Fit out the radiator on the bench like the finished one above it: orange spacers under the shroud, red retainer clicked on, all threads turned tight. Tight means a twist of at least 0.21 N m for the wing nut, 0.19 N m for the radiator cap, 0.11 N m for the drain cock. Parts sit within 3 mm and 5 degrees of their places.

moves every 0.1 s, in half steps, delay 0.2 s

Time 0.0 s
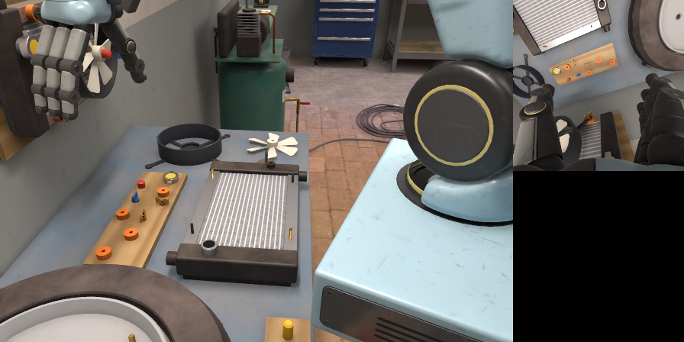C529 R437555417500600500453500412152t500408676i530590678m500590678r470590678e536430398

hold
Ri500503499r500503499
Ri500513494r500513494
Ri500520490r500520490
Ri500527483r500527483
Ri500521485r500521485
Ri500513490r500513490
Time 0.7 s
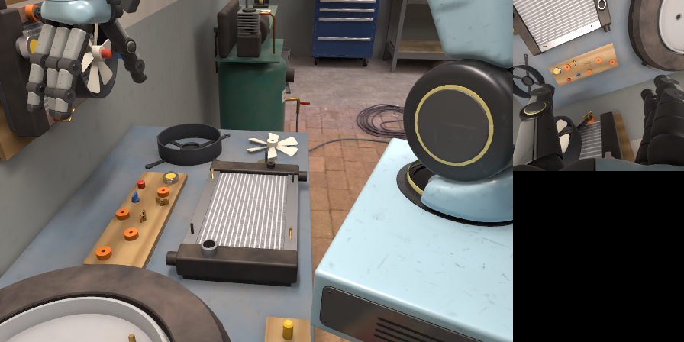C529 R437555417500600500453500412152t500407676i530611668m500590678r470611668e536430398

Ri500507494r500507494
hold
hold
R500510500500502500500t500504500m500497500
R503526499500506500500t500507500m500493500
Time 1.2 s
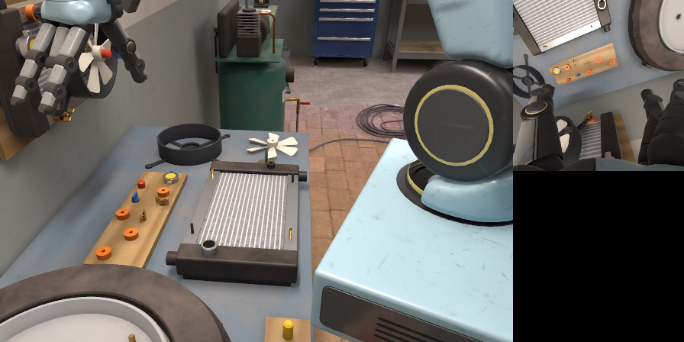C529 R437555417500600500453500412152t500407676i530624657m500590678r470624657e536430398

R503548499500510500500t500510500m500490500
R504566497500518500500t500510499m500490499
R504584497499524502500t500509499m500490499
R504594497499532502500t500508500m500490500
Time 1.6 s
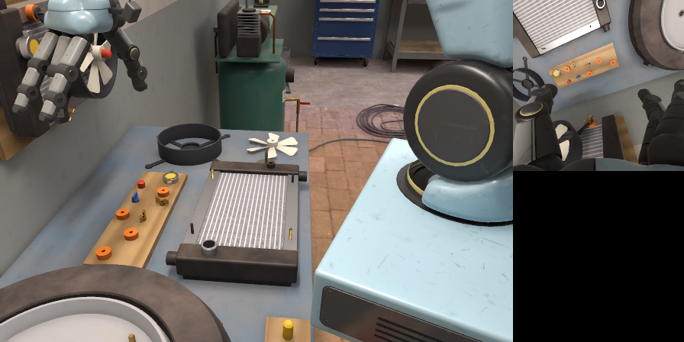C529 R437562417500600500448500414141t500416676i530625657m500581679r470625657e532431401

R505598496499534502500t500507500m500490500
R504598497499536502500t500506500m500490500
R505594498499534502500t500507500m500489500
R505590498499532502500t500507500m500489500
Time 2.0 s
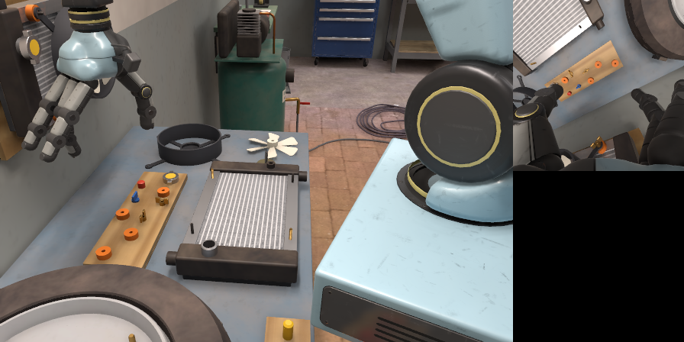C529 R438581417500600499431499428118t500426676i530625657m500568678r470625657e523436406

R505582496500526500500t500508499m500489500
R504570497502518501500t500509499m500489500
R501552498502512501500t500509500m500489500
R503538499t500509500m500488500
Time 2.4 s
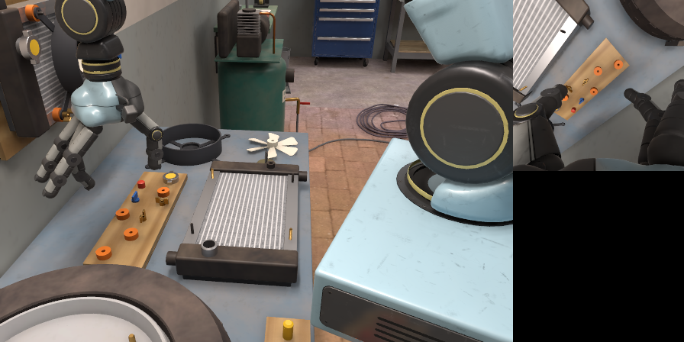C529 R439598416499600498417499444097t500434676i530625657m500554678r470625657e513443409

R502522501t500509500m500488500
R500510500499500502500t500509500m500488500
Rt500509500m500489500
Rt500510500m500495500
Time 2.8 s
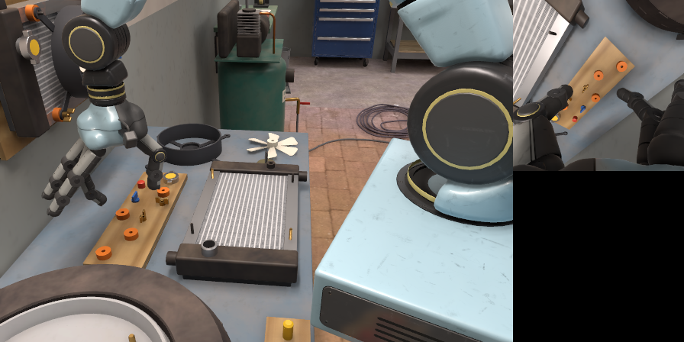C529 R439606416499600499415498448070t500445676i530625657m500538678r470625657e510445410

Rt500511500m500495500
Rt500512500m500495500
Rt500512500m500496500
R500500500t500512500
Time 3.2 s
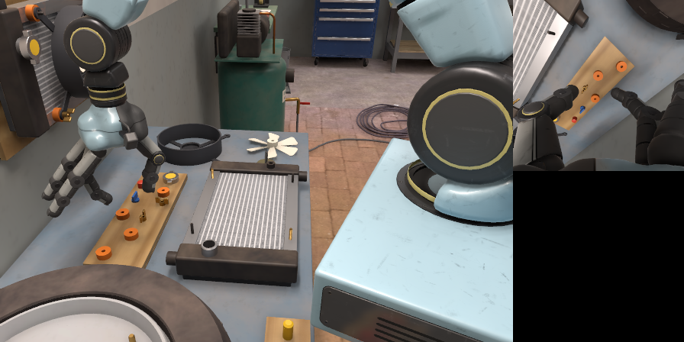C529 R439606416498600498415498448053t500455676i530625657m500532678r470625657e510445410

Rt500509498i500497502m500485496r500497502e495498504
Rt500501500i500500501m500499500r500500501
Rt500501500m500503501e491494504
Rt500502501i500502499r500502499e488492505
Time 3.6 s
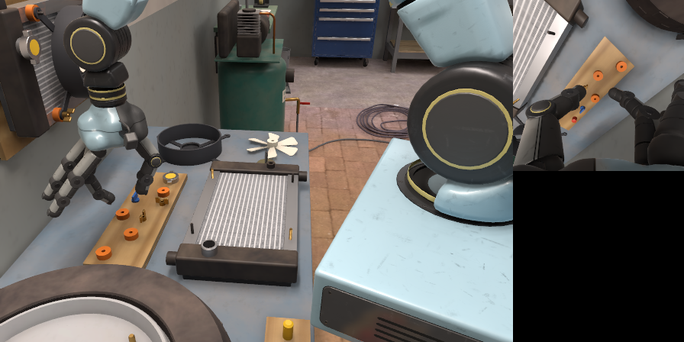C529 R439605416498600498415498448031t500468675i530623658m500522676r470623658e509444410

R500500500e485490506
Re485492506
Re484490505
Re484488505
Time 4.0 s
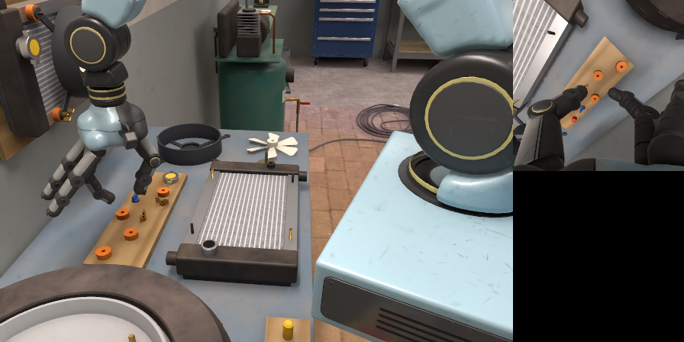C529 R439606416498600498415498448036t500469676i530625657m500528678r470625657e507443411

R500500500e481488505
Re481488505
Re478486506
Re477486505
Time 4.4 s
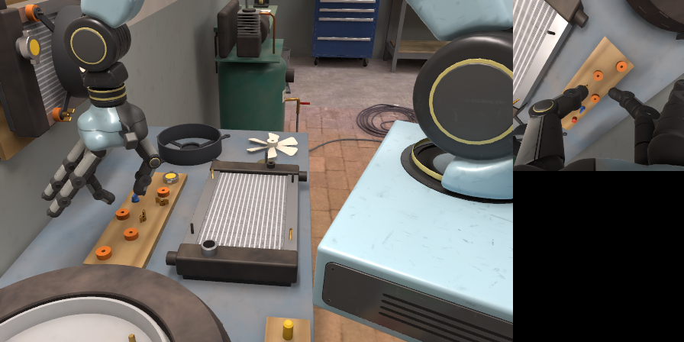C529 R439606416499600498415498448035t500470676i530625657m500528678r470625657e503440413

Re474484506
Re474486506
R500500500e472484505
Re470486504
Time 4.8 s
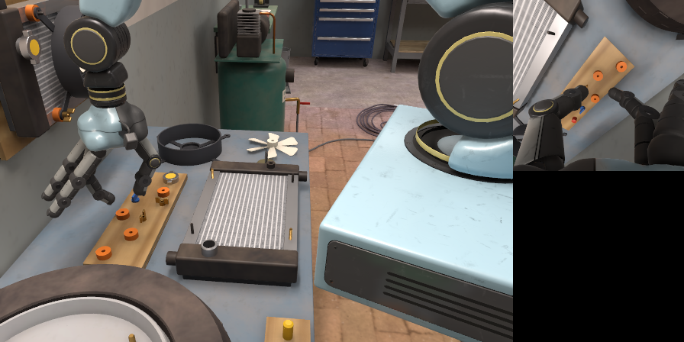C529 R439606416499600498415498448035t500470676i530625657m500528678r470625657e498437414

Re470484504
Re470486504
Re470486504
Re469486503
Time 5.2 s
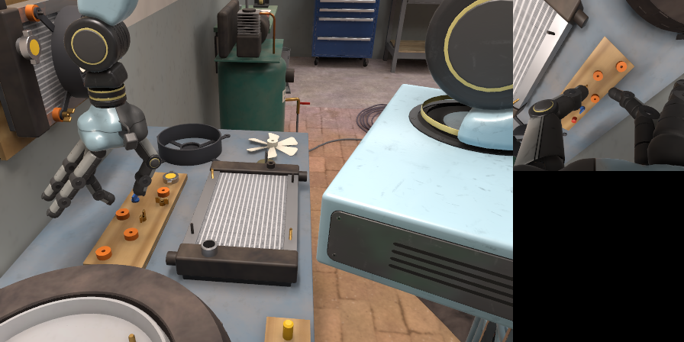C529 R439606416499600498415498448035t500470676i530625657m500528678r470625657e493434415

R501500498e468486500
Re468486500
Re470488501
R500500500e470488501
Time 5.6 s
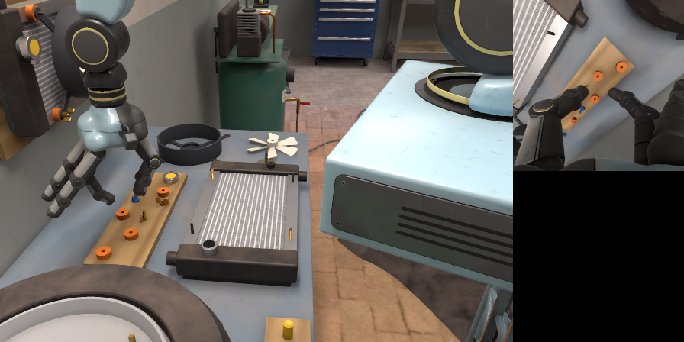C529 R439606416499600498415498448035t500470676i530625657m500528678r470625657e487431416

Re470488500
Re470490500
Re471490498
Re471490498
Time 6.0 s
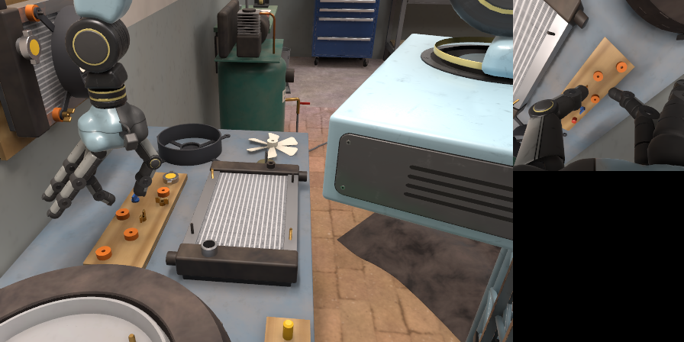C529 R439606416499600498415498448035t500470676i530625657m500528678r470625657e481429416

Re473490499
Re473492499
Re474492497
Re474492497
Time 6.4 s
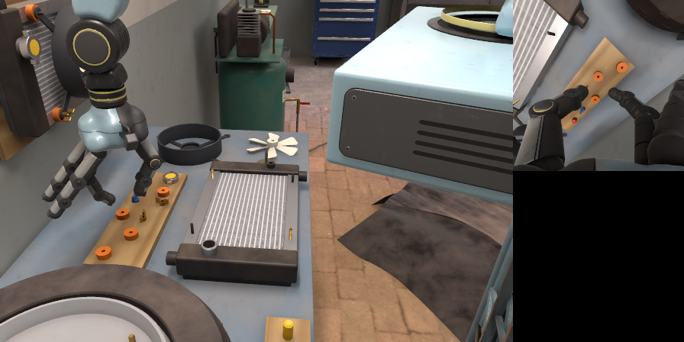C529 R439606416498600498415498448035t500470676i530625657m500528678r470625657e475427416

Re476492498
Re476492498
Re476494498
Re477494496
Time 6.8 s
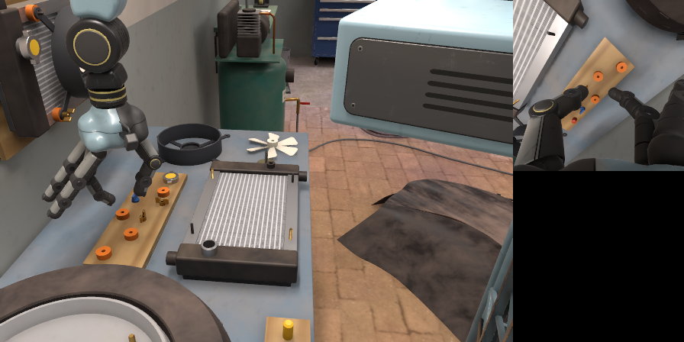C529 R439606416498600498415498448035t500470676i530625657m500528678r470625657e470426416

Re479494497
Re479494497
Re479494497
Re480494496
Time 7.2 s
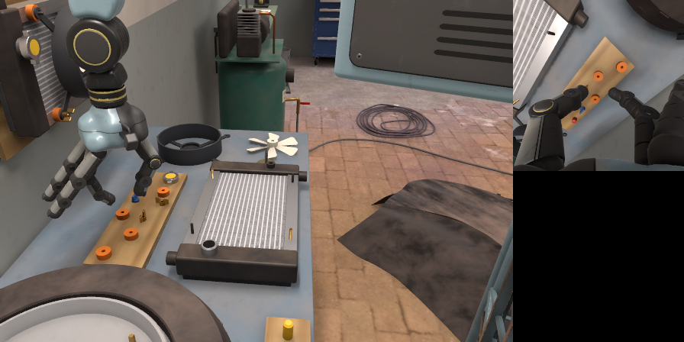C529 R439606416499600498415498448035t500470676i530625657m500528678r470625657e466424416

Re481496497
Re483496498
R501498498e486496497
Re486496497
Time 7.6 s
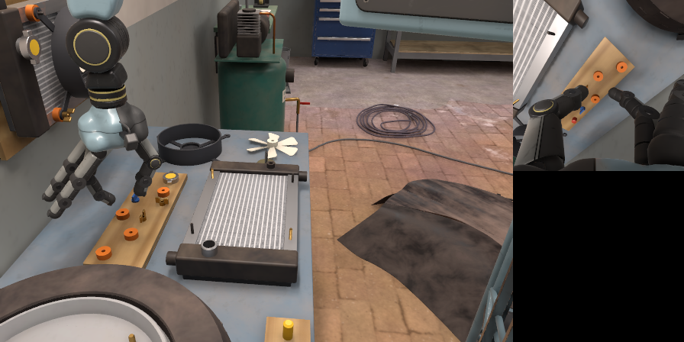C529 R439606416499600498415498448035t500470676i530625657m500528678r470625657e462424416

Re489496496
R500498500e490496497
Re492498498
Re494496499
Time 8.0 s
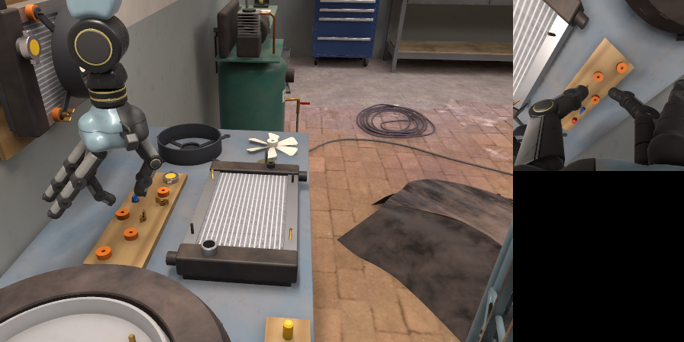C529 R439606416499600498415498448035t500470676i530625657m500528678r470625657e460423416

Re494498499
Re494498499
hold
Re496498498
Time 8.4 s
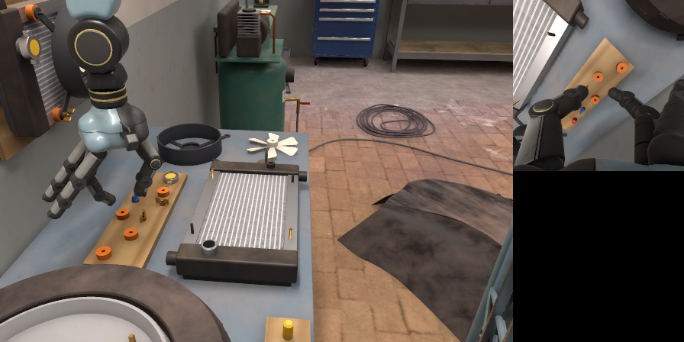C529 R439606416498600499415498448035t500470676i530625657m500528678r470625657e459423416

hold
R500496500e498496499
hold
hold
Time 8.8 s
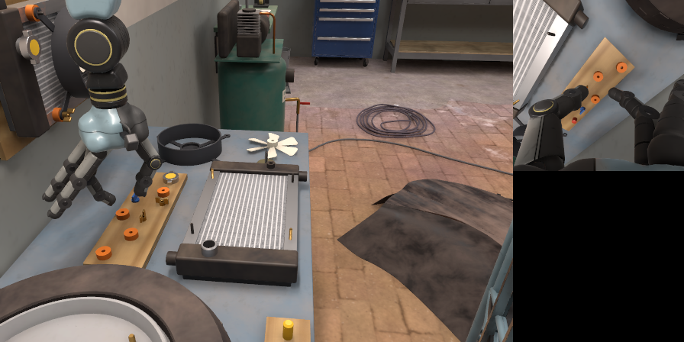C529 R439606416498600499415498448035t500470676i530625657m500528678r470625657e458423415

hold
hold
R499514502500508500500
R499528502500518500500
R499538502500528500500
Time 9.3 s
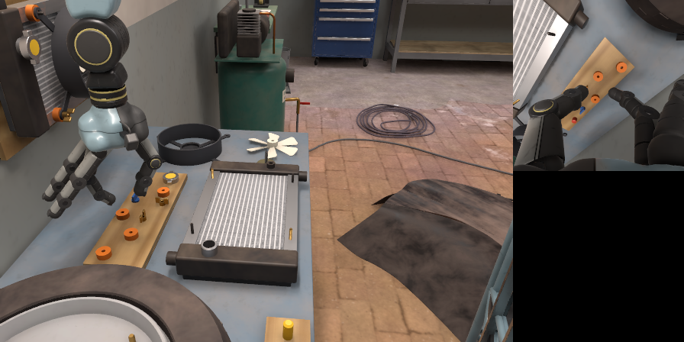C529 R439606416498600499415498448035t500470676i530625657m500528678r470625657e458423415

R497538501500534500500
R497540501500536500500
R499542502500532500500
R499536502502522501500
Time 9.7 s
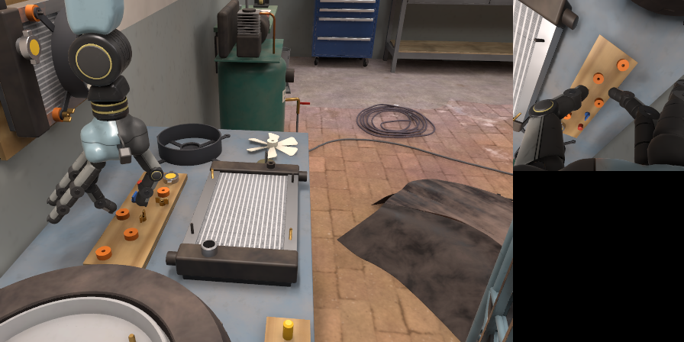C529 R438613417499600499406498467035t500470676i530625657m500528678r470625657e456431415

R500528500502512501500
R498514499
hold
R502500501
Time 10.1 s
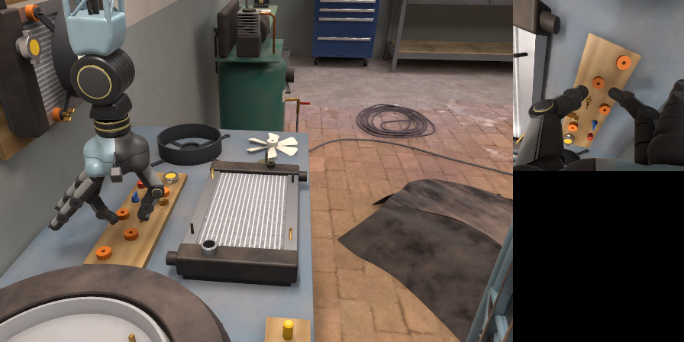C529 R438620417498600500402498480035t500470676i530625657m500528678r470625657e455437413

hold
hold
hold
R500512500
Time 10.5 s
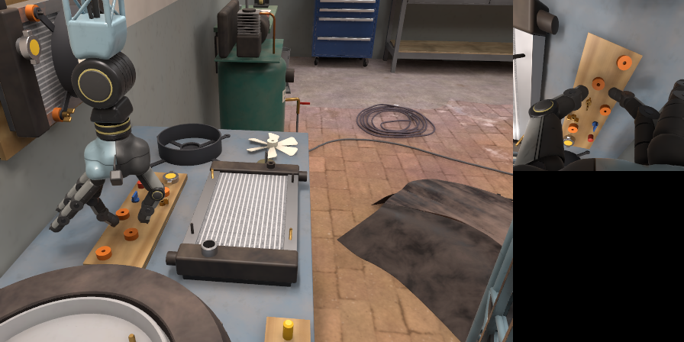C529 R438620417498600500402498480035t500470676i530625657m500528678r470625657e454437413

R500524500
R502534501
R499534502500502500500
R502530501
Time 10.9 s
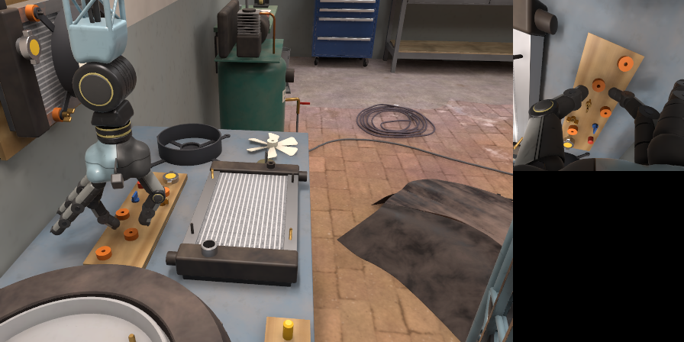C529 R438624417498600500402498480035t500470676i530625657m500528678r470625657e454441413

R500522500
R500512500
Rt500499500
hold
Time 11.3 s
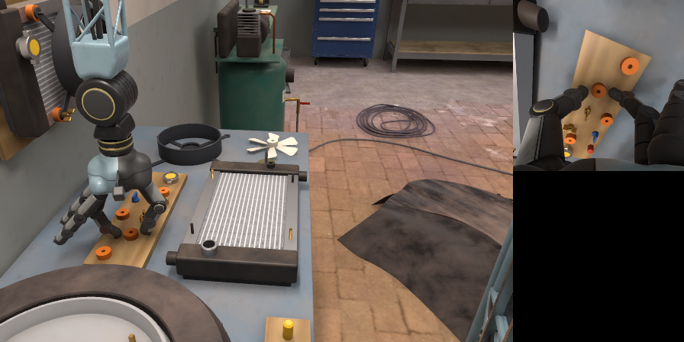C529 R438628417499600500402499481034t500470676i530625657m500528678r470625657e454445413

hold
Rt500503501m500497500
Rm500495500
Rt500504500
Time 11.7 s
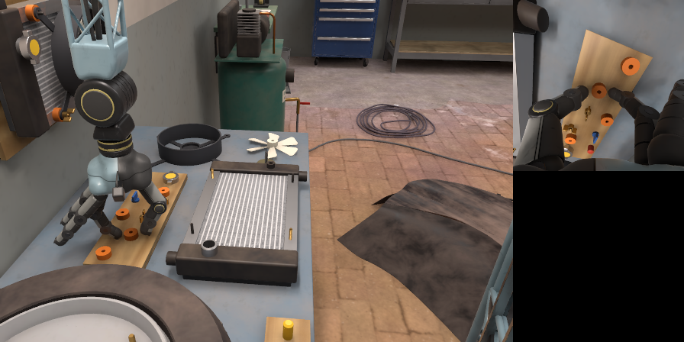C529 R438629417499600500402499481034t500470675i530625657m500528678r470625657e454445413

Rt500505500m500495500
Rm500495500
Rm500495500
Rt500505500m500495500
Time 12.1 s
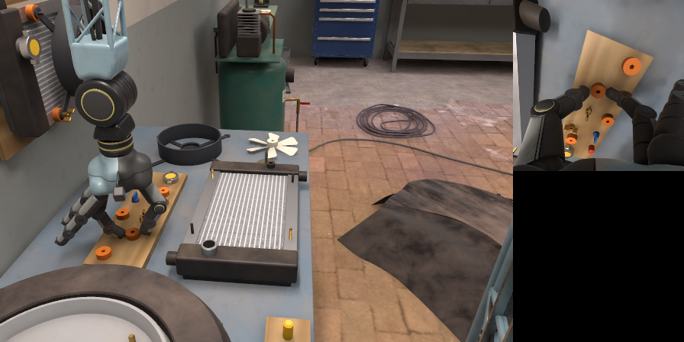C529 R439628417500600500402500481025t500472676i530625657m500521678r470625657e454445413

Rt500501500m500499500
Rt500503499i500499501m500496498r500499501
Rt500507498i500495505m500492497r500495505
Rt500507498i500491508r500491508
Ri500492507r500492507
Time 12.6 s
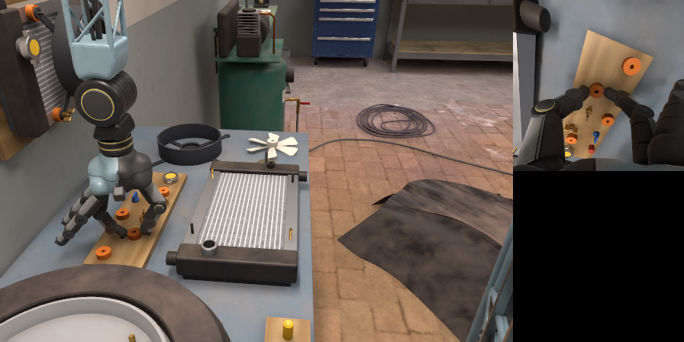C529 R439628417500600500402500481022t500472676i530623658m500518677r470623658e454445413

Ri500492506m500494498r500492506
Ri500492506r500492506
Ri500494504r500494504
R496504498
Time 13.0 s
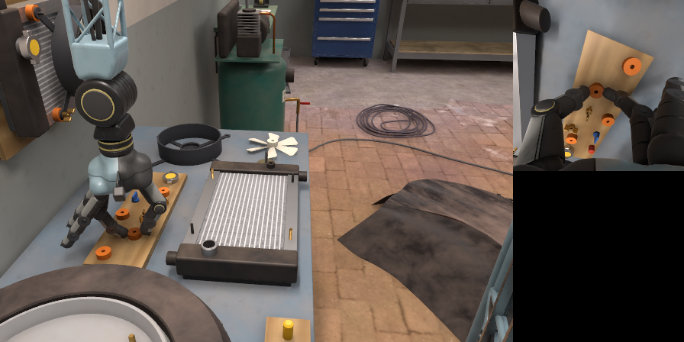C529 R439628417500600500402500481021t500473676i530611669m500517677r470611669e454445413

R496496498
R496486498
R500466500499500502500
R504450500
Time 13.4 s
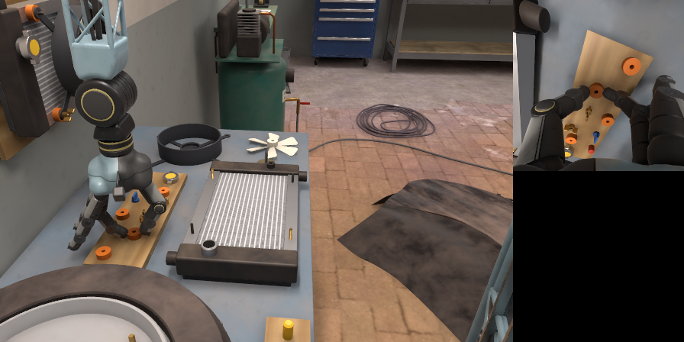C529 R438628417499600500402499481021t500473676i530604673m500518677r470604673e454444413

R522438498500506500500
R545438493498510499500
R575446489498512499500
R595458486501514498500i500504497r500504497
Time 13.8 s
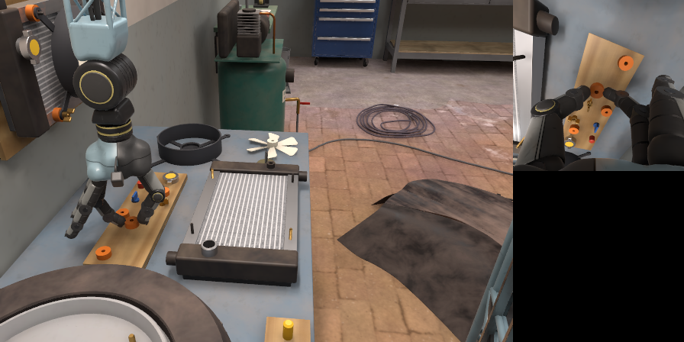C529 R441618417499600500401498483021t500474676i530604673m500518678r470604673e455432413

R610472483501516498500
R611480481499518497500
R613488482499520497500
R613492485500520496500
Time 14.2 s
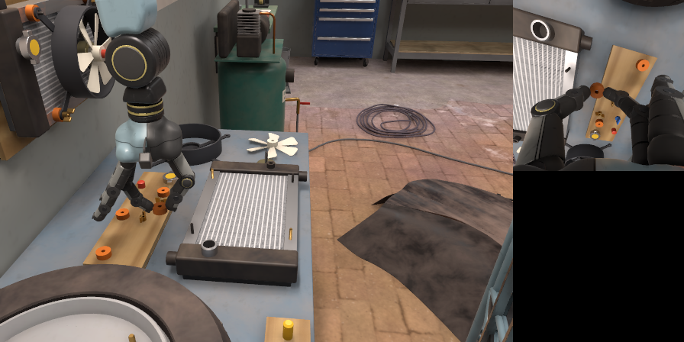C529 R463610413499600500400499495021t500474676i530602674m500518678r470602674e456425413

R617496483500520496500
R613498482499520497500
R614500483499518497500
R613500485499518497500
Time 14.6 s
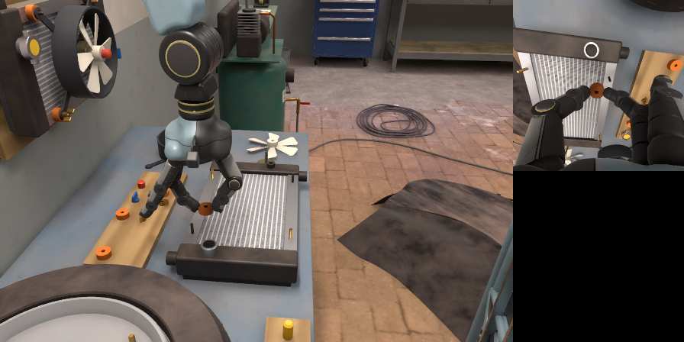C529 R483608410501600500400501507021t500474676i530602674m500518678r470602674e457428416

R607502484499516497500
R597502485499512497500
R583504486499508497500
R568506489501506498500
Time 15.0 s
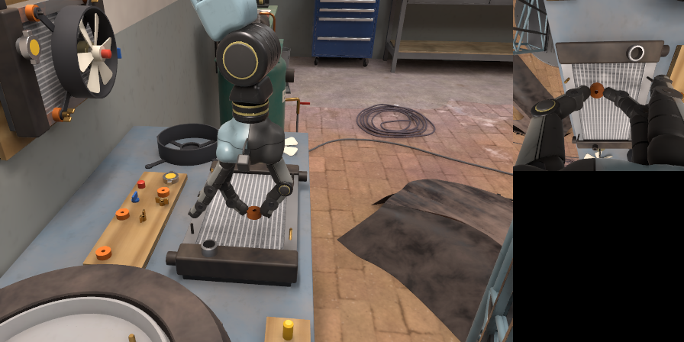C529 R505608407502600500402502519021t500474676i530602674m500518678r470602674e459435423

R543514492500504500500
R523520496500502500500
R507516499
hold
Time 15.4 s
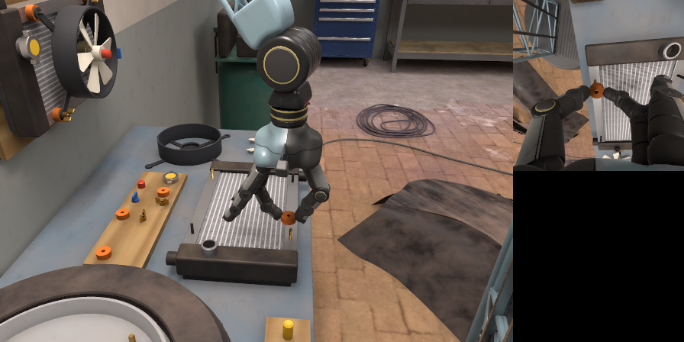C529 R517611405502600500403502523021t500474676i530602674m500518678r470602674e461443426

hold
R500500500
hold
hold
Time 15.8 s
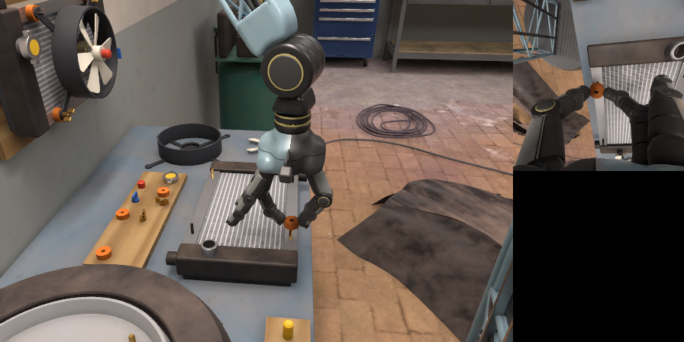C529 R518612405502600500403502523021t500474676i530602674m500518678r470602674e460444426

hold
R500506500499502502500
R500514500
R500518500
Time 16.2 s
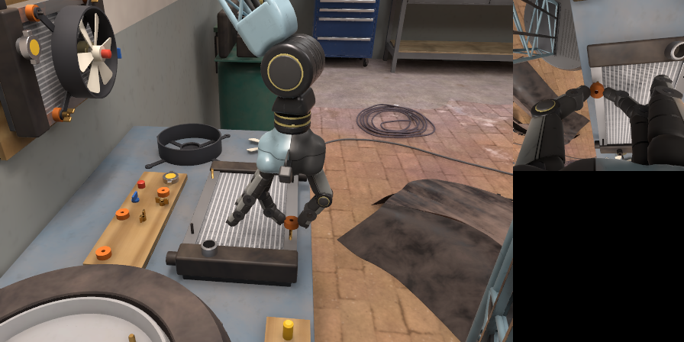C529 R517613405502600499403502524021t500474676i530602674m500518678r470602674e461444427

R500518500
R498516499
R500516500
R500516500
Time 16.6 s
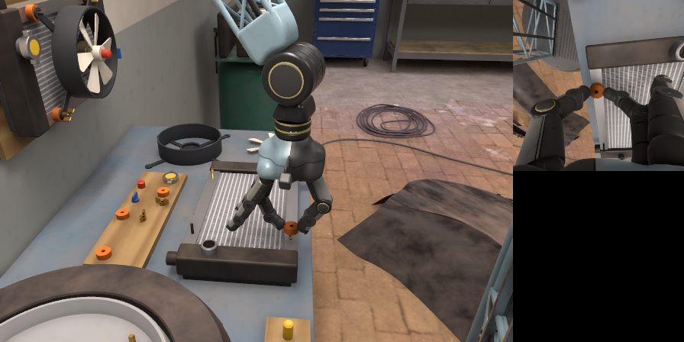C529 R517616405501600499403502524021t500474676i530602674m500518678r470602674e461448428

R502518501
R500516500
R500514500
R500508500
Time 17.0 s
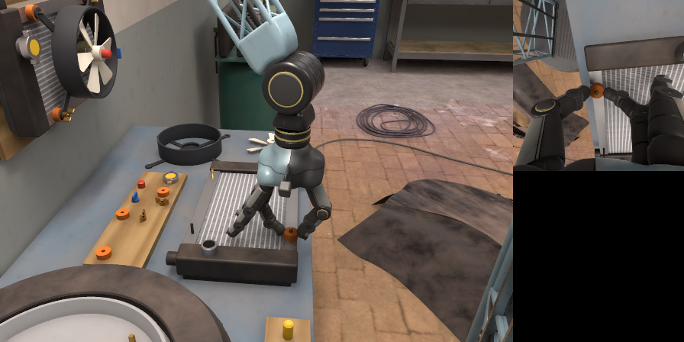C529 R518619405502600499403502524021t500474676i530602674m500518678r470602674e461451428

hold
hold
R500500500t500503499i500503498m500497499r500503498
R500498500t500500499i500501500m500499500r500501500
Rt500499500m500501500
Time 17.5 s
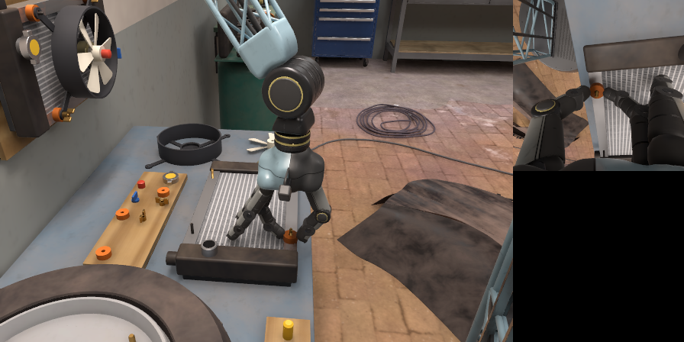C529 R517620405501600499403502524021t500474676i530602674m500518678r470602674e461452428

R500496500t500499500
R500484500t500499500
R497470501t500498500m500501500
R484460512t500494500i500505497m500507500r500505497
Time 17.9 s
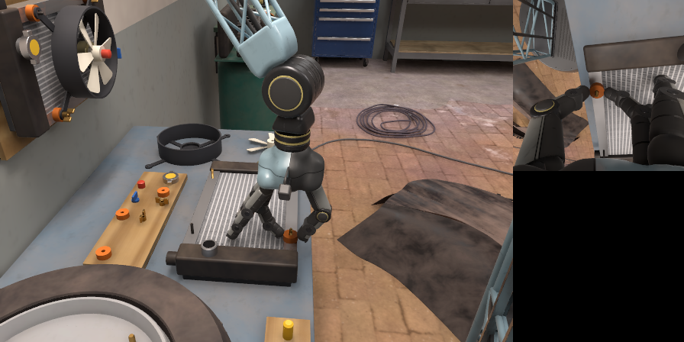C529 R517619405501600499403502524024t500472675i530602674m500520678r470602674e461451428

R468460526t500492500i500513491m500512500r500513491
R444474544500498500500i500511493r500511493
R423492556t500497500i500514490r500514490
R412502563500496500500t500501500i500511491r500511491
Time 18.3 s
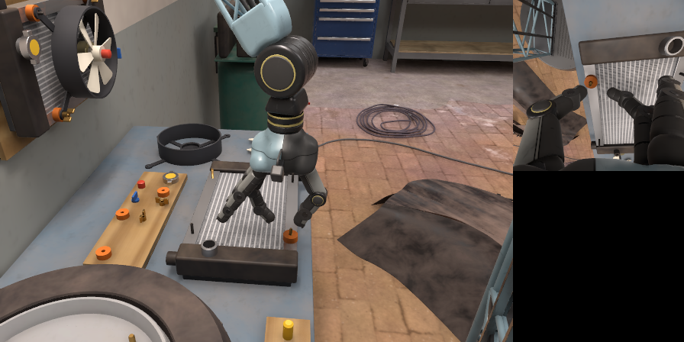C529 R511612410501600499403501524041t500465676i530612667m500530678r470612667e462440429

R410506567501496503500i500507494r500507494
R410506567t500501500i500505495r500505495
R411506565501498503500
R411506565502496501500
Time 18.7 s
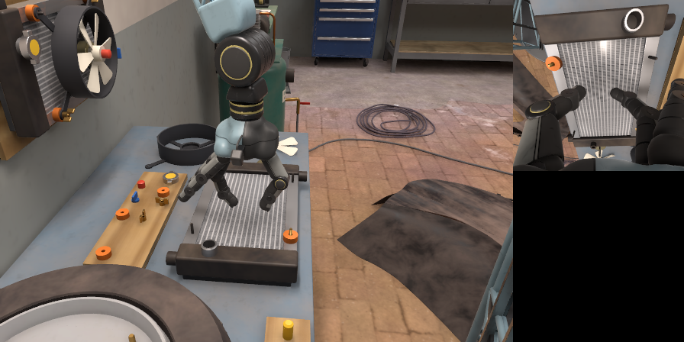C529 R493613423500600499402500521043t500466676i530622659m500532678r470622659e465432432

R411508565
R410508564501496503500
R411508565i500501500r500501500
R413508566501496503500
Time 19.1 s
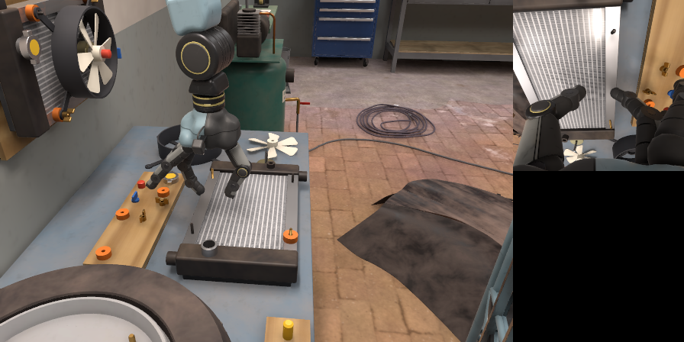C529 R475614436500600500402500519043t500466676i530624657m500532678r470624657e468430436

R413508566501496503500
R417510559
R427510553499498502500
R439510544
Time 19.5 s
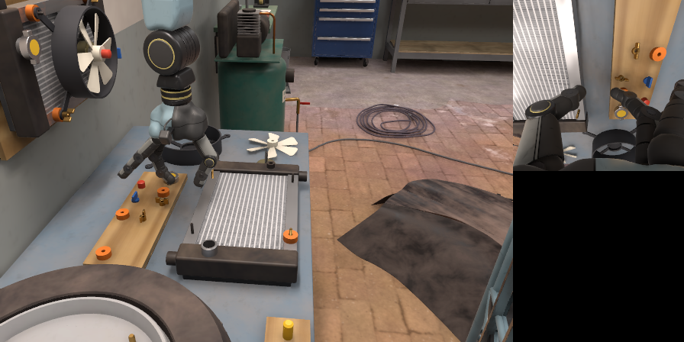C529 R458616449499600500401499517043t500466676i530625657m500532678r470625657e472433442

R450510536
R467516523
R484520512
R495514504
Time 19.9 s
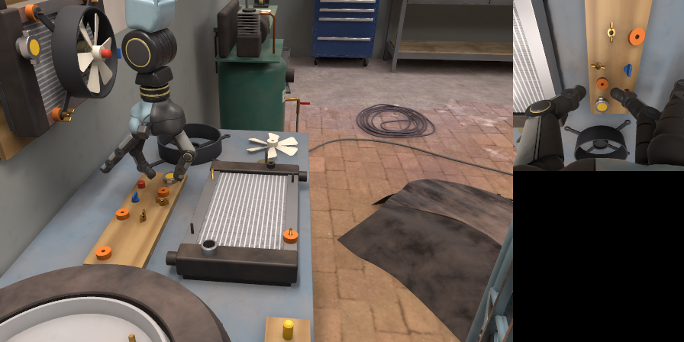C529 R447618456499600499401499516043t500466676i530625657m500532678r470625657e474438445

hold
R498500499502498501500
hold
hold
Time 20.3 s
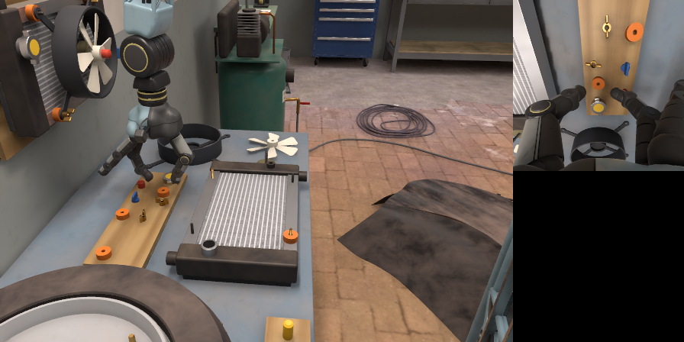C529 R446620457498600499401499516043t500466676i530625657m500532678r470625657e474440445

hold
R503512499t500501500m500499500
R501524498t500500501
R502536496t500503500i500498501m500495499r500498501
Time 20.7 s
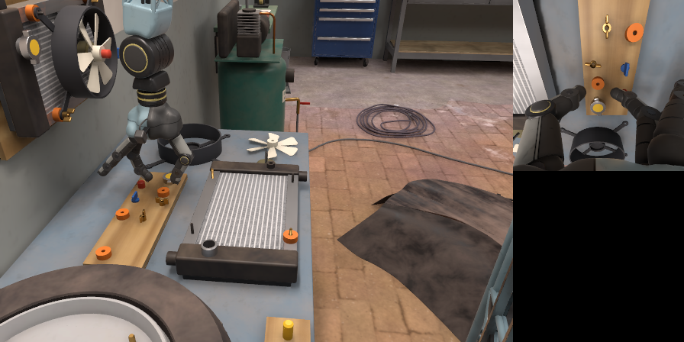C529 R446621457498600500401498515043t500466676i530625657m500532678r470625657e474440445

R498534499t500501500i500499500m500499500r500499500
R501530498i500501499r500501499
R500522500t500504499i500500501m500496499r500500501
R500512500t500501500i500501500m500499500r500501500
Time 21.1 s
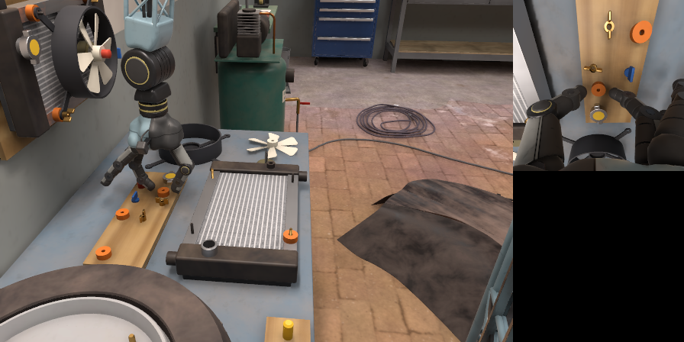C529 R446628456499600500401499515039t500467676i530624657m500530678r470624657e473447445

Rt500502500i500499501m500498500r500499501
Rt500504499i500497502m500494499r500497502
Rt500505499i500492506m500493499r500492506
Rt500505499i500492506m500493499r500492506
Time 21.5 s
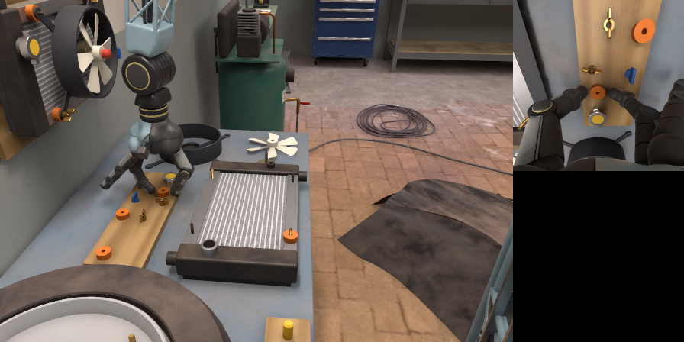C529 R446629456498600500401498515035t500469676i530623658m500527677r470623658e473448445

Ri500492506r500492506
R500502500i500492506r500492506
Ri500492505r500492505
Ri500492505r500492505
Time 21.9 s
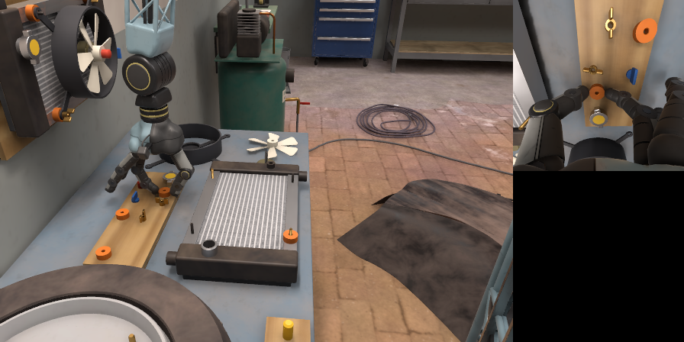C529 R447629456499600500401499515026t500471675i530613666m500521676r470613666e473448445

Ri500492505r500492505
Ri500492505r500492505
Ri500492504r500492504
Rt500504499i500493504m500498499r500493504
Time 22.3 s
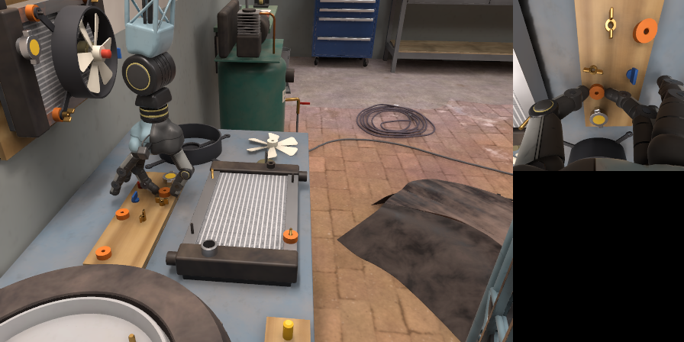C529 R447629456499600500401499515026t500471675i530603672m500521676r470603672e473448445

Rt500505499i500494503m500497499r500494503
hold
hold
Ri500501499r500501499
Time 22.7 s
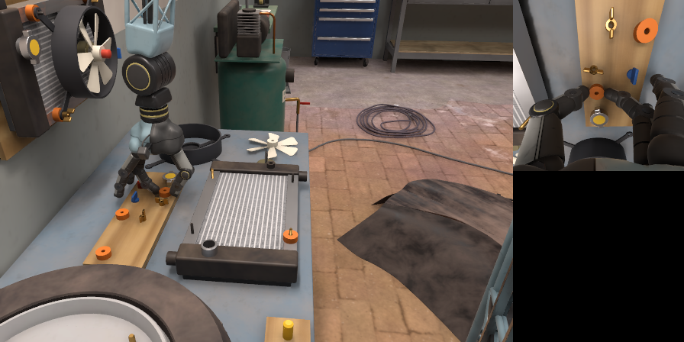C529 R447629456499600500401499515024t500472675i530596676m500519675r470596676e473448445

Rt500501500i500513493m500502501r500513493
Rt500498500i500517491m500507502r500517491
Rt500497501i500521487m500509503r500521487
Rt500497501i500516489m500509503r500516489
Rt500497501i500512490m500509503r500512490
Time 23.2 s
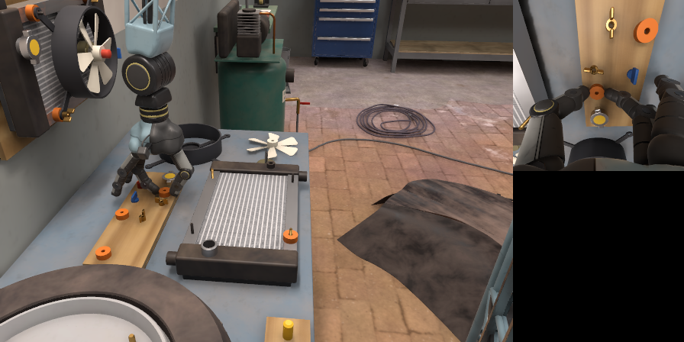C529 R446629456499600500401499515027t500472675i530609669m500521676r470609669e473448445

R500502500i500507494m500510502r500507494
Rm500510502
Rt500498500m500509502
Rm500508502
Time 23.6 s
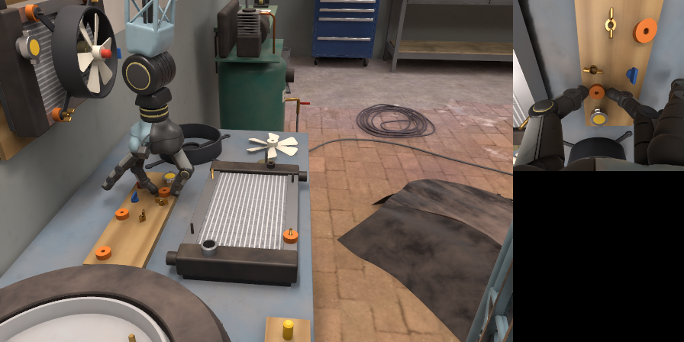C529 R446629456498600500401498515034t500469676i530624657m500527677r470624657e473448445

Rt500499500
Rt500501500m500507502
Rt500502500m500501501
R500502500t500505499i500497502m500494499r500497502
R500492500t500508498i500493506m500489498r500493506
R502478501i500493506r500493506
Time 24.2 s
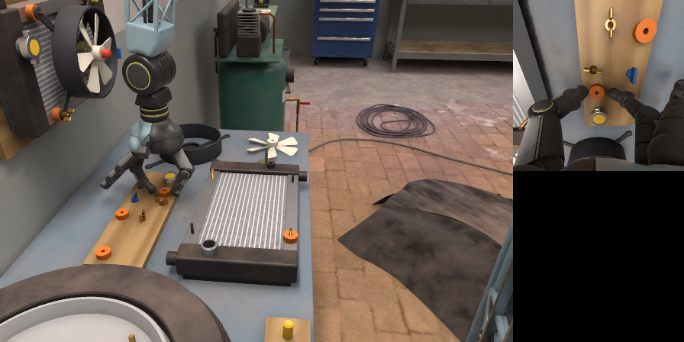C529 R446629456498600500401498515032t500471676i530622659m500526677r470622659e473448445

R500462500t500497500i500503497m500505501r500503497
R500452500t500495501m500509502
R503460499
R503478499
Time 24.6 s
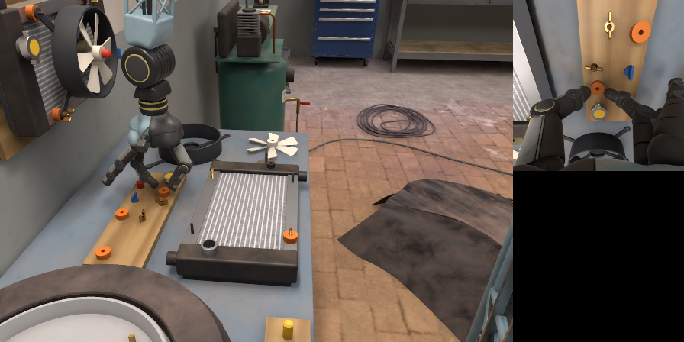C529 R446622456498600500401498515030t500472675i530622659m500525677r470622659e473442445

R503496499
hold
R500498500500502500500
R501490498500508500500
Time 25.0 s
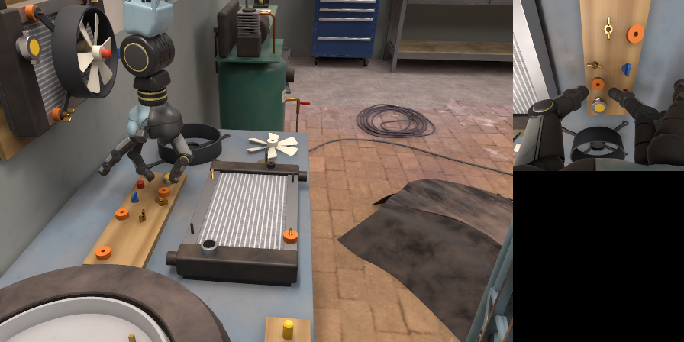C529 R447620456498600500401498515035t500470676i530624657m500528678r470624657e474439445

R503484499500516500500
R502490501500522500500
R503502504500524500500
R502512501500516500500
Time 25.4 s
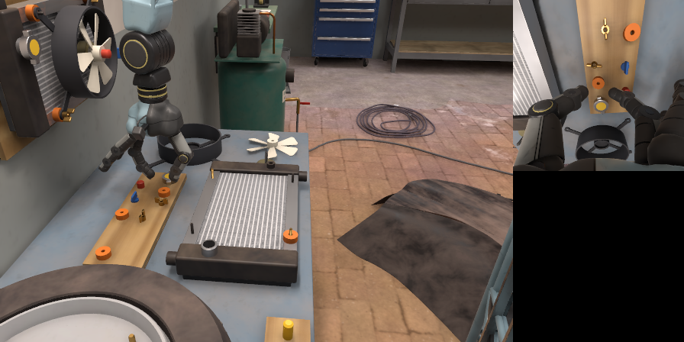C529 R447618456498600500403498525035t500470676i530624657m500528678r470624657e473437444

R500516500500508500500
hold
R500504500
hold
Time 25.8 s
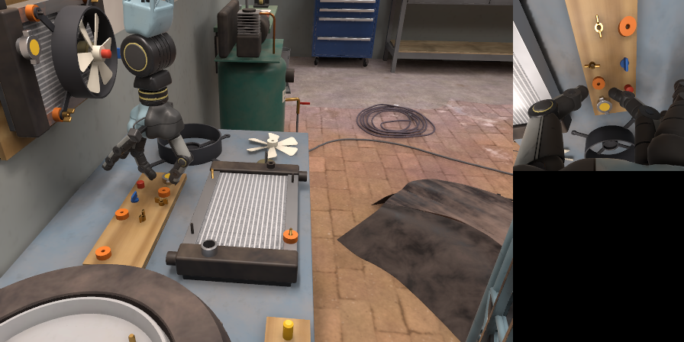C529 R447620457498600500405498532035t500470676i530624657m500528678r470624657e473439444

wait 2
R500512500
R500524500
R500534500
R497534501
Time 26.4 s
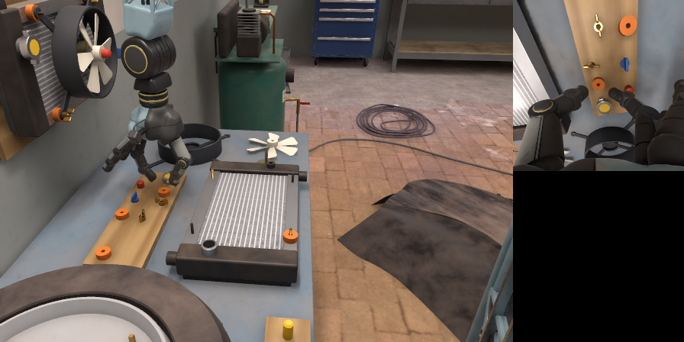C529 R447622456498600500405498532035t500470676i530624657m500528678r470624657e473441444

R500528500
R501522498
R500512500
hold
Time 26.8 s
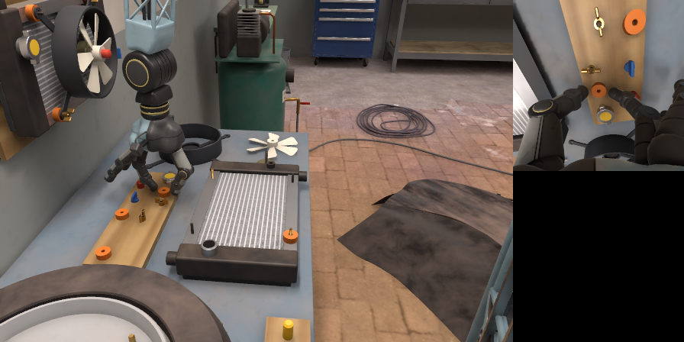C529 R447628457498600500405498532035t500470676i530624657m500528678r470624657e472447444

hold
Rt500501501m500500501
Rt500504500m500496500
Rt500505500
Rt500505500m500496500
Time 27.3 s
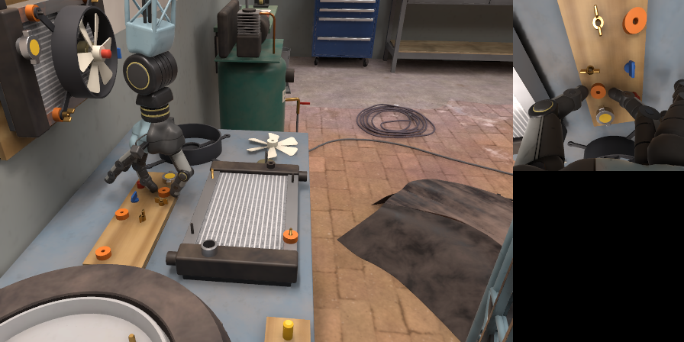C529 R447629457498600500405498532033t500471676i530624657m500527678r470624657e472447444

Rt500500499m500496501
Rt500499500m500496501
Rm500496500
Rm500495500
Rm500494500
hold
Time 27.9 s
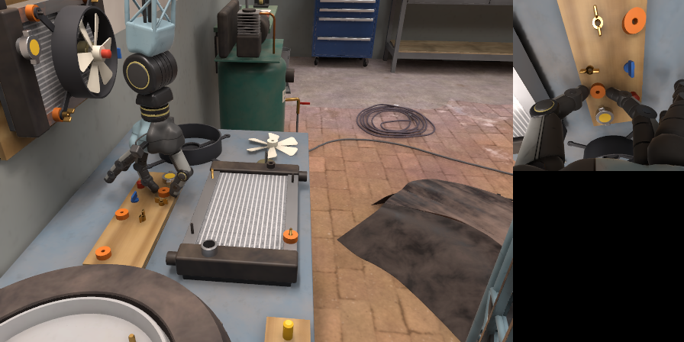C529 R447629457498600500405498532029t500471676i530624657m500523678r470624657e472447444

Rm500495500
Rm500494500
hold
Rt500502499m500499499
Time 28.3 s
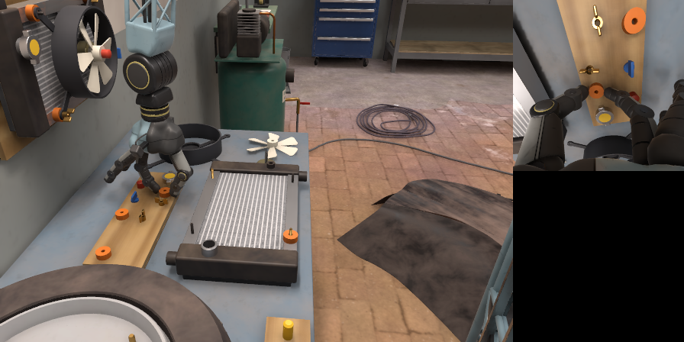C529 R447628457498600500405498532025t500470676i530624657m500518678r470624657e472447444

Rt500505499i500499502m500495498r500499502
Rt500508498i500495504m500491497r500495504
Rt500507498i500493506m500491497r500493506
Ri500492506r500492506
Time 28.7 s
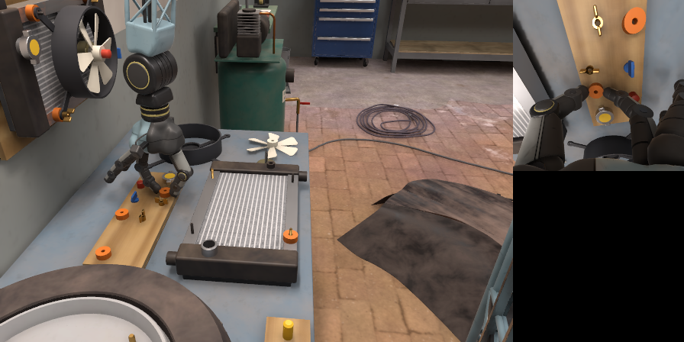C529 R447629457498600500405498532023t500471676i530624657m500518678r470624657e472447444

Ri500492506r500492506
Ri500492506r500492506
Ri500492505r500492505
Ri500492505r500492505
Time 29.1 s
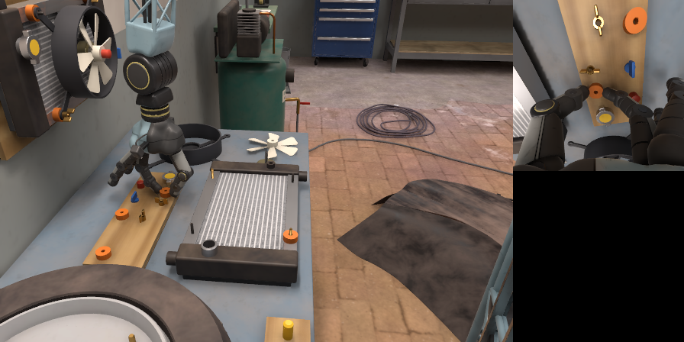C529 R447629457498600500405498532022t500472676i530614665m500517678r470614665e472447444

R501496498i500492505r500492505
R501488498i500492505r500492505
R503474495i500492504r500492504
R507462488i500492504r500492504
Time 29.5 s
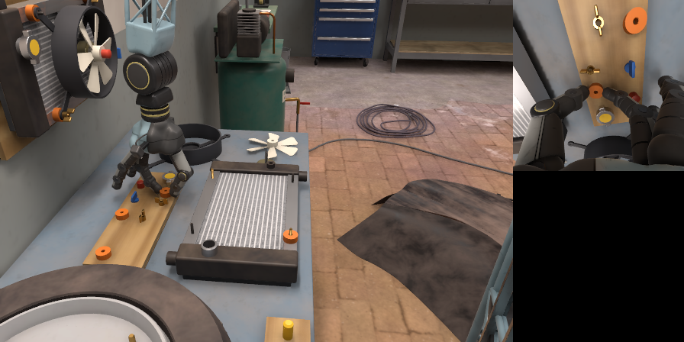C529 R447628456498600500405498532021t500472676i530603672m500517678r470603672e472447444

R515458469
R527464444
R536468422
R545470406
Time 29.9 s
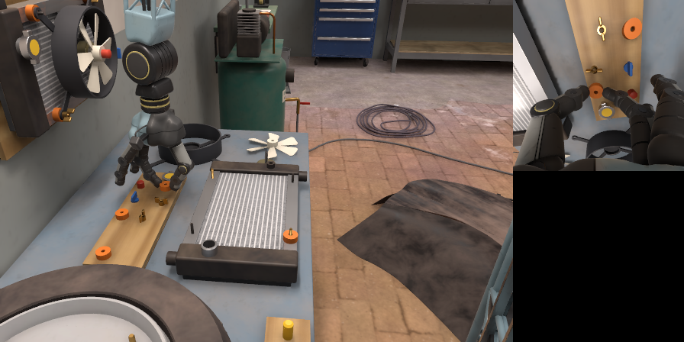C529 R449621452498600500405498532021t500472676i530596676m500517678r470596676e470438440

R549472399499500497500
R550472397
R548474401
R545476406498500499500
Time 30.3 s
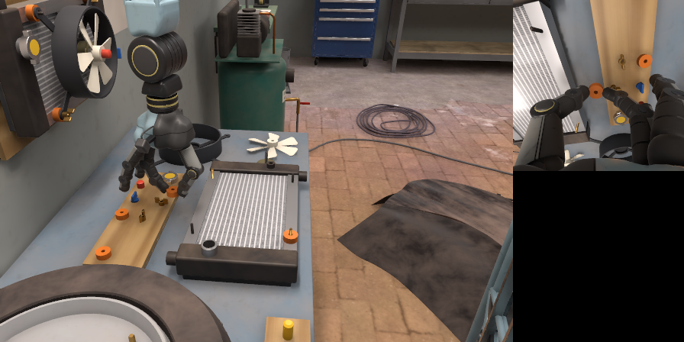C529 R458615434498600500405498532021t500472676i530595676m500517678r470595676e463430428

R539480417
R534486430
R524496449
R516508468
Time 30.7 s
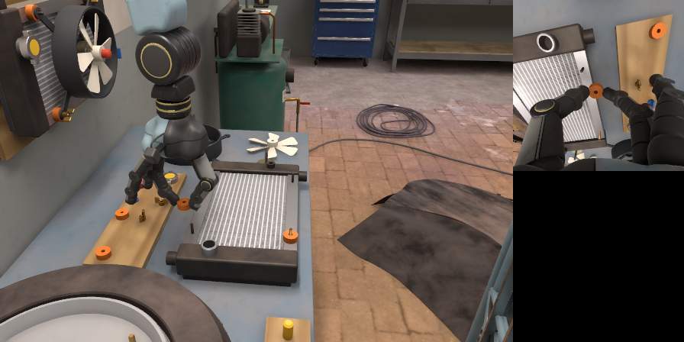C529 R467610416498600500405499532021t500472676i530595676m500517678r470595676e458426417

R508514486
hold
hold
R500500500
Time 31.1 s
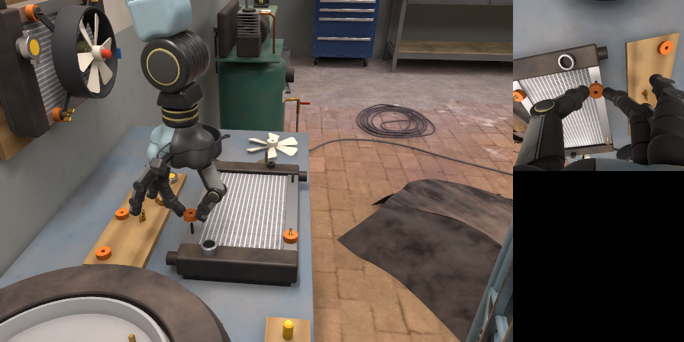C529 R470612410499600500405499532021t500472676i530595676m500517678r470595676e456428414

hold
hold
R500506500
R500514500
R500518500
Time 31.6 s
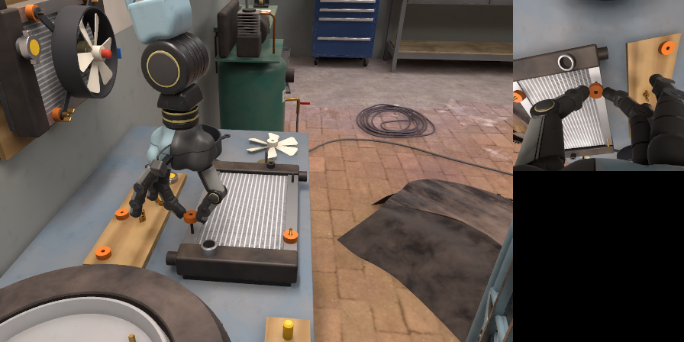C529 R470613410499600500405499532021t500472676i530595676m500517678r470595676e456429415

R500518500
R500516500
R501516498
R500516500
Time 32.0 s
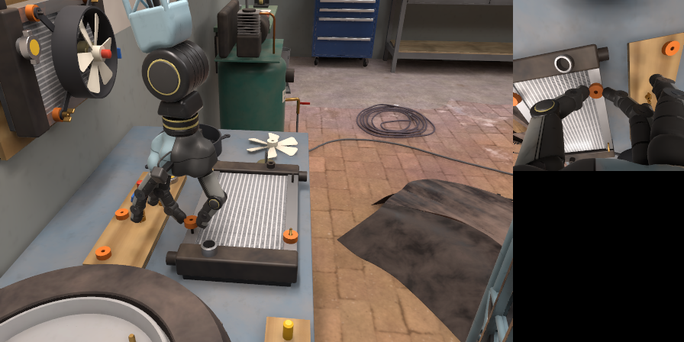C529 R470616410499600500405499532021t500472676i530595676m500517678r470595676e456433415

R500518500
R500516500
R500514500
R500508500
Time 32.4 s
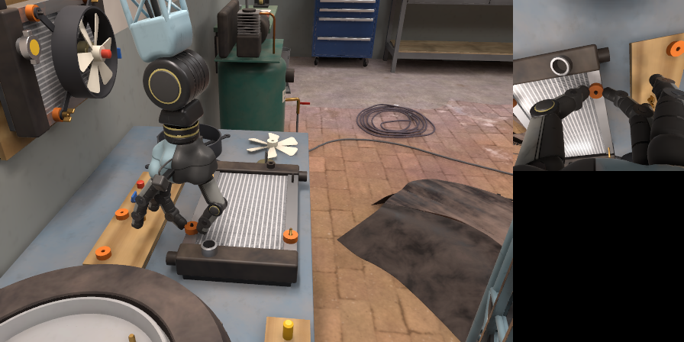C529 R470620410499600500405499532021t500472676i530595676m500517678r470595676e455436415

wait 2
R500500500t500503499m500496499
Rt500501500m500499500
Rt500499500m500501500
R500496500t500499500
R500484500t500499500m500501500
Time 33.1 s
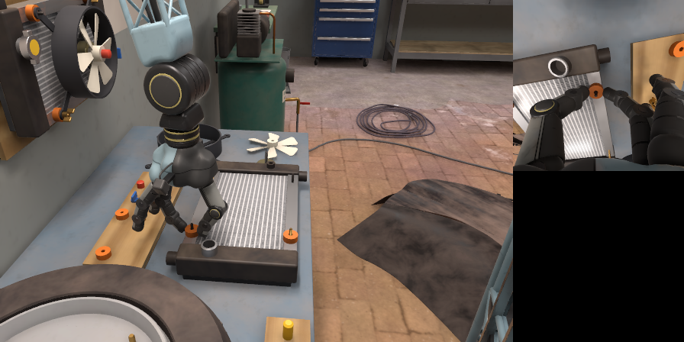C529 R470620410499600500405499532024t500471676i530595676m500518678r470595676e455437415

R497470501500498500500t500498500
R483460498t500495500i500502499m500505500r500502499
R463458493500496500500t500492500i500515492m500512500r500515492
R432476487500492500500t500491500i500517491m500514500r500517491
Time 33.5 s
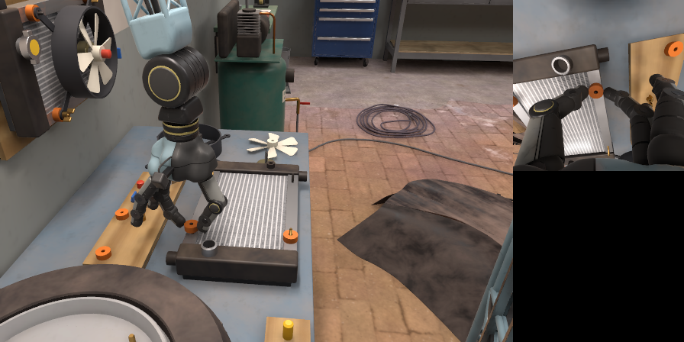C529 R469615410499600500405499531028t500469676i530596676m500520678r470596676e456432414

R406498484500488500500t500495500i500516490r500516490
R394512480500486500500t500498500i500514489r500514489
R393516482500486500500t500501500i500512490r500512490
R401514484502486501500t500502500i500509493r500509493
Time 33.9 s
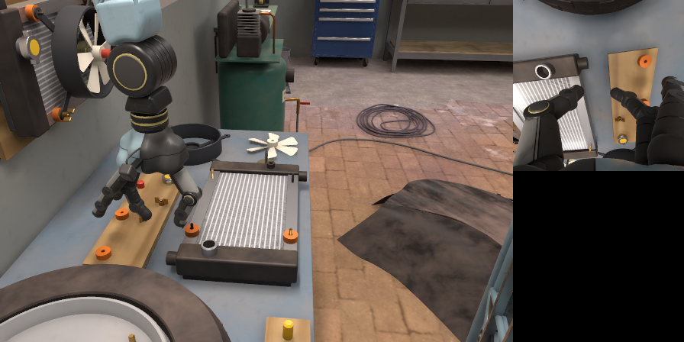C529 R452613406499600499403499525048t500462676i530615664m500533678r470615664e453429407

R412514486502488501500
R424514485502492501500
R440516489500494500500
R463520493
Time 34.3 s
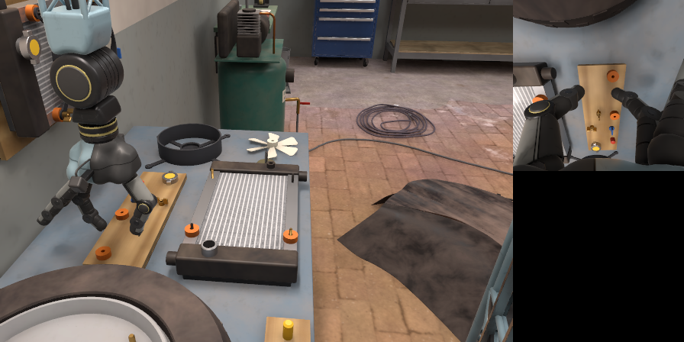C529 R432617403499600500401499516047t500463676i530625657m500534678r470625657e450433400

R482522499
R496516500
hold
hold
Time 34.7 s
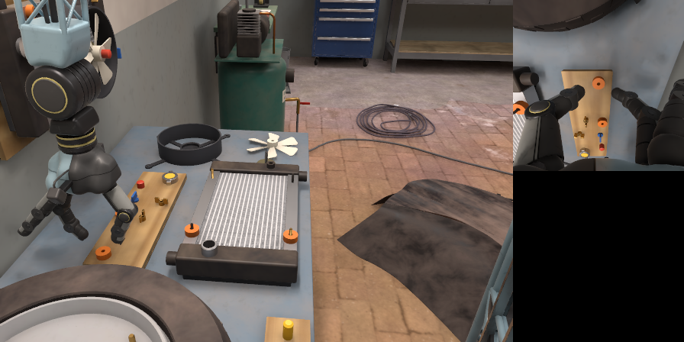C529 R428620402499600500401499515047t500463676i530624657m500534678r470624657e449438399

hold
hold
R500512500499500502500t500502500m500498500
R502524501t500506500m500495500
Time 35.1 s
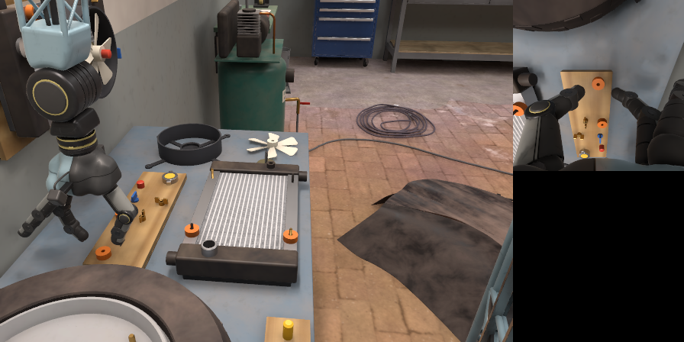C529 R428620402499600500401499515047t500463676i530624657m500534678r470624657e449438399

R503534499t500502500m500499500
R502534501t500505499i500499501m500494499r500499501
R501530498t500502500i500500499m500499500r500500499
R500520500t500503499m500497499
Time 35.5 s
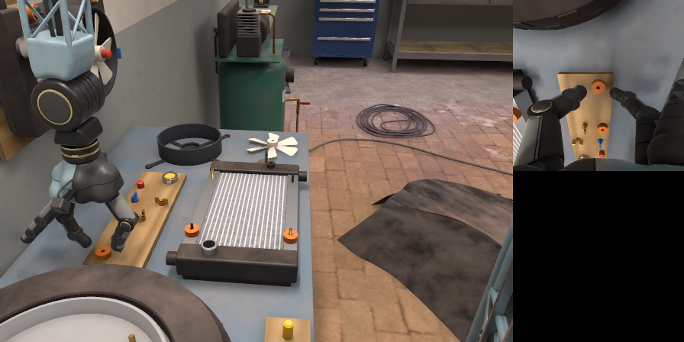C529 R429626402499600499401499515040t500467676i530624657m500530678r470624657e449443400

R502512501t500505499i500498502m500493499r500498502
Rt500501500i500503497m500500501r500503497
Ri500505496m500502501r500505496
Rt500499501
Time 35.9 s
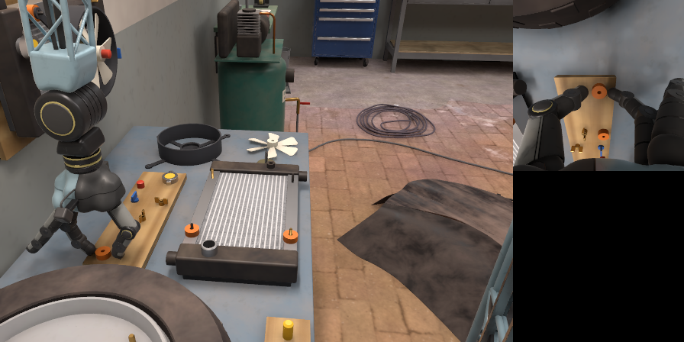C529 R429629402499600499401499515032t500470675i530621661m500525677r470621661e449446400

Rt500499501
Rt500502501m500496500
Rt500504500m500495500
Rt500505500m500495500
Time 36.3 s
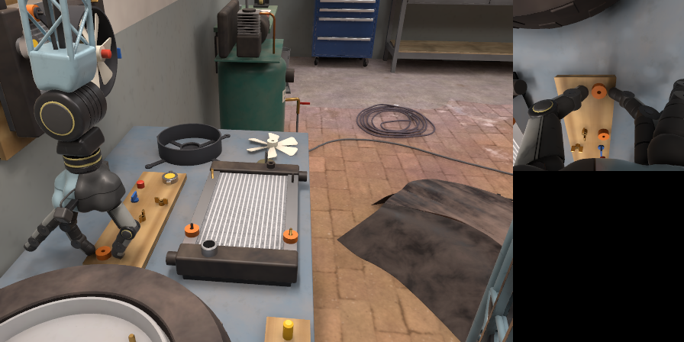C529 R429628402499600499401499515034t500470676i530625657m500527678r470625657e449446400

Rt500505500m500495500
Rt500505500m500495500
Rt500505500m500495500
Rt500505500m500495500
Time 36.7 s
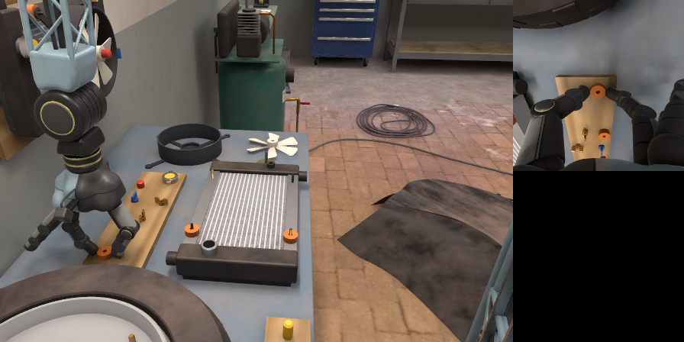C529 R429628402499600499401499515025t500473676i530625657m500521678r470625657e449446400

Rt500502499m500497499
Rt500505498i500497503m500493497r500497503
Rt500506498i500493506m500492497r500493506
Ri500493506m500493497r500493506
Rt500507498i500492506r500492506
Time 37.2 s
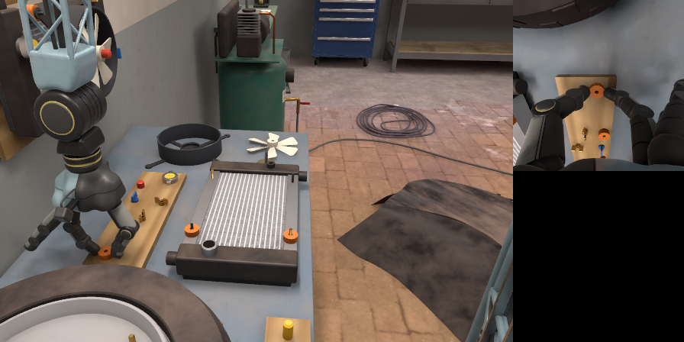C529 R429628402499600499401499515022t500473676i530623658m500518678r470623658e449446400

Ri500492506r500492506
Ri500492506r500492506
Ri500492505m500493498r500492505
R497502501501500503500i500492505r500492505
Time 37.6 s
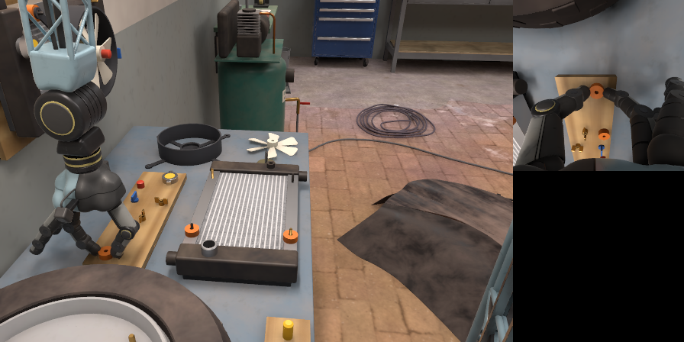C529 R429628402499600499401499515021t500473676i530613666m500518677r470613666e449446400

R497494501i500493504r500493504
R499482502i500493504r500493504
R509470505
R523464513500498500500i500495502r500495502
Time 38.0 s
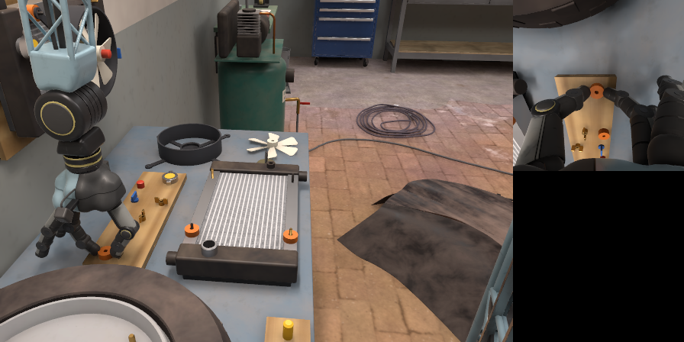C529 R428627402498600500401498515021t500474676i530603673m500518678r470603673e449444400

R544470524
R562476537500498500500i500497501r500497501
R581482547500496500500i500496502r500496502
R591482555498496499500
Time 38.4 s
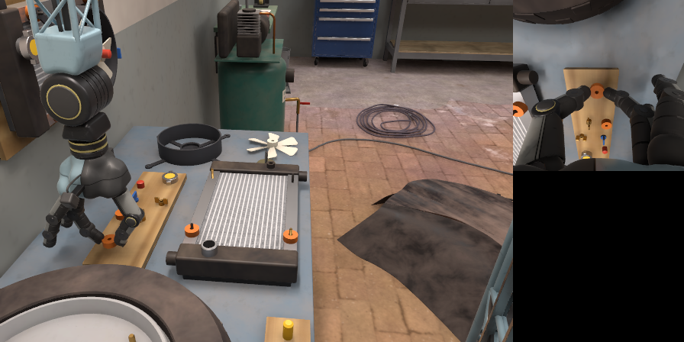C529 R435622406498600500401498514021t500474676i530598675m500519678r470598675e451437404

R599486557498494499500
R599486557499494497500
R597484556499494497500
R597484556499494497500
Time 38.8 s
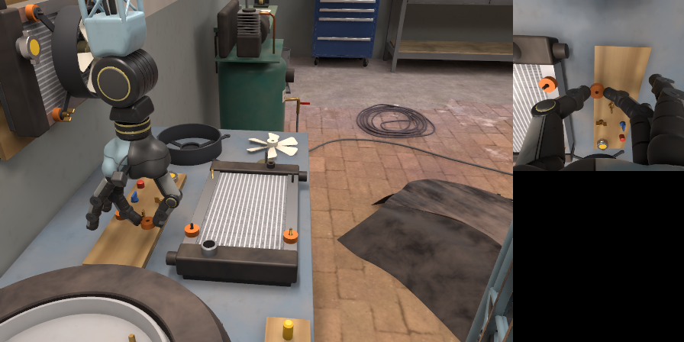C529 R453618417498600499401498511021t500474676i530595677m500519678r470595677e457433417

R599486557498494499500
R599488557498494499500
R598488559501494498500
R597486556501494498500
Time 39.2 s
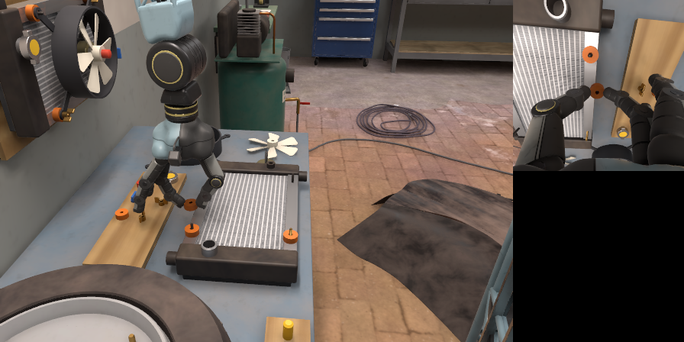C529 R473615428499600499400499506021t500474676i530594677m500519678r470594677e466431432

R595486555499494497500
R596486558499496497500
R598488559499496497500
R597488556501496498500
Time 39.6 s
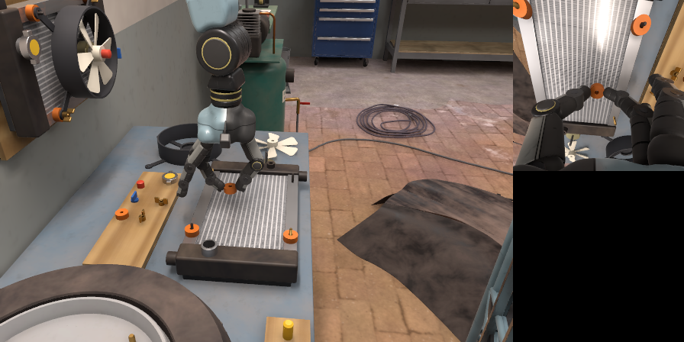C529 R492612440500600499400500502021t500474676i530594677m500519678r470594677e476429445

R593490551501496498500
R584492546499496497500
R571494541
R557498534500498500500
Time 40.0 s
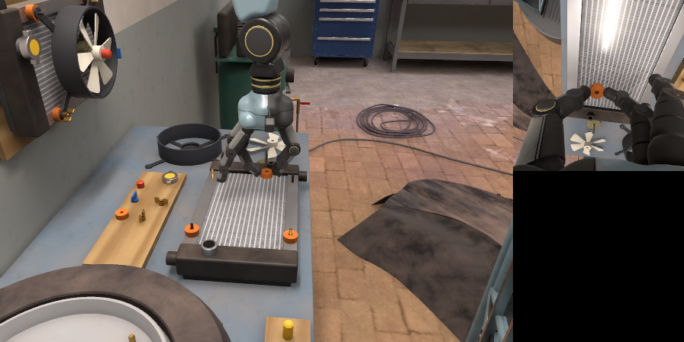C529 R511610451501600499400501499021t500474676i530594677m500519678r470594677e488428457

R538508523
R521514512
R507512504
hold
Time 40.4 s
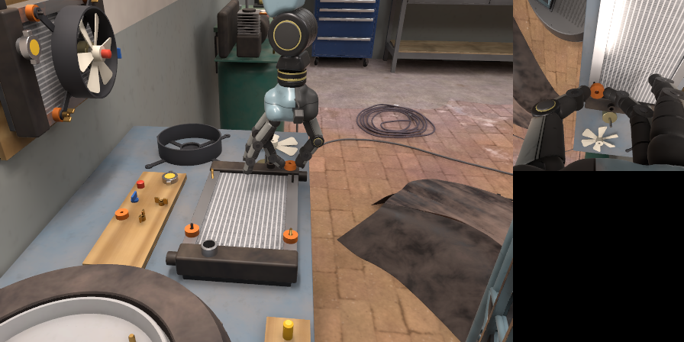C529 R521611457501600499400501498021t500474676i530594677m500519678r470594677e495430463

hold
hold
hold
R500506500
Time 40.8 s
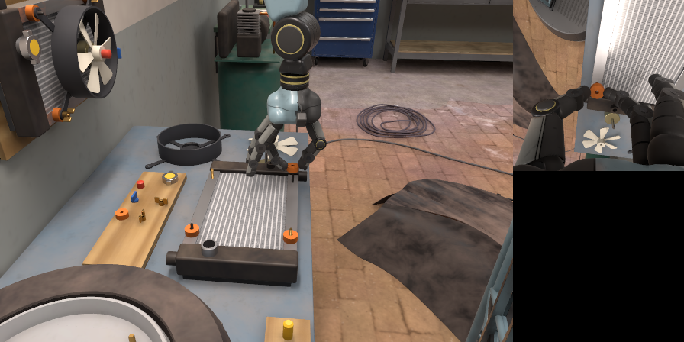C529 R522612457501600499400501498021t500474676i530594677m500519678r470594677e495430463

R503514499
R503518499
R503518499
R500518500
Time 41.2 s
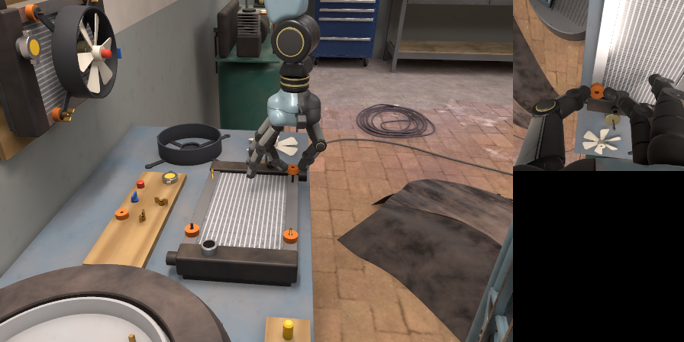C529 R522614457501600499400501498021t500474676i530594677m500519678r470594677e495433463

R500518500
R500516500
R500516500
R500516500
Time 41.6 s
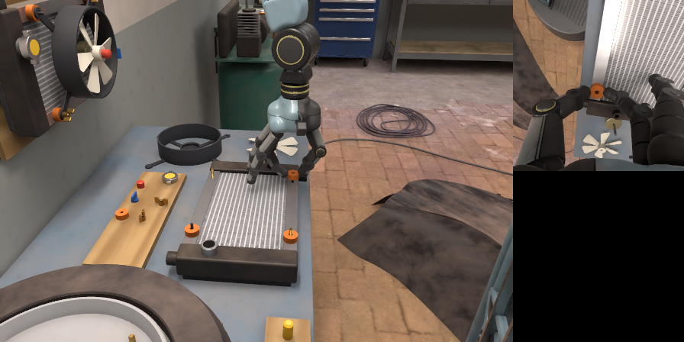C529 R522617457501600499400501498021t500474676i530594677m500519678r470594677e494436464

R498514499
R500508500
hold
hold
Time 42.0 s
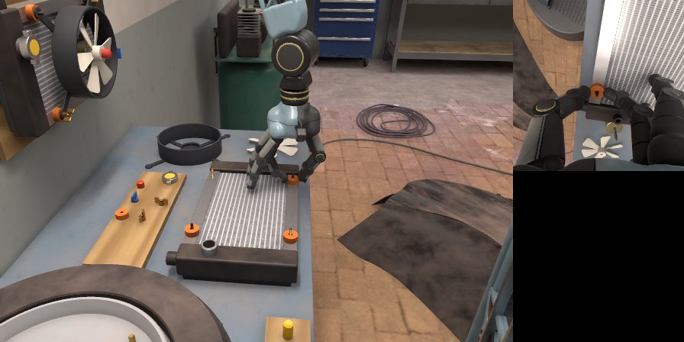C529 R522620457501600499400501498021t500474676i530594677m500519678r470594677e494439464

hold
Rt500503499m500496498
Rt500499500m500499500
Rm500501500
R498496499t500499500
R498482499t500499500m500501500
R496466500t500499500m500501500
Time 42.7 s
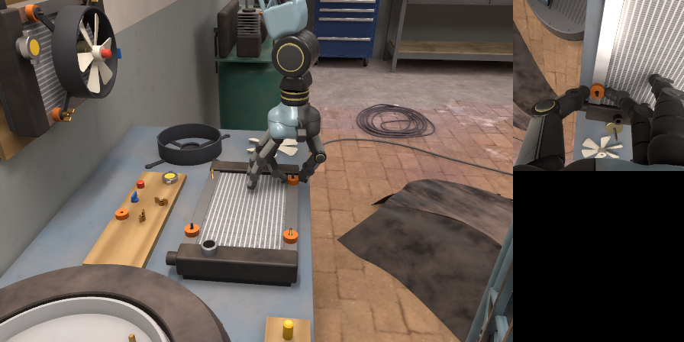C529 R522620457501600499400501498024t500473676i530594677m500520678r470594677e494439464

R477458496500496500500t500495500i500502499m500505500r500502499
R450462486500494500500t500492500i500516491m500511500r500516491
R418476480502490501500i500517491r500517491
R398492473502486501500t500496500i500516490r500516490
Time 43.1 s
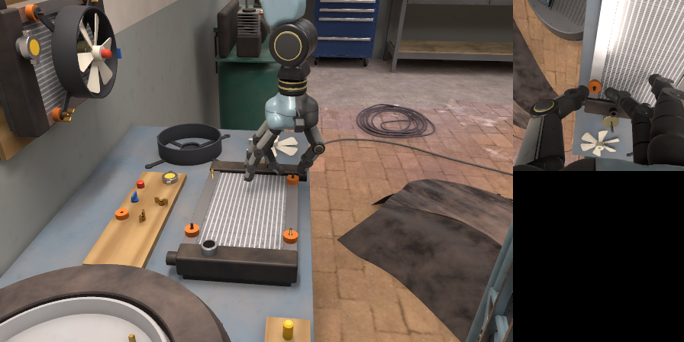C529 R518613456501600499400501496033t500469676i530599675m500525678r470599675e492431461

R385502473502484501500t500499500i500516489r500516489
R383506472502482501500t500501500i500513490r500513490
R385506473503480502500
R386506471504478502500i500503497r500503497
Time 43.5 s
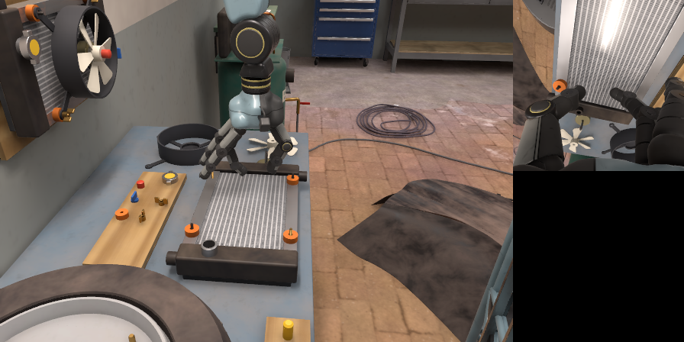C529 R496612451500600500401500485043t500465676i530621660m500531678r470621660e479429449

R386508471504478502500i500504496r500504496
R386508471504478502500
R387508474503478504500i500505496r500505496
R385508473503478504500r500503497
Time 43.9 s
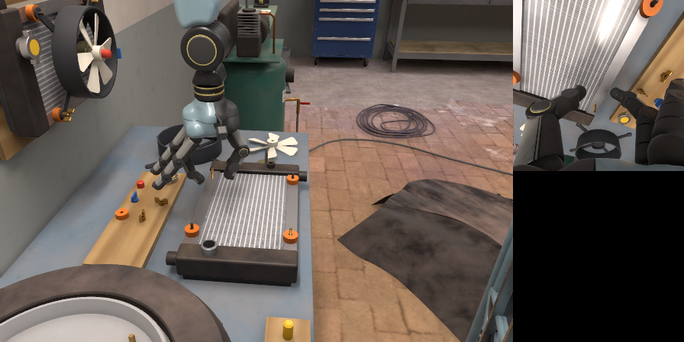C529 R473614445499600502405500470042t500466676i530621660m500531678r470621660e468430436

R386508474503478504500i500502498
R387508472503480504500
R392508472503482504500
R402510475503486504500
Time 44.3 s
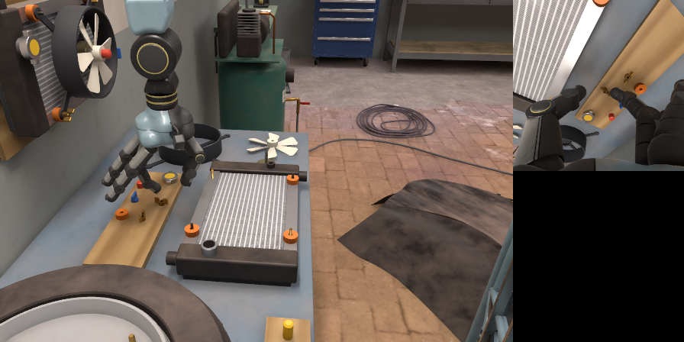C529 R450615439497600504410499456042t500466676i530625657m500531678r470624657e463432428

R416510479503490504500
R433510486502492501500
R456514489
R475520495
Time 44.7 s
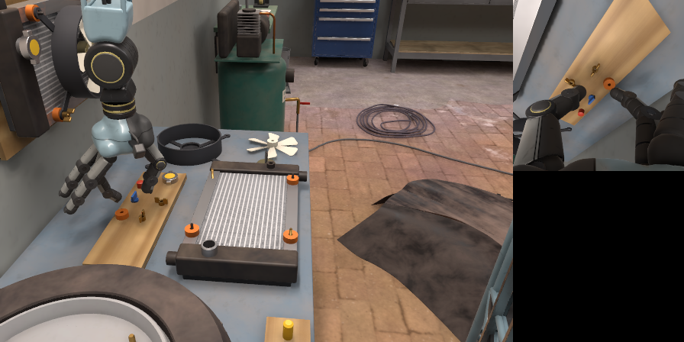C529 R430618435496600505414499448042t500466676i530624657m500531678r470624657e459436423

R492516498
R498506499501498503500
hold
hold
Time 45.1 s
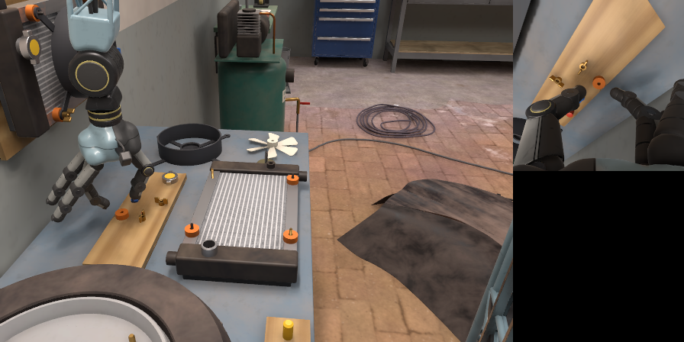C529 R429620434495600505415499448042t500466676i530624657m500531678r470624657e458439422

hold
hold
hold
R499510502500502500500t500503500m500497500
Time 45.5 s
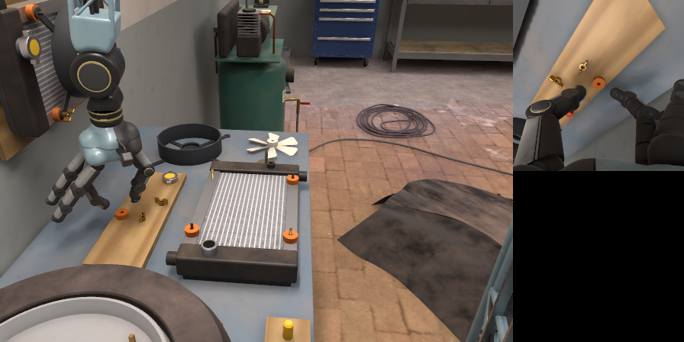C529 R429620434495600505415498447042t500466676i530624657m500531678r470624657e458439422

R497524501i500499501m500496499r500499501
R497534501t500501500i500500499m500499500r500501500
R497532501t500501500i500500499m500499500
R500526500t500503499i500498501m500495499r500497502
R503522499t500501500i500501499m500499500r500499500
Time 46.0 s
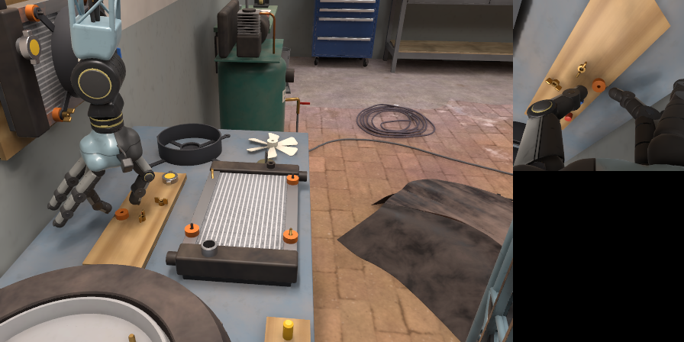C529 R428625434495600505415498448038t500468676i530623658m500529678r470625656e458445422

R500512500i500501500r500503498
Ri500501500r500503497
Rr500504496
hold
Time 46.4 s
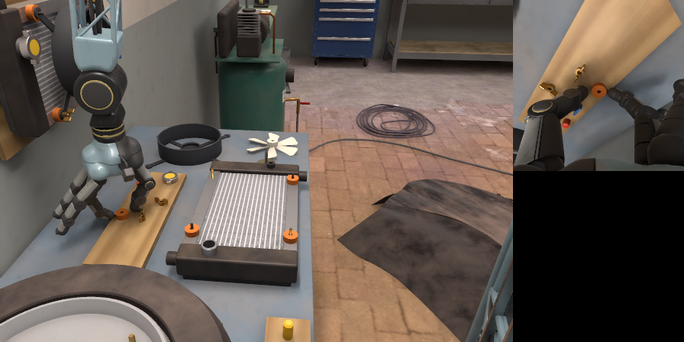C529 R428628434495600505415498448035t500469675i530625657m500528678r470623659e458447422

Rm500501500
Rt500502500m500497500
Rt500504500i500501499m500496500
Rm500496500
Rm500496500
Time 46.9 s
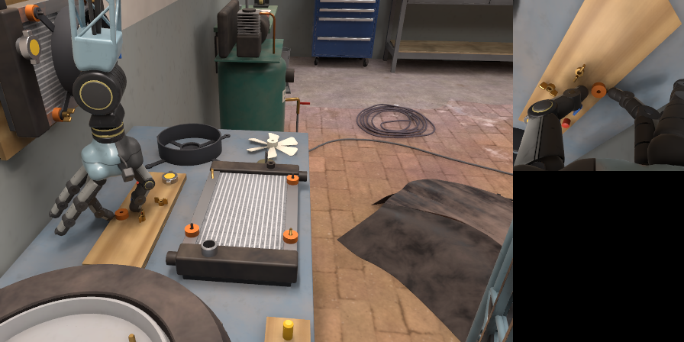C529 R428628434495600505415499448032t500470675i530624657m500526678r470625657e458447422

Rt500504500m500496500
Rm500496500
Rt500504500m500496500
Rt500504500m500496500
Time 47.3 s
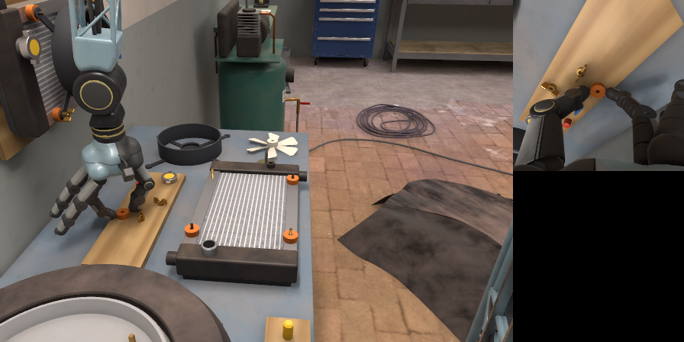C529 R428628434495600505415499448024t500473675i530625657m500521678r470625657e458447422

Rt500499500m500499500
Rt500502499i500497502m500496498r500498502
Rt500505499i500493506m500492497r500493506
Rt500506498i500493506r500493506
Rt500506499i500492506r500492506
Ri500492506r500492506
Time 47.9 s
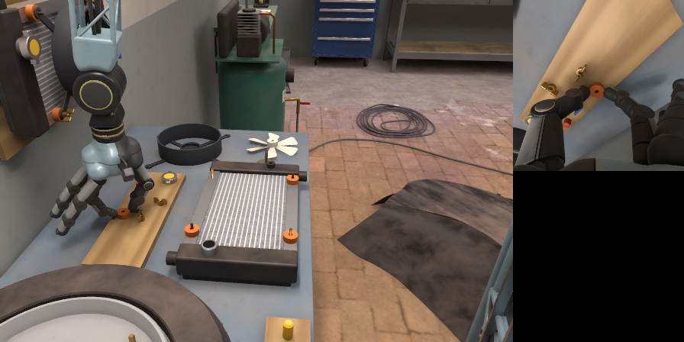C529 R428628434495600505415499448022t500473676i530621660m500518677r470621660e458447421

Ri500492506r500492506
Ri500492505r500492505
Ri500492505r500492505
R500502500i500492505r500492505
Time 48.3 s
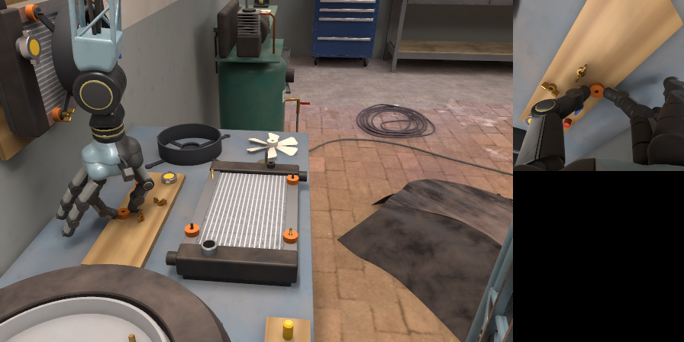C529 R428628434495600505415499448021t500474676i530610668m500518677r470610668e458447421

R500496500i500492505r500492505
R500486500i500492504r500492504
R505472503
R512460507
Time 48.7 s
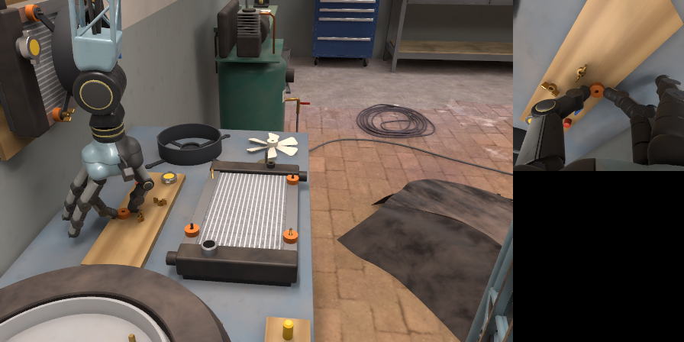C529 R428628434495600505415498448021t500474676i530601674m500518677r470601673e458446422

R531462519t500506498i500497501r500497501
R553468529498500499500
R571474541
R581472547
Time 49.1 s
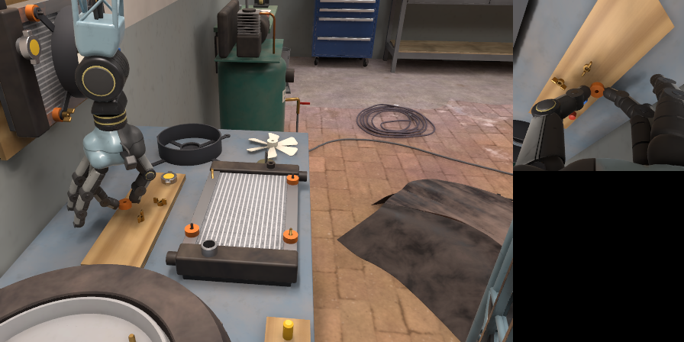C529 R432621437495600505415498448021t500474676i530596676m500518677r470596676e460439424

R587474550501500498500
R589474549
R588476548
R588476551499500497500
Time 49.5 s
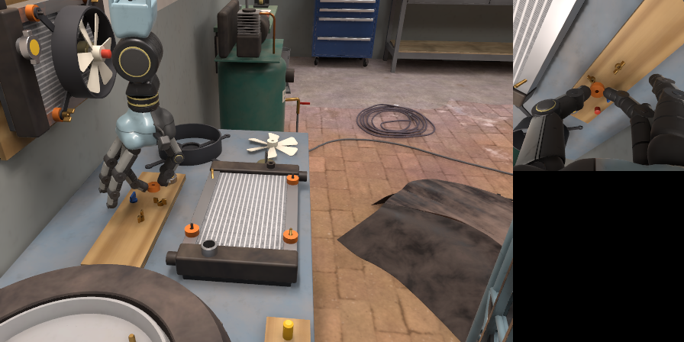C529 R449615446495600505415499448021t500474676i530595676m500519677r470595676e465432432

R581478547
R573480542
R561488534501500498500
R550492530
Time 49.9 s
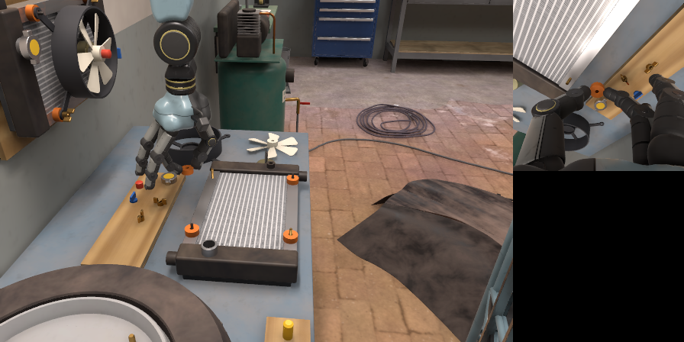C529 R466611456496600505415499448021t500474676i530595676m500519677r470595676e473427441

R532504517501500498500
R518514510
R505514503
hold
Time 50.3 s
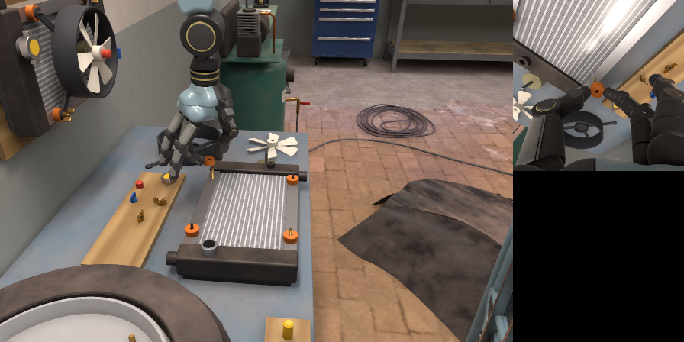C529 R475610461497600505415500448021t500474676i530595676m500519677r470595676e476427444

hold
hold
hold
R501508498501500498500
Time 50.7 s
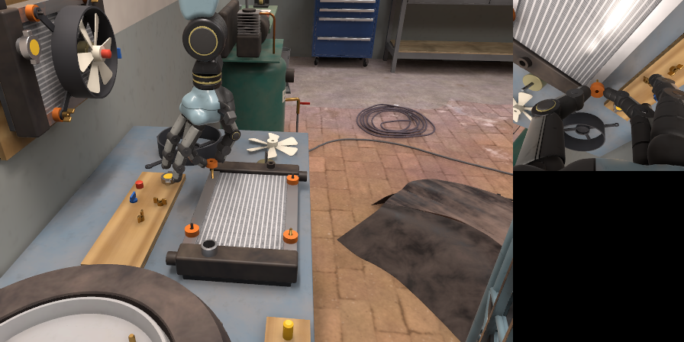C529 R475611461497600506415500448021t500474676i530595676m500519677r470595676e476428444

R501514498502500496500
R501518498
R500516500
R500518500
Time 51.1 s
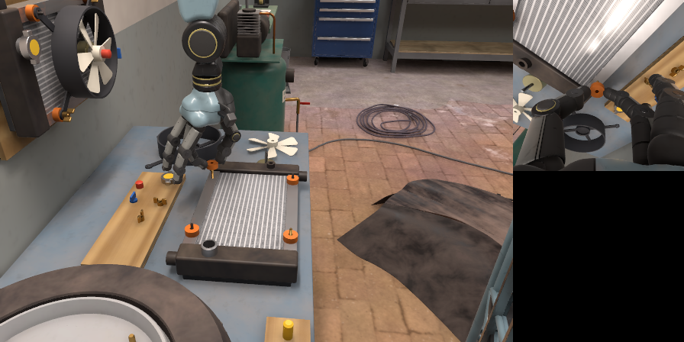C529 R475613461498600506415502448021t500474676i530595676m500519677r470595676e474430443

R500518500
R499518497
R501516498
R500516500
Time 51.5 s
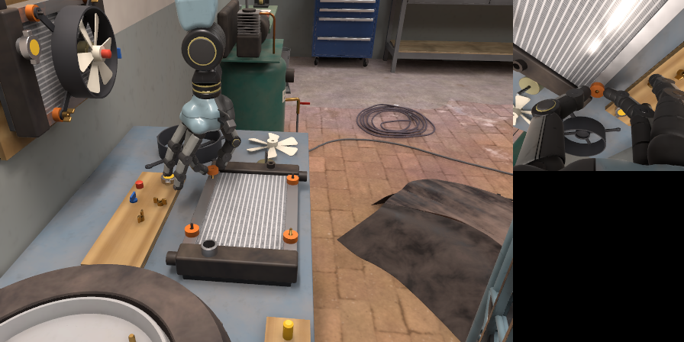C529 R475617461499600506415502448021t500474676i530595676m500519677r470595676e473434443

R500514500
R500510500
hold
hold
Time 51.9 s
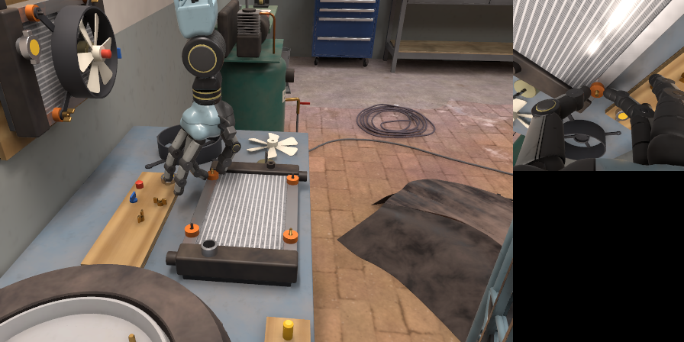C529 R475620461499600506415502448021t500474676i530595676m500519677r470595676e472437443

R500500500t500503499m500497499
Rt500499500m500499500
Rm500501500
R500496500t500499500
R500484500t500499500m500501500
R499470502t500499500m500501500
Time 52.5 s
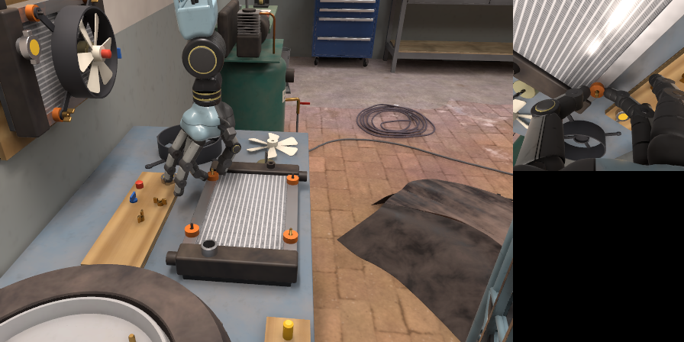C529 R475620461499600506415502448023t500473676i530595676m500520678r470595676e472436443

R491458513t500495500i500502499m500505500r500502499
R477458529t500492500i500515492m500511500r500515492
R455472553502500501500i500517491r500517491
R441490573t500497500i500516490r500516490
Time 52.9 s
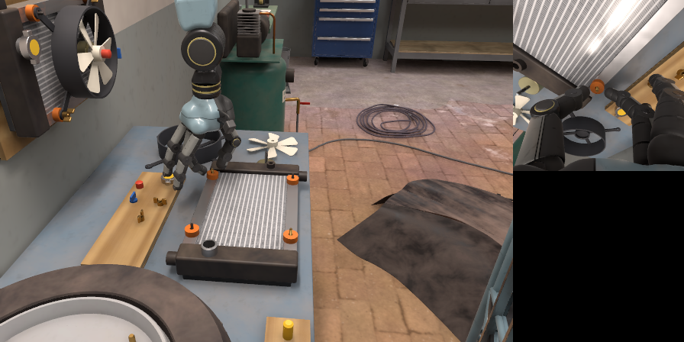C529 R474614462498600507415502448029t500470676i530596675m500523678r470596675e475429445

R432502581503500504500i500515490r500515490
R430504585i500512491r500512491
R431504583502500505500i500508493r500508493
R431504583503500506500i500503497r500503497
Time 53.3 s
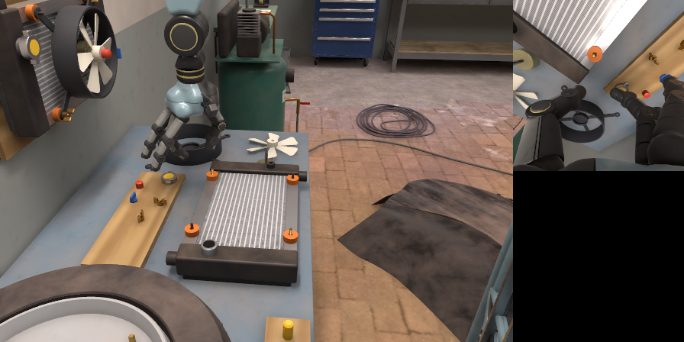C529 R462612477497600508415502448042t500466676i530619662m500531678r470619662e486431456

R432508581i500503497r500505496
R430508580504500505500i500503497r500505496
R438508575504500505500
R442508568i500503497e525554521
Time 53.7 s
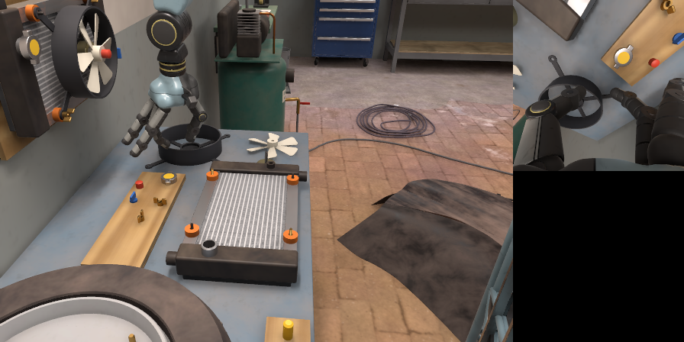C529 R448613493495599509415500448042t500466676i530620662m500531678r470623659e494441464

R452510558503500504500i500506494r500501499
R461512545
R476518528
R486518513r500502498
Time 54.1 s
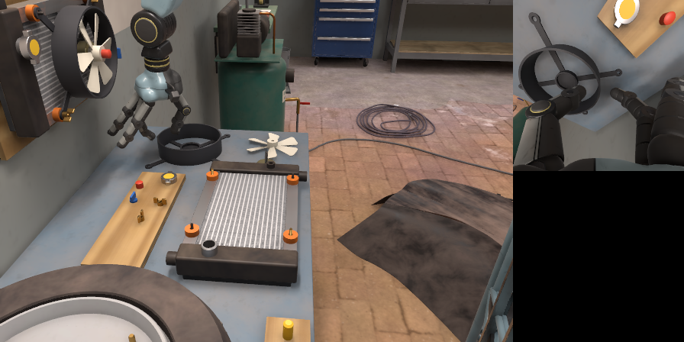C529 R437614507493599510415500448042t500466676i530618663m500532678r470623658e499452468

R496514503
R500506500
hold
hold
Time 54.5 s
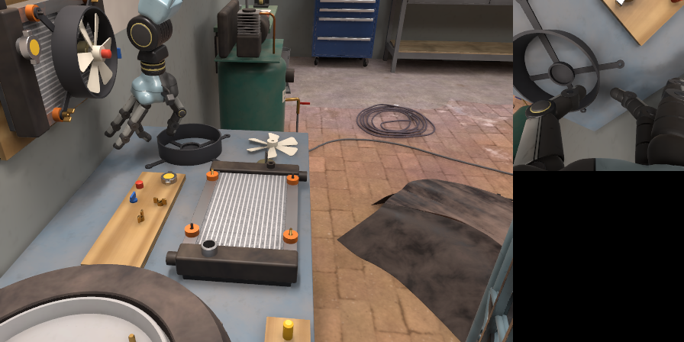C529 R434618509493599511415499448042t500466676i530619662m500532678r470623659e499456468

hold
R500510500501498503500t500501500m500499500r500502498
R500520500t500505500m500496500
R501528498
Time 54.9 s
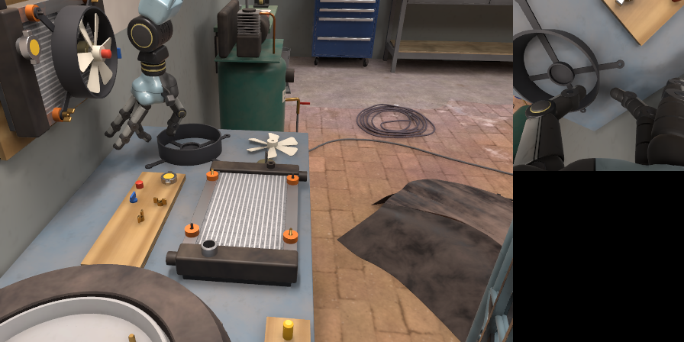C529 R434618509492599511415499448042t500466676i530619662m500531678r470623659e499456468

R500530500t500505500m500496500
R500530500t500505500m500496500
R500528500t500505500m500496500
R501524498m500496500
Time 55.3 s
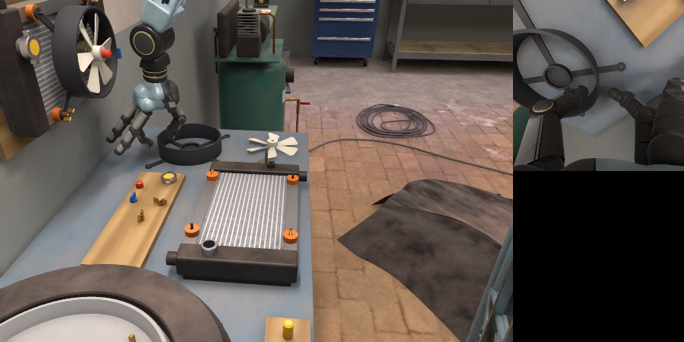C529 R434623509491599511415499447033t500471676i530619662m500527678r470622660e499462467

R500518500t500502499i500505496m500496499r500502498
R500510500t500501500i500506495m500500501r500503497
Rm500499500r500503497
Rt500503500i500501499m500495499r500501499
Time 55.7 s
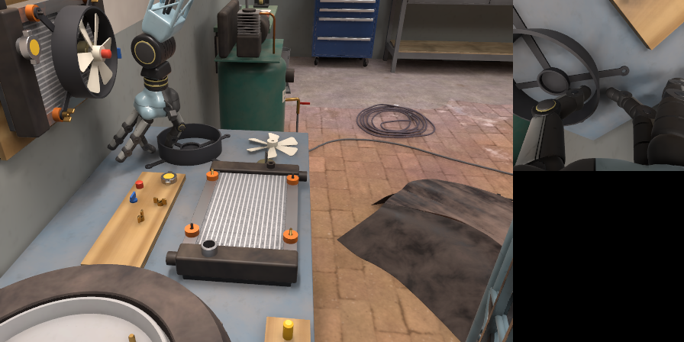C529 R434628509491599511415498447024t500475675i530621660m500523677r470621660e499466466

Rt500499500i500501499m500499500r500503497
Rt500500501r500505496
Rt500502501m500499501r500504496
Rt500504500i500501499m500496500
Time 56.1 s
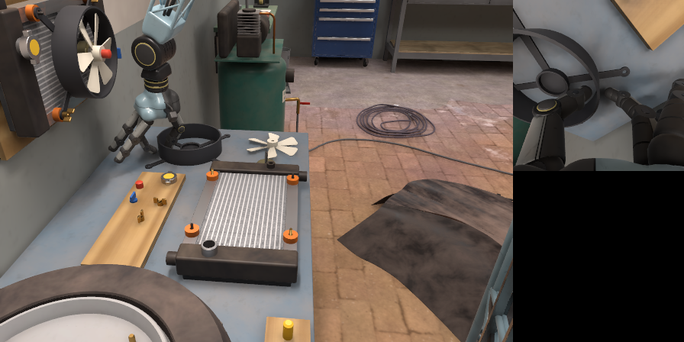C529 R434628509491599511415498447022t500476675i530623658m500521677r470620661e499466466

Rt500505500m500495500
Rt500506500m500495500r500501499
Rt500505500m500495500
Rt500505500m500495500
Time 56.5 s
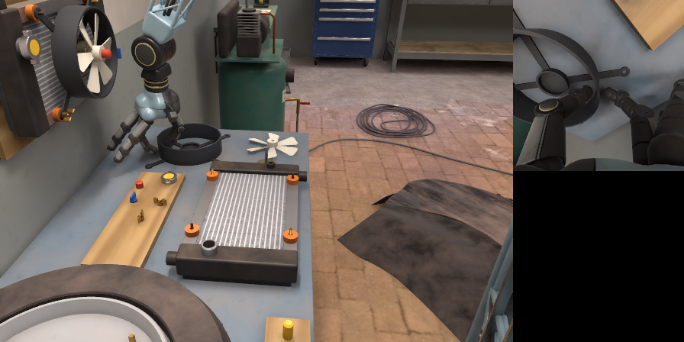C529 R434628509491599511415498447013t500480676i530625657m500517678r470624657e499466466

Rt500505500m500495500
Rt500505500m500495500
Rt500505500m500495500
Rt500505500m500495500
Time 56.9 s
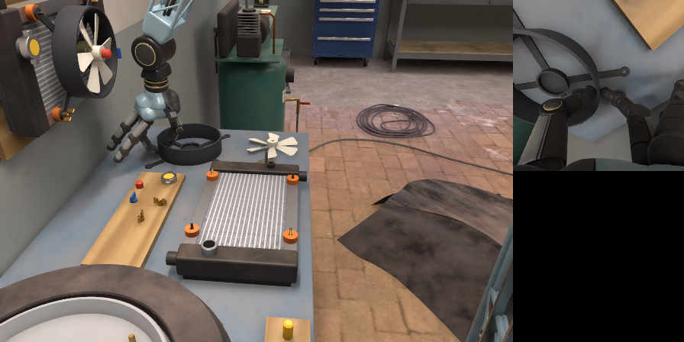C529 R434628509491599511415498447003t500485676i530625657m500512678r470624657e499466466

Rt500511495i500497503m500483492r500497502
Rt500522488i500493506m500467480r500494505
Rt500530481i500493506m500455467r500492506
Ri500492506m500456468r500492506
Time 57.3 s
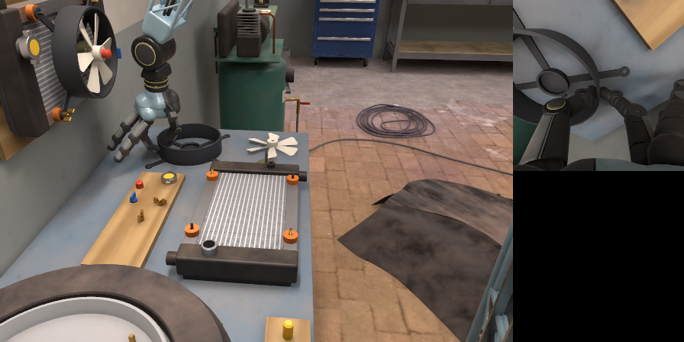C529 R434628509491599511415498447000t500489676i530622659m500509678r470621659e499466466

Rt500530482i500492506m500455468r500492506
Ri500492506r500492505
Ri500492505r500492505
Ri500492505r500492505
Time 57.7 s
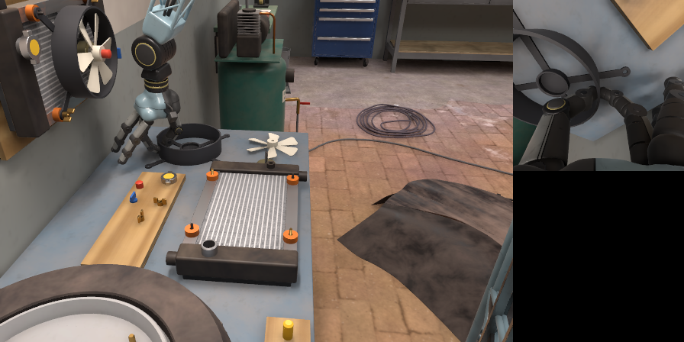C529 R434628509491599511415498447000t500490675i530611668m500508677r470610667e499467466

Ri500493504r500493504
R500496500i500493504r500493504
R500488500i500494503r500493504
R500476500
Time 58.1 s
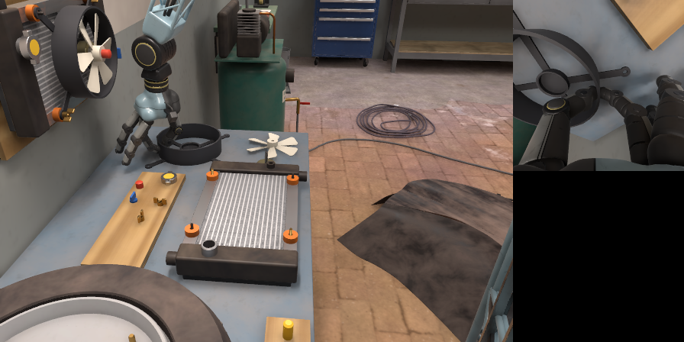C529 R434628509491599511415498447000t500490675i530603673m500508677r470602672e499466467

R501462498500496500500i500496502r500494503
R503448495500494500500
R516440479501488498500i500496501
R532440458501482498500
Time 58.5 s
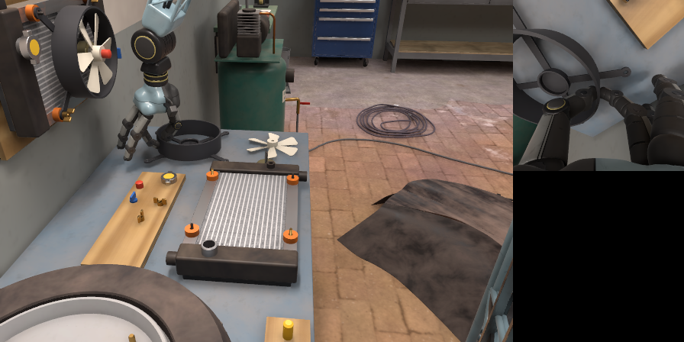C529 R434620509490599511417498445000t500490675i530597675m500508677r470595676e499459468

R550446434501474498500
R558452420501470498500
R565462412499466497500
R565468412499464497500
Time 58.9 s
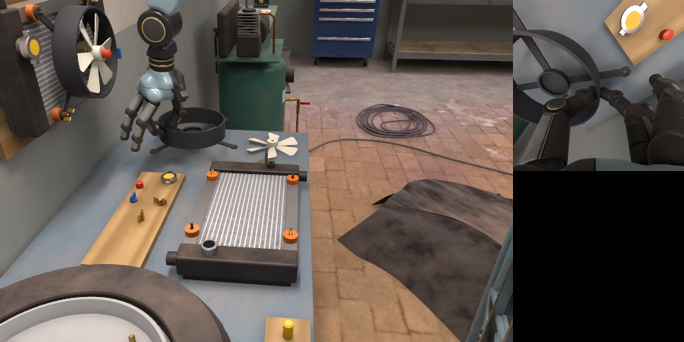C529 R443610498489599510426499432000t500490675i530595676m500508677r470595676e498439467

R566476413499462497500
R564480414499460497500
R561486415499460497500
R560490417501462498500
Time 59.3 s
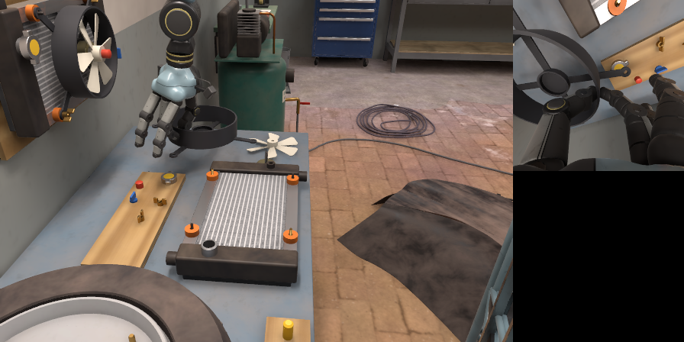C529 R458605478487599507449499414000t500490675i530595676m500508677r470595676e491425459

R559494418501462498500
R558494420501462498500
R559496423501462498500
R561498422501460498500
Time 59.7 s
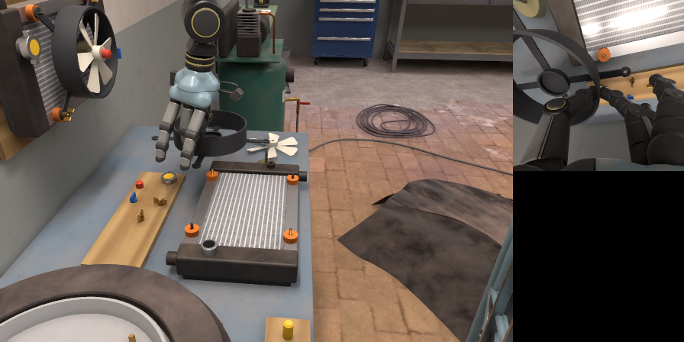C529 R470603462485599504474500403000t500490675i530595676m500508677r470595676e475421442

R562500420501460498500
R562500417501462498500
R564500414501462498500
R566500413501462498500
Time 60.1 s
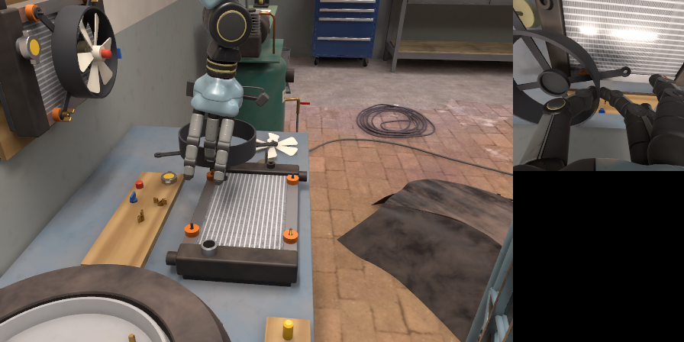C529 R481603448485599500498500400000t500490675i530595676m500508677r470595676e462425426

R568500410503462499500
R568500410502466501500
R566500413500470500500
R561502419500474500500
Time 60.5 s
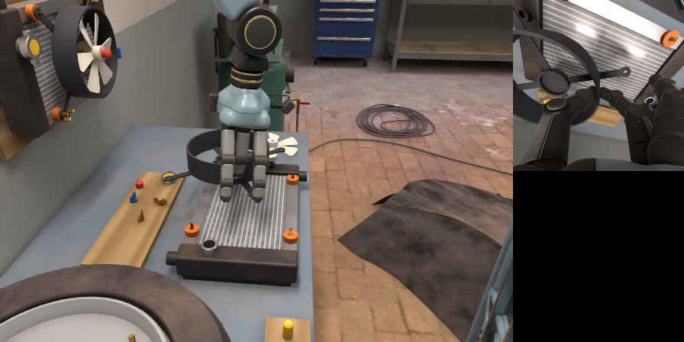C529 R494603430485599497524501403000t500490675i530595676m500508677r470595676e453434408

R550502434500480500500
R542506445500486500500
R527514464500492500500
R515520481
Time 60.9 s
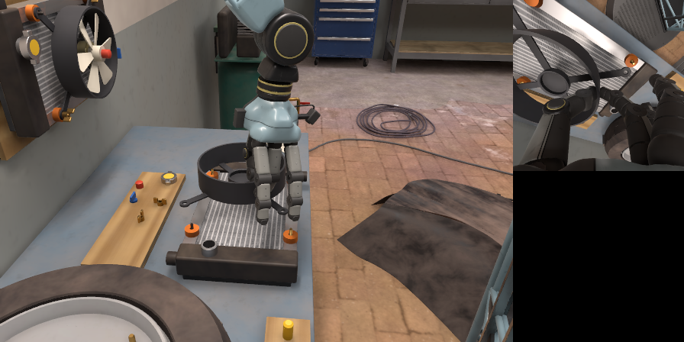C529 R505604416486599495538501408000t500490675i530595676m500508677r470595676e448444397

R506514494500498500500
hold
hold
hold
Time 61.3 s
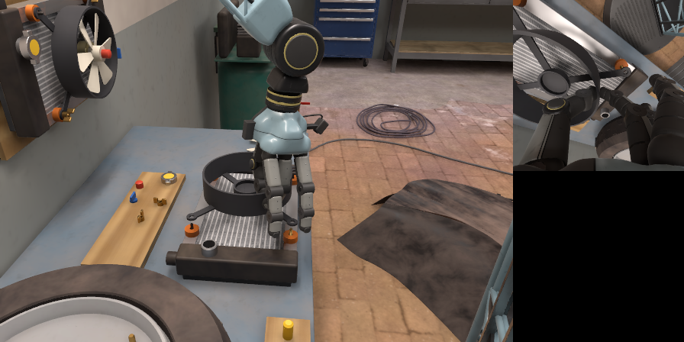C529 R507606413486599495541501409000t500490675i530595676m500508677r470595676e447448395

R500500500502500501500
hold
hold
hold
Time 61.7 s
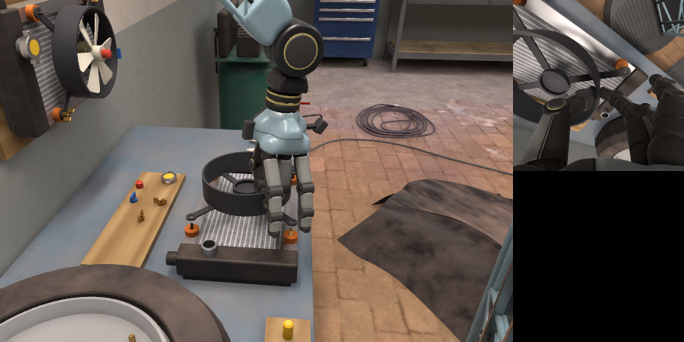C529 R507607413486599495541501409000t500490675i530595676m500508677r470595676e447448395

R499506502503500499500
R499512502503502499500
R500516500
R500516500
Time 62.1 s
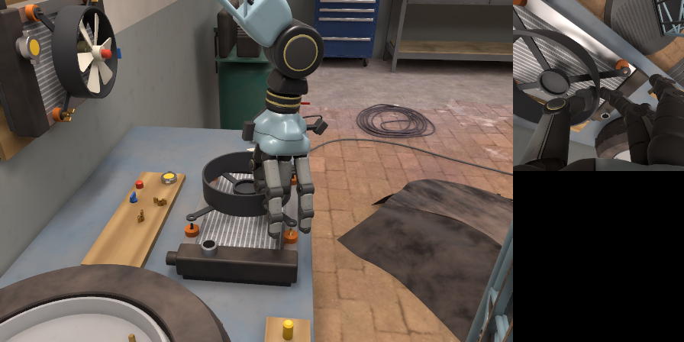C529 R506608413486599496540502408000t500490675i530595676m500508677r470595676e447450394

R500516500
R500516500
R500514500
R500512500
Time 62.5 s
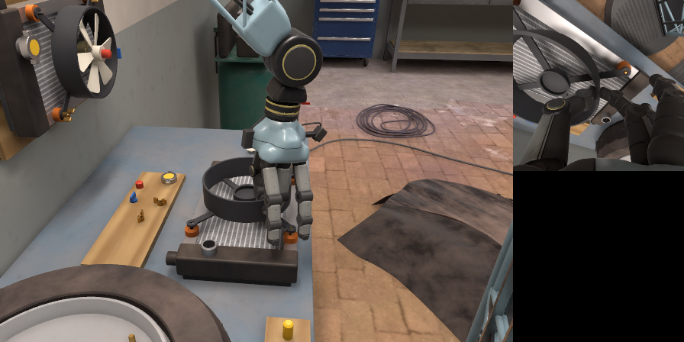C529 R506611413486599496540502408000t500490675i530595676m500508677r470595676e447453394

R502508501
hold
hold
R500500500
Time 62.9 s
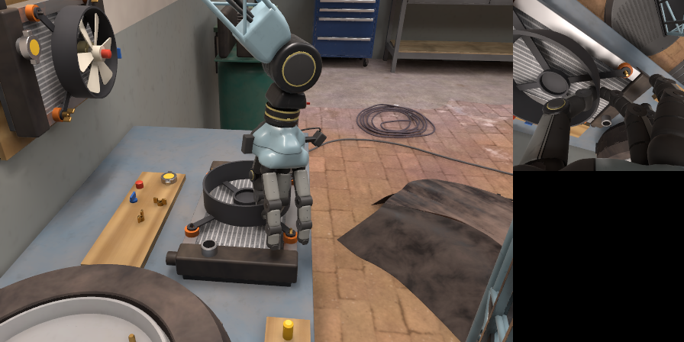C529 R506613413486599496540502408000t500490675i530595676m500508677r470595676e447455394

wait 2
Rt500515493m500475487
Rt500501500m500499500
Rt500499500m500501500
hold
Rt500500499
Rt500499499i500502499m500500499r500502499
Rt500495500i500504498m500504500r500504498
Rt500490500i500516492m500509500r500515492
Rt500490500i500520489m500510500r500517491
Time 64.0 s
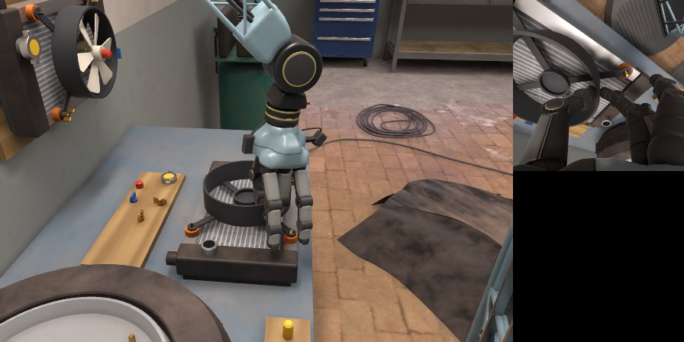C529 R506613413486599496540502408003t500486675i530596675m500512678r470596675e447455394

Rt500494500i500516490m500506500r500516490
Ri500513490r500514490
Ri500509492r500512491
Ri500507494
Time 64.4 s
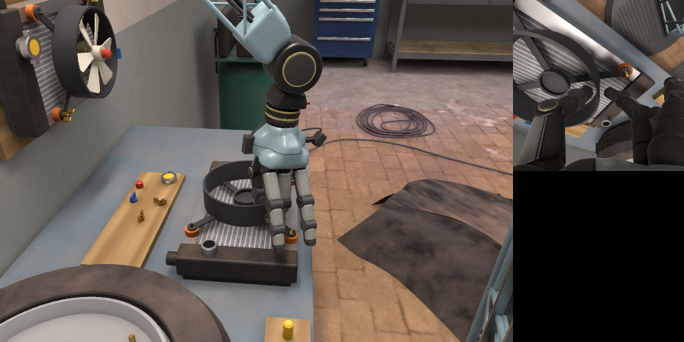C529 R506613413486599496540502408020t500477675i530617663m500520678r470616664e447455394

Rr500504497
hold
hold
R500482500t500499500m500501500r500501499
R501462503
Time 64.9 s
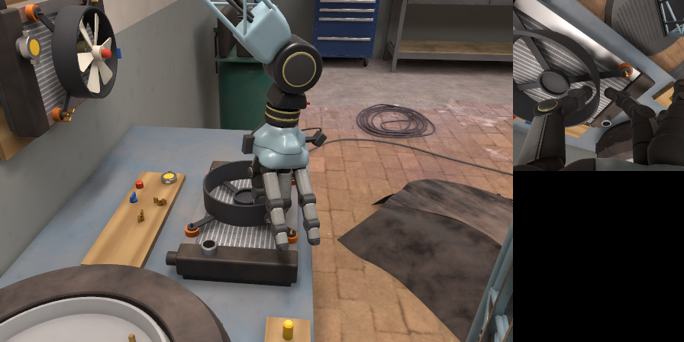C529 R506613413486599496540502408020t500477675i530624657m500520678r470623658e447455394

R500446516500496500500
R501444535499490497500r500502498
R501460569500480496500
R501482597500472496500
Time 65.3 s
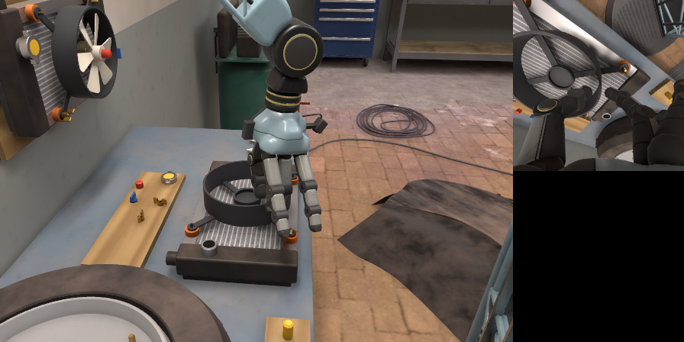C529 R506604416487599496542502409021t500476675i530624657m500521678r470623659e447446395

R503496611500464496500
R502500608501462494500r500503497
R501500601501462494500
R501500594503462495500
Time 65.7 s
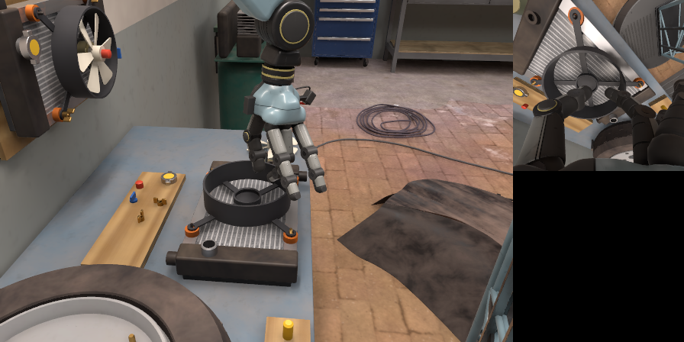C529 R507601437492599494562500422022t500476675i530624657m500521678r470623659e450443404

R502500592503462495500
R501502590504462493500
R501502590504462493500
R501504590505462496500
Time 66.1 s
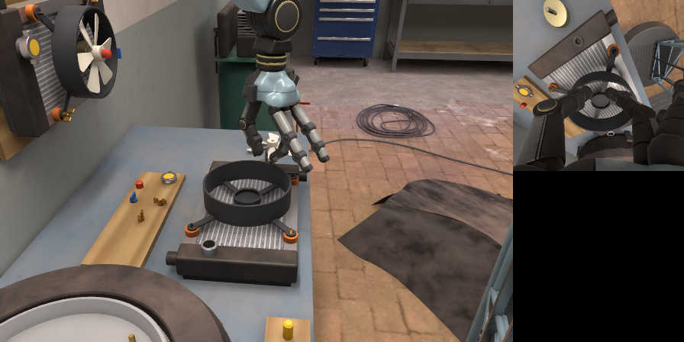C529 R507602456497600493581498441022t500476675i530624657m500521678r470623659e452446410

R502508595505462496500
R504514596505462496500
R501518597505464496500
R503524591506468497500
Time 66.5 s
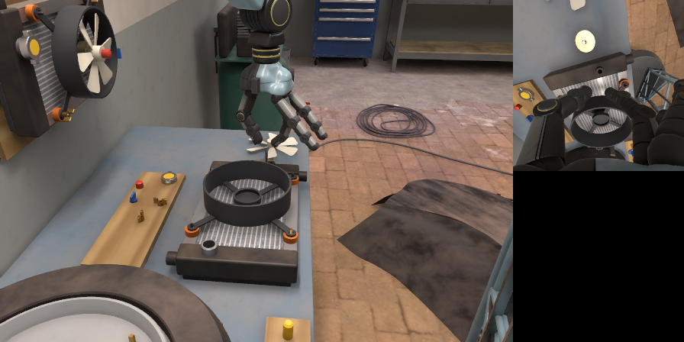C529 R507603475503600495594496465022t500476675i530624657m500521678r470622659e454452415

R501532573505476498500
R501538551505484498500
R500538525503490499500
R499534506
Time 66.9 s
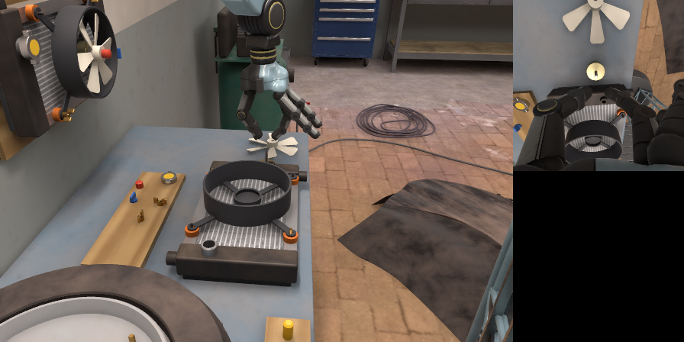C529 R508609490505600499598495483022t500476675i530624657m500521678r470622659e458461421

R501520498502498501500
hold
R500498500
hold
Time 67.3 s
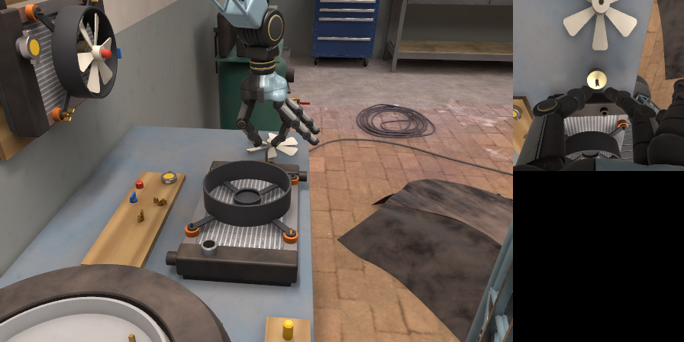C529 R508614491505600500599495485022t500476675i530624657m500521678r470622659e459465422

hold
R500500500
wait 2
R501512498
R501524498
R502534496
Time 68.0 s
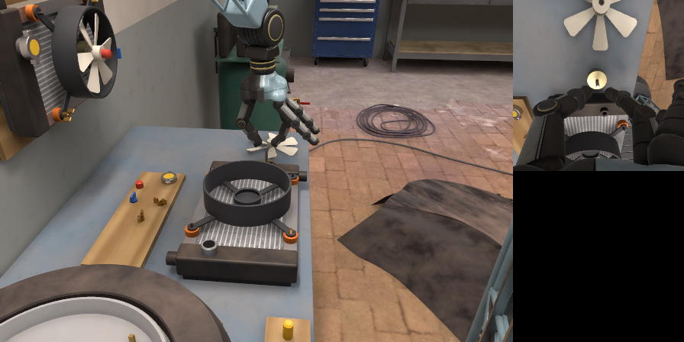C529 R508614491505600500599495485022t500476675i530624657m500521678r470622659e459465422

R501532498
R499528497
R498520499
R498512499
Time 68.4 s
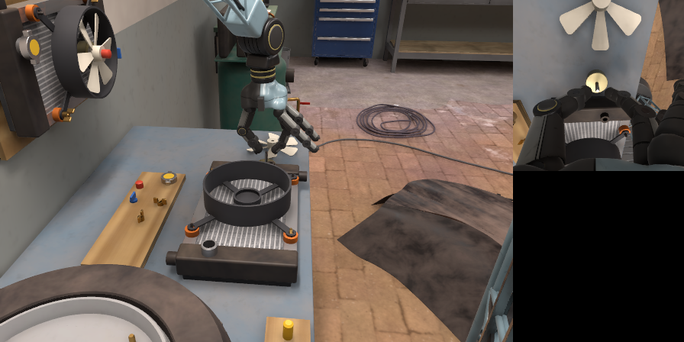C529 R508620491505600500599495485022t500476675i530624657m500521678r470622659e460470422

R500506500
hold
hold
hold
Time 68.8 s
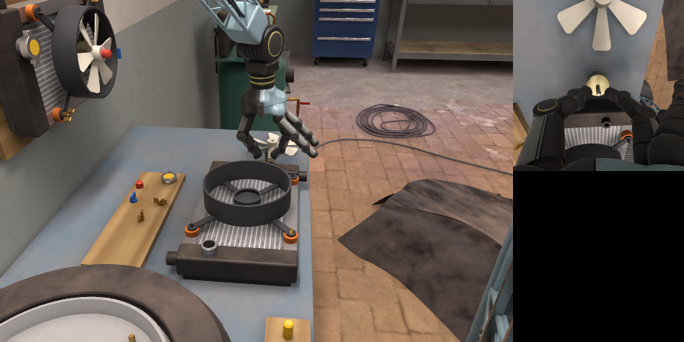C529 R508622490505600500599495485022t500476675i530624657m500521678r470622659e460472423

Rt500503500m500497500r500502498
Rt500504500m500495500
hold
Rt500504500m500495500
Rt500504500m500495500
Rt500504500m500495500
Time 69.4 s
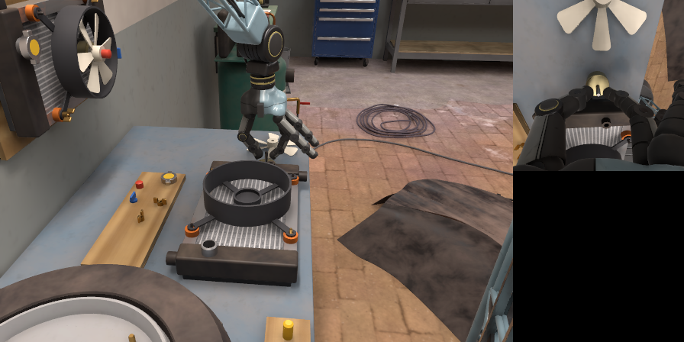C529 R508622490505600500599495485014t500480675i530624657m500517678r470621660e460472423

Rt500504500m500495500
Rt500504500m500499500
Rt500501501
Rt500505498i500498502m500489495r500502498
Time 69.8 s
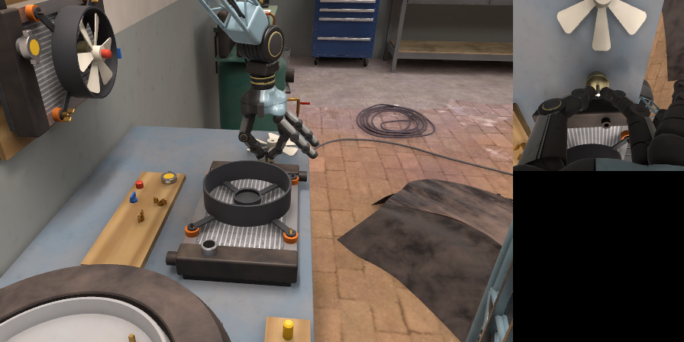C529 R508622490505600500599495485005t500484676i530624657m500513679r470621660e460472423

Rt500512494i500495505m500478489r500498501
Rt500518491i500493506m500471485r500494504
Ri500492506m500473486r500493505
Ri500492506m500473486r500495503
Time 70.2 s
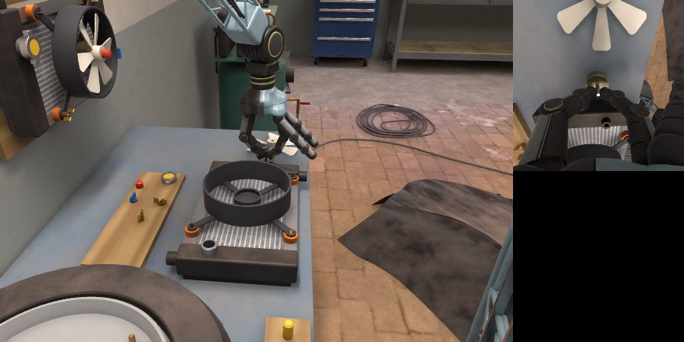C529 R508623490505600500599495485002t500486675i530620661m500511677r470615665e460472423

Ri500492506r500498501
Ri500492505r500501499
Ri500492505r500503498
R500496500i500492505
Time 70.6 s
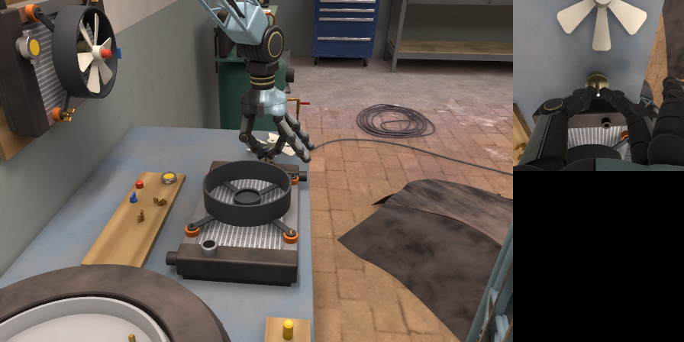C529 R508623490505600500599495485001t500486675i530610669m500510677r470604673e460472423

R500488500i500492505
R500478500
R500460500
R500444496
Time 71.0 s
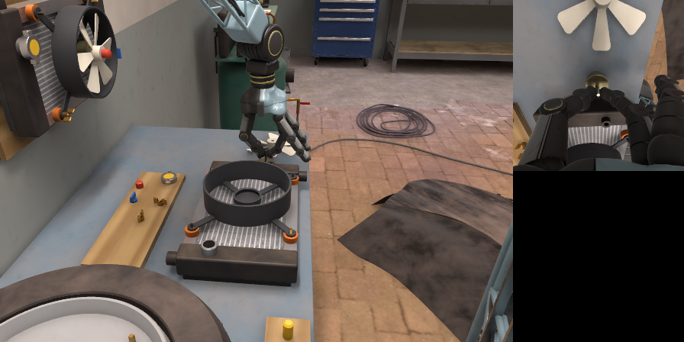C529 R508620490505600500599495485001t500486675i530600674m500511677r470605672e460470422

R497428485
R494420469498500499500e475438463
R490414451
R487414433
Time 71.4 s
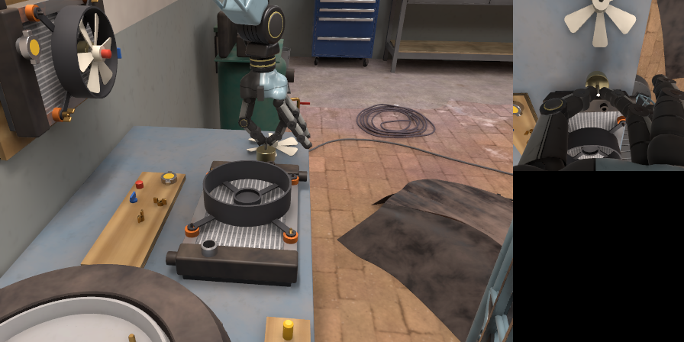C529 R507608488505600500599495485001t500486675i530599675m500511677r470605672e456460418

R484422418
R481434407499500497500
R479458397
R477478389e477468410
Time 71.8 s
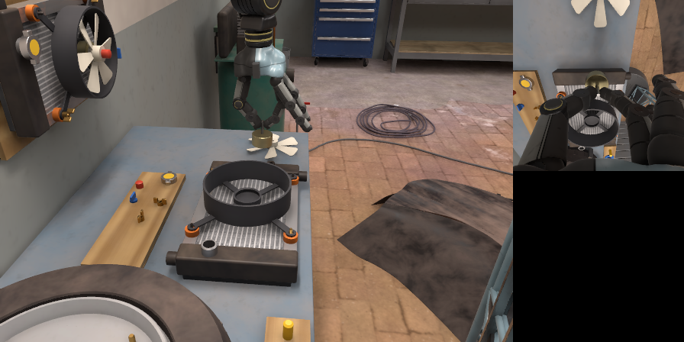C529 R504592472505600500599495485001t500486675i530599675m500511677r470605672e450444404

R479498385
R478508387
R479520393
R482526405
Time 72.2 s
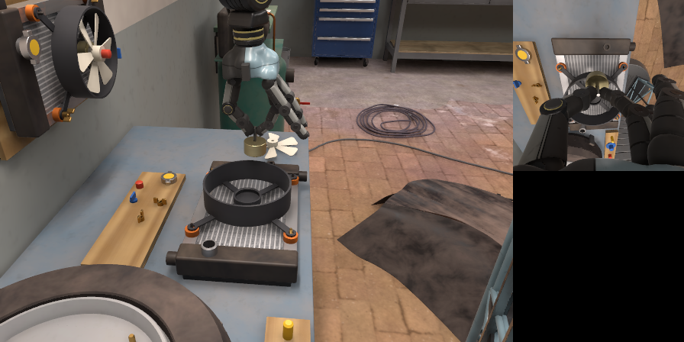C529 R500590449506600500599494485001t500486675i530599675m500511677r470605672e446439386

R486536430
R491542454
R496542477
R499532493
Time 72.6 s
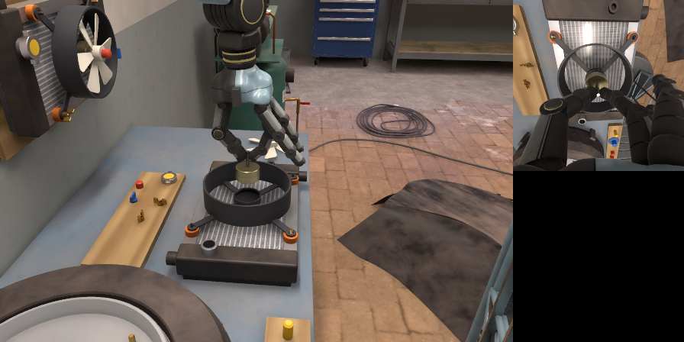C529 R497599433507600500599493485001t500486675i530599675m500511677r470605672e444443374

R500518500
hold
hold
hold
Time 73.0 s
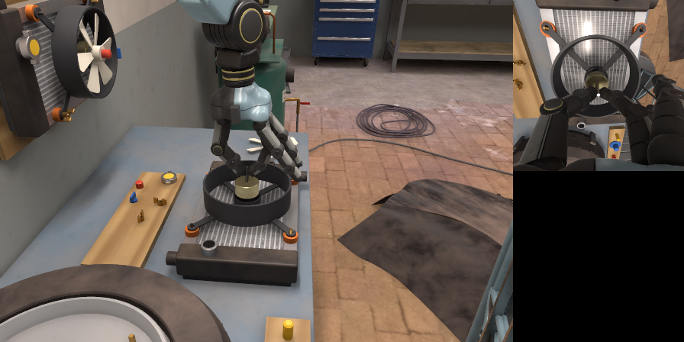C529 R497602433506600499599493485001t500486675i530599675m500511677r470605672e444447375

hold
R502504501501500498500
R502508501500500496500m500474487r500503498
R500512500
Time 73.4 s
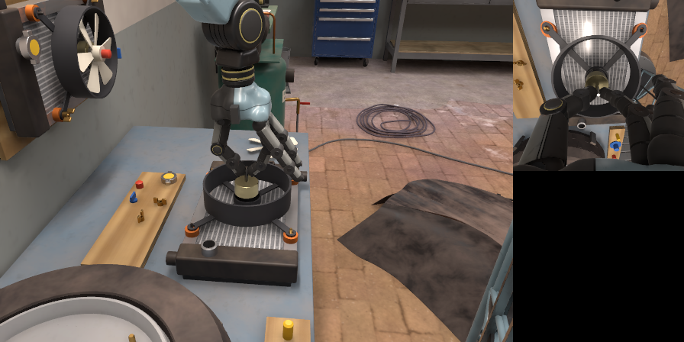C529 R497602433507600500599493485001t500486675i530599675m500511677r470605672e444447374

R500512500
R502512501
R502510501
R500506500
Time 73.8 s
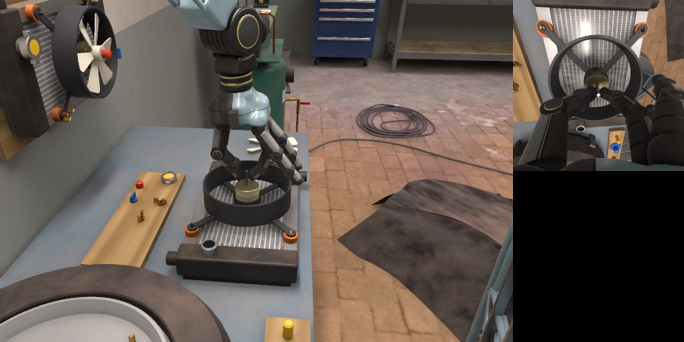C529 R497605433508600499599492485001t500486675i530599675m500511677r470605672e444449375

hold
hold
hold
Rt500509496m500486494r500502499
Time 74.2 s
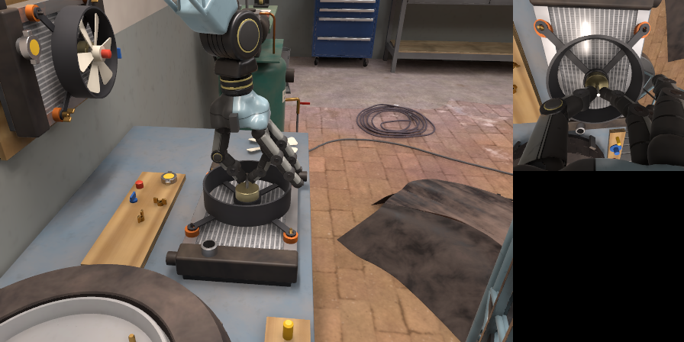C529 R497606433508600499599492485002t500486675i530599675m500511678r470605672e444450375

Rt500499500m500499500r500501500
Rm500501500
hold
Rt500500499m500500499
Rt500499500i500502499m500501500r500502499
Rt500495500i500503498m500505500r500503498
Rt500490500i500514492m500511499r500509494
Rt500492500i500515490m500509500r500513491
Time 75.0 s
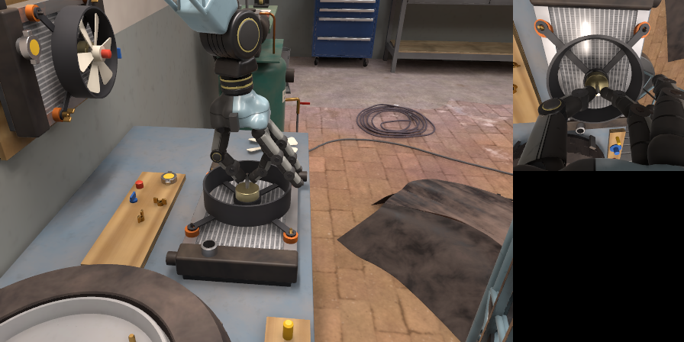C529 R497606433508600499599492485007t500483675i530600674m500514678r470605672e444450375

Rt500496500i500512491m500505500r500512490
Ri500507495r500510492
Rr500509492
Ri500507494r500508493
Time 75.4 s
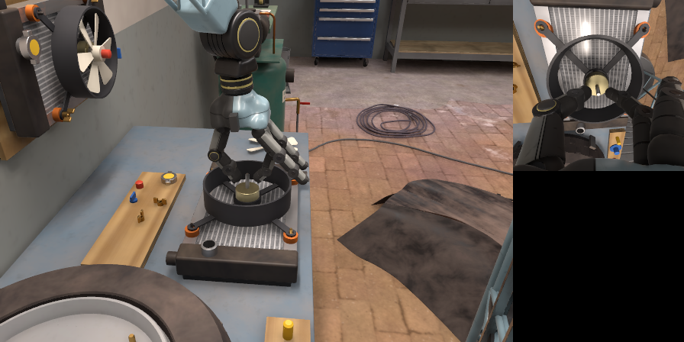C529 R497606433508600499599492485024t500475675i530612668m500522678r470616664e444450375

Ri500505496
Ri500505496r500505496
hold
Ri500505496r500502498
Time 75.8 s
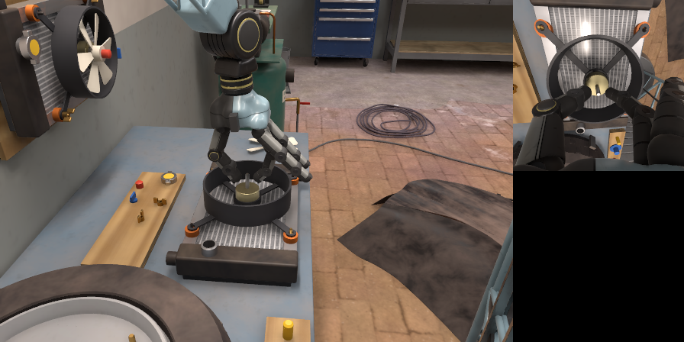C529 R497606433508600499599492485024t500475675i530616664m500522678r470622659e444450375

Ri500505495
hold
R500498500t500497500i500505496m500503500
R500482500t500494500m500506500
R501466503t500491500i500504496m500509500e500472496
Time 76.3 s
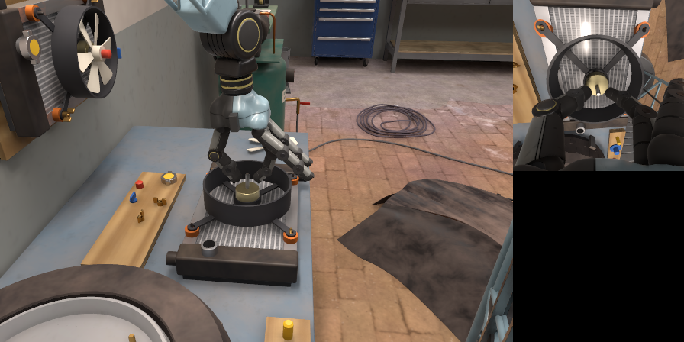C529 R497606433508600499599492485025t500475675i530621660m500523678r470625657e444450375

R505454521e502468505
R510456544e504470530
R515470577e509488562
R519488602
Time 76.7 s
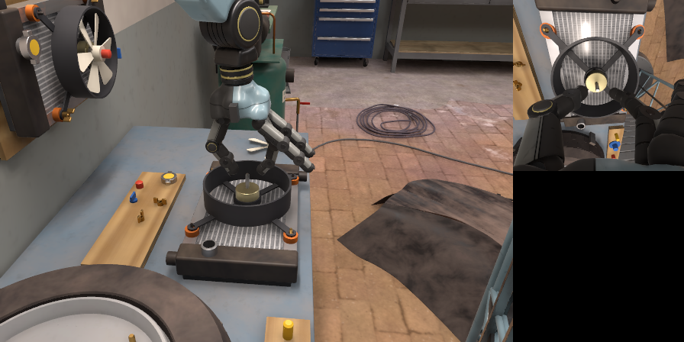C529 R497599436508600500599492485040t500467675i530625657m500531678r470625657e444444376

R520498612500498500500
R519498614
R522500613500498500500
R521500615
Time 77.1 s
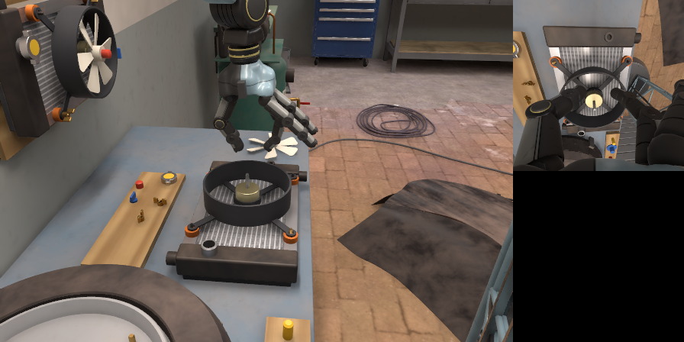C529 R501596456508600499599492486042t500466675i530625657m500532678r470625657e447446394

R519500614
R520502612502498501500
R521506610e529532571
R520512612e535540574
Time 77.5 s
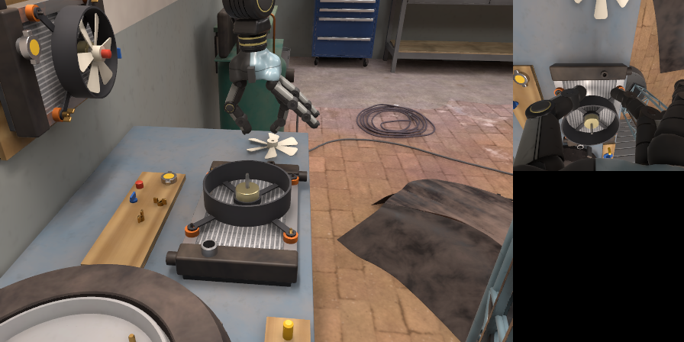C529 R505596479508600499599491487042t500466675i530625657m500532678r470625657e453450411

R519524611500498500500e539546574
R518532608e543550574
R519544602e546558569
R519552597
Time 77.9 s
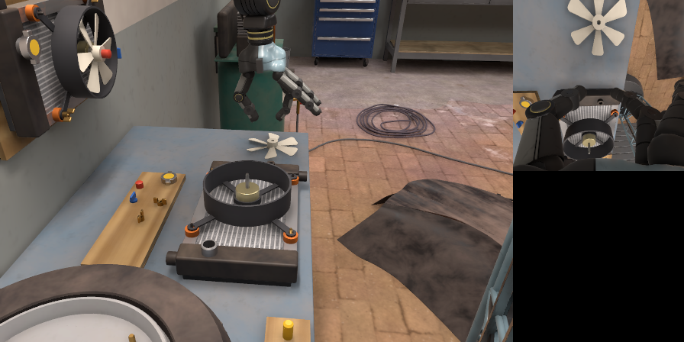C529 R509601504509600498599491488042t500466675i530625657m500532678r470625657e461459426

R515556588502498501500
R512556577
R509554558
R506552538
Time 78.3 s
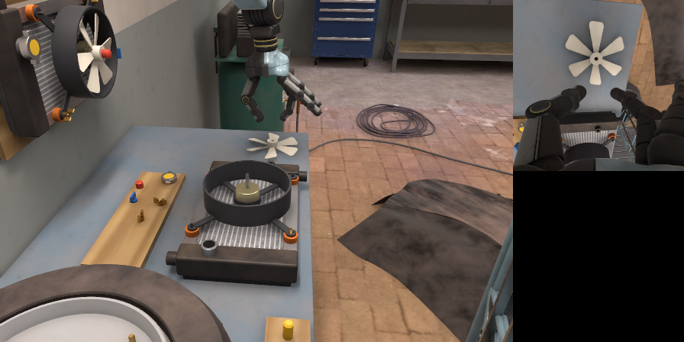C529 R512611522509600498599491489042t500466675i530625657m500532678r470625657e471472439

R502546517
R499534506
R498520499
hold
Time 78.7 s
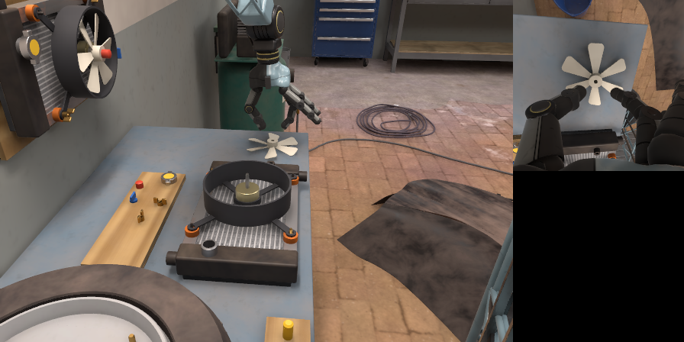C529 R513621527509600499599491489042t500466675i530625657m500532678r470625657e477480443

hold
hold
hold
R500512500
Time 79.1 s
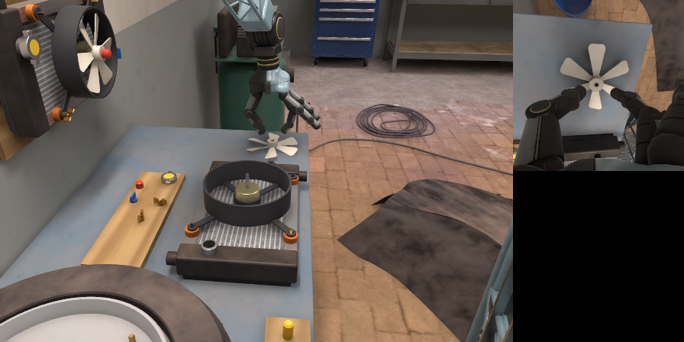C529 R513621527508600499599492489042t500466675i530625657m500532678r470625657e477481443

R498524499502498501500
R499532497
R500532500
R500528500
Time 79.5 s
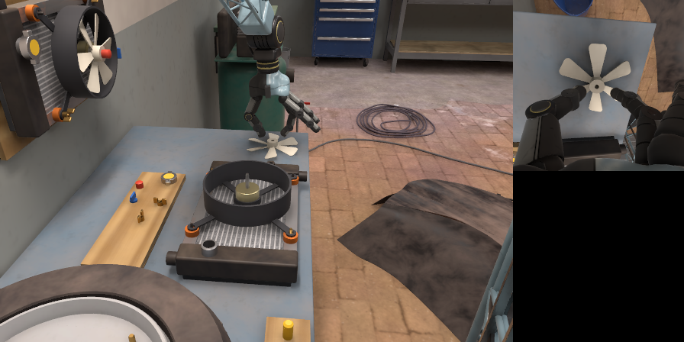C529 R513625527508600500599492490042t500466675i530625657m500532678r470625657e478483443

R500522500
R501512498
R501504498
hold
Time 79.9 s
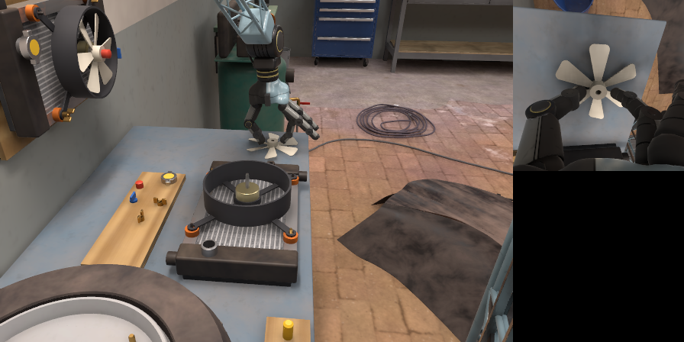C529 R513630527508600500599492490042t500466675i530625657m500532678r470625657e480487444

hold
Rt500503500m500497500
Rt500504500m500496500
Rm500496500
Rt500504500m500496500
Rt500504500m500496500
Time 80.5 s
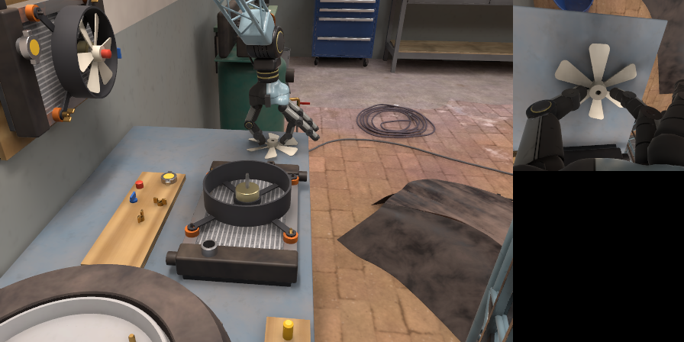C529 R513630527508600500599492490036t500469675i530625657m500529678r470625657e480487444

Rt500504500m500496500
Rt500504500m500496500
Rt500501500m500499500
Rt500503499i500496503m500493498r500496503
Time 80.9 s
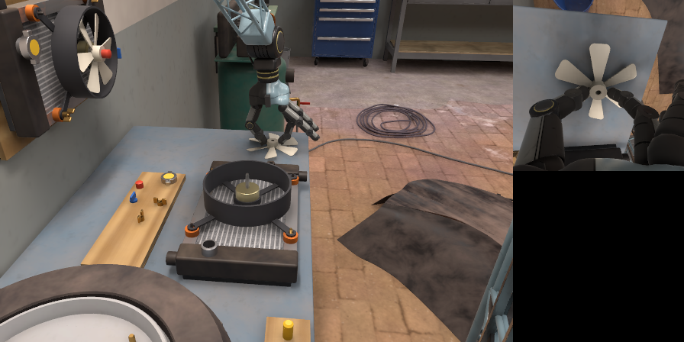C529 R513630527508600500599492490029t500473676i530625657m500525678r470625657e480487444

Rt500507498i500493506m500487496r500493506
Rt500508497i500492506m500486495r500493506
Rt500510497i500492506m500486495r500492506
Ri500492506r500492506
Ri500492505r500492506
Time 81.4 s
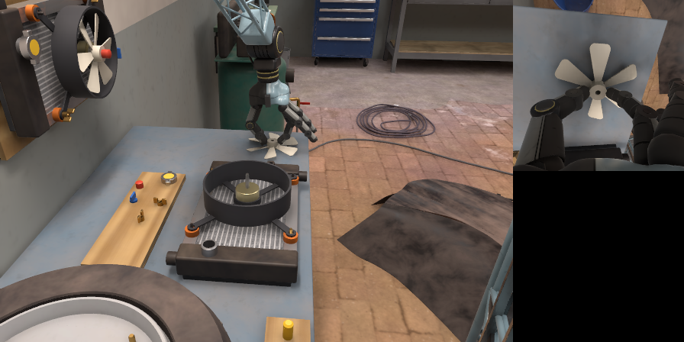C529 R513630527508600500599492490027t500473675i530615664m500523677r470615664e480487444

Ri500492505r500492505
R500498500i500492505r500492505
R500490500i500493504r500492505
R500478500i500493504r500492505
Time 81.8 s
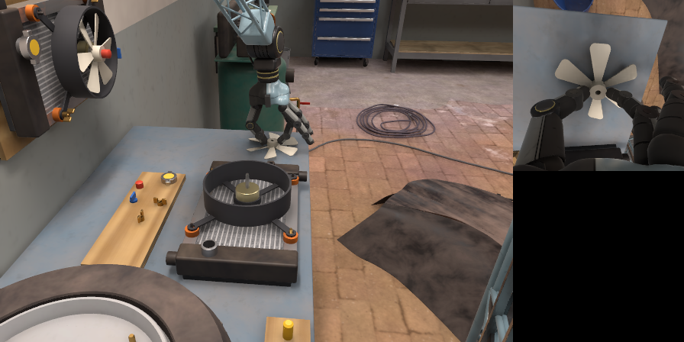C529 R513630527508600500599492490027t500473675i530607670m500523677r470607670e480487444

R500462500i500493504r500494503
R500450496i500494503r500497501
R496436482i500494503r500498500
R494428465r500497501
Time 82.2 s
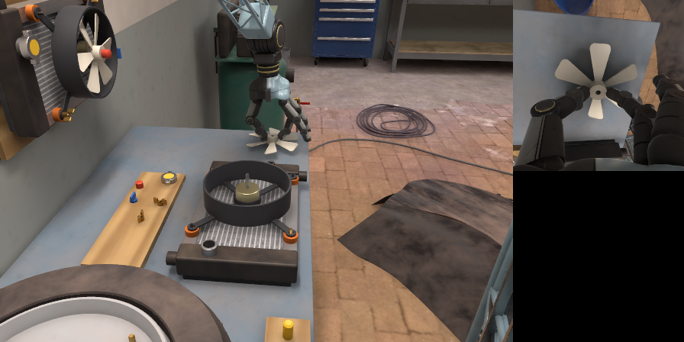C529 R513623527508600500599492490027t500473675i530598674m500523677r470599675e477481443

R490424444
R487424429497498501500
R484426418e445430438
R485430412e446434429
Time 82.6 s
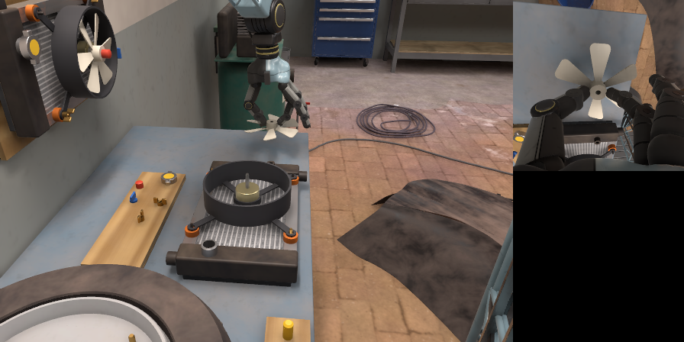C529 R511609517507600501599493491027t500473675i530595676m500523677r470596676e468467436

R483442403e452438430
R481452398498498499500e458440431
R480464395e459448425
R480476391e463460422
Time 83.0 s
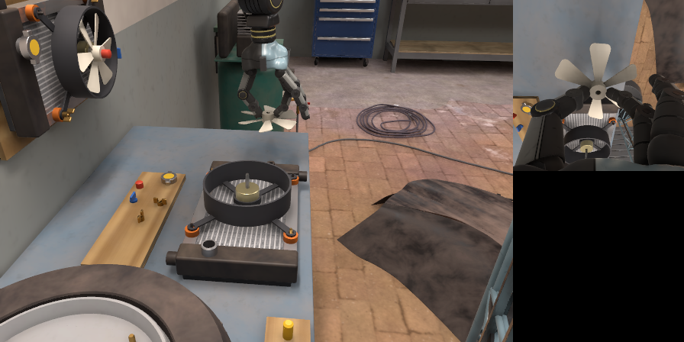C529 R508595495507600500599493492027t500473675i530595676m500523677r470596676e458453422

R480488388498498499500
R481494389
R481500386
R481498389
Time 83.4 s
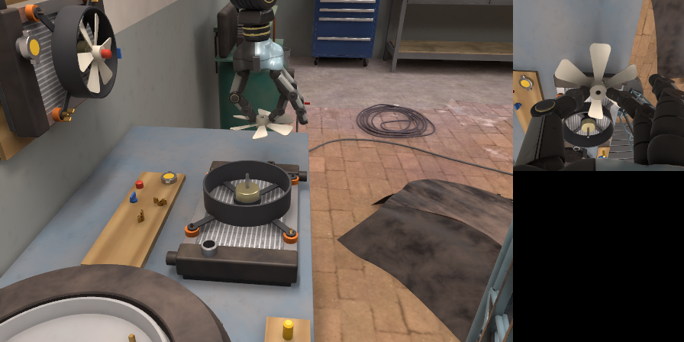C529 R504593476507600500599493493027t500473675i530595676m500523677r470596676e451446406

R480500388498498499500e478484415
R481500389e480484411
R482500396e485484416
R482498405e491484426
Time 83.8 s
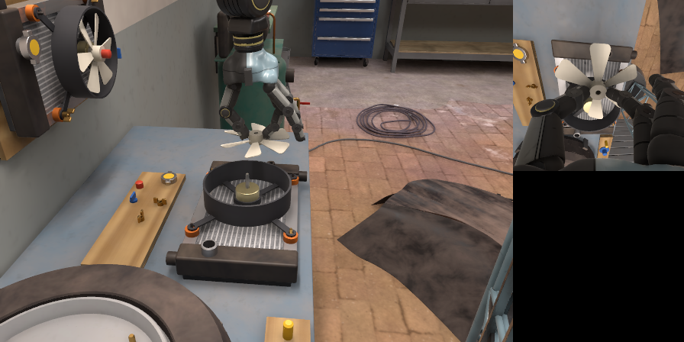C529 R500593453507600500600493494027t500473675i530594676m500523677r470596676e446442389

R485504421499498502500
R488508434
R494514460
R497520480
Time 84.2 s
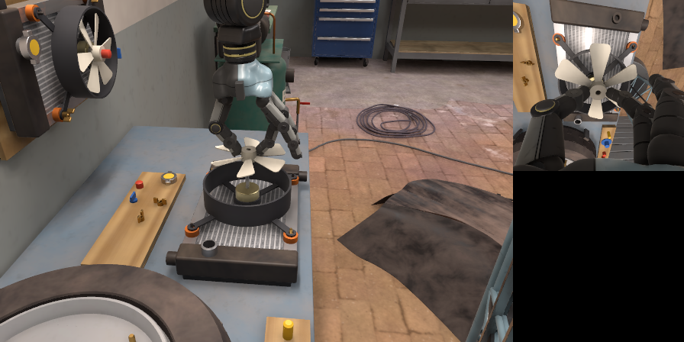C529 R497594435507600500600493494027t500473675i530594676m500523677r470596676e444440374

R500516496
hold
hold
hold
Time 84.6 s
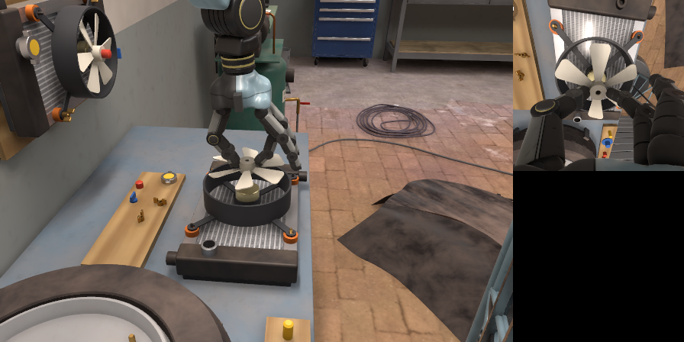C529 R497596434507600500600493494027t500473675i530594676m500523677r470596676e444442373

R500500500
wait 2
R500506500498500499500
R500514500498502499500
R500518500
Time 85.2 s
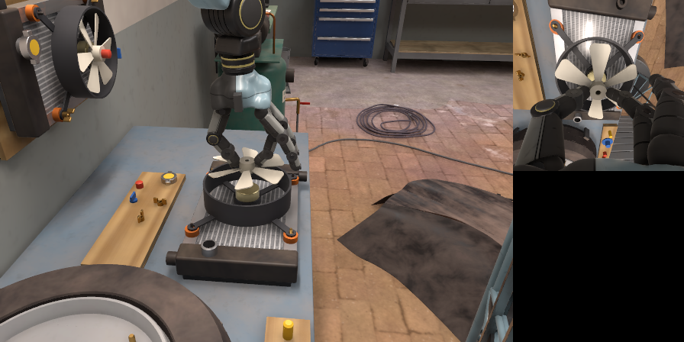C529 R497596433507600500600493495027t500473675i530594676m500523677r470596676e444442373

R500516500
R500516500
R500518500
R500518500
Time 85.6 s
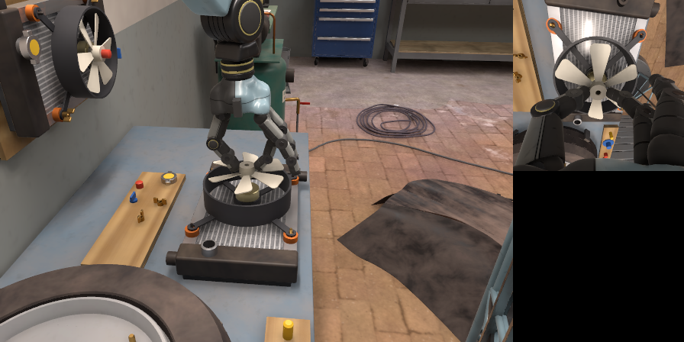C529 R497600433507600499600493494027t500473675i530594676m500523677r470596676e444445375

R500518500
R500516500
R502518501
R502516501
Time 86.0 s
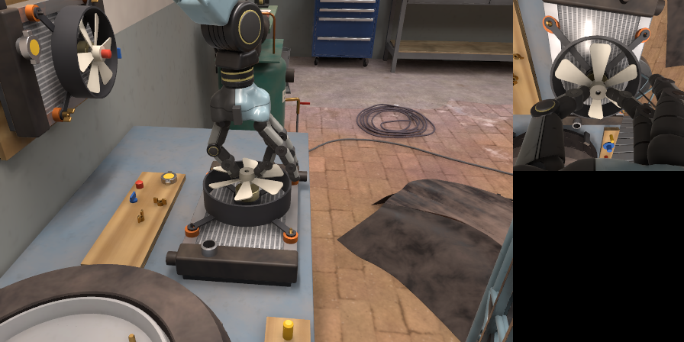C529 R497604433507600499600493494027t500473675i530594676m500523677r470596676e444449375

R500514500
R500508500
hold
R500500500
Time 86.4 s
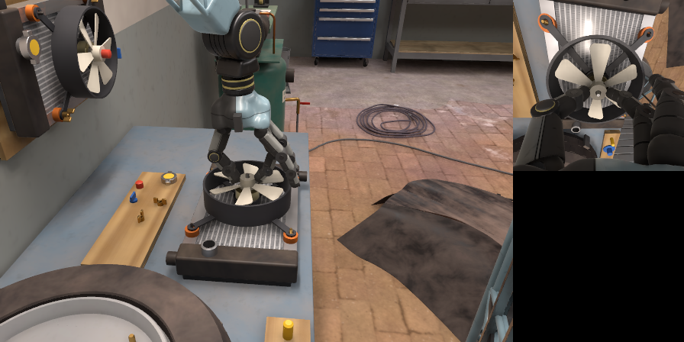C529 R497607433507600499600493494027t500473675i530594676m500523677r470596676e444451375

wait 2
Rt500505499m500493499
Rt500501500m500499500
R500498500t500499500m500501500
R500496500
R500484500t500499500
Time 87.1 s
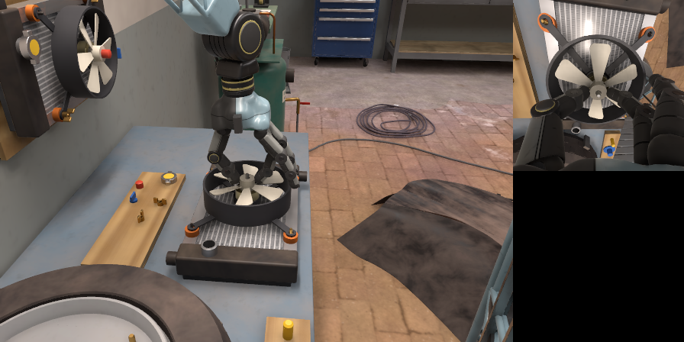C529 R497607433507600499600493494029t500473676i530594676m500525678r470596676e444451375

R496468503t500499500m500501500
R480460512497504501500t500495500i500502499m500505500r500502499
R460464523497510501500t500494500i500515492m500506500r500515492
R432482540495518502500i500517491m500505500r500517490
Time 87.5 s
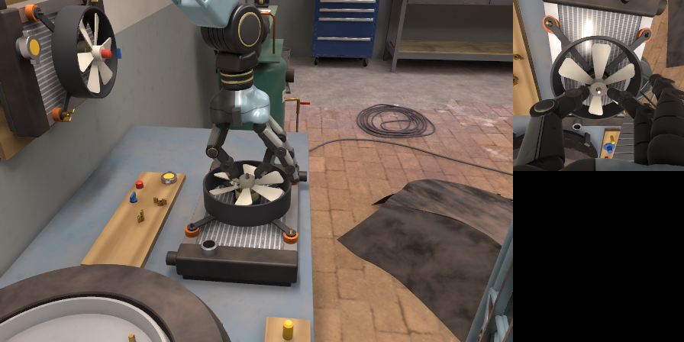C529 R495601434507600499599493493033t500471676i530595676m500527678r470596676e444445376

R411500549492524502500i500516490r500516490e512470561
R403506556488530505500i500515490r500515489e512484569
R403504556487534507500i500512491r500511491e512494561
R406504553489538508500i500509493r500508494
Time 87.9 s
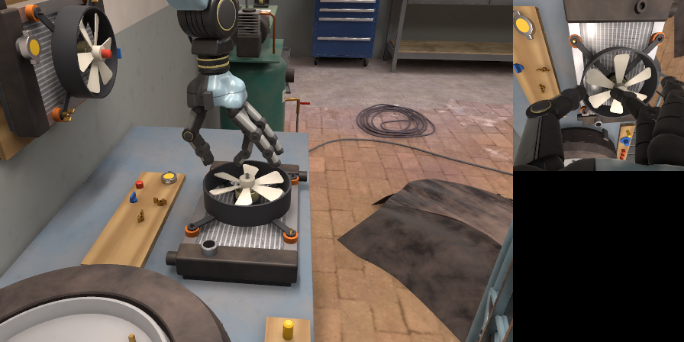C529 R479600443505600492597494478042t500466676i530615664m500532678r470616664e446438387

R410510546489538508500
R409516541491536509500i500504496
R409524537491536509500i500502498
R408532534491536511500i500502498
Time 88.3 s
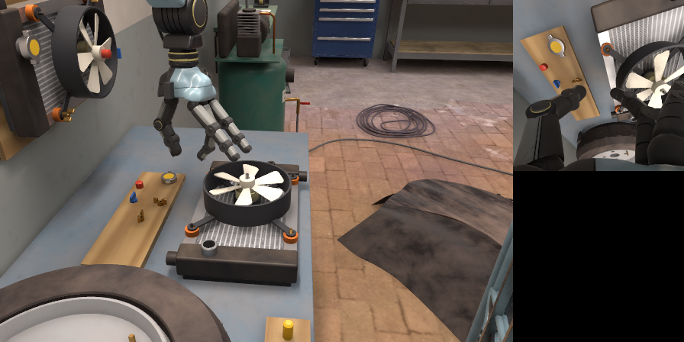C529 R458602453496599484587495451042t500466676i530623659m500532678r470624657e448440397

R407538536491536511500
R412542538493532512500
R424546538494528511500
R439544532498522508500i500503497
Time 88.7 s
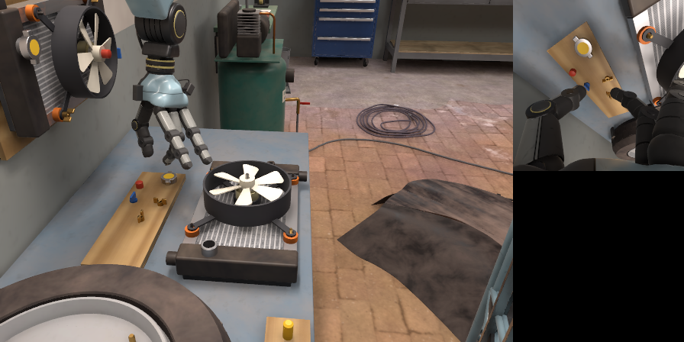C529 R441609460487597480575496434042t500466676i530623659m500532678r470624657e451448406

R451540526499516506500
R472536514500510504500
R487532507
R498520499
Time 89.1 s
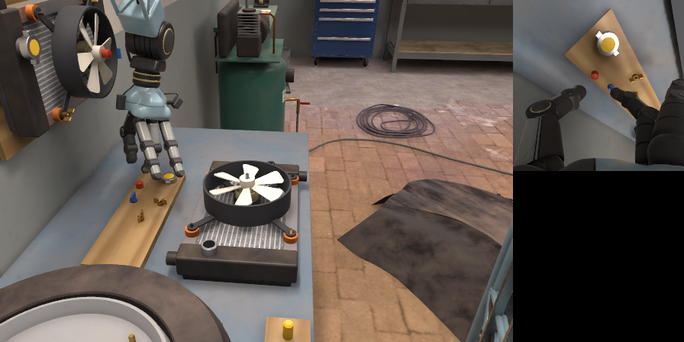C529 R431617465481596480566497425042t500466676i530622659m500532678r470624657e453458411

R498506499501500503500
hold
hold
hold
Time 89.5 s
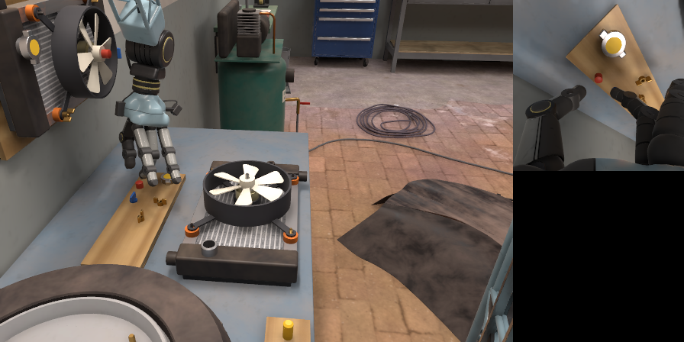C529 R430619465480596480566498425042t500466676i530622659m500532678r470624657e453460412

R501512498t500503500i500503498m500497500
R501524498t500505500m500495500
R501534498
R500532500t500505500m500495500
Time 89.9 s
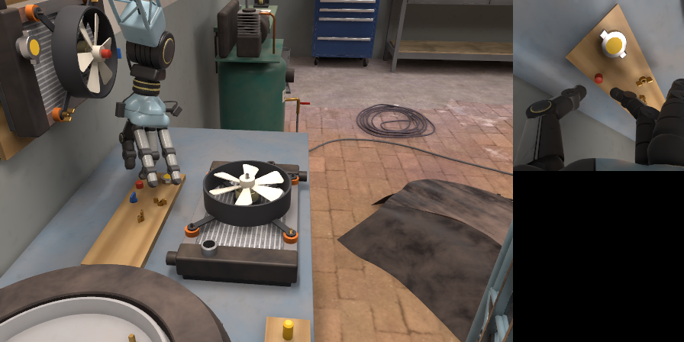C529 R431621465480596480566498425038t500468676i530623658m500529678r470624657e454462412

R500528500t500501500m500498500
R500520500t500505499i500497503m500493498r500498502
R500510500t500502500i500501500m500499500r500500499
Rt500503499i500499501m500496499r500499500
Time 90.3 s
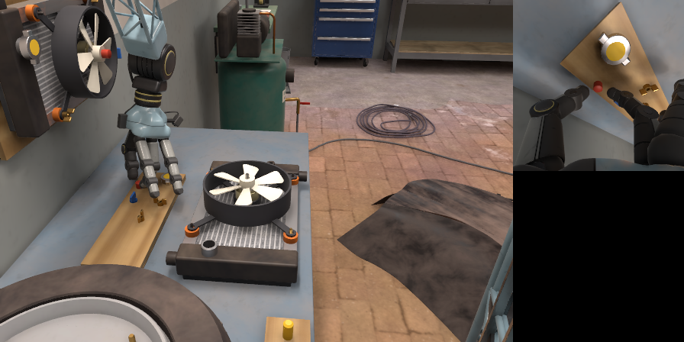C529 R430627465480596480566498425027t500473675i530624658m500523677r470624658e455467413

Rt500500501i500501499m500502501r500501499
R500500500r500503497
Ri500503497r500503497
Rt500503500i500502498m500497500r500504496
Rt500506500m500496500
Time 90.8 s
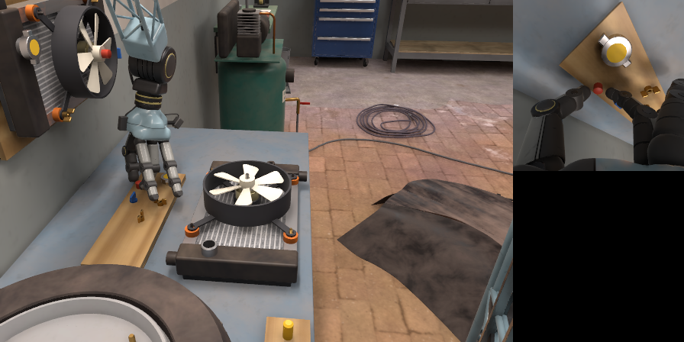C529 R430628465480596480566498425027t500473676i530622659m500524678r470619662e455467413

Rm500496500
Rt500505500i500503497m500496500
Rt500506500m500496500
Rt500505500m500496500
Rt500501500m500499500
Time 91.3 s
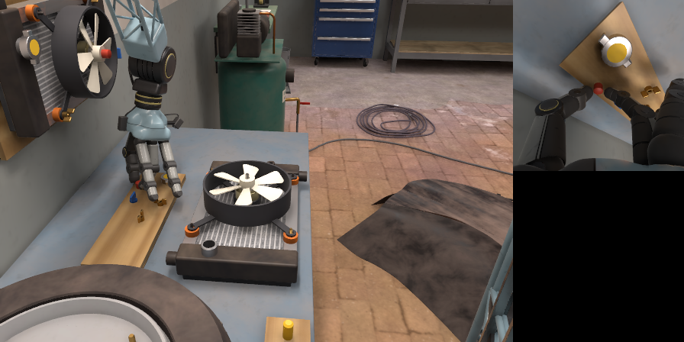C529 R430628465480596480566498425016t500479676i530621660m500519678r470619662e455467413

Rt500503498i500503498m500495498r500504496
Rt500505497i500499501m500490496r500501499
Rt500507497i500494505m500488495r500496503
Ri500492506m500489496r500494504
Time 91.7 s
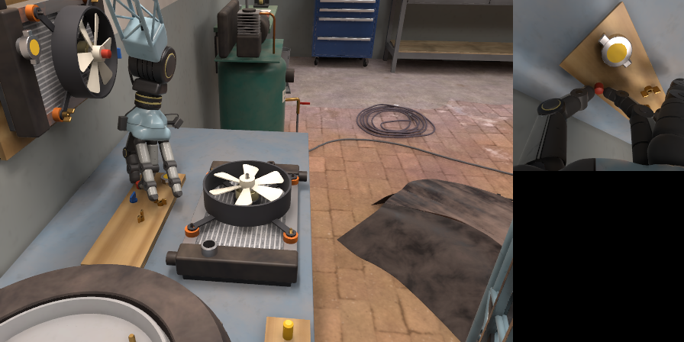C529 R430628465480596480566498425012t500482675i530621660m500517678r470617663e455467413

Ri500491507r500495504
Ri500492506r500498502
Ri500492505
Ri500496503r500499500
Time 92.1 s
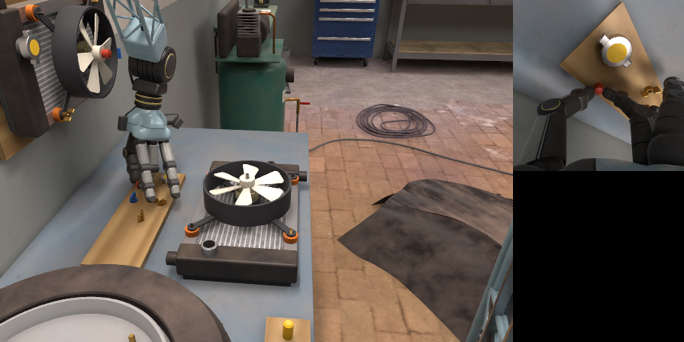C529 R430628465480596480566498425012t500482675i530611668m500517677r470609669e455467413

R500498500i500497502r500498501
R500490500i500497502r500496502
R500480500i500499500r500494503
R500464500
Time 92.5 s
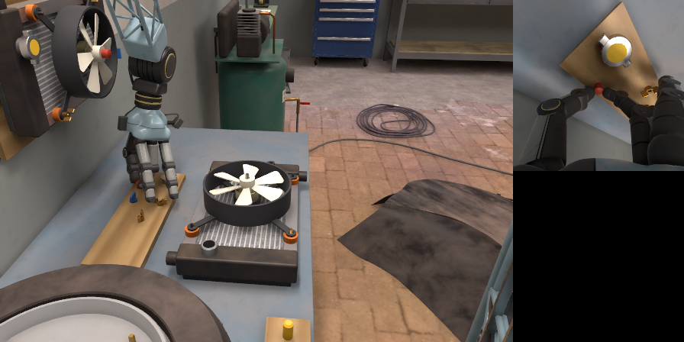C529 R430627465480596480566498425012t500482675i530607671m500517677r470607670e455467413

R504450500i500499501r500494503
R519440495i500495503r500494503
R539434487i500496502r500494503
R563434478i500500499r500495502
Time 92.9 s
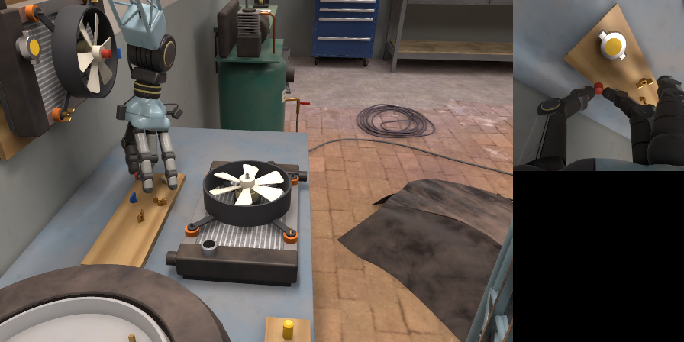C529 R432618465480596480566499425012t500482675i530605672m500517677r470599674e453458411

R579436473i500499500
R588440469i500496502e499432490
R591444468
R596452464i500495502
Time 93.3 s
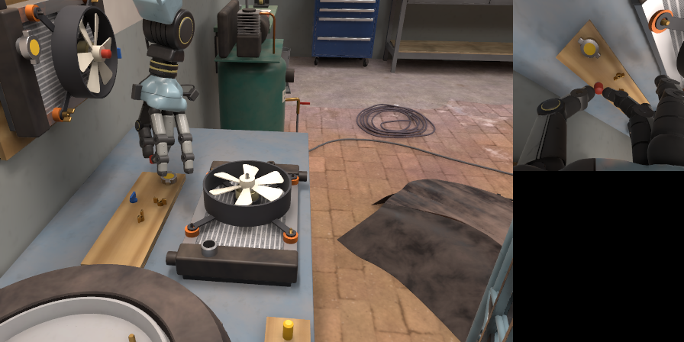C529 R449604459479596481566499425012t500482675i530600674m500517677r470594676e452443410

R598458463
R602468460
R601476458i500498501e504480505
R602488451e503498506
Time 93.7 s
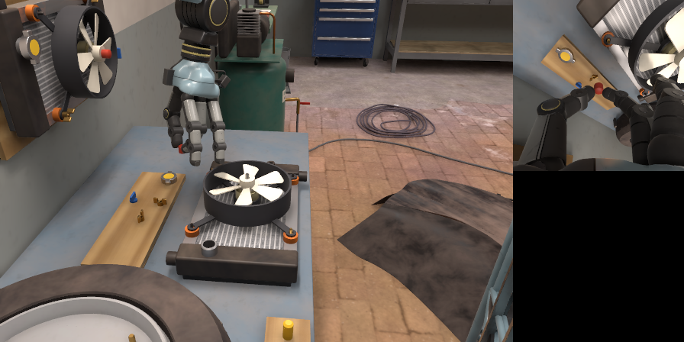C529 R466596452479596481566500425012t500482675i530596676m500517677r470594676e454432410

R601496450e502506508
R593500448e502514508
R582500451
R565502453
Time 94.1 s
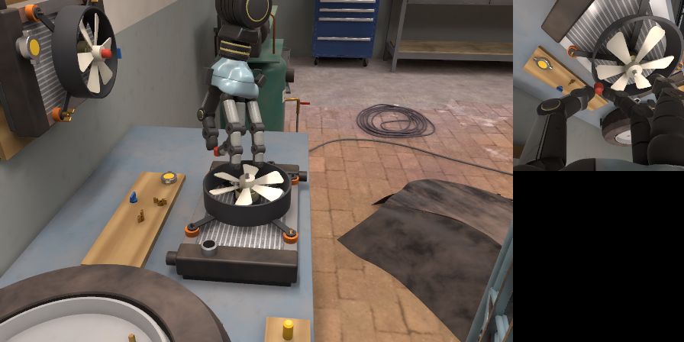C529 R488594441479596481566499425012t500482675i530595676m500517677r470594676e454433411

R550506459
R529514473498500499500
R514520487
R504518497
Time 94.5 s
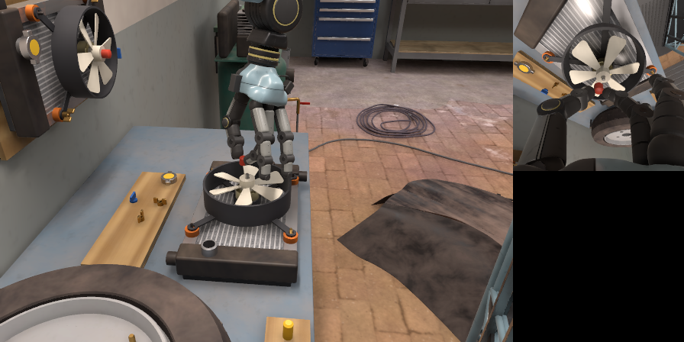C529 R497596434480596481566499425012t500482675i530595676m500517677r470594676e454436412

hold
hold
hold
hold
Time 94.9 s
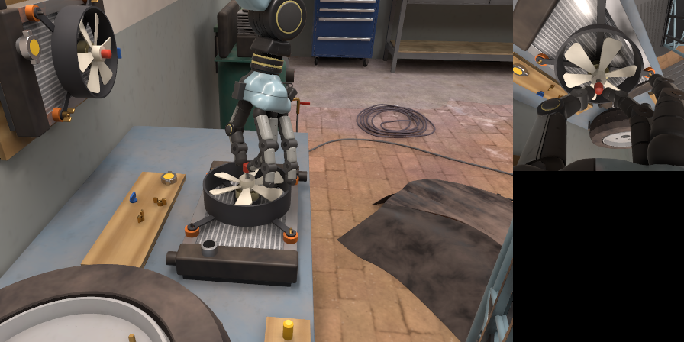C529 R497598434480596480566499425012t500482675i530595676m500517677r470594676e454438412

R498506499
R498510499498498499500
R498514499
R500514500
R500514500
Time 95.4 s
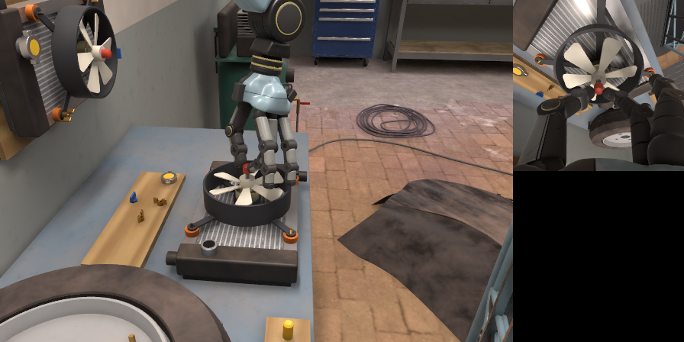C529 R497599434481596480567498426012t500482675i530595676m500517677r470594676e454440412

R500512500
hold
hold
hold
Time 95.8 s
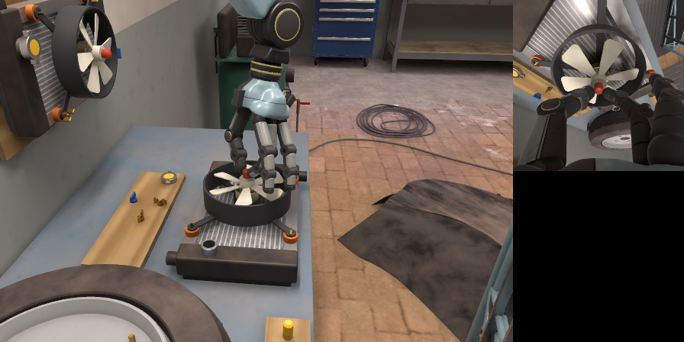C529 R497602434481596479567498426012t500482675i530595676m500517677r470594676e454442413

hold
Rt500504499m500495498
Rt500501500m500499500
R500496500t500499500m500501500
R500492500
R500486500t500499500m500501500
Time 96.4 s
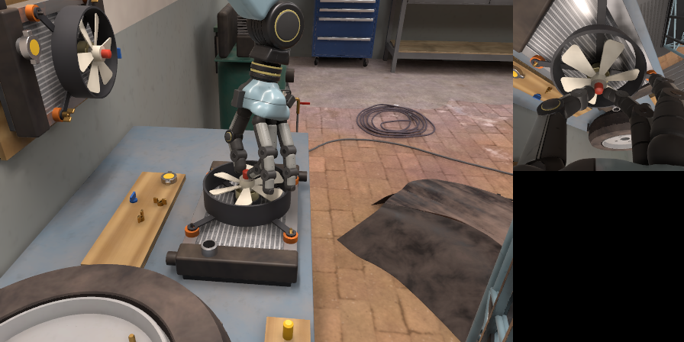C529 R497602434481596479567498426014t500481676i530595676m500518678r470594676e454442413

R503480499t500498500
R506482494t500495500m500504500
R511488488t500496500
R518496480t500496500i500515492r500514492
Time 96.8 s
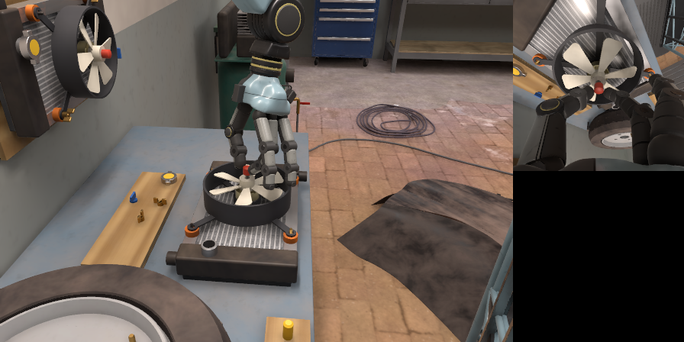C529 R498598433481596479567498426020t500478676i530595676m500521678r470594676e454439412

R521498479i500517491r500520489
R516504484i500520487r500520488
R510508490i500515489r500516489
R505512496i500512491r500511492
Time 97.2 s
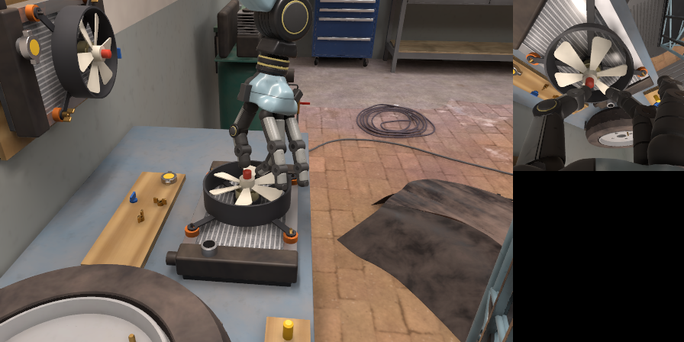C529 R501598430481596480567498426025t500475676i530611667m500523678r470613666e453439412

R502516496i500507494
R502522496
R502526496i500501499
R502524496t500502500i500503498
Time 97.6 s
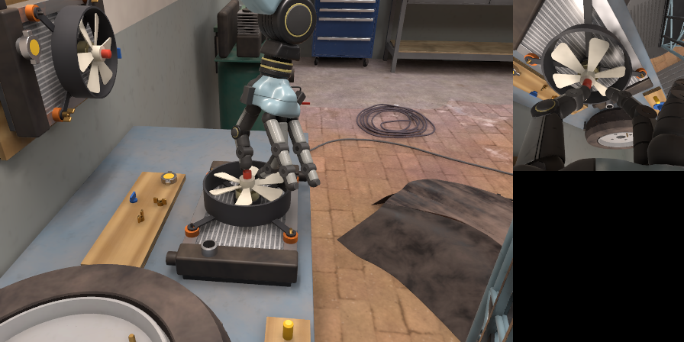C529 R501600430480596480567499426027t500473676i530621661m500523678r470623658e453441412

R503526495i500503497
Ri500502498
hold
R506514494t500500502
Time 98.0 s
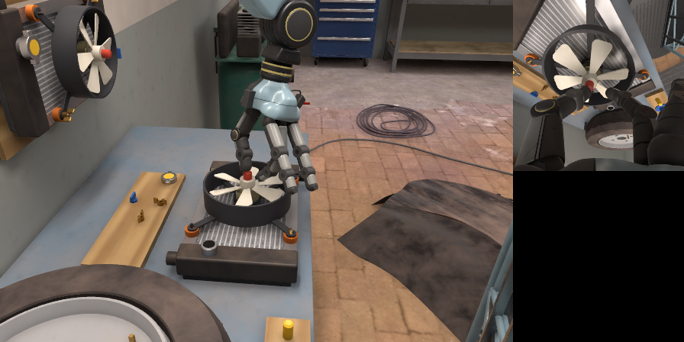C529 R501600430478596482567501426024t500475674i530622659m500523678r470623658e453443412

R506506494t500500503
R503496495
R502490496t500501502
R496490503
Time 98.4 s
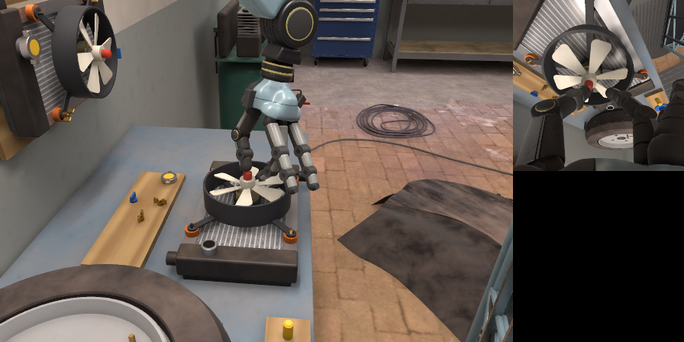C529 R501599430479596481567499426026t500473677i530623658m500523678r470623658e453442412

R489492512t500502500
R482498520
R480504523t500500499i500501499r500501499
R486512517m500501500
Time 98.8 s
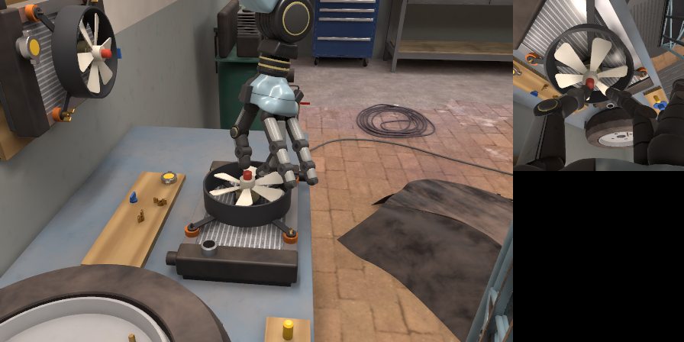C529 R499598432480596480567498426025t500474677i530623658m500523678r470623658e454439412

R491520511i500501499e496518498
R496522503t500500499
R497518501
hold
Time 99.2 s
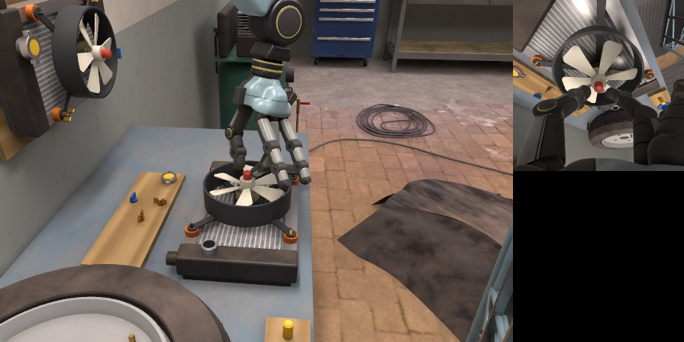C529 R497602434481596479567497426026t500474676i530624657m500524678r470624657e454442413

hold
hold
hold
R503500499t500503500m500497500
R503502499502500501500t500505500m500496500
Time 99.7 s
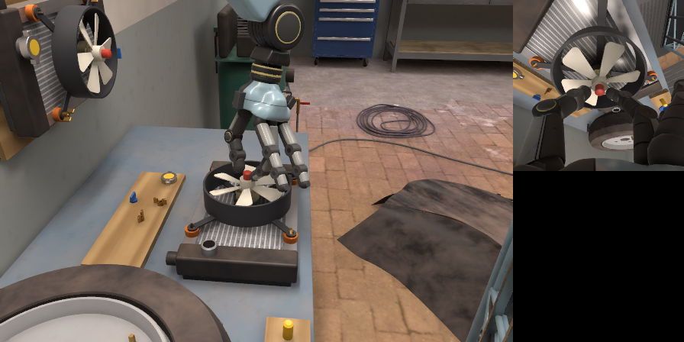C529 R497603434481596479567498426026t500475676i530624657m500524678r470624657e454443413

R503502499m500496500
R501500498500502500500t500505500m500496500
Rt500505500m500496500
Rt500505500m500495500
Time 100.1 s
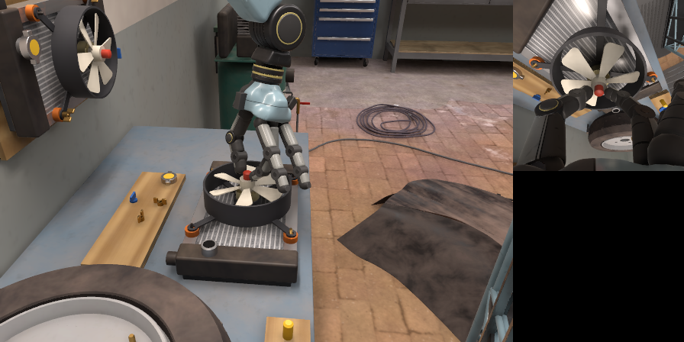C529 R498603434480596480567498425017t500479676i530624657m500520678r470624657e454443413

Rt500502499m500497499
Rt500505497i500495504m500492496r500496503
R500498500t500508496i500493506m500486494r500493506
R500494500t500509496i500492506r500492506
R500492500i500492506m500486495r500492506
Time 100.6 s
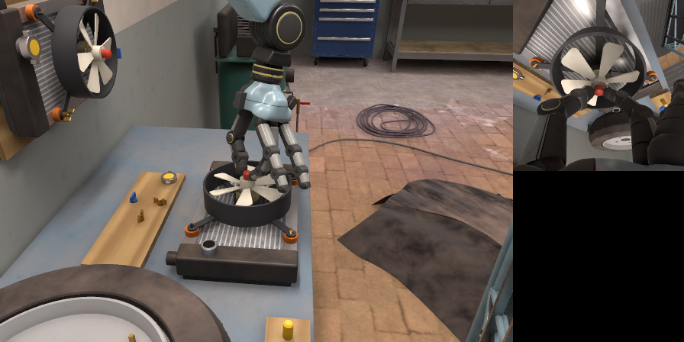C529 R498603434480596480566498425013t500481676i530622659m500518678r470622659e454443413

R500492500i500492506r500492506
R500494500i500492505r500492505
Ri500492505r500492505
Ri500492505r500492505
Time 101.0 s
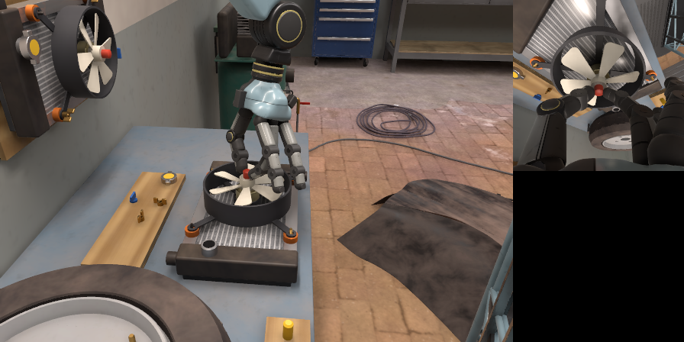C529 R497602434480596480566498425012t500481675i530612667m500517678r470612667e454442413

Ri500492505r500492505
Ri500492504r500492505
Ri500493504r500493503
Ri500494503
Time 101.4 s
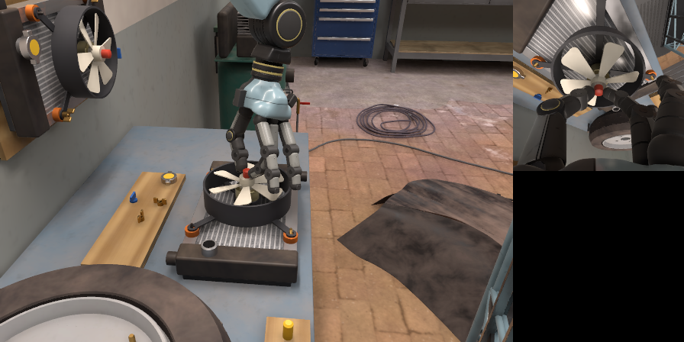C529 R497602434480596480566498425012t500481675i530602673m500517678r470602673e454442413

hold
Rr500498501
R502500501
R502504501
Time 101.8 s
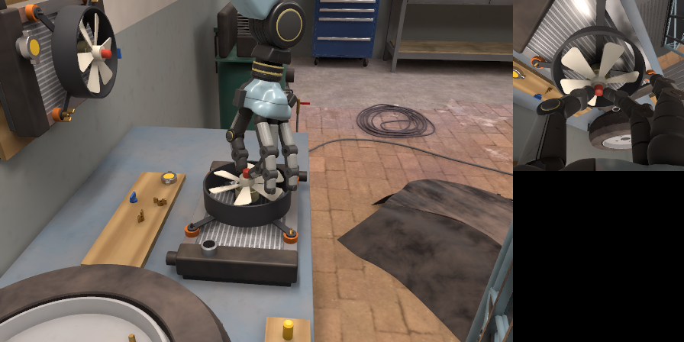C529 R497602434480596480566498425012t500481675i530595676m500517678r470596675e454442413

R500506500
R500506500
R500504500
hold
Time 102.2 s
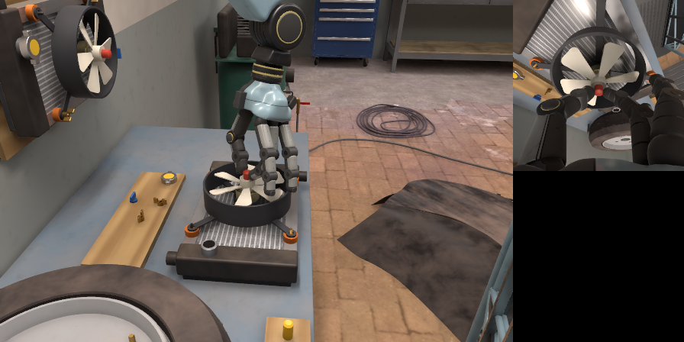C529 R497603434480596480566498425012t500481675i530595676m500517678r470595676e454443413

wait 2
R500498500t500504499m500493498
Rt500499500m500499500
Rm500501500
R500496500
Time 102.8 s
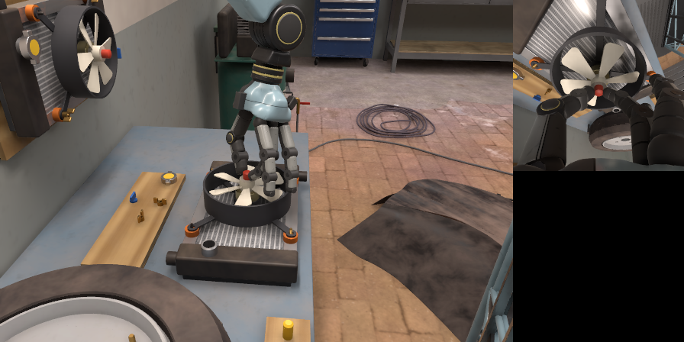C529 R497603434480596480566498425015t500480676i530595676m500518678r470595676e454443413

R500482500t500499500m500501500
R496468503501502498500
R476464510504510497500t500495500i500505497m500504500r500505497
R455470516505520496500t500495500i500517491r500516491
R432482520506528494500i500517490m500504500r500520488
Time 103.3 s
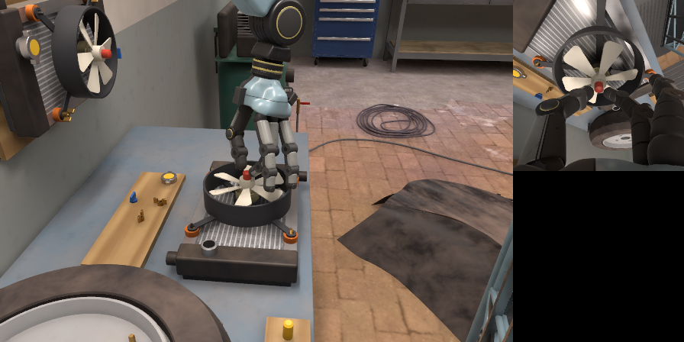C529 R497599434481596481565498424017t500479676i530595676m500519678r470595676e453437411

R420494520505534491500i500516490r500519488
R420504517506538489500t500498500i500514490r500514490
R427508517506538489500t500499500i500511491r500509493
R430514514506536489500i500507494r500506495
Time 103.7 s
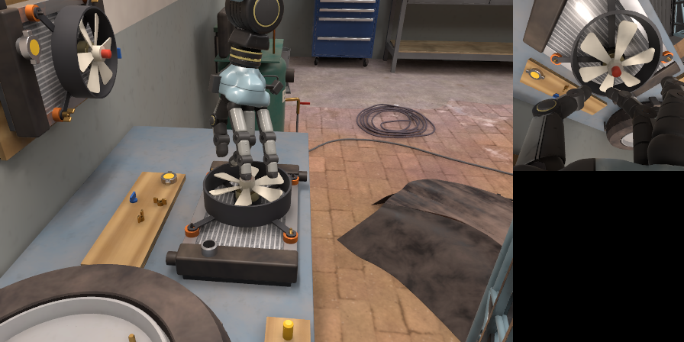C529 R483596438482598488548498412026t500475676i530615665m500524678r470617663e453428407

R433520513505536491500
R436526513503538490500
R439528512503538490500
R439532512502536488500
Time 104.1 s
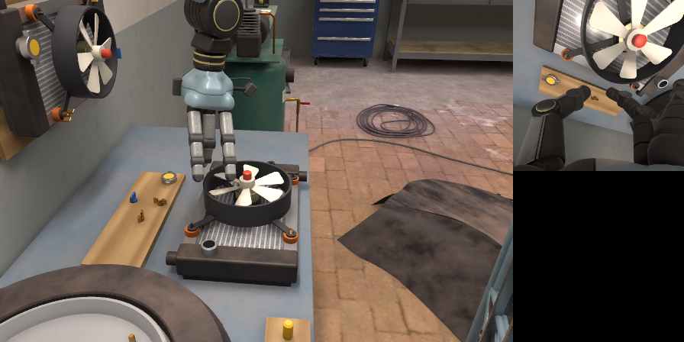C529 R470599441487599495524498403026t500474676i530624657m500524678r470624657e453426406

R440534510501536489500e519504549
R443534512500532491500
R449530513501526494500e500526512
R456530510501522494500e477542462
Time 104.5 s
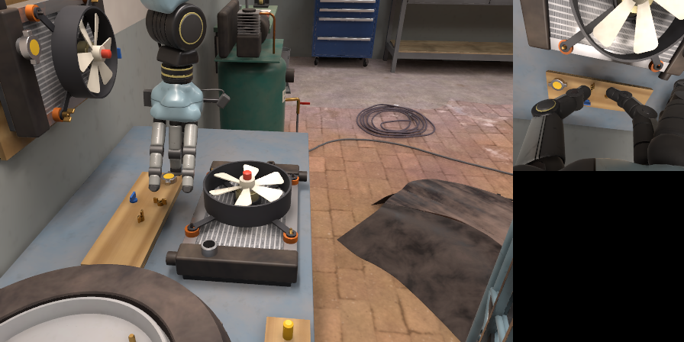C529 R456607444494600498495498400027t500474676i530624657m500524678r470624657e456427414

R460536503499522493500e467560440
R466544504499520493500
R481546505500516496500
R492536502
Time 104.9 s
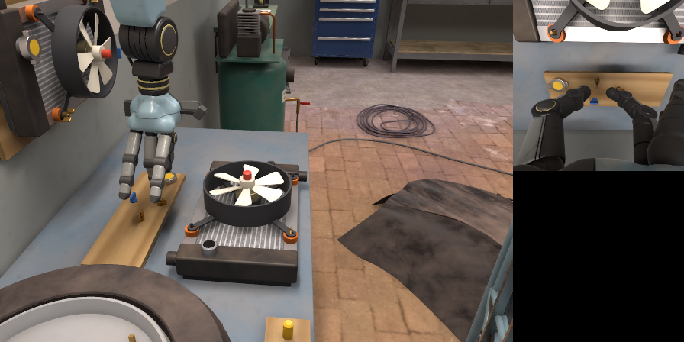C529 R449613445499600498482498402027t500474676i530624657m500524678r470624657e451438404

R498520499
hold
R499500502
hold
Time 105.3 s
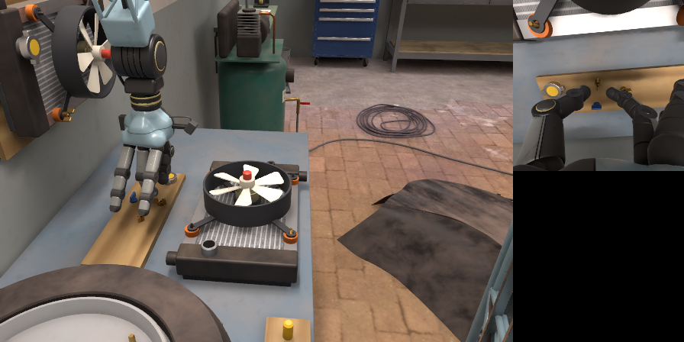C529 R447619445500600499477499403027t500474676i530624657m500524678r470624657e450443403

hold
hold
R502512501499502502500m500499500
R501524503t500503499i500499501m500495498r500499501
R501532503t500501500i500500499m500498500r500501500
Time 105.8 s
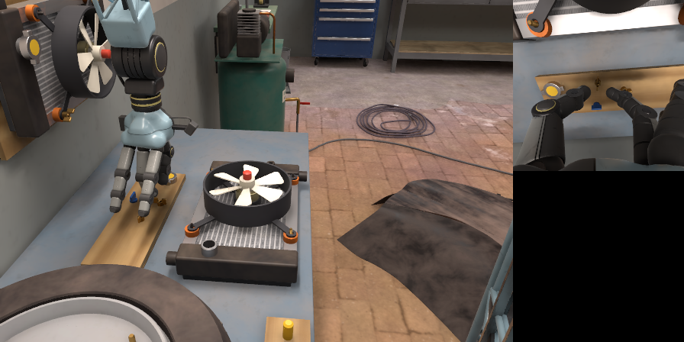C529 R447619445500600499477499403026t500474676i530624657m500524678r470624657e450444404

R500530500t500501500i500499500m500498500
R501526498t500505499i500497503m500493498r500497503
R500520500t500500501i500501499m500499500r500499500
R500512500t500503499i500499501m500495499r500499500
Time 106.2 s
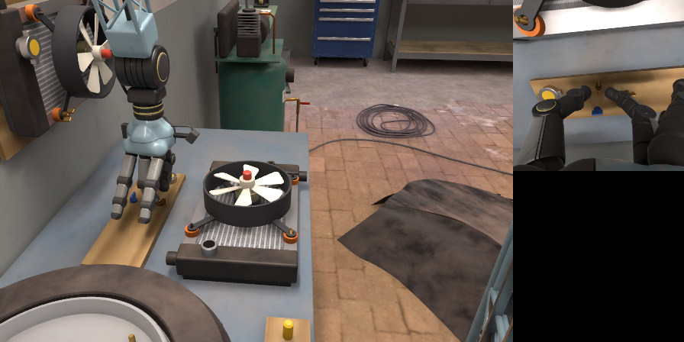C529 R447625446499600498476498403022t500475675i530623658m500521678r470625657e450449405

Rt500499501i500501499m500504502r500503497
Ri500505496
Ri500505496m500504501r500505496
Rr500505496
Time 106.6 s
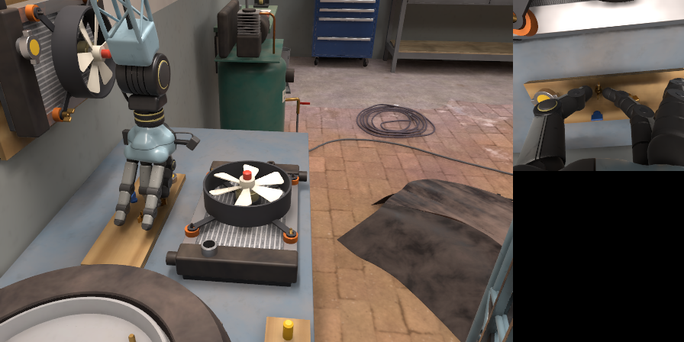C529 R447627446499600498476498403018t500477676i530621661m500519678r470620661e451451405

Rt500504500m500496500r500503497
Rt500506500m500495500
Rm500495500
Rt500506500m500494500
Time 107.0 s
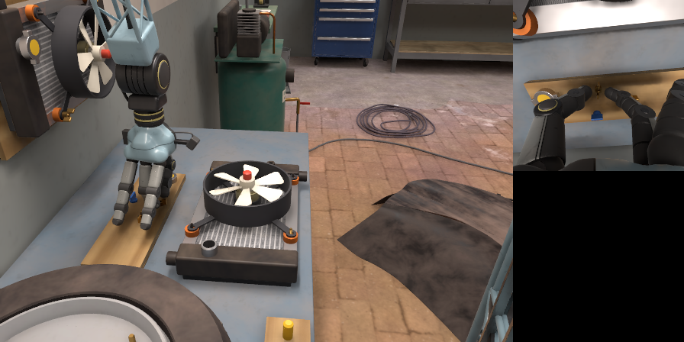C529 R447627446499600498476498403018t500478676i530623658m500519678r470623659e451451406

Rt500506500m500495500
Rt500506500m500494500
Rt500506500m500494500
Rt500503500m500498500
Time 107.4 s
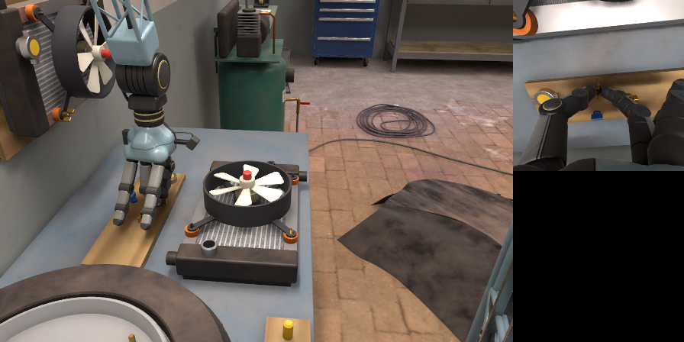C529 R447627446499600498476498403003t500486676i530623659m500512678r470621660e451451406

Rt500503498i500501499m500495497r500503498
Rt500504497i500498501m500492496r500499500
Rt500505497i500496504m500492496r500496503
Rt500507498i500494505m500491497r500492506
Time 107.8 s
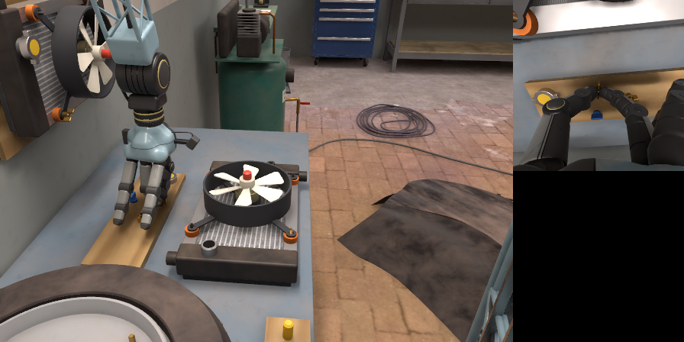C529 R447627446499600498476498403000t500487676i530622659m500510678r470622659e451451406

Rt500507498i500495504m500490497r500492506
Rt500508497i500494505m500489496r500492506
Ri500494504r500492505
Ri500495503r500492505
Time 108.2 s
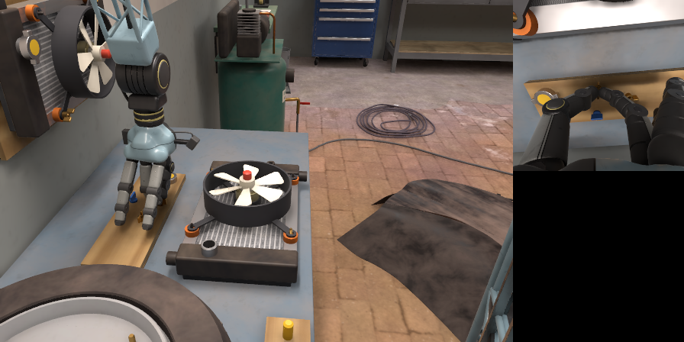C529 R447627446499600498476498403000t500488676i530615665m500509678r470614665e451450406

R500492500i500495503r500492505
R502482501i500493504r500492505
R507468504500502500500i500493504r500492504
R518460510500506500500i500494504r500494503
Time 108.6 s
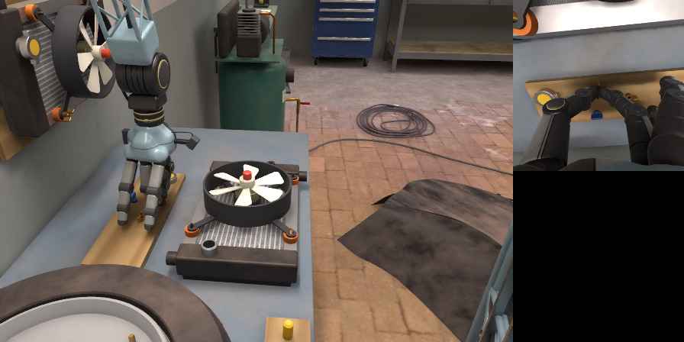C529 R447625446499600498476498403000t500488676i530607671m500509678r470603672e451449405

R534456521500516500500i500495503r500495502
R554460530500524500500
R569462536500530500500i500499500r500497501e526456556
R574464539500534500500e531460560
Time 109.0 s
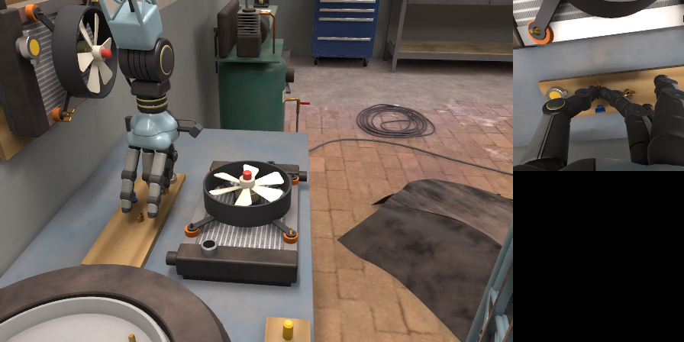C529 R451618448499600499469498405000t500488676i530601674m500509678r470597675e453440410

R574466539501536498500i500499500
R571468537501534498500i500497501
R564474533498526499500
R553482527498518499500i500497501
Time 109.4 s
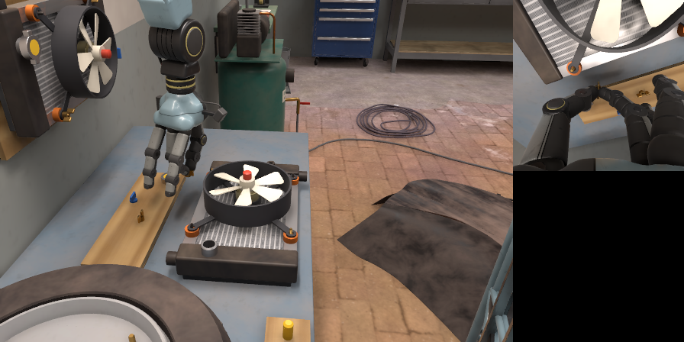C529 R468610457499600500445499416000t500488676i530598675m500509678r470595676e458433421

R537498520500510500500
R519512511501506498500
hold
hold
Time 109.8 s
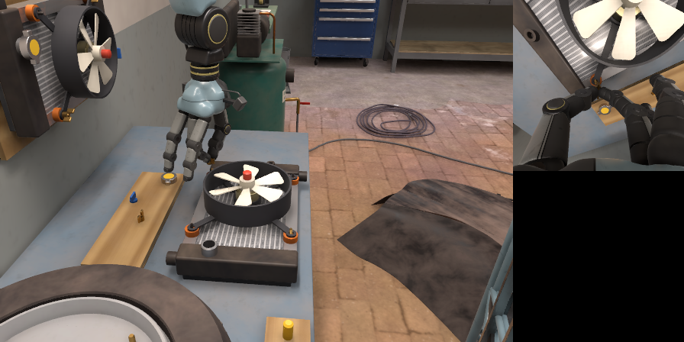C529 R475609461498600499438499421000t500488676i530595676m500509678r470595676e462432426

R500500500
hold
hold
hold
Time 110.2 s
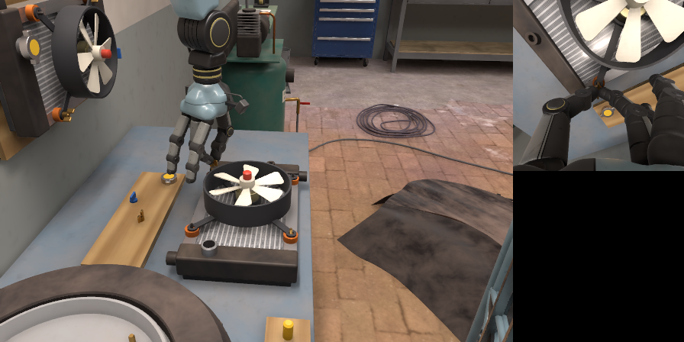C529 R476610461499600499438499422000t500488676i530595676m500509678r470595676e461432426

R500506500498500504500
R501514498499498506500
R501518498499498506500
R501518498
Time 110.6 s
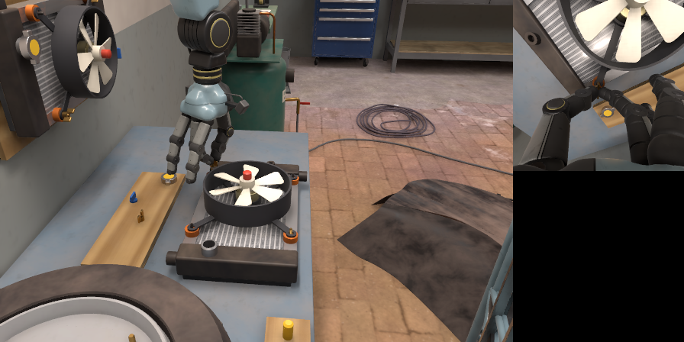C529 R476611461498600499438498422000t500488676i530595676m500509678r470595676e462434428

hold
hold
hold
R501502498500520500500
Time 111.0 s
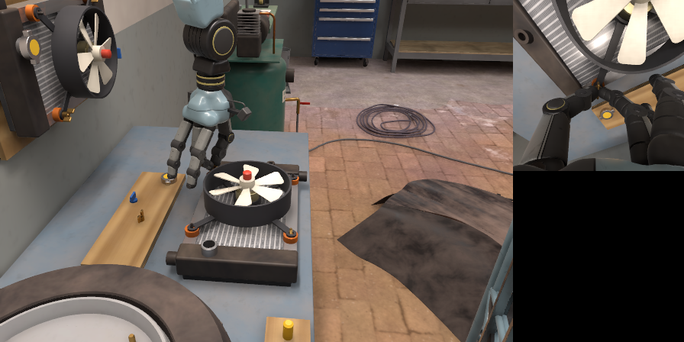C529 R476614461496600499438496421000t500488676i530595676m500509678r470595676e462436428

R501502498500538500500
R501502498500554500500
R501502498500558500500
R499502497500554500500
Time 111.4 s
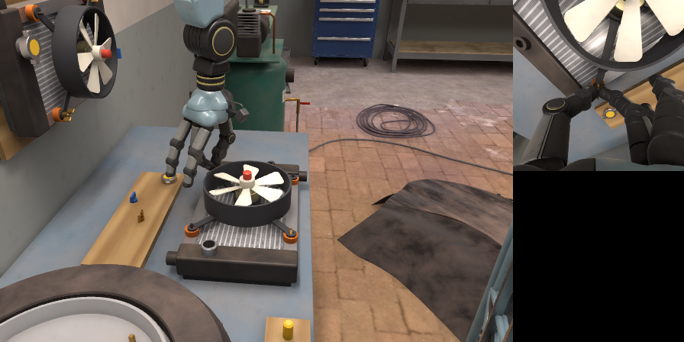C529 R476614461495600499426496432000t500488676i530595676m500509678r470595676e464434431

R500502500500544500500e514494519
R500502500500526500500
hold
hold
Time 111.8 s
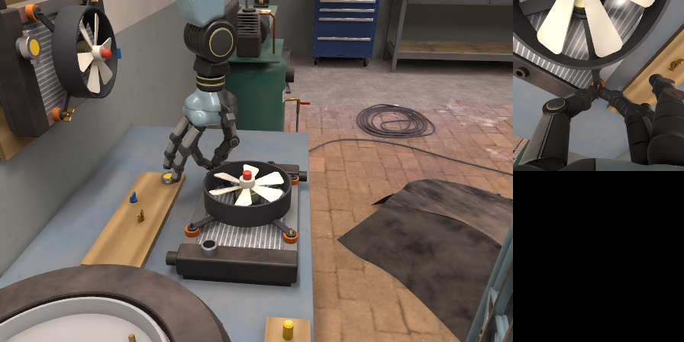C529 R476614461495600501407496462000t500489676i530595676m500509678r470595676e467433435

R500504496504500502500t500505498m500492497
R500504496507500504500t500502499m500497499
R501504494510500506500t500499500m500501500
R500506496511500506500
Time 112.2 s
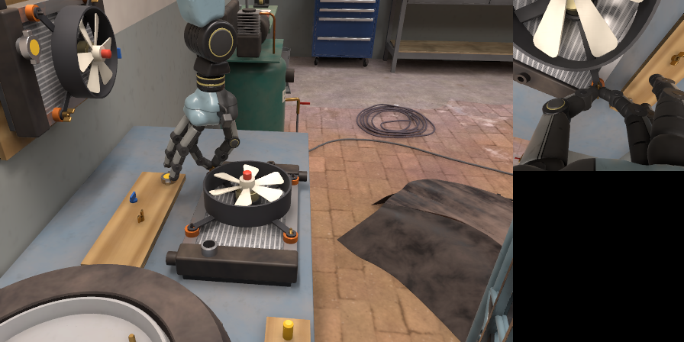C529 R476614461494600502407496463000t500488676i530595676m500509678r470595676e464434431

R502508496509500505500t500499500m500502500
R501510498510500503500t500499500
R501512498t500497500m500504501
R501514503504500502500t500492500i500510495m500509501r500510495
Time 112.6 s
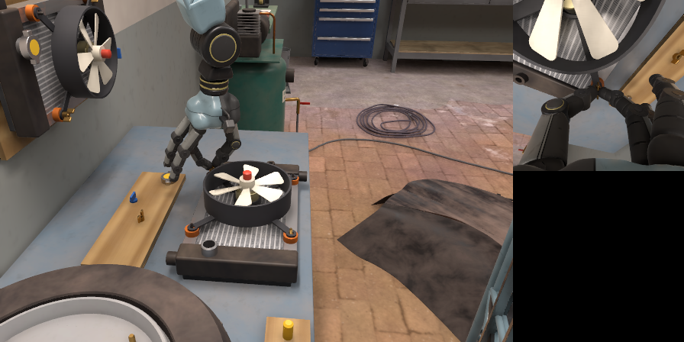C529 R476614461491599508407494463000t500487676i530595676m500510677r470595676e457439420

R506512522502500501500t500488500i500517491m500515502r500517491
R515510543t500483500i500517490m500521503r500517490
R532508545t500486500i500516489m500522502r500516490
R546502528t500493500i500513490m500510500r500513491
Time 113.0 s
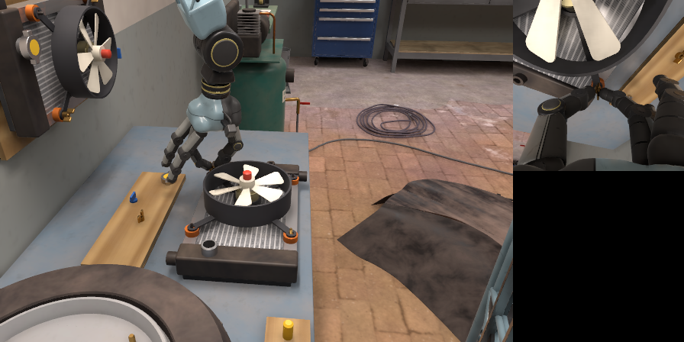C529 R477616465490599511407495463024t500476676i530610668m500523678r470609668e457441421

R553498500i500510492m500501499r500510492
R548500476m500493499
R530500455t500501500m500490499r500503497
R509504439m500492499r500504496
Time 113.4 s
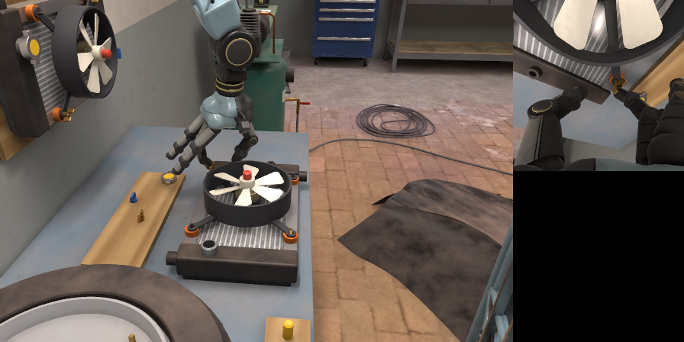C529 R484616468489599512407494463044t500469676i530622659m500536678r470622660e458444423

R476502448i500501499
R454504472m500501501
R449502506m500503502r500503497
R458500530m500505502
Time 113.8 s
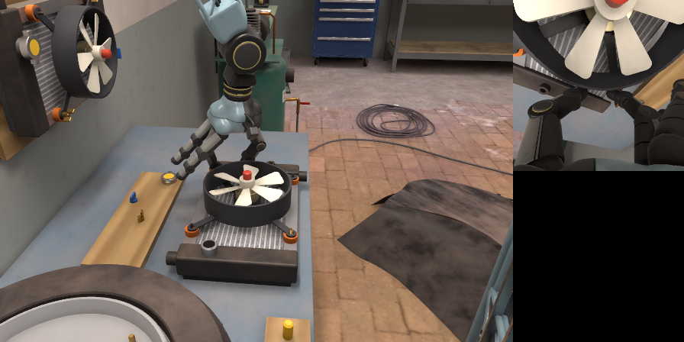C529 R485616459489599512407494463031t500469676i530624657m500524676r470622660e455444416

R481498547m500505502
R503498552m500504501
R529500539r500503497e517506532
R545498518e504512509
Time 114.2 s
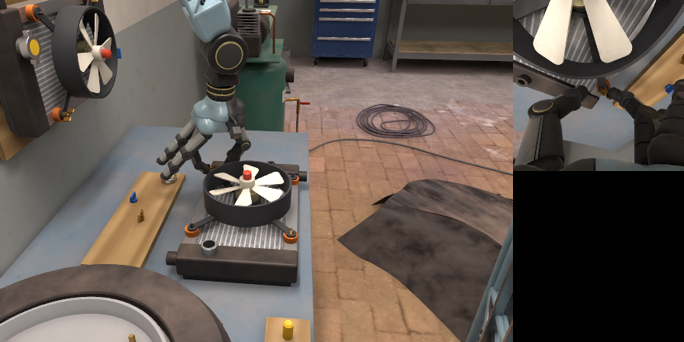C529 R478616465490599511407495462038t500469676i530624657m500530679r470621661e459442423

R547498489m500496499
R539500467m500494498r500503497
R517502448m500494498
R494502444m500496499r500503497
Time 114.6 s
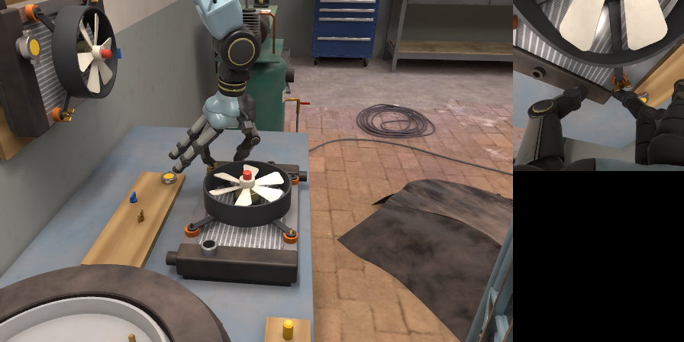C529 R486616468489599511407494463039t500469676i530624657m500531679r470620662e458444423

R465502460r500503497
R452502483m500503501r500503497
R453502515m500505501r500503497
R465500535m500506502r500504496
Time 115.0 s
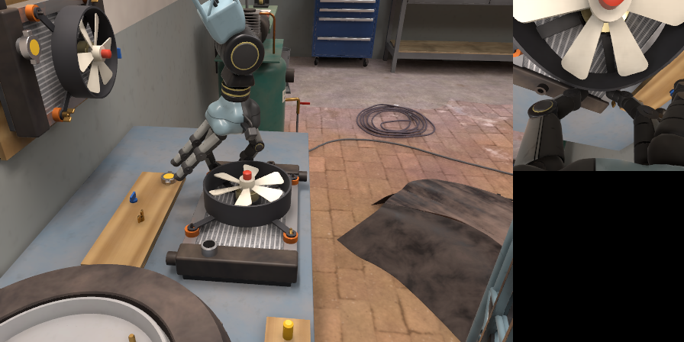C529 R484616459490599512407494463030t500469676i530624657m500523677r470617663e455443417

R489498549m500506502
R514498549m500504501r500506495
R535500531
R547500510
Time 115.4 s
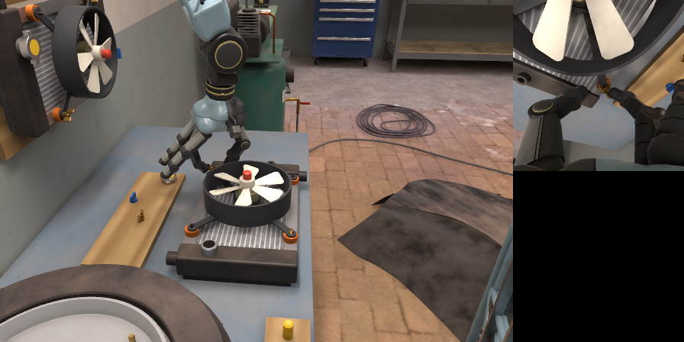C529 R479616466490599511408495462039t500469676i530624657m500531679r470615665e459441424

R545500481m500495499r500505496e489518483
R535500462m500493499r500505496e479518463
R510502444m500494499r500505496
R487502445m500496499r500504496
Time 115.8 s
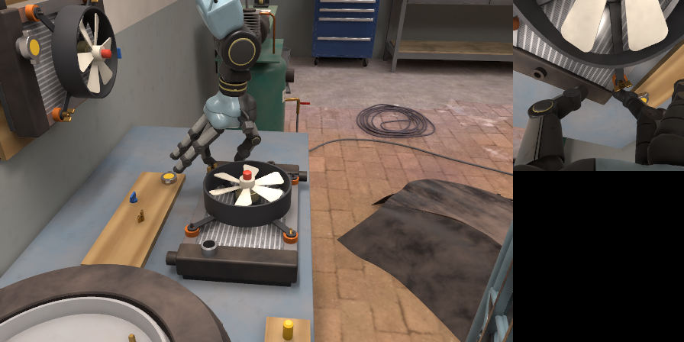C529 R486616467489599512407494463039t500469676i530624657m500532679r470620662e458444423

R461502467m500501501
R451502494m500503501
R455500523m500505502
R472500542m500506501
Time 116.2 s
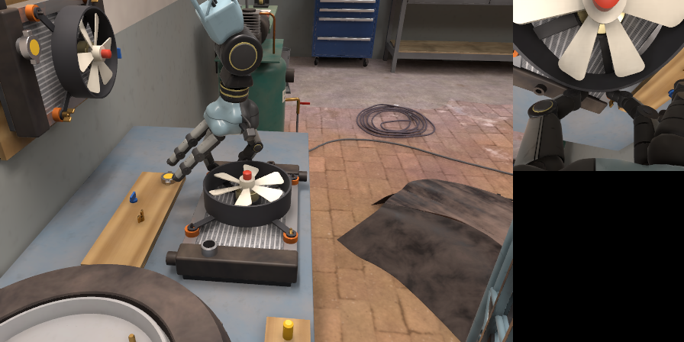C529 R482616459490599511407495463031t500469676i530624657m500524677r470624657e455443417

R498500549m500506501
R520500546
R541498525
R549498502
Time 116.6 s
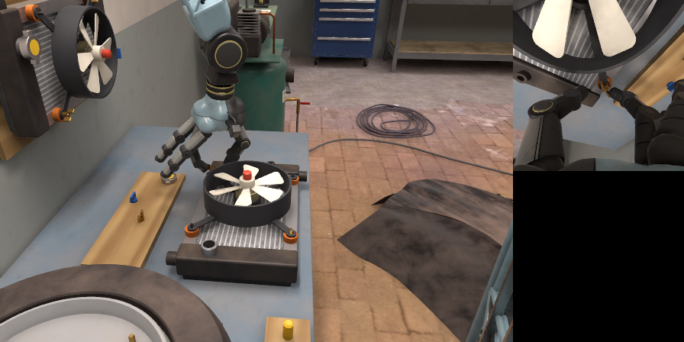C529 R479616466490599511407495462039t500469676i530624657m500532679r470624657e460441425

R542500473m500495499
R530500455m500494499
R503502445m500495499e474512451
R477504451
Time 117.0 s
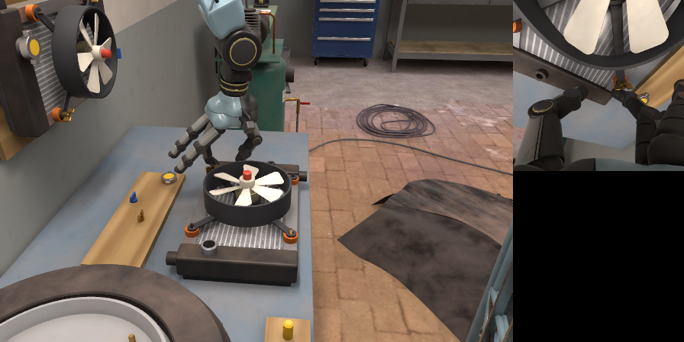C529 R486616467489599512407494463037t500469676i530624657m500530678r470624657e459443423

R456504476m500502501
R451502502m500504501
R464500528m500505502
R484498541m500506502
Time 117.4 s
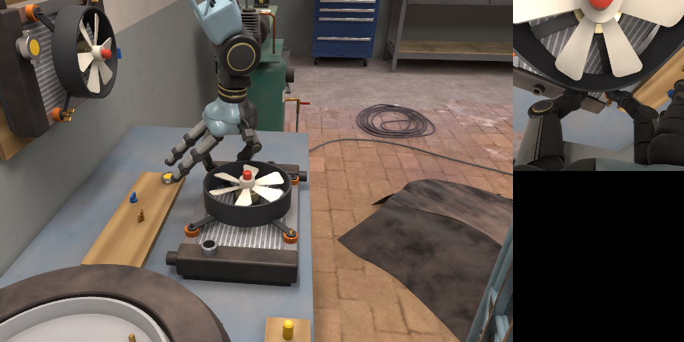C529 R482616459490599512407495463031t500469676i530624657m500524677r470624657e456443418

R496498532
Rm500501500
R501500503
Rm500497499
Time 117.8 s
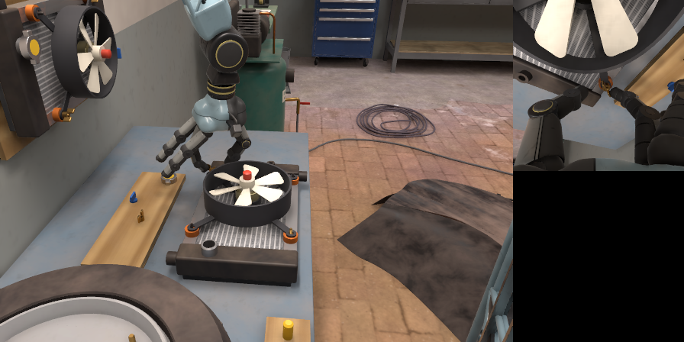C529 R478616465490599511408495462040t500469676i530624657m500532679r470624657e459441423

R501500503m500496499
Rm500495498
hold
Rm500494498
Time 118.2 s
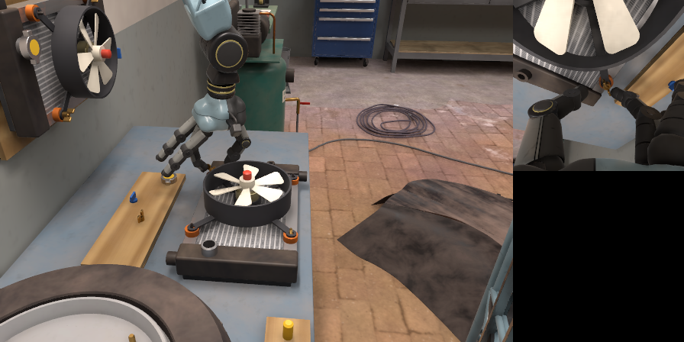C529 R478616465490599511407495462040t500469676i530624657m500532679r470624657e459441423

hold
R499498497498506499500t500503500m500498499
R493496492497514496500t500504500m500499499
R489496487497522494500t500504500m500499500
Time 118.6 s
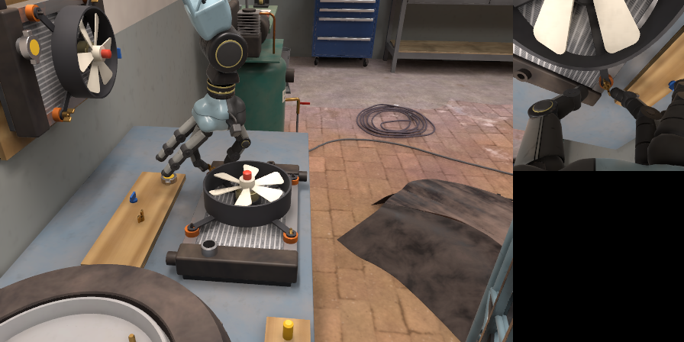C529 R478616465490599511407495464038t500470676i530624657m500531678r470624657e459441424

R487498486496524491500t500504500
R489498487496526491500t500504500m500501500
R490498490495526493500t500504500
R492498493496520495500t500504500
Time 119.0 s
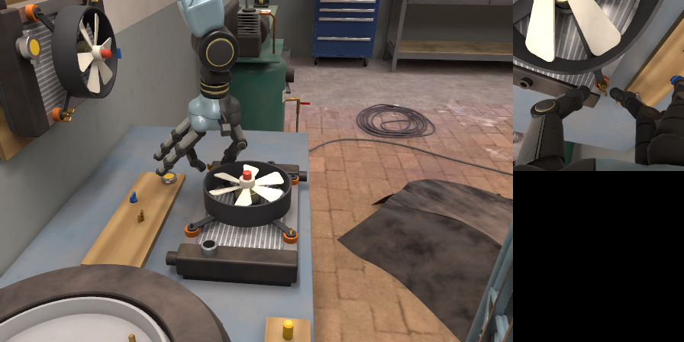C529 R476616463496599510403499477033t500474676i530624657m500531678r470624657e463436430

Rt500504500
R500498500498502499500t500504500
Rt500504500
Rt500504500
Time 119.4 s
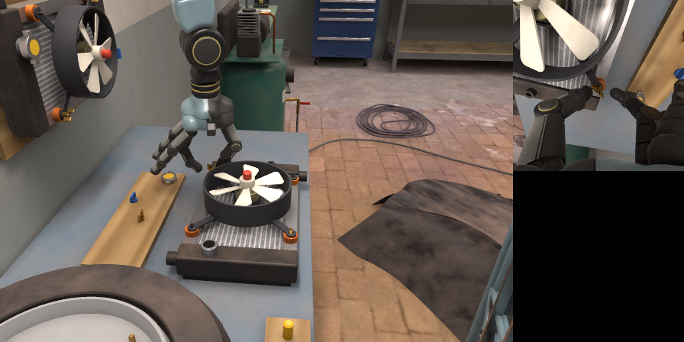C529 R475615461500600508401501488029t500479676i530624657m500531678r470624657e467433436

Rt500504500
Rt500504500
Rt500499500
R498500499500514500500t500503499i500498502m500494499r500498502
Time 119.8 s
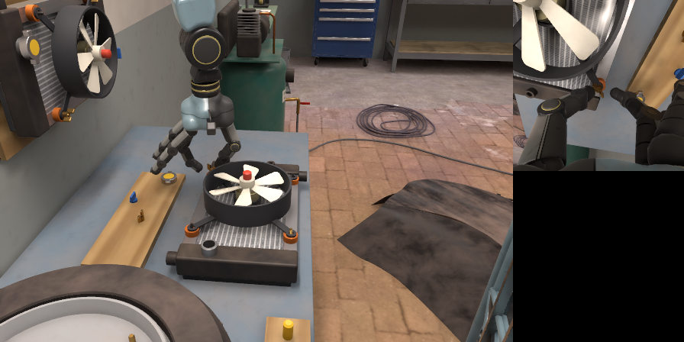C529 R476615462500600508401501488025t500483676i530624657m500531678r470624657e468433436

R498500499500540500500t500508496i500494505m500485496r500494505
R498500499500564500500t500514494i500493506m500478493r500493506
R498500499500580500500t500514494i500492506r500492506
R496500500500588500500t500515494i500492506m500487496r500492506
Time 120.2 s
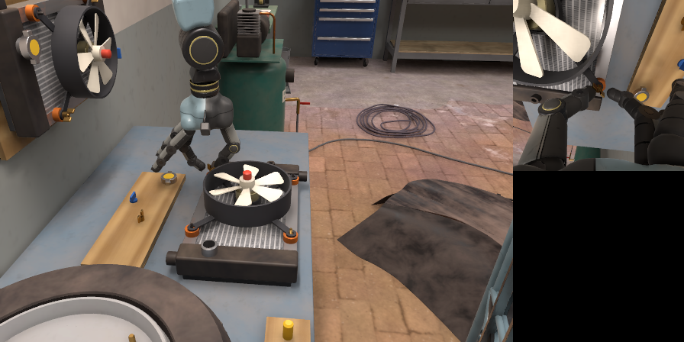C529 R476615462503600507401502512010t500485675i530620661m500518674r470620661e471432440

R496500500500590500500t500514495i500492506r500492506
R495500502501590503500i500492505r500492505
R495500502501592503500t500514495i500492505r500492505
R494502503500592500500i500492505m500490497r500492505
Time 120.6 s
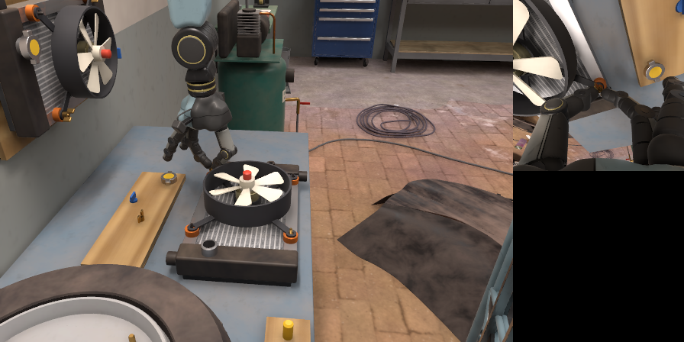C529 R476615461506600505425502567004t500488674i530610668m500515674r470610668e475432445

R495502504500592500500i500492505r500492505
R495502504500592500500i500492504r500492504
R495502504502592501500r500494503
R497502505502584501500i500496502r500495502
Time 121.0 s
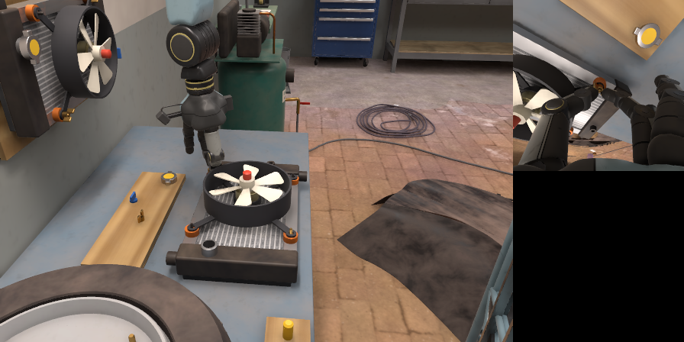C529 R476615461508600500479502598005t500487675i530600674m500516674r470600674e478432449

R497502505501572503500i500497501r500496502
R499502506499550502500
R499502506500526500500
hold
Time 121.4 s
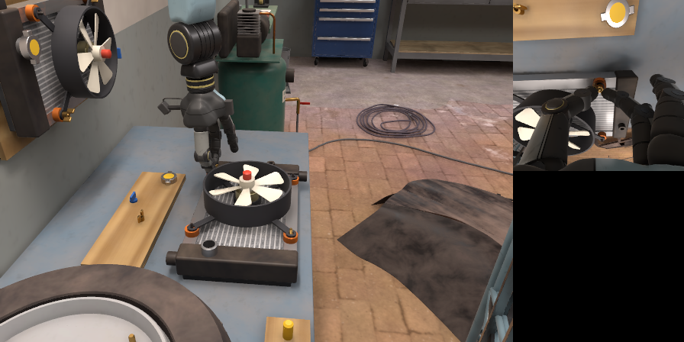C529 R476615461507600497527502596006t500487675i530595676m500516675r470595676e481432451

hold
hold
R499504506
hold
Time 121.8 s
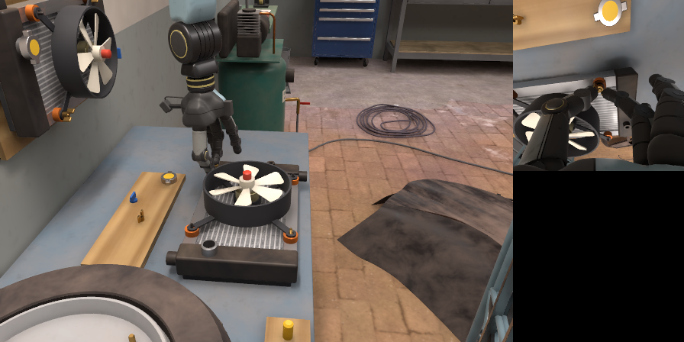C529 R476615461507600496529501596006t500487676i530595676m500516675r470594677e480432451

hold
R499502506t500508497m500494498
Rt500499500m500499500
Rm500501500
R497500505
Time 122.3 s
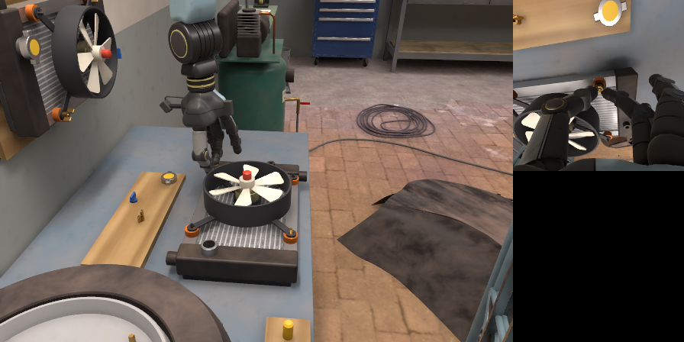C529 R476615461507600496530501596008t500485676i530595676m500517675r470594677e481432451

R496486503t500500499m500501500
R493470501500498500500m500501500
R476466485502478501500t500497499i500502499m500505500r500502499
R460476464501454503500t500491500i500515492m500508502r500516491
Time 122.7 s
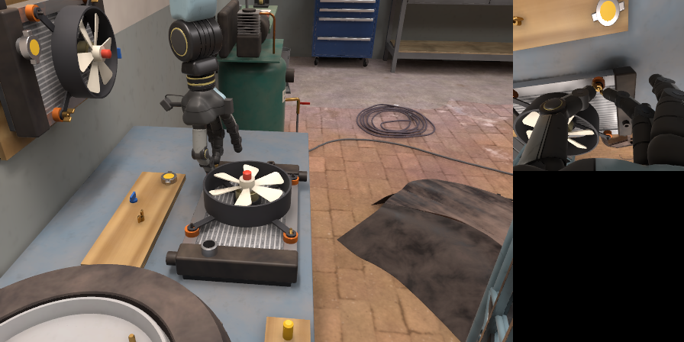C529 R475612462507600496530501595011t500484676i530595676m500518675r470594677e481429451

R446492452501434503500t500490500i500520489m500507502r500520488
R446504452501424503500i500519488r500519488
R449510456501420503500t500496500i500514490m500502501r500514490
R452510459501420503500i500510492m500500501r500510492
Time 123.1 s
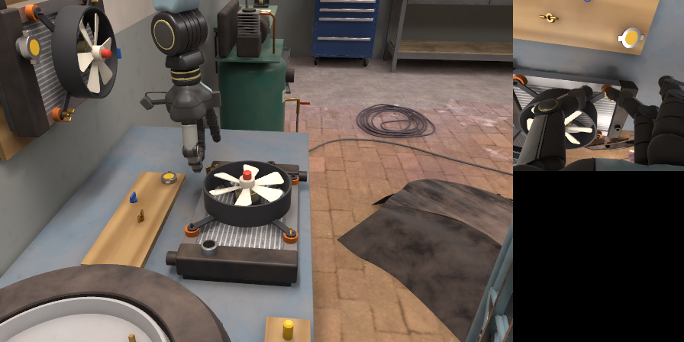C529 R466610454506600500489501599027t500475676i530613666m500525677r470613666e474427442

R453508460501420503500i500507494m500499501r500507494
R454510459500420504500
R453510460498420504500r500503498
R455510461498422504500m500499500
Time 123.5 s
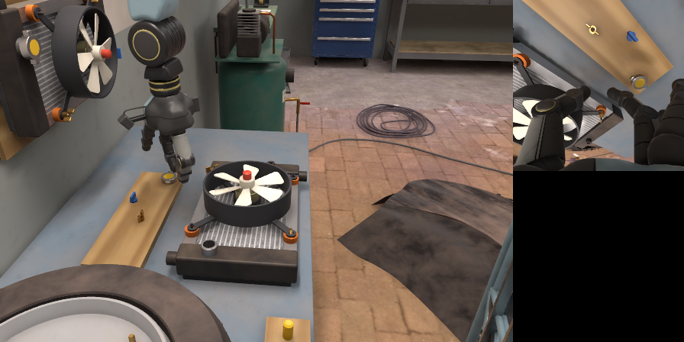C529 R456612445503600503437500578028t500474676i530623658m500525678r470623658e467428433

R449510460498422504500
R449512456498424504500
R449514456498432504500e492518493
R455518461497444501500e496524500
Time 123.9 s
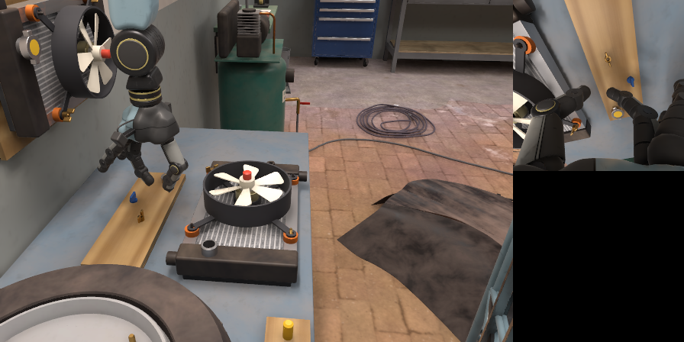C529 R445614436499600502404499527027t500474676i530624657m500525678r470625657e463431429

R468522475497462501500e498526504
R481524485499478502500e495526497
R494514494
R499506497
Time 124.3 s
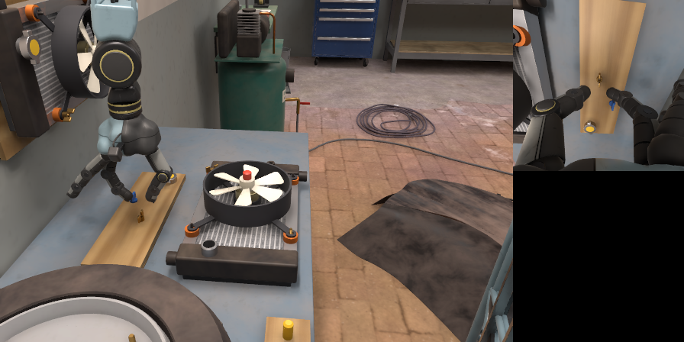C529 R440618432499600500400499505027t500474676i530624657m500525678r470625657e462436429

hold
hold
hold
R500512500t500503500m500497500
R500524500498502499500t500504499i500499501m500494498r500499501
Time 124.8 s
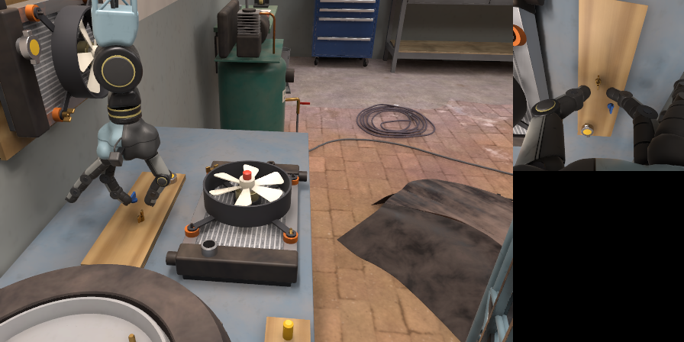C529 R439619431498600500400498504027t500474676i530624657m500525678r470625657e462436428

R501534498t500501500i500501500m500499500r500499500
R500532500t500501500m500498500
R500528500t500507498i500496504m500490497r500498502
R500522500t500501500i500499500m500499500r500503497
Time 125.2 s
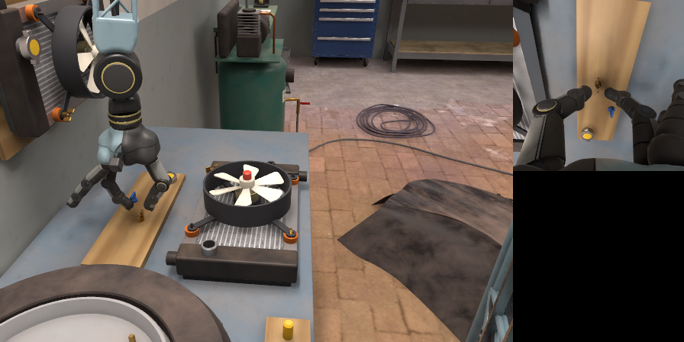C529 R439624431499600499400499505022t500476675i530625657m500521677r470623659e462442430

Rt500499501m500503501r500505496
Ri500502498r500505496
Ri500503497
Ri500503497
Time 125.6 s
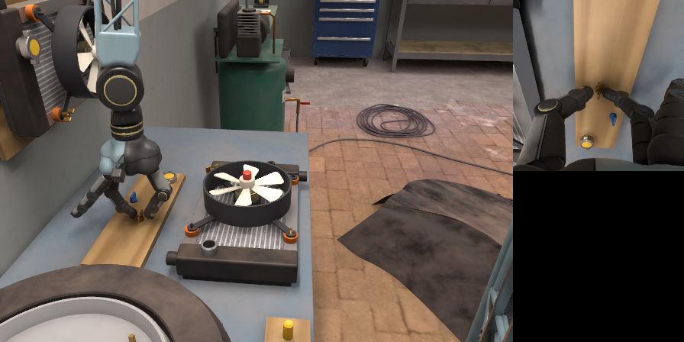C529 R439627431499600500400499505019t500478675i530620661m500520677r470622659e462445430

R500500500i500505496
Rt500504500m500497500
Rt500505500m500496500
Rt500505500i500503497m500496500
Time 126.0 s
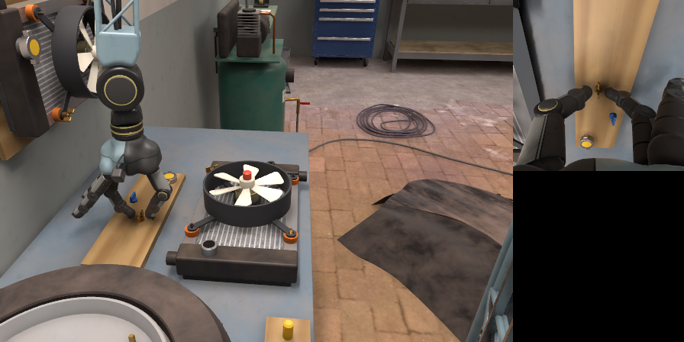C529 R439627431498600500400498505021t500477676i530621661m500521678r470623658e462445430

Rt500505500m500496500
Rt500505500m500496500
Rt500505500m500496500
Rt500505500m500496500
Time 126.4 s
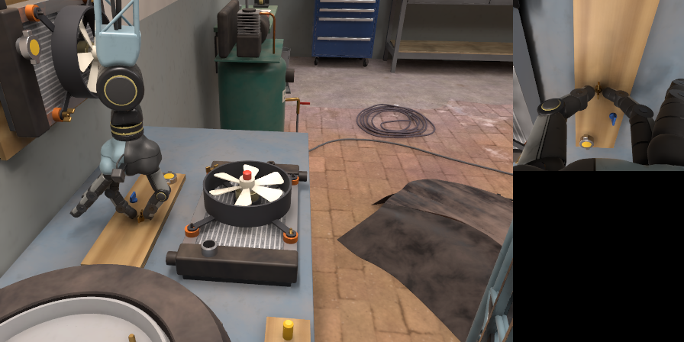C529 R439627431498600500400498505009t500483676i530621660m500516678r470623658e462445430

Rt500505500m500496500
Rt500505500m500495500
Rt500502499i500503497m500497499r500501499
Rt500504498i500500499m500493497r500498501
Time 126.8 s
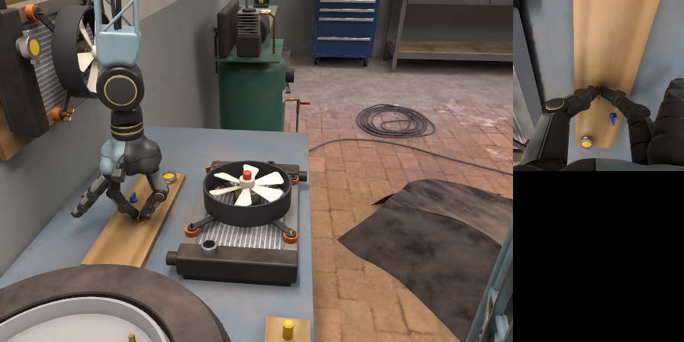C529 R439627431498600500400498505002t500488676i530621660m500513678r470623658e462445430

Ri500498501r500496503
Rt500506498i500497502m500491497r500495504
Rt500507497i500498502m500490496r500497502
Rt500508497i500499501m500490496r500498502
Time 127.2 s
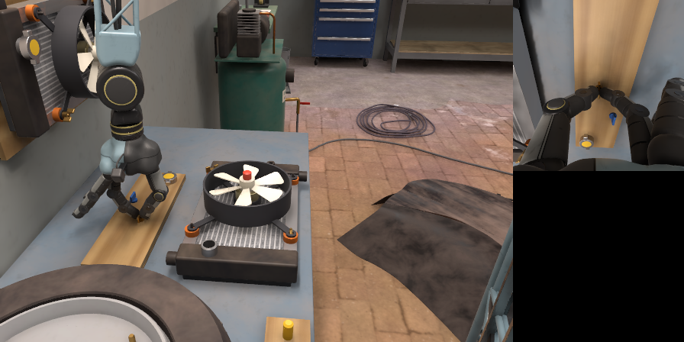C529 R439627431498600500400498505000t500489676i530614666m500511678r470615665e462445430

Ri500498501m500490496r500498501
Ri500496503r500498501
Rr500497502
R500492500i500496503r500493504
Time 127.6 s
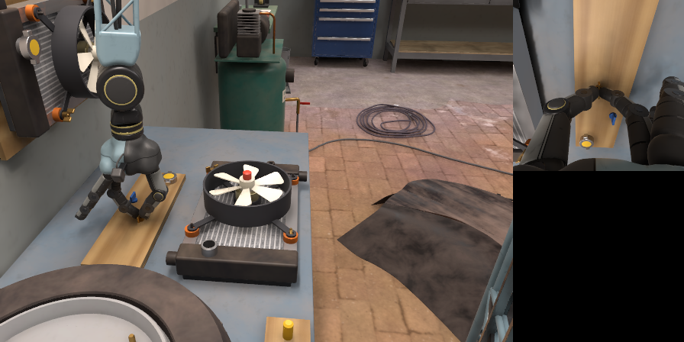C529 R439627431498600500400498505000t500490676i530611668m500510677r470611668e462445430

R500480500i500498501
R500462500500506500500
R506450501500512500500m500489496r500495503
R519436506500522500500t500505498m500493497r500495502
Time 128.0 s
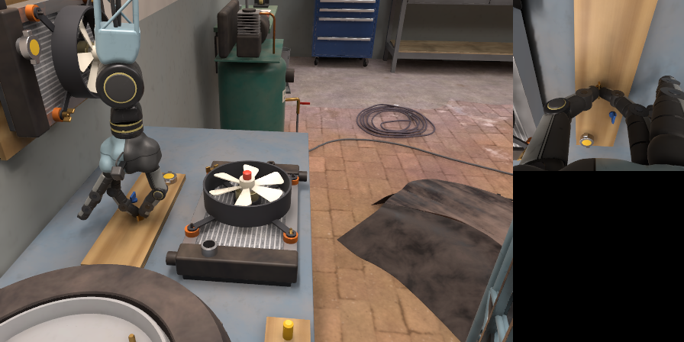C529 R439625431498600500400498505000t500490676i530606671m500510677r470604672e462441429

R540430511500532500500t500503499i500506496m500496499r500498501
R559426517500544500500i500508495m500495498r500501499
R577428522500554500500t500504498m500494497r500503498
R585430524498562499500t500505498m500492497r500500499
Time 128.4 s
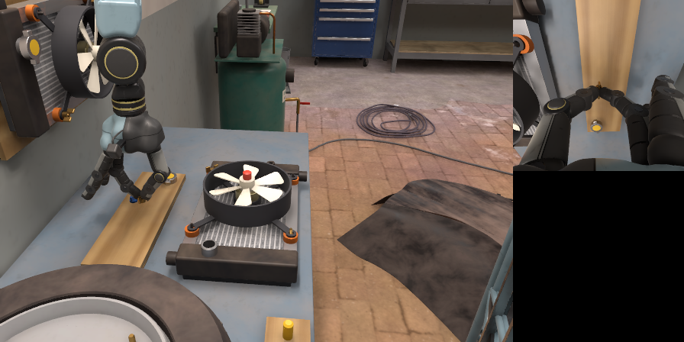C529 R446610433498600500404498527000t500489676i530606672m500511678r470600674e463427428

R593434522498566499500t500506497i500501499m500491496r500497501
R600444514499572497500i500499500m500490496r500496502
R604454503499576497500t500507497i500499501m500489496r500496502
R607468488498578499500
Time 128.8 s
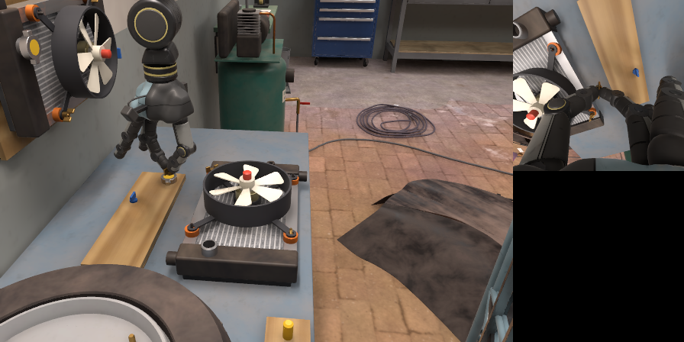C529 R462598437498600501422497562000t500490676i530608670m500510678r470599674e469412430

R610478479500578500500i500503498r500497501
R610492467500578500500m500489495r500498501e513500518
R604504457500578500500e510516524
R597514444498576499500
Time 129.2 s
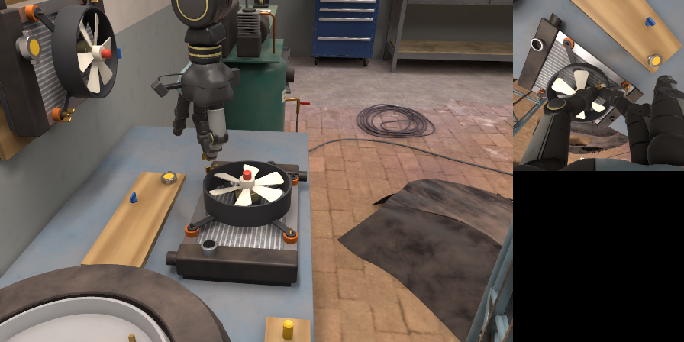C529 R484591435498600502466498594000t500490676i530606672m500510678r470595675e474408434

R592520437498572499500
R584528427500568500500
R574534420500564500500
R562538420498554499500
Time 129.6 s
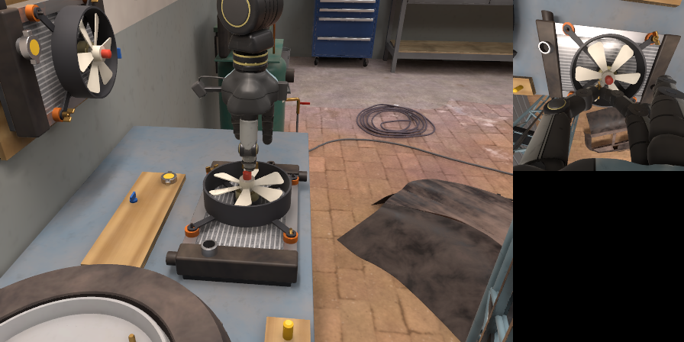C529 R504594423499600502518498598000t500490676i530605672m500510678r470595676e477417442

R553540429498544499500e504586530
R540544444500534500500e504588523
R527546460500526500500e504578518
R513542480500516500500e509562516
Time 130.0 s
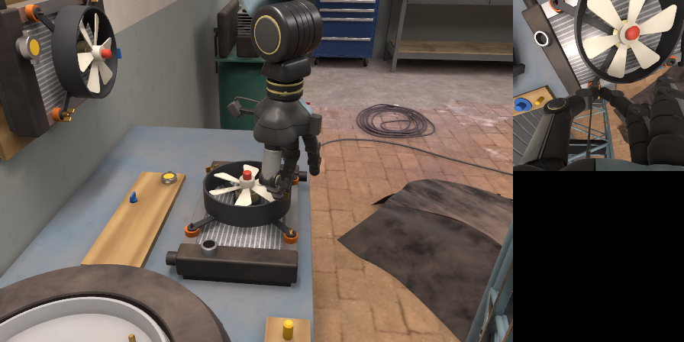C529 R516602409501600502552498585000t500490676i530605672m500510678r470595676e478434449

R505532496500508500500
R500518500500504500500
hold
hold
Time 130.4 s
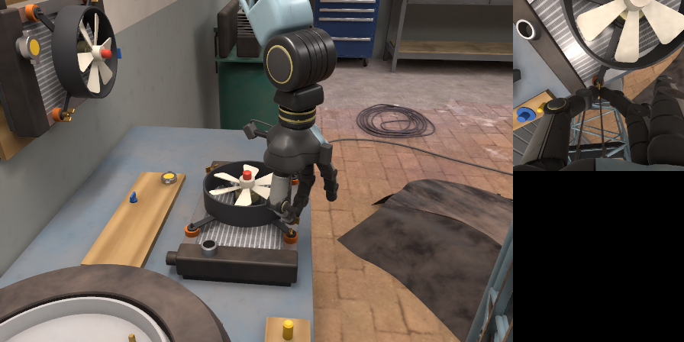C529 R518610405501600503561497579000t500490676i530605672m500510678r470595676e479443451

hold
hold
R498508499501498498500
R498514499504498497500
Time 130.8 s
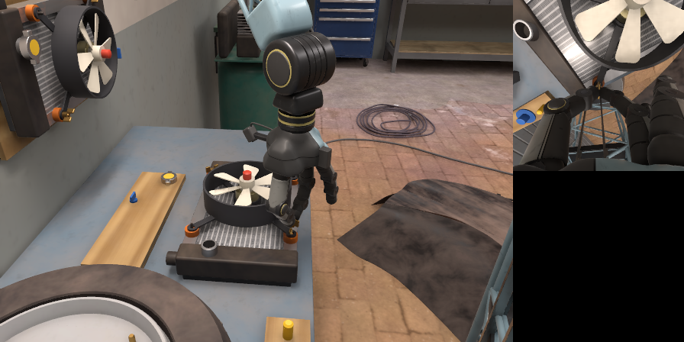C529 R518610405501600502561497579000t500490676i530605672m500510678r470595676e479444451

R498518499
R498516499
R500510500
hold
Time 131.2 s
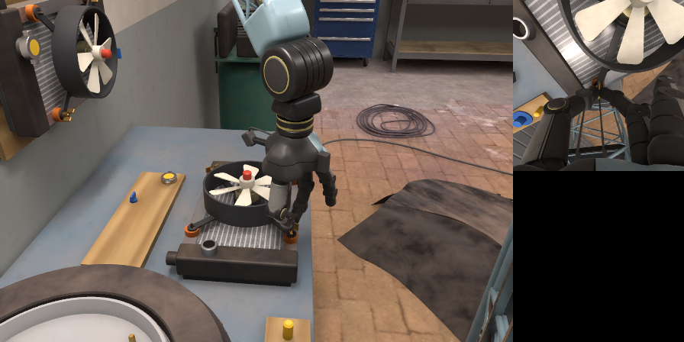C529 R518613405502600504561495579000t500490676i530605672m500510678r470595676e476447449

hold
hold
R500502500500518500500
R498502499500538500500
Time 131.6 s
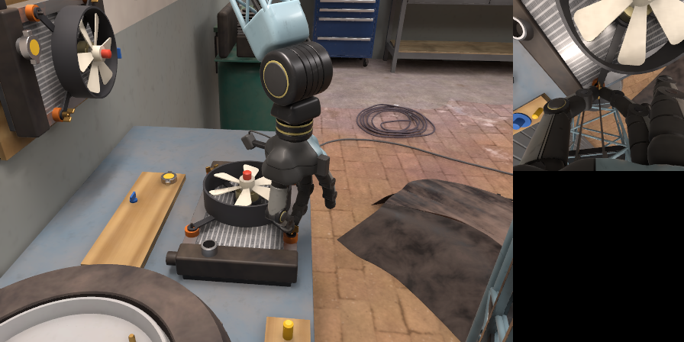C529 R518614405502600504561495579000t500490675i530605672m500510678r470595676e476447448

R500502500500554500500
R499504502500558500500
R499504502498554499500e552506547
R500502500497544501500
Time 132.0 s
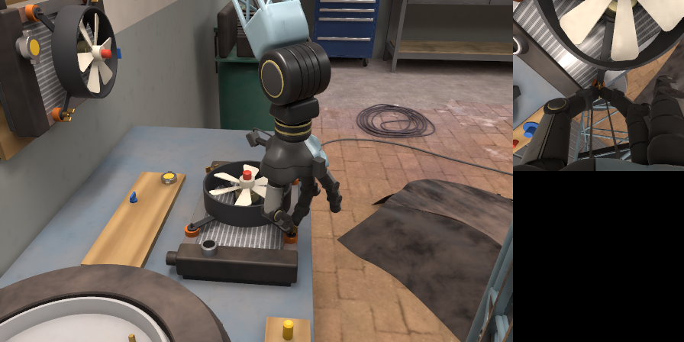C529 R518614405503600504580495560000t500490675i530605672m500510677r470595676e484448456

R500502500499526502500
hold
hold
R499504502495500497500t500505498i500502499m500492497
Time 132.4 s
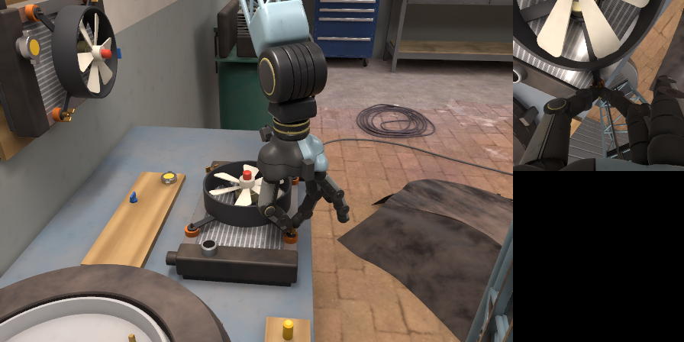C529 R518614405504600502592495538000t500490675i530605672m500510677r470595676e490448462

R499504502489500494500t500502499i500501500m500497499
R498504503487500495500t500499500m500501500
R500506504487500495500
R501508503489500496500t500499500m500501500
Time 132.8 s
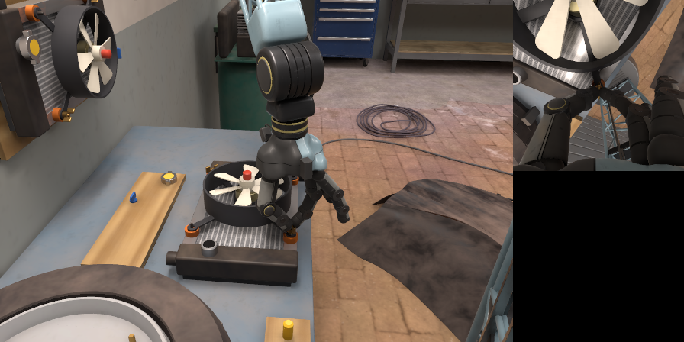C529 R518614405507600498592495539000t500490675i530606671m500511677r470595676e490446462

R501510503491500495500t500499500m500502501
R499512502493500496500t500497500m500504501
R499514497t500490500i500507495m500509502r500510495
R494514478t500485500m500515502r500517491
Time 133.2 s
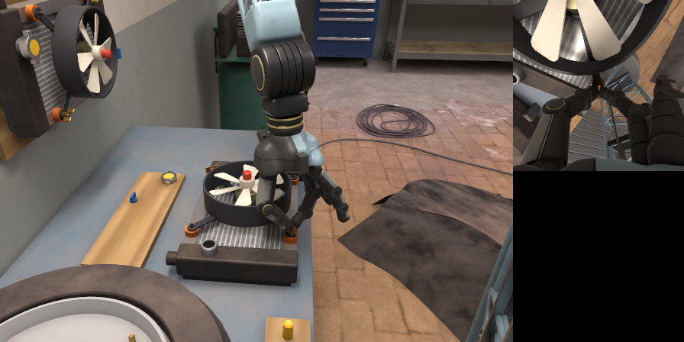C529 R518614405510599491592495539000t500488675i530605672m500511676r470595676e491444462

R487512458498500499500t500481500i500513490m500521503r500517490
R469510453t500486500i500511492m500525504r500516489
R455502470t500493500m500512501r500513491
R450498500i500512490m500499500r500510493
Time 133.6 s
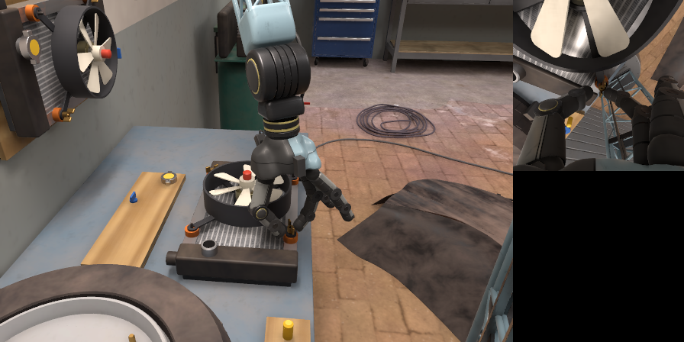C529 R516616400511599490592494539031t500473675i530611668m500527678r470611667e486447458

R455500523r500506495
R473500545t500501500i500505496m500488499
R494502561i500505496m500492499
R525502550i500503497m500496500
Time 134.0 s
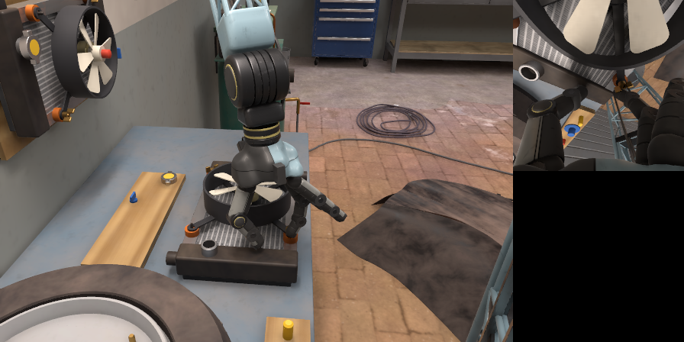C529 R507616399511599489592494538040t500469675i530621660m500532678r470623658e481443453

R545502527m500502501
R550500496i500502498m500504502e536518534
R542500473i500504496m500506502e520526518
R521500454i500504496m500506501
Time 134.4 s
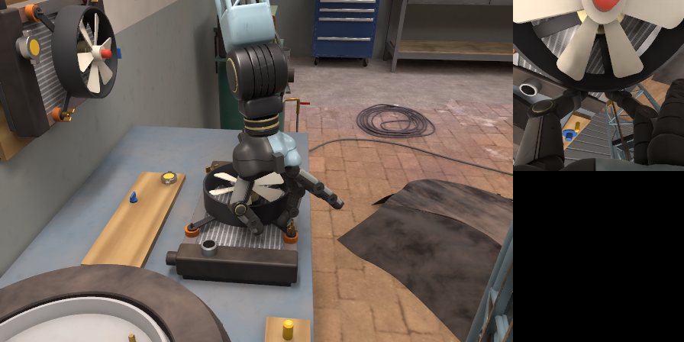C529 R512616407511599489592494539030t500469675i530622660m500523677r470625657e488443459

R498502446m500504501
R472500459i500504496
R457500479
R453498511m500496499
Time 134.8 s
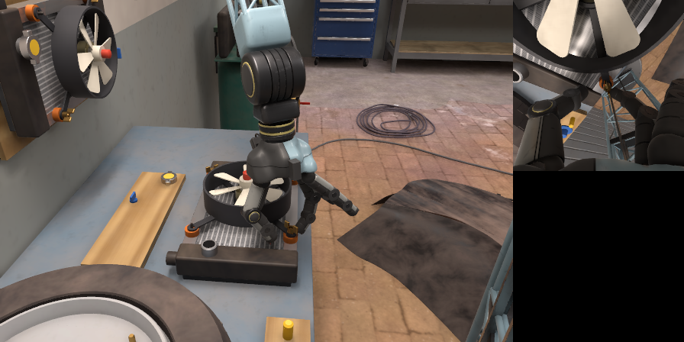C529 R515616399511599490592494539040t500469675i530622660m500533679r470625657e485447457

R464500533m500494498
R484500553m500494498
R507502558
R531502542
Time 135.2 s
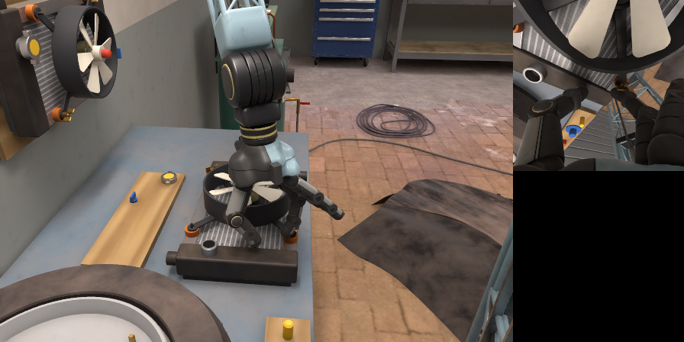C529 R507616400511599489592494538035t500469675i530622660m500528678r470625657e481442453

R548502517m500504501
R549500486m500505501
R538500464m500506502
R514498450m500506502
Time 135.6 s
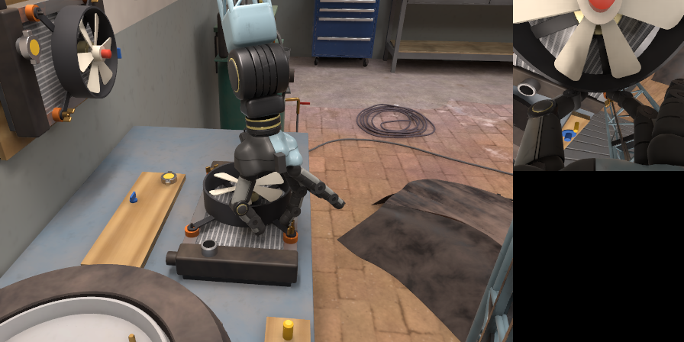C529 R513616407511599489592494539032t500469675i530622660m500525677r470625657e488443460

R489500450
R467500465
R454500488m500497499e460484464
R455498519m500495499e475474475
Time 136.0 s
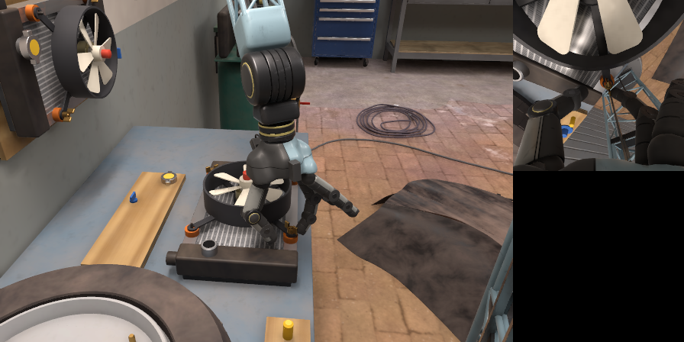C529 R514616399511599490592494539041t500469675i530622660m500534679r470625657e485447457

R467500539m500493498e491472491
R492500555m500494499e512476511
R515502556m500497499
R538502535m500501501
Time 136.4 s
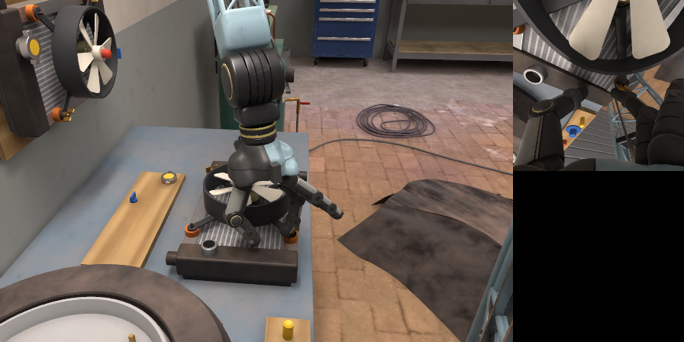C529 R507616401511599489592494538034t500469675i530622660m500527677r470625657e482442454

R548502508m500504501
R544500479m500505502
R532500458m500506502
R507500451m500506502
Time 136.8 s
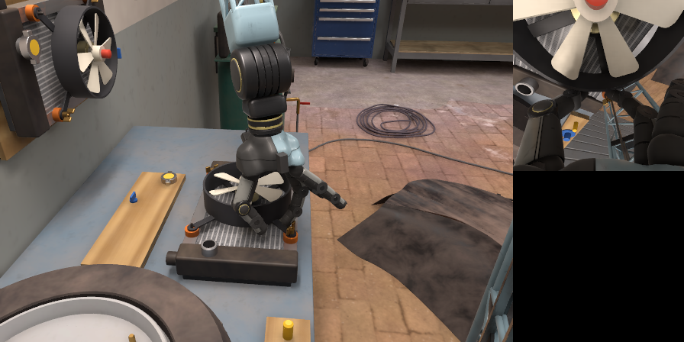C529 R513616407511599489592494539031t500469675i530622660m500524677r470625657e488444460

R482500454
R460500473
R452500496m500497499
R459498525m500495498
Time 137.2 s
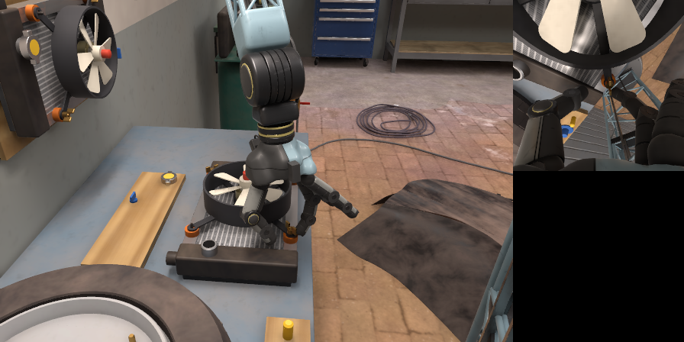C529 R512616398511599490592494539042t500469675i530622660m500534680r470625657e484446457

R475498546m500493498
R499500556
R522502551m500499500
R543502526m500502501
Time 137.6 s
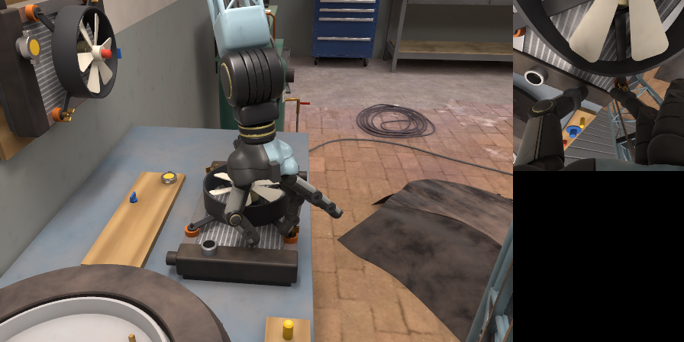C529 R507616402511599489592494538033t500469675i530622660m500526677r470625657e483442455

R548500499m500504501
R538500473m500505502e520524518
R521500459m500506502e498524499
R508500465m500506502
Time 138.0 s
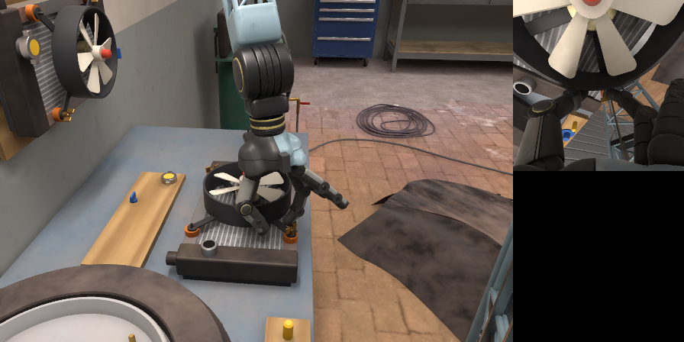C529 R514616406511599489592494539031t500469675i530622660m500524677r470625657e489444461

hold
hold
Rm500495499
Rm500494498
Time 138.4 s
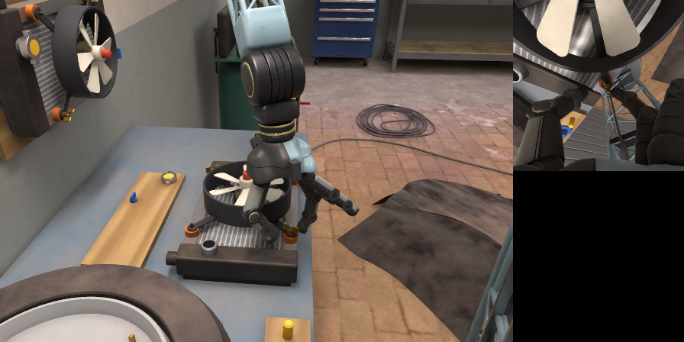C529 R516616401511599490592494539042t500469675i530622660m500535680r470625657e488446460

Rm500493498
Rm500492498
Rm500491498
Rm500490498
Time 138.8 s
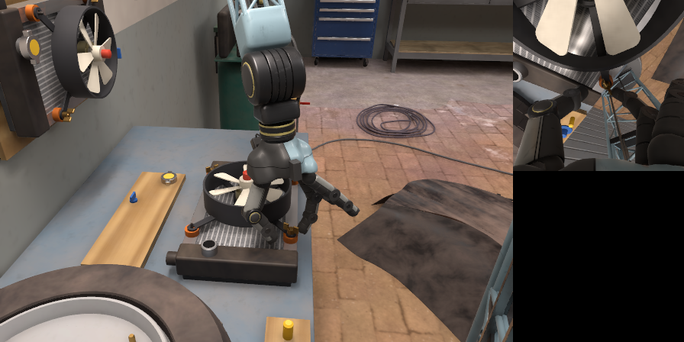C529 R516616401511599490592494539041t500469675i530622660m500534679r470625657e488446460

R502498501501504503500t500502501i500503497m500497499
R505498507502508505500t500504500m500498499
R509498512502510508500t500504500
R512498516504510509500t500505500
R513498514504512509500t500505500
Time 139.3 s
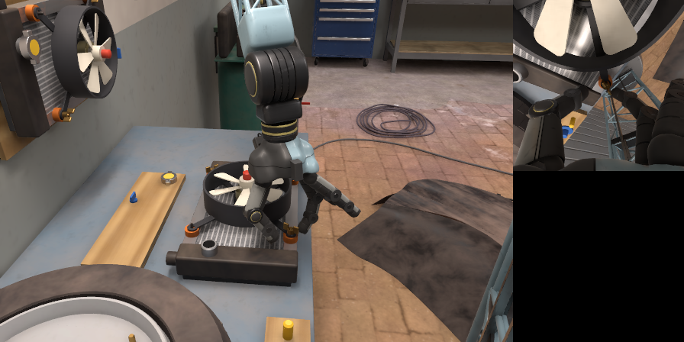C529 R516616402508599490593496536038t500472676i530621660m500533678r470625657e494447465

R510498510504512509500t500505500
R506498506503508506500t500505500
R501498503503504504500t500505500
Rt500505500
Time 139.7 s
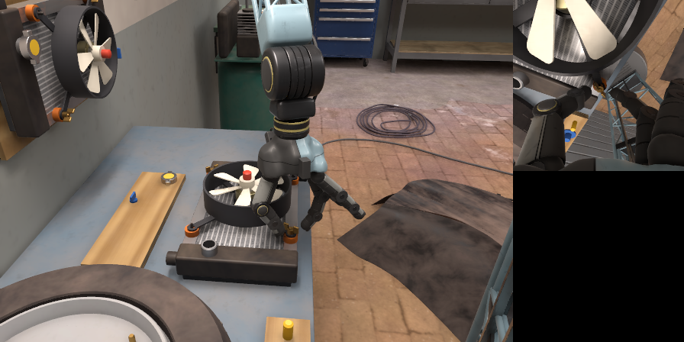C529 R518615405501600492596501529032t500477676i530621660m500532678r470625657e505450472

Rt500505500
R503500499t500505500
Rt500505500
Rt500501499m500497499
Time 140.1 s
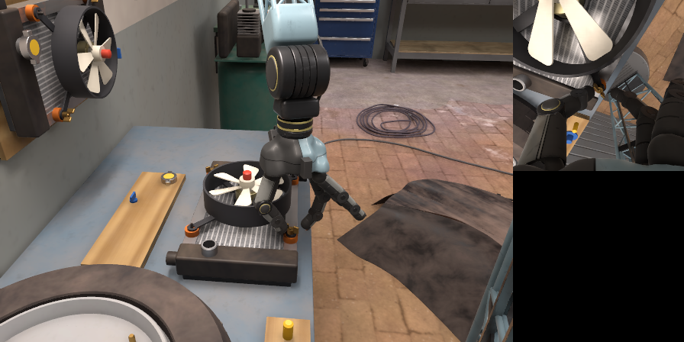C529 R518615405501600493596501528026t500483676i530621660m500532678r470625657e506450472

Rt500505498i500501499m500490498r500496503
R502500501500516500500t500510495i500498502m500482495r500493506
R502500501500542500500t500514494i500494505m500479493r500492506
R502500501500568500500i500493506r500492506
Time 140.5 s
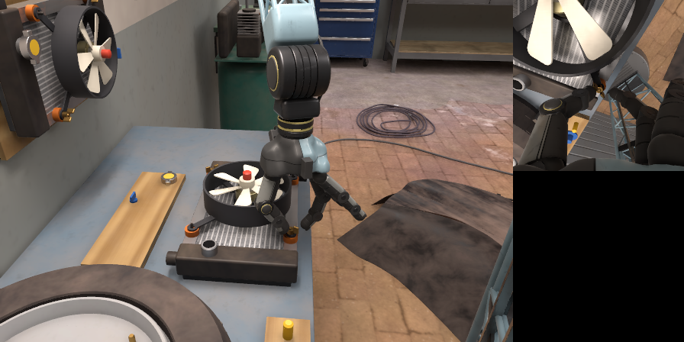C529 R518615405500600493596501527018t500484675i530620661m500526677r470622659e507450473

R504500502500584500500t500515494i500492506m500488496r500492506e625538555
R504500502500592500500i500494504r500492505
R504500500500594500500i500495503m500489497r500492505
R504500500502594501500i500495503r500492505
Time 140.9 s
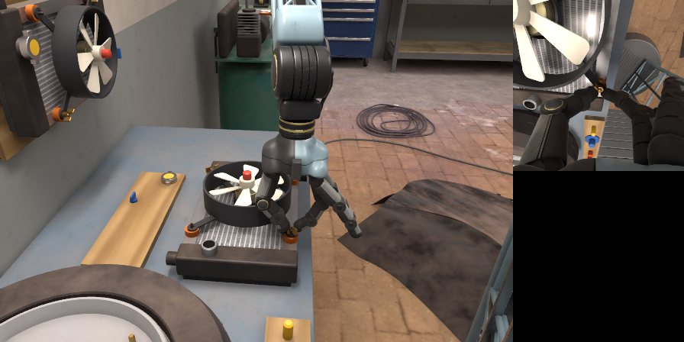C529 R518616405498600494598501480005t500488674i530612668m500516674r470612666e529458482

R504500497501596503500t500514494i500494503r500492505e659576519
R504500497499600502500i500494504r500492505
R502500496499600502500i500494503r500492504
R502502496500600500500
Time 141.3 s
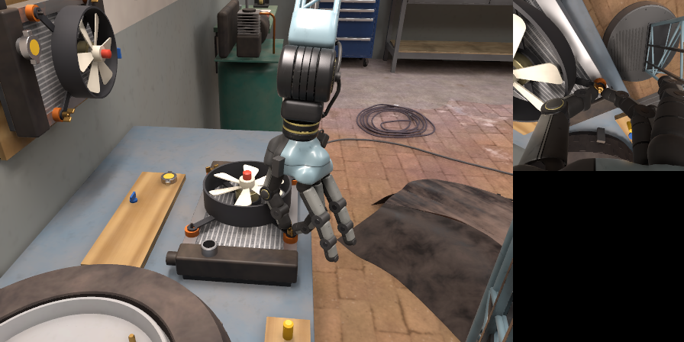C529 R518615405494600497566501425005t500487675i530605672m500516675r470603673e559471487

R502500496500600500500
R500500496500594500500i500497501r500498501
R501500494502580501500i500496502
R498502495502560501500
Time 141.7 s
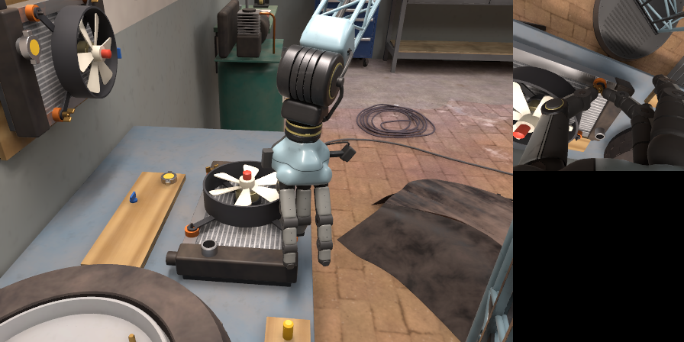C529 R519615405494600501505501400006t500487675i530600674m500517675r470596676e587489481

R498502495500534500500i500497501m500487495
hold
hold
hold
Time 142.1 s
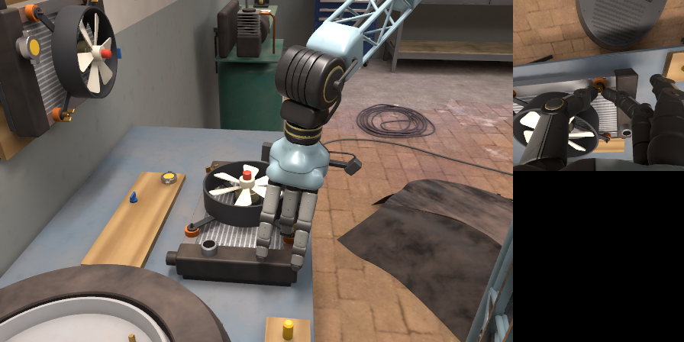C529 R519615405495600503472501404007t500487675i530595676m500517675r470595676e596497477

hold
R498500495t500509496m500492497
Rt500502500m500499500e523518488
Rt500499500m500501500
R500496496
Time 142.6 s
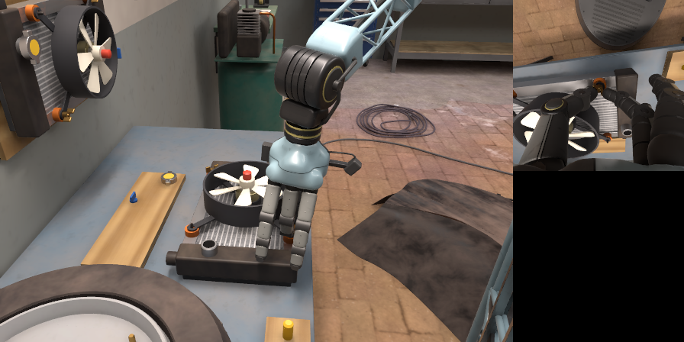C529 R519615405495600503472502404008t500485676i530595676m500517675r470595676e597497476

R499484497t500500499m500501500
R498468499m500501500e526500494
R494444503501496503500t500498499m500504500e524484502
R481434510502488505500t500492500i500514493m500507501r500513493
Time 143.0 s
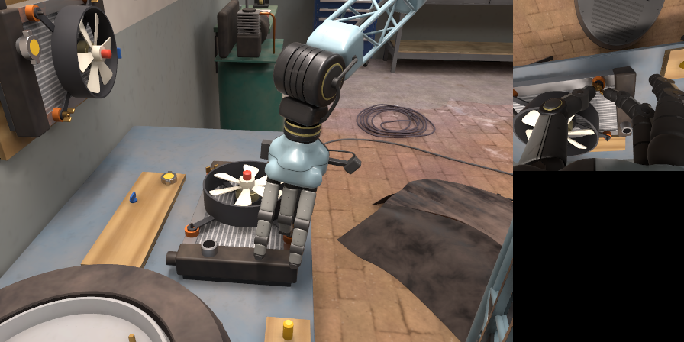C529 R518612405495600503471501404012t500484676i530595676m500519675r470595676e600498475

R451442527501478507500t500489500i500517491m500507502r500519489
R419460542501470507500i500517490r500519488
R408476550500466509500i500516489r500515489
R408484550500464509500i500513490m500500501r500511491
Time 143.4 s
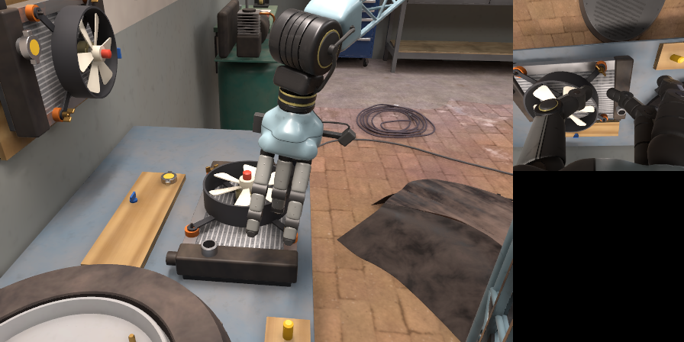C529 R507600411489599502488501401029t500474676i530613666m500526677r470614665e595489480

R412490547497464510500r500508494
R416492545497462510500i500503497m500498500
R421496543497462510500i500505496r500502498
R424496543497464510500m500499500r500501499e447448514
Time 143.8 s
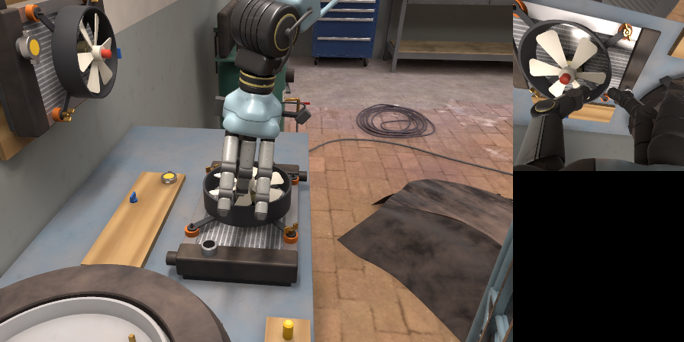C529 R491599419484599497510499400030t500473676i530620661m500526678r470624658e580476486

R427498542496464511500i500503497
R428498540494464511500
R427500542495462509500
R425504541493462508500
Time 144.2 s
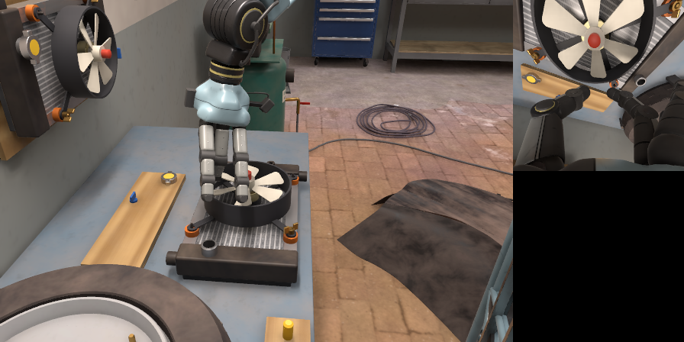C529 R474598428479597489538498408029t500473676i530624657m500525678r470625657e568465488

R428508540493464508500e424456497
R430510539493466508500
R434514537493468508500
R435518535494470506500e452512492
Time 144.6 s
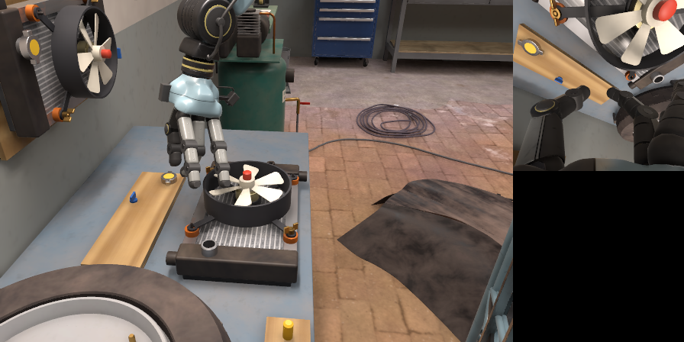C529 R461599434478596480558496418029t500473676i530624657m500525678r470625657e551455488

R438520534494472506500e481544494
R437526536495472504500e490570492
R433530538495472504500e486582488
R430540536494472503500e476590482
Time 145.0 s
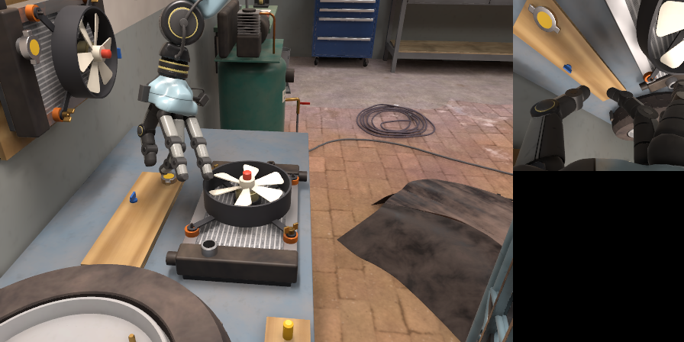C529 R448603442479594472573495432029t500473676i530624657m500525678r470625657e545462486

R428544536495472504500e463592475
R441548532495476504500e463582472
R458550522498482503500e467568473
R477546512499490502500e475546479
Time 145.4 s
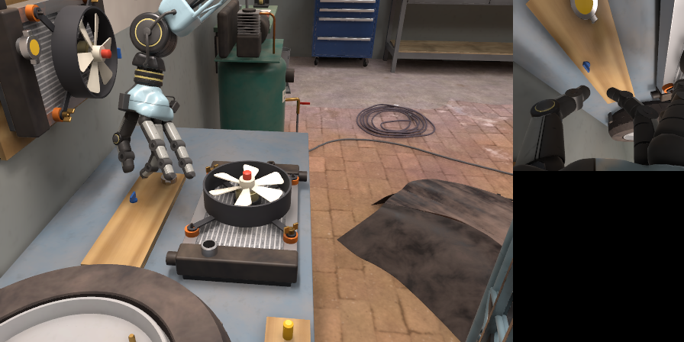C529 R434612448484592463585494448029t500473676i530624657m500525678r470625657e538480482

R491538504e477522487
R499522502501498503500e489502496
Re496498500
hold
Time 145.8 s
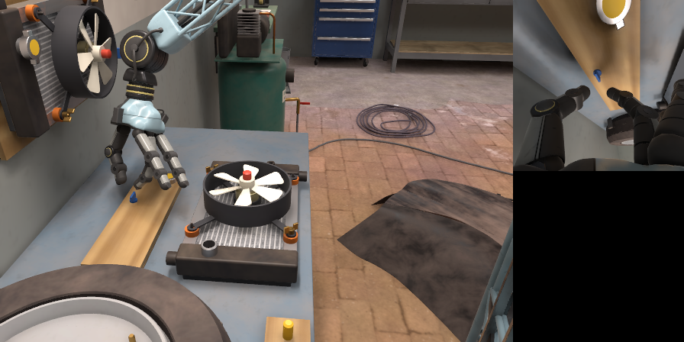C529 R431619450485591462588494452029t500473676i530624657m500525678r470625657e534487478

hold
hold
R500512500501502498500t500502500m500498500e486496497
R500524500m500497499r500499501e472494493
R498532499t500506498i500496504m500490497r500495504e468496492
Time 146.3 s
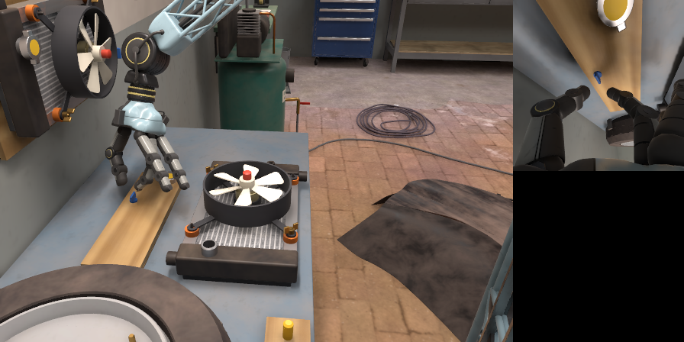C529 R431620450484591462588495452029t500473676i530624657m500525678r470625657e533486478

R500532500t500499500i500501500m500500501r500500501e475508491
R501528498t500505499i500498502m500494499r500498502e484510491
R500522500t500499501i500501498m500503501r500503498e486506492
R500512500e489500496
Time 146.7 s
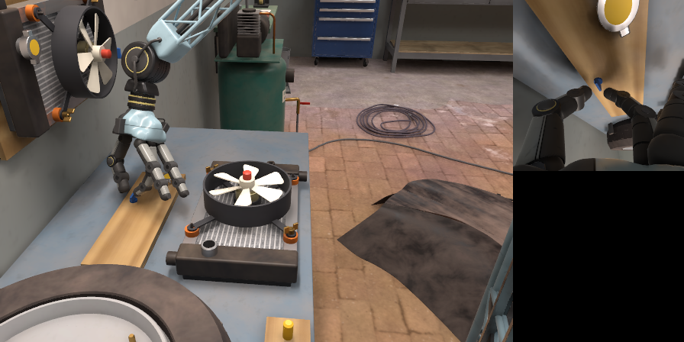C529 R431626450485591462587494452021t500476675i530624658m500520677r470623659e528487476

Ri500503497m500504501
hold
Rt500498501
Rt500498501
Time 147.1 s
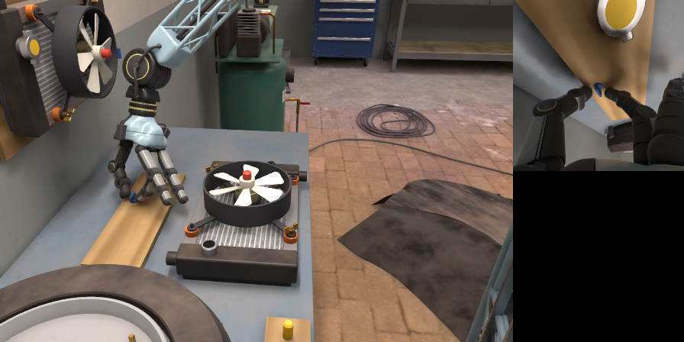C529 R431628450485591462587495452022t500477675i530621661m500522678r470625657e527487476

Rt500502501i500503497m500497500
Rt500503501m500496501
Rt500504500m500496500
Rt500505500m500495500
Rt500505500m500494500
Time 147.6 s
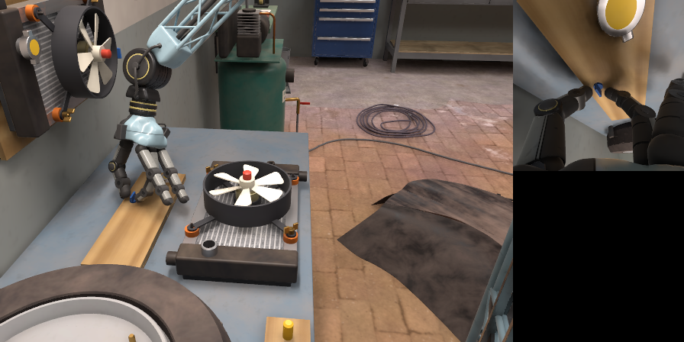C529 R431628450484591462587495452018t500478676i530621660m500520678r470625657e527487476

Rt500505500m500495500
Rt500505500m500495500
Rt500505500m500494500
Rt500505500
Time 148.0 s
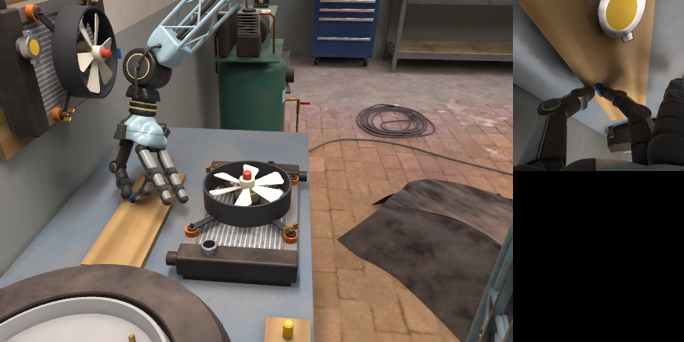C529 R431628450484591462587495452007t500483676i530621661m500513678r470625657e527487476

Rt500505500m500498500
Rt500502499i500503497m500495498r500499501
Rt500504497i500501499m500491495r500496503
Rt500507496i500496503m500487493r500492507
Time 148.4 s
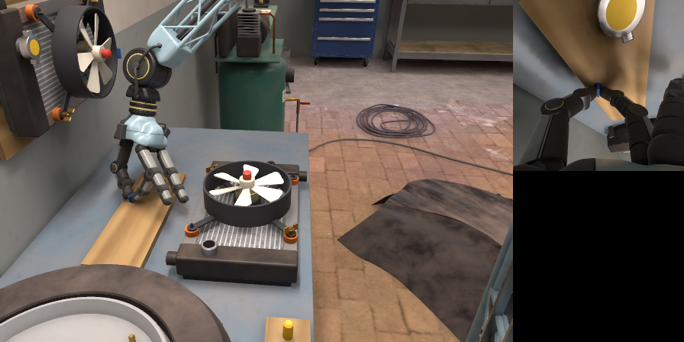C529 R431628450484591462587495452002t500486676i530621661m500511679r470625657e527487476

Ri500494505m500488495r500493506
Ri500493505r500492506
Ri500495503r500492506
Ri500496502r500492506
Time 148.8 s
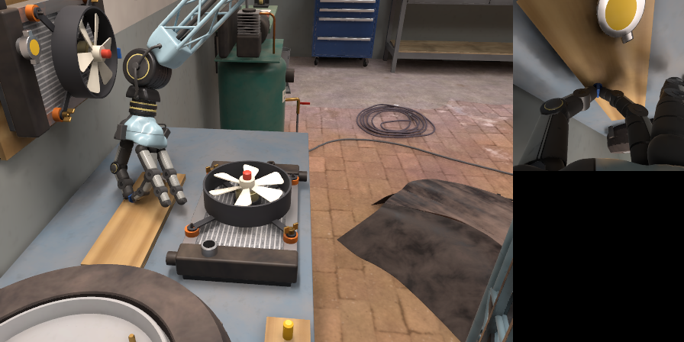C529 R431628450485591462587495452000t500486675i530613666m500510678r470618663e527487476

Ri500494504r500492505
Ri500492505r500495503
R500500500
R500492500i500497502r500495502
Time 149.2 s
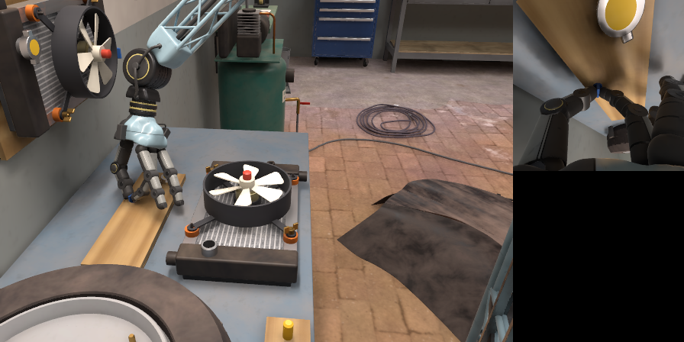C529 R431628450485591462587495452000t500486675i530605672m500510678r470606671e527487476

R500482500i500498501r500495503
R500464500498498499500t500504499i500499500m500492497r500494503
R503452499498492499500t500502499i500502498m500495498
R517442507500484500500r500501499
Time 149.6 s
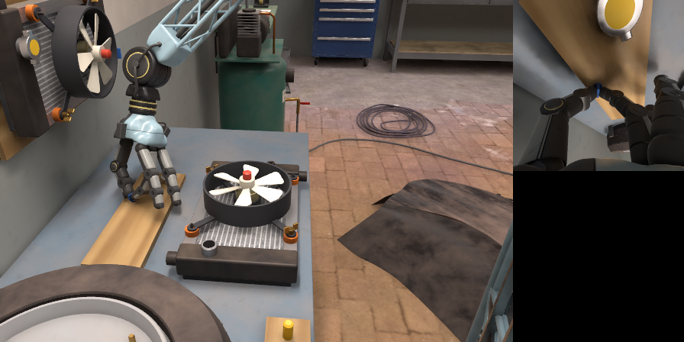C529 R431626450485591462587495452000t500486675i530601674m500510678r470602673e528484477

R534438512500476500500t500503499r500504497
R555442517500470500500i500502498r500505497
R565452518498466499500t500504498i500501500m500493497r500503499
R571462521499464497500t500505498i500498501r500499501
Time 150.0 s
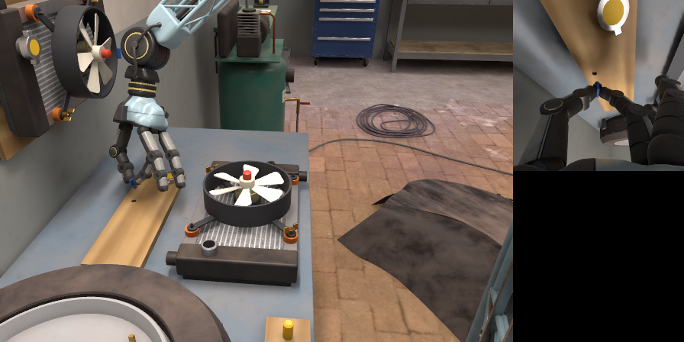C529 R435614452489591461593495463001t500485675i530604672m500510678r470602672e533475481

R571470521499462497500t500506498i500495503m500491496r500494503
R571476521501462498500t500506498i500494503m500490496r500495502
R573480520500462500500t500507498i500494503m500489495r500495502
R577484522500462500500i500495502r500496502
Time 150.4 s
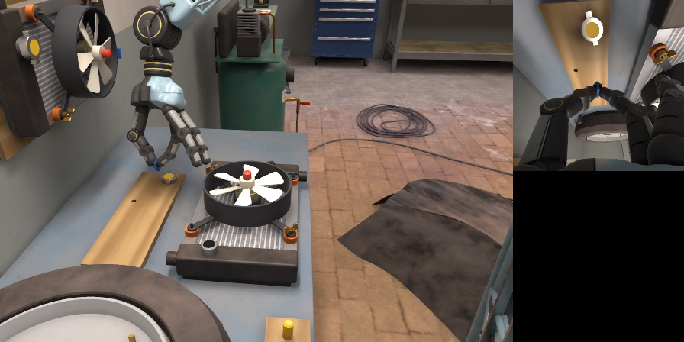C529 R450606456500592460599494487000t500486675i530601673m500510678r470601674e541469484

R582490525499462497500r500496502
R588494526499464497500i500498501
R597498526499466497500
R603498529501476498500
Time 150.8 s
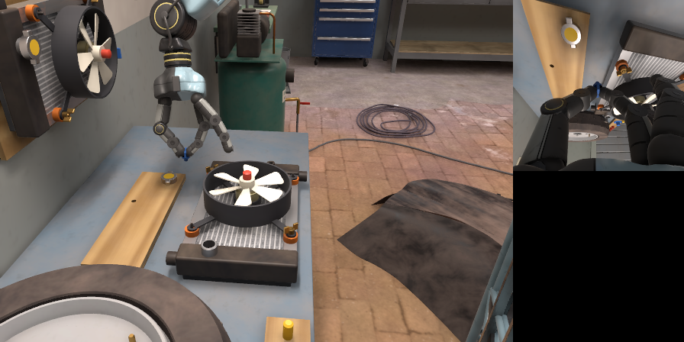C529 R466604460510592461599495514000t500486675i530595676m500510678r470596676e549465487

R607500530
R607500530500496500500
R605500529t500504498m500492497
R599502527t500502499i500503498m500495498r500503498
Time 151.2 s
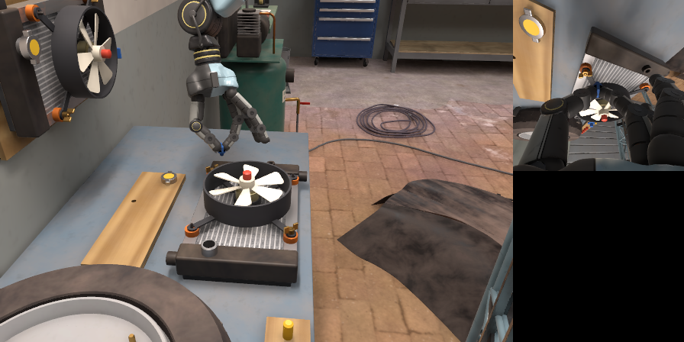C529 R490604467516592464596494527000t500486675i530595676m500510678r470595676e563461489

R587506525i500507497r500507497
R566520518i500509496r500509496
R545530514i500507496r500507496
R522534505t500503499i500504497r500504497
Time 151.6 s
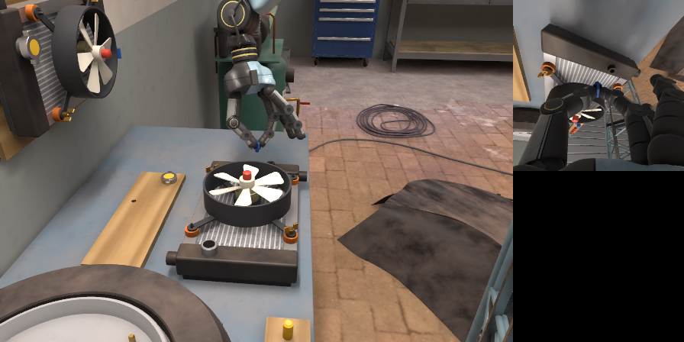C529 R507605472516592464596495528001t500486676i530602673m500510678r470602673e577458489

R508530502i500503498r500503498
R501518498
Rr500502499
hold
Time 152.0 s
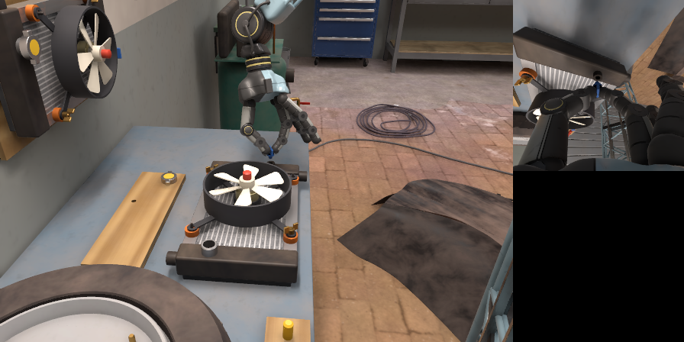C529 R510611473516592463596495528001t500485676i530606670m500510678r470606670e577463488

hold
hold
R499506502501500498500
R499514502502500496500
R500518500
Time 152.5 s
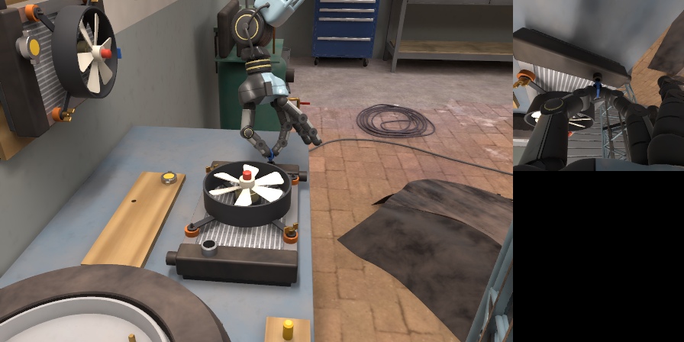C529 R510612473516592464596494527001t500485676i530607670m500510678r470607670e577463488

R500516500
hold
hold
Rt500504498i500499501m500494497r500498501
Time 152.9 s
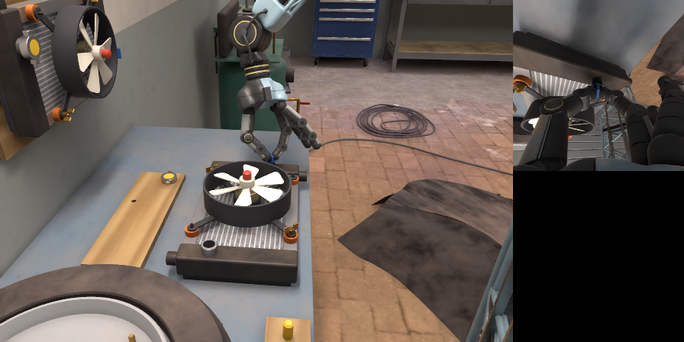C529 R510614473517592464596493527001t500486676i530607670m500510678r470607670e575465488

R500502500t500505498i500496502m500492497r500496503
Rt500506498i500493504m500491496r500493504
Ri500493504m500490496r500492504
Rt500507497i500493503m500489495
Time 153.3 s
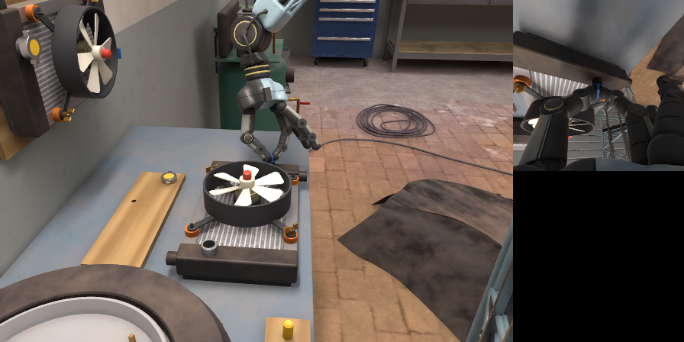C529 R510614473517592464596493527000t500486675i530603672m500510678r470603672e575465488

R500502500500512500500i500495502r500495502
R502502501500532500500
R504502502500552500500t500506498i500498501
R504502500500566500500
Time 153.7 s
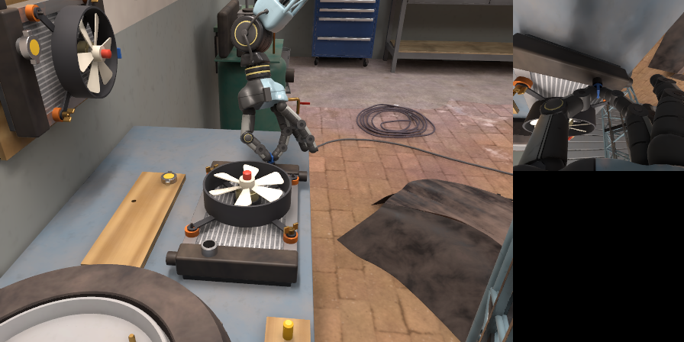C529 R510614473514592463598492519000t500486675i530596675m500510678r470596675e577465488

R504502500500568500500
R504502500500560500500
R503502499502540501500
R500502500502520501500
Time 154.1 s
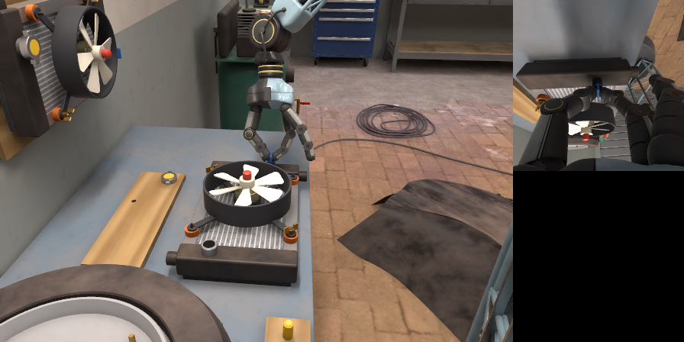C529 R511614473496592460596492472000t500486675i530595676m500510677r470596675e588465487

R500502500
hold
hold
R500502500505500498500t500503499m500494498
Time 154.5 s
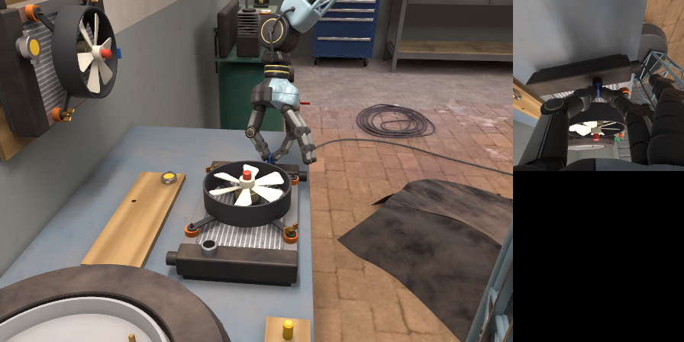C529 R511614473494592461594492468000t500487675i530595676m500510678r470596675e590464487

R497502501514500496500t500501500m500499500
R496500500518498496500t500499500m500501500
R496500500519498495500
R494500499519498495500t500498500m500500499
R493498501519498495500t500498500
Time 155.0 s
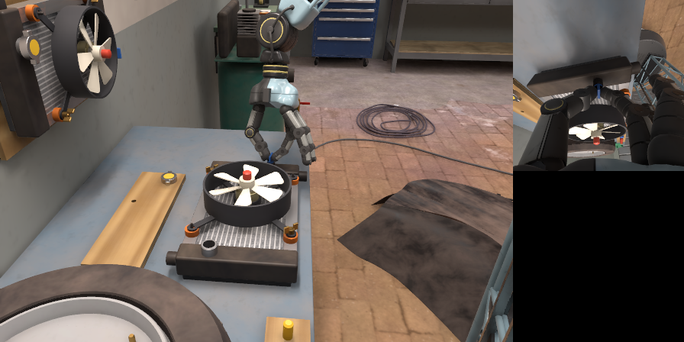C529 R511614473497596471594493468003t500486675i530595676m500512678r470596675e583457488

R491496500516498495500t500495500i500502499m500504500r500502499
R490496497516500495500t500491500i500515492m500508499r500514493
R480496487511500497500t500488500i500517491m500512499r500520488
R468498475t500487500i500516490m500515499r500519488
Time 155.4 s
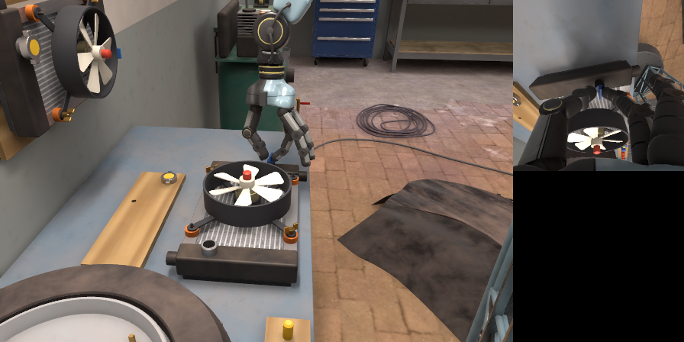C529 R510614473500598481594494468011t500483675i530596676m500517678r470597675e571449489

R459500487t500492500i500515489m500513499r500514490
R456500505i500513491r500509493
R464500528m500503500r500506495
R479502541i500505496m500497500r500504497
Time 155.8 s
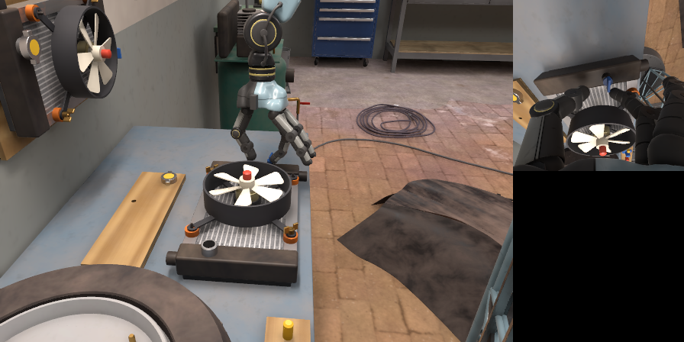C529 R502614471501599485594494468044t500470675i530620661m500537677r470620660e563448489

R504500546m500493500
R526500544m500490500
R545502539m500487499
R553506527m500492500
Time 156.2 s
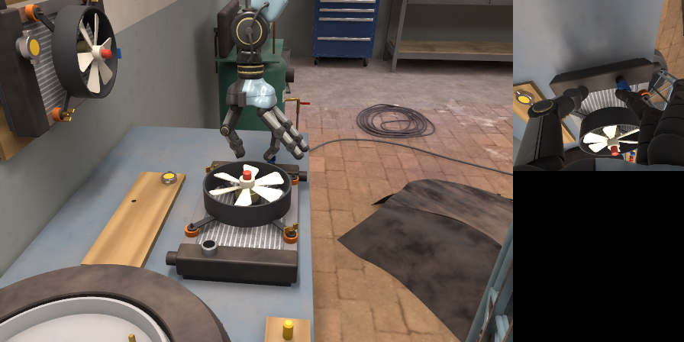C529 R499614475501599483594493466045t500470675i530624657m500538678r470625657e565450489

R544508483
R522502457
R493500450m500504502
R475500459m500505502
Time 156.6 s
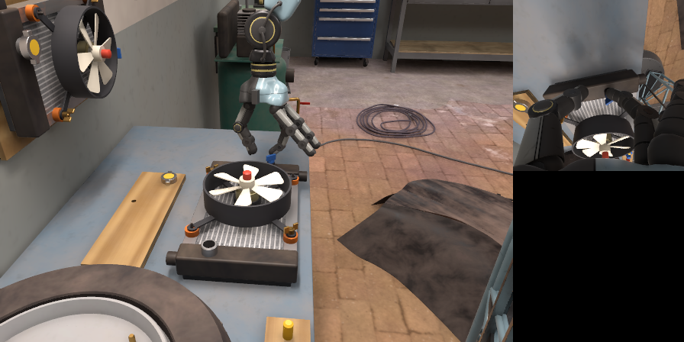C529 R508614477501599484594494467031t500470675i530624657m500524677r470624657e569448489

R460500478m500502501
R454500500
R466500525
R483500539m500496499
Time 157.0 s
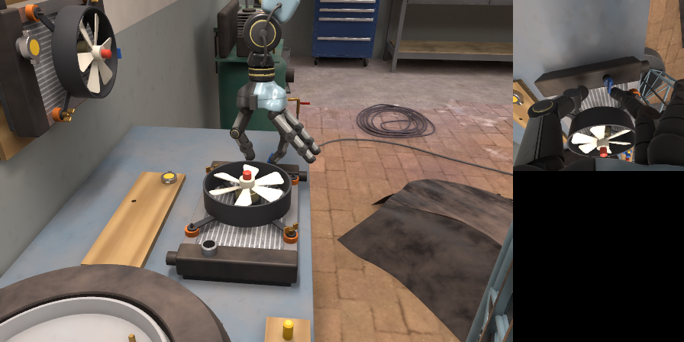C529 R503614471501599485594494468039t500470675i530624657m500532679r470624657e562448489

R507500545
R525500541m500496499
R541502525m500499499
R545502502
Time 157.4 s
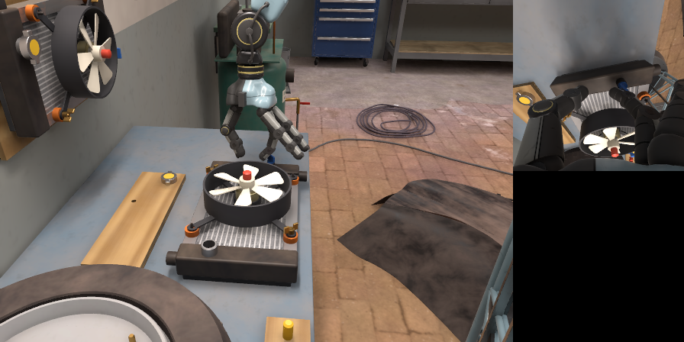C529 R500614478501599484594494468033t500470675i530624657m500527678r470624657e565450489

R536502476m500503500
R521502459m500505501e500490500
R496502454m500506502e483496502
R478500458m500507502e475500500
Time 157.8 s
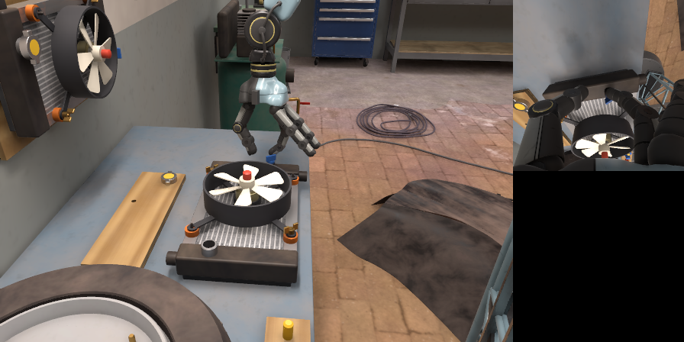C529 R507614477501599485594494468031t500470675i530624657m500524676r470624657e568448489

R461500476
R456500496
R465502522m500497500
R480500539m500495499
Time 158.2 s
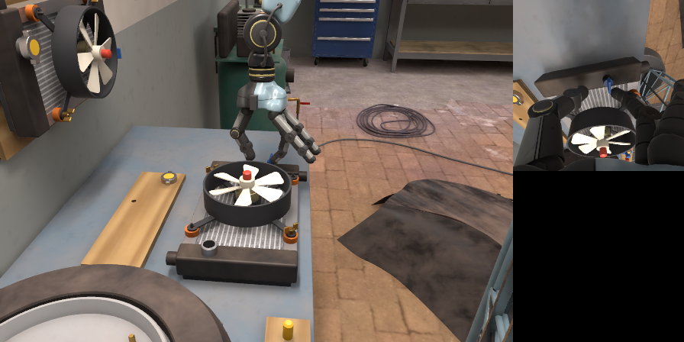C529 R503614471501599485594494468040t500470675i530624657m500534679r470624657e563449489

R501500544m500494499
R521500544m500493499
R540502527m500497500
R545502505
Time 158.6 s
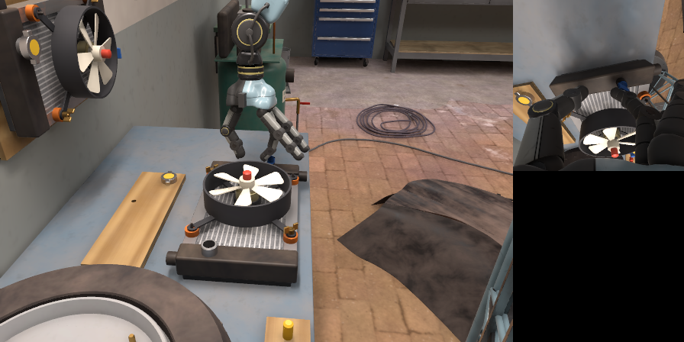C529 R500614477501599484594494467034t500470675i530624657m500527678r470624657e565451489

R535502478m500503501
R519502465m500505501
R505500471m500506501
hold
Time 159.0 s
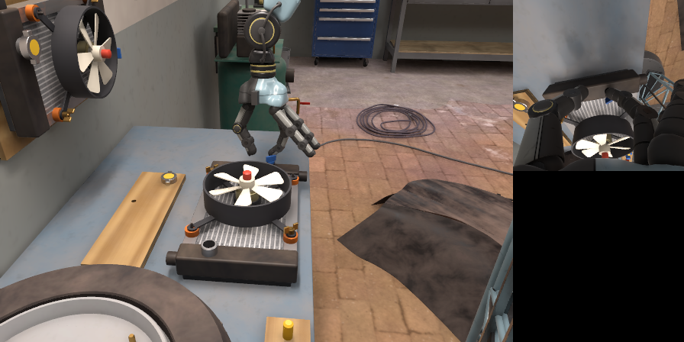C529 R507615477501599484594494468031t500470675i530624657m500524677r470624657e568449489

Rm500505501
hold
hold
hold
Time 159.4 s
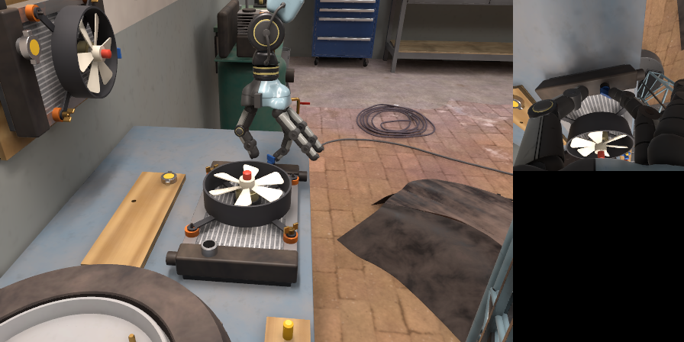C529 R508615475501599485595494468037t500470675i530624657m500530678r470624657e568448489

R503500495500468500500t500502501m500496500
R508502493500436500500t500504501m500494500
R509502491500418500500t500504500m500499499
R509502491500418500500t500505500m500502500
R508500493500418500500t500506500m500503500
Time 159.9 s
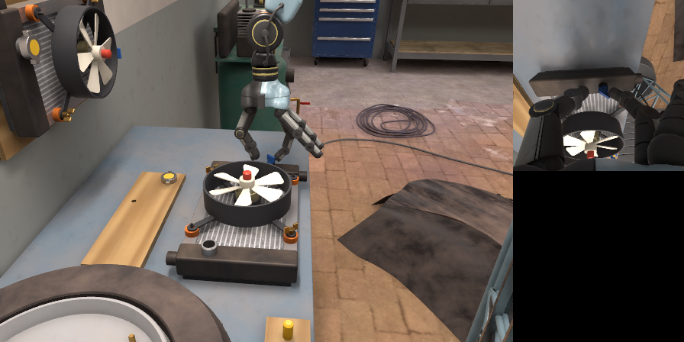C529 R509615474505599485600494496031t500472676i530624657m500527678r470624657e565448489

R506500494500422500500
R503500495500450500500t500505500
R502500496501480498500t500505500
Rt500505500
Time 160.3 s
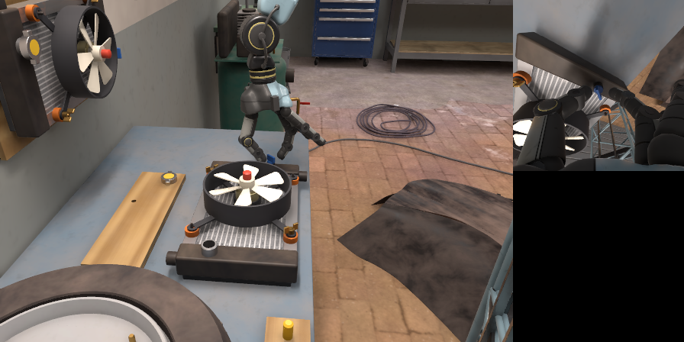C529 R510615473511599490587495549028t500478676i530624657m500529678r470624657e559447489

Rt500505500
R499500502t500505500
Rt500505500
Rt500505500
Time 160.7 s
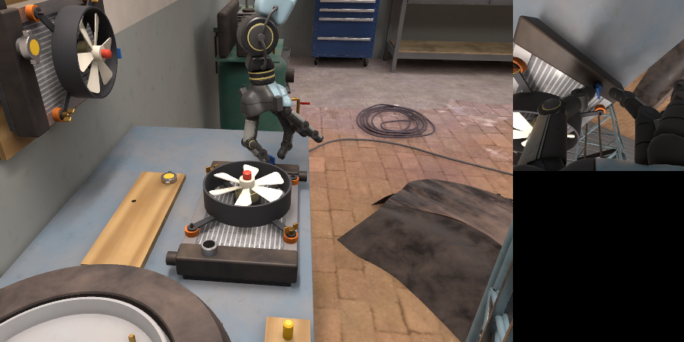C529 R511615473512599491585494552023t500483676i530624657m500529678r470624657e558446489

R500500500500504500500t500501500m500499500
R502500501500526500500t500505498i500498502m500492498r500499501e524508502
R502500501500552500500t500510495i500493506m500483495r500496504
R504502502499574502500t500516492m500476491r500492507
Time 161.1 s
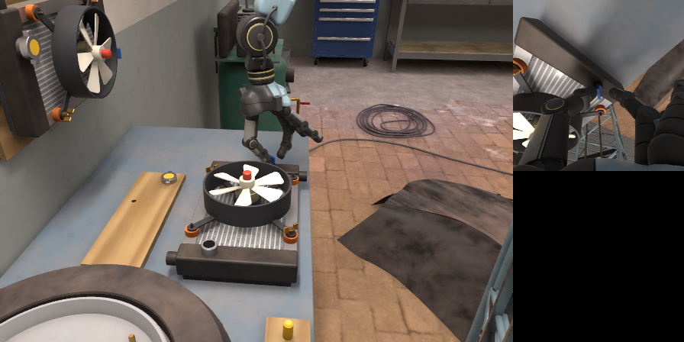C529 R510615473512599491586494550019t500486677i530624657m500529678r470624657e560447489

R503502502500584500500t500516492i500492506m500481492r500491507
R506500501500588500500t500518493i500492506m500486495r500492506
R506500501500588500500t500517493i500492506r500492506
R507498499500576500500i500492505r500492505
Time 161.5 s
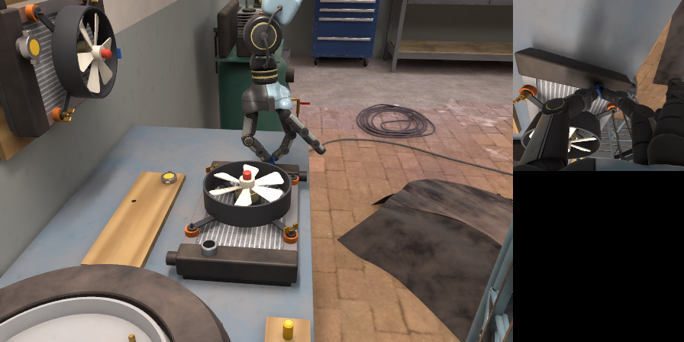C529 R510615473506599486600494501002t500489675i530616664m500514673r470616665e567448489

R507500499500560500500i500492505m500485494r500492505
R505500498500536500500i500492505
Ri500492505r500494503
hold
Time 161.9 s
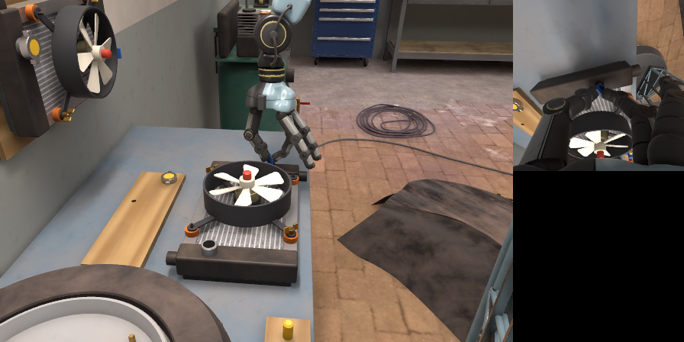C529 R510615473498599485589495455004t500488676i530606671m500516675r470606671e571448489

Ri500497501r500495503
Rr500495503
Ri500499500r500496502
Rt500518491i500497501r500498500
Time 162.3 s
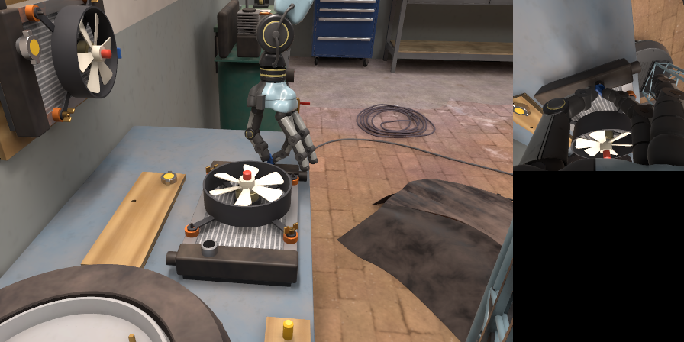C529 R510615473498599485589495454005t500488676i530599675m500516675r470600674e571448489

hold
Ri500496501r500498501
Rt500509496i500499500m500492497r500499501
Rt500500501i500502499m500499500r500500501
R505500498t500499500i500503499m500501500r500501500
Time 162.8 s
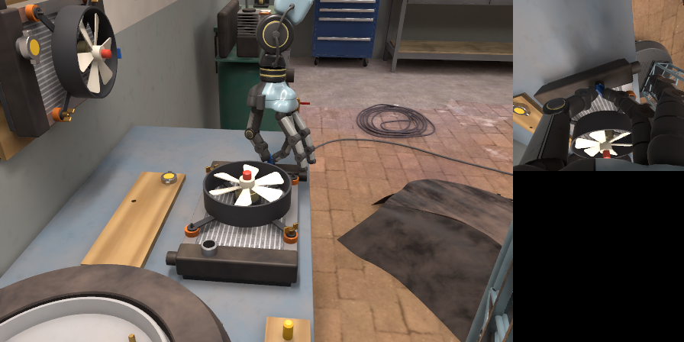C529 R510615473498599485589495454005t500488676i530595676m500516675r470596676e571448489

hold
R504494500t500500499m500501500
R504482502
R496466503t500497499i500502499m500505500r500502499
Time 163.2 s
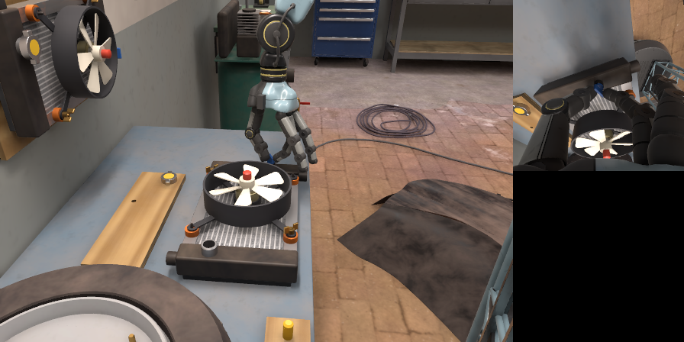C529 R510615473498599485588494453011t500484677i530598675m500518675r470597676e571447489

R486452501t500492498i500513493m500509501r500513492e505466498
R466452499t500489498i500519488m500508502r500515491
R448462499t500492499i500518488r500516490
R439476498t500497500i500513490r500515489
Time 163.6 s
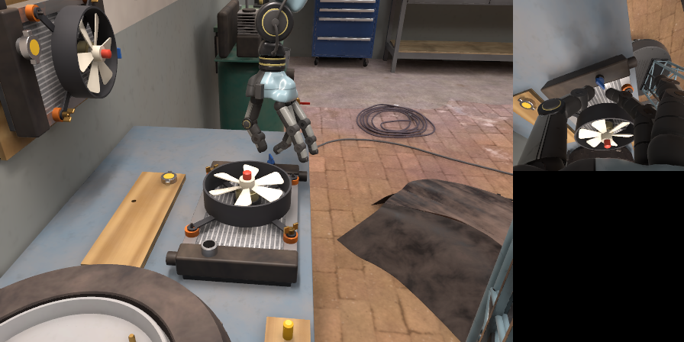C529 R506606473498599485588494452027t500476675i530612667m500526677r470610669e571441489

R441486499i500509493m500499501r500511491
R460498498r500508493
R478512499i500503497m500498501
R494518499m500497500
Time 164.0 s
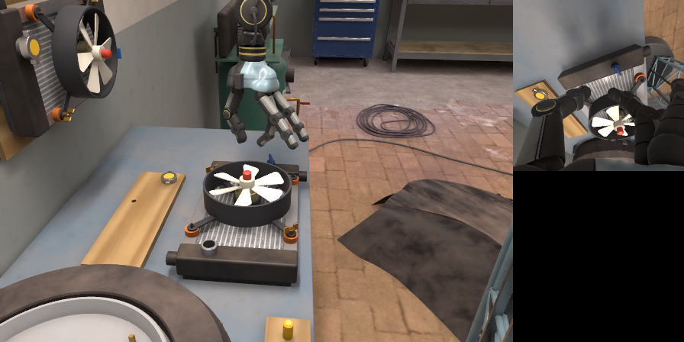C529 R497603473498599485588494452028t500475675i530623658m500526678r470622659e564440489

Ri500501499
hold
Ri500501500
hold
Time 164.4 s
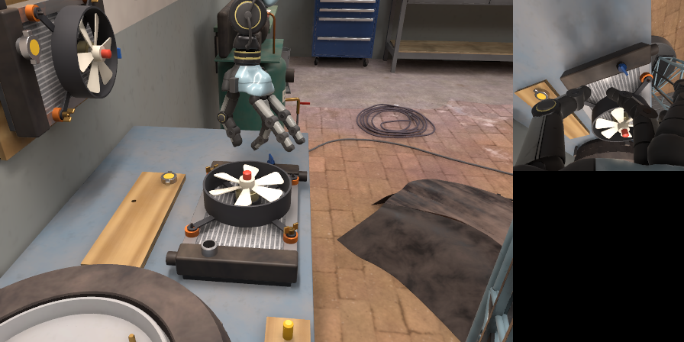C529 R496605473498599485588494452026t500475676i530624657m500524678r470624657e563442489

Rt500499501
Rt500490504i500494505m500509503r500496504
Rt500469507i500484512m500528505r500485511
Rt500448503i500474517m500552503r500474517
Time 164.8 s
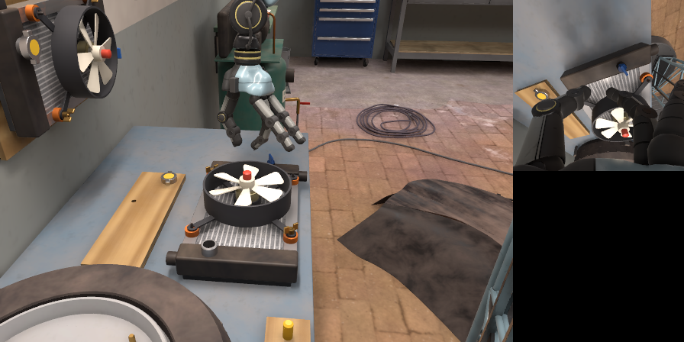C529 R496605473498599485588494452030t500472677i530624658m500526679r470624658e563442489

Rt500445497i500473516m500553498r500472516
Rt500461494i500481510m500534495r500481510
Rt500477494m500519495
hold
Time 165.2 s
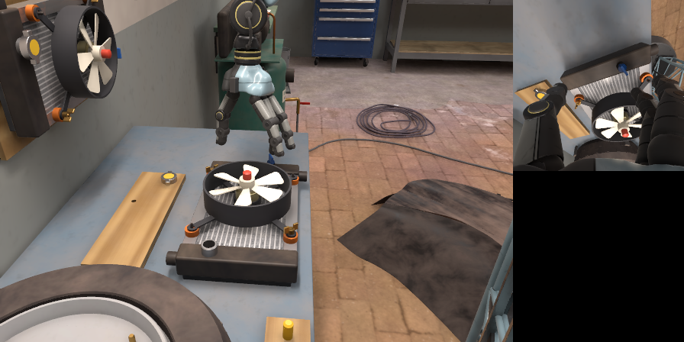C529 R496605473498599485588494452142t500417679i530595677m500582681r470594676e563442489

Rt500496498
R496500500t500501499i500497500m500499499r500497500
R482500499502494501500t500505499i500494500m500494500r500494500
R464502499503486499500t500507500i500492500m500491500r500492500
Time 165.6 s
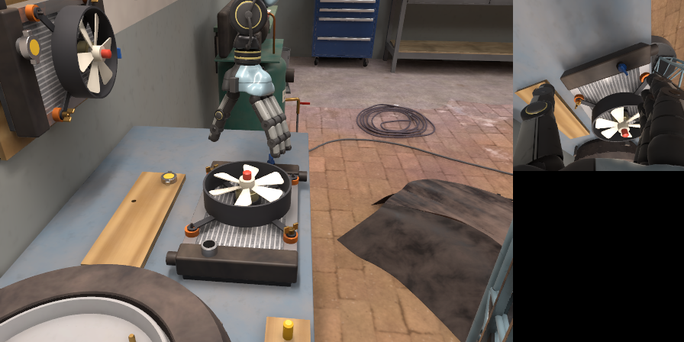C529 R496605473498599485588494452152t500409676i530590678m500590678r470590678e563442489

R441506499504472500500t500509500i500491500m500491500r500491500
R421510498505458498500t500510500i500490500m500490500r500490500
R407516499507442499500t500509500i500490500m500490500r500490500
R398520498511430501500t500507500i500490500m500490500r500490500
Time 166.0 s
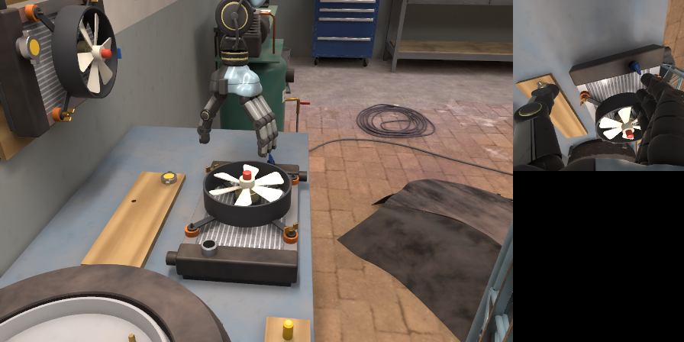C529 R485606473501599487595495469135t500419677i530578678m500577678r470578679e553445488

R398526498511424504500t500506500i500490500m500490500r500490500
R399528497511424506500t500506499i500489500m500489500r500489500
R405526498509430505500t500507499i500489500m500489500r500489500e426540477
R411526499508438507500t500508499i500489500m500489500r500489500e435540478
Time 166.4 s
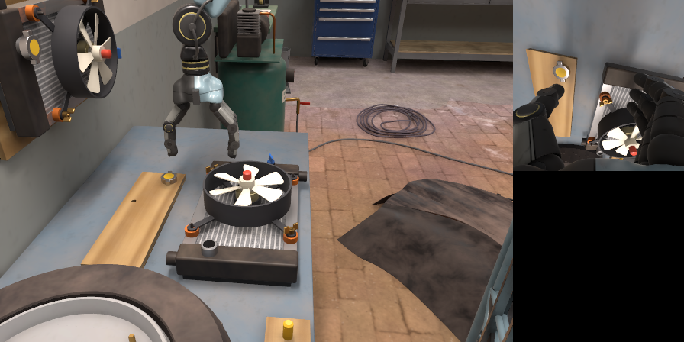C529 R462612473503600495597498525111t500428676i530563678m500563678r470563678e535452484

R425524500506452506500t500509500i500489500m500489500r500489500e452534480
R441524499504466505500t500509500i500489500m500489500r500489500
R463524500503482504500t500510500i500489500m500489500r500489500
R484526500503492504500t500510500i500489500m500488500r500489500
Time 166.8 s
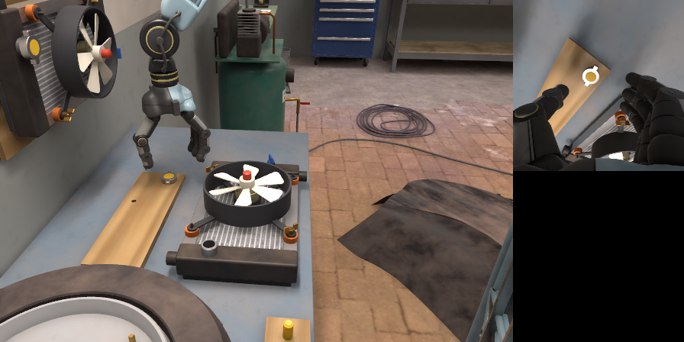C529 R448617472501600499584499554088t500438676i530550678m500549678r470550678e524460480

R496518500t500510500i500488500m500489500r500489500
R500506500t500510500i500495500m500495500r500495500
Rt500510500i500495500m500496500r500495500
Rt500511500
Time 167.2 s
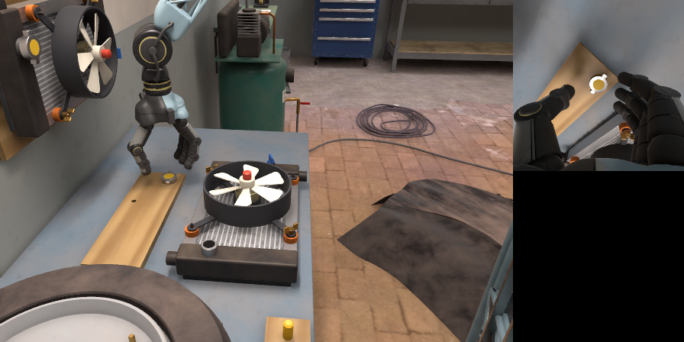C529 R447620472500600500583500556068t500448676i530539678m500539678r470540678e522463479

R500500500500500500500t500502500i500499500m500499500r500499500
Rt500504499i500496499m500496499r500496499
Rt500502500i500499500m500499500r500499500
Rt500505500
Rt500505500i500501500m500501500r500501500
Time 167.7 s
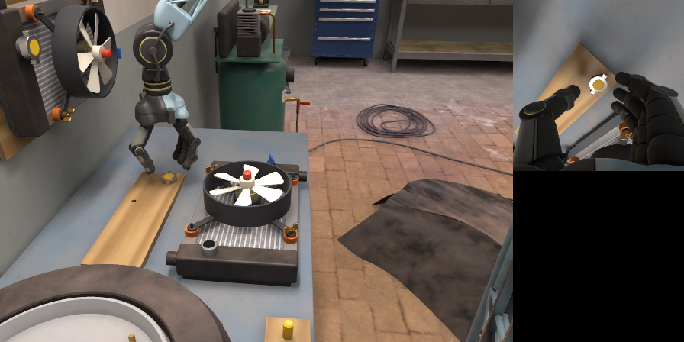C529 R447620472500600500583500556056t500456676i530536678m500535678r470536678e522463479

R500506500t500505499i500498499m500498499r500498499
R501518498500498500500t500502500i500501500m500501500r500500499
R501528498t500501500i500501500m500501500r500501500
R501534498
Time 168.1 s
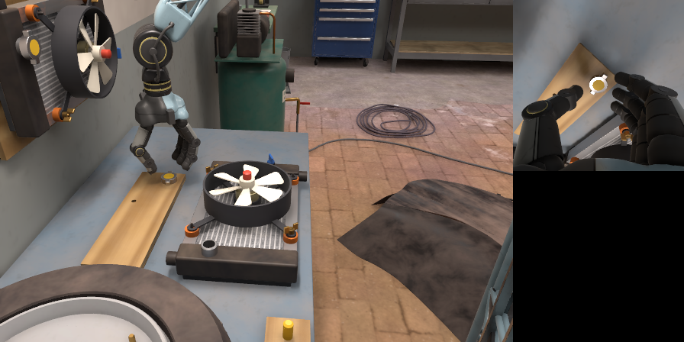C529 R447621472500600500583500556051t500461676i530535678m500535678r470535678e522465479

R502532501
R502526501
R502516501
R501508498
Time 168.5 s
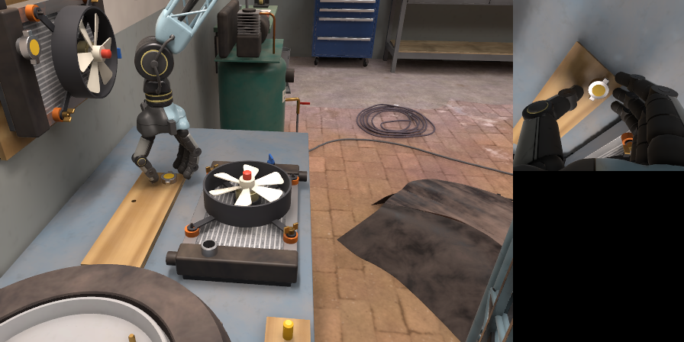C529 R447628472500600500583500556052t500461676i530536678m500536678r470536678e521470478

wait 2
Rt500501500i500498500m500499500r500499500
Rt500505500i500495500m500496500r500495500
hold
Ri500495500m500496500r500495500
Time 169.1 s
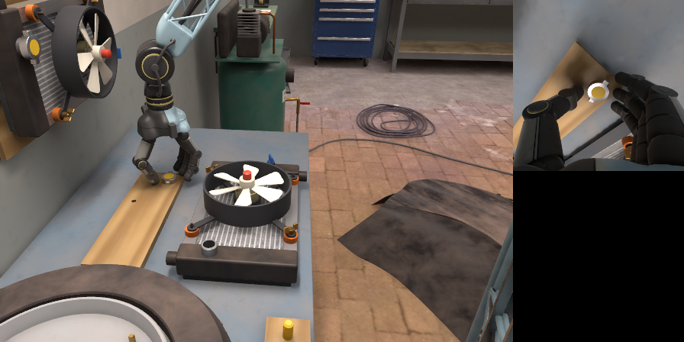C529 R447628472500600500583500556048t500463676i530534678m500535678r470534678e521470477

Rt500505500i500495500m500496500r500495500
Ri500495500m500496500r500495500
Rt500505500i500501500m500496500r500495500
Rt500505500i500501500m500496500r500496500
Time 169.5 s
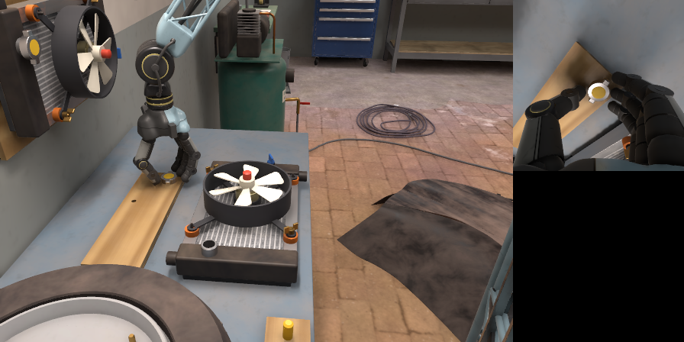C529 R447628472500600500583500556040t500467676i530530678m500530678r470529678e521470477

Rt500505500m500496500r500496500
Rt500499500m500501500r500496500
Rt500499500r500496500
Rr500496500
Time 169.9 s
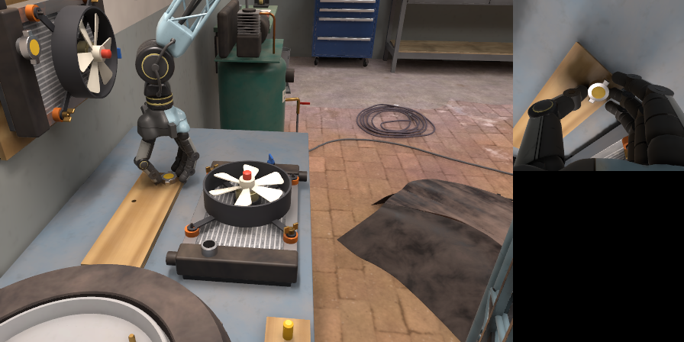C529 R447628472500600500583500556038t500468676i530531678m500530678r470522678e521470477

Rr500496500
Rr500496500
Rr500496500
Rr500496500
Rr500496500
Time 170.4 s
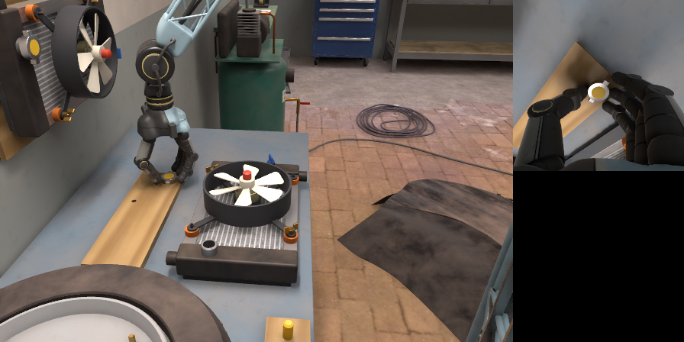C529 R447628472500600500583500556038t500468676i530531678m500530678r470517678e521470478

Rr500495500
Rr500495500
Rr500495500
Rr500495500
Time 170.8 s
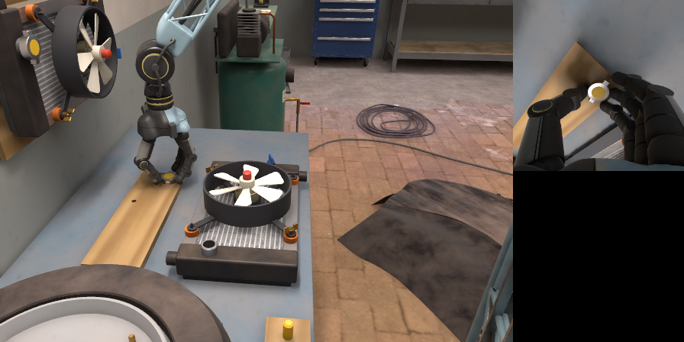C529 R447628472500600500583500556038t500468676i530531678m500530678r470512678e521470478

Ri500499500r500499500
Rt500503499i500498499m500498499
Rt500507498i500496499m500497499r500499499
Rt500508498i500495499m500496499r500498498
Rr500498499
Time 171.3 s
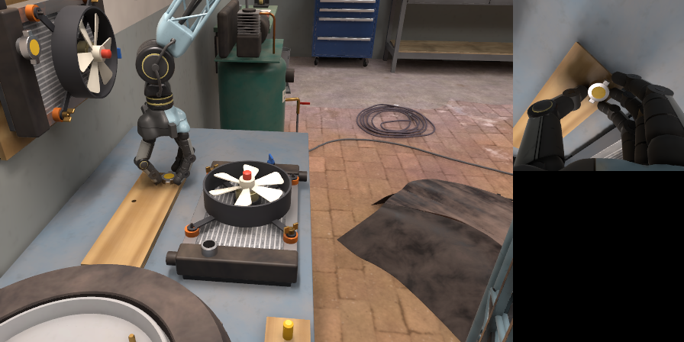C529 R447628472500600500583500556036t500470675i530530678m500529678r470509678e521470477

Rt500505499
Rt500505499m500495499
Rm500494499
Rr500499500
R500496500t500505499i500499500
R500488500
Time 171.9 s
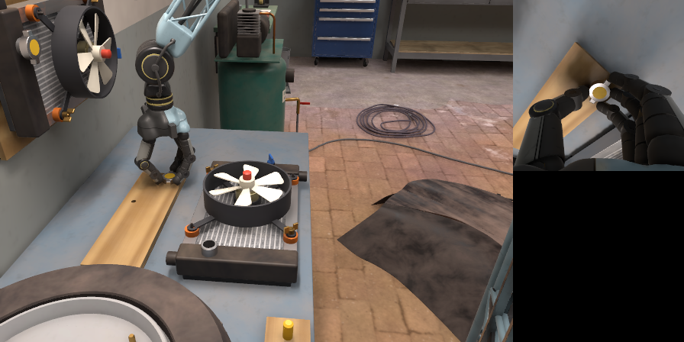C529 R447628472500600500583500556035t500472675i530526677m500530678r470507677e521470477

R500472500
R500454500500498500500
R505440491500496500500t500505499i500499500m500492499r500499500
R512432475500494500500
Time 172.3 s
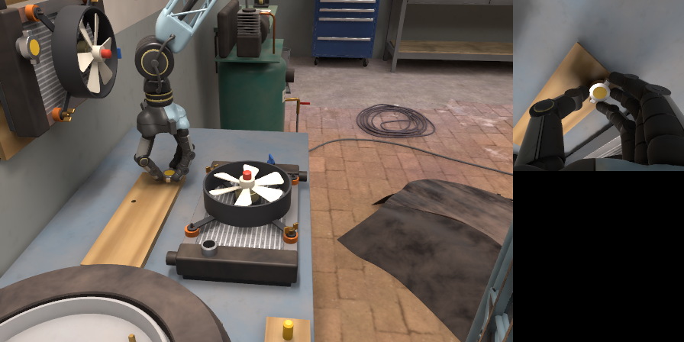C529 R447624472500600500582500557035t500472675i530526677m500531678r470507677e521466478

R521430450498492499500
R528432429499488497500e507432508
R535440412499486497500
R539450405499484497500
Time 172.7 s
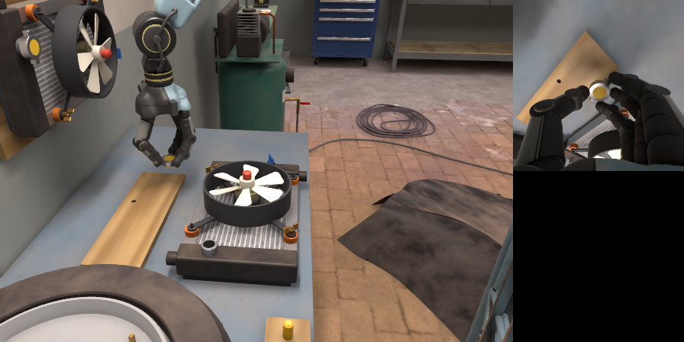C529 R451610464500600500579500561035t500472675i530525677m500530679r470506677e523452480

R541456401498484499500
R544472396498484499500
R543482393499482497500e482480492
R543492393499482497500e476500489
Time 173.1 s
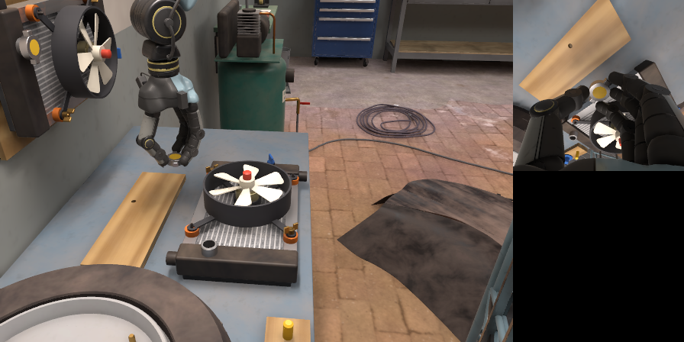C529 R460601444501600500572499569035t500472675i530525677m500530679r470506677e521441479

R544498392497482496500e477508492
R545506390497482496500e474522490
R543506393499484497500
R546514393498486499500
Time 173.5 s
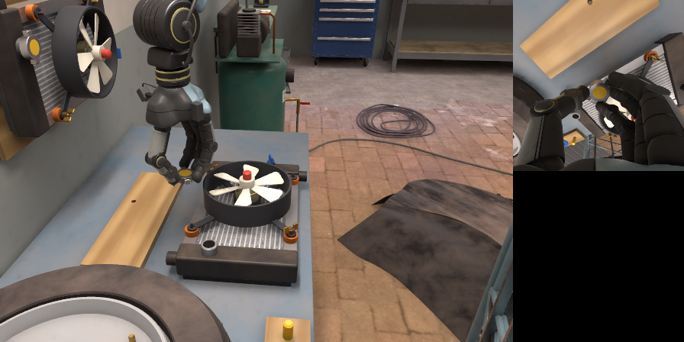C529 R469600422502600500562498578035t500472675i530525677m500530679r470506677e516442478

R543514398498486499500
R541522406499488497500t500506499i500499500m500491498r500499500
R532528422501490498500e472560485
R525538443500494500500
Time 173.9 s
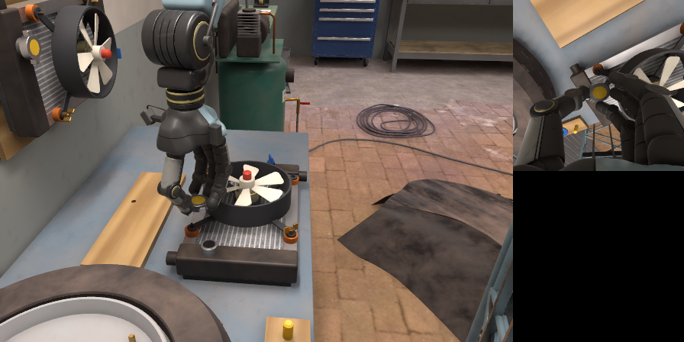C529 R477603402503600500554498584035t500472675i530525677m500530679r470506677e509451474

R518540464498496499500
R508536486t500507498i500498500m500490498r500499500
R499524497500498500500
R500512500
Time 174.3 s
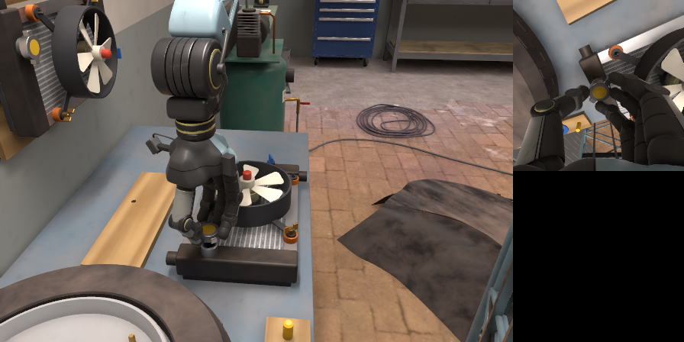C529 R481611394504600500552498586034t500472676i530525677m500530679r470505677e506462472

hold
hold
hold
hold
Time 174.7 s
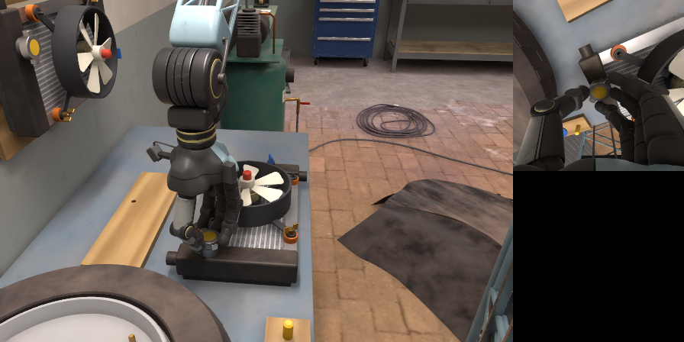C529 R481613394504600500551498586034t500472676i530524678m500530679r470504677e506463472

R500492500500474500500
R500486500500448500500e455454478
R498484499500432500500e442442468
R501488498500432500500e441450465
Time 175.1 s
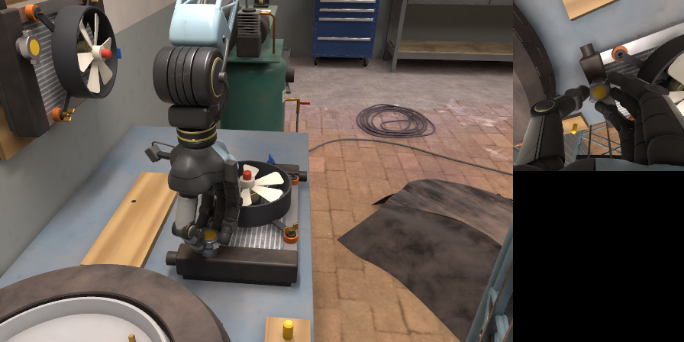C529 R481611394503600501536498593034t500472676i530524678m500530679r470504677e502459469

R503494499500432500500e441454458
R503502499500436500500
R500514500500452500500
R500516500501470498500
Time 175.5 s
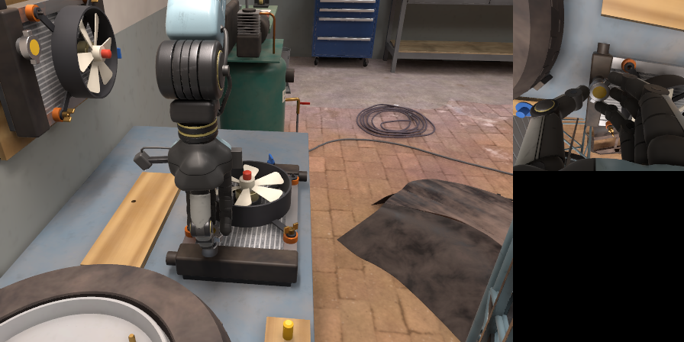C529 R481610394502600502489498599034t500472676i530524678m500530679r470504677e491450462

R502512501501486498500
R500504500
hold
hold
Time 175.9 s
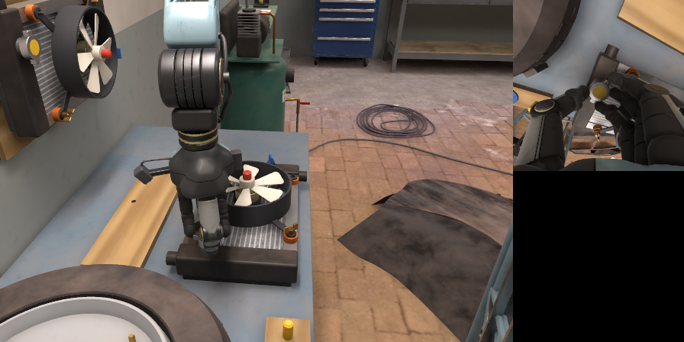C529 R481613394502600503475498597034t500472676i530524678m500530679r470504677e486449458

hold
R500506500
R500512500497500501500e513520509
R501516498e511522509
R502514501e508516507
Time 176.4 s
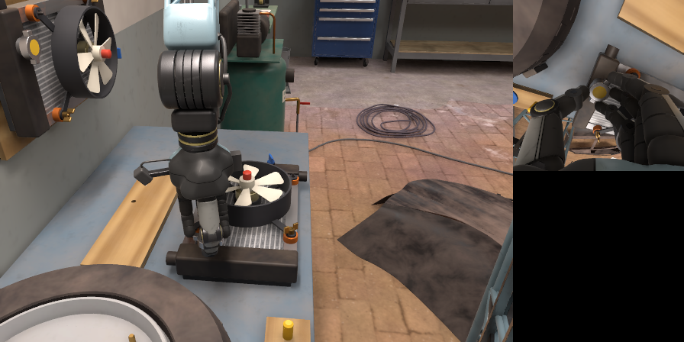C529 R481614393502600503475498597034t500472676i530524678m500530679r470504677e487451459

Re497506496
hold
hold
hold
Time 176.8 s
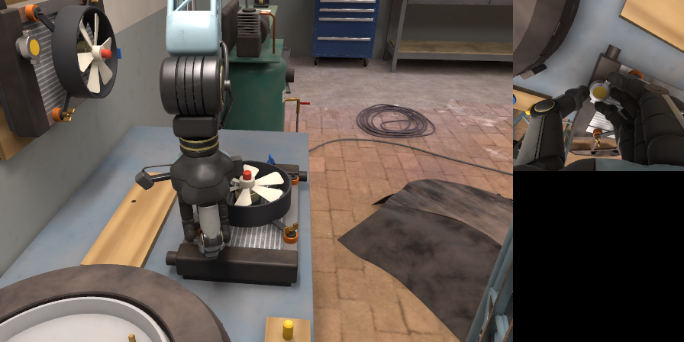C529 R481615394502600502475499597034t500472676i530524678m500530679r470504677e487452459

Rt500506499m500489497
hold
hold
R500502500500528500500t500512496i500497499m500487496r500497499
R500502500500556500500t500520493i500493498m500482495r500493497
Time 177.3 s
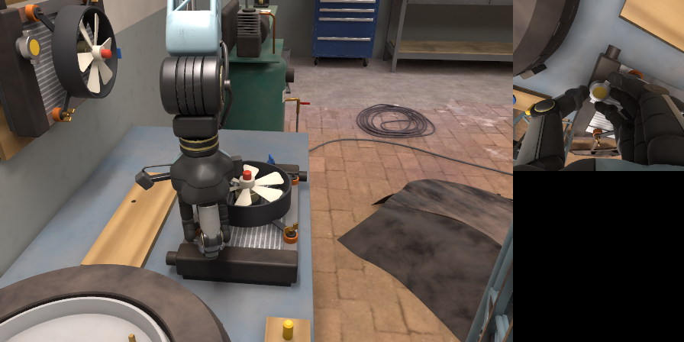C529 R481615394502600502475499597034t500472676i530524678m500530679r470504677e487452459

R500502500500578500500t500522491i500492497m500481493r500492496e574554552
R499502502500586500500t500522492i500491497m500479493
R499502502500592500500
R499502502500594500500r500495498e591566546
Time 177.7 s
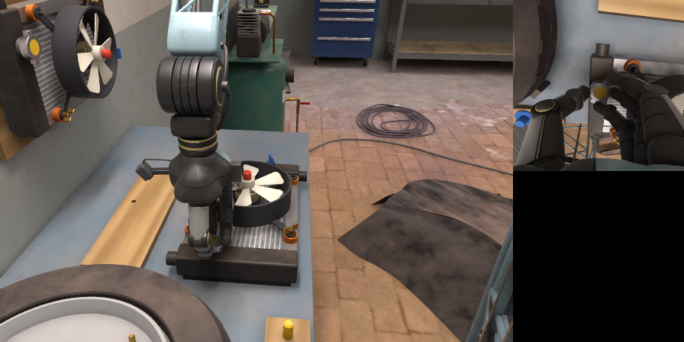C529 R481615393503600501522498598033t500474675i530522677m500530678r470501675e499461468

R499502502500594500500
R499502502499592502500e594574532
R501502503502592501500
R501502503502592501500e594576520
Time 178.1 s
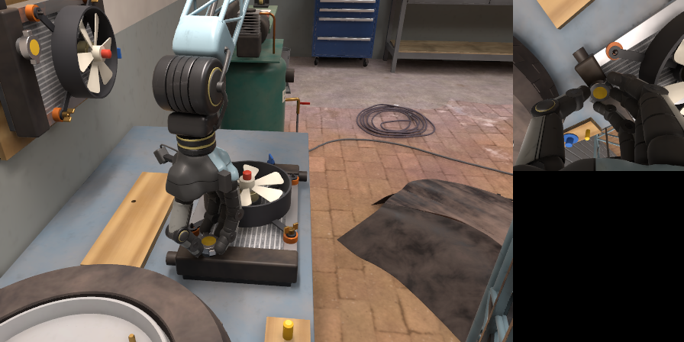C529 R481616394503600499581498559033t500474675i530522677m500530678r470501675e517474476

R501502503500588500500
R501502503499582502500e561546506
R502502501500578500500e529520502
R500502500500576500500e509504500
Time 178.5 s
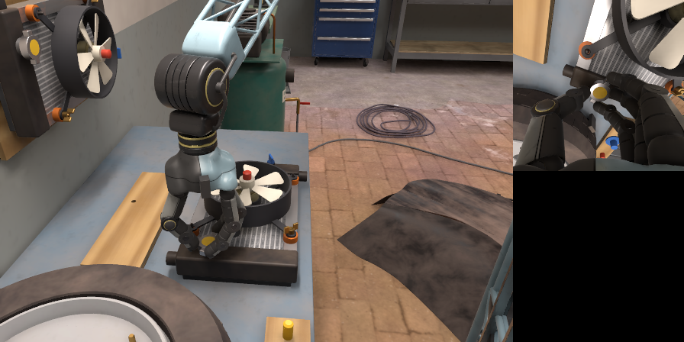C529 R481616394502600497600498510033t500474675i530522677m500530678r470501675e533486479

R500502500500576500500e499496502
R502502501500576500500e499496502
R500502500500576500500e502500501
R500502500500576500500e500498500
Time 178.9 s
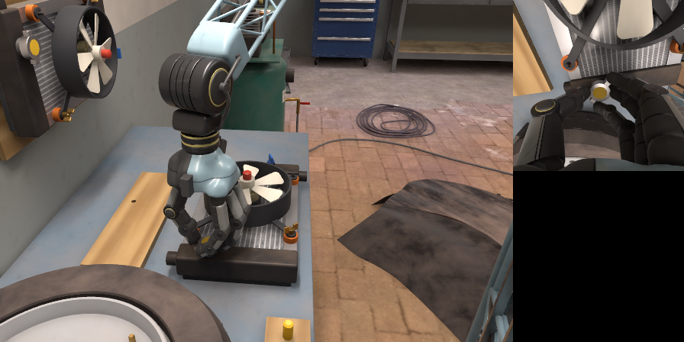C529 R481616395500600497591498458033t500474675i530522677m500530678r470501675e534486479

R502502501500576500500e500498500
R500502500500576500500e502500501
R501502498500576500500e502502501
R501502498500576500500e504506500
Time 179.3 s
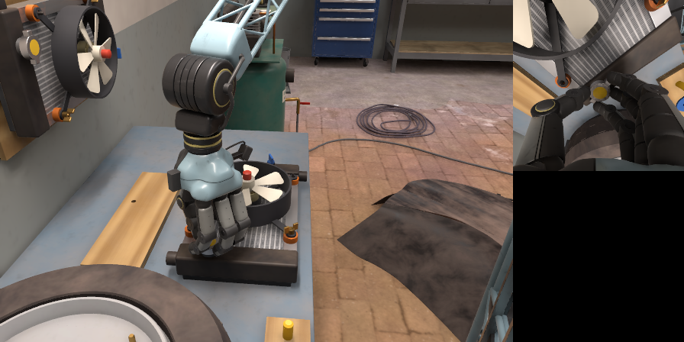C529 R481616395499600498556499417033t500474675i530522677m500530678r470501676e535486479

R501502498500568500500e509508500
R501502498500558500500e502502501
R500502500500536500500
R498502499i500496499m500478493r500492496e496498500
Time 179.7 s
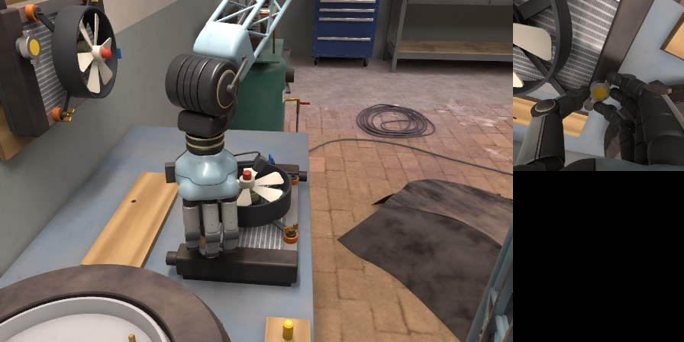C529 R482616395498600499510499400033t500473675i530519676m500530678r470505677e536487479

Ri500499500r500489495
hold
hold
R496502500498508499500
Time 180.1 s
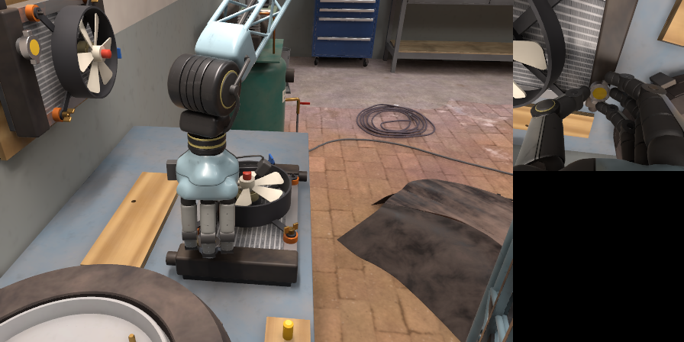C529 R482616395498600499508499400033t500473675i530519677m500530678r470506677e535486479

R496502500498512499500
R496502500498512499500
R496502500500512500500r500487494
hold
hold
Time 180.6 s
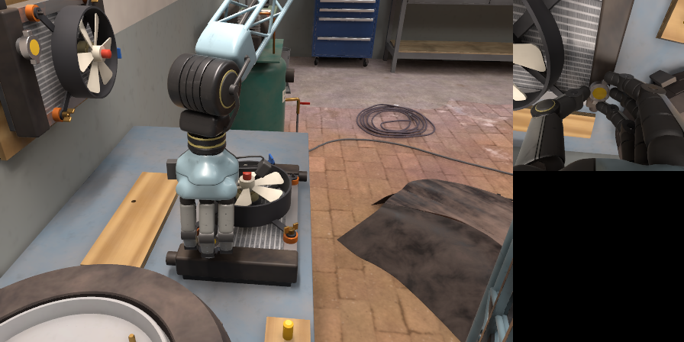C529 R482616395498600498503498400033t500473675i530518676m500530678r470507677e537487479

hold
hold
Ri500501500r500485494
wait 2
R496502500498508499500e496498500
R496504500498512499500e491496500
R496504500500514500500
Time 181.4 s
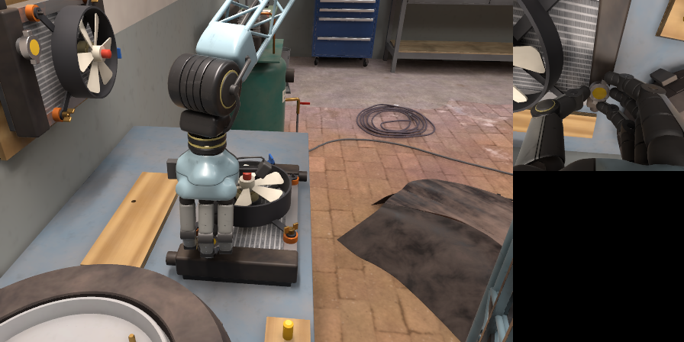C529 R482616395497600499500499400033t500473676i530518676m500530678r470507678e537487479

R496504500500514500500i500502501r500484493
hold
hold
Ri500497499m500480493r500483492
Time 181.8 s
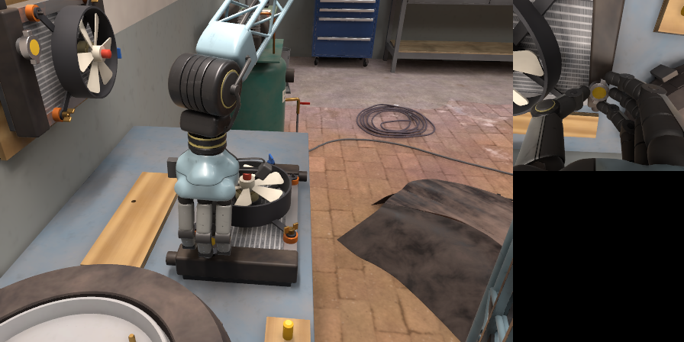C529 R482616394497600499494499400033t500473676i530521677m500529678r470508678e536487479

hold
hold
R499504502500508500500e494496499
R499504502500512500500e489492499
R499504502498512499500
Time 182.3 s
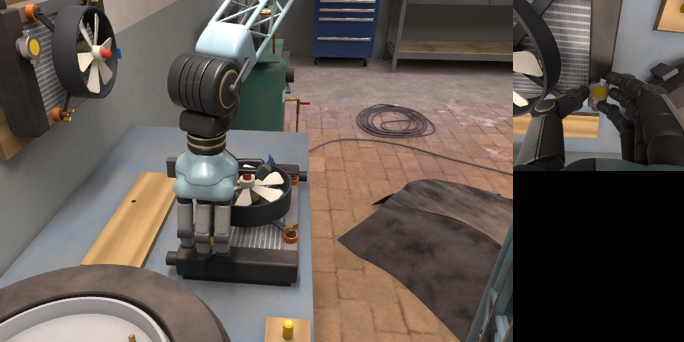C529 R482616394497600499492499400032t500472676i530520677m500528678r470508678e536487479

R499504502498510499500
Ri500499500m500481494r500481491
R499506502501506498500
R499506502501504498500
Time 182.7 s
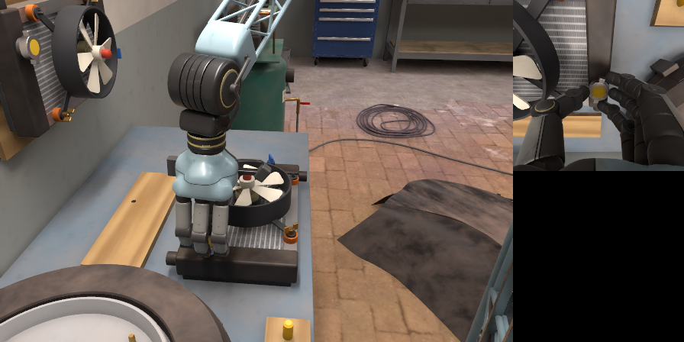C529 R481616394497600498487498401032t500472676i530520677m500528678r470509678e536486479

hold
hold
R501506503500508500500
R501506503500512500500m500482494r500480490
R501506503500514500500e501504498
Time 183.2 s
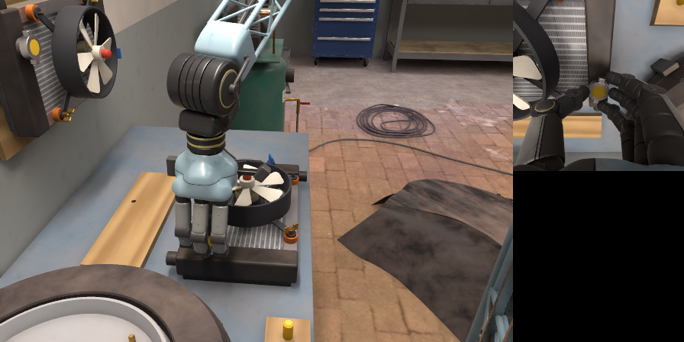C529 R481616394497600499486498401032t500472676i530520677m500528678r470509678e536487479

R501506503501512498500e489496499
Ri500494497m500484495
hold
hold
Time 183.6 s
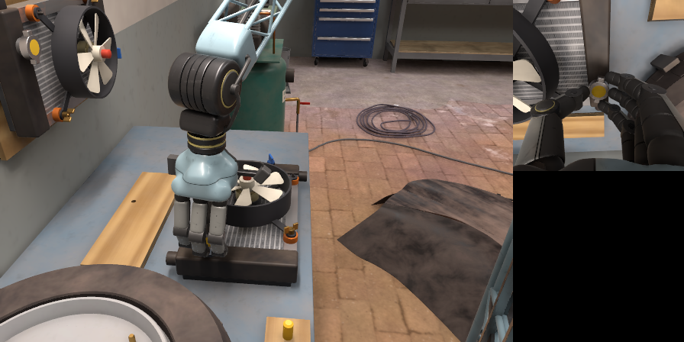C529 R481616394497600499481499402032t500472676i530519677m500528677r470510679e535486479

Ri500498499m500483495r500478489
hold
hold
R504506502498508499500
R504506502498512499500
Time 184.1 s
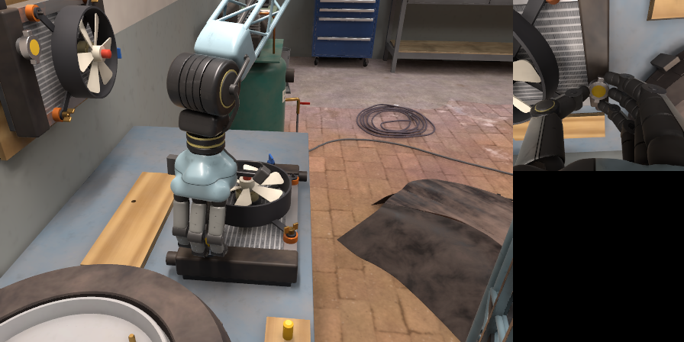C529 R481616394497600499480498402032t500472676i530518676m500528677r470510679e535486479

R504506502501514498500
R504508502501514498500
Ri500500501m500484495r500477488
Rt500523491i500498500m500487497r500489496
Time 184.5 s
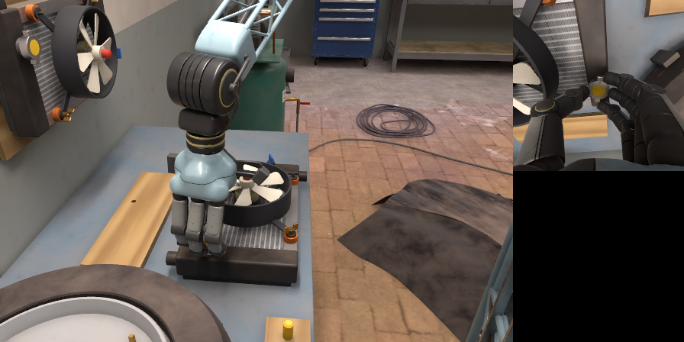C529 R481615394496600499474498403030t500473676i530517675m500527677r470507677e537487479

Rt500517494r500508505
Rt500511496i500500499m500487498r500508505
Rt500508498i500503501m500490499r500507504
Rt500504499i500505501m500492499r500509504
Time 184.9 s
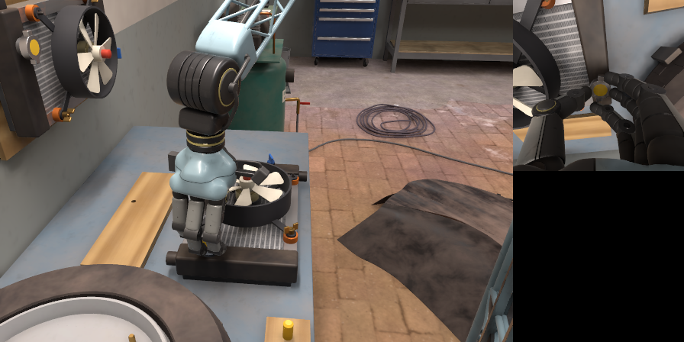C529 R481615395497600499471498404030t500476675i530518676m500530678r470495672e538488479

Rt500502500i500505502m500493500r500510505
Rm500493499
hold
R504506497t500502500m500496500r500505503
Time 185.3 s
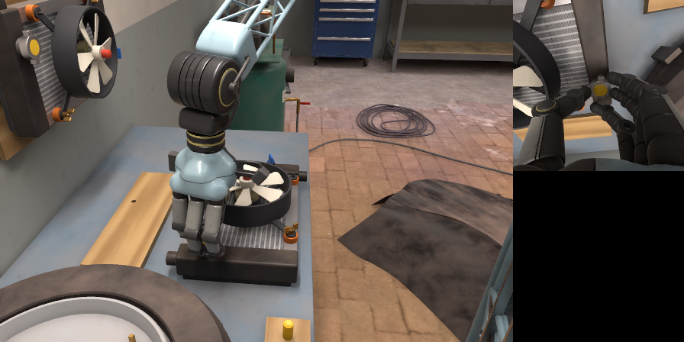C529 R481615395496600499471498404032t500475675i530523677m500530678r470495672e538488479

R501500498t500501500i500499499m500499500r500501500
R500496500t500500499m500501500
R500496500t500499500i500500499
Ri500502500m500501500r500501500
R500498500t500498500m500502500r500502500
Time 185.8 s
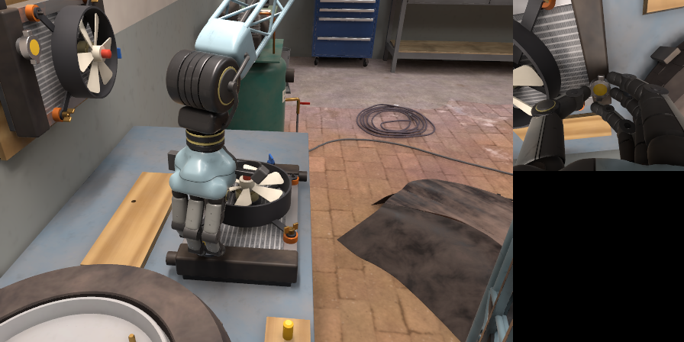C529 R481614395497600499471498404034t500474675i530522676m500531679r470496672e538487479

R500498500t500495500i500506501m500505500r500506501
R500496500t500491500i500510501m500508499r500517503
R499498497501494498500t500488500i500513501m500510499r500525504e492500498
R500498491501484494500m500507500r500526504e478498495
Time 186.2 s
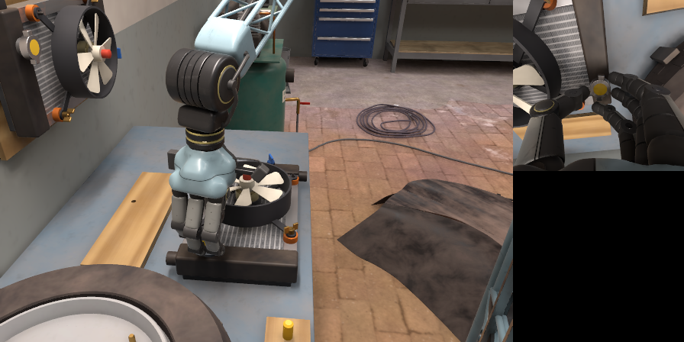C529 R481614395497600499472498404043t500470675i530528677m500536678r470503674e538487480

R501500489502470492500t500495500m500503500r500522502e477504492
R500500496503460495500i500501500r500516501e476496494
R501502498501454498500m500498500
R502504501500450500500
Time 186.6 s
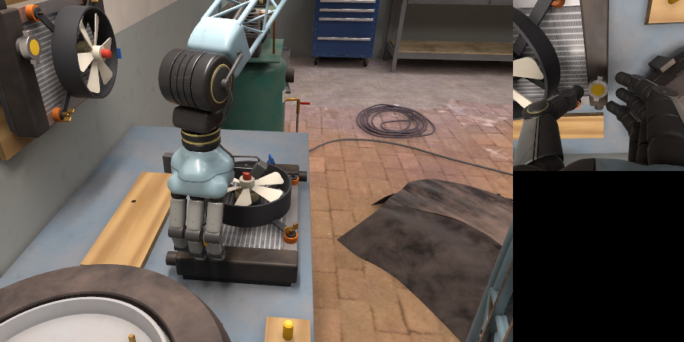C529 R481614394501600500490500401057t500461675i530537678m500542678r470532677e534487478

R500506500500452500500m500497500
R500508500500456500500m500497500
R500510500500464500500m500497500
R502510501500474500500m500497500
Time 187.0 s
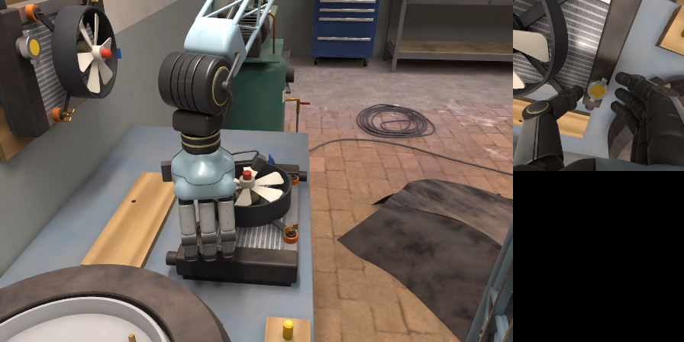C529 R481615394501600500523500403055t500461675i530537678m500539678r470536677e525480477

R500510500500486500500
R500506500
R500504500
hold
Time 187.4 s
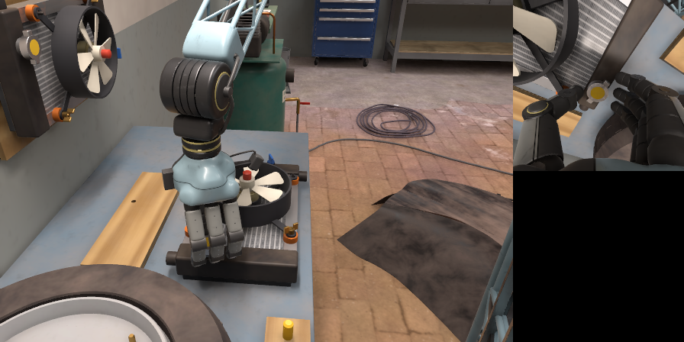C529 R481617394501600501535500406052t500461675i530537678m500537678r470536677e522478476

R500502500
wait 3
Rt500503501i500497501m500496500r500498501
Rt500504501i500496501m500495500r500496501
Rt500505500i500495500m500495500
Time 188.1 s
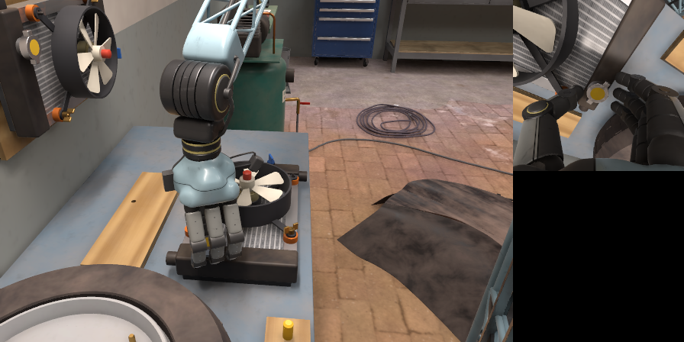C529 R481617394501600501534500406051t500462676i530536678m500536678r470536678e522479476

Rt500506500i500494500m500495500r500495500
Rt500506500i500494500m500495500r500494500
Rt500505500i500494500m500495500r500494500
Rt500500499i500494500m500495500r500494500
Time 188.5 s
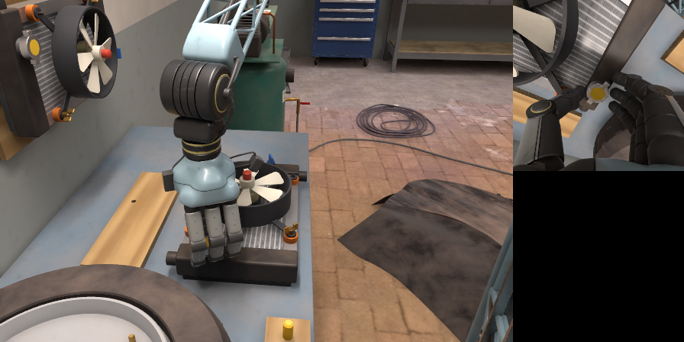C529 R481617394501600501534500406039t500467676i530530678m500529678r470530678e522479476

Rt500499500i500494500m500499500r500494500
Ri500494500r500494500
Ri500494500r500494500
Ri500494500r500494500
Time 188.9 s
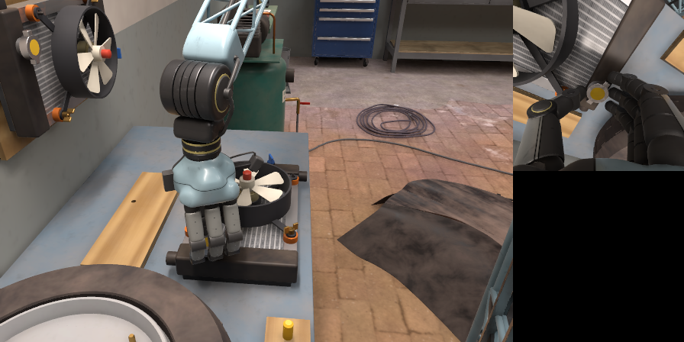C529 R481617394501600501534500406038t500467676i530522678m500528678r470523678e522479476

Ri500499500r500494500
Rr500494500
Ri500500499r500494500
Rr500494500
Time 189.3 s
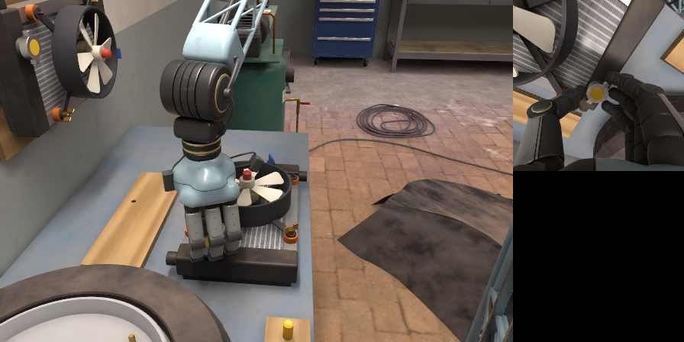C529 R481617394501600501534500406038t500466676i530521679m500528678r470515678e522479476

Rr500494500
Rt500502499i500499499r500499499
Rt500509498i500495499m500495499r500497498
Rt500515496i500492498m500492498r500495497
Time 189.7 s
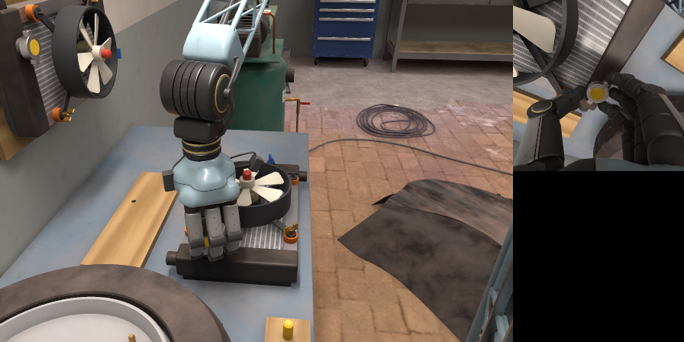C529 R481617394501600501534500406037t500467676i530521678m500528678r470510678e522479476

Rt500518495i500490497m500490497r500493497
Rt500517494i500490497m500489497
Rt500519493i500489496m500488496r500496498
Rt500521492i500488495m500486496r500496498
Rt500522492i500487495
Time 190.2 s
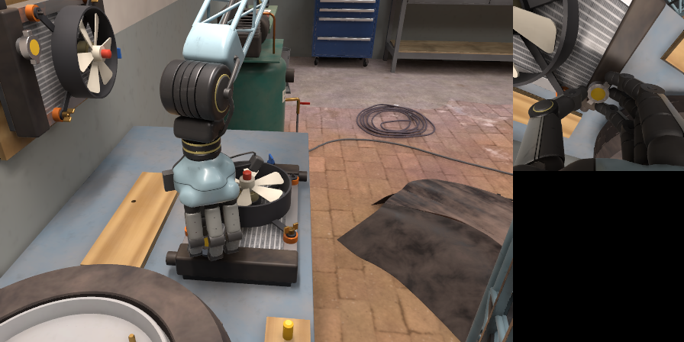C529 R481617394501600501534500406034t500470676i530519678m500527678r470503675e522479476

R499498497500498500500
hold
hold
R499498497500508500500
R499498497500518500500
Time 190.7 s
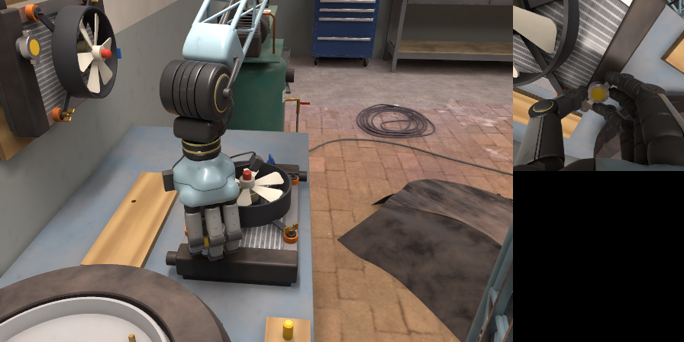C529 R481617394501600501534500406033t500471675i530519678m500527678r470500673e522479476

R499498497500522500500
R499498497500520500500
Rt500521492i500489496m500485495
R499498497499506502500
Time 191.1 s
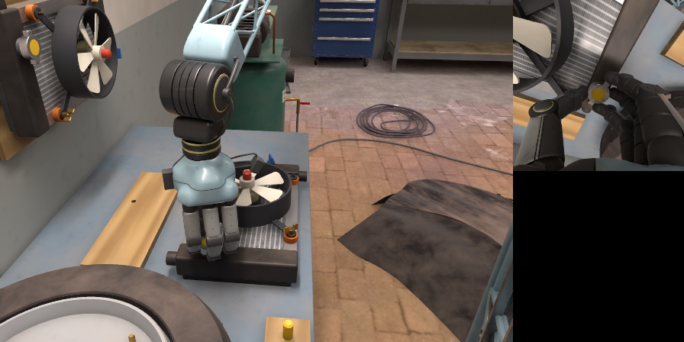C529 R482617394501600500524500403033t500471675i530517677m500528678r470500673e525481477

hold
hold
Ri500491496m500484495r500497498
hold
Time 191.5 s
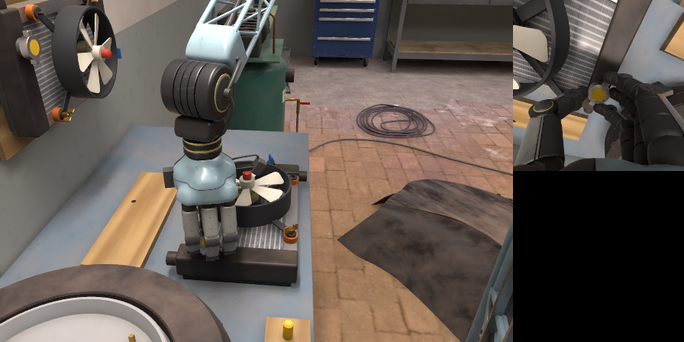C529 R482617394501600500521500402033t500471675i530517677m500528678r470501674e526482477

hold
Rt500511497i500495499m500492498r500498500
R497496496t500499500i500500501m500499500r500500501
Ri500501500m500501500r500501500
hold
Rt500500499i500501500m500501500r500502500
R499496497i500501500m500501500r500502500
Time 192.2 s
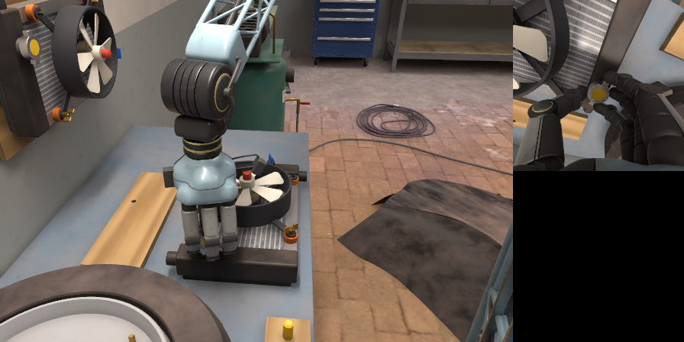C529 R482617394501600500520500402037t500468676i530518678m500529678r470502674e526482477

R499484497t500496500i500505500m500505500r500506501
R498468499t500491500i500515499m500508499r500516502
R500446500t500487500i500521499m500510500r500524503
R500430500t500487500i500518500m500511500r500528503
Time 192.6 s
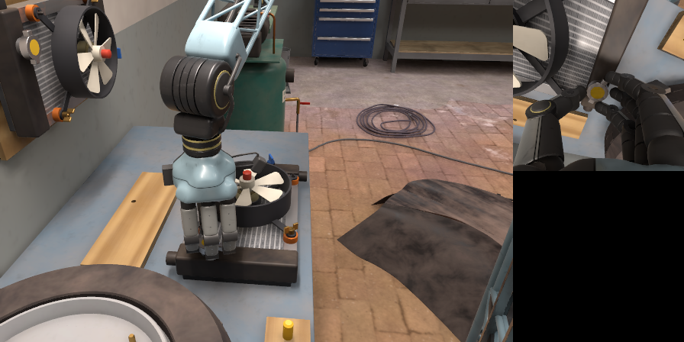C529 R481614394501600500520500402045t500465675i530524678m500533678r470509675e526480478

R500420500t500493500i500509500m500507500r500523502
R500420500m500503500
R500428500t500501501m500499500
R500442500m500498500r500503500
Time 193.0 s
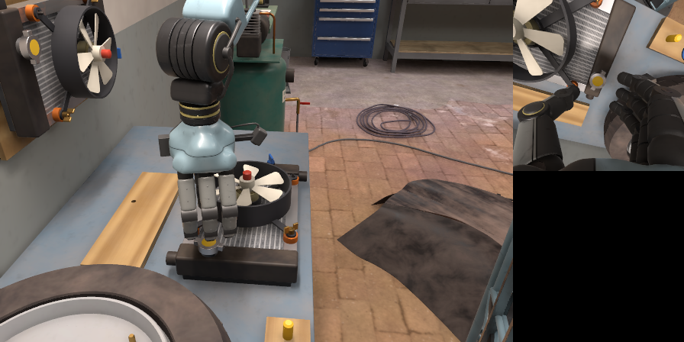C529 R481599394500600500520500402066t500454675i530541678m500543678r470537678e527469481

Rt500503500m500498500
R500496500
hold
hold
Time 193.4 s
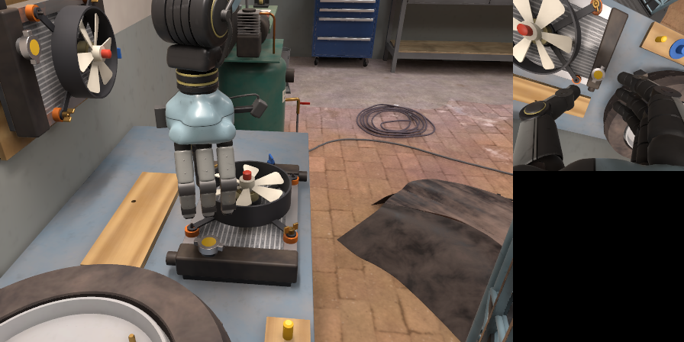C529 R482592394501600500520500402062t500456676i530541678m500541678r470540678e527463481

hold
hold
hold
hold
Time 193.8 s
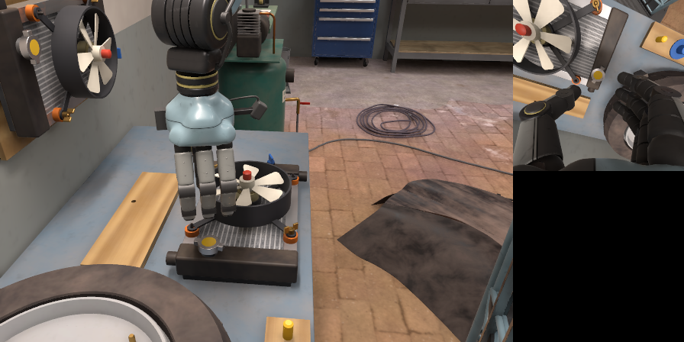C529 R482592394501600500520500402061t500457676i530541678m500541678r470540678e527463481

hold
hold
hold
hold
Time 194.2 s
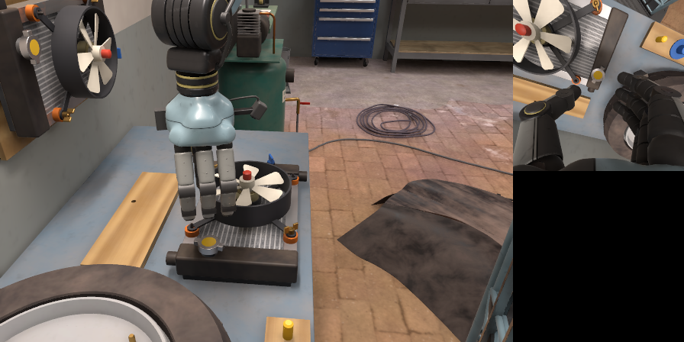C529 R482592394501600500520500402061t500457676i530541678m500541678r470540678e527463481

done
